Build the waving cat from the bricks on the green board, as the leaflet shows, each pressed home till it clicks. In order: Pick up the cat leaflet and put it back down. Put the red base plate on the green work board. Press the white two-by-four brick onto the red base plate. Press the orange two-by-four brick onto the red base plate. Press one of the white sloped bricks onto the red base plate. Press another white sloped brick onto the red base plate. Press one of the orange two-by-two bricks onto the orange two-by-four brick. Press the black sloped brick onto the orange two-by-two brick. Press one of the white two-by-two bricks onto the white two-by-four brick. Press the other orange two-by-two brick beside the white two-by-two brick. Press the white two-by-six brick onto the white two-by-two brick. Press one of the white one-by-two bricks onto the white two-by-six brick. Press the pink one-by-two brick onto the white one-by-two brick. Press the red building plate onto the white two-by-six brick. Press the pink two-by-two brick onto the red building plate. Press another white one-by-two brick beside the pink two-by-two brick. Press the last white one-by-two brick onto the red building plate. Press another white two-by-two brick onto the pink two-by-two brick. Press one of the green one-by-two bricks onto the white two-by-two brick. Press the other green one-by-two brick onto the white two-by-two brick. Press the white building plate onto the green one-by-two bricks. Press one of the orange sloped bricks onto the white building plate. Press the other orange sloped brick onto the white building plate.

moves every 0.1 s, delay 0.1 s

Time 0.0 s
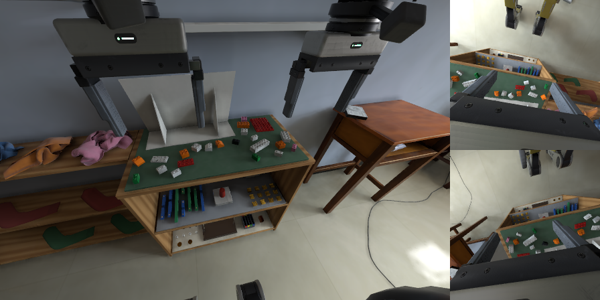C542 R544539320500600500402500481110e598485272 L473536300500600500402500481110e408492272

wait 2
L503501499499499498500
L507502497498497496500
L511502495497495493500
L516502492496493491500e497502500
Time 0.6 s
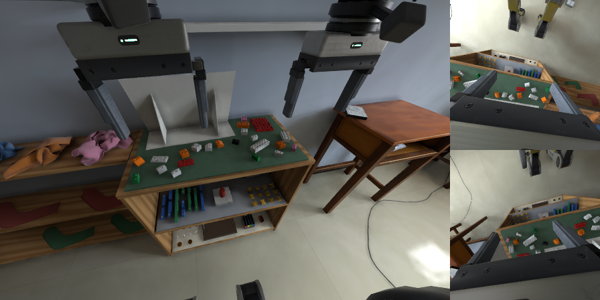C542 R544539320500600500402500481110e599485272 L475536299503600499402502479110e408493272

L520501490494491488500e497502500
L524500489491489486500e496504500
L528498487489487483500e495507501
L531495486486484482500e494508501
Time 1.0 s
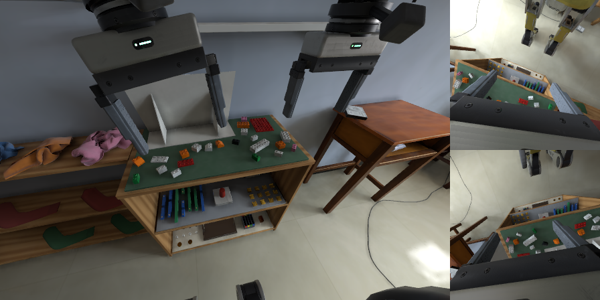C542 R544539320500600500402500481110e599485273 L484537294523597490409518463110e406494272

L533490485483481480500e493508501
L535485485480479479500e492509501
L536480487476477478500e492510501
L535474490472475478500e492511501
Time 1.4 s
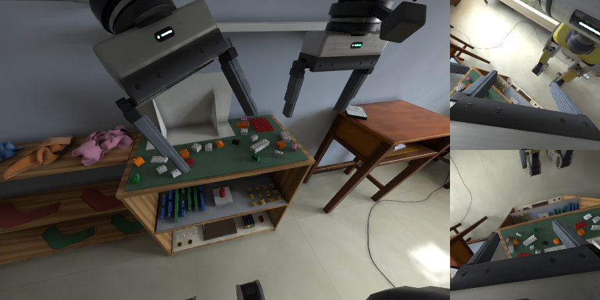C542 R544539320500600500402500481110e599485272 L499532288555581477431528433110e404498272

L533468495467473478500e492512501
L529463501463472478500e491513501
L524460509458472479500e491514501
L519458517454471479500
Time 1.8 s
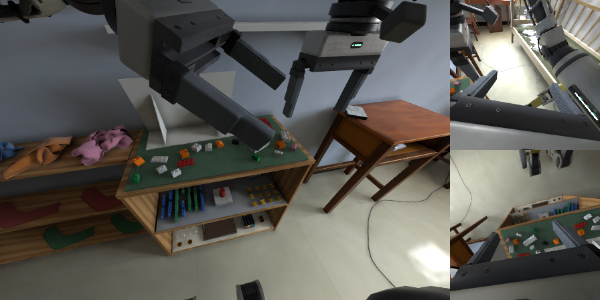C542 R544539320500600500402500481110e598485272 L511520286582550473465506406110e400502273

L512461527451471480500
L504465536448472480500
L496473544445472479500
L488483551442473479500
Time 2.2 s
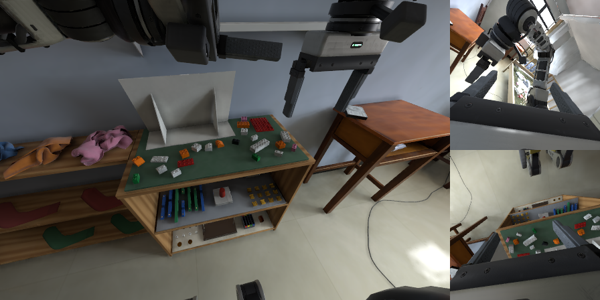C542 R544539320500600500402500481110e598485272 L517502299600504497500435424110e397508273

L481495554441474480500
L474508555440474480500
L469523553440473480500
L465536548441473480500
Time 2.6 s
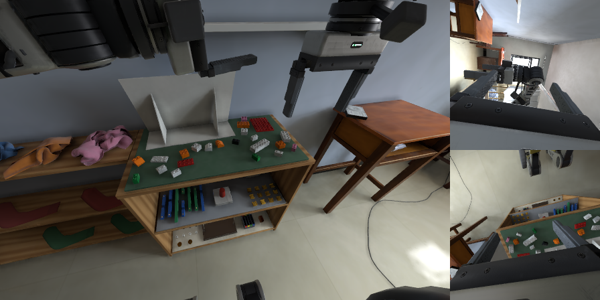C542 R544539320500600500402500481110e598485272 L508501322591491540490401501110e392514272

L462548539442472481500e492513496
L460558529444472482500e492512495
L459565517446471484500
L460569505448471486500
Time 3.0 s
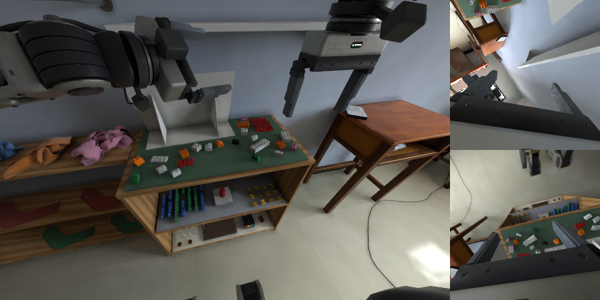C542 R544539320500600500402500481110e598485272 L491523337568519571451439563110e389520270

L461569492451470489500
L462567481454471492500
L463562472458471494500
L465556465461472497500e494511495
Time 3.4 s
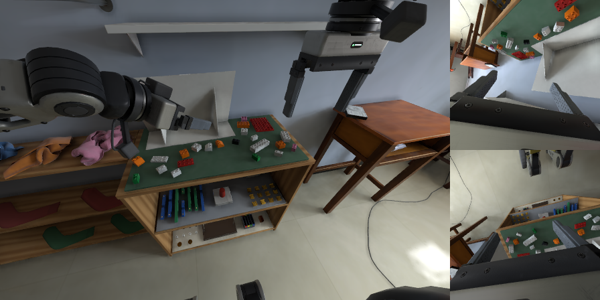C542 R544539320500600500402500481110e598485272 L475552332543561566418495557110e386525268

L468549460464474500500e495511496
L470541458467476502500e497509497
L473533458471479504500e496506496
L475526459475481505500e497505496
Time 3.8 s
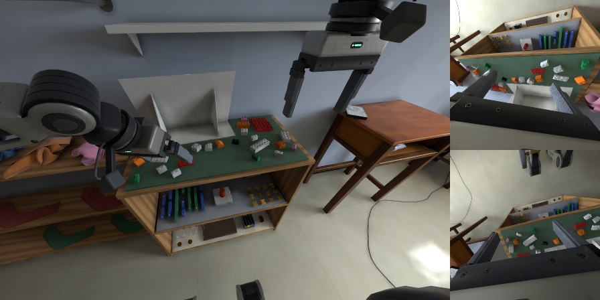C542 R544539320500600500402500481110e599485272 L461572315522589540403516519110e383529265

L478521461478483506500e499506498
L481514465481486507500e499504499
L483510470484489506500e499504498
L486507475487491505500
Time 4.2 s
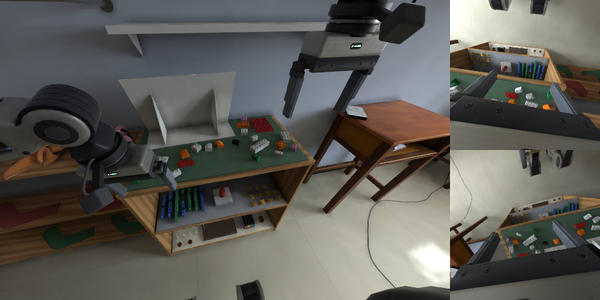C542 R544539320500600500402500481110e599485273 L453580301508598516401510494110e382532264

L489505481490493505500
L493503487493495504500
L496501493496498502500
L498500497
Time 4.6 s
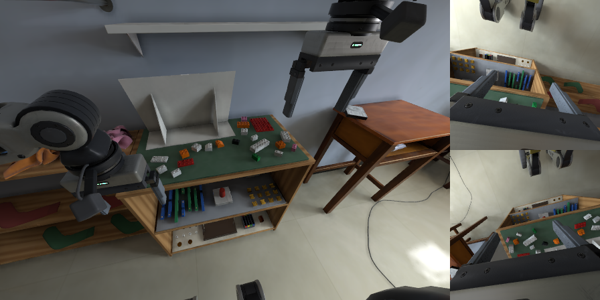C542 R544539320500600500402500481110e598485272 L448582292501600501402501482110e381532263

L500500499500500500500
hold
hold
hold
R500500500500501500500
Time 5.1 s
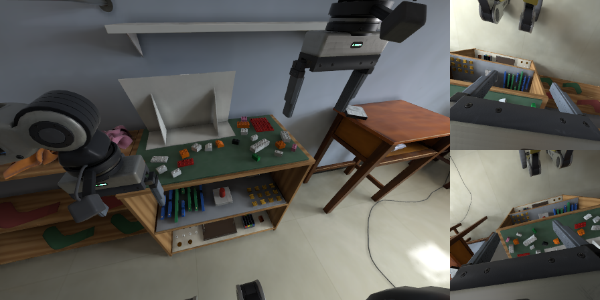C542 R544539320500600500402500481110e598485272 L447582291500600500402500481110e381532263

R499500500500503502500
R498500499500505504500
R498501499499508506500
R497501499499512508500e506501493
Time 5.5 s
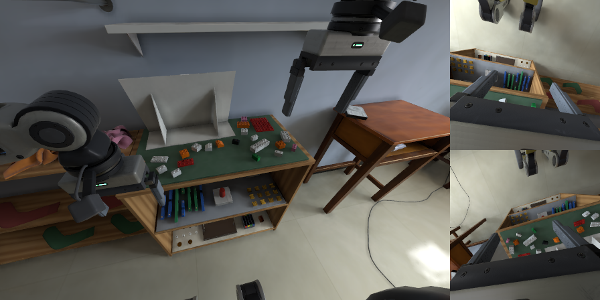C542 R544539320497600500401498485110e599486272 L447582291500600500402500481110e381532263

R495500499498515510500
R493499498498518513500e509504490
R492498499497521515500e511506488
R491496500495524517500e512507488
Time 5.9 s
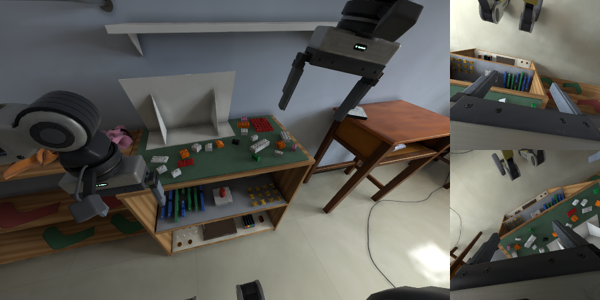C542 R541539319480598500403480511110e603487269 L448582291500600500402500481110e381532263

R490495501493527519500e514509488
R489493502491529521500e515511487
R488490503489531524500e515513486
R487486505486533526500e516516486
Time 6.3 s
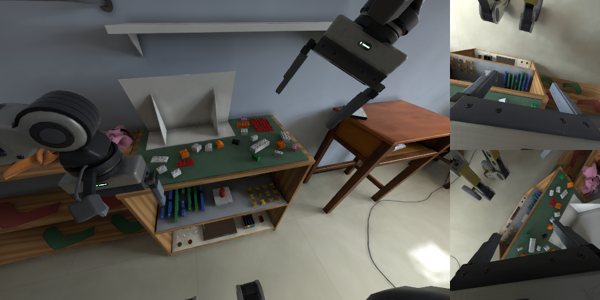C542 R537537320453588504425457551110e608491263 L447582291500600500402500481110e381532263

R488483508482534528500e516518487
R490480510478534531500e515520488
R492478513475534533500e515521488
R494476515471533535500
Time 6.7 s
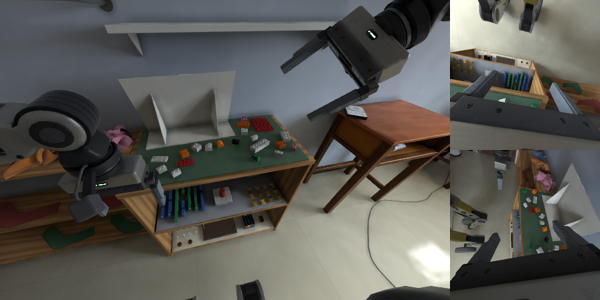C542 R532529324423563514482457589110e615498257 L447582291500600500402500481110e381532263

R498475517468531537500
R501475520464529539500
R505477522460527541500
R507481523457524543500e510531498
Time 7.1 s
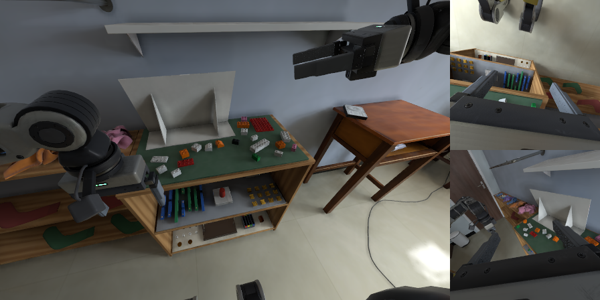C542 R532518332409525532536512593110e621509254 L447582291500600500402500481110e381532263

R509486525455521544500e509535502
R510493526452517545500e506531505
R509500526450513545500e503530509
R506508525449511545500e501529512
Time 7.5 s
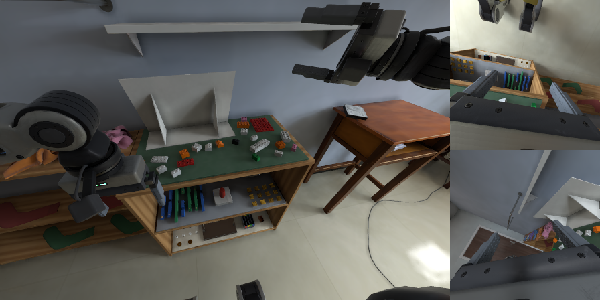C542 R535513341414497550529579555110e624522254 L447582291500600500402500481110e381532263

R502516526448510546500
R498525527446510545500
R493535526444510543500e494528524
R487542521445509537500e491524526
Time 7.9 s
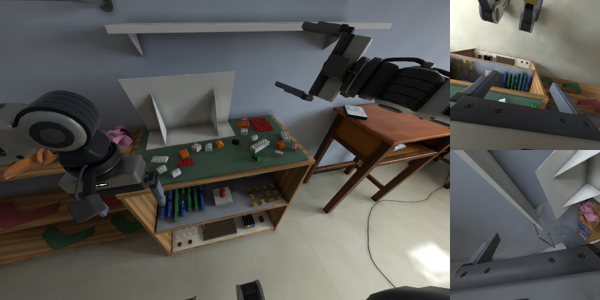C542 R536520352429489570468593481110e624534261 L447582291500600500402500481110e381532263

R480545513448509531500e489517528
R474551503450508524500e486512529
R470553491451508518500e484511529
R468553480452507512500e483508529
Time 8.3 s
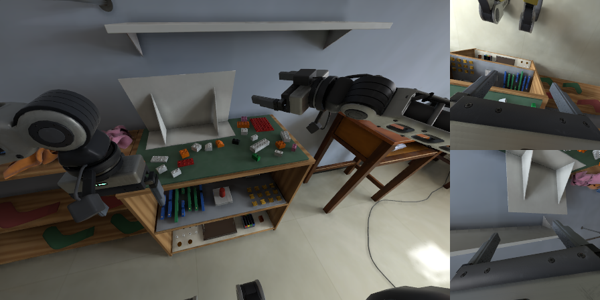C542 R527542357439521576427523435110e619542273 L447582291500600500402500481110e381532263

R469551472455506506500e483504528
R473547465458506501500e482500527
R478543459461506496500e482495526
R484538456465506492500e481492525
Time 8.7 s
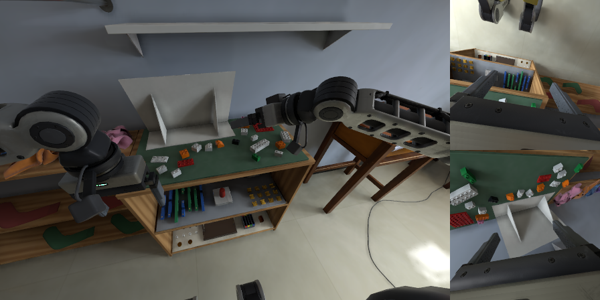C542 R514563344443561555421476444110e611545285 L447582291500600500402500481110e381532263

R491532455469506489500e482493522
R498527456473506486500e482493520
R504522459477505485500e483491517
R508517463481505484500e485488515
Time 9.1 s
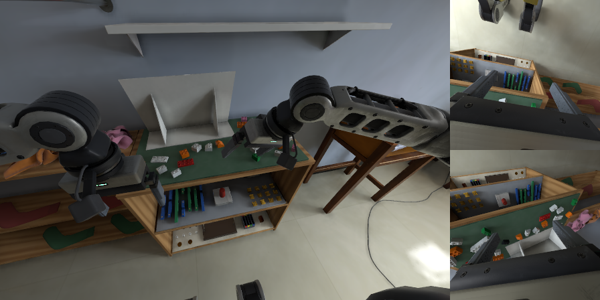C542 R511575328456585530413468463110e603542295 L447582291500600500402500481110e381532263

R511512467484505483500e484488515
R513508472487504484500e486488512
R514506477490503485500e487490510
R514503481493503487500e491491507
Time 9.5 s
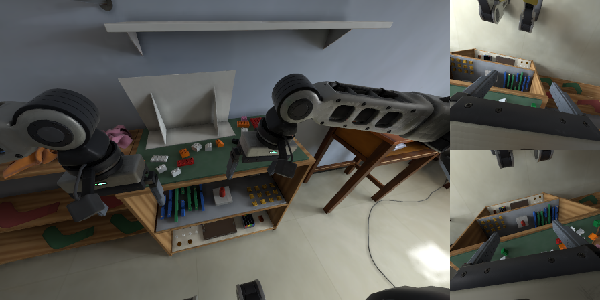C542 R516581312482598508404485476110e597536300 L448582291500600500402500481110e381532263

R512502485495503489500e491494506
R509500489496502491500e493495506
R507501493497501494500e495496502
R504500497498501496500
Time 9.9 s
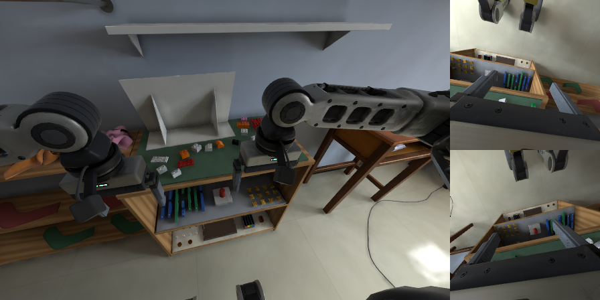C542 R520582306498600501402498481110e593534303 L447583291500600500402500481110e381532263

hold
R500500500500500500500
R500500500
hold
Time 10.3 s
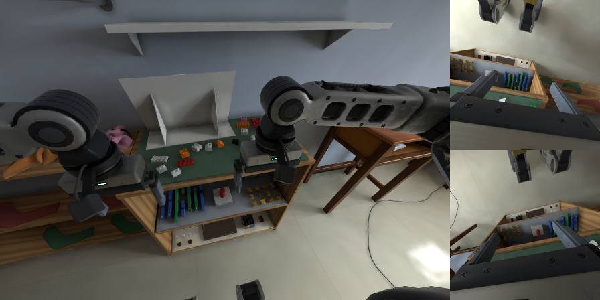C542 R521582305500600500402500481110e593533304 L447582291500600500402500481110e381532263

hold
B500500494
B500500483
B500500471
B500500459
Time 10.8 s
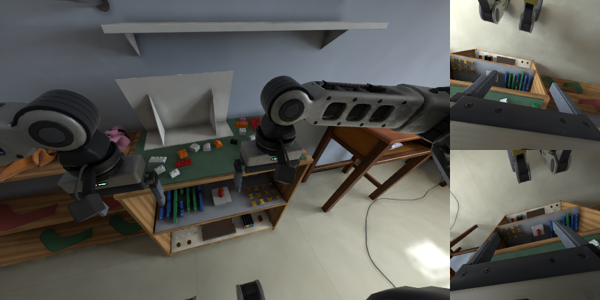C542 R521582305500600500402500481110e593533303 L448582291500600500402500481110e381532263

R501500500 L501500501 B500500449
B500500440
B500500433
B500500427
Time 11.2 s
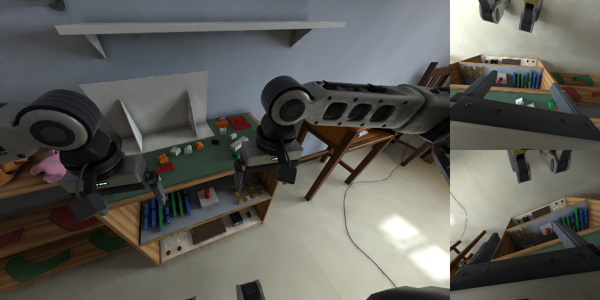C542 R521582305500600500402500481110e593533303 L448582291500600500402500481110e382532263

B500500424
B500500422
B500500421
B500500423
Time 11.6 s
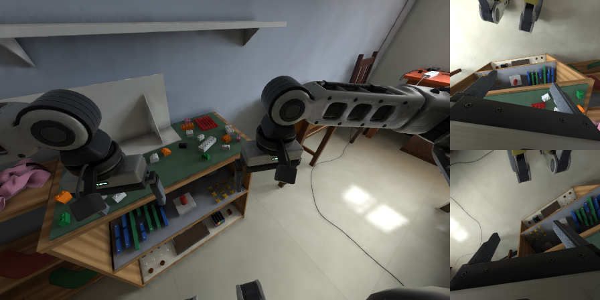C542 R521582305500600500402500481110e593533303 L448582291500600500402500481110e382532263

B500500428
B500500434
B500500441
B500500450
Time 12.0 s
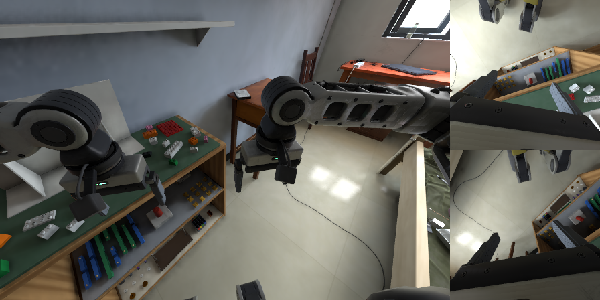C542 R521582305500600500402500481110e595533301 L448582291500600500402500481110e383532266

B500500460
B500500472
L499500500 B500500484
R499500500 L499500499 B503500494
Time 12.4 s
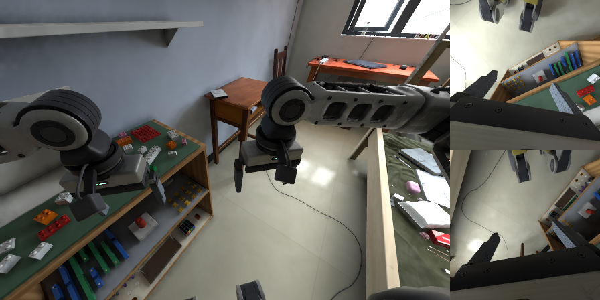C542 R521582305500600500402500481110e593533303 L448582291500600500402500481110e381532263

B514500500
B529500501
B542500500
B544500499
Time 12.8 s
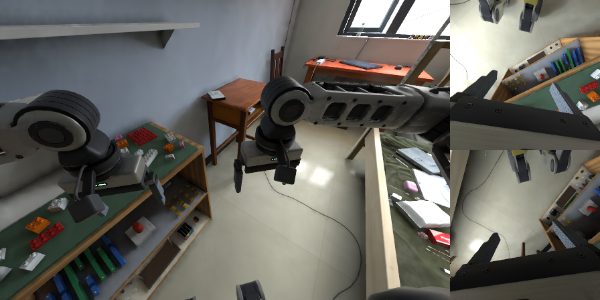C542 R521582306500600500402500481110e593533304 L447582291500600501402500481110e381532263

B537500500
B521500500
L500499499 B506500503
B501500511
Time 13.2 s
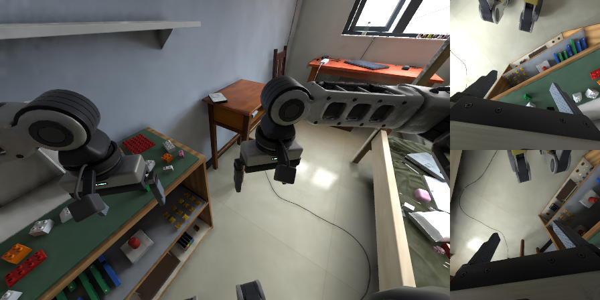C542 R521582305500600500402500481110e593532303 L448582291500600500402500481110e381532262

B504500524
R499501501 L499501501 B509500536
B512501547
R499500500 B515501556
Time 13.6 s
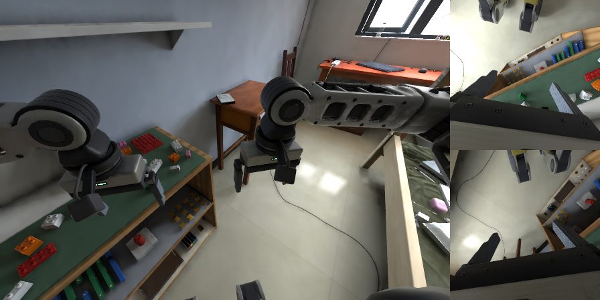C542 R521582305500600500402500481110e593533303 L447582291500600500402500481110e381532263

L499500499 B518501564
B519501570
B520501575
B521501578
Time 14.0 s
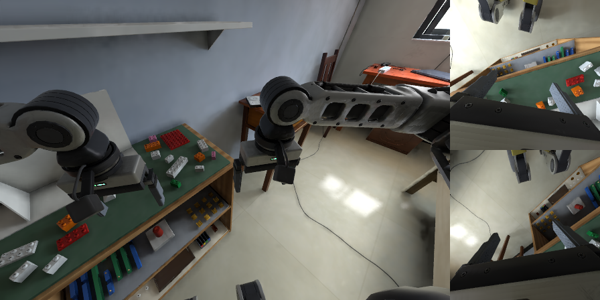C542 R521582305500600500402500481110e592533304 L447582291500600500402500481110e381532262

R500500500500499500500 B521501579
B521502578
B520502575
B518501570
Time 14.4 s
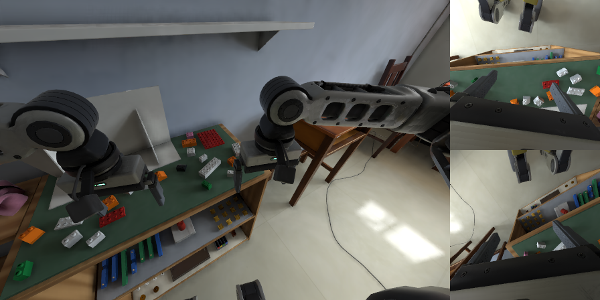C542 R521582305500600500402500480110e592533304 L447582291500600500402500481110e381532262

B516501564
B515501556
B513501547
B510500536
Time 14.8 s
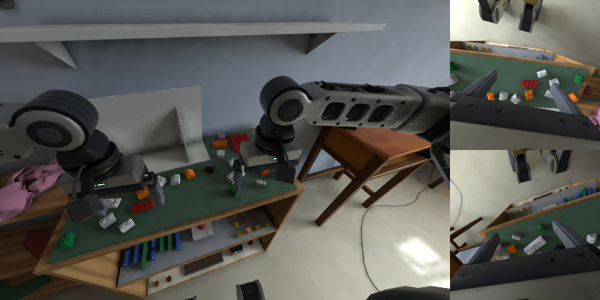C542 R521582305500600500402500480110e593533304 L447582291500600500402500481110e381532262

L501500500 B506500524
B503500512
R501500500500501500500 L501500501
hold
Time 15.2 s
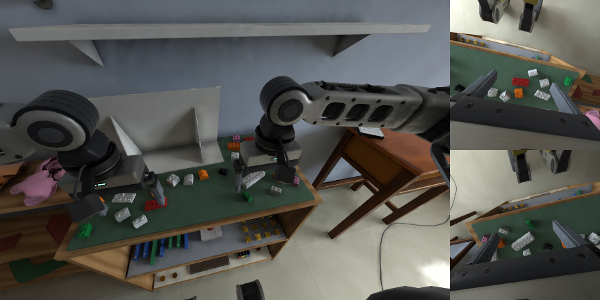C542 R521582305500600500402500480110e593533304 L447582291500600500402500481110e381532262

hold
hold
R498500502501500500460 L500499500
R490502512505500501460 L498492500
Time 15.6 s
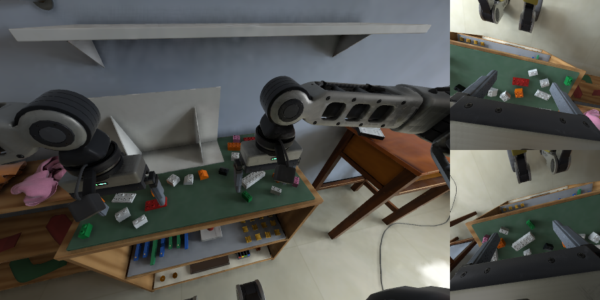C542 R521582305500600500402500481110e593533304 L447582291500600500402500481110e381532263

R480504523510499502460 L494486499
R472506531514499503486 L483495497
R468507536517499504500 L471508496
R466506539518499505500 L460518494
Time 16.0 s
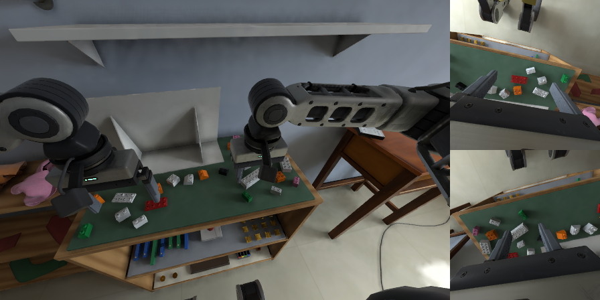C542 R515583312498600510402500481055e587533307 L446578291500600500402500481110e379531260

R466506539518499504500 L455521493
R465506539518499504500e473502510 L459518494e489505473
R465505539518499505500 L469514495
R466504539519499505500 L483507497
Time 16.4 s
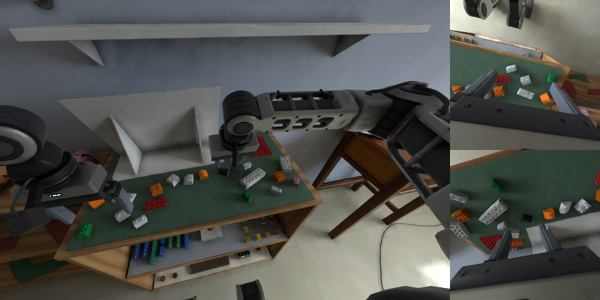C542 R499586331492592537402500479055e576535312 L427586289500600500402500481110e372534243

R466504538519499504500
R466505538518499504500
R467505537517499504500e472507504
R473503531515499504500 L500500500
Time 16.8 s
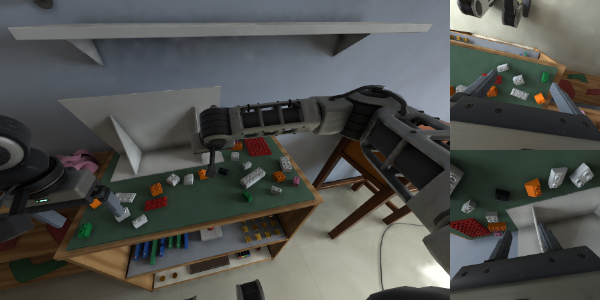C542 R485588347486579560403500478055e564538315 L423588288500600500402500481110e370535238

R480502523512499503500
R489501513
hold
hold
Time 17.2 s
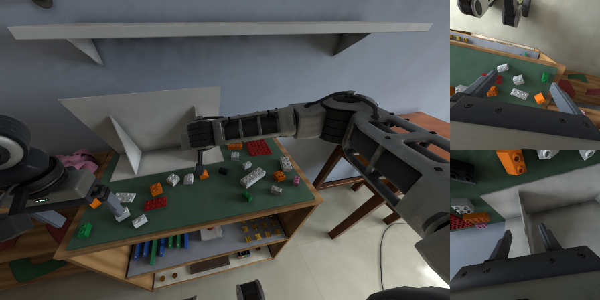C542 R476589358483567572403501477055e556540315 L423588288500600500402500481110e370535238

hold
hold
R498508509
R496516517
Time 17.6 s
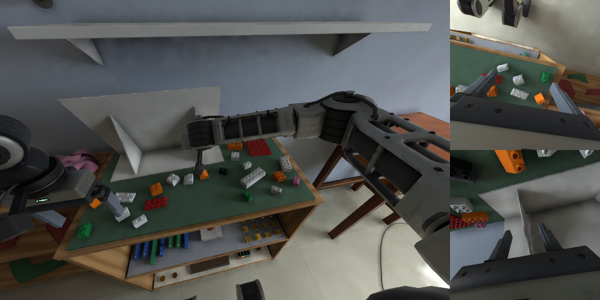C542 R476588358483567572403500477055e556540315 L423588288500600500402500481110e370535238

R495519520500501500500
R495516518
R496515516
R497514514e493504499
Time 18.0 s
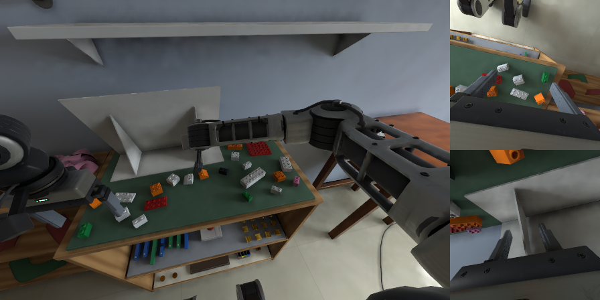C542 R474596366484567572403500478055e553544315 L423588288500600500402500481110e370535238

R498508509
hold
hold
R501500500500500500460
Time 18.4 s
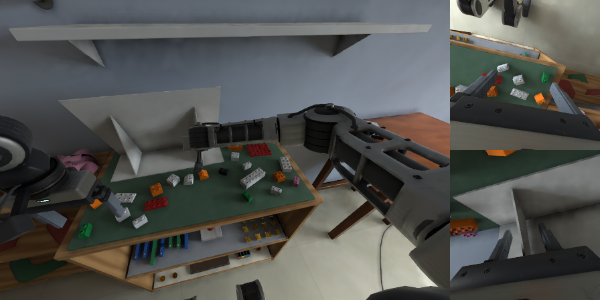C542 R473600369483567572403500477055e551546315 L423588288500600500402500481110e370535238

R501500500500500500460 L500500500
R500500500500500500460
R500499500500500500485
hold
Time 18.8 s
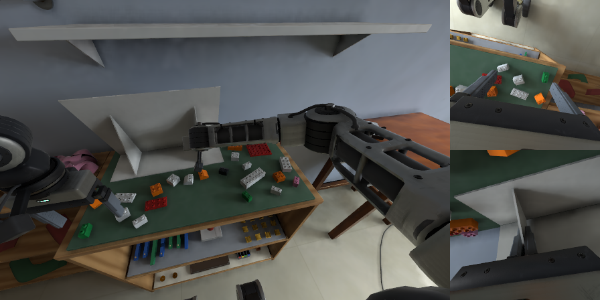C542 R473600369483567572403500477002e551546315 L423588288500600500402500481110e370535238

R500500500
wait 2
R501484500
R503471500500500500500
R509470499501496501500
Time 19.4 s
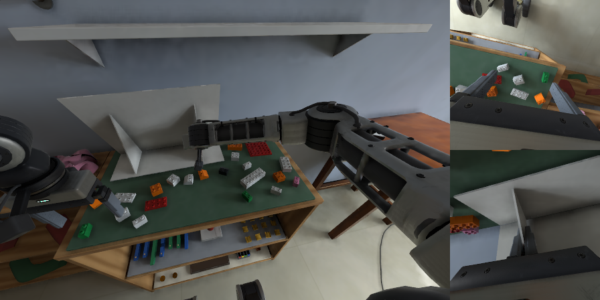C542 R474596369484567572403501477003e551545315 L423588288500600500402500481110e370535238

R518482497500491502500
R528491496500488502500e545491496
R533496495500486501500e550491492
R536499494500485501500e550493488
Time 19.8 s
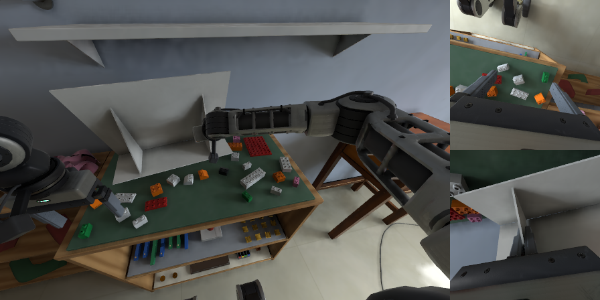C542 R481589368475567570406501466003e564540314 L423588288500600500402500481110e370535238

R536499494500485501500
R536499493500485501500
R536499493500485501500
R537500494499485501500
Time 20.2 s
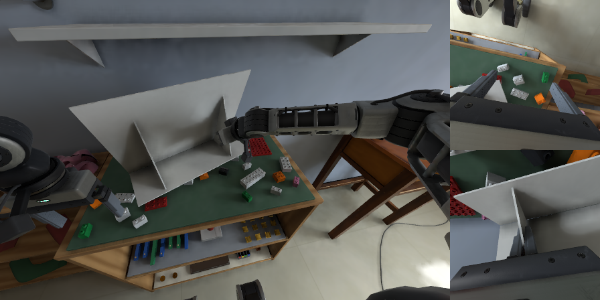C542 R496589365459567562417501444003e585537308 L423588288500600500402500481110e370535238

R537500494499485500500
R536500493499485500500e529485477 Le500500501
R536500493499486501500e525487478 Le499500500
R535499495499487501500e523495478 Le500500501
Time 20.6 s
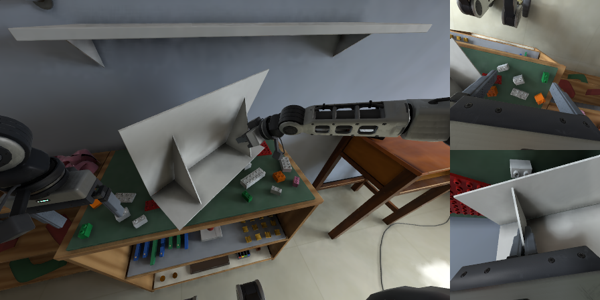C542 R512589362445567550433501426003e601532298 L423588288500600500402500481110e370535238

R534500495500487500500e521509479
R534501495499487500500
R537501493499486500500
R537499493499485501500
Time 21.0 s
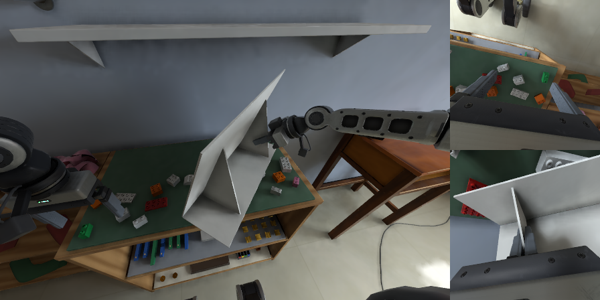C542 R527590359436567538450501414003e610534288 L423589288500600500402500481110e370535238

R538500492499484501500
R538500492499484500500
R537500492500484500500
R533500493499486500500
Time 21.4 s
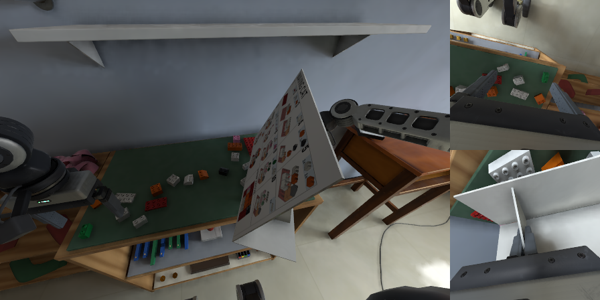C542 R545589355428567519475501403003e614538281 L423589288500600500402500481110e370535238

R527500494499489500500
R517500496499494500500
hold
hold
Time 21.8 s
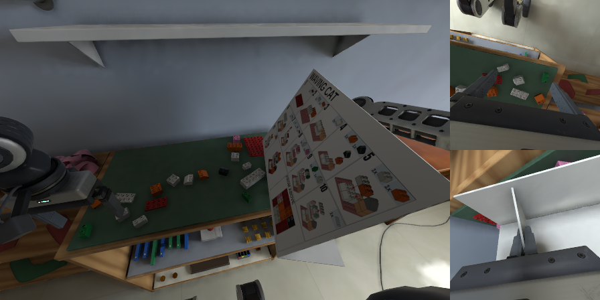C542 R555589353426567509489501401003e615539280 L423589288500600500402500481110e370535238

R499499499498500501500
R500499499
R498500500
R490500502499504500500
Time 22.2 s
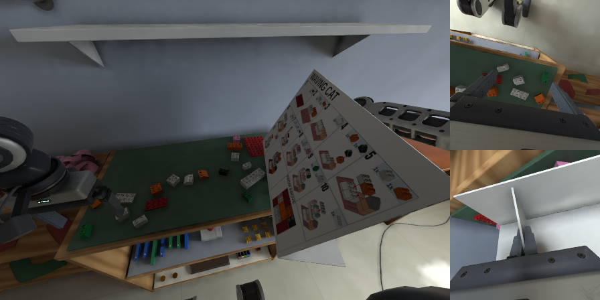C542 R555589353426566509488500401003e615539280 L423589288500600500402500481110e370535238

R480500504498508500500
R471499505498512500500e498497504
R464499507499514500500e497496505
R462499507499515501500e496495507
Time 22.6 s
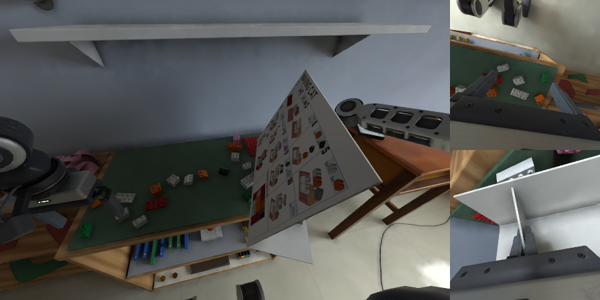C542 R545590355429567519474500403003e615538281 L423589288500600500402500481110e370535238

R462499507499515501500
R462498507499516501500
R461498507499515501500
R463499506498514501500
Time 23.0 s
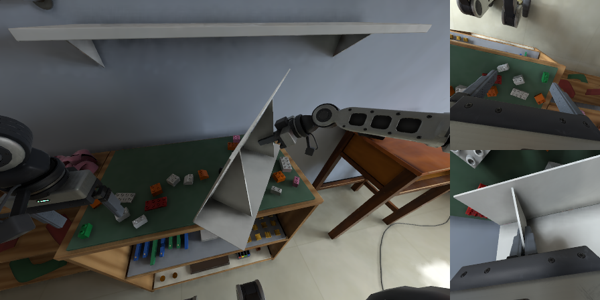C542 R529589359435567537451501413003e612535286 L423588288500600500402500481110e370535238

R464499505498514501500
R464499505499514501500e478501523
R462499505499515501500e476509523
R462500506499516502500
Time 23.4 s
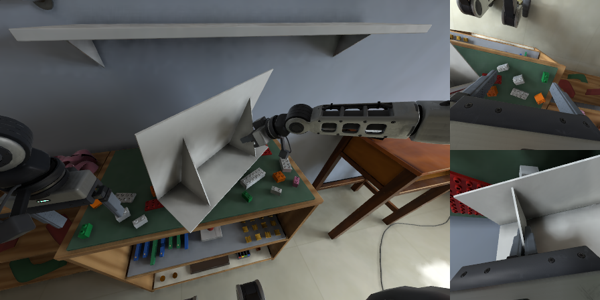C542 R514589362445568549434501425003e603532295 L423588288500600500402500481110e370535238

R462499506499516502500
R463499506499516502500
R463499506499516502500
R463499506499515502500e455508520
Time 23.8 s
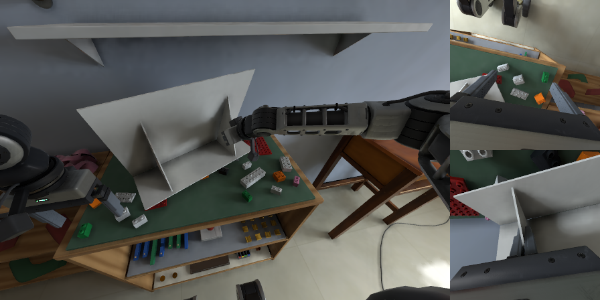C542 R498589365459567561417501444003e589537306 L423588288500600500402500481110e370535238

R464499507499515501500e454505517
R464499506500515501500e451505514
R464500505500515501500e451506510
R469503504500513502500e455507506
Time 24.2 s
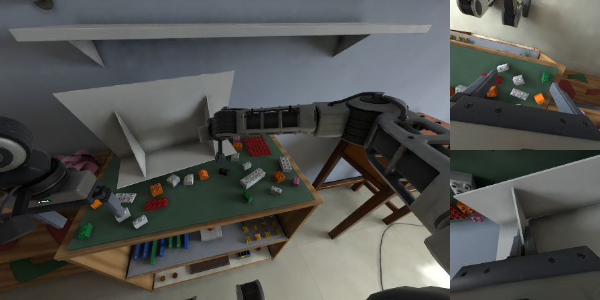C542 R482589368474567569407501464003e568540314 L423589288500600500402500481110e370535238

R477510503500511502500e464509502
R487520502500506501500e479514499
R494526501e490515498
R499522500e498513498
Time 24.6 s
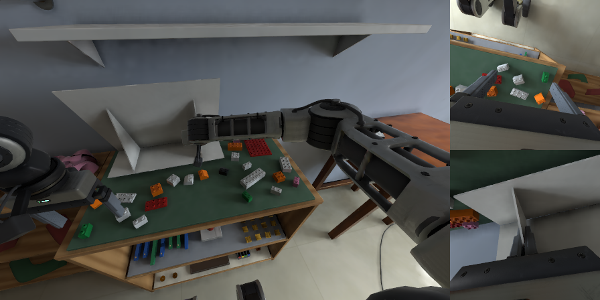C542 R474595369484567572403501477003e552544315 L423588288500600500402500481110e370535238

R500510499e501506499
R500503499e500501500
hold
hold
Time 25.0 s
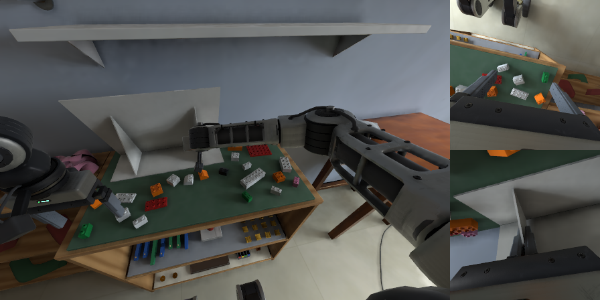C542 R473600369483567572403500477003e551547315 L423588288500600500402500481110e370535238

hold
R500501500500500500540
R500501500500500500540
R500501500500500500537
hold
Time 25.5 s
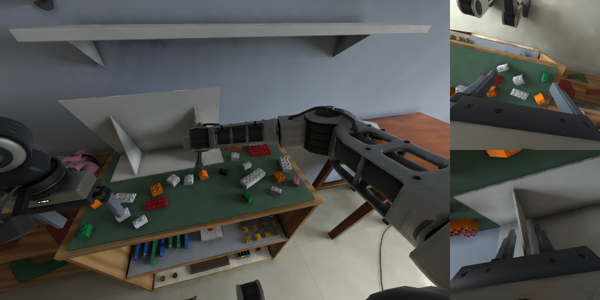C542 R473600369483567572403500477043e551547315 L423589288500600500402500481110e370535238

R502495495
R504484483
R506476475
R506476475
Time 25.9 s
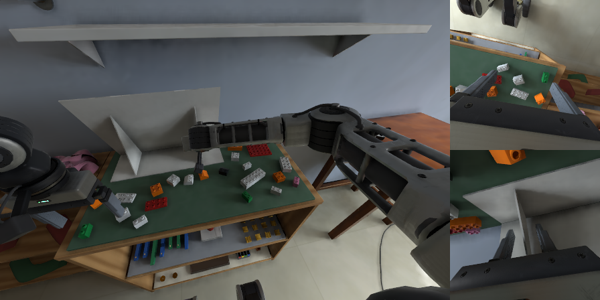C542 R474596364483567572403500477044e553546315 L423589288500600500402500481110e370535238

R505482481
R503491491
hold
hold
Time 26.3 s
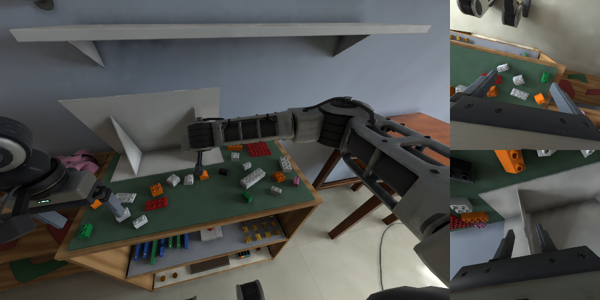C542 R476590358483567572403500477044e556543315 L423589288500600500402500481110e370535238

R502492500
R506485499499500500500e505487501
R518490499496501499500
R531502499492502498540
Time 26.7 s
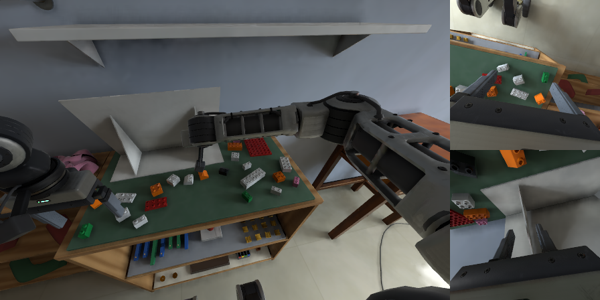C542 R478585358483568572403500477044e558540315 L423588288500600500402500481110e370535238

R543510499489502498540
R550513499487502497540
R552513501486502497524e540497489
R551513505486502497500e536495488
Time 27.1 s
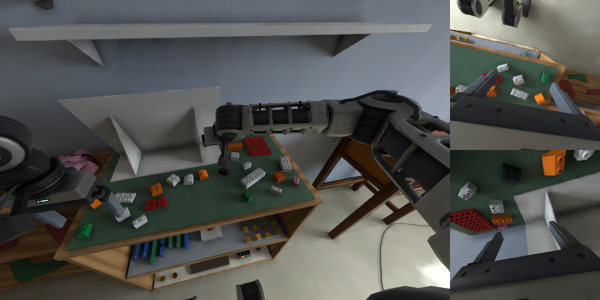C542 R497589357488579560402500480108e572539313 L423588288500600500402500481110e370535238

R549514512485502497500
R546514518485502497500
R543514525486502497500
R539513531486502497500
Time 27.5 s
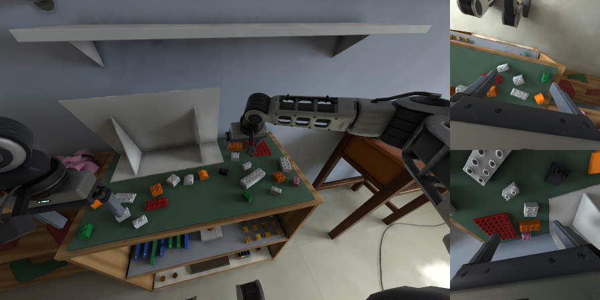C542 R515595362492590544402500483108e585539308 L423589288500600500402500481110e370535238

R536512534486502498500
R533511533487502498500
R527509529490502498500
R520507522492501498500
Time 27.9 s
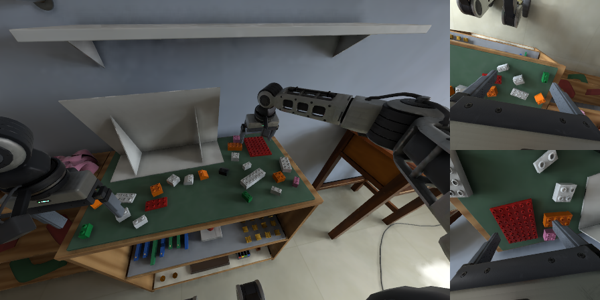C542 R531600375496597524401499486108e582540309 L423589288500600500402500481110e370535238

R511504512
hold
hold
hold
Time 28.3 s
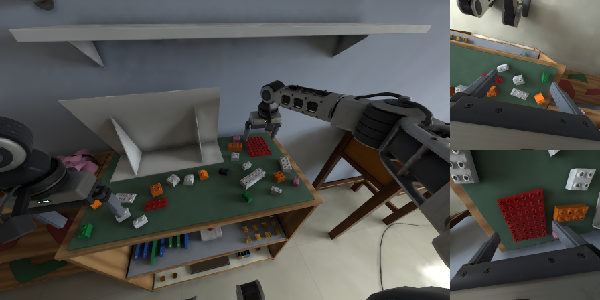C542 R536602381497598517401500486108e577541311 L423589288500600500402500481110e370535238

hold
R499512501
R498524501
R498527500e494510501
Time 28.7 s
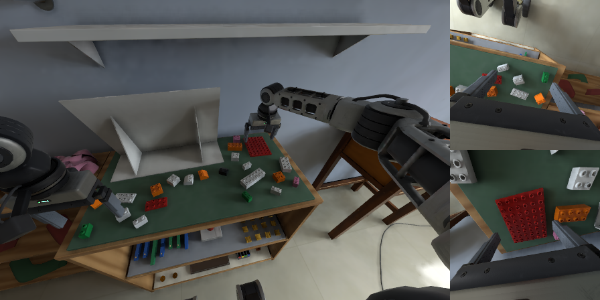C542 R536604381497598518401500487108e576542311 L423589288500600500402500481110e370535238

R499520501e495506501
R500512500
hold
hold
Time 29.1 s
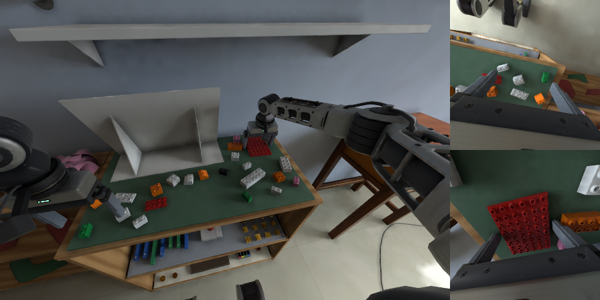C542 R536613381497598517401500487108e574545311 L423588288500600500402500481110e370535238

hold
R500500500500500499460
R500500500500500499460
R500499500500500500460
R500499500500500500490
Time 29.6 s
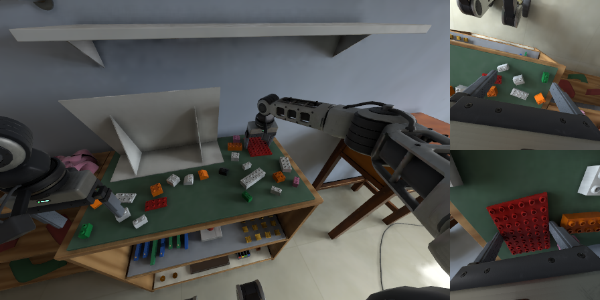C542 R536613381498598518401501487094e574545312 L423588288500600500402500481110e370535238

R500500500500500500490
R500500500500500500490
R500500500
hold
hold
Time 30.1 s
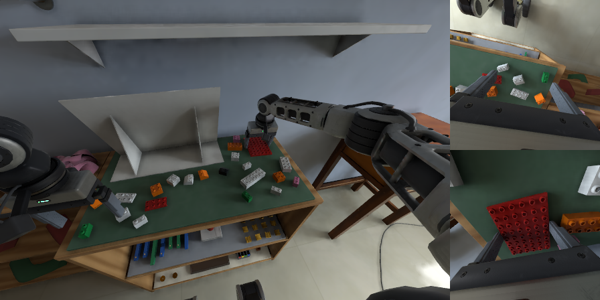C542 R536613381498598517401501487094e574545311 L423588288500600500402500481110e370535238

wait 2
R499487500
R498475498
R494476492500495500500
R490486485500490500500
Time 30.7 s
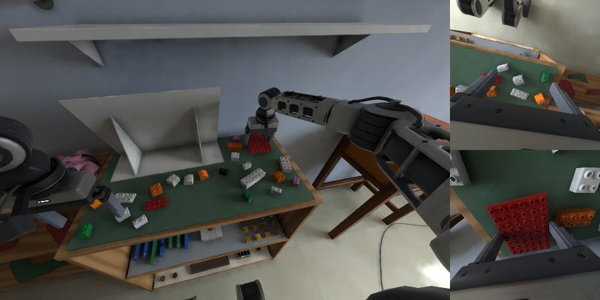C542 R535606381498598518401501486094e575543312 L423588288500600500402500481110e370535238

R485494479500486500500
R481498475499483500500
R479501473499482500500
R479501472500482500500e505497499
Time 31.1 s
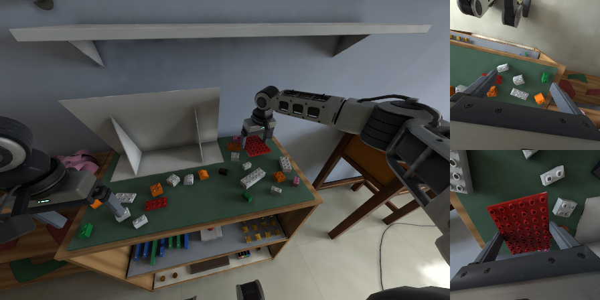C542 R528604371494598517407501464094e579541310 L423588288500600500402500481110e370535238

R479500472500482500500
R479499473499482501500
R479500473499482501500
R479500472500482500500
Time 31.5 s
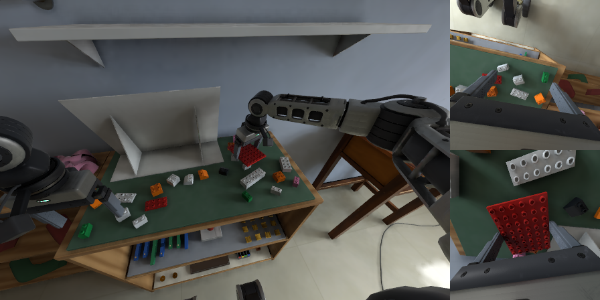C542 R519604360490598514419500441094e582541309 L423588288500600500402500481110e370535238

R479500472500482500500
R480500472500482500500
R479500472500482500500
R479500472500482500500
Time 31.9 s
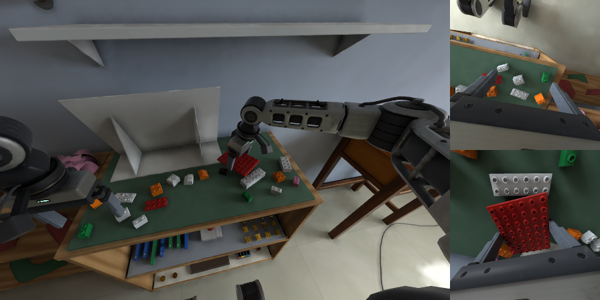C542 R510604348487598511438501422094e581541309 L423588288500600500402500481110e370535238

R479500472499482500500
R480500473499482500500e493498503
R480500473500482500500e490497504
R479500472500482500500
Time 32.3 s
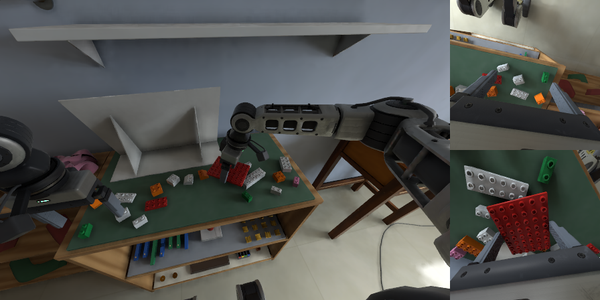C542 R501604336484599507461500408094e578542310 L423588288500600500402500481110e370535238

R480500472500482500500
R480500472499482500500
R480500472499482500500
R480499472500482501500
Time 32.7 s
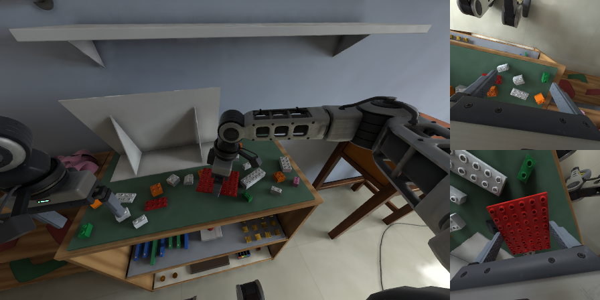C542 R492604324483599502487500401094e573542312 L423588288500600500402500481110e370535238

R480500472500482501500
R481501474500483500500
R485507480500487500500
R490513486500491500500
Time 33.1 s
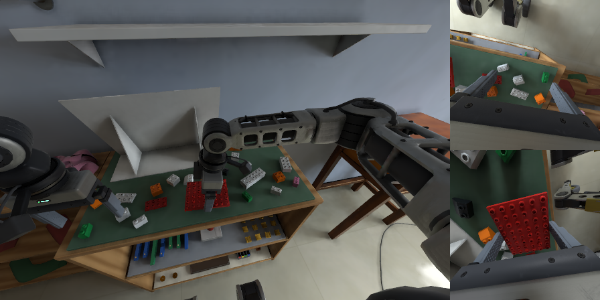C542 R484604313483598498513500401094e566543314 L423588288500600500402500481110e370535238

R495520493
R498522498
R500515500e499505499
Re500500500
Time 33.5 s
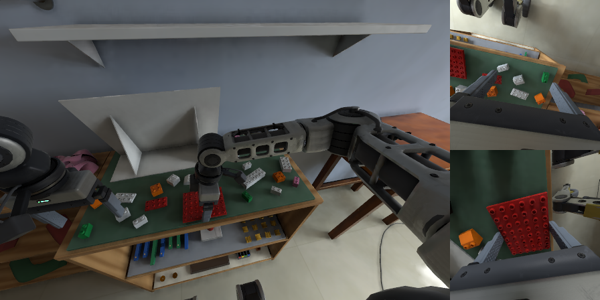C542 R482613310483599497519500402094e562547314 L423588288500600500402500481110e370535238

hold
hold
hold
hold
R500500500500500500512
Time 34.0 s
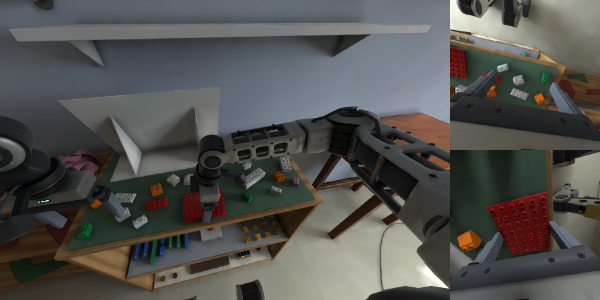C542 R482613310483598497519500402094e562547314 L423588288500600500402500481110e370535238

hold
hold
hold
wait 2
R501485500 L500493501
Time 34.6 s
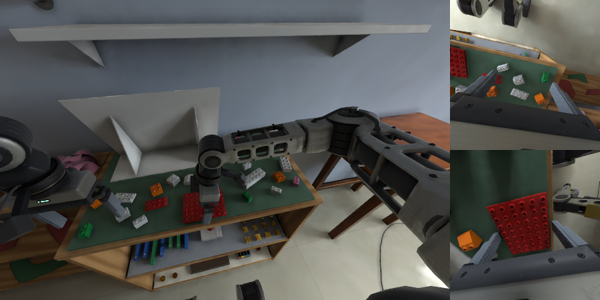C542 R482613310483598497519500402106e562547314 L423588288500600500402500481110e370535238

R504472502500499500460 L500487502500499500500
R511474506501495500460 L500492504500496500500
R520485510501490499460 L500503507500492500500
R529493516501485498478 L500512511500487500500
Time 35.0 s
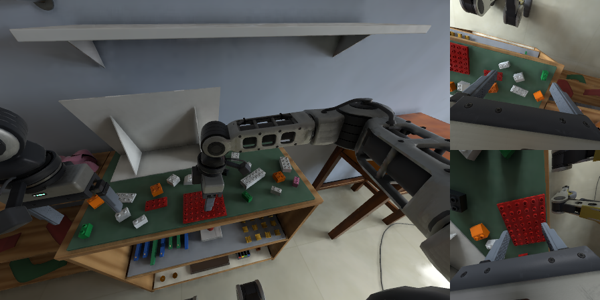C542 R485604312483599497524501403066e565543314 L423585289500600500403500477110e370534239

R536497519502482498500e530492493 L499518514500484500460
R539499521502481498500e529491492 L499521516500483500460
R539500521502481498500 L499521516500483500460
R538500521502481498500 L499521516500483500473
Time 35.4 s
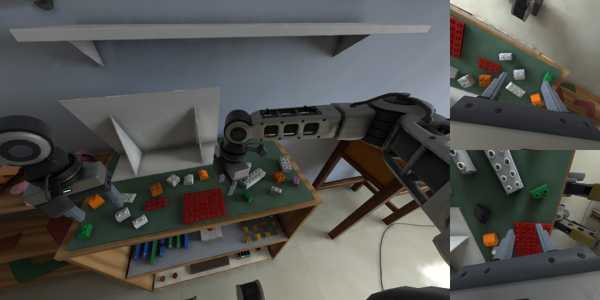C542 R500602319487599495548502412044e577539311 L422593295500600500411500455062e372536243

R539500521502481498500 L499520516500483500500
R539500520502481498500 L500517513500486500500
R539500520502481498500 L500512509500490500500
R539499521503481498500 L500506505501495500500
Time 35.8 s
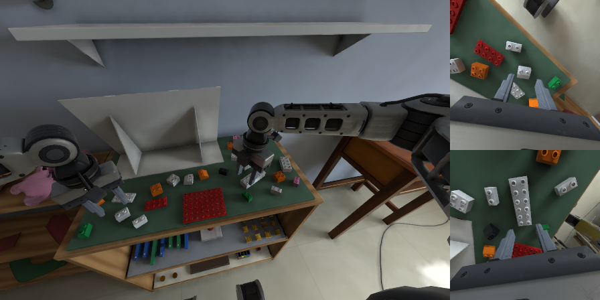C542 R517602328491599495570503429044e588538306 L422601301500600499423500436044e374540248

R538499521503481498500e519494488
R538499521502482498500
R539500521502481498500 L500500500500500500500
R539501521502481498500
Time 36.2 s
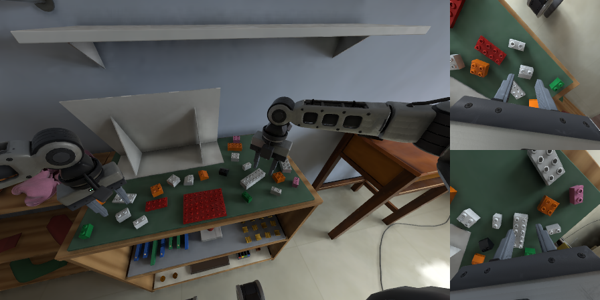C542 R534603337495600496587503451044e596537301 L422603302500600500425500434044e374540249

R539500521502481498500
R538499521503481497500
R537499520503482498500
R531499517502485498500
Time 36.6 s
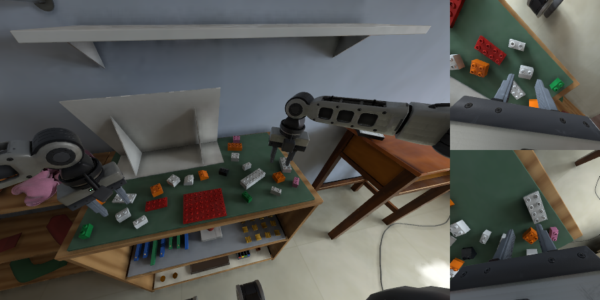C542 R550602346499600499597501477044e601537297 L422602302500600500425500434044e374541249

R524500513501488499500
R513500508501493499500
hold
hold
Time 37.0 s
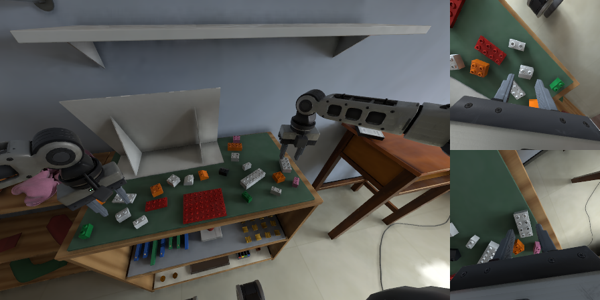C542 R559602350500600500600500491044e604537295 L422602302500600500425500434044e374541249

hold
hold
R498511499
R497521499500499500500e496504504
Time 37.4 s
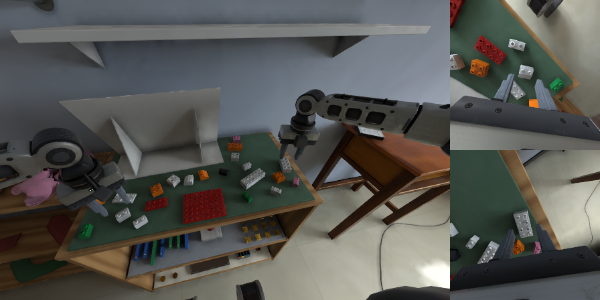C542 R559602350500600500600500491044e604537295 L422602302500600500425500434044e374540249

R498524500
R499520500
R500512500
hold
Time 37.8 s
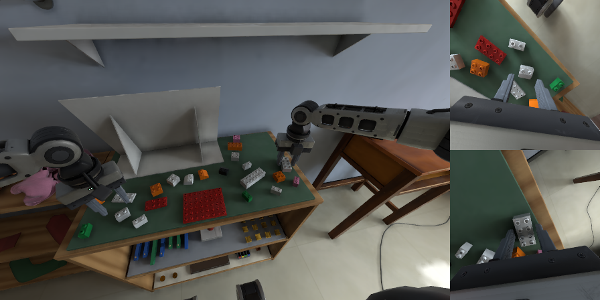C542 R558611350500600500600500492044e602539296 L422602302500600500425500434044e374540249

R500500500
R499500500500500500460
R500500500500500500460
R500500500500500500460
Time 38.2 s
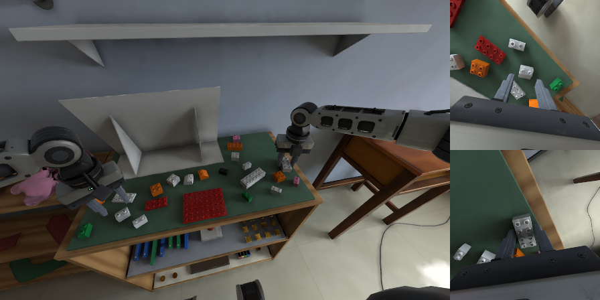C542 R558612350500600500600500492030e602539296 L422602302500600500425500434044e374540248

hold
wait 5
R499486500
R497473499500501500500
R490474494500505500500
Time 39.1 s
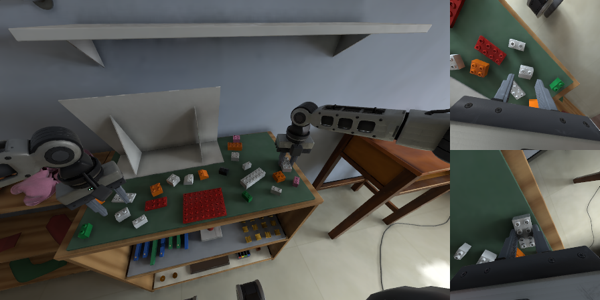C542 R558610350500600500600500492030e602539296 L422602302500600500425500434044e374540248

R481485489500510500500
R472494485499514500500
R465498482499517500500
R462500480500518500500e487498511
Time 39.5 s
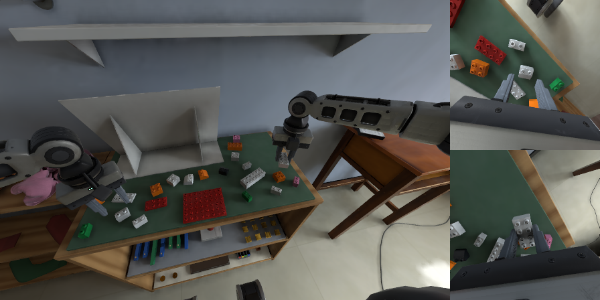C542 R552602347500600500598500482030e602537297 L422602302500600500425500434044e374540249

R462501479500519500500e485497512
R463500480500519500500
R463500480500519501500
R463500480500519501500
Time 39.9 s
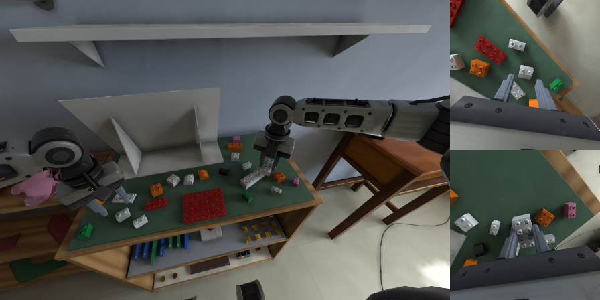C542 R534602338501600500588500453030e595536302 L422602302500600500425500434044e374540249

R463500480500518500500
R462500480499518500500
R462500480499519500500
R463500480500519501500e473500512
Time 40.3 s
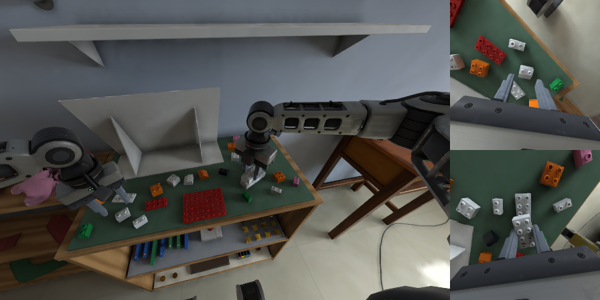C542 R518602329500600500573500431030e586538307 L422602302500600500425500434044e374540249

R463500480500519501500e469498512
R463500480500519500500e467501511
R463500480500519500500
R462499480500519501500
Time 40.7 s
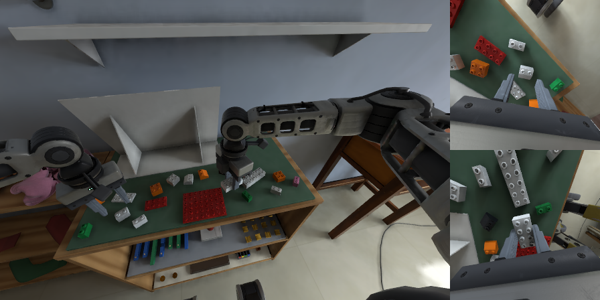C542 R502602321500600500551500414030e573538313 L422602302500600500425500434044e374540248

R463501480499518500500
R468501483499516500500
R474503486500514500500
R484510491500509501500 L500500500
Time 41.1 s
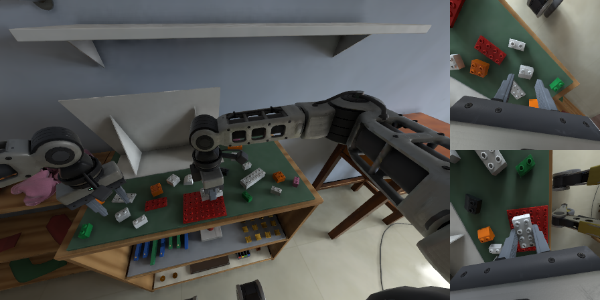C542 R488602313500600500529500404030e558540315 L422602302500600500425500434044e374540248

R493515496
R498511499
R500504500
hold
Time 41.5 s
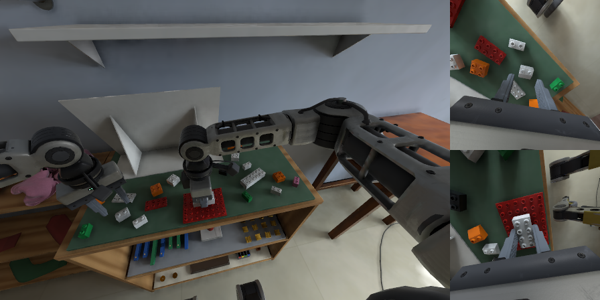C542 R482607310499600499519500402030e554543315 L422602302500600500425500434044e374540248

hold
R500500500
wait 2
R499504499501500499500
R499507498
R499507499
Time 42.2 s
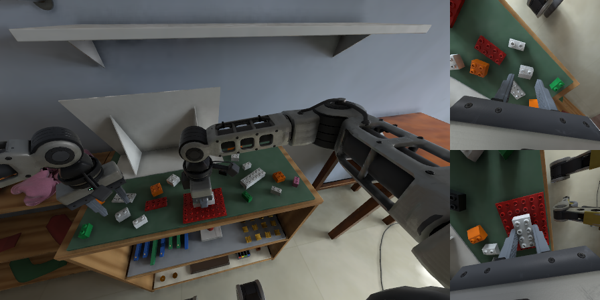C542 R482608310500600500519500402030e553544315 L422602302500600500425500434044e374540248

R500504500
R500502500
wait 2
R500505500
R500508500
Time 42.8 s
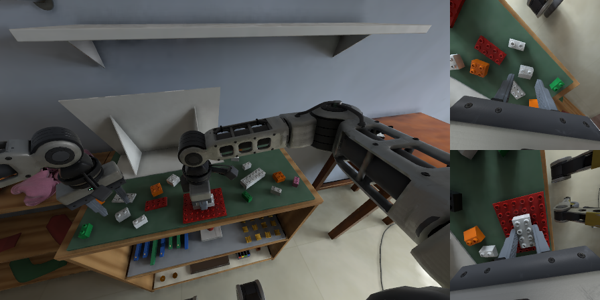C542 R482609310500600501519501402030e553545315 L422602302500600500425500434044e374540249

R500511500e499501500
R500514500e499502500
R500516500e498507499
R500518500
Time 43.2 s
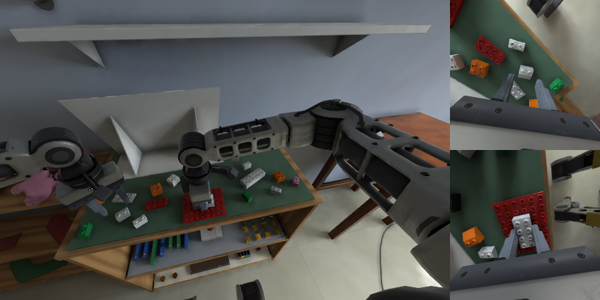C542 R482610310500600501519501402030e552544316 L422602302500600500425500434044e374540249

hold
hold
hold
hold
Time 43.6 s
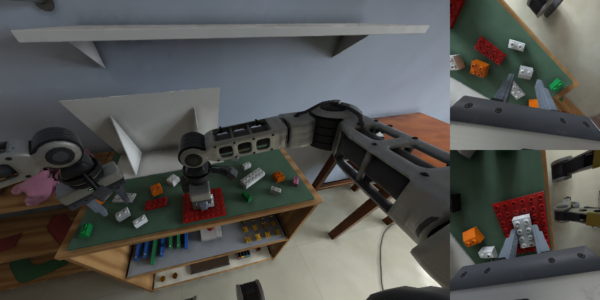C542 R482610311500600501519501402030e552544316 L422602302500600500425500434044e374540249

R500510500
R500503500
R500501500
R500501500500500500510
hold
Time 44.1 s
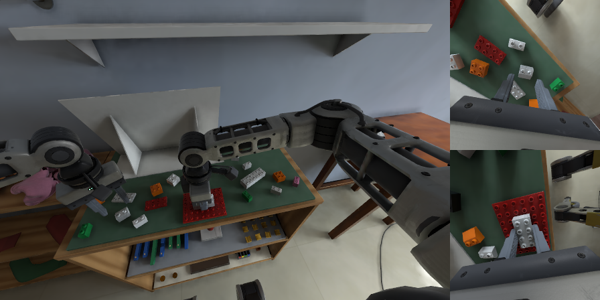C542 R482610310500600501519501402030e553544315 L422602302500600500425500434044e374540248

hold
hold
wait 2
R500487501
R501476503500499499536
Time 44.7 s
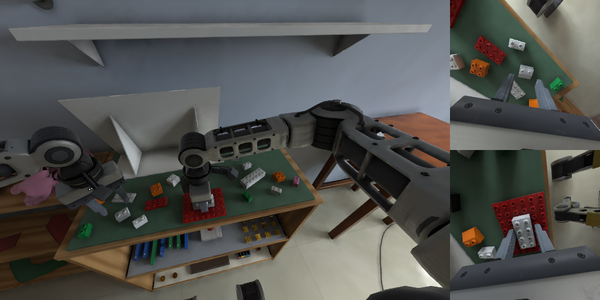C542 R482610310500600501519501402040e553544315 L422602302500600500425500434044e374540248

R505478510501495499500
R508488517502490498500
R511496524503486497500
R512499529504483497500
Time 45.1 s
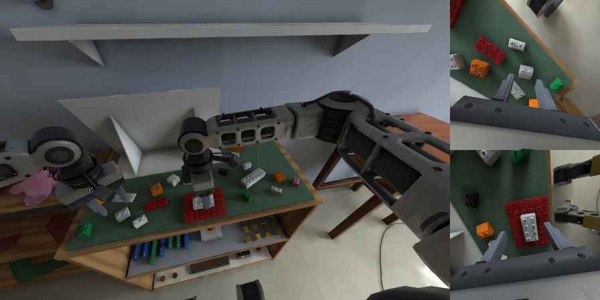C542 R484602314502600502526502404076e554540316 L422602302500600500425500434044e374540248

R513500531504483497500
R513501532504483497500
R513501532504482497500
R513500532504482497500
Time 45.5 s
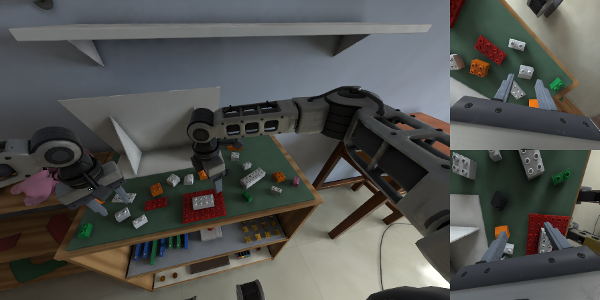C542 R489602327505600508549505413076e557538316 L422602302500600500425500434044e374540248

R512499531504482497500e504494500
R512500531504483496500e504492500
R513500531504483497500 Le499498499
R513500531504482497500
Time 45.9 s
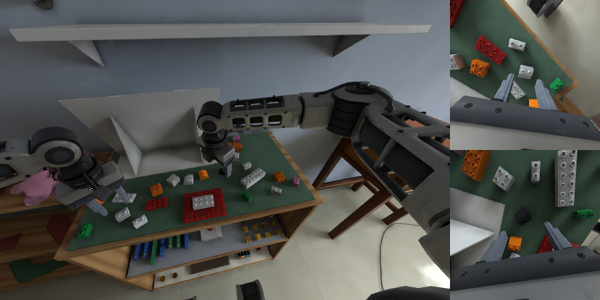C542 R495602340507599515571506429076e560535315 L422602302500600500425500434044e374540249

R513499531504482497500
R512501531504483497500
R512500532504483497500
R512500531504482497500
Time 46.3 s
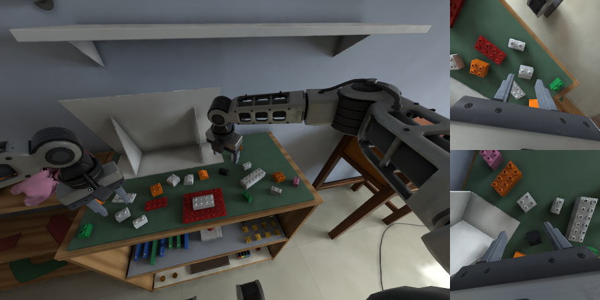C542 R500602354506597522587506450076e562535315 L422602302500600500425500434044e374540249

R512500531504482497500
R512500531504483496500
R512500531504483496500
R511500529504483497500
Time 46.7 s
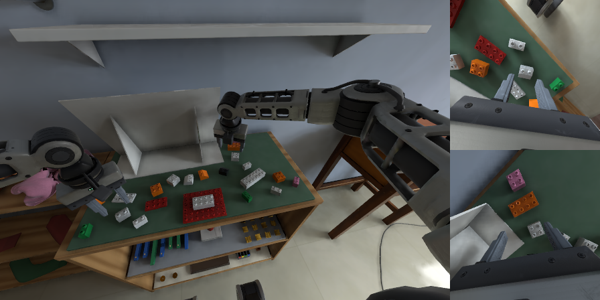C542 R506602367504596529597503474076e564535315 L422602302500600500425500434044e374540249

R509499525503485498500
R507499519503489498500
R504500510502494499500
hold
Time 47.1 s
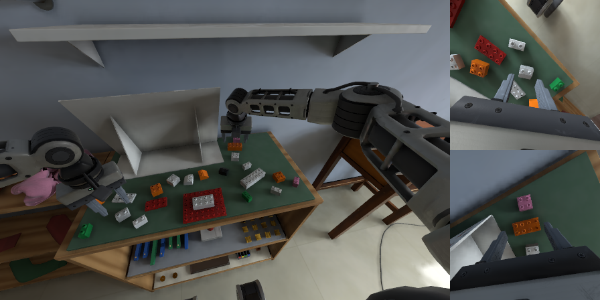C542 R510602378501594534600500496076e564536315 L422602302500600500425500434044e374540249

R500500500
hold
hold
R500510500
R500519500
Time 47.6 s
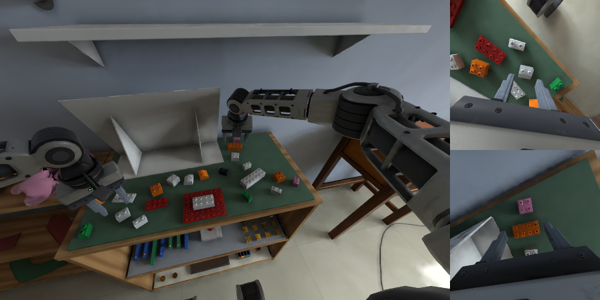C542 R510602379501594534600500497076e564536315 L422602302500600500425500434044e374540249

R500522500
R500518501
R500511500
hold
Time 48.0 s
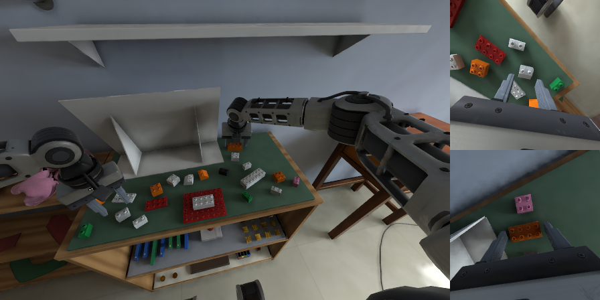C542 R510610379501594534600500497076e563541315 L422602302500600500425500434044e374540249

hold
R500500500500500500460
R500500500500500500460
R500500500500500500460
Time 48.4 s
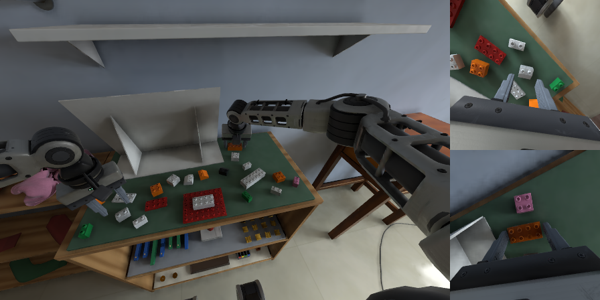C542 R510611379501594534600500497072e563541315 L422602302500600500425500434044e374540249

R500500500500500500490
R500500500500500500490
R500500500500500500490
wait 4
R500486499
R499474497e504483501
R495474487500498500500
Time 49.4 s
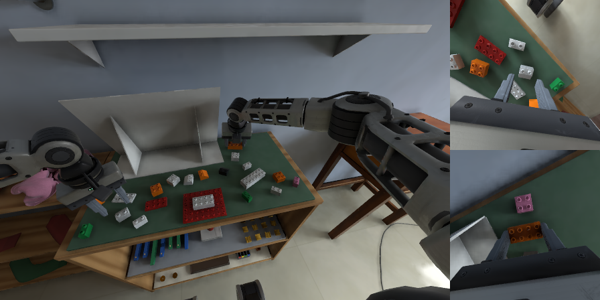C542 R510607378501594535600500497062e563540315 L422602302500600500425500434044e374540248

R492484476499497500500
R487491464499496500500
R483496455500495500500
R482498451500495500500
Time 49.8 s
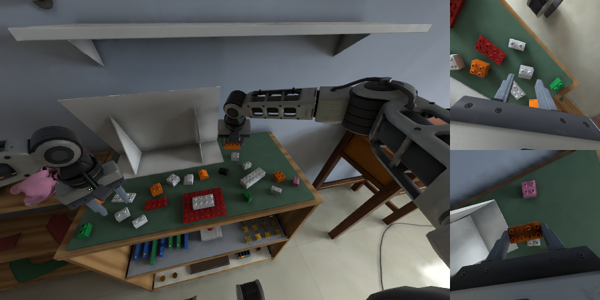C542 R507600369499594534600500501062e567534314 L422602302500600500425500434044e374540248

R482498450499495500500
R482498450499495500500e499493500
R482498451500495500500
R482498451500495500500
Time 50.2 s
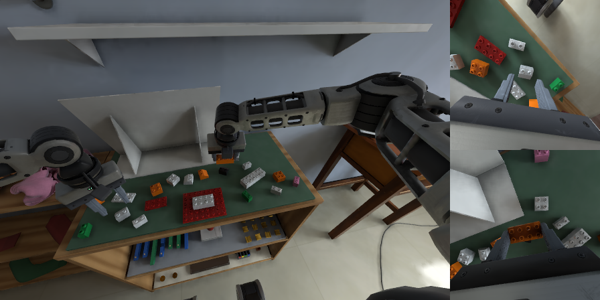C542 R498599345496594534599500510062e569532314 L422601302500600500425500434044e374540249

R482498451499495500500
R484498455499495500500
R486499462500496500500
R491505475500497500500
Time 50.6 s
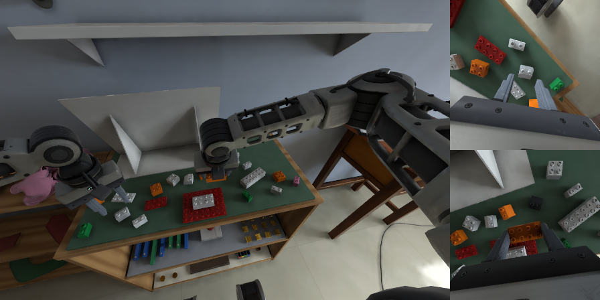C542 R490598325494594534599500517062e564531315 L422601302500600500425500434044e374540249

R495510488
R498508496
hold
hold
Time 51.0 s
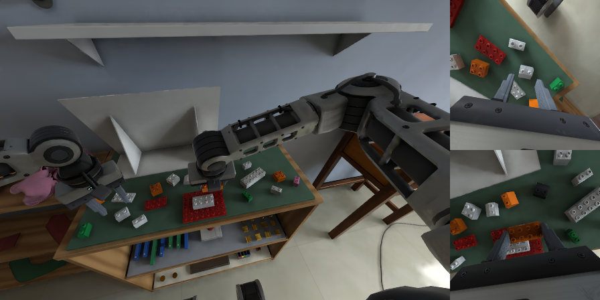C542 R488601320493594534598500519062e561532315 L422601302500600500425500434044e374540248

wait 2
R500508500
R499515499
R499516498
R499512499
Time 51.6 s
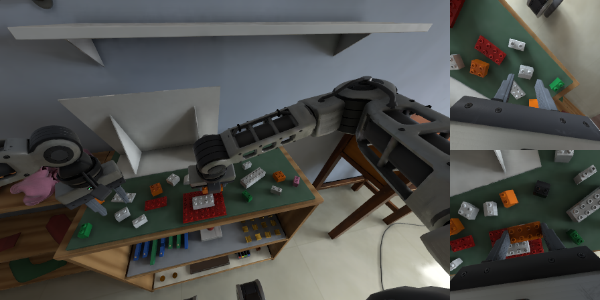C542 R488604320494594534598500519062e560534315 L422601302500600500425500434044e374540248

R500509499
R500505500
R500502500
hold
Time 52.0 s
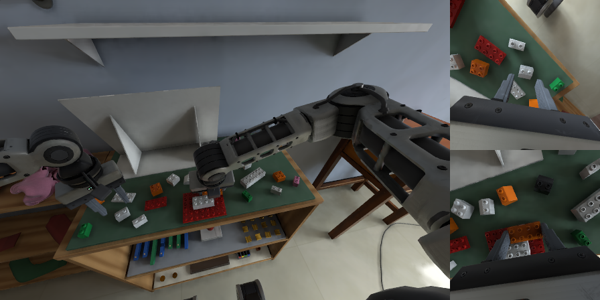C542 R488608320493594534598500519062e559536315 L422601302500600500425500434044e374540249

hold
R501500500500500500500
R501499501
R501500501500500499500
R500502500
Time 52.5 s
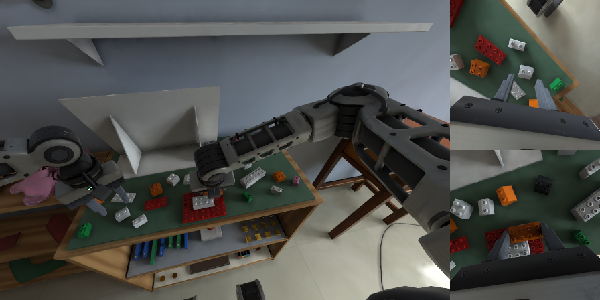C542 R488608320494594534598500519062e559536315 L422601302500600500425500434044e374540248

hold
hold
R500505500
R500508501
R500511501
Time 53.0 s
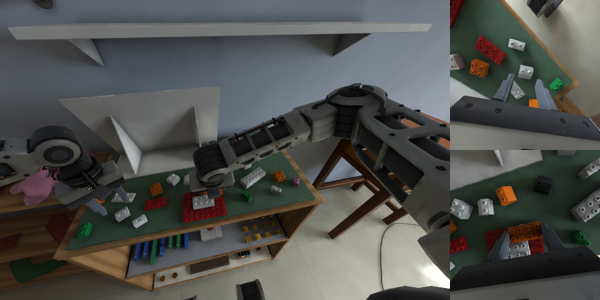C542 R488608320494594535598499519062e559537316 L422601302500600500425500434044e374540249

R500514502
R500517502
R500518503
R500518503
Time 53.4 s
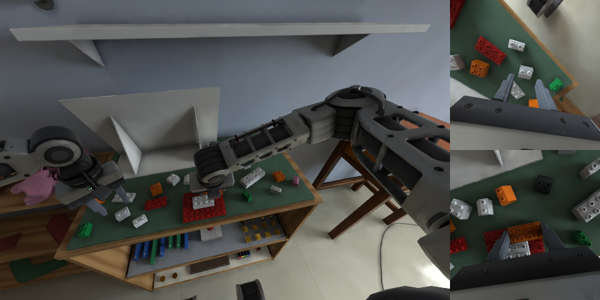C542 R488609321494593535598499519062e559538316 L422601302500600500425500434044e374540249

hold
hold
R500510501 L499511501
R500503500 L499522501
R500501500 L499525500
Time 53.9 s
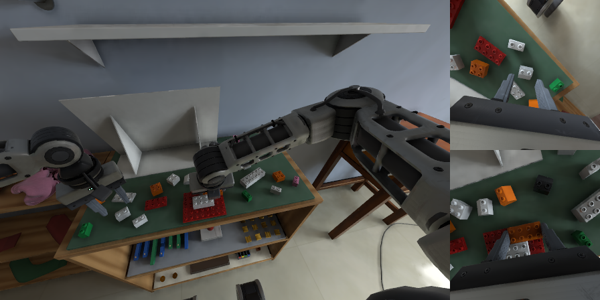C542 R488609321494593536598499519062e558537316 L422603302500600500425500434044e374540249

R500501500499500500510 L500520500
L500511500
L500504500
hold
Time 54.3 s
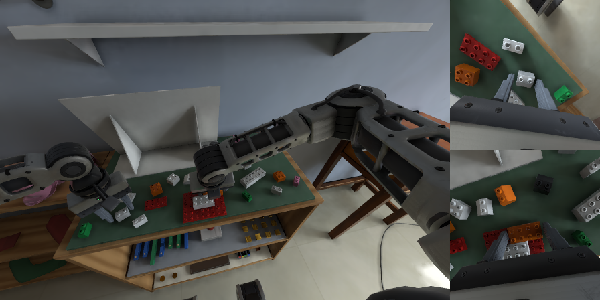C542 R488609320494594534598499519072e559537315 L422611301500600500425500434044e374543249

hold
L500500500500500500460
L500500500500500500460
L500500500500500500460
L500500500500500500490
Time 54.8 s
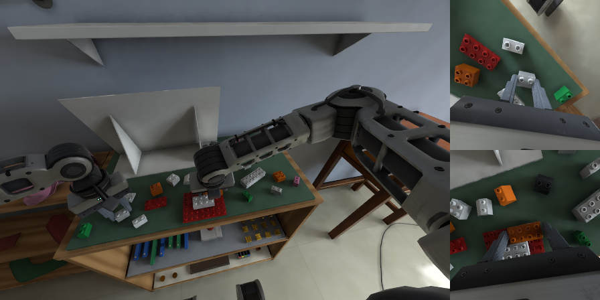C542 R488609320494594534598499519072e559537315 L422611301500600500425500434031e374543249

L500500500500500500490
L500500500500500500490
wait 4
R501488500 L501486500
R503478501500501500460 L503473500
R505481502499507501460 L505476500500505500500e500490502
R507492503498513501467 L507487500500511500500e501492504
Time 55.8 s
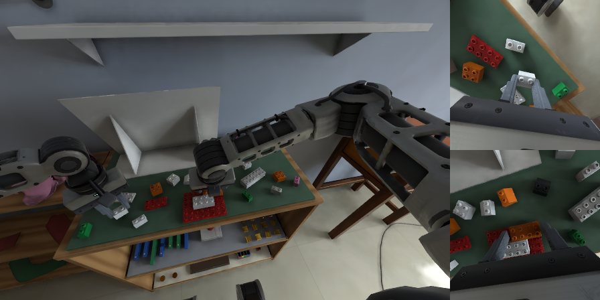C542 R489604320494594534598499518055e560535315 L422605301500600500425500434030e374542249

R508498504498517501500 L509495500500516500500
R509499504498518501500 L510497500500518500500
R510498505498518501500 L511498500500519500500
R511499505498519501500 L511499501500519500500
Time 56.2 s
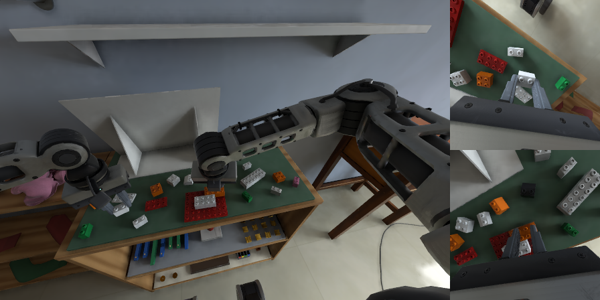C542 R492603322500595532600501496022e561535315 L426602301500600500413500452030e375540251

R511499504498519501500 L512500501500519500500
R510499504498518501500e504498500 L512500500500519500500
R510499504498518501500 L512500500500519500500
R510499504498519501500 L511499500500519500500e505498509
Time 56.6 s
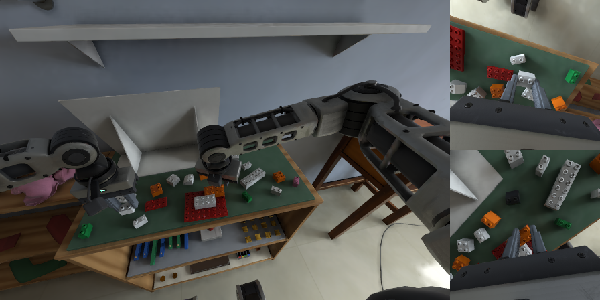C542 R497602323507596528595502469022e563535315 L431602302500600500402500478030e377541254

R510499504497519502500 L512499500500519500500e505497509
R510499504497518502500 L512499500500519500500e505498509
R511499504498518501500 L512500500500519500500
R510499504498519501500 L512500500500519500500
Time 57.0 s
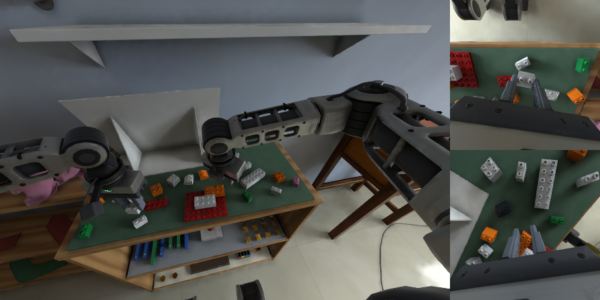C542 R500602325511597523584503446022e565535315 L435602302500600500400500503030e379541258

R509499504498519501500 L511500500500519500500
R510499504498518501500 L511500500500519500500
R510498504498518501500 L512499500500519500500
R510498503498518501500 L512499500500519500500
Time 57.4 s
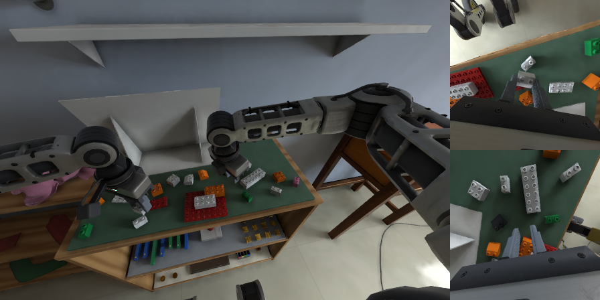C542 R505601327515598516564502423022e568536314 L441602302500600500406500535030e381541262

R509499503498518501500 L512499501500519500500
R509499504498519501500 L512500500500519500500
R509499504499519502500 L512500500500519500500
R509499504499518502500 L512500500500519500500e508497510
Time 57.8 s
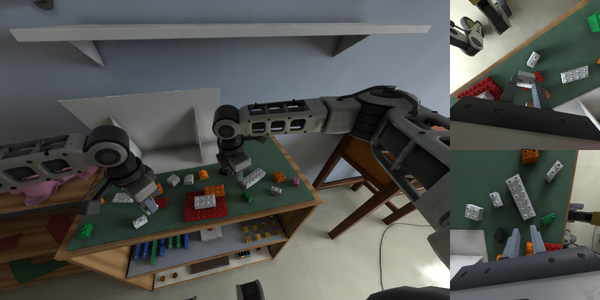C542 R509600328517598508540501408022e571537313 L446601302500600500420500560030e384541266

R509499504500518502500 L512499500500519500500
R509499505501518502500 L512499500500519500500
R509498504501518503500 L511499500500519500500
R509498504501518503500 L512499501500519500500
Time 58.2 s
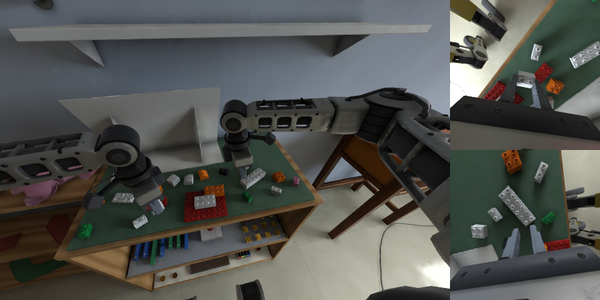C542 R513600330515599504514502401022e575538312 L451601302500600500440500580030e387540270

R509499505501519502500e509497497 L512499501500519500500
R509499505501519502500 L512500500500519500500
R509499505501518502500 L511500500500518500500
R509499504501518503500 L512500500500518500500
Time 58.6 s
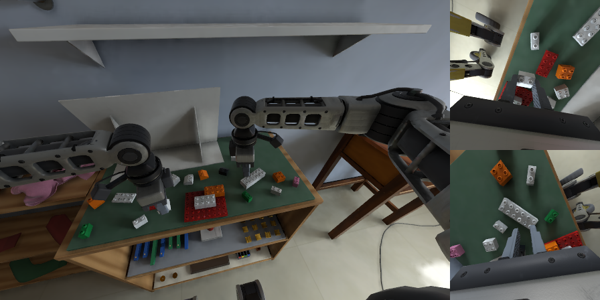C542 R517599332512599501486503401022e579538311 L456601302500600500465500594030e391540273

R509499505501519502500 L512499500500519500500
R508498505500518502500 L512499500500519499500
R508498505500518503500 L511499500500519499500
R509499505501519503500 L512500500500519500500e509497508
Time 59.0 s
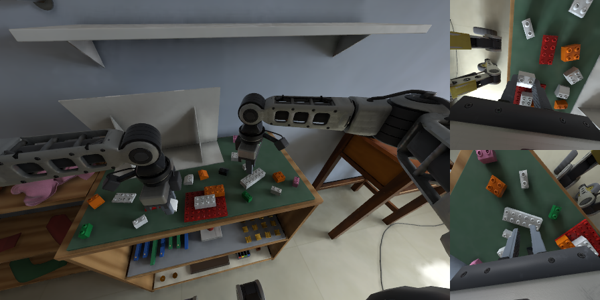C542 R521599334509600500459503409022e583538309 L461601302500600500493500600030e394540276

R509499505501519502500 L512500500500519500500e509496508
R508499505501518502500 L512500500500519500500
R508498505501518502500 L511499501500519500500
R509498505501518502500 L512499501500519500500
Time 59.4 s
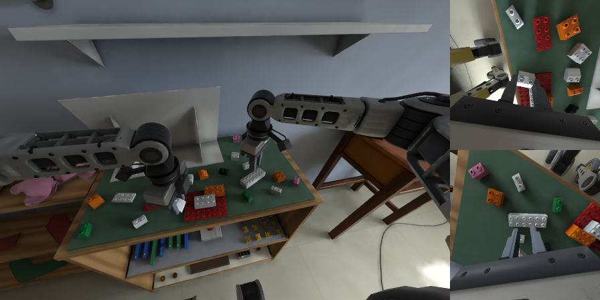C542 R525598336505600499436502424022e587539307 L466600302500600500521500598030e398539280

R509499505501518502500 L512499500501519500500
R509499505501518502500e509496495 L512499500501519500500
R507499504501515502500 L512499500500519500500
R505499503501511502500 L511500500500519500500
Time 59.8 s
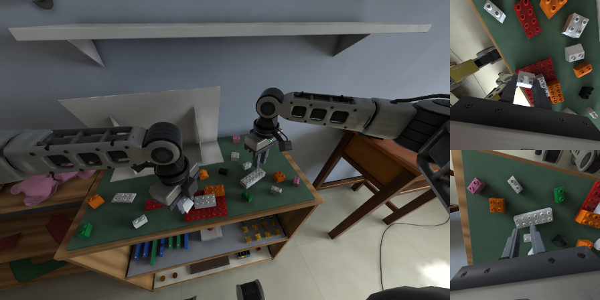C542 R528597338502600500417501444022e591538305 L472600302500600500548500588030e402539283

R502500501500506501500 L512500500500519500500
L512499500500519500500
R500500500 L512499500500519500500
L511499500500519500500
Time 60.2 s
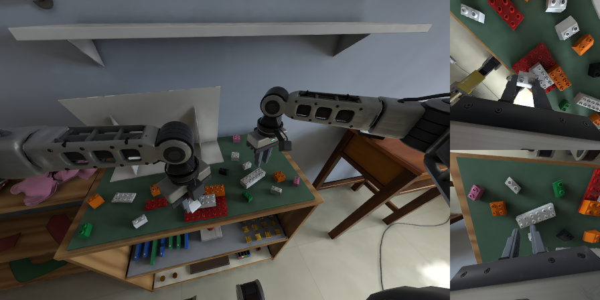C542 R530597339500600500412500453022e592538304 L477600302500600500571500571030e407539285

L512500500500519500500
L512500500500519500500e512496506
L512500500500518500500
L511499501500518499500
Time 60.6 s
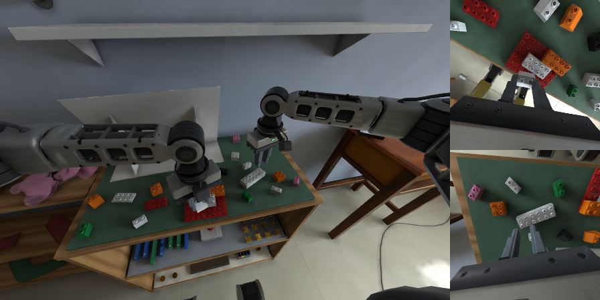C542 R530597339500600500412500453022e592538304 L482599302500600500588500548030e411538288

L510499501500518499500
L509501500500516500500
L507506500500510500500
L504510500500505500500
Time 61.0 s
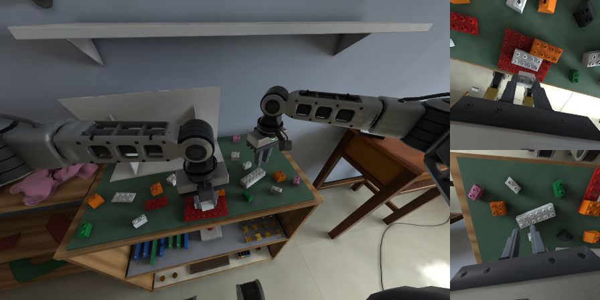C542 R530596339500600500412500453022e592538304 L486599302500600500597500523030e415537290

L502508500
hold
L500500500500500500500
hold
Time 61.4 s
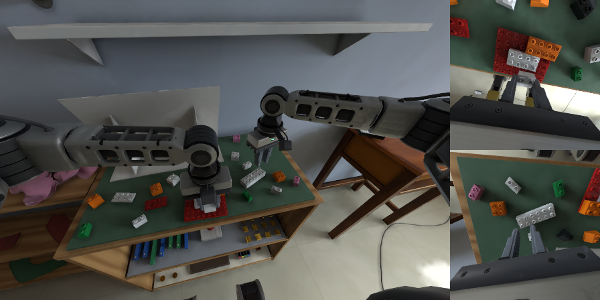C542 R530596339500600500412500453022e592538304 L487602302500600500598500519030e417539290

hold
L501507500500502500500
L502514500500504501500
L502516501
L501513501501501500500
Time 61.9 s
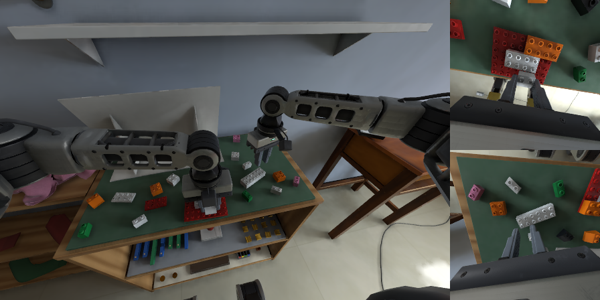C542 R530597339500600500412500453022e592538304 L488605302499600500599501515030e417541290

L500509500
L500505500
hold
L500501500
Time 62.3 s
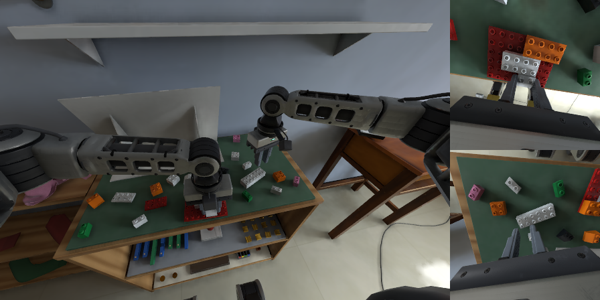C542 R530596339500600500412500453022e592538304 L488609302500600501599500515030e418543290

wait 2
L500504500
L500507500
L500510500
L500510500
L500510500
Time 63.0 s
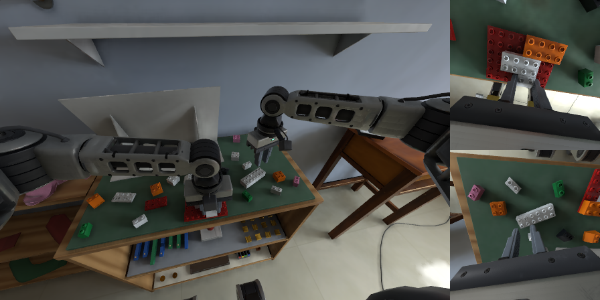C542 R530596339500600500412500453022e592538304 L488610303500600501599500515030e418543290

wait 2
L500505500
L500501500
L500500500
L500500500500500500510
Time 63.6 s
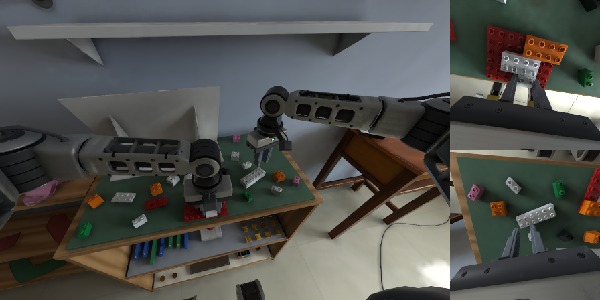C542 R530597339500600500412500453022e592538304 L488610302500600501599500515030e418543290

hold
hold
hold
L498488500
L496478501500499500504
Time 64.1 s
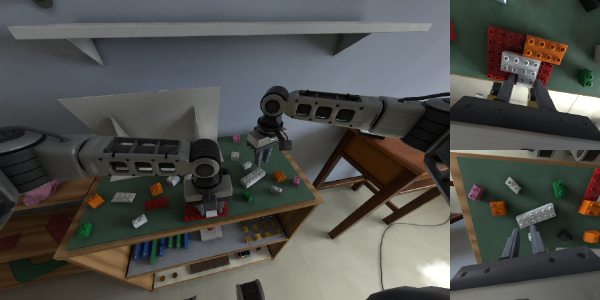C542 R530596339500600500412500453022e592538304 L488610302500600501599500515040e418543290

L492481502500493500500
L488490502499486500500e489493496
L485496502499483500500e488495495
L483498503500482500500
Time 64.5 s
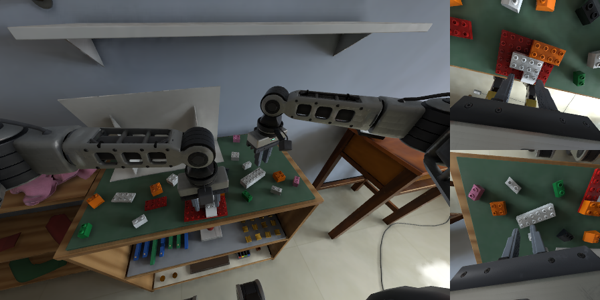C542 R530597339500600500412500453022e592538304 L485603303499600500597501525044e414540289

L481499504500481500500
L480498504500480500500
L481499503500481500500
L481499503500481500500
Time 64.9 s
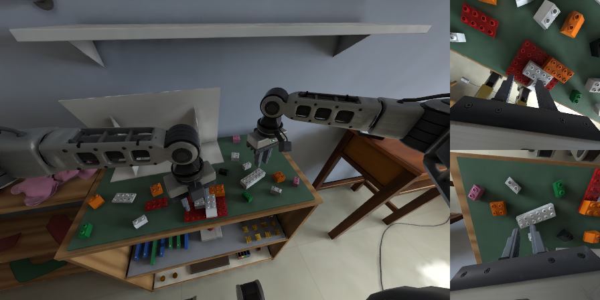C542 R530597339500600500412500453022e592538304 L477602304500600500586500551044e408540286

L481499504500481500500
L481498504500481500500
L481498503500481500500
L481499503500481500500
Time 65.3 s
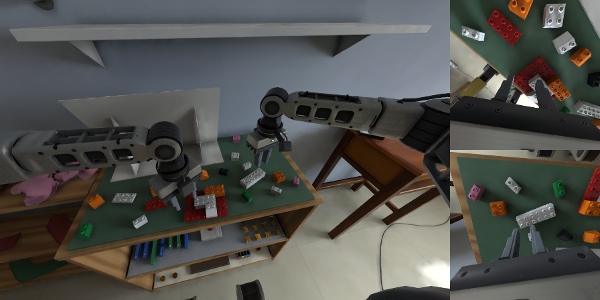C542 R530597339500600500412500453022e592538304 L469602306500600500568500573044e401540282

L481499503500481500500
R500498500 L481499504500481500500e487496490
R498491500 L481498504500481500500
R493485499500501500500 L481498504500481500500
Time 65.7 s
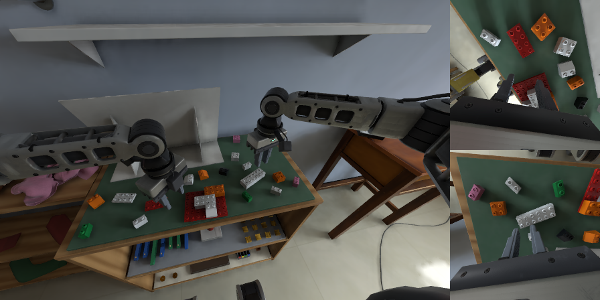C542 R530597339500600500412500453022e592538304 L460601307500600500545500589044e395539277

R480490498500504500500 L480498503500481500500
R466500496500507500500 L480499503500481500500
R455506495500509500500 L481499503500481500500
R450508495500511500500 L481499503500482500500
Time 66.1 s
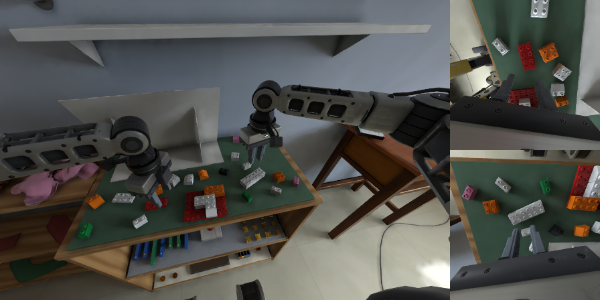C542 R524593338500600500410500456022e586537307 L453600309500600500521500598044e390539273

R447509494500511500500 L481498503500482500500
R446509494500511500500 L481498504500481500500
R446508494500511501500e453504509 L481499504500481500500
R447508494500511501500e452502506 L481499503499481501500
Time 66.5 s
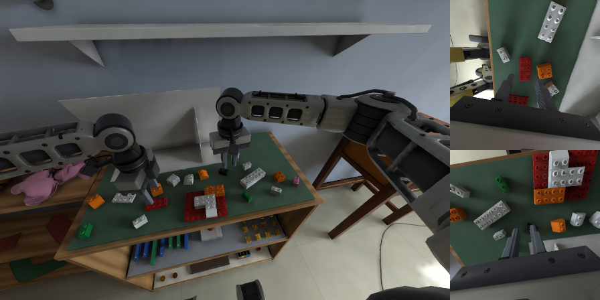C542 R499597336501600500404500473022e568540314 L444600310500600500490500599044e386539268

R447509494501511500500 L481498503500481500500
R449508494501510500500 L481498504500481500500
R457506495500508500500 L480498504500481500500e493497490
R468505497500506501500 L481499503500481500500e493496490
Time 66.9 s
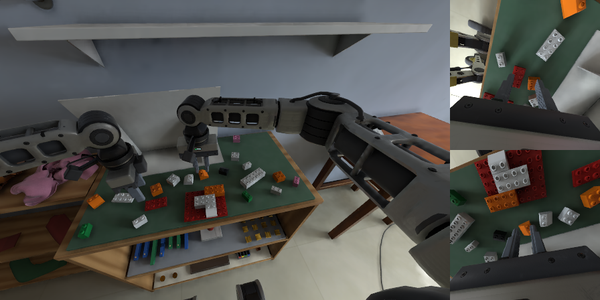C542 R477600334501600500401501489022e546542315 L436599312500600500462500592044e382538264

R483503498500504501500 L481499503500481500500
L481499503500481500500
L481497504500481500500
L481498504500481500500
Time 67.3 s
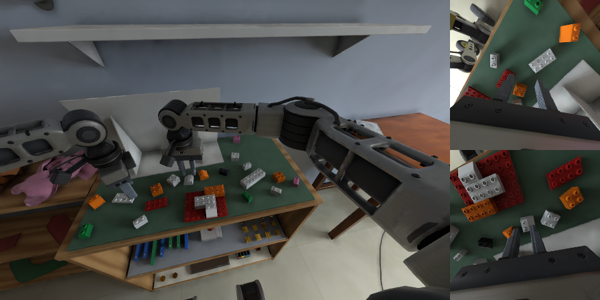C542 R468602333500600500400500495022e537543314 L427599313500600500437500578044e379538260

L481499503500481500500
L481499503500481501500
L481498503500481501500
L482498504500482500500
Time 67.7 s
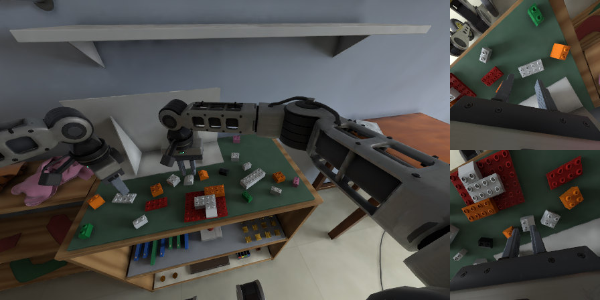C542 R468602333500600500400500495022e538543314 L419598315500600500418500557044e377538256

L484499503500485500500
L488499502500488500500
L494500501
L498500500500498500500
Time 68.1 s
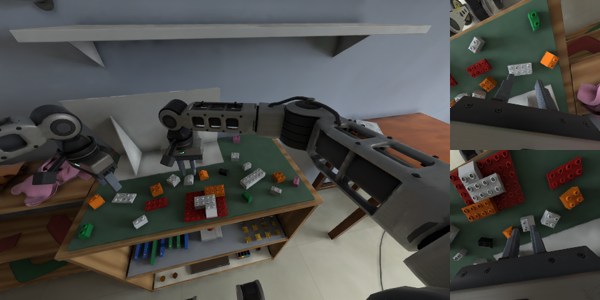C542 R468602333500600500400500495022e538543314 L412598316500600500407500537044e376538254

hold
hold
R499508501
R499514501
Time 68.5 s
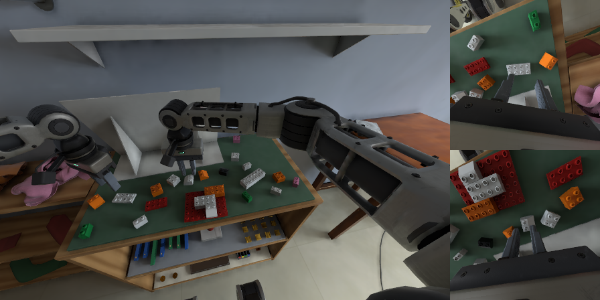C542 R468602333500600500400500495022e538543314 L412598316500600500406500535044e376538254

R500516500500500499500
R500512500
R500508500
hold
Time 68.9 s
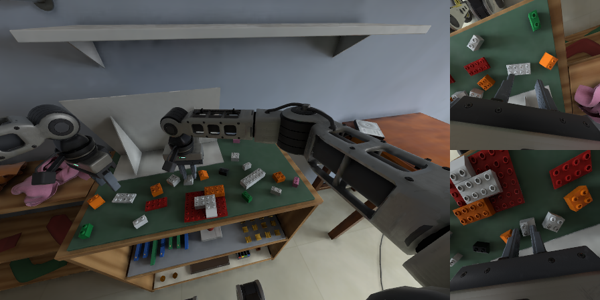C542 R468608333501600500400501495022e536546313 L412598316500600500406500535044e376538254

hold
R500499500501500500478
hold
hold
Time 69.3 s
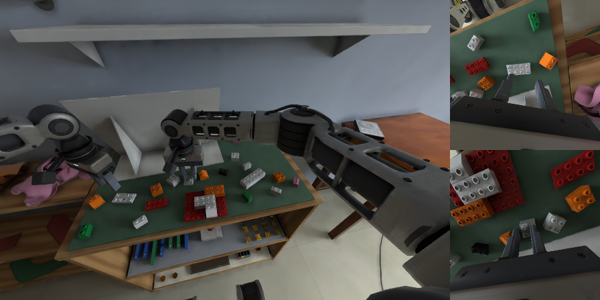C542 R468609333501600500400501495017e536546313 L412598316500600500406500535044e376538254

hold
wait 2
R500486499
R501473498
R502475495500494500500
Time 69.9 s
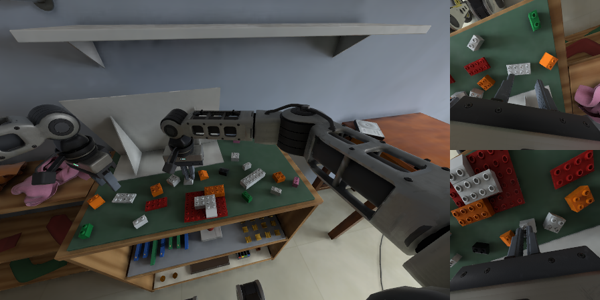C542 R468607333501600501400501495008e537545313 L412598316500600500406500535044e376538254

R503486493499488500500
R503494491499484500500
R503496491500482500500e505494502
R504498489500481500500 Le500496501
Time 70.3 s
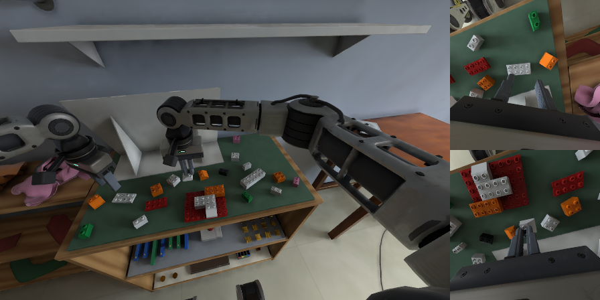C542 R469599330500600500402500480008e539542314 L412598316500600500406500535044e376538254

R504499488500481500500
R504498488500481500500
R504499488499481500500
R504499488499481500500
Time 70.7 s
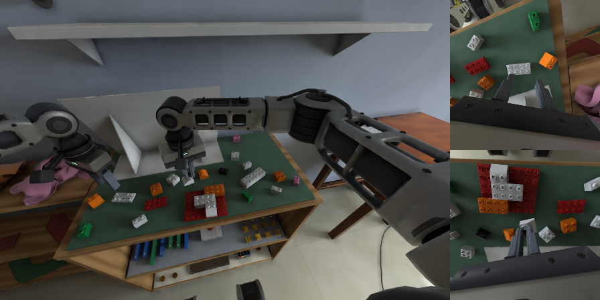C542 R471597325500600501412500453008e542539315 L412596316500600500406500535044e376536254

R505499488500482500500
R505499488500482500500
R504499489500481500500
R504499488500481500500
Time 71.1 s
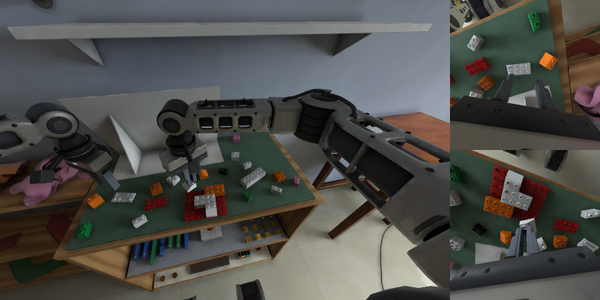C542 R473597320500600500428500431008e544540315 L412596316500600500406500535044e376536254

R504499488500481500500
R504499488500481500500
R504499489500481500500
R505499489500481500500e503497500
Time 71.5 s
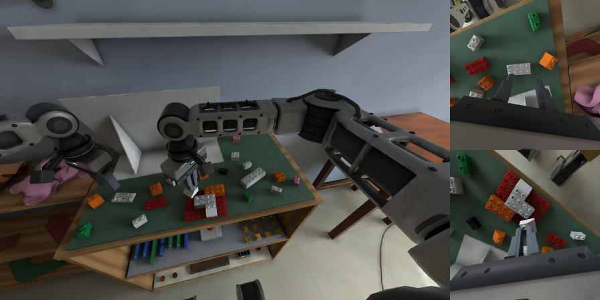C542 R474596315500600500450500413008e546540315 L412597316500600500406500535044e376536254

R505499488500481500500e503495500 Le500502501
R504499488500481500500
R504499488500481500500
R504498488500481500500
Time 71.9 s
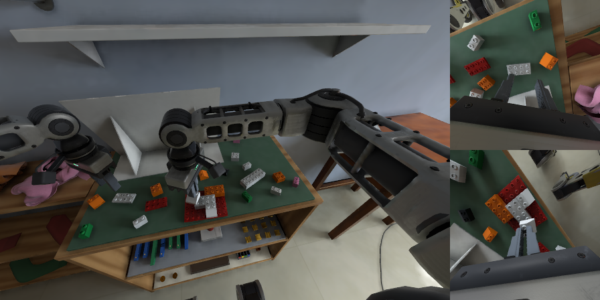C542 R476597310500600500474500404008e548539316 L412597316500600500406500535044e376537254

R505499488500481500500
R504500490500483500500
R503501491499485500500
R502505493499489499500
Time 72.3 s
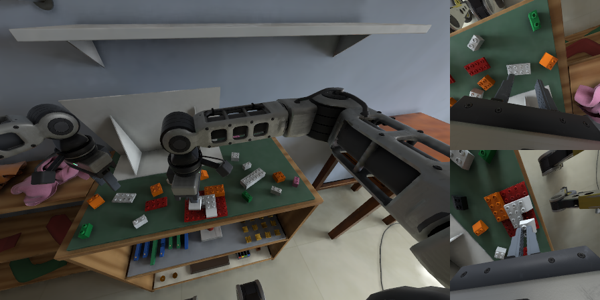C542 R478596305500600500504500400008e549539316 L412597316500600500406500535044e376537254

R501509496500495499500
R500508498500498500500
hold
hold
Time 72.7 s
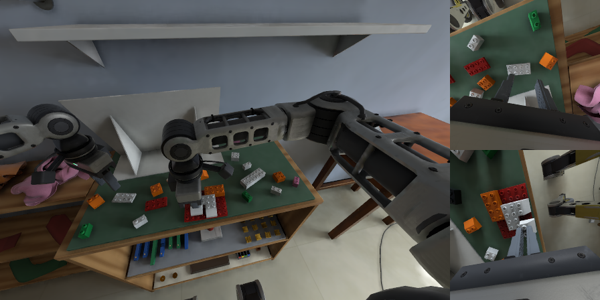C542 R478599303500600500515500401008e549540315 L412597316500600500406500535044e376537254

hold
hold
R503507502
R506513504501500501500
R505515503
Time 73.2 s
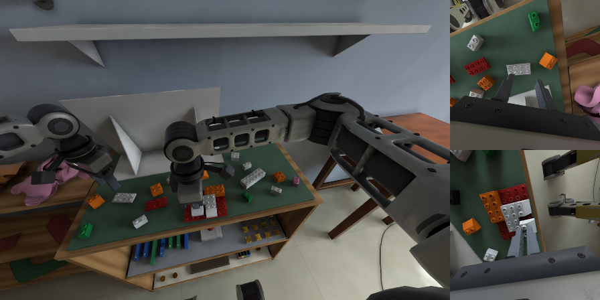C542 R479600303500600500515500401008e550541316 L412597316500600500406500535044e376537254

R503513502
R501509501
R500505500
R500503500
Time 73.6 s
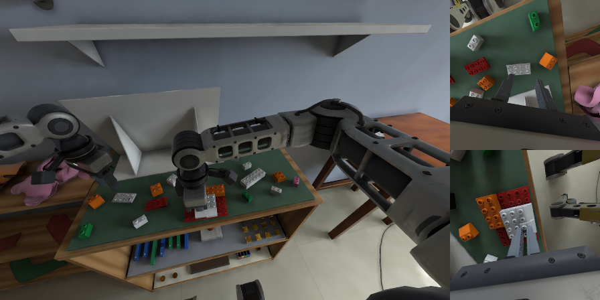C542 R480606304499600500515501401008e552544315 L412597316500600500406500535044e376537254

hold
hold
R500501500499500500510
R500501500499500500508
hold
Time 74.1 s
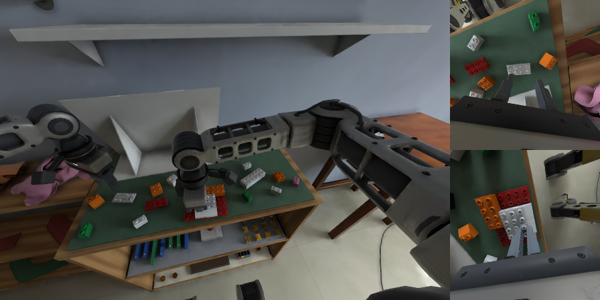C542 R480606304499600500515500401019e551544315 L412597316500600500406500535044e376537254

R500501500500500500500
R500499499
R500495497500500499500
R499493497
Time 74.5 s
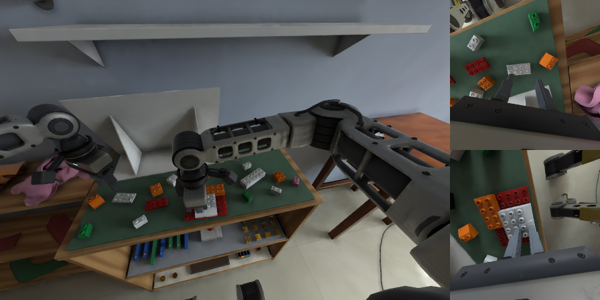C542 R480606304499600500515500401016e552544315 L412597316500600500406500535044e376537254

R499496498
hold
hold
R500500500500501500483
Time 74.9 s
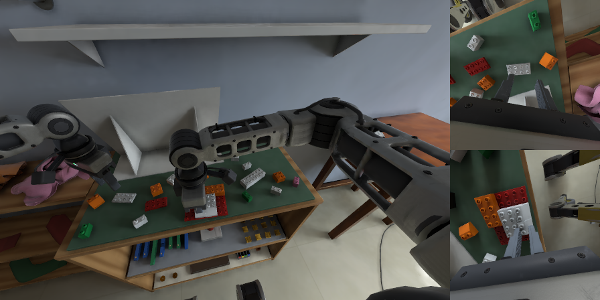C542 R480604303500600500515500401016e551543315 L412597316500600500406500535044e376537254

hold
hold
hold
hold
R500503500
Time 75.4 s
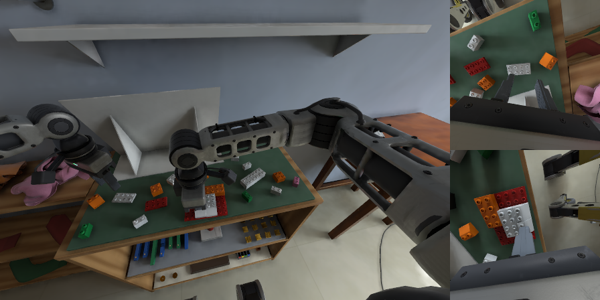C542 R480604303500600500514500401000e551543315 L412597316500600500406500535044e376537254

R500506500
R500507500
R500508500
R500511499
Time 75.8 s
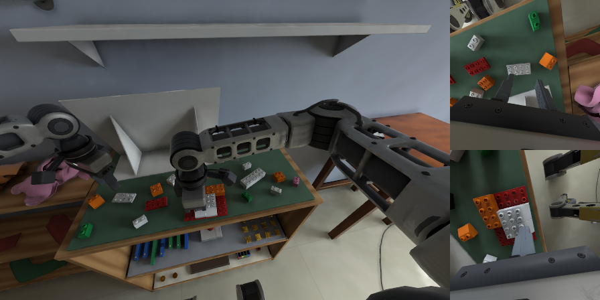C542 R480605303500600500514500401000e551544315 L412597316500600500406500535044e376537254

R500512499
hold
R500511500
R501503500e499498500
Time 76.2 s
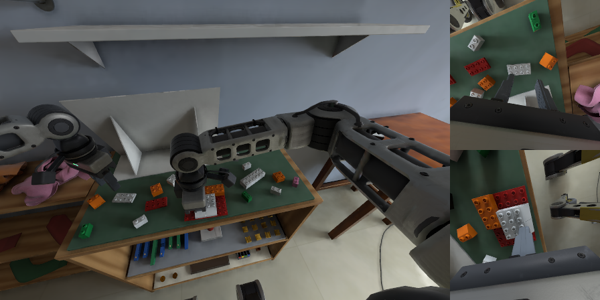C542 R480606304500600501514501401000e550545315 L412597316500600500406500535044e376537254

R501496500
R500494500
hold
hold
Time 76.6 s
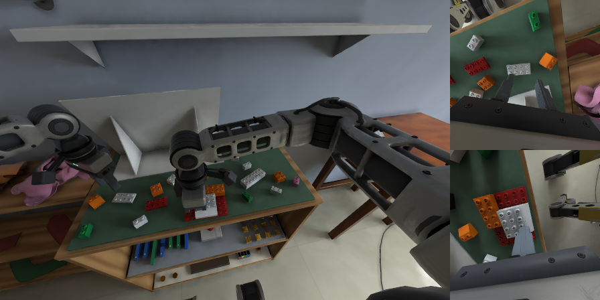C542 R480605303500600500514500401000e551543315 L412597316500600500406500535044e376537254

R500499500
hold
hold
R502491501500499500500
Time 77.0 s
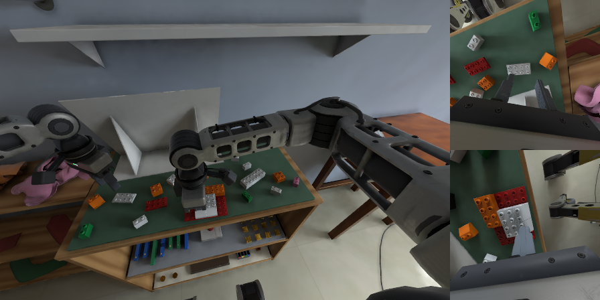C542 R480605303500600500514500401000e551543315 L412597316500600500406500535044e376537254

R507484503500499500540
R519487509500499500540
R531496515500498500529
R541501520500496500500
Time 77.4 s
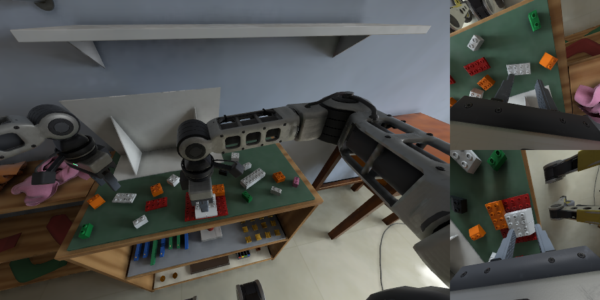C542 R486600306500600500516500401044e555541316 L412597316500600500406500535044e376537254

R547502523500496500500
R549502524500496500500
R549502524500496499500e545494486
R548502523500496499500e543495483
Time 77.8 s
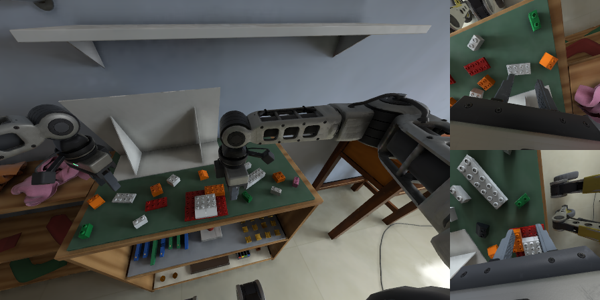C542 R506600315499600500522500402044e575540312 L412597316500600500406500535044e376537254

R548502523500497500500e541497480
R549502523500497500500e539496478
R549503524500496499500
R548501524500496499500
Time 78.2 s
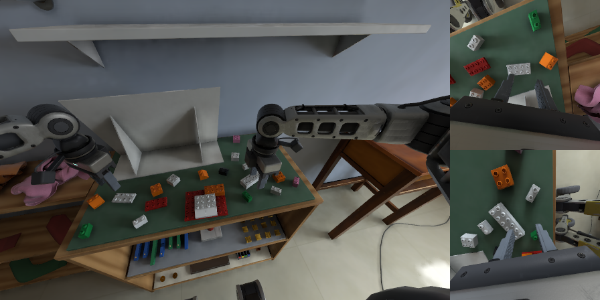C542 R524601324499600500526500403044e593538303 L412597316500600500406500535044e376537254

R547501523500496500500
R540502519501497500500
R529502514501498500500
R515500508
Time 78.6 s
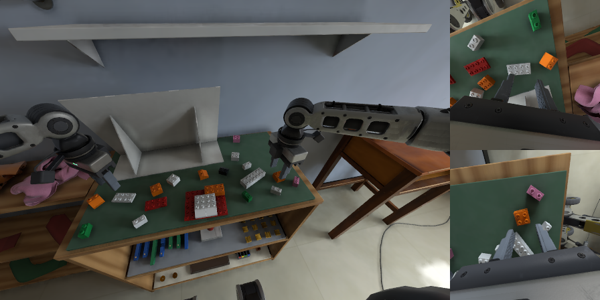C542 R545602334499600500532500405044e604537294 L412597316500600500406500535044e376537254

R505500503
hold
hold
hold
R500510500500499499500
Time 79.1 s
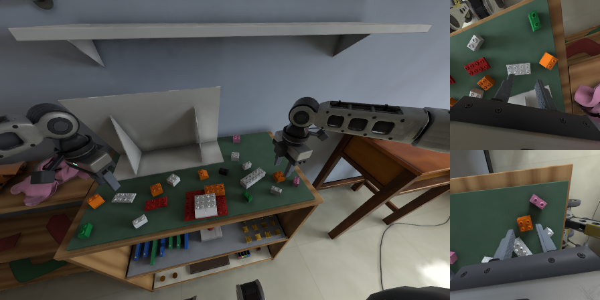C542 R548602335499600500532500405044e606537293 L412597316500600500406500535044e376537254

R501521500
R501524500
R500520501
R500512500
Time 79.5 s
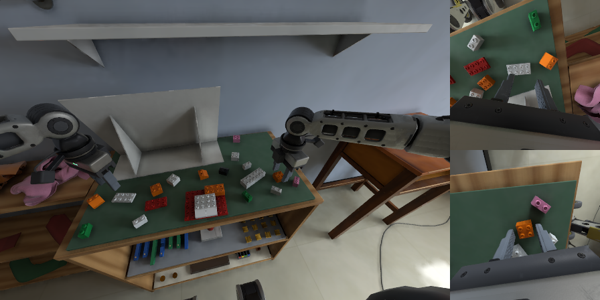C542 R548608335500600500533500406044e605540293 L412597316500600500406500535044e376537254

hold
hold
R500500500500500500460
R500500500500500500460
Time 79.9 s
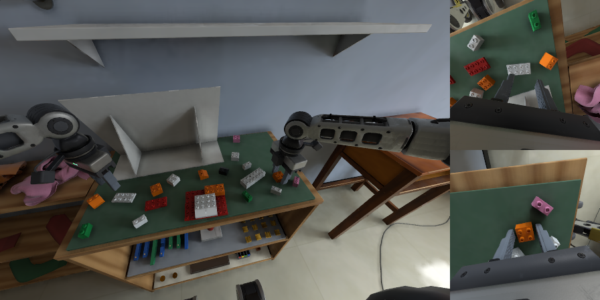C542 R548611335500600500533500406044e604541294 L412597316500600500406500535044e376537254

R500500500500500500464e499497501
Re499497501
hold
hold
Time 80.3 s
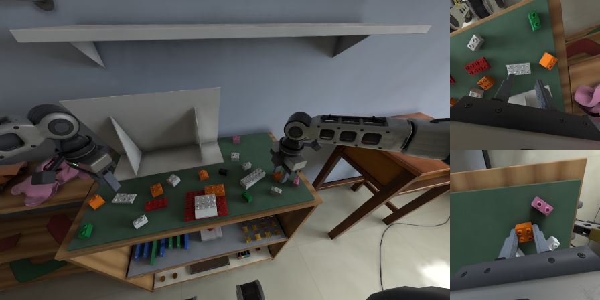C542 R548612335500600500533500406030e604541294 L412597316500600500406500535044e376537254

hold
R499486500
R495473499
R484474496500502500500
R471484492499503500500
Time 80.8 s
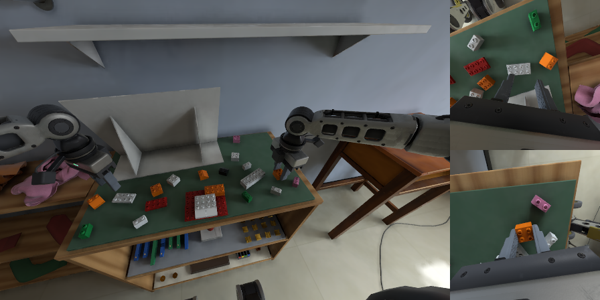C542 R547606335500600501533501406030e605539294 L412597316500600500406500535044e376537254

R458491489499504500500
R450495486500505500500e470498524
R446498485500505500500e465499525
R446498486500505501500e460500524
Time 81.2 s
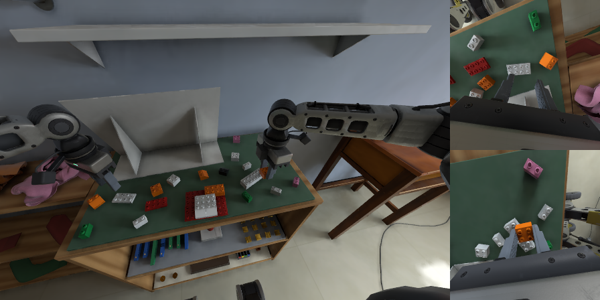C542 R531601331501600500527500404030e596538301 L412597316500600500406500535044e376537254

R446497486500506501500
R447497486500506500500
R450497486500505500500
R457499488500504501500
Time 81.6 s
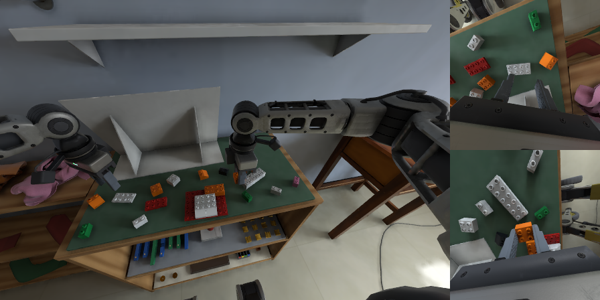C542 R507600325501600500519500402030e577538311 L412597316500600500406500535044e376537254

R472505493
R486509497500501501500
R495507499
R499503499
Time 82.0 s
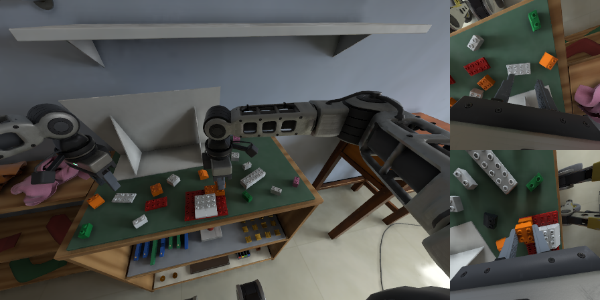C542 R494602321500600500515500401030e566540314 L412597316500600500406500535044e376537254

hold
hold
hold
R500503499500500499500
R500506498
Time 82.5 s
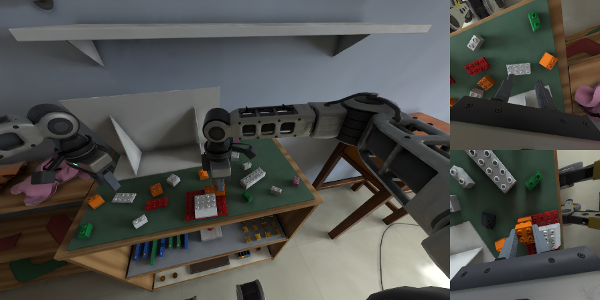C542 R494602321500600500515500401030e566541314 L412597316500600500406500535044e376537254

R500507498
R500505499501500500500
hold
hold
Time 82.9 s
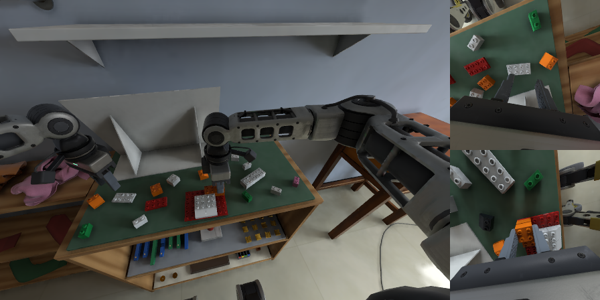C542 R494605321500600501515501401030e565542314 L412597316500600500406500535044e376537254

R500505500
R500508500
R500510500
R500511500
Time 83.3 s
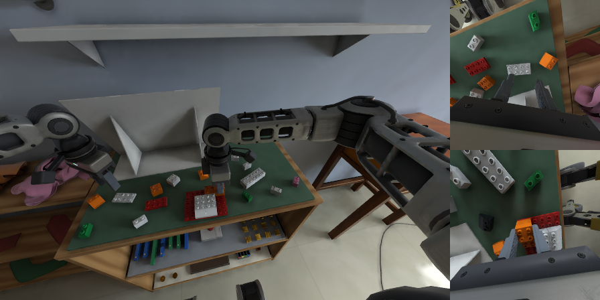C542 R494605321500600501515501401030e565542314 L412597316500600500406500535044e376537254

R500511500
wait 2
R500506500
R500502500e501498500
R500501500e501497500 L500500501
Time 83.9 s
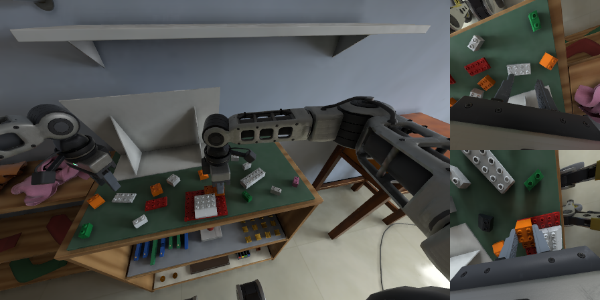C542 R494605321500600501515501401030e565542314 L412597316500600500406500535044e376537254

R500501500500500500510e501499500
Re501500500
R500500500
hold
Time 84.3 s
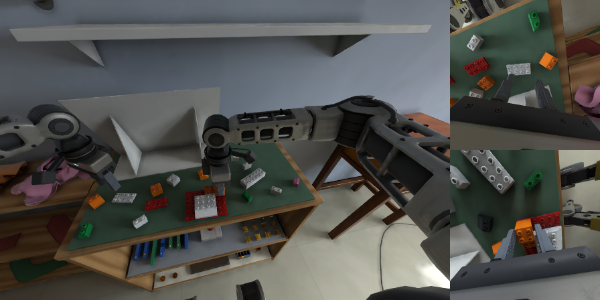C542 R494606321500600501515500401040e565542314 L412597316500600500406500535044e376537254

hold
hold
R501488500 L503491501
R503477500500500500504 L508484503
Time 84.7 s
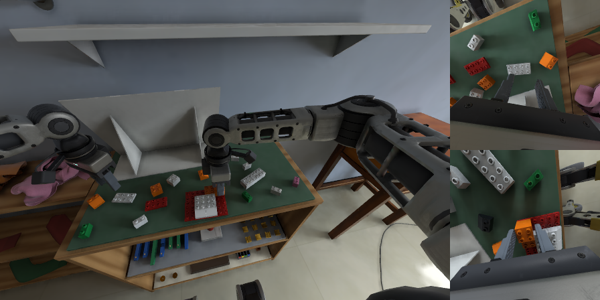C542 R494605320501600501515500401040e565542314 L412597316500600500406500535044e376537254

R512478502500497500500 L522488507
R523487503500494500500 L536499511
R535494505500491500500 L547505515e521499533
R544498506500488500500 L552506517
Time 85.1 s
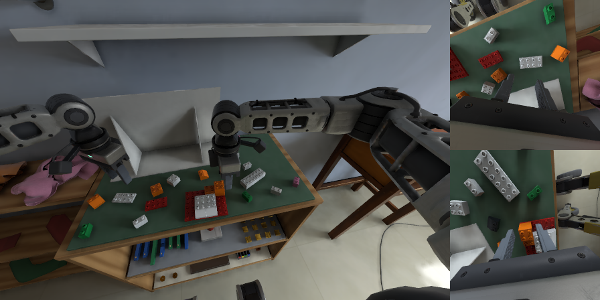C542 R501597321500600501521501402044e571538313 L423594320500600500406500535044e380536260

R548500507499487500500e543494483 L554505518
R549501507499487500500 L554506517
R549500506500487500500 L554507517
R549501506500487500500 L554507517
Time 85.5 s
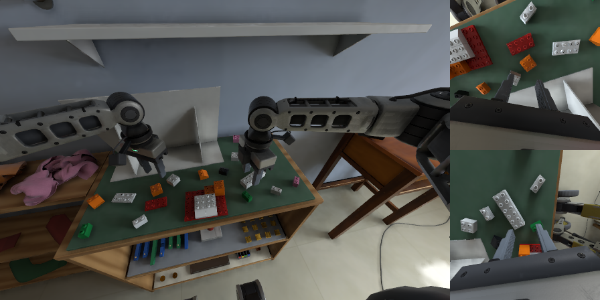C542 R522597324500600500539500408044e589536306 L446596327500600500406500535044e393536276

R548500506500487499500 L554506517
R546500506500487499500 L553506517e547502526
R539500505500489500500 L553506517e548500522
R529501504500492500500 L554506518
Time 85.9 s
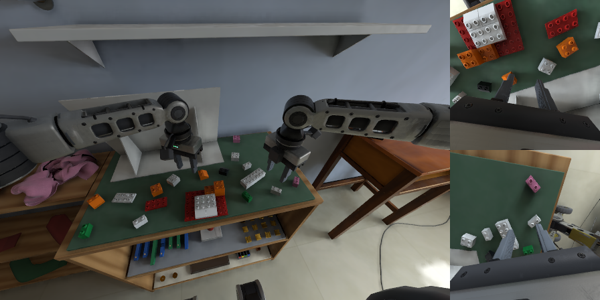C542 R542597326500600500556500417044e604536294 L470599334499600500406500535044e411539288

R515500502 L554506518
R505499501 L552505517
L544505514
L533504511
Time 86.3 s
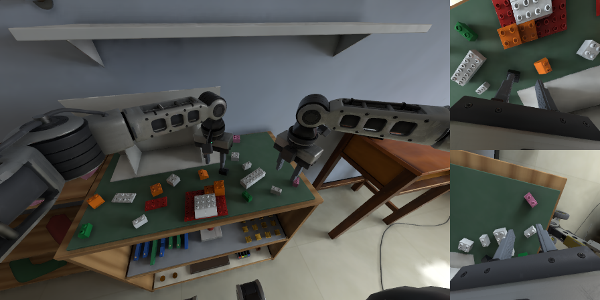C542 R548597327500600500560500420044e609536289 L492601341499600500406500535044e435540294

L518502506
hold
hold
hold
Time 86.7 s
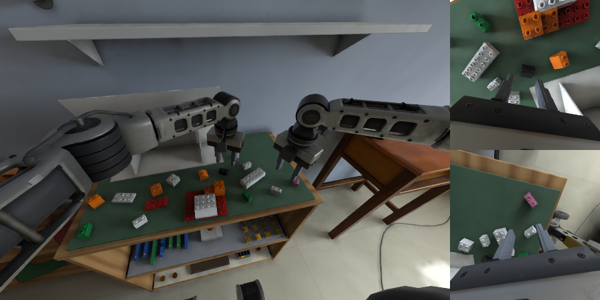C542 R547597327500600500560500420044e609536289 L499602343500600500406500535044e447541294

hold
L497511500
L495521499500499499500
L496525499
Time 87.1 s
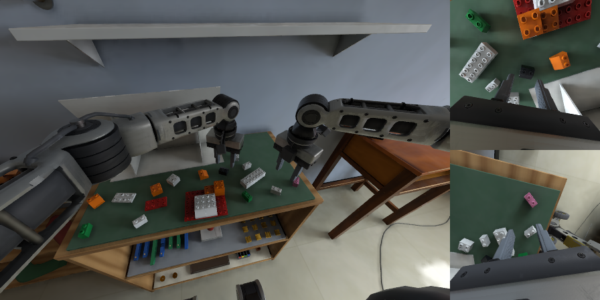C542 R547597327500600500560500420044e609536289 L498605343500600500406500535044e446542294

L499521500
L500513500e502503499
L500504500
hold
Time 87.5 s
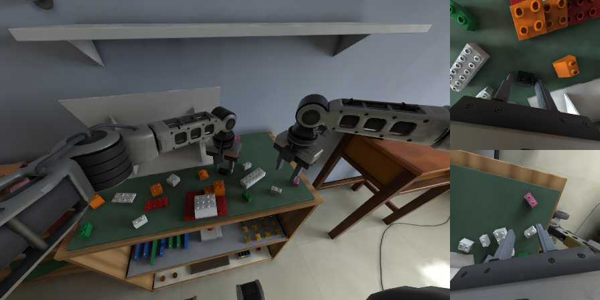C542 R547597327500600500560500420044e609536289 L497612343500600500406500534044e446547294

hold
L500500500500500500460
L500500500500500500460
L500500500500500500464
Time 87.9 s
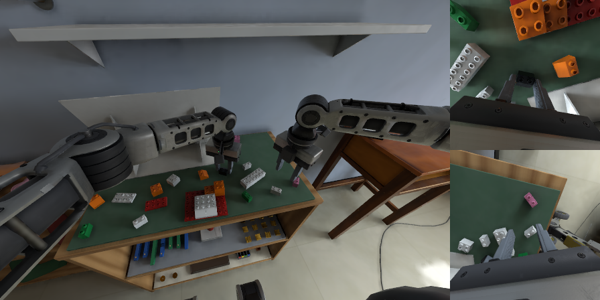C542 R547597327500600500560500420044e609536289 L497612343501600500406500534031e446546294

hold
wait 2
L500485500
L500470499
L499465496500502500500
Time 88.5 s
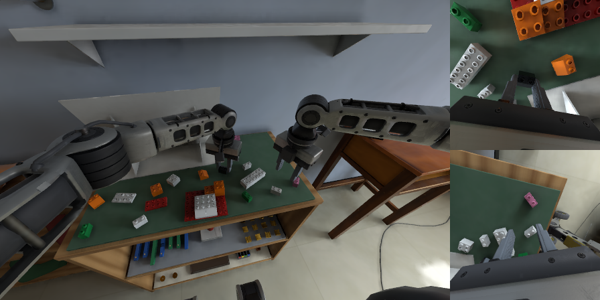C542 R547597327500600500560500420044e609536289 L497608343501600500406501534030e445545294

L499470492500505500500
L499480491500510500500
L499490491499514500500
L499496490499517501500
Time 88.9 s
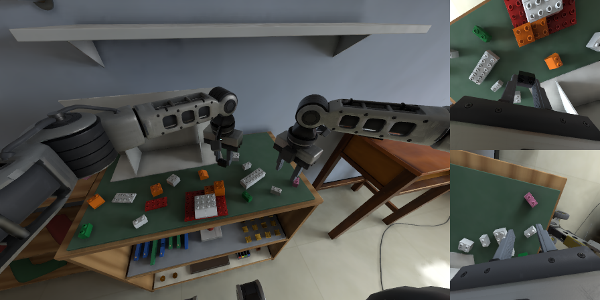C542 R547597327500600500560500420044e609536289 L497597340501600500410500544030e441539295

L499497490500518501500
L499498489500518500500e490495499
L498499488500517500500
L499499487500517500500
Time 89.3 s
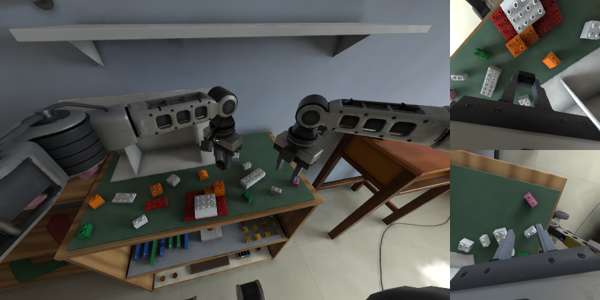C542 R547597327500600500560500420044e609536289 L496596336500600500425500566030e438538295

L499499487500517500500
L499499487499518500500
L498500487499518500500
L498499487500517500500
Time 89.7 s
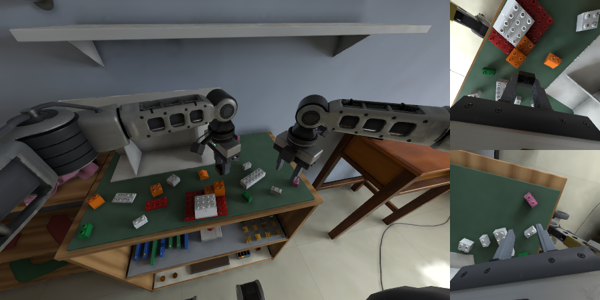C542 R547597327500600500560500420044e609536289 L496596330500600500444500583030e434538294

L499499487500517500500
L499499488500517500500
L499500488500517500500
L499500489500516500500
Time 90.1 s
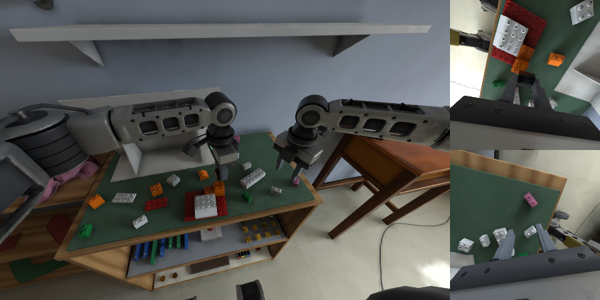C542 R547597327500600500560500420044e609536289 L495595325500600500467500595030e430538294

L499501491500514500500
L499506494500509500500e496500499
L499510496500504500500e499501500
L500507498
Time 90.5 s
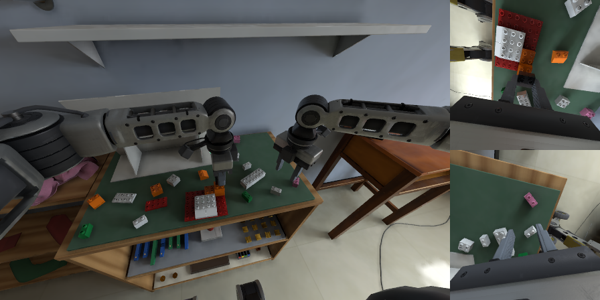C542 R547597327500600500560500420044e609536289 L495597321500600500484500599030e428538293

hold
L500499500500500500500
L500500500
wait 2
L498503499
L497506499
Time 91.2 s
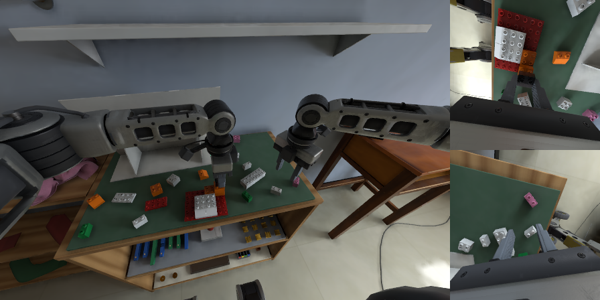C542 R547597327500600500560500420044e609536289 L495598321500600500485500599030e428538293

L497506499
L499504499
L500502500
hold
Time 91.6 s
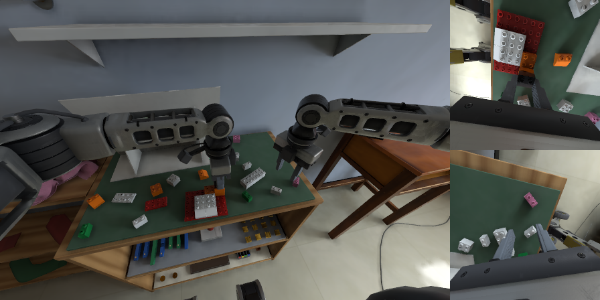C542 R547597327500600500560500420044e609536289 L494600320500600500485500599030e427539293

L500501500
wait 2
L500504500
L500507500
L500510500
L500512500499500500500
L500510500
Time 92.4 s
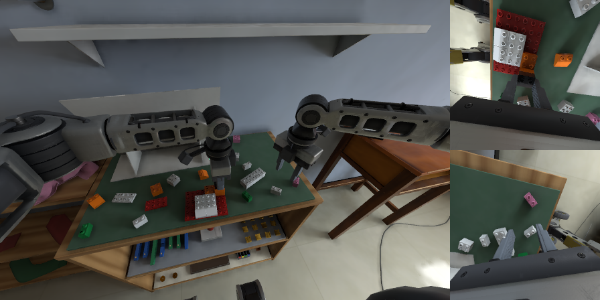C542 R547597327500600500560500420044e609536290 L494601321500600500485500599030e427540293

hold
R500501501
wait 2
L500506500
L500502500
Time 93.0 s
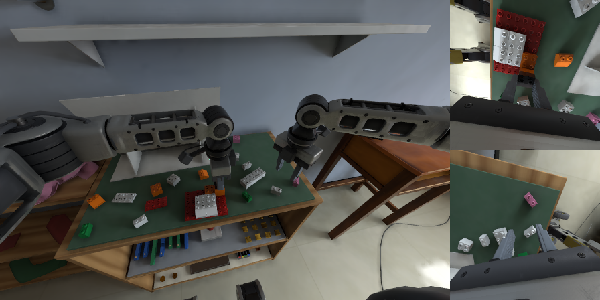C542 R547597327500600501560500420044e609536290 L494601321500600500485500599030e428540293

L500501500
L500501500500500500510
hold
hold
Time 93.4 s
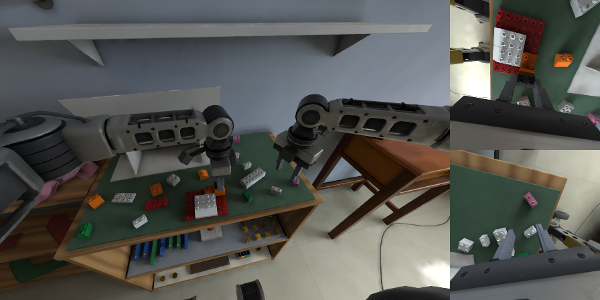C542 R547597327500600500560500420044e609536289 L494601320500600500485500599041e427540293

hold
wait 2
R499492501 L499486500
R496486502 L497474500500500500504
R487492506 L491476502500504500500
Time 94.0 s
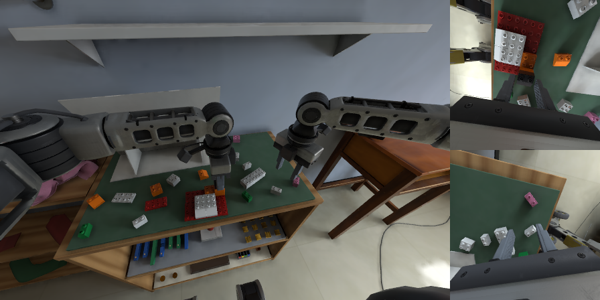C542 R547596327500600500560500420044e609535289 L494599320500600500485500599040e427539293

R478505510 L484488505499508500500
R468515514 L474499508500513500500
R464518516e467504528 L466507510500517500500
R467516515 L462511510500519500500
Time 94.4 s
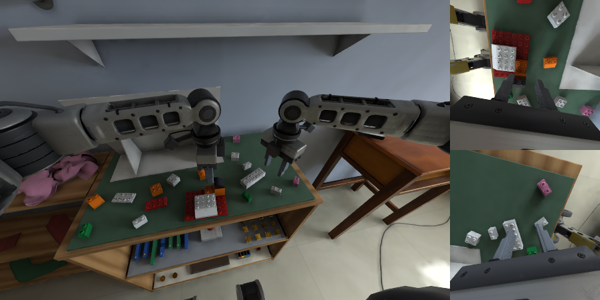C542 R536598332500600500560500420044e602536297 L485593323500600500499500600044e422536292

R475512512 L462510511500518500500e475502490
R487507506 L463510511500518500500e476501489
L462510511501519500500e479501490
L462510511501519500500
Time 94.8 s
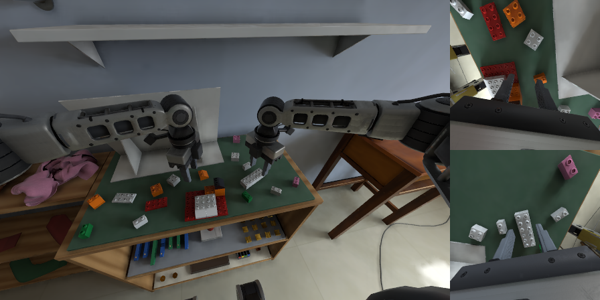C542 R528602336500600500560500420044e592538304 L471597327500600499523501597044e411538288

L464509510500518500500
L470508508500515500500
L477506506500511500500
L487503504500506501500
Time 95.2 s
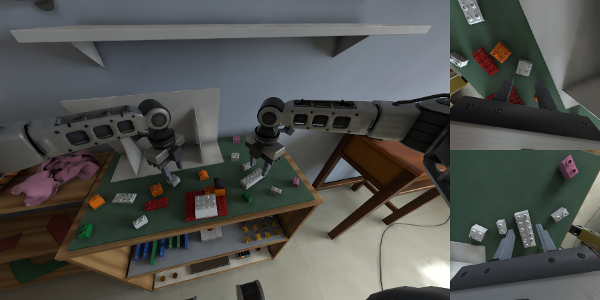C542 R528602336500600500560500420044e592538304 L455602332500600500549500587044e403540283

hold
hold
hold
hold
L500511499
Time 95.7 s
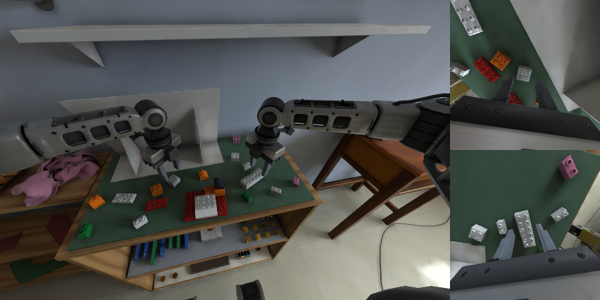C542 R528602336500600500560500420044e592538304 L453602332500600500552500586044e402540282

L499522498501501499500
L499525498
L499520499
L500512500
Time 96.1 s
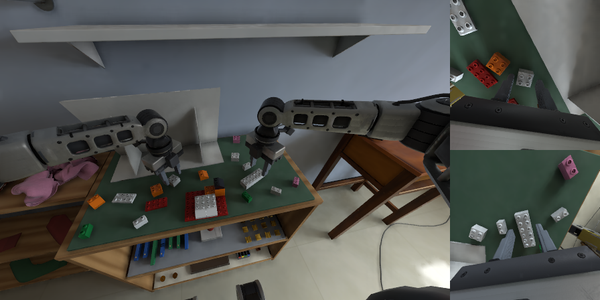C542 R528602336500600500560500420044e592538304 L452609332500600500552499585044e401543281

hold
hold
L500500500500500500460
L500500500500500500460
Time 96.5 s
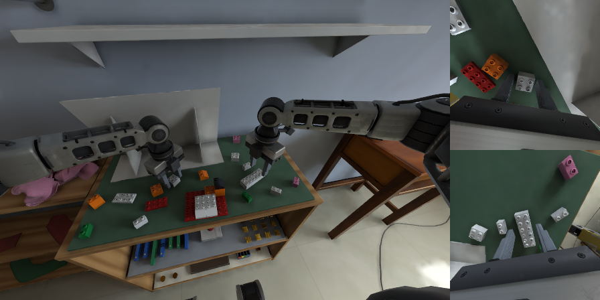C542 R528602336500600500560500420044e592538304 L452612332500600501552499585044e401545281

L500500500500500500460
L500500500500500500490
L500500500500500500490
L500500500500500500490
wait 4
L502491499500498500500
L505483496500496500500
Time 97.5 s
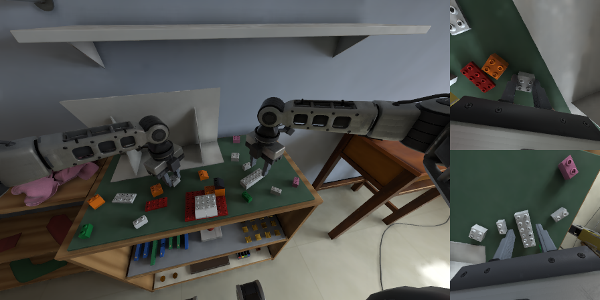C542 R528602336500600500560500420044e592538304 L452612332500600501552499585030e401545281

L512483490500491500500
L519490485499486500500e504493504
L523493482499483500500
R500500500 L524493481500481500500
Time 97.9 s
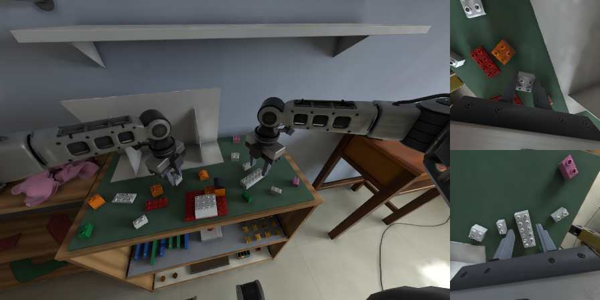C542 R528602336500600500560500420044e592538304 L457606328500600500541499591030e402542282

L524492480500481500500
L525493480499481500500
L525493480499481500500
L524493481500481500500
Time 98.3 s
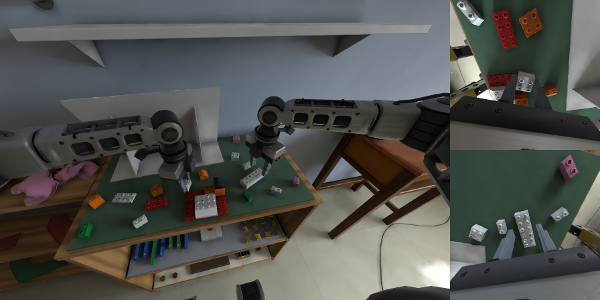C542 R528602336500600500560500420044e592538304 L467603319500600500514500599030e405541284

L522494482500483500500
L519496484500485500500
L513502490499490500500
L506508495499495500500
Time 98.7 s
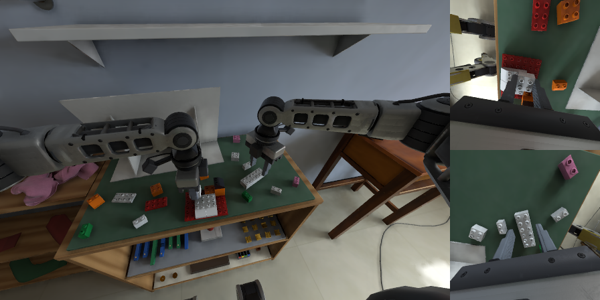C542 R528602336500600500560500420044e592538304 L476600312500600500492500600030e409541287

L502508498
hold
L500500500
hold
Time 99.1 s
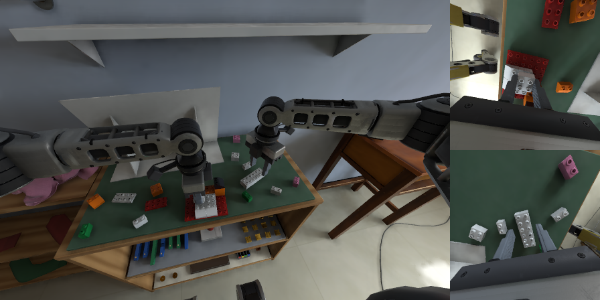C542 R528602336500600500560500420044e592538304 L478603310500600500485500599030e411543287

hold
L501503500501500499500
L502506499
L501506499
L500504499
hold
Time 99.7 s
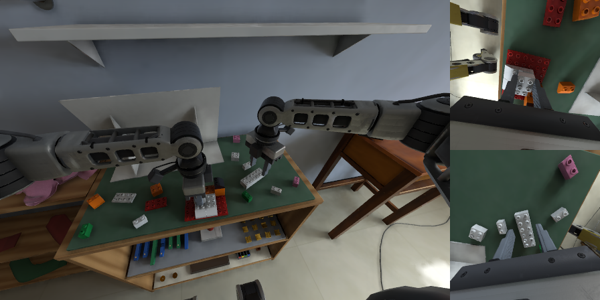C542 R528602336500600500560500420044e592538304 L479604310501600500485500599030e410544287

hold
L500504500
L500507500
L500510500
L500512500
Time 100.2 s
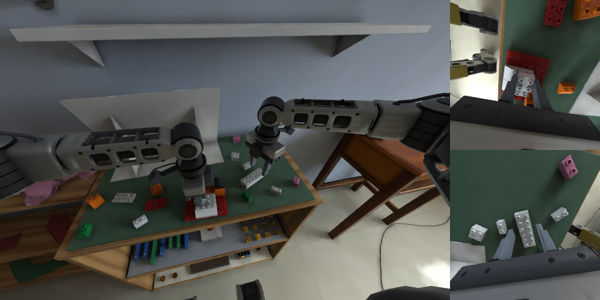C542 R528602336500600501560500420044e592538304 L479605310501600501485499599030e410544287

L500510500
hold
hold
L500506500e499498500
L500502500
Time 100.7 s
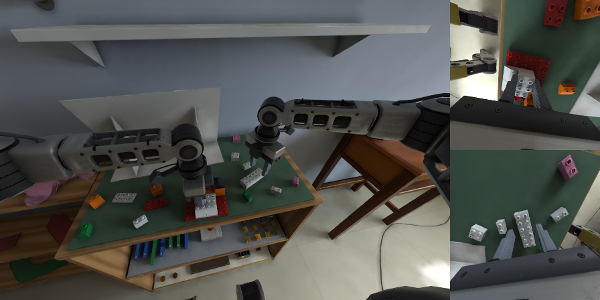C542 R528602336500600501560501420044e592538304 L479606310500600501485499599030e411544287

L500501500
L500501500500500500510
hold
hold
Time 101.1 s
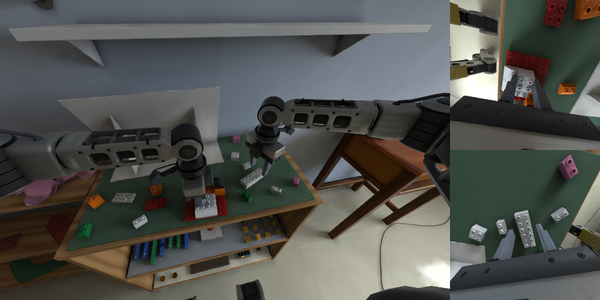C542 R528602336500600500560500420044e592538304 L479605310500600501485499599035e410543287

hold
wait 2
L500487500
L498475500500500500497
L491476503500498500500
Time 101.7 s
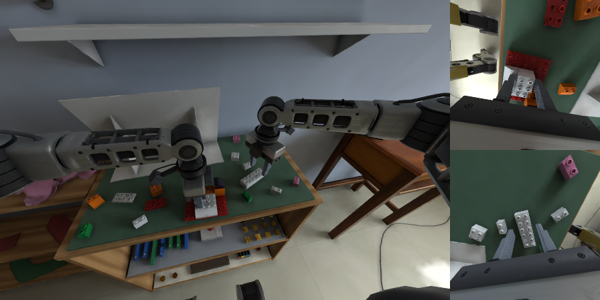C542 R528602336500600500560500420044e592538304 L479605310500600500485500599040e410542287

L482485505499495500500
L471495509499492500500
L461503512500489500500
L455508514500487500500
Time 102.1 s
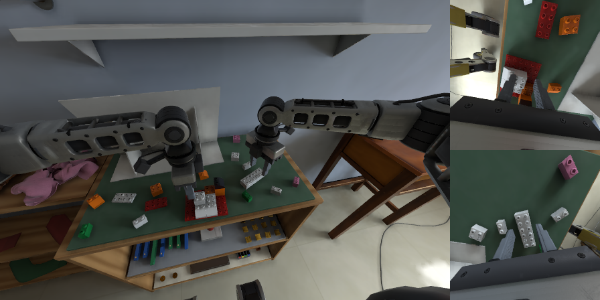C542 R528602336500600500560500420044e592538304 L472597312501600500478500598037e405539284

L454508515500487501500
L455507514500488501500
L456507513500488500500e481500483
L463506511500490500500e485498486
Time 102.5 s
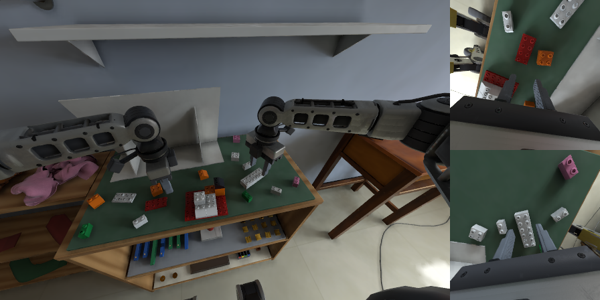C542 R528602336500600500560500420044e592538304 L452600318500600500460500592037e394540276

L473504508500492500500
L486503504
hold
hold
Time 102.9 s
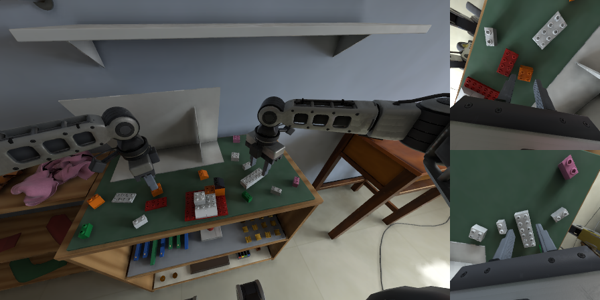C542 R528602336500600500560500420044e592538304 L441602322500600500450500587037e389540272

hold
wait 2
L501510500
L501520500500499500500
L500524500
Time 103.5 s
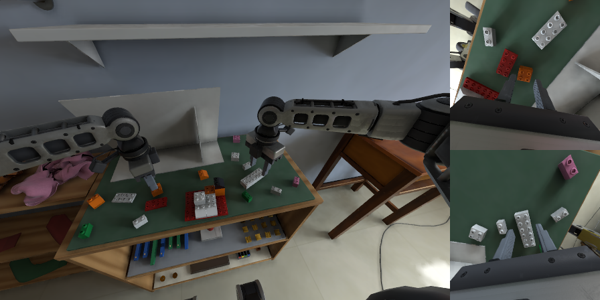C542 R528602336500600500560500420044e592538304 L441602322500600500450500587037e389541272

L500520500
L500512500
L500505500
hold
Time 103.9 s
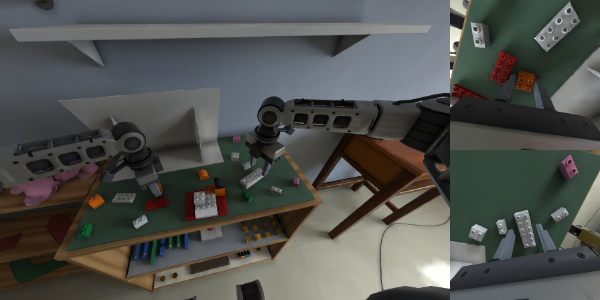C542 R528602336500600500560500420044e592538304 L441611322500600500449500586037e390545272

hold
L501499500500500500463
hold
L500500500
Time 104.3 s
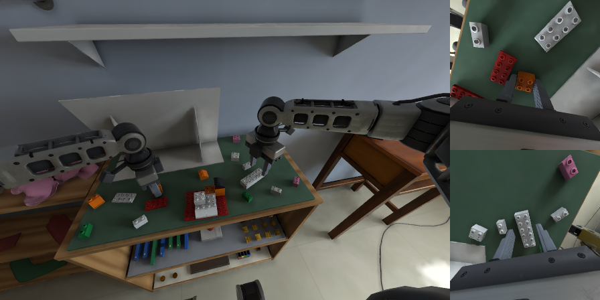C542 R528602336500600500560500420044e592538304 L441612322500600500449500586031e390545272

hold
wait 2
L503490499500501500500
L507481498500502500500
L519480496500504500500
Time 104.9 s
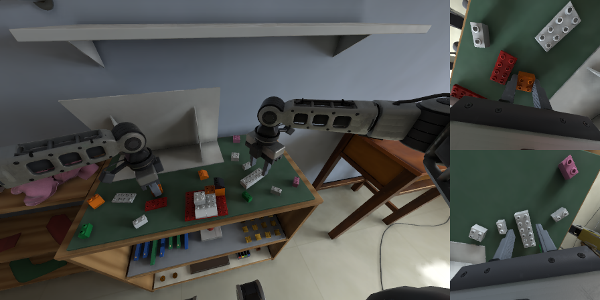C542 R528602336500600500560500420044e592538304 L441611322500600500450500586030e390544272

L532484493500507500500
L542484491500509501500e518491518
L545483490500510500500
L546483489500511500500
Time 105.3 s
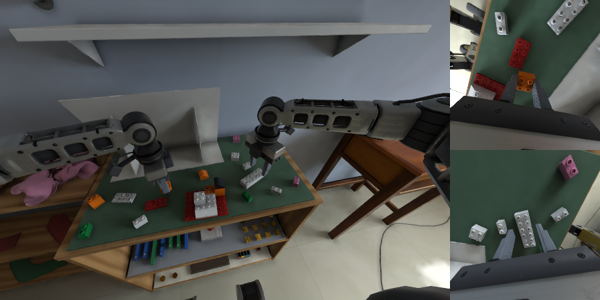C542 R528602336500600500560500420044e592538304 L453602319500600500458500591030e395541277

L546483489500511500500
L547483489500511500500
L546484489499511500500
L540486491499509499500
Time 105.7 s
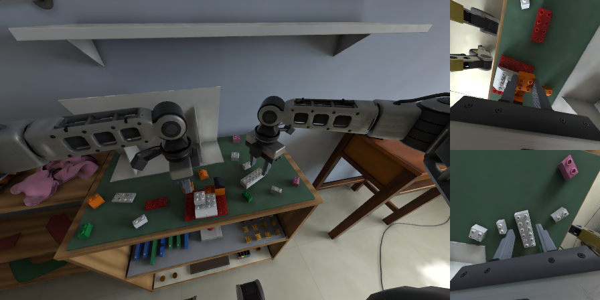C542 R528602336500600500560500420044e592537304 L471596315499600500471500596030e407538286

L532489493500507499500
L520498496500505500500
L510506497
L503507499e503500501
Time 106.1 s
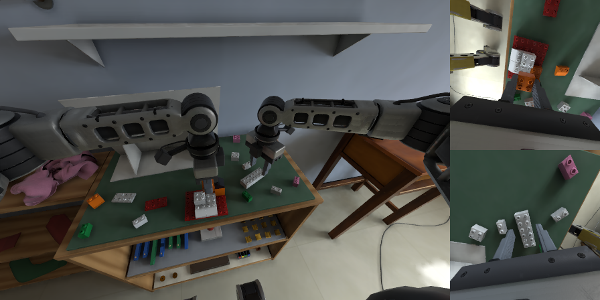C542 R528602336500600500560500420044e592537304 L487591311500600500484500599030e418537291

hold
hold
hold
hold
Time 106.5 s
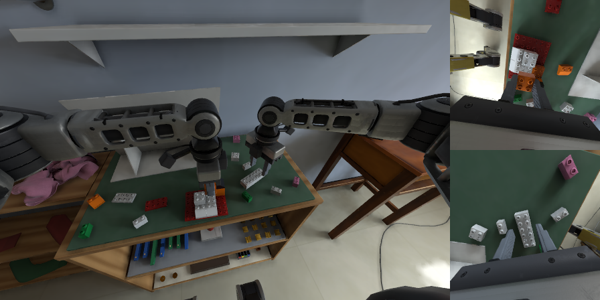C542 R528602336500600500560500420044e592538304 L488593311500600500485500599030e419537291

L499509501
L498517502
L498520502
L499518501
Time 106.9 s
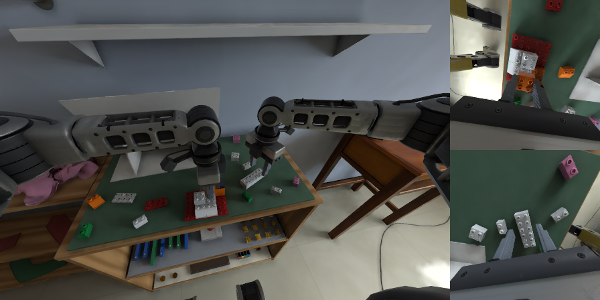C542 R528602336500600500560500420044e592538304 L487597311500600499485501599030e419539291

L499516500
L499514500
L499510500
L500506500
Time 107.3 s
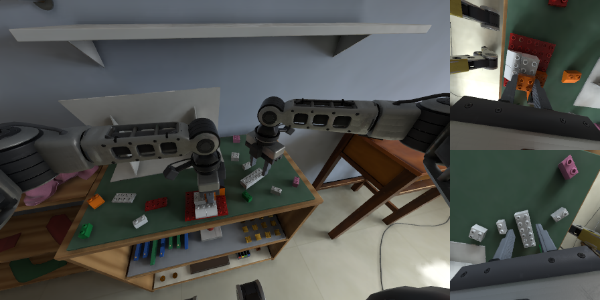C542 R528602336500600500560500420044e592538304 L487604311500600500485500599030e418543290

L500503500
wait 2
L500504500
L500508500
L500510500
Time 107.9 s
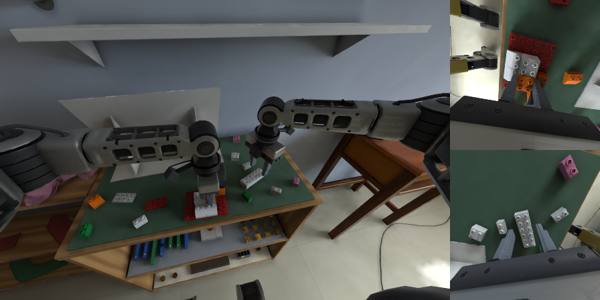C542 R528602336500600500560500420044e592538304 L487605311500600500485500599030e418544290

L500511500
hold
L500511500
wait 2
R499511501499499500500 L500506500
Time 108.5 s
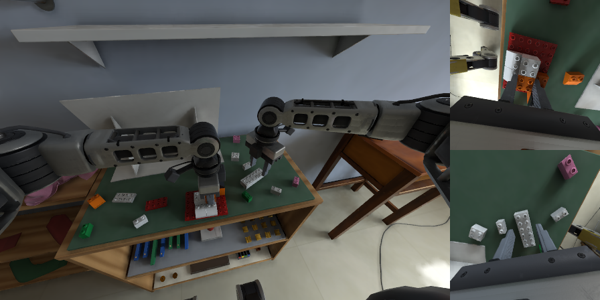C542 R528602336500600501560501420044e592538304 L487606312500600500485500599030e419544291

R497521501 L500502500
R498524501 L500501500
R499520500 L500501500500500500510
R500512500
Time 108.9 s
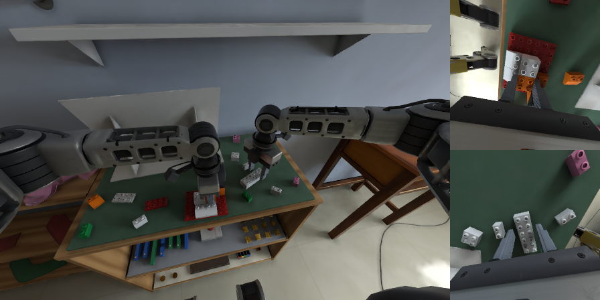C542 R527609336500600499560500420044e590541305 L487605311500600500484500599030e418544290

hold
hold
R500500500500500500460
R500500500500500500460
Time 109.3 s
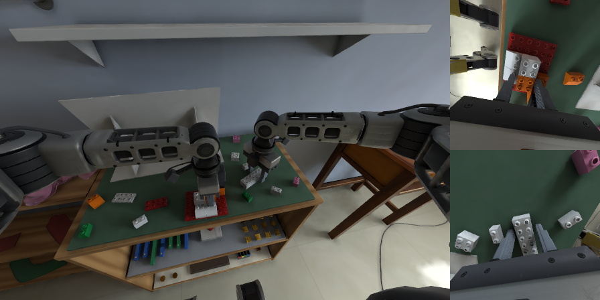C542 R527612336500600500560500420044e590542305 L487606311500600500484500599040e418544290

R500500500500500500464
hold
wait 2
R500487500 L499486500
R499474498 L496475500500500500504
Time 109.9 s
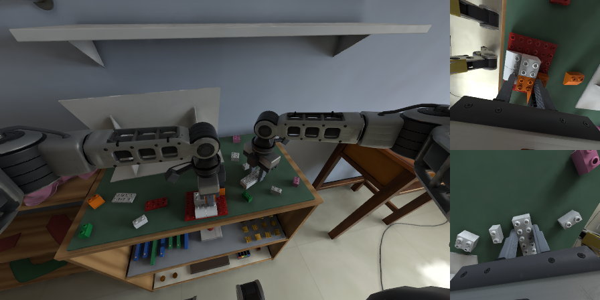C542 R527612336500600500560500420030e590542305 L487606311500600500485500599040e418544290

R494472489500503500500 L484478498500498500500
R488480479500506499500 L471488495500495500500e472491489
R481485468500509500500 L458495494500493500500e461492482
R476488461500511500500 L450499493500492500500
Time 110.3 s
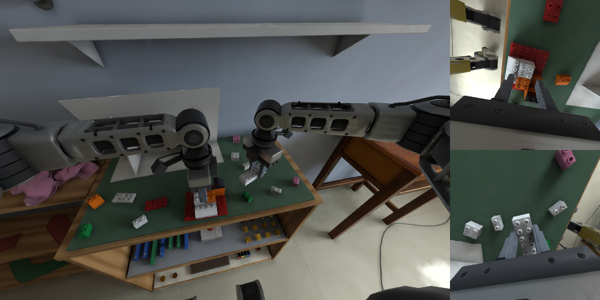C542 R525602332500600500557500418030e591538305 L480598310500600500481500598044e412540288

R472489460500512500500e484496509 L446501492499491500500
R467489465499512500500e475493513 L446501492499491500500
R461489472499513500500 L446500492500491500500
R456490480500513500500 L446500493500491501500
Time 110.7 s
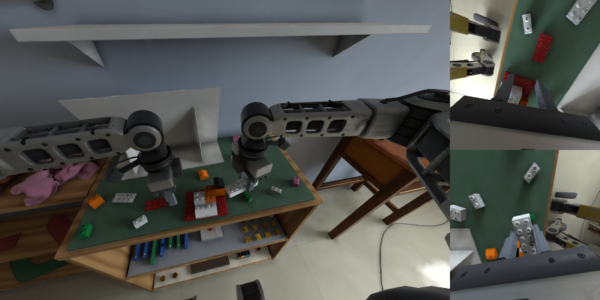C542 R513597316500600500542500409030e584537309 L458597307500600500469500595044e393538276

R453489489500513500500 L446500493500492501500
R452489496500512501500 L447501492500492500500
R456491499500511501500 L446500492500491500500
R464494499500509501500 L448500493500491500500
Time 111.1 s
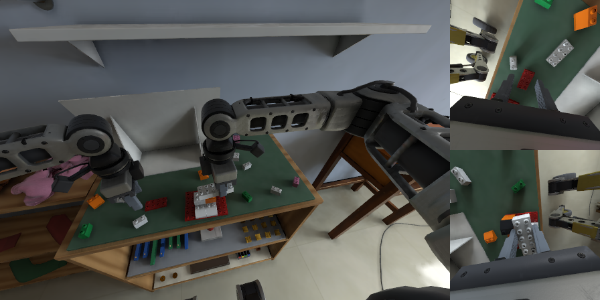C542 R493592310500600500524500403030e565535315 L435597304500600500457500590044e379538259

R478501500 L457500494500493500500
R490508501500502500500 L468500496500495501500
R497508501 L483500498500497501500
L494500499
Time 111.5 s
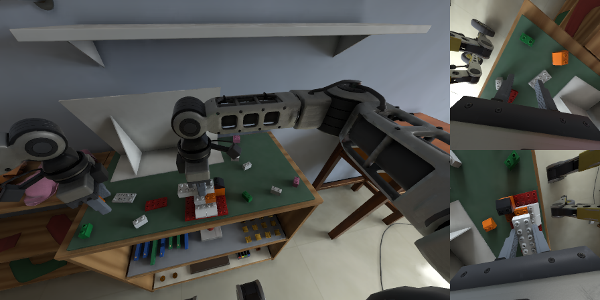C542 R483592310500600500516500401030e554536316 L418597302501600500448500586044e372538245

hold
hold
hold
R502507501e503500500
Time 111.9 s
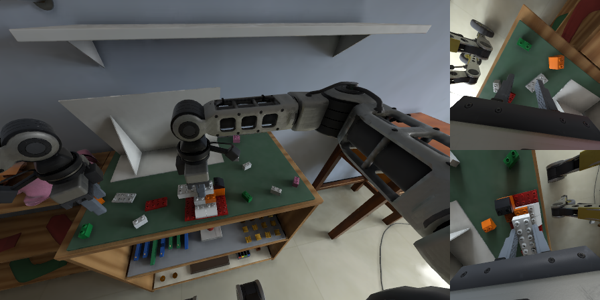C542 R482593310500600500516500401030e554536316 L415597301500600500447500585044e372537243

R503514502500501501500
R503516502
R502513501
R500508500
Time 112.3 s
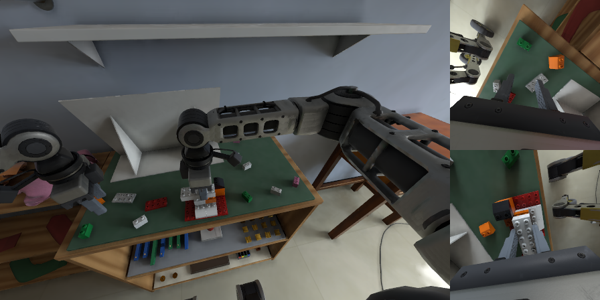C542 R483598311499600500515500401030e555538316 L415597301500600500447500585044e372537244

R500505500
hold
R500501500
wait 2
R500504500
R500508500
R500511500
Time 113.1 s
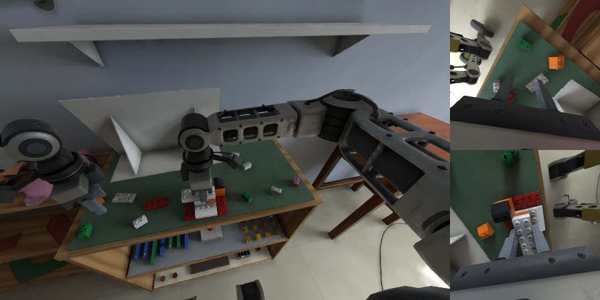C542 R483600311499600500515500401030e555540316 L415597301500600500447500585044e372537244

R500514500
R500517500
R500518500
hold
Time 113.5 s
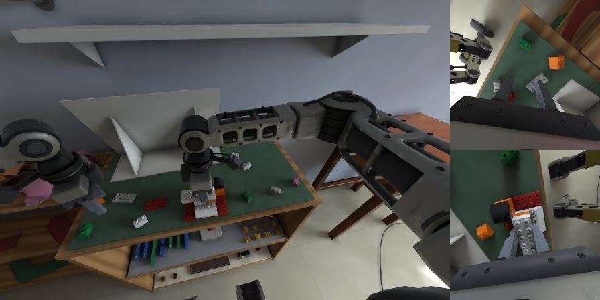C542 R483601312499600500515501401030e555540316 L415597302500600500447499585044e372538244

hold
hold
R501509500
R501502500
R501501500
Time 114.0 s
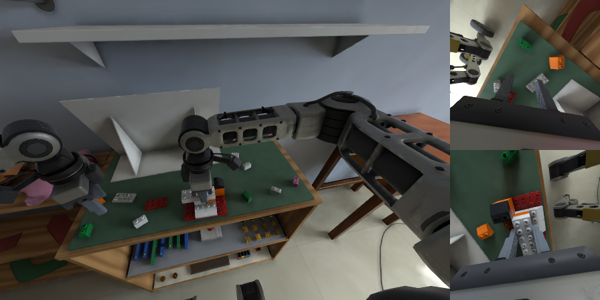C542 R483601311499600501515501401030e555540316 L415598302500600500447500585044e372538244

R500501500500500499510
hold
hold
hold
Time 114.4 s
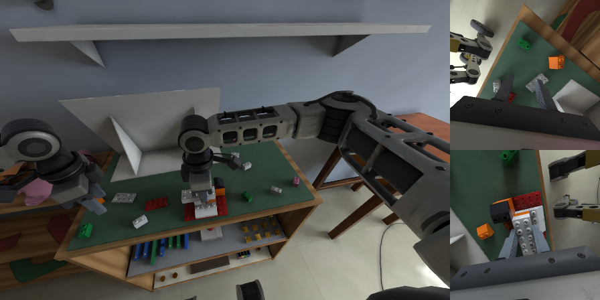C542 R483601311499600501515501401030e555540316 L415597301500600500447500585044e372537244

hold
hold
hold
hold
R501485501
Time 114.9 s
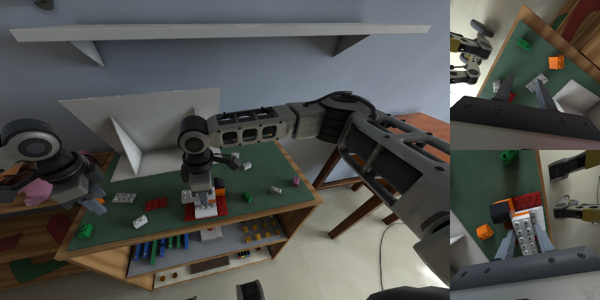C542 R483601311500600501515501401040e555540315 L415597301500600500447500585044e372537244

R503473501500501500488
R513477502500504500500
R524489503500507500500e525491498 Le500501500
R537500507500511500500e538496495 Le500497501
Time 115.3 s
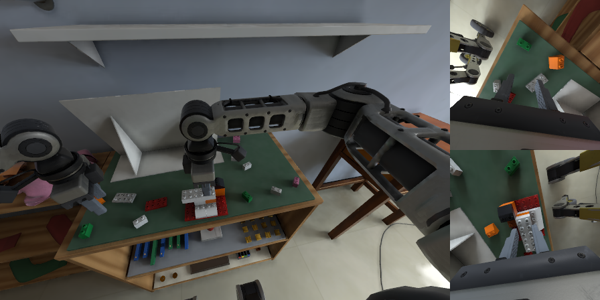C542 R487593312500600501511501401028e557537316 L415597301500600500447500585044e372537244

R547507508500515500500e547500491
R553510509499517500500
R553510509499517500500
R553511509500516500500
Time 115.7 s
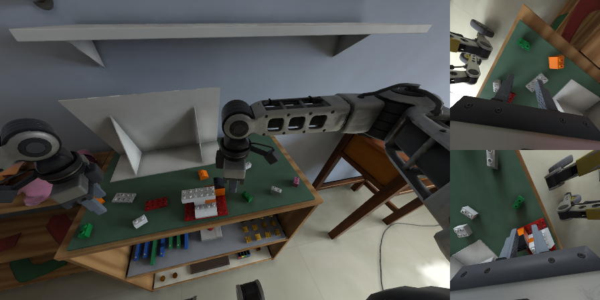C542 R507595315499600500489500401028e576536312 L415597301500600500447500585044e372536244

R553511508500516499500
R553510509500516499500
R551510509500516500500
R543508507500514500500
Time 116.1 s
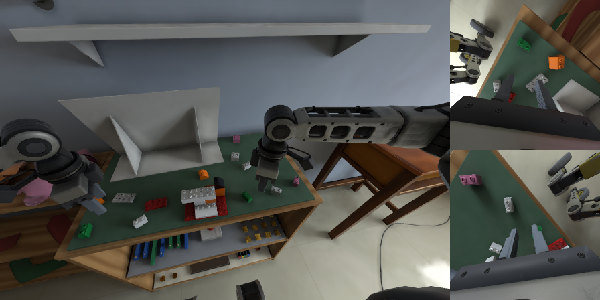C542 R530600319500600500466500406028e597538301 L415597301500600500447500585044e372536244

R532506505499510499500
R517503503499505499500
hold
R500500500
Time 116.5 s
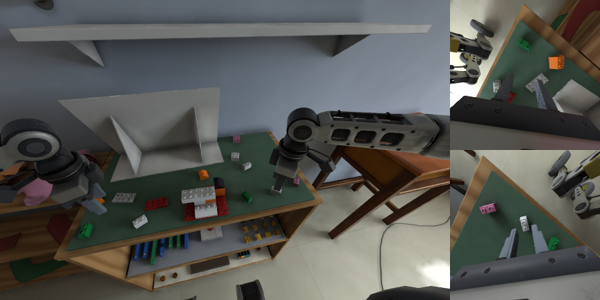C542 R541602320500600500454500411028e606539292 L415597301500600500447500585044e372536244

hold
hold
R500511500
R501521500e499503501
R501524500
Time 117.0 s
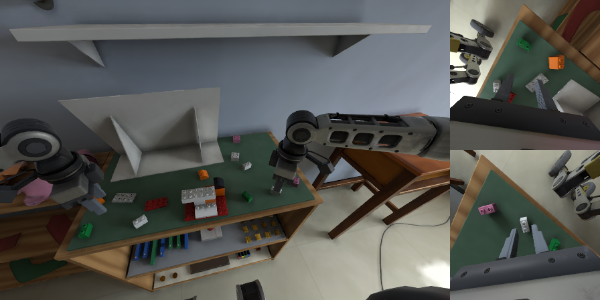C542 R541605320500600500454500411028e606539292 L415597301500600500447500585044e372536244

R500520501501500500500
R499513500
hold
hold
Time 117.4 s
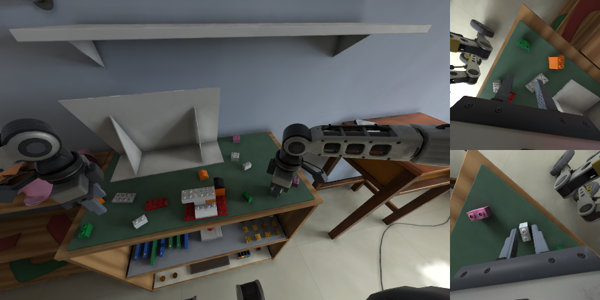C542 R541612320500600500454500411028e606541292 L415597301500600500447500585044e372536244

R500499500500500500472
hold
hold
hold
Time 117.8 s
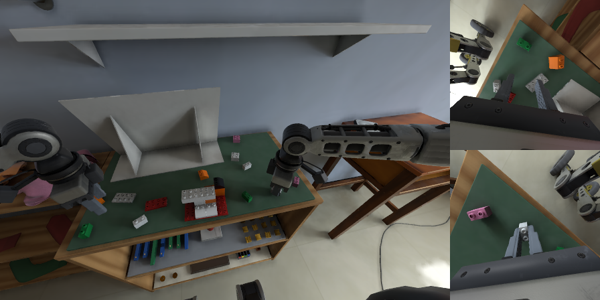C542 R541612320500600500454500411014e605541292 L415597301500600500447500585044e372537244

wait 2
R500485500
R499470500
R494464499500501500500
R486467497500504500500
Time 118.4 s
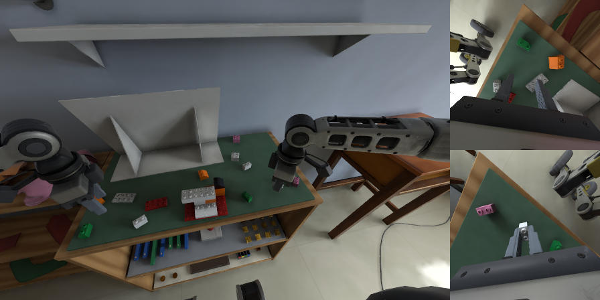C542 R541604320500600501454501411014e606539292 L415597301500600500447500585044e372536244

R473477496500510500500
R462488494499515500500
R456494493499517500500e465497528
R454496493500518500500
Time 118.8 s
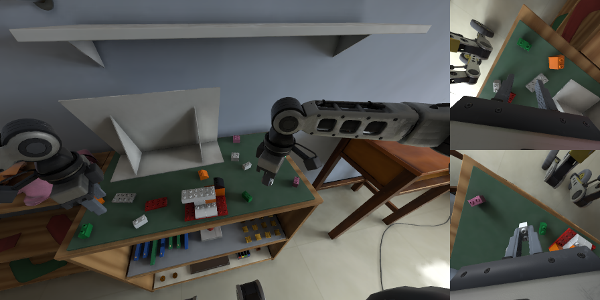C542 R528595318500600500440500420014e599537299 L415597301500600500447500585044e372536244

R453496493500518500500
R453496493500518501500
R453496492500518501500
R454496492500518501500
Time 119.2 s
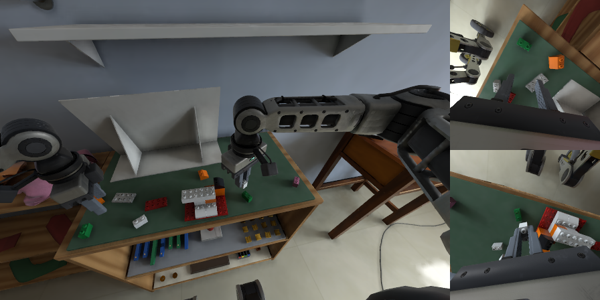C542 R508593315501600500421500438014e582536309 L415597301500600500447500585044e372536244

R454496493500518501500e456497512
R454496493500518500500e454494510
R453496493500518500500e453496506
R454496493500518500500
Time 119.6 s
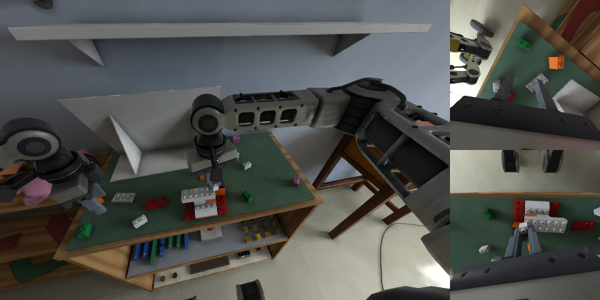C542 R488591312501600500408501461014e562534315 L415597301500600500447500585044e372536244

R458496493500516501500
R464498494501514501500
R476504496501509501500
R489509498500504500500
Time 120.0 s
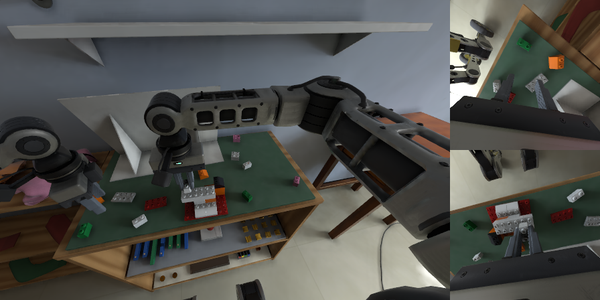C542 R471590310500600500401500483014e544534315 L415596301500600500447500585044e372536244

R497507500
hold
R500500500
hold
hold
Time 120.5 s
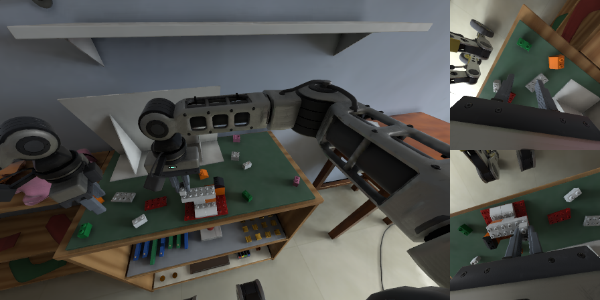C542 R470592310500600500401500485014e541535315 L415596301500600500447500585044e372536244

R500504499
R499507498
R499507498
R500504499
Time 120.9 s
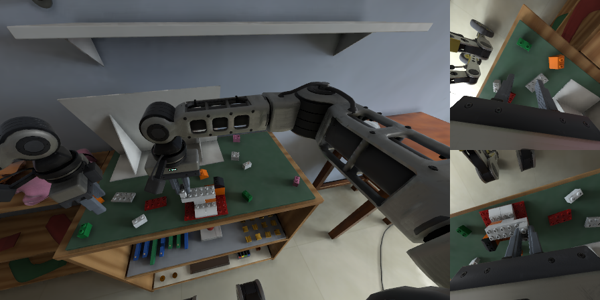C542 R469594309500600500401500485014e541536315 L415596301500600500447500585044e372536244

R500502500
hold
hold
R500505500
R501507500
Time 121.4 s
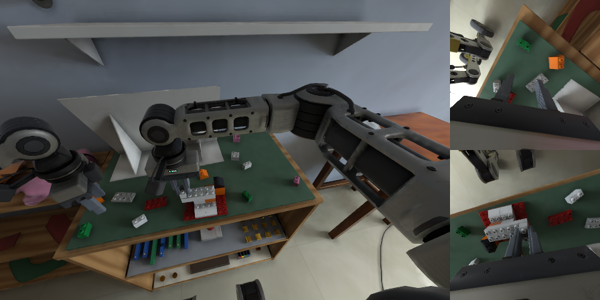C542 R469594309500600500401500485014e541537315 L415596301500600500447500585044e372536244

R501506500
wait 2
R500503500
R500501500
hold
R500501500500500500510
hold
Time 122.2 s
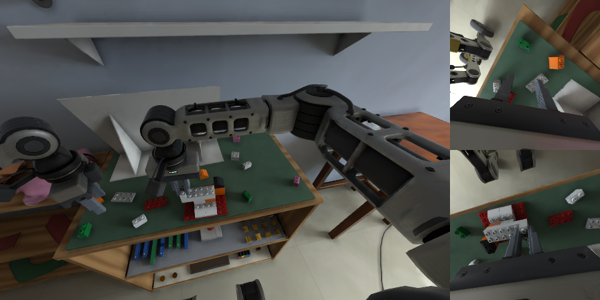C542 R469595309500600500401500485014e541537315 L415596301500600500447500585044e372536244

hold
hold
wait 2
R501486501
R504473501500500500504
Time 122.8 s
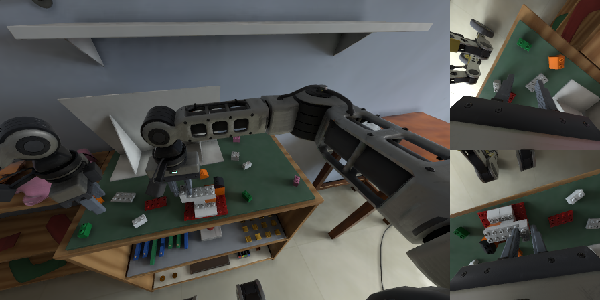C542 R469595309500600500401500485024e541537315 L415596301500600500447500585044e372536244

R513476503500503500500
R525488506500505500500
R538499509500507500500e538498503
R547506511500509500500e548500500
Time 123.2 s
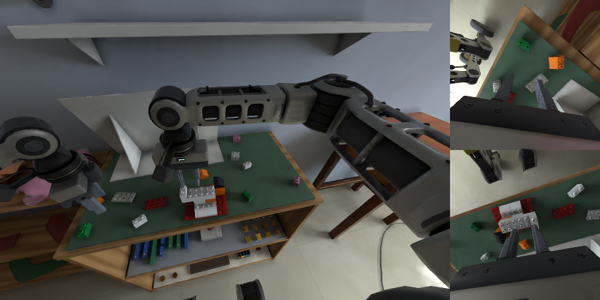C542 R477587311500600500401500490028e547533316 L415596301500600500447500585044e372536244

R552510512500510500500e552501496
R553510512500511500500e552503492
R553508512500510499500
R552509512499510499500
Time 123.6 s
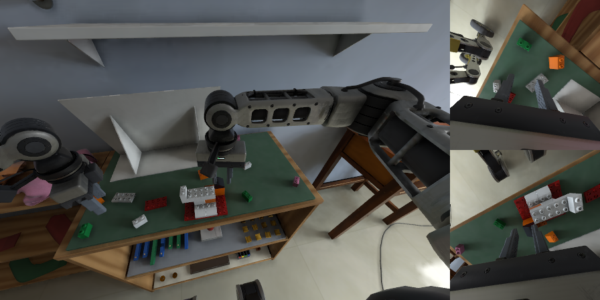C542 R499591316500600501400500505028e568534314 L415597301500600500447500585044e372536244

R552509512499510500500
R553509512500510500500
R553509512500510500500
R553509513500510499500
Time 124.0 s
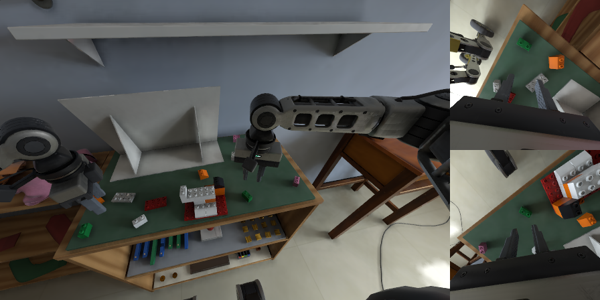C542 R522594321500600500402500520028e590536305 L415597301500600500447500585044e372536244

R552509512500510499500e536499471
R552509512500510500500e534497469
R552509513500510500500
R551508512500510499500
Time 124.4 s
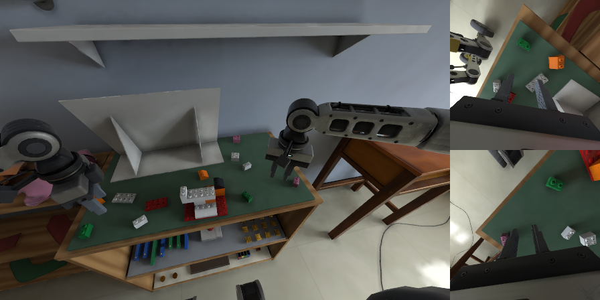C542 R544599326499600500406499534028e606537293 L415597301500600500447500585044e372536244

R543507510500509499500
R532505507500507500500
R517503504
R506501502
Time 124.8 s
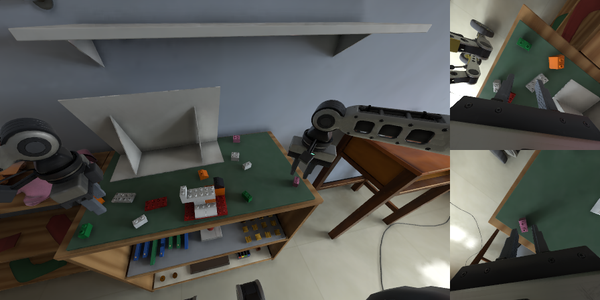C542 R560601329500600500410500544028e614537282 L415597301500600500447500585044e372536244

hold
hold
hold
R499511500
R499521500501501499500
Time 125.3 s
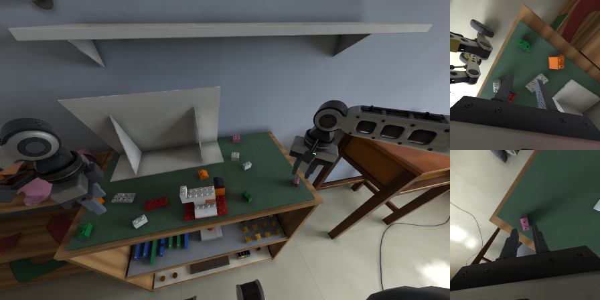C542 R562602330500600500411500545028e614537282 L415597301500600500447500585044e372536244

R500524499
R500520500500500500500
R500513500
hold
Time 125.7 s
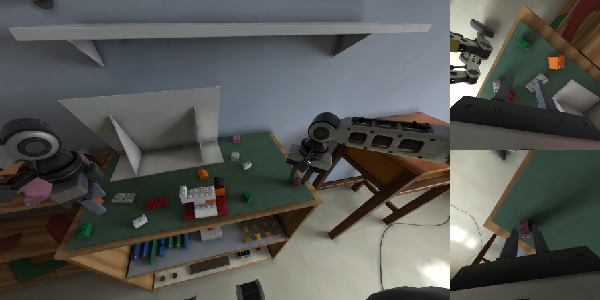C542 R561609329501600500411500546028e614540283 L415597301500600500447500585044e372536244

hold
R500499500500500500472
hold
hold
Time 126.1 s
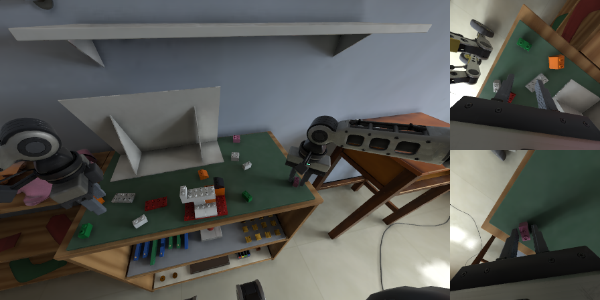C542 R561612330500600500411500545015e613540283 L415597301500600500447500585044e372536244

R500500500
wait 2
R496491499
R490482498500498500500
R475481495500495500500e493494511
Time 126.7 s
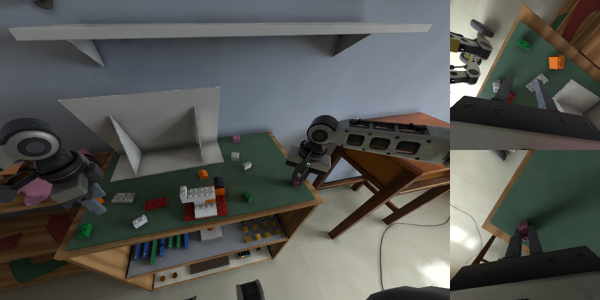C542 R561611329500600500411500545014e613540283 L415597301500600500447500585044e372536244

R461486491500492500500e484496521
R452488489500491500500e479498526
R448487488500490500500
R446487487500489500500
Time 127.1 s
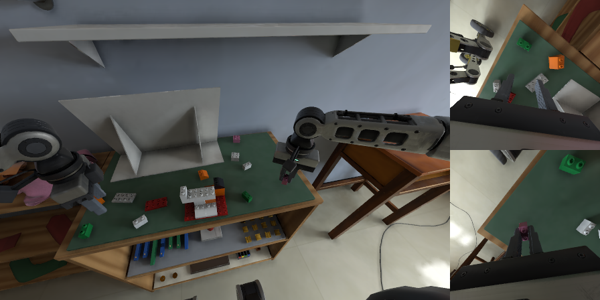C542 R549604327500600500407500538014e608539290 L415597301500600500447500585044e372537244

R446487487499489500500
R446487488499490501500
R446487488500490501500e457494527
R446487488500489500500
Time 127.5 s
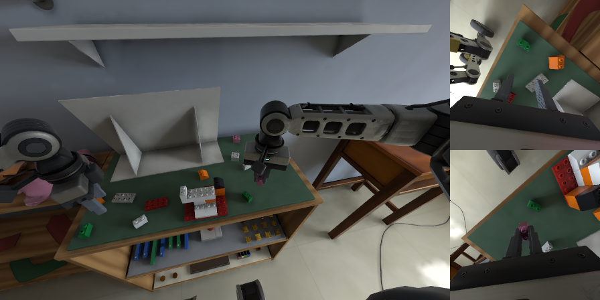C542 R526599322501600500403501523014e592539304 L415597301500600500447500585044e372536244

R447487488500489500500
R447487488500490501500
R446487488500490501500
R446487488500489500500
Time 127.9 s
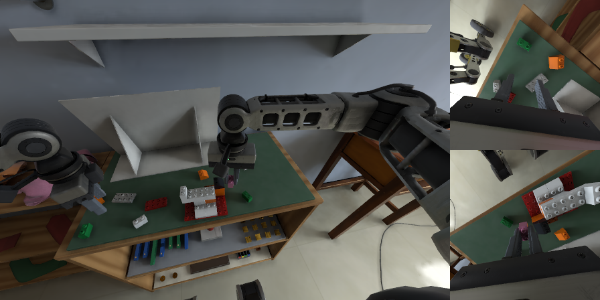C542 R500592316500600500400500505014e572536313 L415597301500600500447500585044e372536244

R447487488500489500500e447492506
R452488489500491501500e453492501
R458491490500492501500e459494498
R472499493500494501500
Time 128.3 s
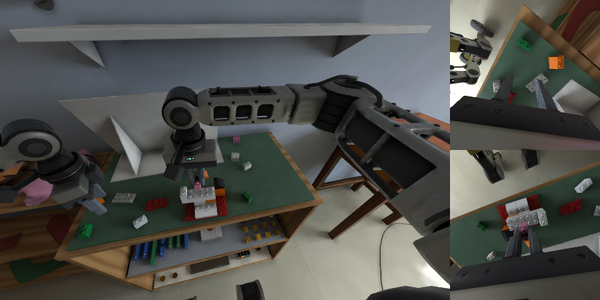C542 R480588312501600500400501492014e549534316 L415597301500600500447500585044e372536244

R486507497
R496507500
R499503500500500500500
hold
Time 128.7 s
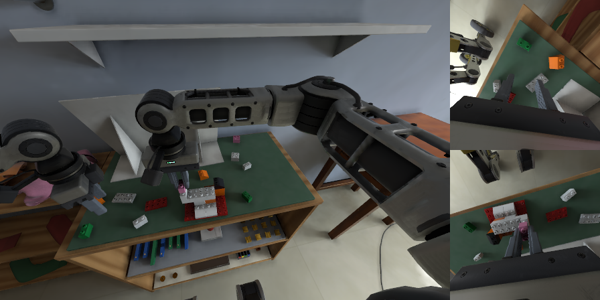C542 R470588310500600500401500485014e541534315 L415597301500600500447500585044e372537244

hold
R501500500
hold
hold
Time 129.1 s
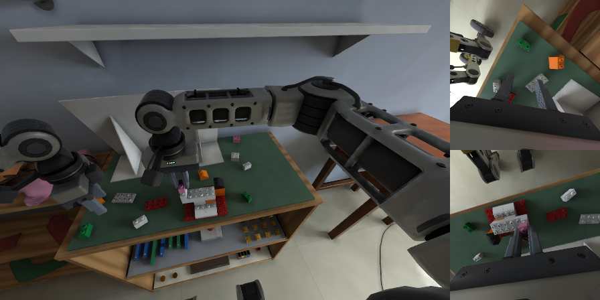C542 R470588309500600500401500485014e541534315 L415597301500600500447500585044e372537244

hold
R500503500
R499506499
R499506499
R499504500
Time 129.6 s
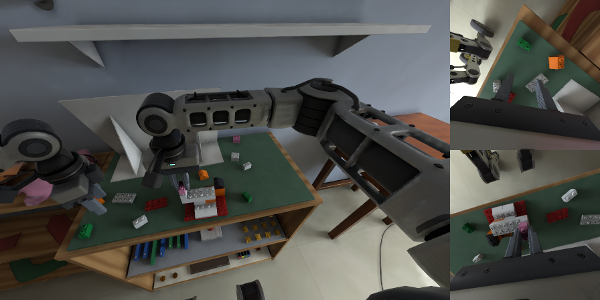C542 R470589309500600500401500485014e541535315 L415597301500600500447500585044e372537244

hold
hold
hold
R501504500
R501506500
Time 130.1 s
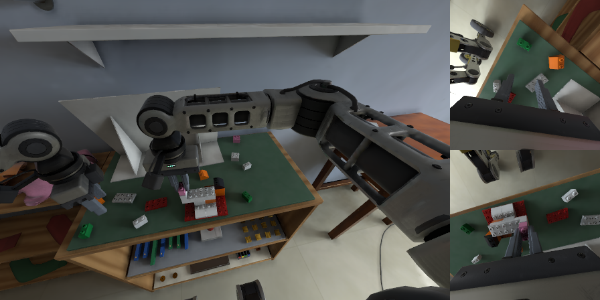C542 R469591309500600500401500485014e541535315 L415597301500600500447500585044e372537244

R501506500
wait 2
R501502500
R501501500
hold
R501501500500501500510
hold
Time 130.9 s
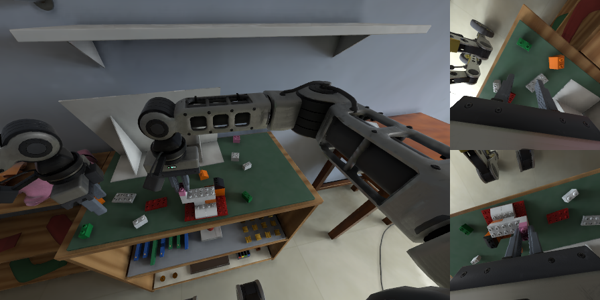C542 R469591309500600500401500485014e541536315 L415597301500600500447500585044e372537244

hold
hold
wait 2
R500485500 L501492501
R502473503500500500520 L504486501500501500500
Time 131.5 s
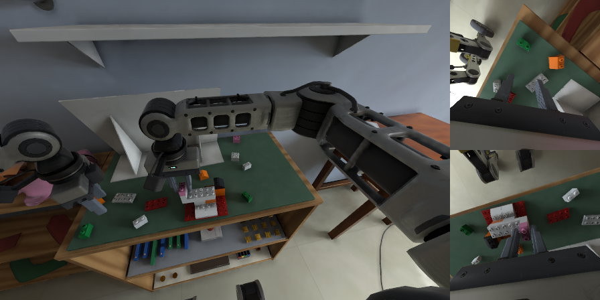C542 R470592309500600500401500486024e541536315 L415597301500600500447500585044e372537244

R507477511501500500500 L513490503500504500500
R515491521503501500500 L522501507500506500500
R523503534504503500500 L532509510500509500500
R529511542505503500500 L539513512500511500500
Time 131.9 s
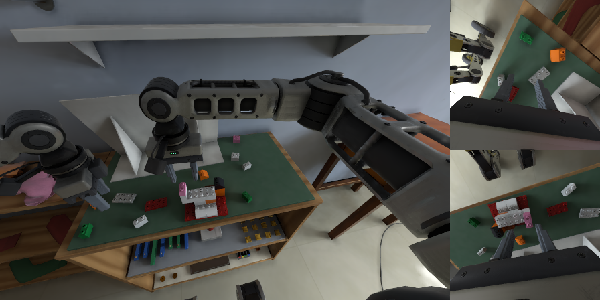C542 R473584314500600502401500486044e545532316 L420594303500600500451500587044e373536248

R531515545506503500500e530503501 L543515512500512500500
R532515545506503500500e529502499 L541514512500512500500
R532514545506503501500e525504499 L534512510500510500500
R532514545506504500500e524505498 L524509507500507500500
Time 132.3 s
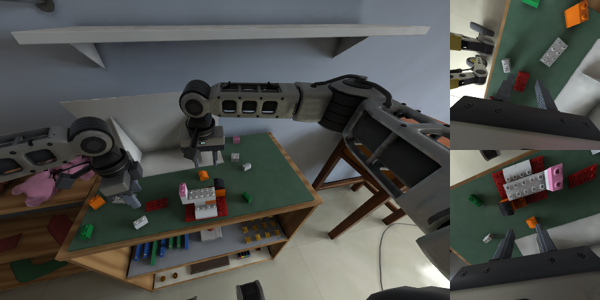C542 R486589332500600510400501491044e557534316 L437600308500600500467500594044e381539263

R531514545506504500500 L513503504500504499500
R531515545506503500500
R532514546506503501500
R532513546506503501500
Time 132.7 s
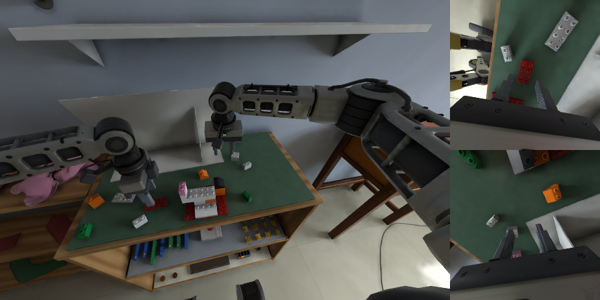C542 R500595352500598518400501496044e566536314 L444602310500600500473500596044e386540268

R530514546506503500500
R526512547506504500500
R516509551506504500500e486503502
R505505553507503500500
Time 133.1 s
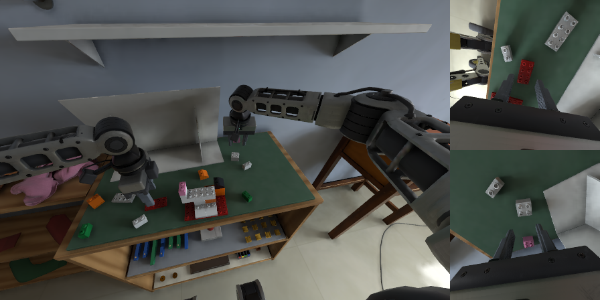C542 R513600371501597526400500501044e569539314 L444602310500600500473500596044e385540268

R497501546506502500500
R494500534504502500500
R494499519
hold
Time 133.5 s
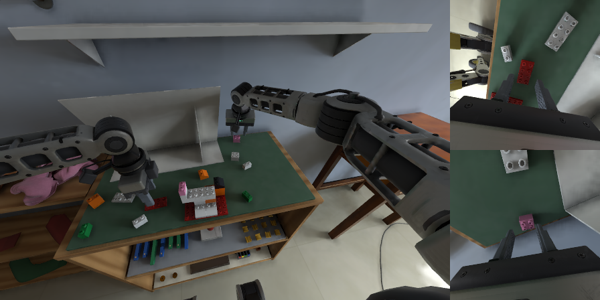C542 R514602391502594533400500505044e556541315 L444602310500600500473500596044e385540268

hold
hold
hold
hold
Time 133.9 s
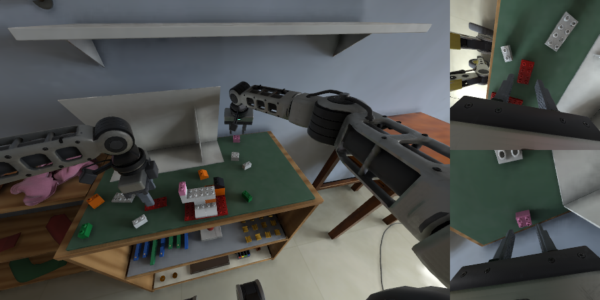C542 R513601392502594534400500505044e553541315 L444602310500600500473500596044e385540268

L500513500e503503502
L501525500500500501500e502506502
L501528500
L500522501
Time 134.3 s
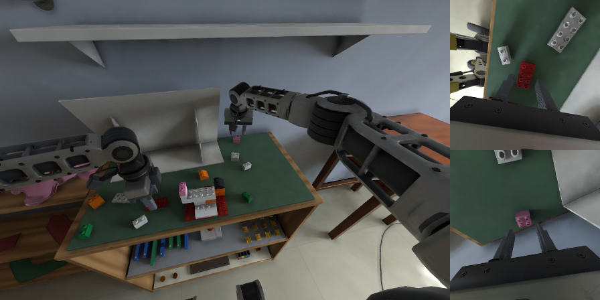C542 R513602392502594534400500505044e553541315 L444609310500600500473500596044e386542268

L500512500
hold
L500500500
hold
L500500500500500500460
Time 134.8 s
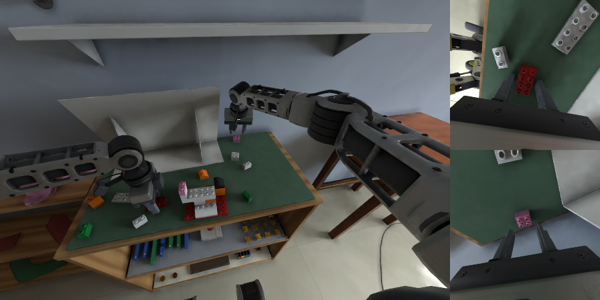C542 R513601392502594534400500505044e553541315 L444613310500600500473500596044e387544269

L500500500500500500460
L500500500500500500467
hold
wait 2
L500485500
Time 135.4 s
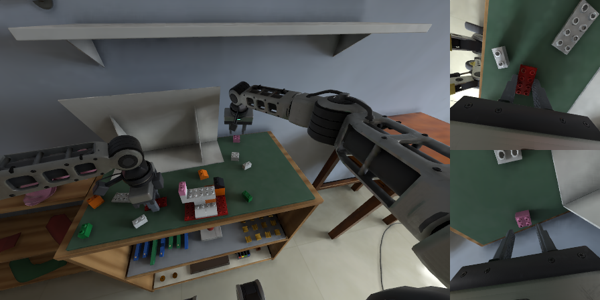C542 R513601392502594534400500505044e553541315 L444613310500600500473500596031e387544269

L500469500
L500458500
L502454500
L509453501
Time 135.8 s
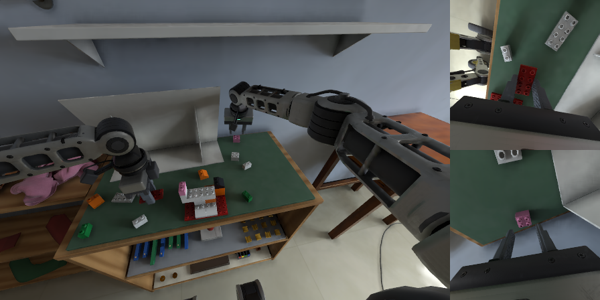C542 R513601392502594534400500505044e553541315 L444599310500600500473500596031e386540268

L519457501500501500500
L532469501500503500500e519482520
L542482501500505500500
L548492501500505500500
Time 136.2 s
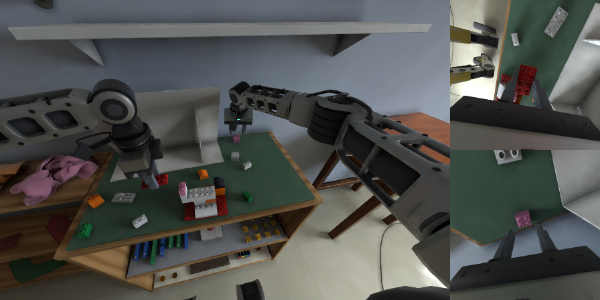C542 R513601392502594534400500505044e554541316 L454583310499600500476500597031e390532273

L550497502500504499500
L549501502500504499500
L545504502500504500500
L533512501500503500500
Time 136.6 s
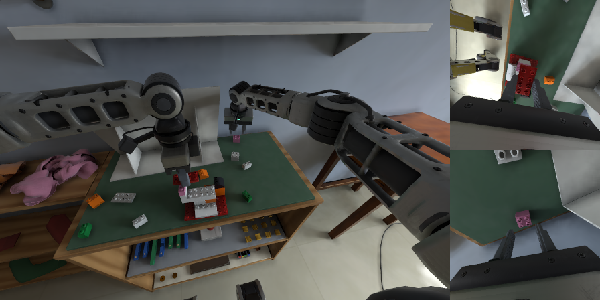C542 R513601392502594534400500505044e553541315 L475582311500600500483500598031e405530285

L520522501
L508527500
L503525500e500510500
L500515500
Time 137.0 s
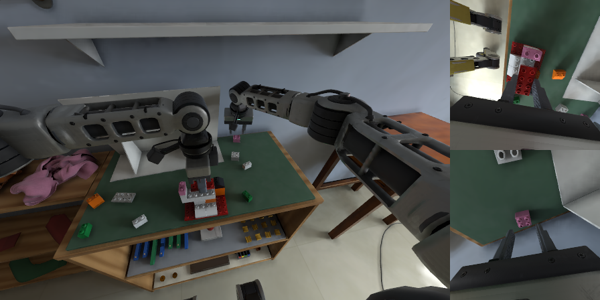C542 R513601392502594534400500505044e553541315 L483591311500600500484500599031e414535289

hold
hold
hold
L500500500
hold
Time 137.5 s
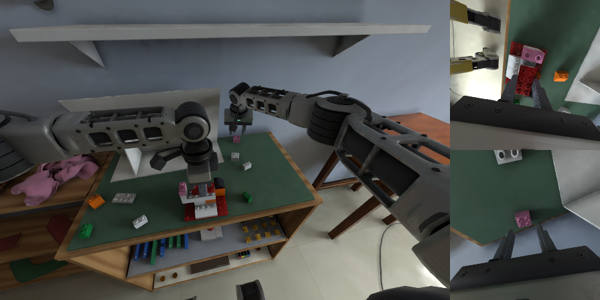C542 R513602392502594534400500505044e553541315 L483595311500600500484500599031e414537289

hold
L500503499
L501505498500501500500
L501506499
L500504500
L500502500
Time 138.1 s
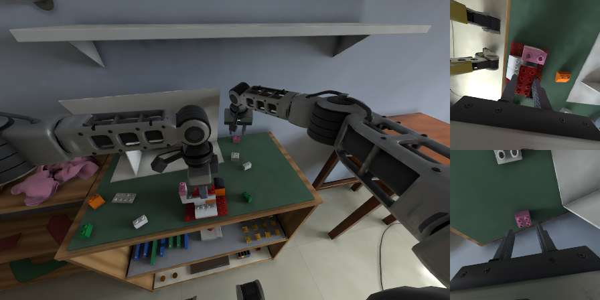C542 R513602392502594534400500505044e553541315 L483596311500600500485500599031e414538289

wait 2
L500504500
L500508500
L500511500
L500514500
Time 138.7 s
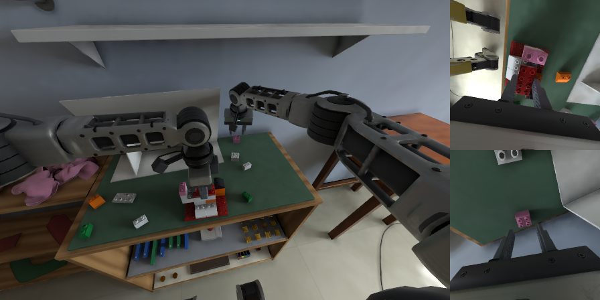C542 R513602392502594534400500505044e553542316 L483597311500600500485500599031e414538290

L500517500
L500518500
hold
hold
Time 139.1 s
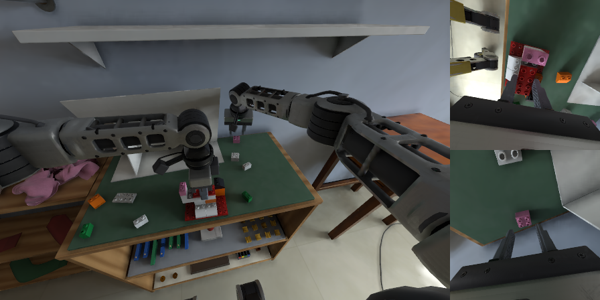C542 R513602392502594534400500505044e553542316 L483598311500600501485499599031e414539290

R500501502500500500500
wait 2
R500511501 L499509500
R500521501500501500500 L499503500
R500523501 L500501500
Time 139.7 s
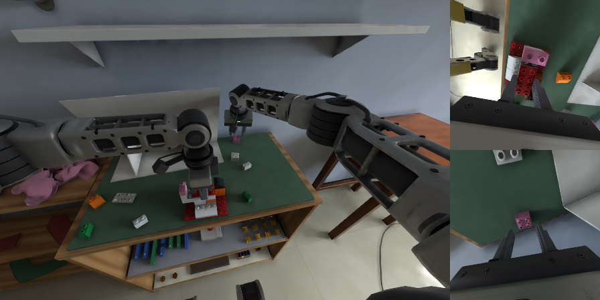C542 R513605392502594534400500505044e553542316 L483598311500600501485499599031e414539289

R500518500 L500501500499500500510
R500510500
hold
hold
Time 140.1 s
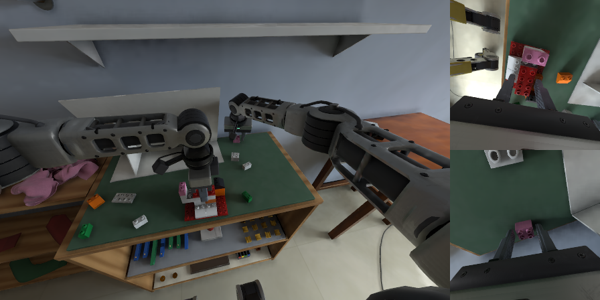C542 R513611392502594534400500506044e552546315 L483598311500600500485500599041e414539289

R500500500500500500460
R500501500500500500460
R500501500500500500469
hold
hold
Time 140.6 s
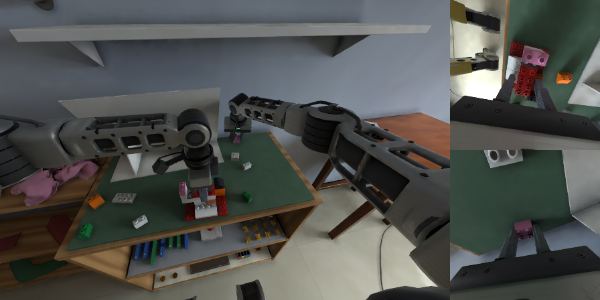C542 R513611392502594534400500506030e551546315 L483598311500600500485500599041e414539289

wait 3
R500486499 L500484500
R500474496 L498469499500500500504
R503474486500499500500 L492467497501503500500
R505485472500498500500e536487499 L485475494500506500500
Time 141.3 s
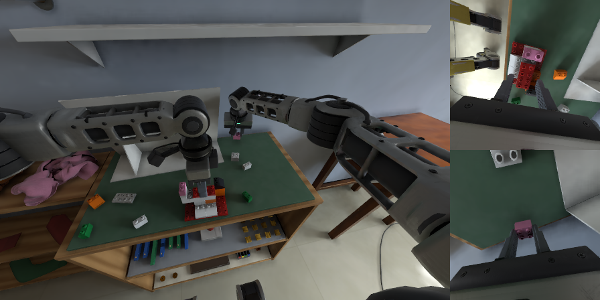C542 R513604391502594535400500506030e554543315 L482590310500600500486500599045e414536289

R505493459500497500500e542489496 L475485491500511500500
R501495450499497500500e539492493 L466494487500516500500e470494483
R491494448499496500500e528494493 L461499485500518500500
R482491449499496500500e515492496 L461500485500519500500
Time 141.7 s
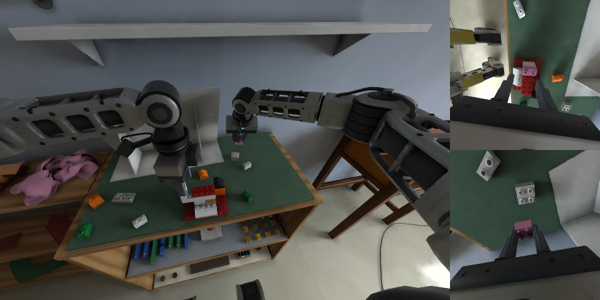C542 R514600373501594535400500502030e570539313 L470584306500600500504500600045e404532284

R477491450499496500500 L460501485499519501500
R476491451499497500500 L460501486499518501500
R475489452500497500500 L461500486500518500500
R474489452500496500500 L461500485500518500500
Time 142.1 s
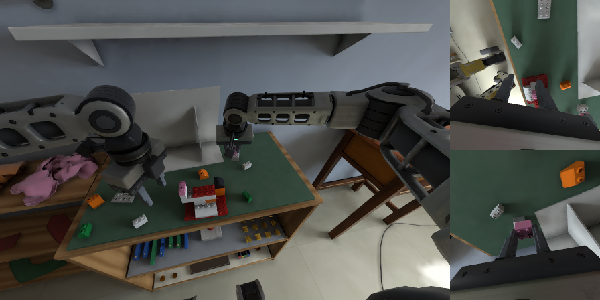C542 R506596354499594534400500497030e574536312 L455584301500600500528500596045e389532272

R475489452499496500500 L460500485500519500500
R475490452499496500500e481494505 L460500485500519501500
R475490452500496500500e477493505 L460500485500518501500
R476490452500496500500e473493504 L461501486500518500500
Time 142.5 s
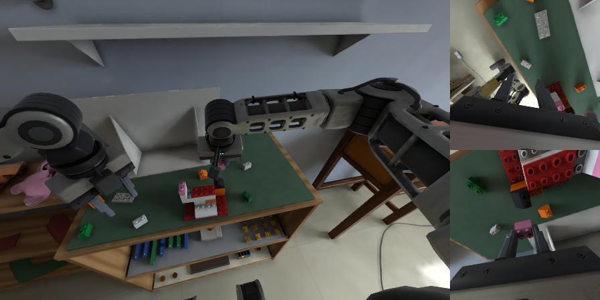C542 R493591331497594534400500490030e568534314 L436584293500600500556500583045e377533256

R478491456499497500500 L462502486500519500500
R481493463499497500500 L465504487500518500500
R487500476 L473513490500513501500
R494508488 L483523494500507501500
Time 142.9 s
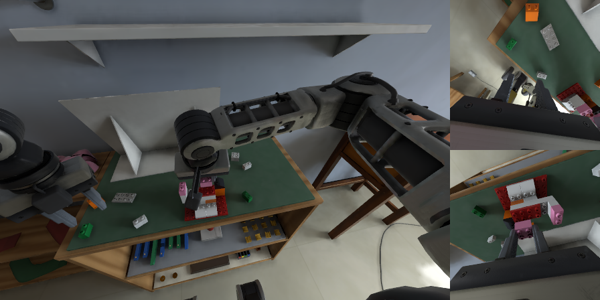C542 R484588314495594534401500486030e557532316 L421585288500600501575499566045e370534238

R498508496 L492529498
L497528499499501500500
L500517500
hold
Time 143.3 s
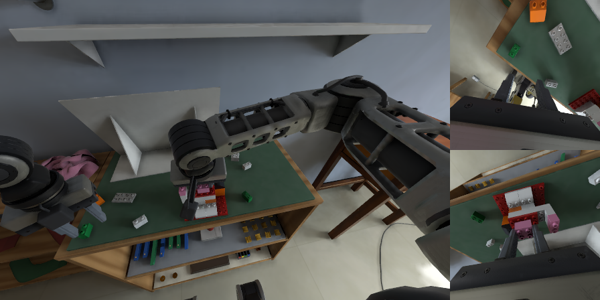C542 R483590312495594534401500486030e554534316 L417597287500600499578500562045e369537233

hold
L500500500
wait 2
R500503500
R500506499501500499500
R500507499
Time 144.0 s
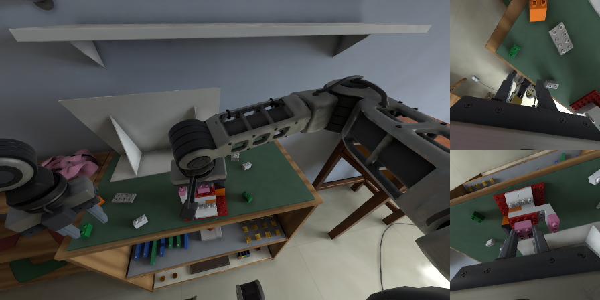C542 R483591312495594534401500486030e554534316 L418597287500600500578500562045e369537234

R500505499
hold
hold
R500504501
R500507501
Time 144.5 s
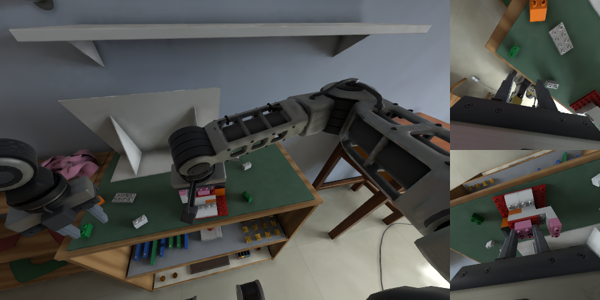C542 R483592312496594535401501486030e553535316 L418597287500600500578500562045e369537234

R500510502
R500512502
hold
R500511502
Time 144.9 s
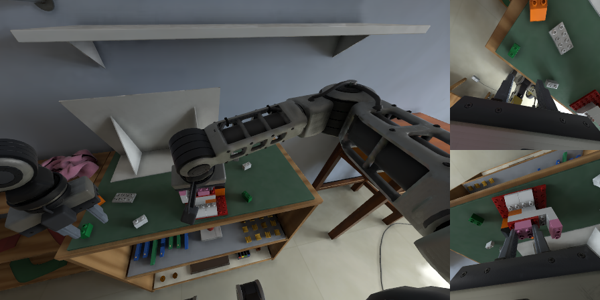C542 R483593312496594535401501485030e553536316 L418597287500600500578500562045e369538234

hold
hold
R500506501
R500502500
R500501500
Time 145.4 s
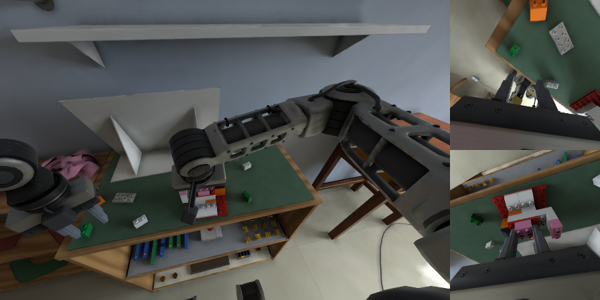C542 R483593312496594535401501486030e553536316 L418597287500600500578500562045e369538234

R500501500499500500510
hold
hold
hold
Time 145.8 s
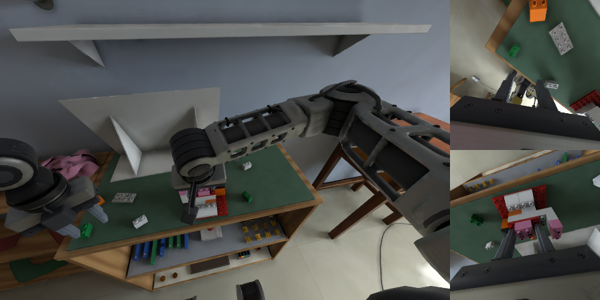C542 R483593312496594534401501486040e554536316 L418597287500600500578500562045e369537234

hold
hold
R500483500e500487500 Le500501500
R501467501500500500504
R505465505499499500500
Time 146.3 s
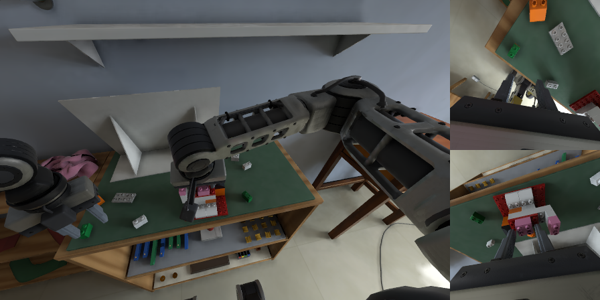C542 R483589312496594534401501486040e554534316 L418597287500600500578500562045e369537233

R511476511498497499500
R520494522495494498500
R528511530492491497500
R533522535491490497500
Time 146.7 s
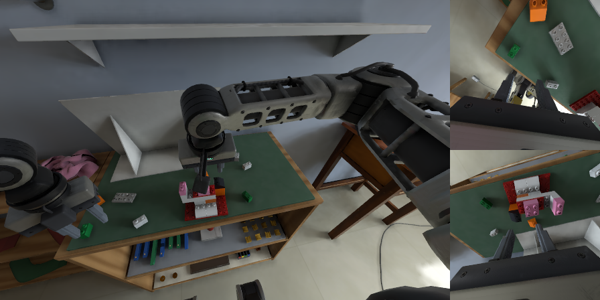C542 R490582319495596529402501479044e561529315 L418597287500600500578500562045e369538234

R534524536491490497500
R534524537491490497500
R535524537491489496500
R535524537491489496500
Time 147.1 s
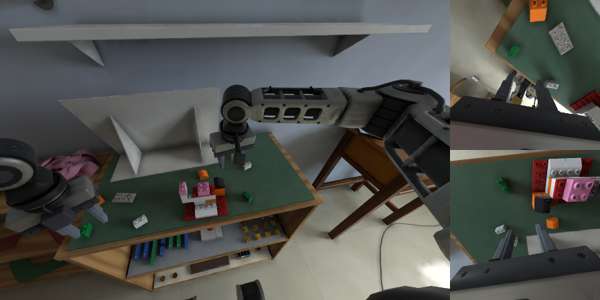C542 R504592334496599514406502465044e576535312 L418597287500600500578500562045e369538234

R534523535491490497500e508505497
R529519530493491498500e503504498 Le499496501
R522514522495493498500
R511508512497496499500
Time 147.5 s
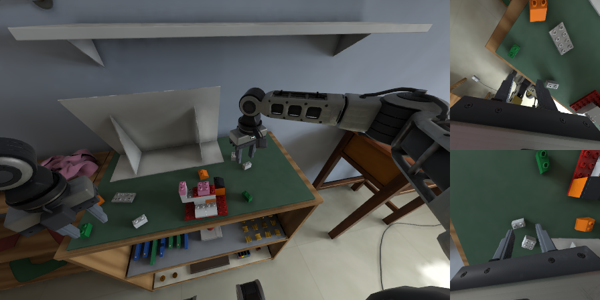C542 R518601348499600502412500452044e580538310 L418597287500600500578500562045e369537233

R503503504
hold
hold
R500500500
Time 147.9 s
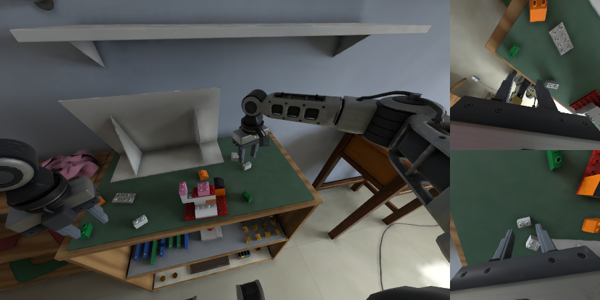C542 R520602350500600500413500450044e579539310 L418597287500600500578500562045e369537234

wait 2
R500511500500499499500
R501521501
R500524500500499500500
R500520500
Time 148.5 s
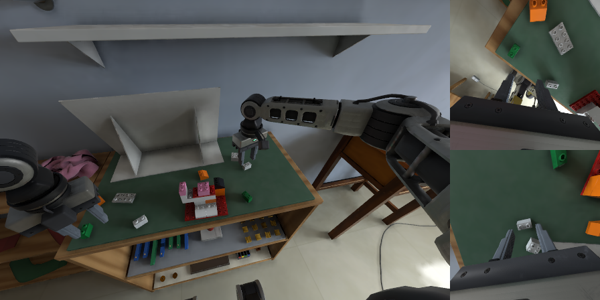C542 R520607350501600500414500449044e579541310 L418597287500600500578500562045e369537234

R500512500
R500504500
hold
R500500500500500500460
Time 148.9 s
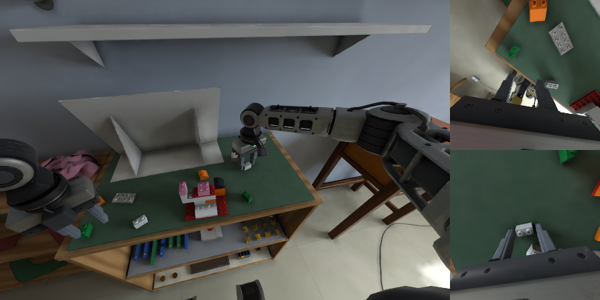C542 R520612350500600500414500449044e578544310 L418597287500600500578500562045e369537234

R500500500500500500460
R500500500500500500464
hold
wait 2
R498490498500499500500
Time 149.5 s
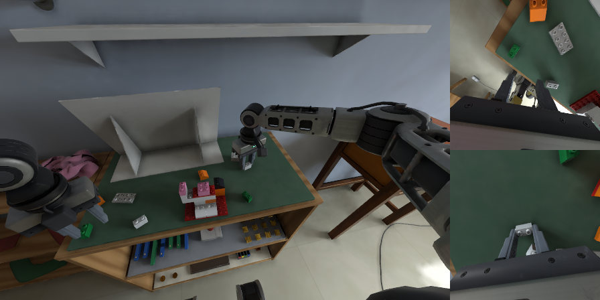C542 R520612350500600500414500449030e578544310 L418597287500600500578500562045e369537234

R495481495500496500500
R488479489500490500500
R481482483500485500500
R476484479500482500500e489490505
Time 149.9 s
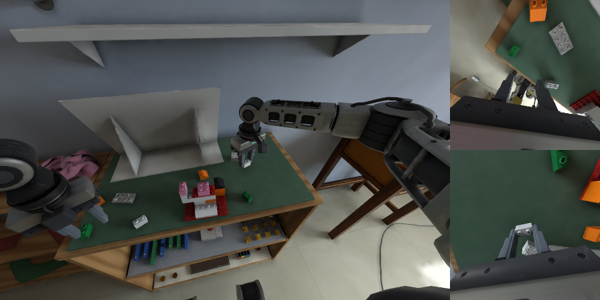C542 R517606347500600500418500443030e578542311 L418597287500600500578500562045e369537234

R476484479500482500500
R476484478500482500500
R476484478500481500500
R475485478499481500500
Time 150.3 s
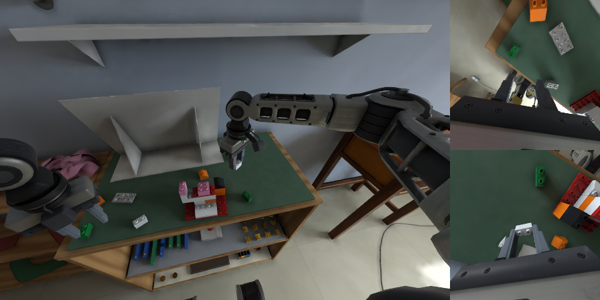C542 R507599338500600501436501423030e574538312 L418597287500600500578500562045e369537234

R476484479499482500500
R476484479500482500500
R476484479500481500500
R476484478500481500500
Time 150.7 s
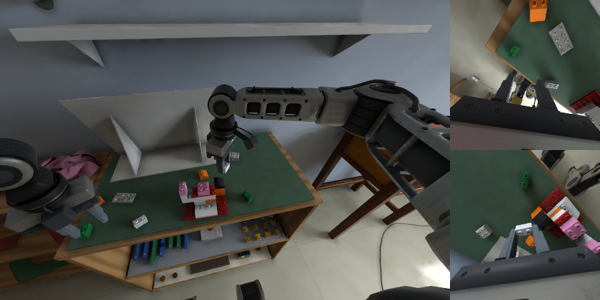C542 R497592329500600500459500409030e567535314 L418597287500600500578500562045e369537234

R476485478500482500500
R476485478499482501500e478491502
R476484479499481501500e479488501
R477484479500482500500e477490500
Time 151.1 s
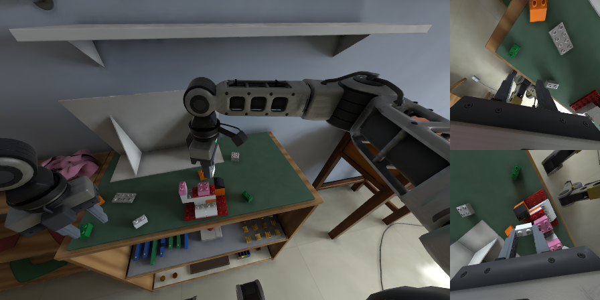C542 R486586320500600500486500401030e558532316 L418597287500600500578500562045e369537234

R478487480500483500500e478494500
R483494485500487500500
R489503490500491500500
R494515495
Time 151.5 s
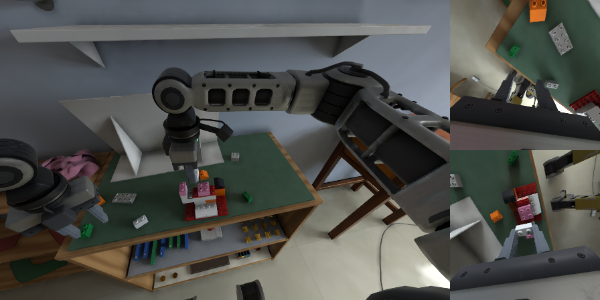C542 R478580313500600500509500400030e549529316 L418597287500600500578500562045e369537234

R497520499
R500514500500500501500
R501505500
R500500500
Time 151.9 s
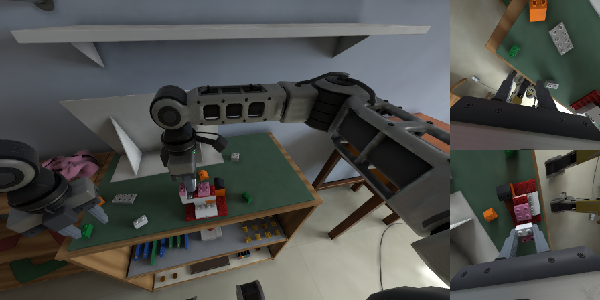C542 R476587311500600500515500401030e547533316 L418598287500600500578500562045e369537234

hold
hold
hold
R501507499
R502515498
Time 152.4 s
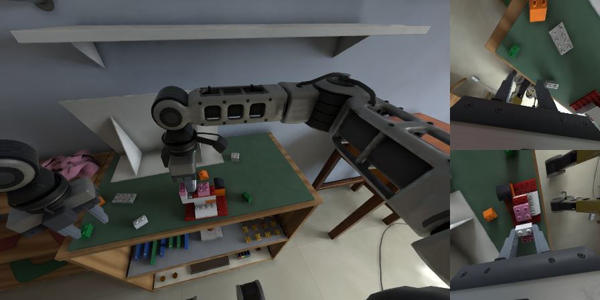C542 R475587311500600500515500401030e548533316 L418598287500600500578500562045e369537234

R502516499
R501512500
R500508500
R500506500
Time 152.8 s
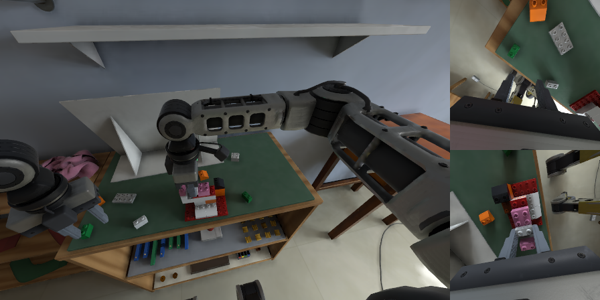C542 R476593310500600500515500401030e548536316 L418598287500600500578500562045e369537234

hold
hold
R500505500
R500508500
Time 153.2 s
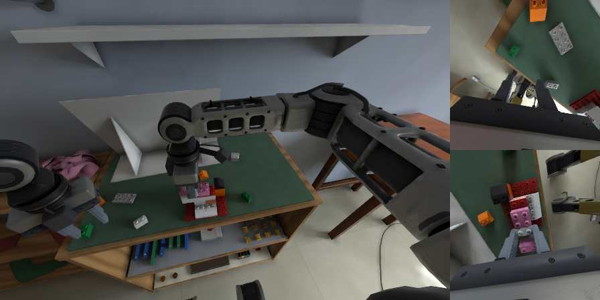C542 R476594310500600500515500401030e548537316 L418598287500600500578500562045e369537234

R500508500
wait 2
R500503500
R500501500
hold
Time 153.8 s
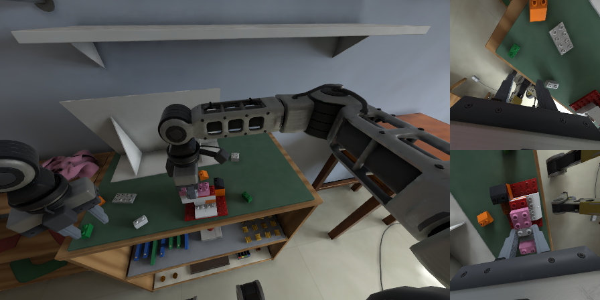C542 R476595310500600500515500401030e548537316 L418598287500600500578500562045e369537234

R500501500500500500510
hold
R500500500
hold
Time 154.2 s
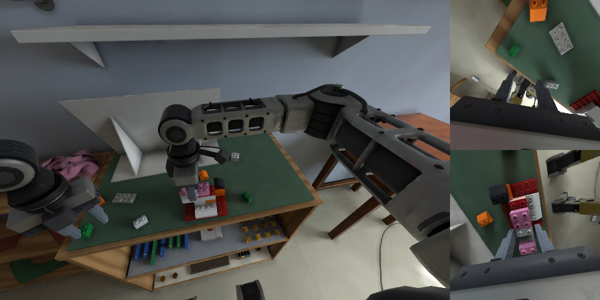C542 R476595310500600500515500401040e548537316 L418598287500600500578500562045e369537234

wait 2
R500484500 L501492501
R501469501500500500504 L505486502
R504466505e505479500 L514492505
R508474512500501501500 L523505509
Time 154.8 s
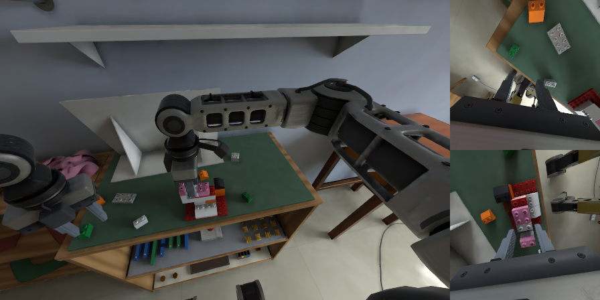C542 R476589310500600500515500401044e548534316 L419595287500600500578500562045e370536235

R514489523500503502500 L533515513
R521505533500505503500 L539518515
R525516539500506504500 L535517513
R526519542500506504500 L526512510
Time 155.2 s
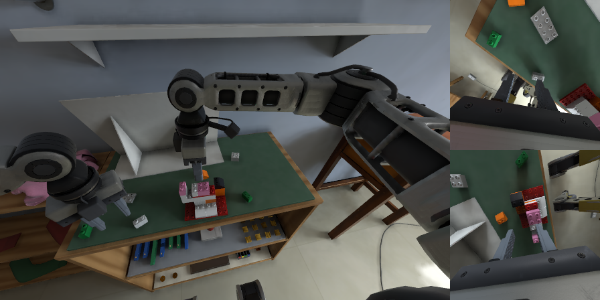C542 R482583319497600500511500401044e556531316 L431599292500600500578500562045e374539249

R527519542500506504500 L514506505
R527519542500506504500 L505502502
R527519542500506504500
R526519542500506504500
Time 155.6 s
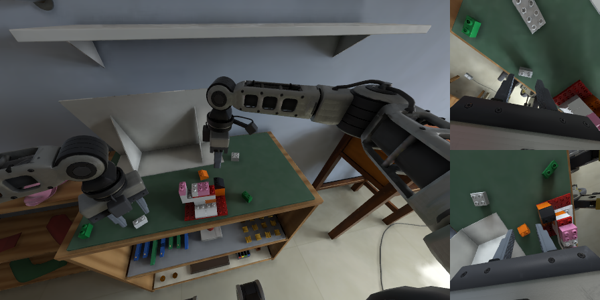C542 R494591337491600500502500400044e567537314 L439602295500600500578500562045e378541257

R526519542500506504500e511507497
R525518541501506504500 Le500498500
R522515535501505503500
R516512525500504502500
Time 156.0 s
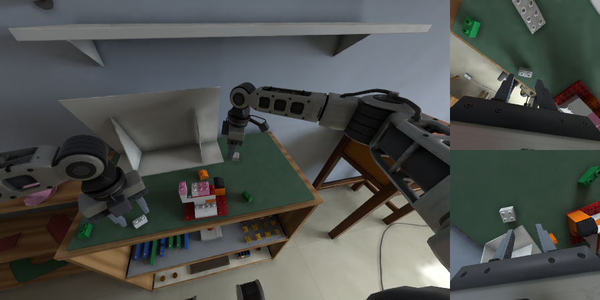C542 R505599355485599501493500400044e572540313 L439602295500600500578500562045e378541256

R508507513500502501500 L500501499
R502502504
hold
hold
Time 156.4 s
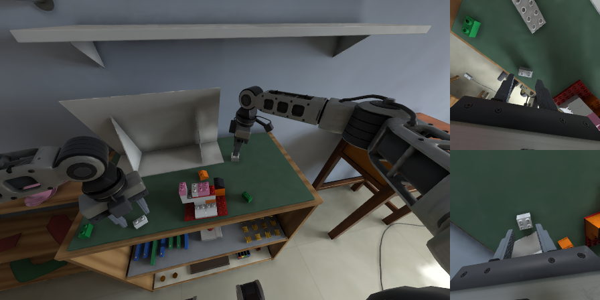C542 R510602362483598502489500401044e572542313 L439602295500600500578500562045e378541256

L500511500
L500521499
L500524499501500500500
L500520500
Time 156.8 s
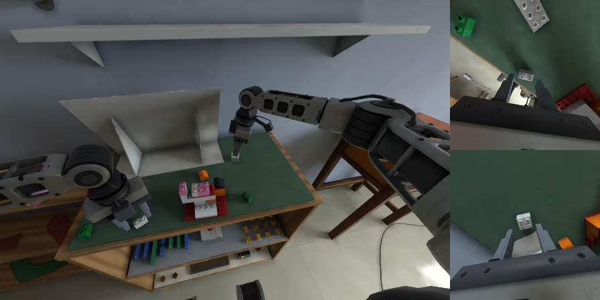C542 R510602362483599502489500401044e572542312 L439608294500600500578500562045e378543256

L500512500
hold
hold
L500499501500500500460
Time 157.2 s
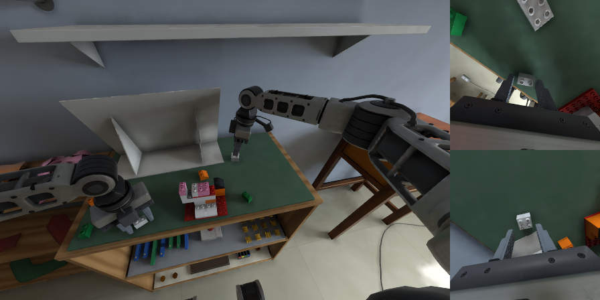C542 R510602362483599502489500401044e572542313 L439612294500600501578500562045e378546256

L500500501500500500460
L500500500500500500463
hold
hold
hold
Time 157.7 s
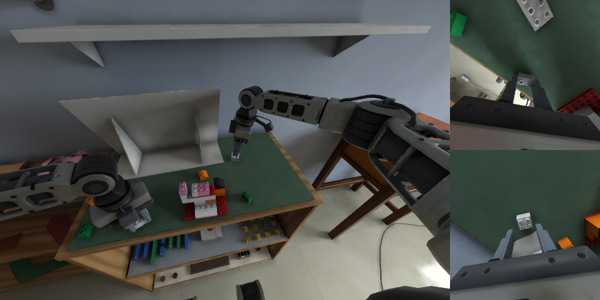C542 R510602362483599502489500401044e572542313 L439612294500600501578500562030e378546256

L503490500500498500500
L508480499500496500500
L519478497500491500500
L531482494499486500500e514495524
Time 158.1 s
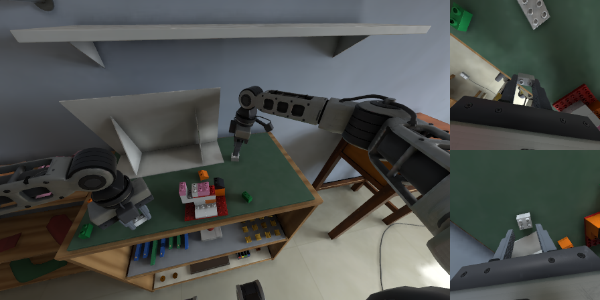C542 R510602362483599502489500401044e572542313 L441607294500600501575500566030e379544257

L537482493500483500500
L538482493500482500500
L537482496499481500500
L536483500499481500500
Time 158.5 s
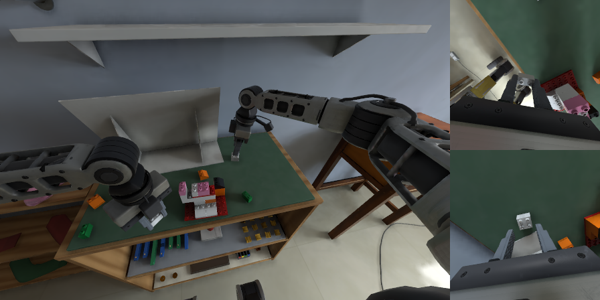C542 R510602362483599502489500401044e572542313 L456599291500600501556500583030e386542268

L535482504500481500500
L533482508500481499500
L531482513500481499500
L530482518500481500500
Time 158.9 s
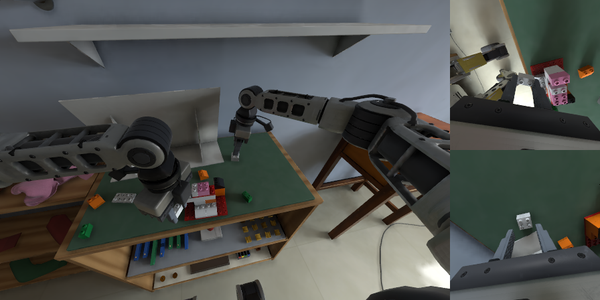C542 R510602362483599502489500401044e572542313 L471591293500600500531500595030e399541280

L529482523500481500500e531487519
L527483526500482500500
L526483528500482499500
R500499501 L525484527501483499500
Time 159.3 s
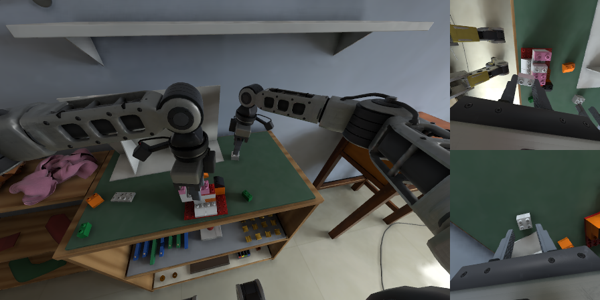C542 R510601362483599502489500401044e572542313 L483582303499600499504501600030e412535288

L519492520501486500500
L512502513501491500500
L505514507500496500500
L501520502
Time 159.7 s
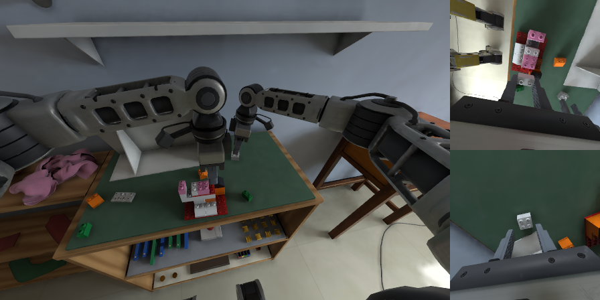C542 R510601362483599502489500401044e572542313 L490581311500600500486500599030e421533292

L500515500
hold
hold
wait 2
L499508501
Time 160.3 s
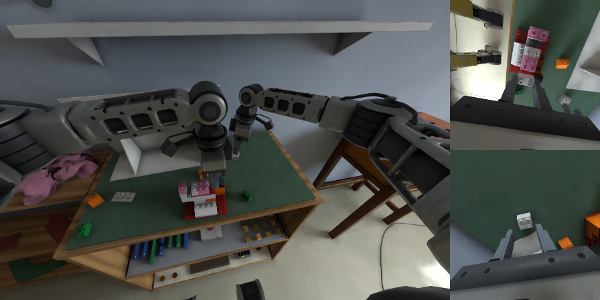C542 R510601362483599502489500401044e572542313 L491586311500600500486500599030e421536292

L499515502
L499516502
L499512501
L499509500
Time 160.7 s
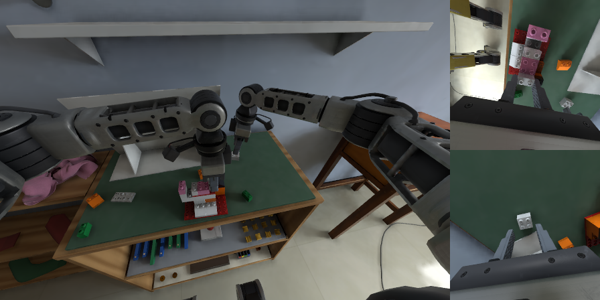C542 R510601362483599502489500401044e572542313 L490590312500600500486500599030e421538292

L499505500
L500502500
hold
hold
L500506500
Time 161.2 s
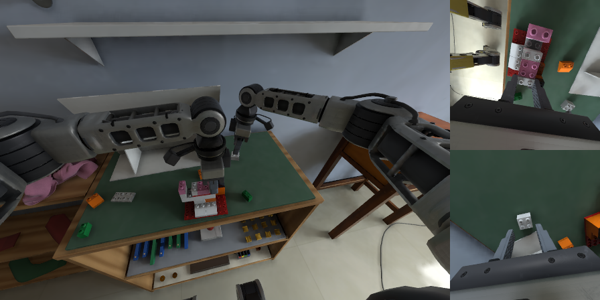C542 R510601362483599502489500401044e572542313 L490592312500600500486500599030e421540291

L500509500
L500508500
hold
hold
R499511500 L500504500
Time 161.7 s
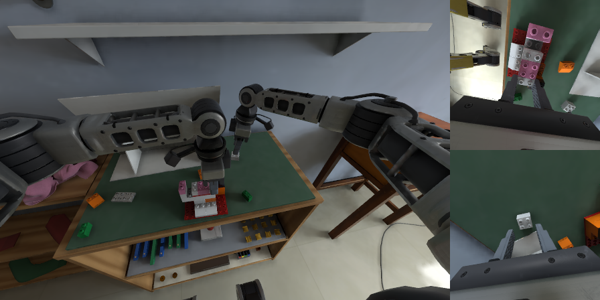C542 R510601362483599502489500401044e572542313 L490593312500600500486500599030e421540292

R499520499 L500501500
R499523499
R499519500 L500501500500501500510
R500512500
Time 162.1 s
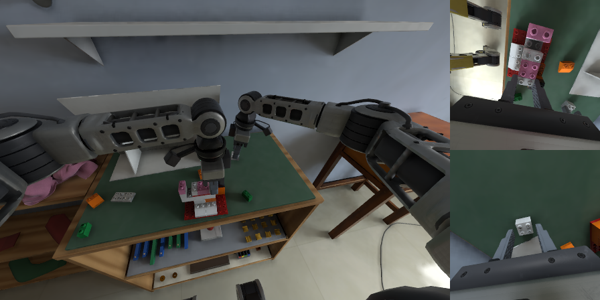C542 R509607362483599502489500401044e571545312 L490593312500600500486500599030e421540291

hold
hold
R500499500500501500460
R500500500500501500460
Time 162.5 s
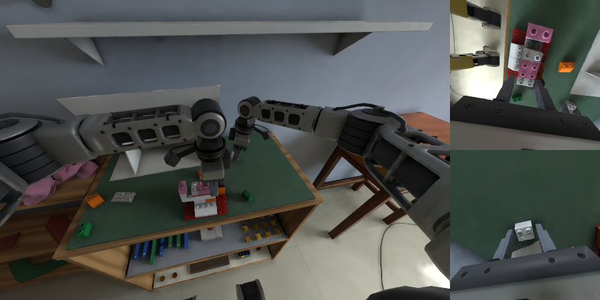C542 R509610362483599502489500401044e571546312 L490594312500600500487500599040e421540291

R500500500500500500469
hold
hold
hold
L500484500
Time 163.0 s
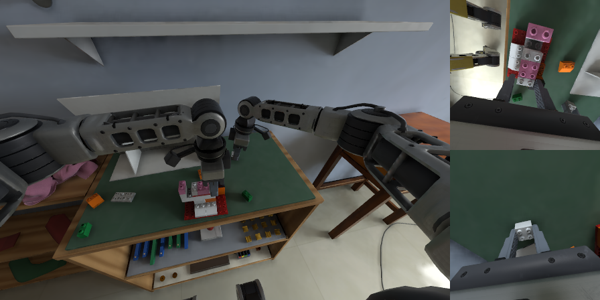C542 R509610362483599502489500401030e571546312 L490593312500600500487500599040e421540291

R499498499 L499469500500499499504
R498489497 L495465496
R496480492500499500500 L488471491
R490476480500497500500 L477485484500499501500
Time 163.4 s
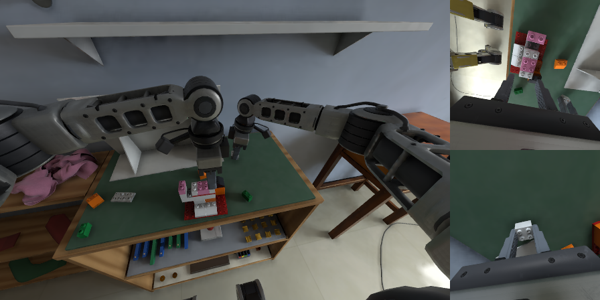C542 R509607361483599502489500401030e571546312 L488582311501600500486500599044e420536291

R484477468500495500500 L468499477e466498486
R480477460500494500500 L461508473500498500500e459504480
R478476458500494500500 L459511471e456506475
R478476457499494500500 L458513470499498500500
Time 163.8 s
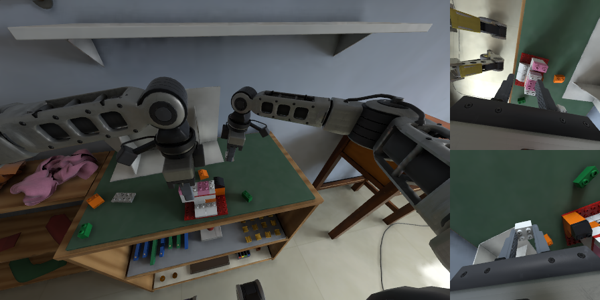C542 R502597347483599501496501400030e574541312 L474582301500600501484500599044e407534286

R477474457499493500500e493487503 L458513471499498500500
R478475457499493500500e492486503 L457513473500498501500
R478476457500494500500e488486504 L455513477500498501500
R479477458500494500500e485488504 L453513483499498500500
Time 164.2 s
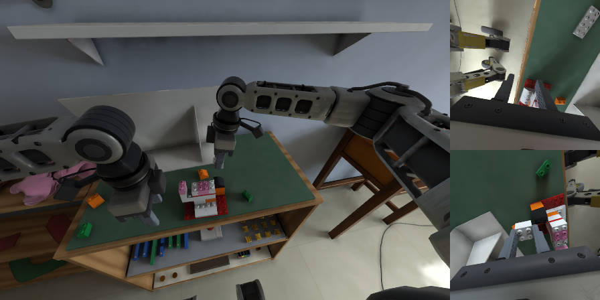C542 R492587328483599499506500400030e572537313 L456587289500600501481500598044e389538272

R480479461499494500500e483490504 L451513489499498500500
R484487470499495500500e485494503 L450513495500498501500
R489499479500497500500e490499502 L449514500500498501500
R495512489500498500500e496505501 L449513504500498500500
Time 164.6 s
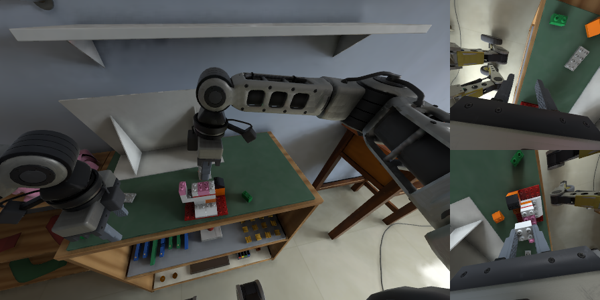C542 R484580314483599498513500401030e566532315 L435593285500600500478500598044e374539250

R498518496e500508501 L449512506500498500500
R500514500499500501500 L449513506500498501500
R500506501 L451512506500498501500
R500500501500500500500 L459510505500498500500
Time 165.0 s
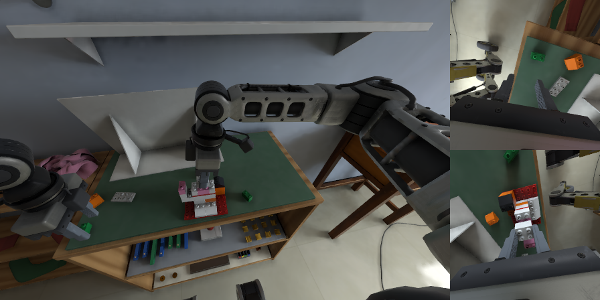C542 R483585312482598497514500401030e565534315 L413598288500600500475500597044e369538232

L470507504
R500500500 L484504502
L495501501
hold
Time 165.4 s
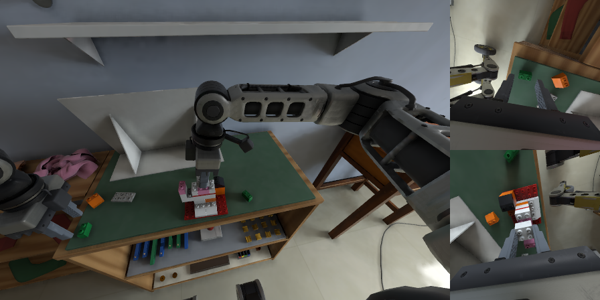C542 R483585312483598497514500401030e565534315 L402601289501600500474500597044e368538226

hold
hold
hold
L501500500
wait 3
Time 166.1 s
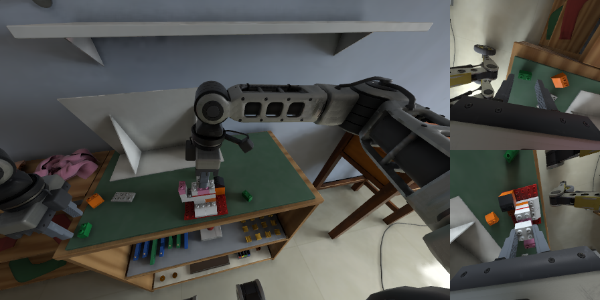C542 R483585312483598497514500401030e565534315 L402601289500600500474500597044e368538226

R499503499
R499506498
R499506499
R500504500
R500502500
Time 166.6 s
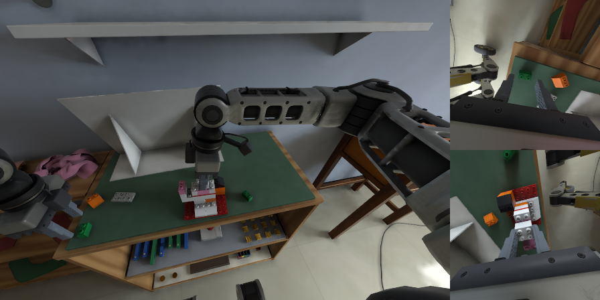C542 R483586311483598497514500401030e564535315 L403601289500600500474500597044e368538226

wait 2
R500500499
R500498499
R500500499
R500502500
R500503500
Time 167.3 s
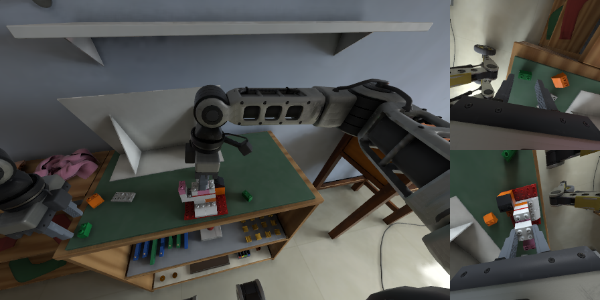C542 R483587311483598497514500401030e564535315 L403601289500600500474500597044e368538226

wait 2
R500504500
R500507500
R499510500
R499512500
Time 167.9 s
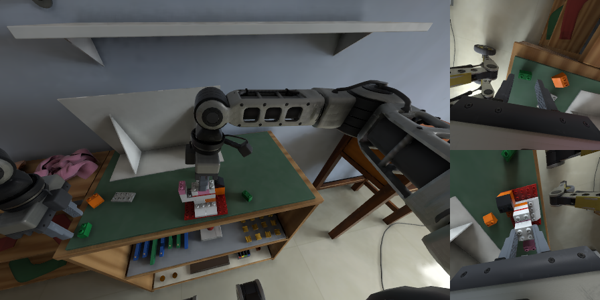C542 R483587311482598498514500401030e564536315 L402601289500600500474500597044e368538226

hold
R499510500
hold
hold
R500506500 L500511501500499500500
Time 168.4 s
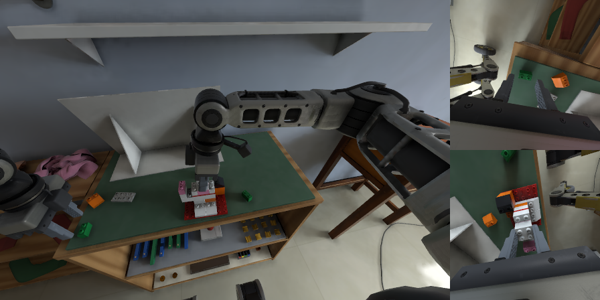C542 R483588312483598498514500401030e564536315 L402601289500600500474500597044e368538226

R500502500 L500521501
R500501500 L500524501
R500501500500501500510 L500520501
L500512500
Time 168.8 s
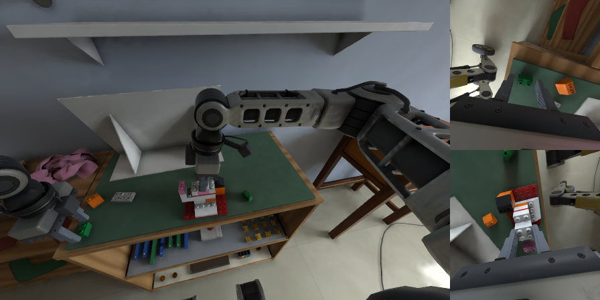C542 R483588311483598497514500401030e564536315 L403609289500600500473500596044e369540227

hold
hold
L500500500500500500460
L500501500500500500460
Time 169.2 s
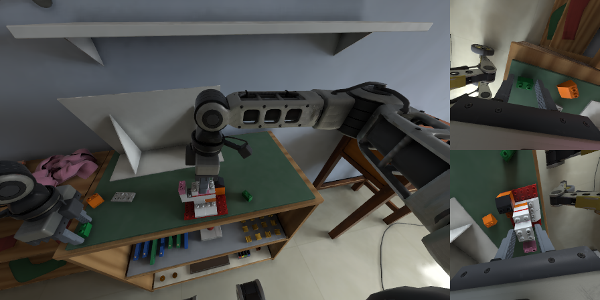C542 R483588311483598498514500401040e564536315 L403611289500600500473500596044e369540227

L500501500500500500467
hold
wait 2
R500486500 L501485500
R502475500500499500504 L504472501
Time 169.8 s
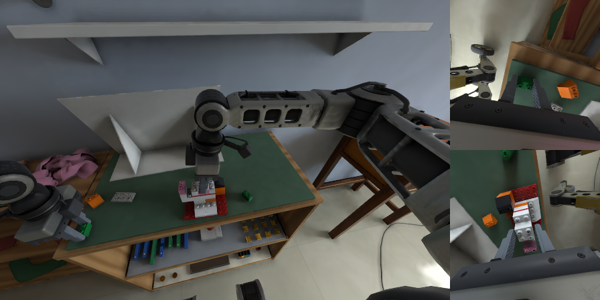C542 R483588311483598497514500401040e564536315 L403610289500600500473500596030e369540227

R508479501500497499500 L517469505500501500500
R515493502501494498500 L531476509500502500500
R525509504501489496500 L542480513500502500500e506498536
R535521505502484495500 L548483514500502500500
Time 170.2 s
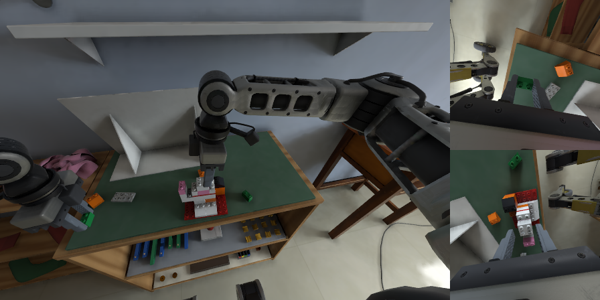C542 R487581312485599498520501402044e567533314 L412599292500600500475500597030e369539231

R541527506502482495500e530506492 L551484514500503500500
R542527506503483494500e530506490 L552484514500503500500
R541526506503483494500 L551483514500503500500
R539526505502483495500 L551483515
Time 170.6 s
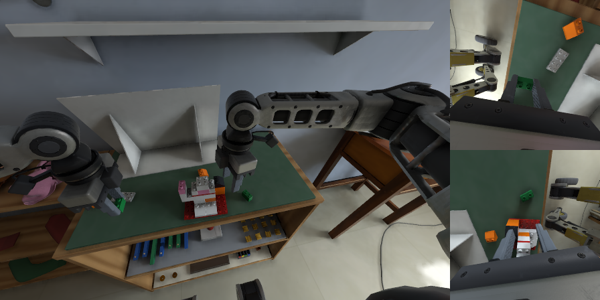C542 R504592314494600498544501410044e578536311 L433591298499600500478500598030e375539251

R533523504502486495500 L551484515500502499500
R525516503502489496500 L551483515500503499500e534491543
R514508502501494498500 L551484514500503500500
L550484514500503500500
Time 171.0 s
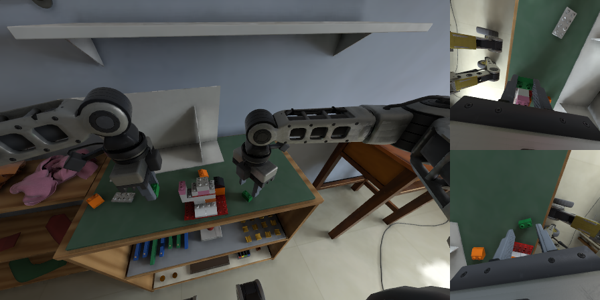C542 R517601316500600500561500420044e588539306 L455584304500600500482500598030e388537271

L546485513
R499500500 L539488511500502499500
L526497507
L512506503
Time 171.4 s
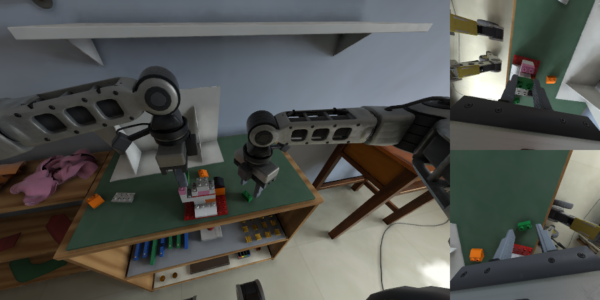C542 R518601316500600500561500421044e589539306 L474579309500600499485501599030e405534285

L504507501
hold
hold
hold
hold
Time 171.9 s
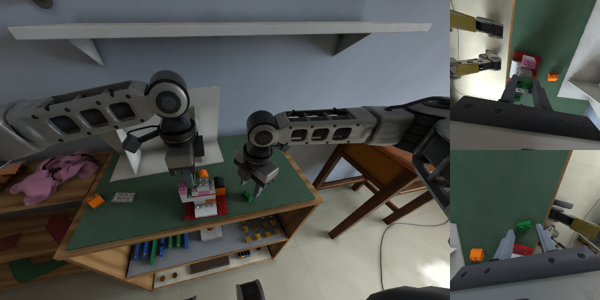C542 R518601316500600500561500421044e589539306 L476581309500600500485500599030e408535286

hold
hold
L499501500
hold
L499500500
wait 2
L501508501
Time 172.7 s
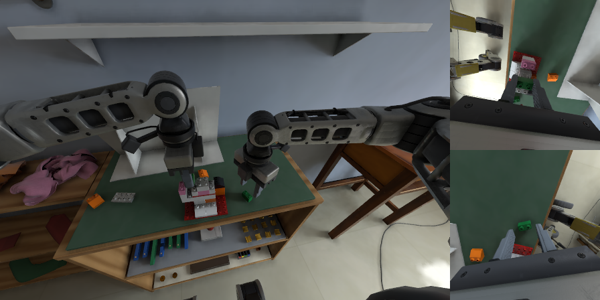C542 R518601316500600500561500421044e589539306 L475581309500600500485500599030e407535286

L502515502500501501500
L502516501
L501512501501500500500
L500508500
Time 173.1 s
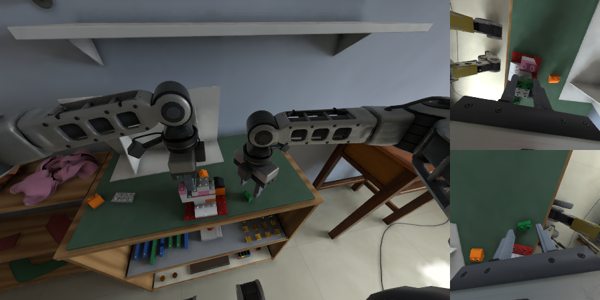C542 R518601316500600500561500421044e589539306 L476586310499600500486500599030e408537286

L500505500
hold
L500501500
hold
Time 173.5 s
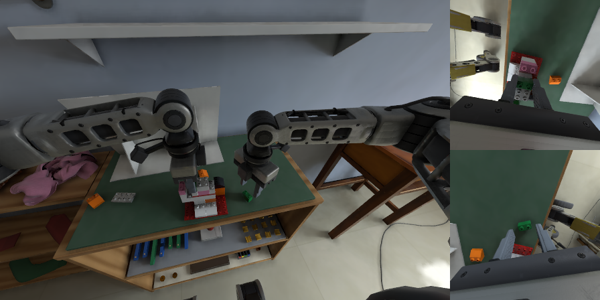C542 R518601316500600500561500421044e589539306 L476588310500600500486500599030e408538286

hold
L500505500
L500508500
L500507500
L500506500
hold
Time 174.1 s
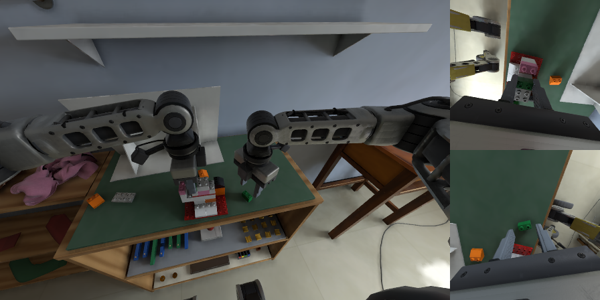C542 R518601316500600500561500421044e589539306 L476589310500600501486499599030e408539286

hold
R499511501 L500503500
R498521501500499500500 L500501500
R499524500
R499520500 L500501500500500500510
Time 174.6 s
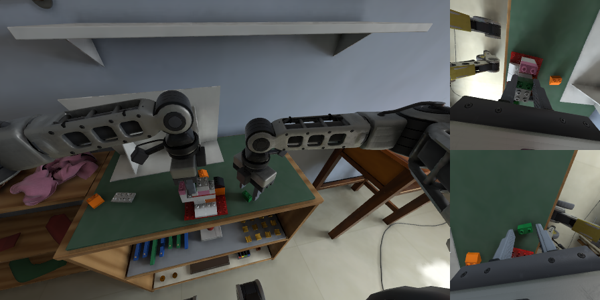C542 R517607316500600500562500421044e588542306 L476589310500600500486500599030e408539286

R500512500
hold
R500500500
R500500500500500500460
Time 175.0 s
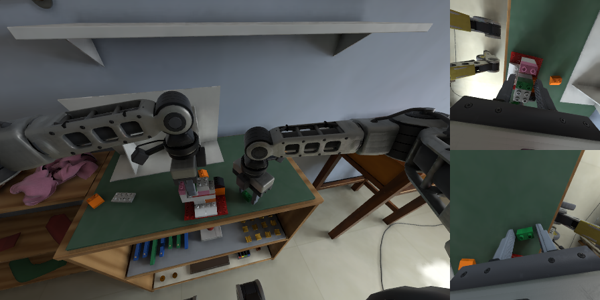C542 R517611316500600500562500421044e587544306 L476589310500600500486500599040e408539286

R500500500500500500460
R500500500500500500460
hold
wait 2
R497488500500502500500 L500487500e501491501
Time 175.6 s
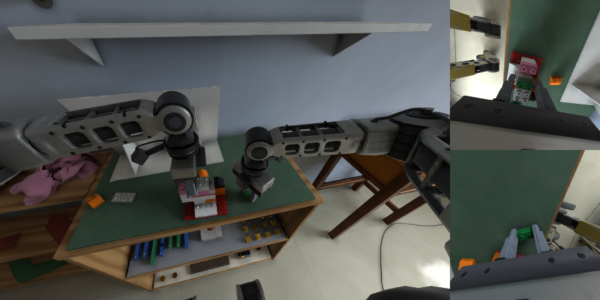C542 R517611316500600500562500421030e587544306 L476589310500600500486500599040e408539286

R492475499500504500500 L498475500500500500504e500483501
R482468497500509500500e486486509 L491477501500501500500
R474467496500515500500e478485512 L482489502
R469466496500518500500e471484513 L470502503500502500500
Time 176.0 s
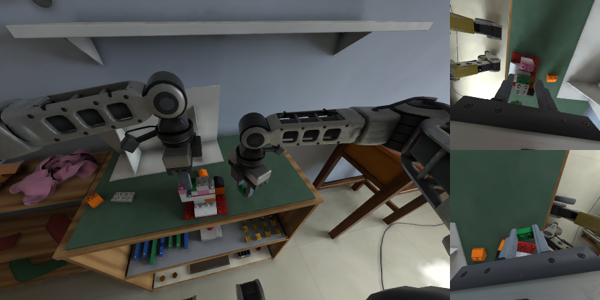C542 R513602315500600500556500417030e585540308 L474581310500600500486500599044e407534286

R469467495500518500500 L460512503500504500500
R469466495500517500500 L454517504500504500500
R469467495499517500500 L453518504500504500500
R474472496499515500500 L453518504500504500500
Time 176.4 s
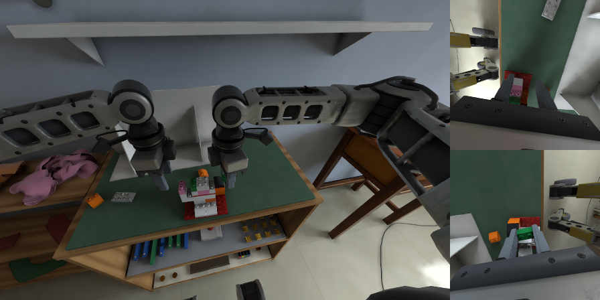C542 R499586313500600500530500404030e572534313 L456586312500600500491500600044e395536278

R480480497500512500500 L453518504500504501500
R488493498500507500500 L453518505500504501500
R494504499500503500500 L453518504500504500500
L453517504500504500500
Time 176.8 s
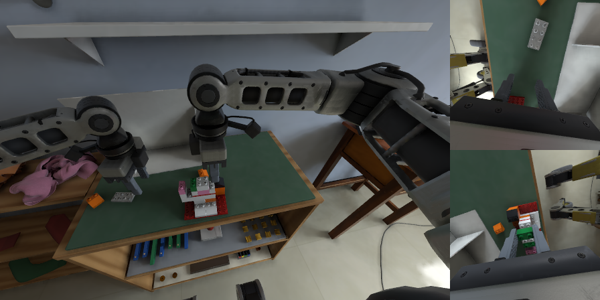C542 R491579312500600500515500401030e563529315 L436593314500600500498500600044e384540266

R500503500 L455516504500504500500
L462514503500503500500e490499483
L472511502500502501500
L485505502
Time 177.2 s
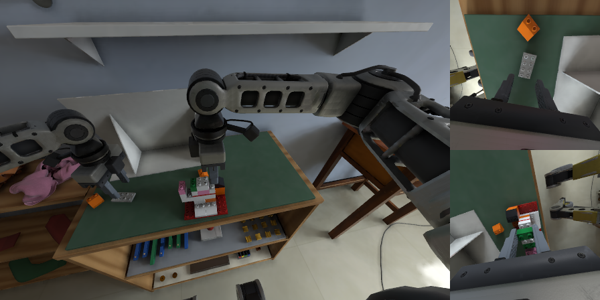C542 R491581312500600500515500401030e563530315 L418600315500600500503500600044e378541256

hold
hold
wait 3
L501499501
hold
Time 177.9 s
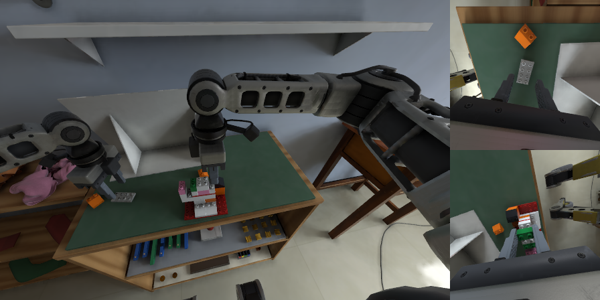C542 R491581312500600500515500401030e563530315 L416601315500600500503500600044e377541255

hold
hold
R499507501
R498514501500501501500
R498516500
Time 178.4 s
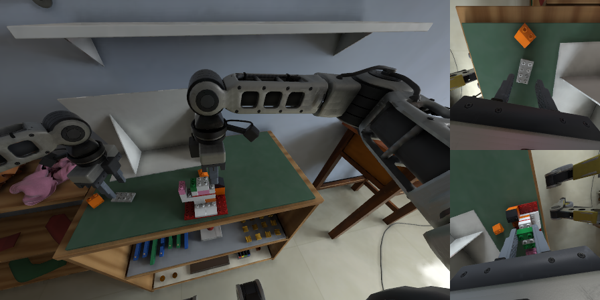C542 R491582312500600500515500401030e562531315 L416601316500600500503500600044e377541255

R499513500
R499508500
R499505500
R500503500
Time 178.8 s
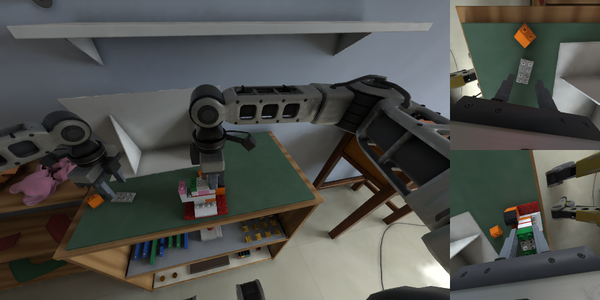C542 R490587312499600500514500401030e562534315 L416601316500600500503500600044e377541255

hold
hold
R500505500
R500508500
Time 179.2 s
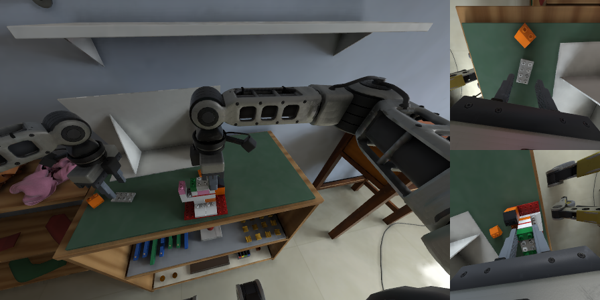C542 R490588312499600500514500401030e562534315 L416601316500600500503500600044e377541255

R500507500
R500506500
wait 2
R500503500 L500513500
R500501500 L499526500
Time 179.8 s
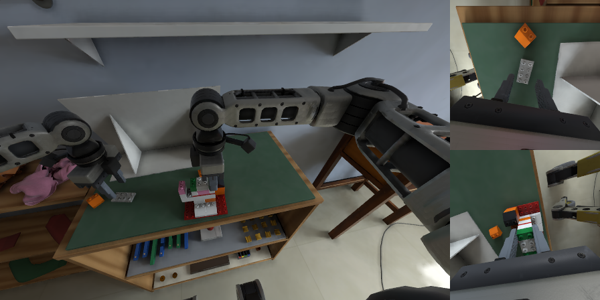C542 R490589313499600500514500401030e562535315 L416601316499600500503500600044e377541256

L499528499
R500501500500500500510 L500521499
L501512500
hold
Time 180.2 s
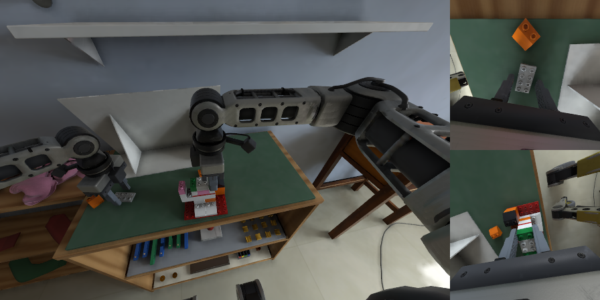C542 R490589312499600500514500401030e562535315 L416611315500600500503500600044e378545255

L500501500
R500499500
hold
L500500500500500500460
L500499500500500500460
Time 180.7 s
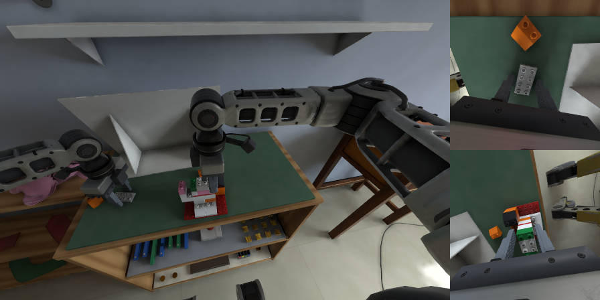C542 R490589312499600500514500401040e562535315 L416612315500600500503500600044e378546256

L500500500500500500469
hold
hold
hold
R500488500e500490500 L500484500e500500500
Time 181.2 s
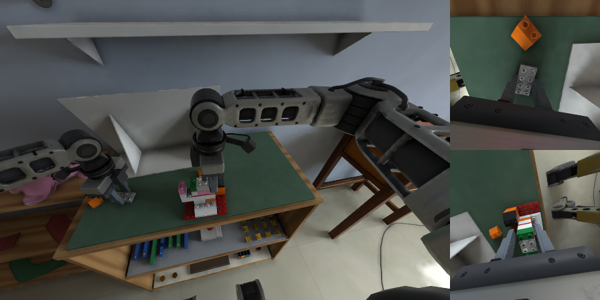C542 R490589312499600500514500401040e562535315 L416612315500600500503500600031e378546256

R501476501500500500504 L500467500e497488498
R507478504500499500500 L503454499e497479500
R514489509500497500500 L508451499e500479504
R523501516500496500500 L521458499500498500500
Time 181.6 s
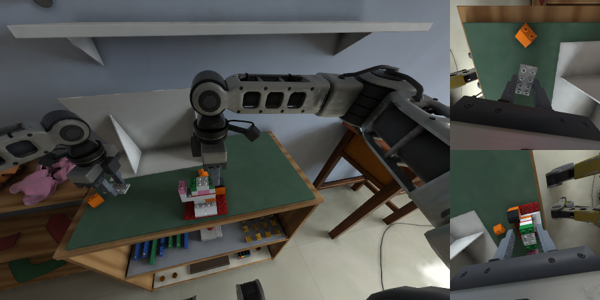C542 R491581313499600500514500401044e564530315 L417600315500600500503500600031e377541255

R531510522500495500500 L535468499500497500500
R537516525500494499500 L546480498500497500500
R538517526500493499500 L551488498500496500500
R538517526500493500500 L554493497499496499500
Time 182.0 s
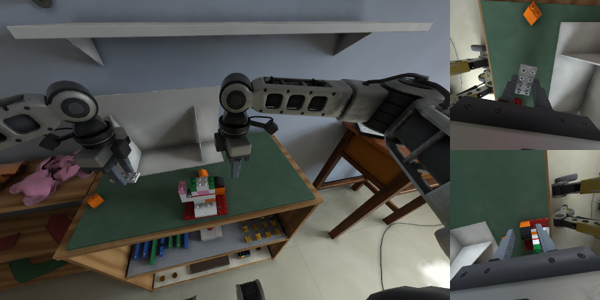C542 R506585323500600500523500403044e575532312 L433585314499600501499499600031e381537262

R538518526500494500500 L554494497499496499500e526494531
R538517526500494500500 L554493497500496500500
R536516525501494500500e522504488 L553493497500496500500
R530513520501495499500e516500491 L554493497500496499500
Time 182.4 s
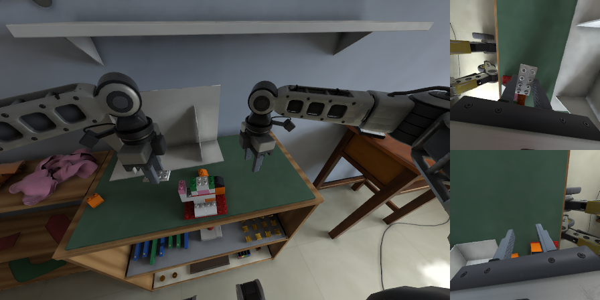C542 R520592332499600499531500405044e587536307 L453582313499600500494500600031e392534275

R522510515500496499500 L553493497500496499500
R512505508500498500500 L548494497500496499500
L540496498500497500500
L526503499
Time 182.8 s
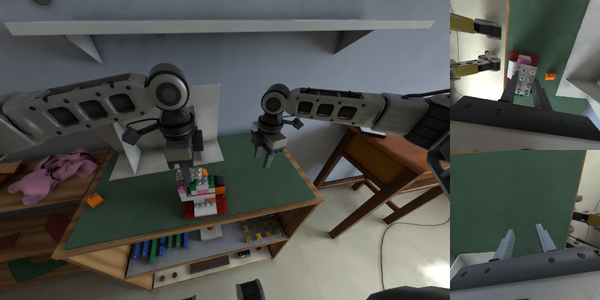C542 R530595339500600500537500407044e592536304 L477579311500600500487500599031e408532286

L513508500
L504507500
L501503500
hold
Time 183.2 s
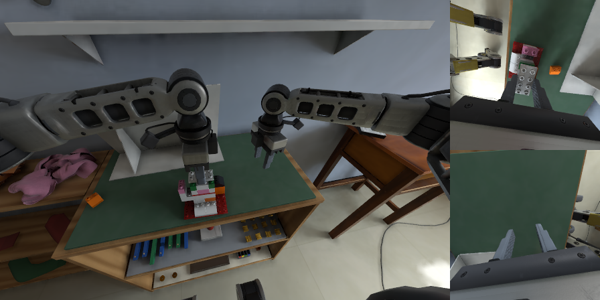C542 R530595339500600500536500407044e593536304 L483581311500600500486500599031e415533289

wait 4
L499500499
hold
hold
L500500501500499500500
hold
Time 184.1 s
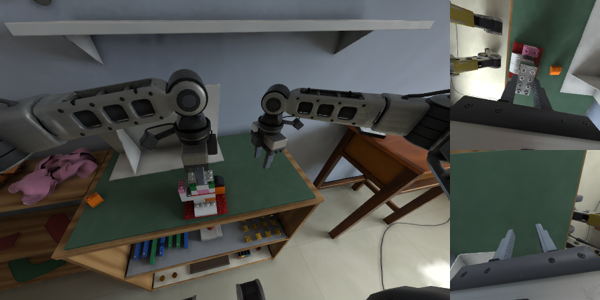C542 R530595339500600500536500407044e593536304 L482581311500600500487500599031e414533289

Re499495500 L500501500
L501504499
L502506499501499500500
L501507499
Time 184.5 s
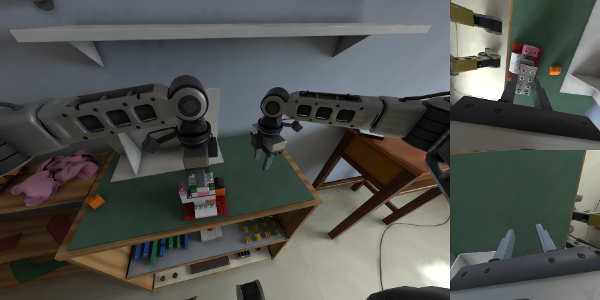C542 R530598339500600500536500407044e592537304 L483584311500600500486500599031e414535289

L501504500
R500499500 L500502500
hold
hold
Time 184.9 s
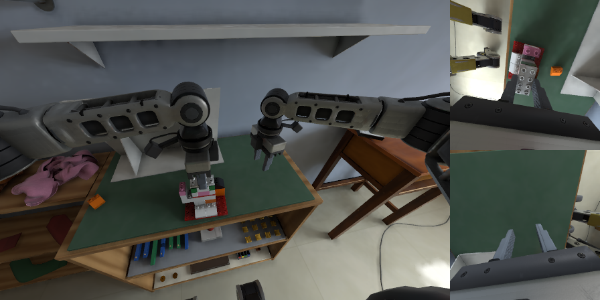C542 R530598339500600500536500407044e592537304 L483586311500600501485499599031e414536289

L500505500
L500508500
L500511500
L500514500
L500517500
L500518500
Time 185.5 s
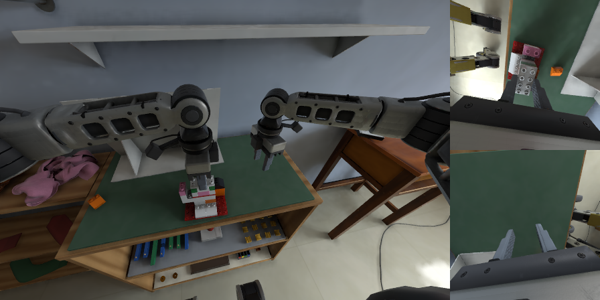C542 R530598339500600500536500407044e593537304 L483587311500600501485499599031e414536290

hold
hold
hold
L500509500
L500502500
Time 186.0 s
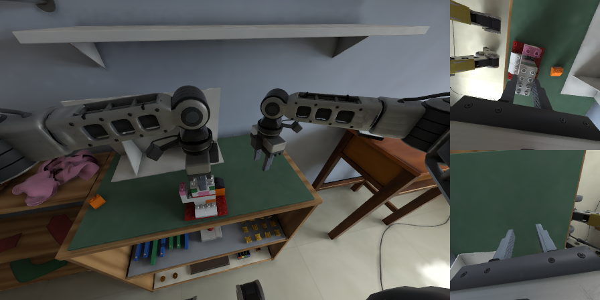C542 R530598339500600500536500407044e593537304 L483587312500600502485498599031e414537290

L500501500
L500501500499500500510
hold
hold
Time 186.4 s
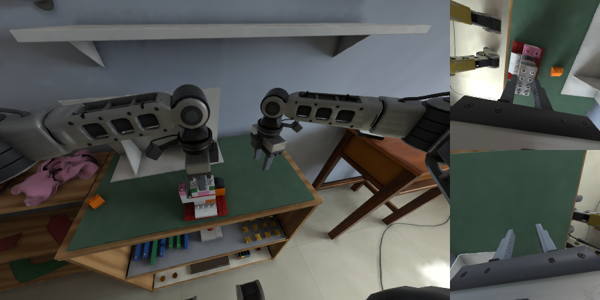C542 R530598339500600500536500407044e592537304 L483587311500600501485499599041e414537289

hold
hold
hold
L499486500
R499499500 L498473500500499500504
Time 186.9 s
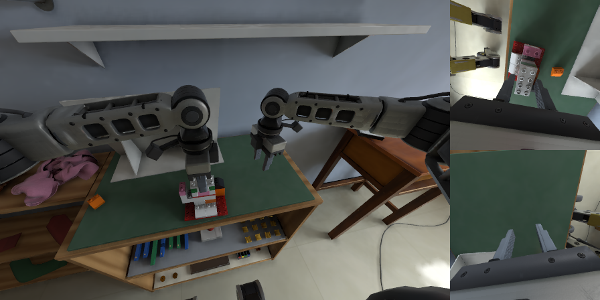C542 R530598339500600500536500407044e593537304 L483587311500600500485500599041e414537289

R497491500 L494476500500496500500
R493485500 L489488500500492500500
R480491500 L483498500500486500500
R466501500 L480503500500483500500
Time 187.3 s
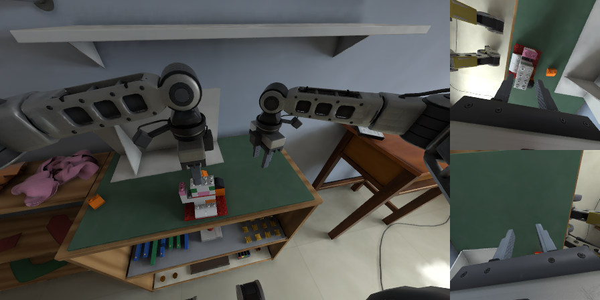C542 R528594339500600500536500407044e592536304 L480578311500600500477499597045e412533289

R454508499 L477507500500482500500
R448510499 L476508500500481500500
R446510499e453504516 L476507500500481500500
R446511499e450504513 L477507500500481500500e481501489
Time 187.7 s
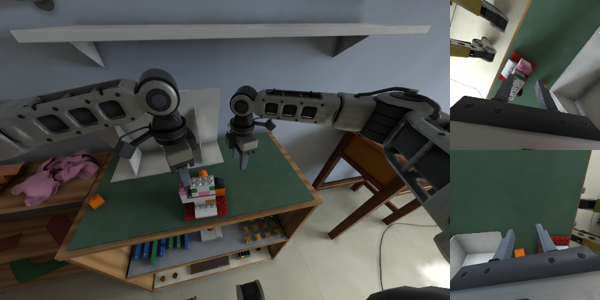C542 R508597339500600500536500407044e577538311 L470581311500600500451499587045e405534284

R446510499e450505509 L477507500499481500500
R448510499e450507505 L476507500499482500500
R456508499e459506501 L476507500500482500500
R467506499e469504499 L477507500500482500500
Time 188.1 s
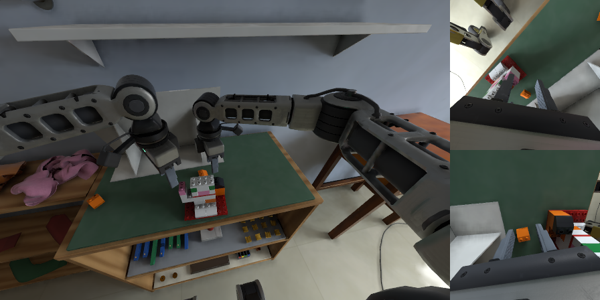C542 R485601339500600500536500407044e555540315 L460583311500600500429500570045e397535279

R483504500e484502499 L477507499500481500500
R494502500 L476507499500481500500
L476507500500481501500
R500499500 L477507501500482501500
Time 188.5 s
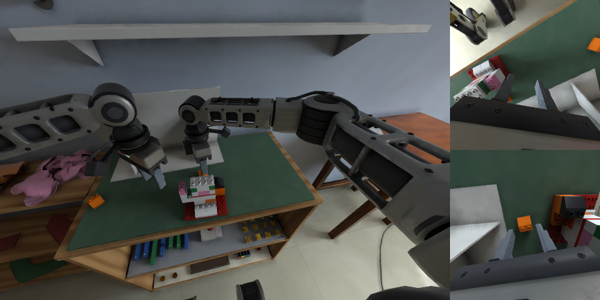C542 R479602338500600500536500407044e546541315 L451586311500600500414500551045e390536273

L477507500500482500500
L476507500500481500500
L476507500500481500500
L477507500500482500500
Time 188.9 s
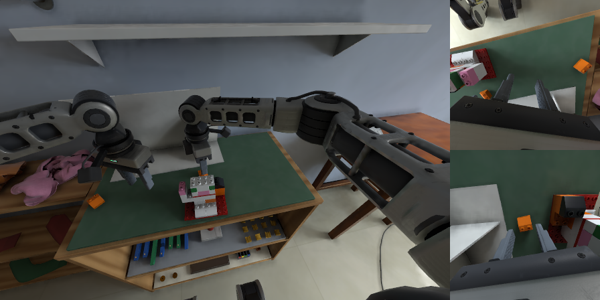C542 R479602339500600500536500407044e547541315 L439589311500600500402500521045e384538267

L477507500500482500500
L476507500500481500500
L476507500500481500500
L477507500500482500500
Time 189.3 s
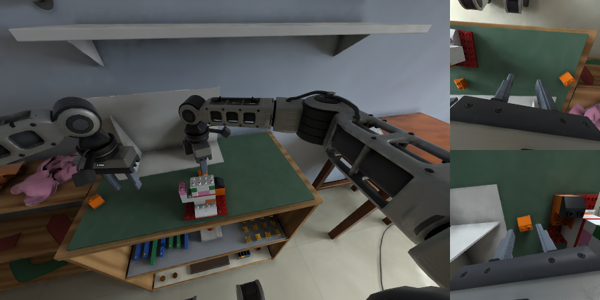C542 R479602339500600500536500407044e547541315 L429592311500600500400500494045e380539260

L477507500500482500500
L476507500500481500500e493498487
L476506500500481500500
L477506500500482500500
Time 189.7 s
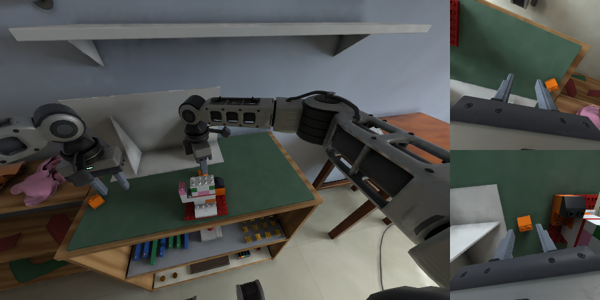C542 R479602339500600500536500407044e547541315 L419595311500600500406500466045e376539254

L477507500500482500500
L476507500500482500500
L476507500500481500500
L477507500500481500500
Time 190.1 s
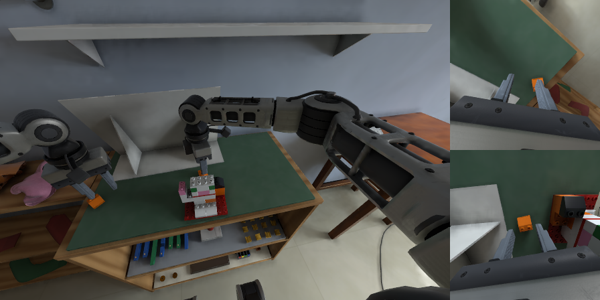C542 R479602339500600500536500407044e547541315 L409598311500600500418500442045e374540249

L477507500500482501500
L477506500500483501500
L481505500500485500500
L486504500500488500500
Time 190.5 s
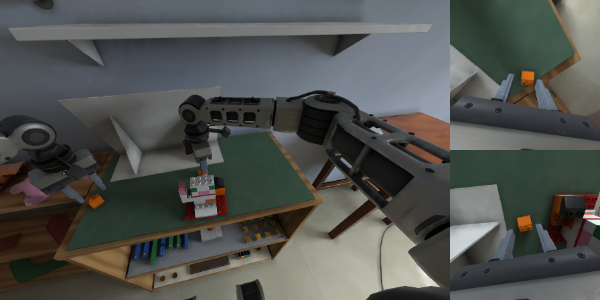C542 R479602339500600500536500407044e547541315 L399601311500600500437500423045e373540245

L493503500500493500500
L497501500
hold
hold
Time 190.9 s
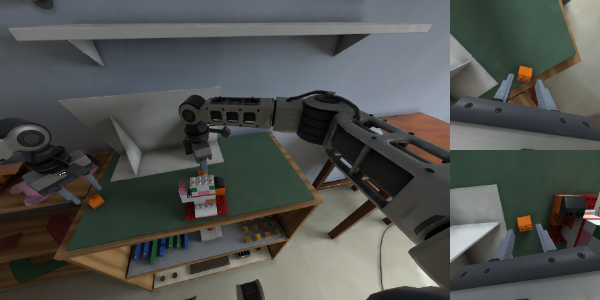C542 R479602339500600500536500407044e547541315 L396602311500600500444500417045e372541244

R501511500
R501521501
R501524501
R500520500
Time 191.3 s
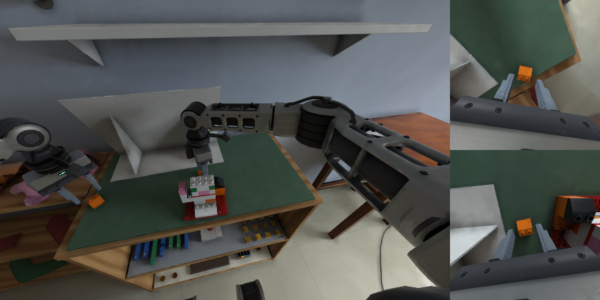C542 R479607339500600500536500407044e547543315 L396602311500600500443500418045e372541244

R500512499
hold
hold
R500500500500500500460
R500500500500500500460
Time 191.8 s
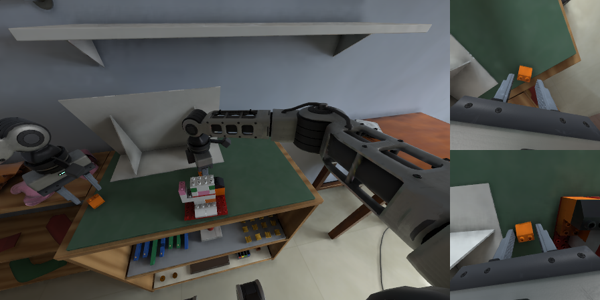C542 R479611339500600500536500407044e546546315 L396602311500600500443500418045e372541244

R500500500500500500464
hold
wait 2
R500484501
R500467500
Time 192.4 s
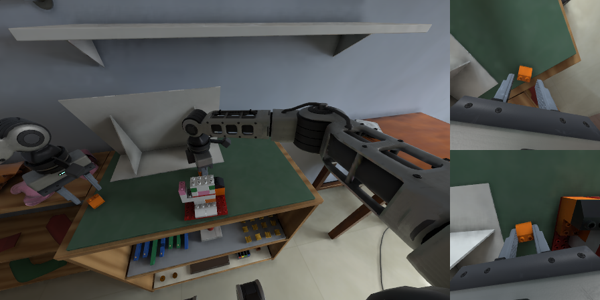C542 R479612339500600500537500407030e546546315 L396602311500600500443500418045e372541244

R500455499e502475503
R500451496e504471502
R501451487500503500500
R501456474500506500500
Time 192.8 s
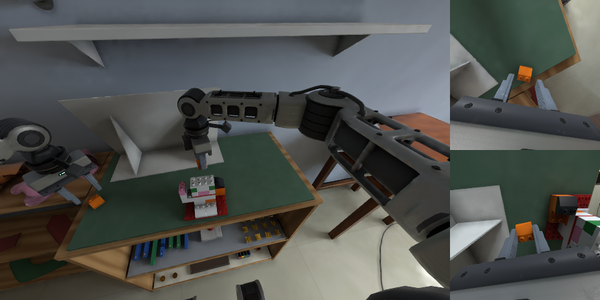C542 R479594338500600500536501407030e548537316 L396602311500600500443500418045e372541244

R501467462499509499500
R501479455499511499500
R502487455499511500500
R502491461500510500500
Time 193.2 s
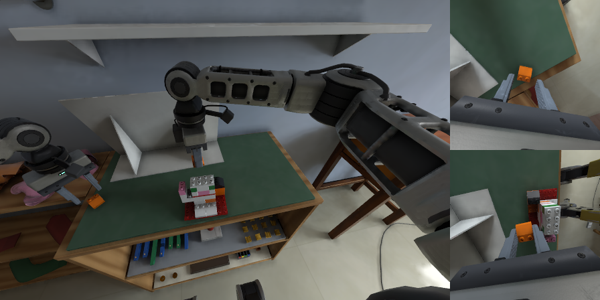C542 R479580323500600500525500403030e551530316 L396602311500600500443500418045e372541244

R501500474499506500500e502498500
R499508487499503500500
R499508496
hold
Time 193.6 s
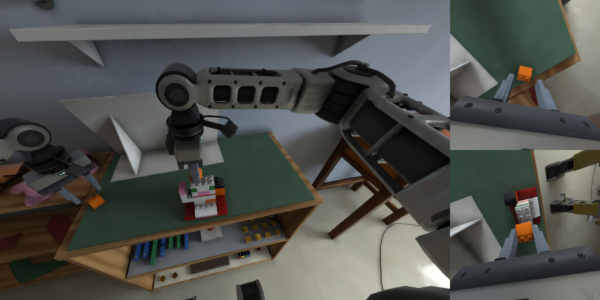C542 R480579312500600500515500401030e551529316 L396602311500600500443500418045e372541244

hold
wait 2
R500503499
R499506499500500501500
R499506499
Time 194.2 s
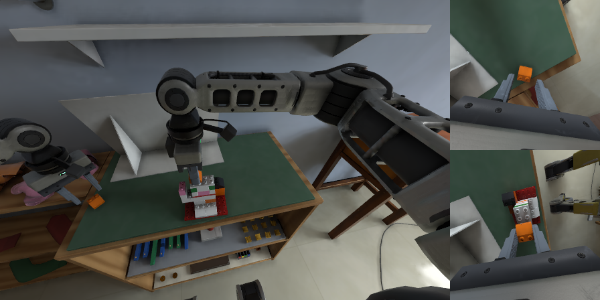C542 R480580311500600500515500401030e551530316 L396602311500600500443500418045e372541244

R500504500
hold
R500501500
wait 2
R500504500
R500507500
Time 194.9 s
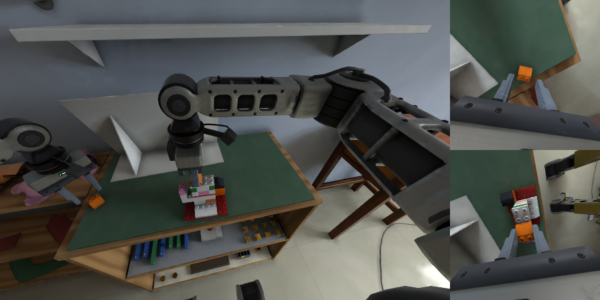C542 R479582311499600500515500401030e552531316 L396602311500600500443500418045e372541244

R500510500
R500512500
hold
hold
hold
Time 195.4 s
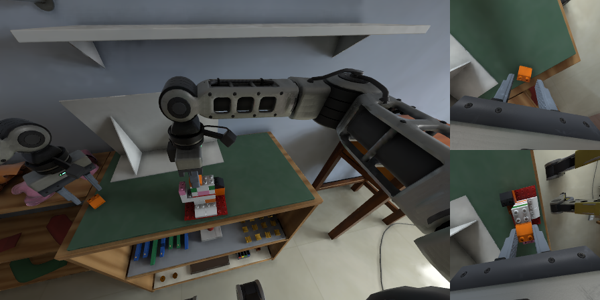C542 R479583311499600500515500401030e551532316 L396602311500600500443500418045e372541244

R500506500 L500511501
R500502500 L500521501500499500500
R500501500 L500524500
R500501500500500500510 L500520500
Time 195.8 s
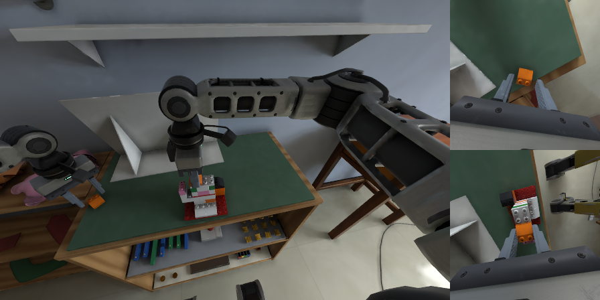C542 R479583311499600500515500401030e551531316 L396606311500600500444500417045e372542244

L501512500
R500500500
L500500500
L500500500500500500460
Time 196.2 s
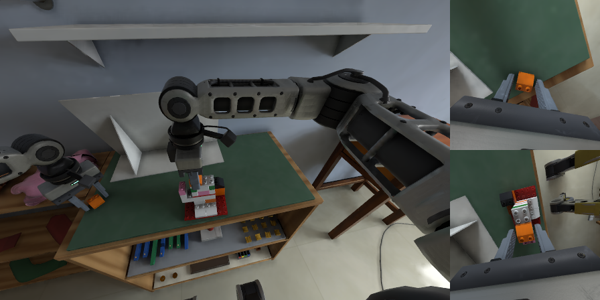C542 R479583311499600500515500401040e551532316 L397612311500600500444500417045e373544245

L499500500500500500460
L500500500500500500469
hold
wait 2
R501486500 L502491501500501500500
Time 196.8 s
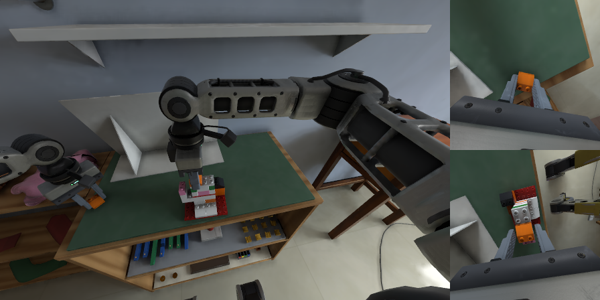C542 R479583311499600500515500401040e552531316 L397612311500600500444500417030e373544245

R503474501500500500505 L505483502500504500500
R511479503 L512482504501509500500
R521494506e521495499 L519486506500514500500e503494511
R534508509e534503498 L523489508500517500500
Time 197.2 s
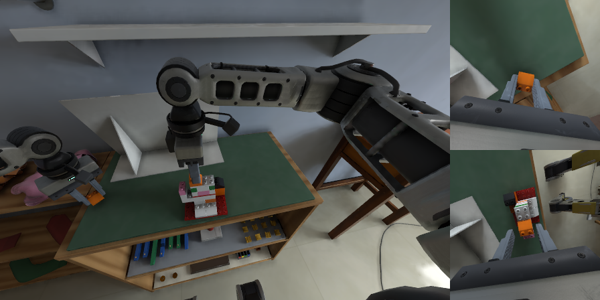C542 R481576312499600500515500401045e553528316 L399607312500600500439500421030e373543245

R543517511e544508495 L524489509500519500500
R548522512 L524490508500519500500
R549523513 L524490508500518500500
R549522513 L524488509500518500500
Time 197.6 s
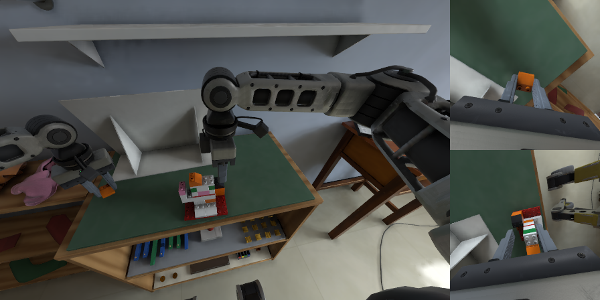C542 R498582316499600500515500401045e571531313 L409602315500600500420500440030e375541252

R549522512500500499500 L524489509500518500500
R549522512 L524490508500518500500
R547521512 L524490508500518500500
R540518510 L524489508500519500500
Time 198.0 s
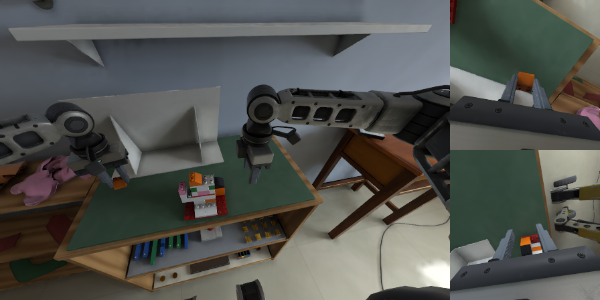C542 R519591321499600500515500401045e590536305 L419597319500600500407500464030e379540259

R530514508e521502484 L524489508500518500500
R516508505e510498492 L524490508500518500500
L524490507500518500500
L523490505500519500500
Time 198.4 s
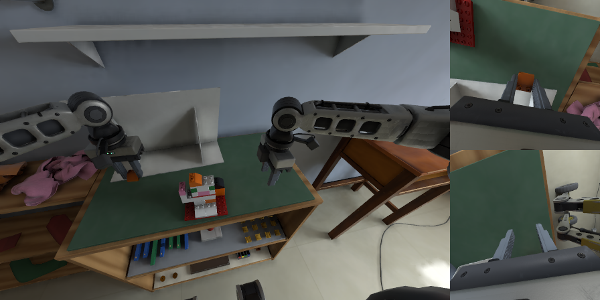C542 R533598324500600500515500401045e600538298 L430593322500600500400500490030e384539267

R500499500 L524489503500518499500
L524489502500518500500
L524489501500518500500
L524489500500518500500e513492513
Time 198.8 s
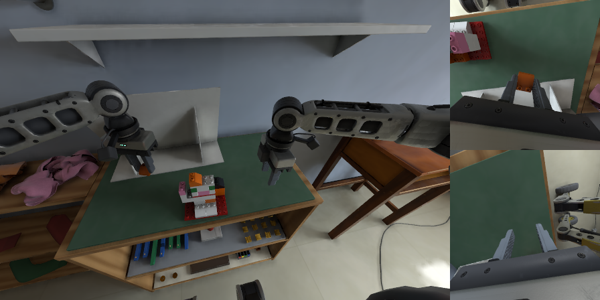C542 R533597324500600500515500401045e600537298 L439589324500600500401500514030e390538273

L524490498500518500500e512491512
L524490497500519500500
L524490495500519500500
L524488494500518500500
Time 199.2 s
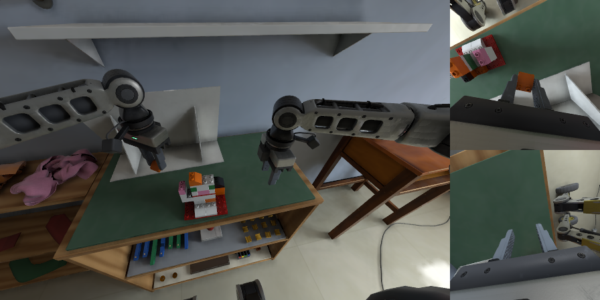C542 R533597324500600500515500401045e600537298 L450583323500600500410500544030e395534278

L524489493500518500500
L524490493500518500500
L524490493500518500500
L525489492500518500500
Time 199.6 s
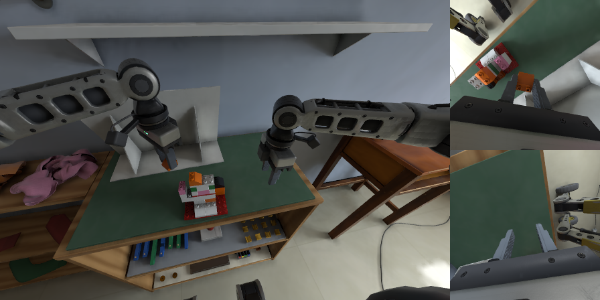C542 R533597324500600500515500401045e600537298 L461578320500600500425500567030e401532282

L525489492500518499500
L524490492500518500500
L524490493500519500500
L524489493500519500500
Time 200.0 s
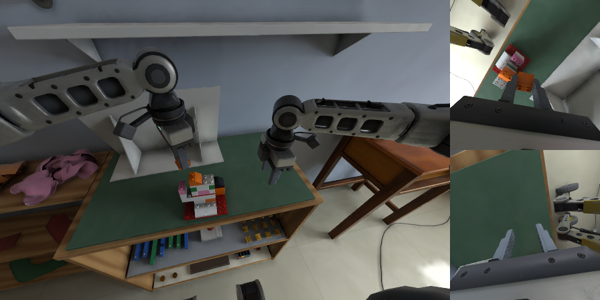C542 R533597324500600500515500401045e600537298 L471574317500600500446500584030e407530286

L524489493500518500500
L524490492500518500500
L522492493500517500500
L517498495500513500500e514495505
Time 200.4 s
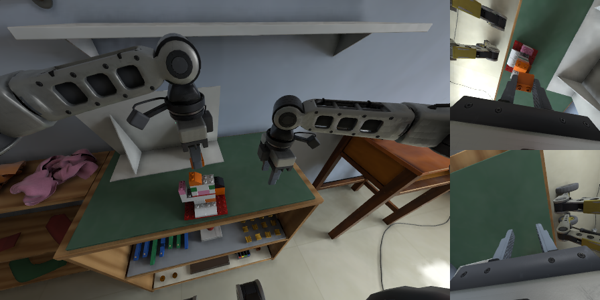C542 R533597324500600500515500401045e600537298 L482569314500600500471500596030e415527289

L511505497500508499500
L506514498500504499500
L502520499
L500515500
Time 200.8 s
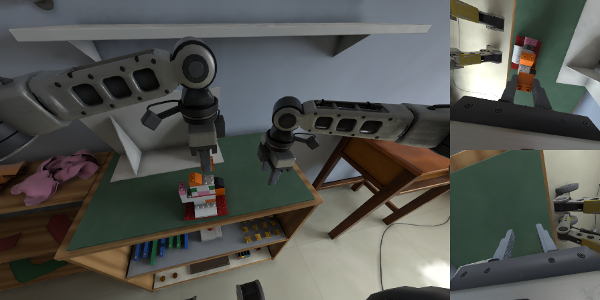C542 R533597324500600500515500401045e600537298 L487571312500600500485500599030e419528291

hold
hold
hold
hold
L499507499
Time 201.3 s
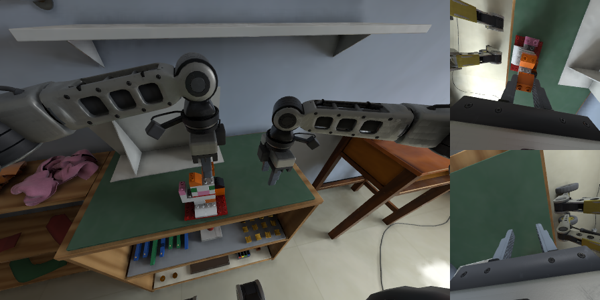C542 R533597324500600500515500401045e600537298 L487575312500600500485500599030e419530291

L498515498
L498516499
L499512500
L500509500
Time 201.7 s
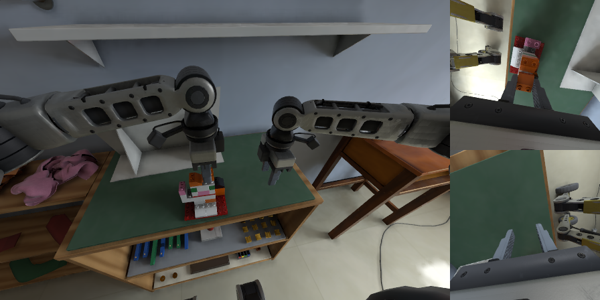C542 R533597324500600500515500401045e600537298 L486580312500600500485500599030e418533291

L500506500
hold
hold
L500504500
L500507500
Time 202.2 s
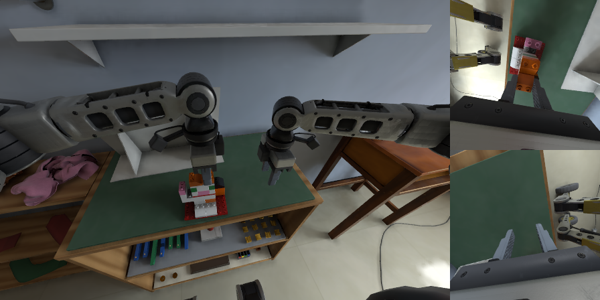C542 R533597324500600500515500401045e600537298 L486582312500600500485500599030e417534291

L500510500
L500511500499500500500
L500511500
hold
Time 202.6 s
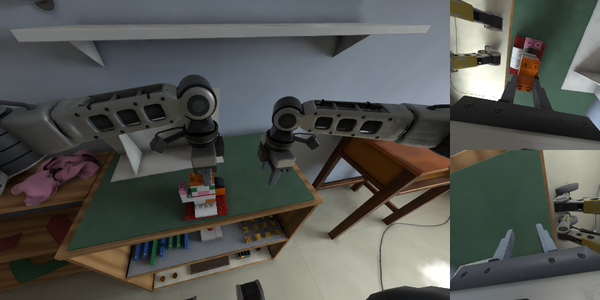C542 R533597324500600500515500401045e600538299 L486583312500600500485500599030e417535291

hold
L500506500
L500502500
L500501500
L500500500500500500510
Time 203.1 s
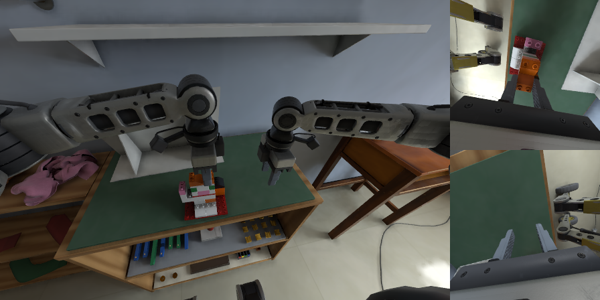C542 R533597324500600500515500401045e600537298 L486583312500600500485500599030e418535291

hold
hold
hold
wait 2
L500485500
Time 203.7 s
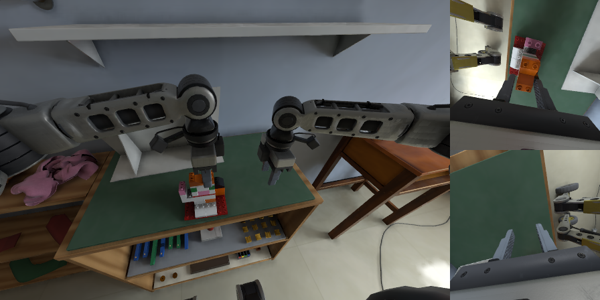C542 R533597324500600500515500401045e600537298 L486583312500600500485500599040e418535290

L499470500500500500505
L495465499
L488473498500498500500e492484496
L476491497500495500500e479494491
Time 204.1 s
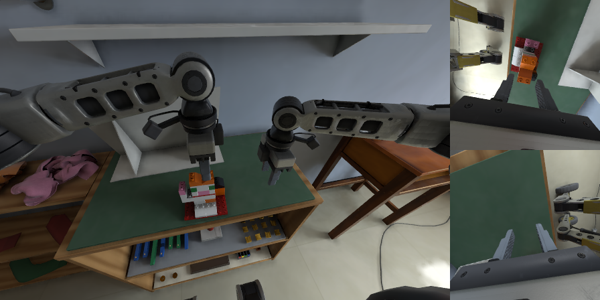C542 R533597324500600500515500401045e600537298 L485573312500600500485500599045e417530290

L465508495500492500500e469504486
L457520494499491500500
L455523494500490500500
L454525494500490500500
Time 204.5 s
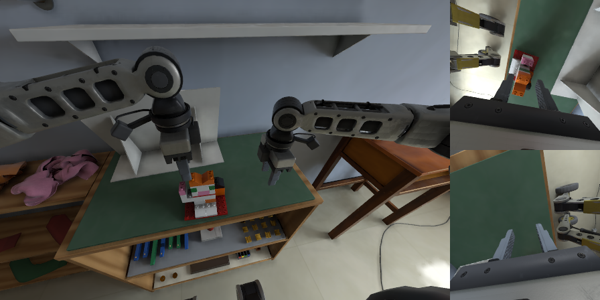C542 R533597324500600500515500401045e600537298 L472574310501600500475500597045e405531285

L453526494500490501500
L453526494500491501500
L453526494500491500500
L453525493500490500500
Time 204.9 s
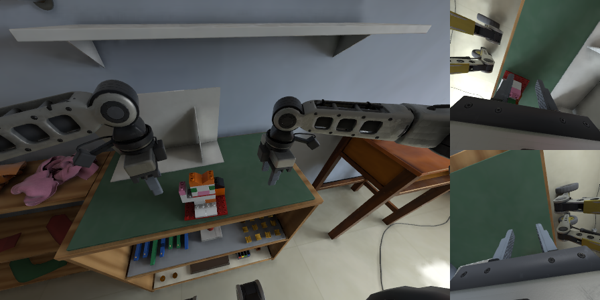C542 R533597324500600500515500401045e600537298 L452585307500600500461500592045e389537272

L455524493500490501500e476505466
L463520495500492501500
L472515497500494500500
L485508498
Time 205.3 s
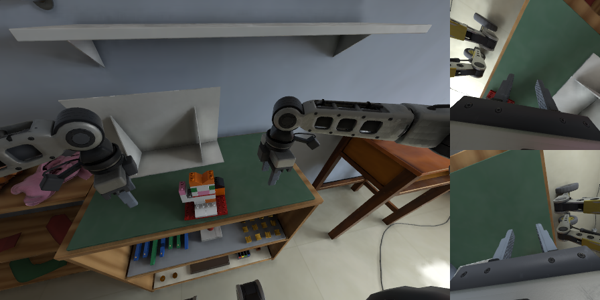C542 R533597324500600500515500401045e600537298 L433595305500600500449500586045e379540258

L495503500
hold
L500500500
hold
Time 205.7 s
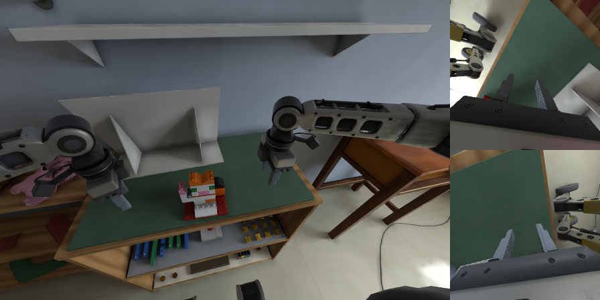C542 R533597324500600500515500401045e600537298 L429597304500600500447500585045e377541255

hold
hold
hold
hold
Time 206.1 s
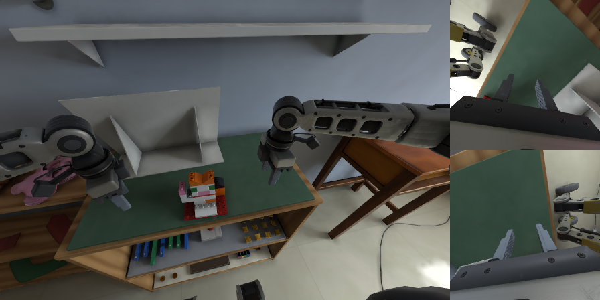C542 R533597324500600500515500401045e600537298 L429597304500600500447500585045e377541255

hold
hold
hold
hold
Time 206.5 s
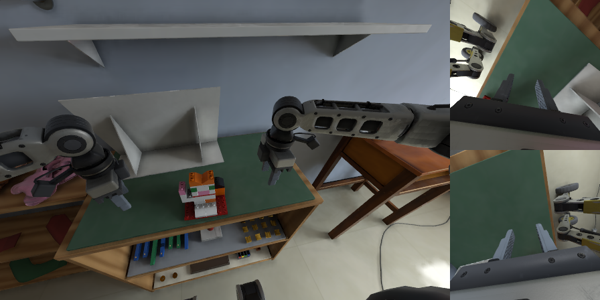C542 R533597324500600500515500401045e600537298 L429597304500600500447500585045e377541255

done
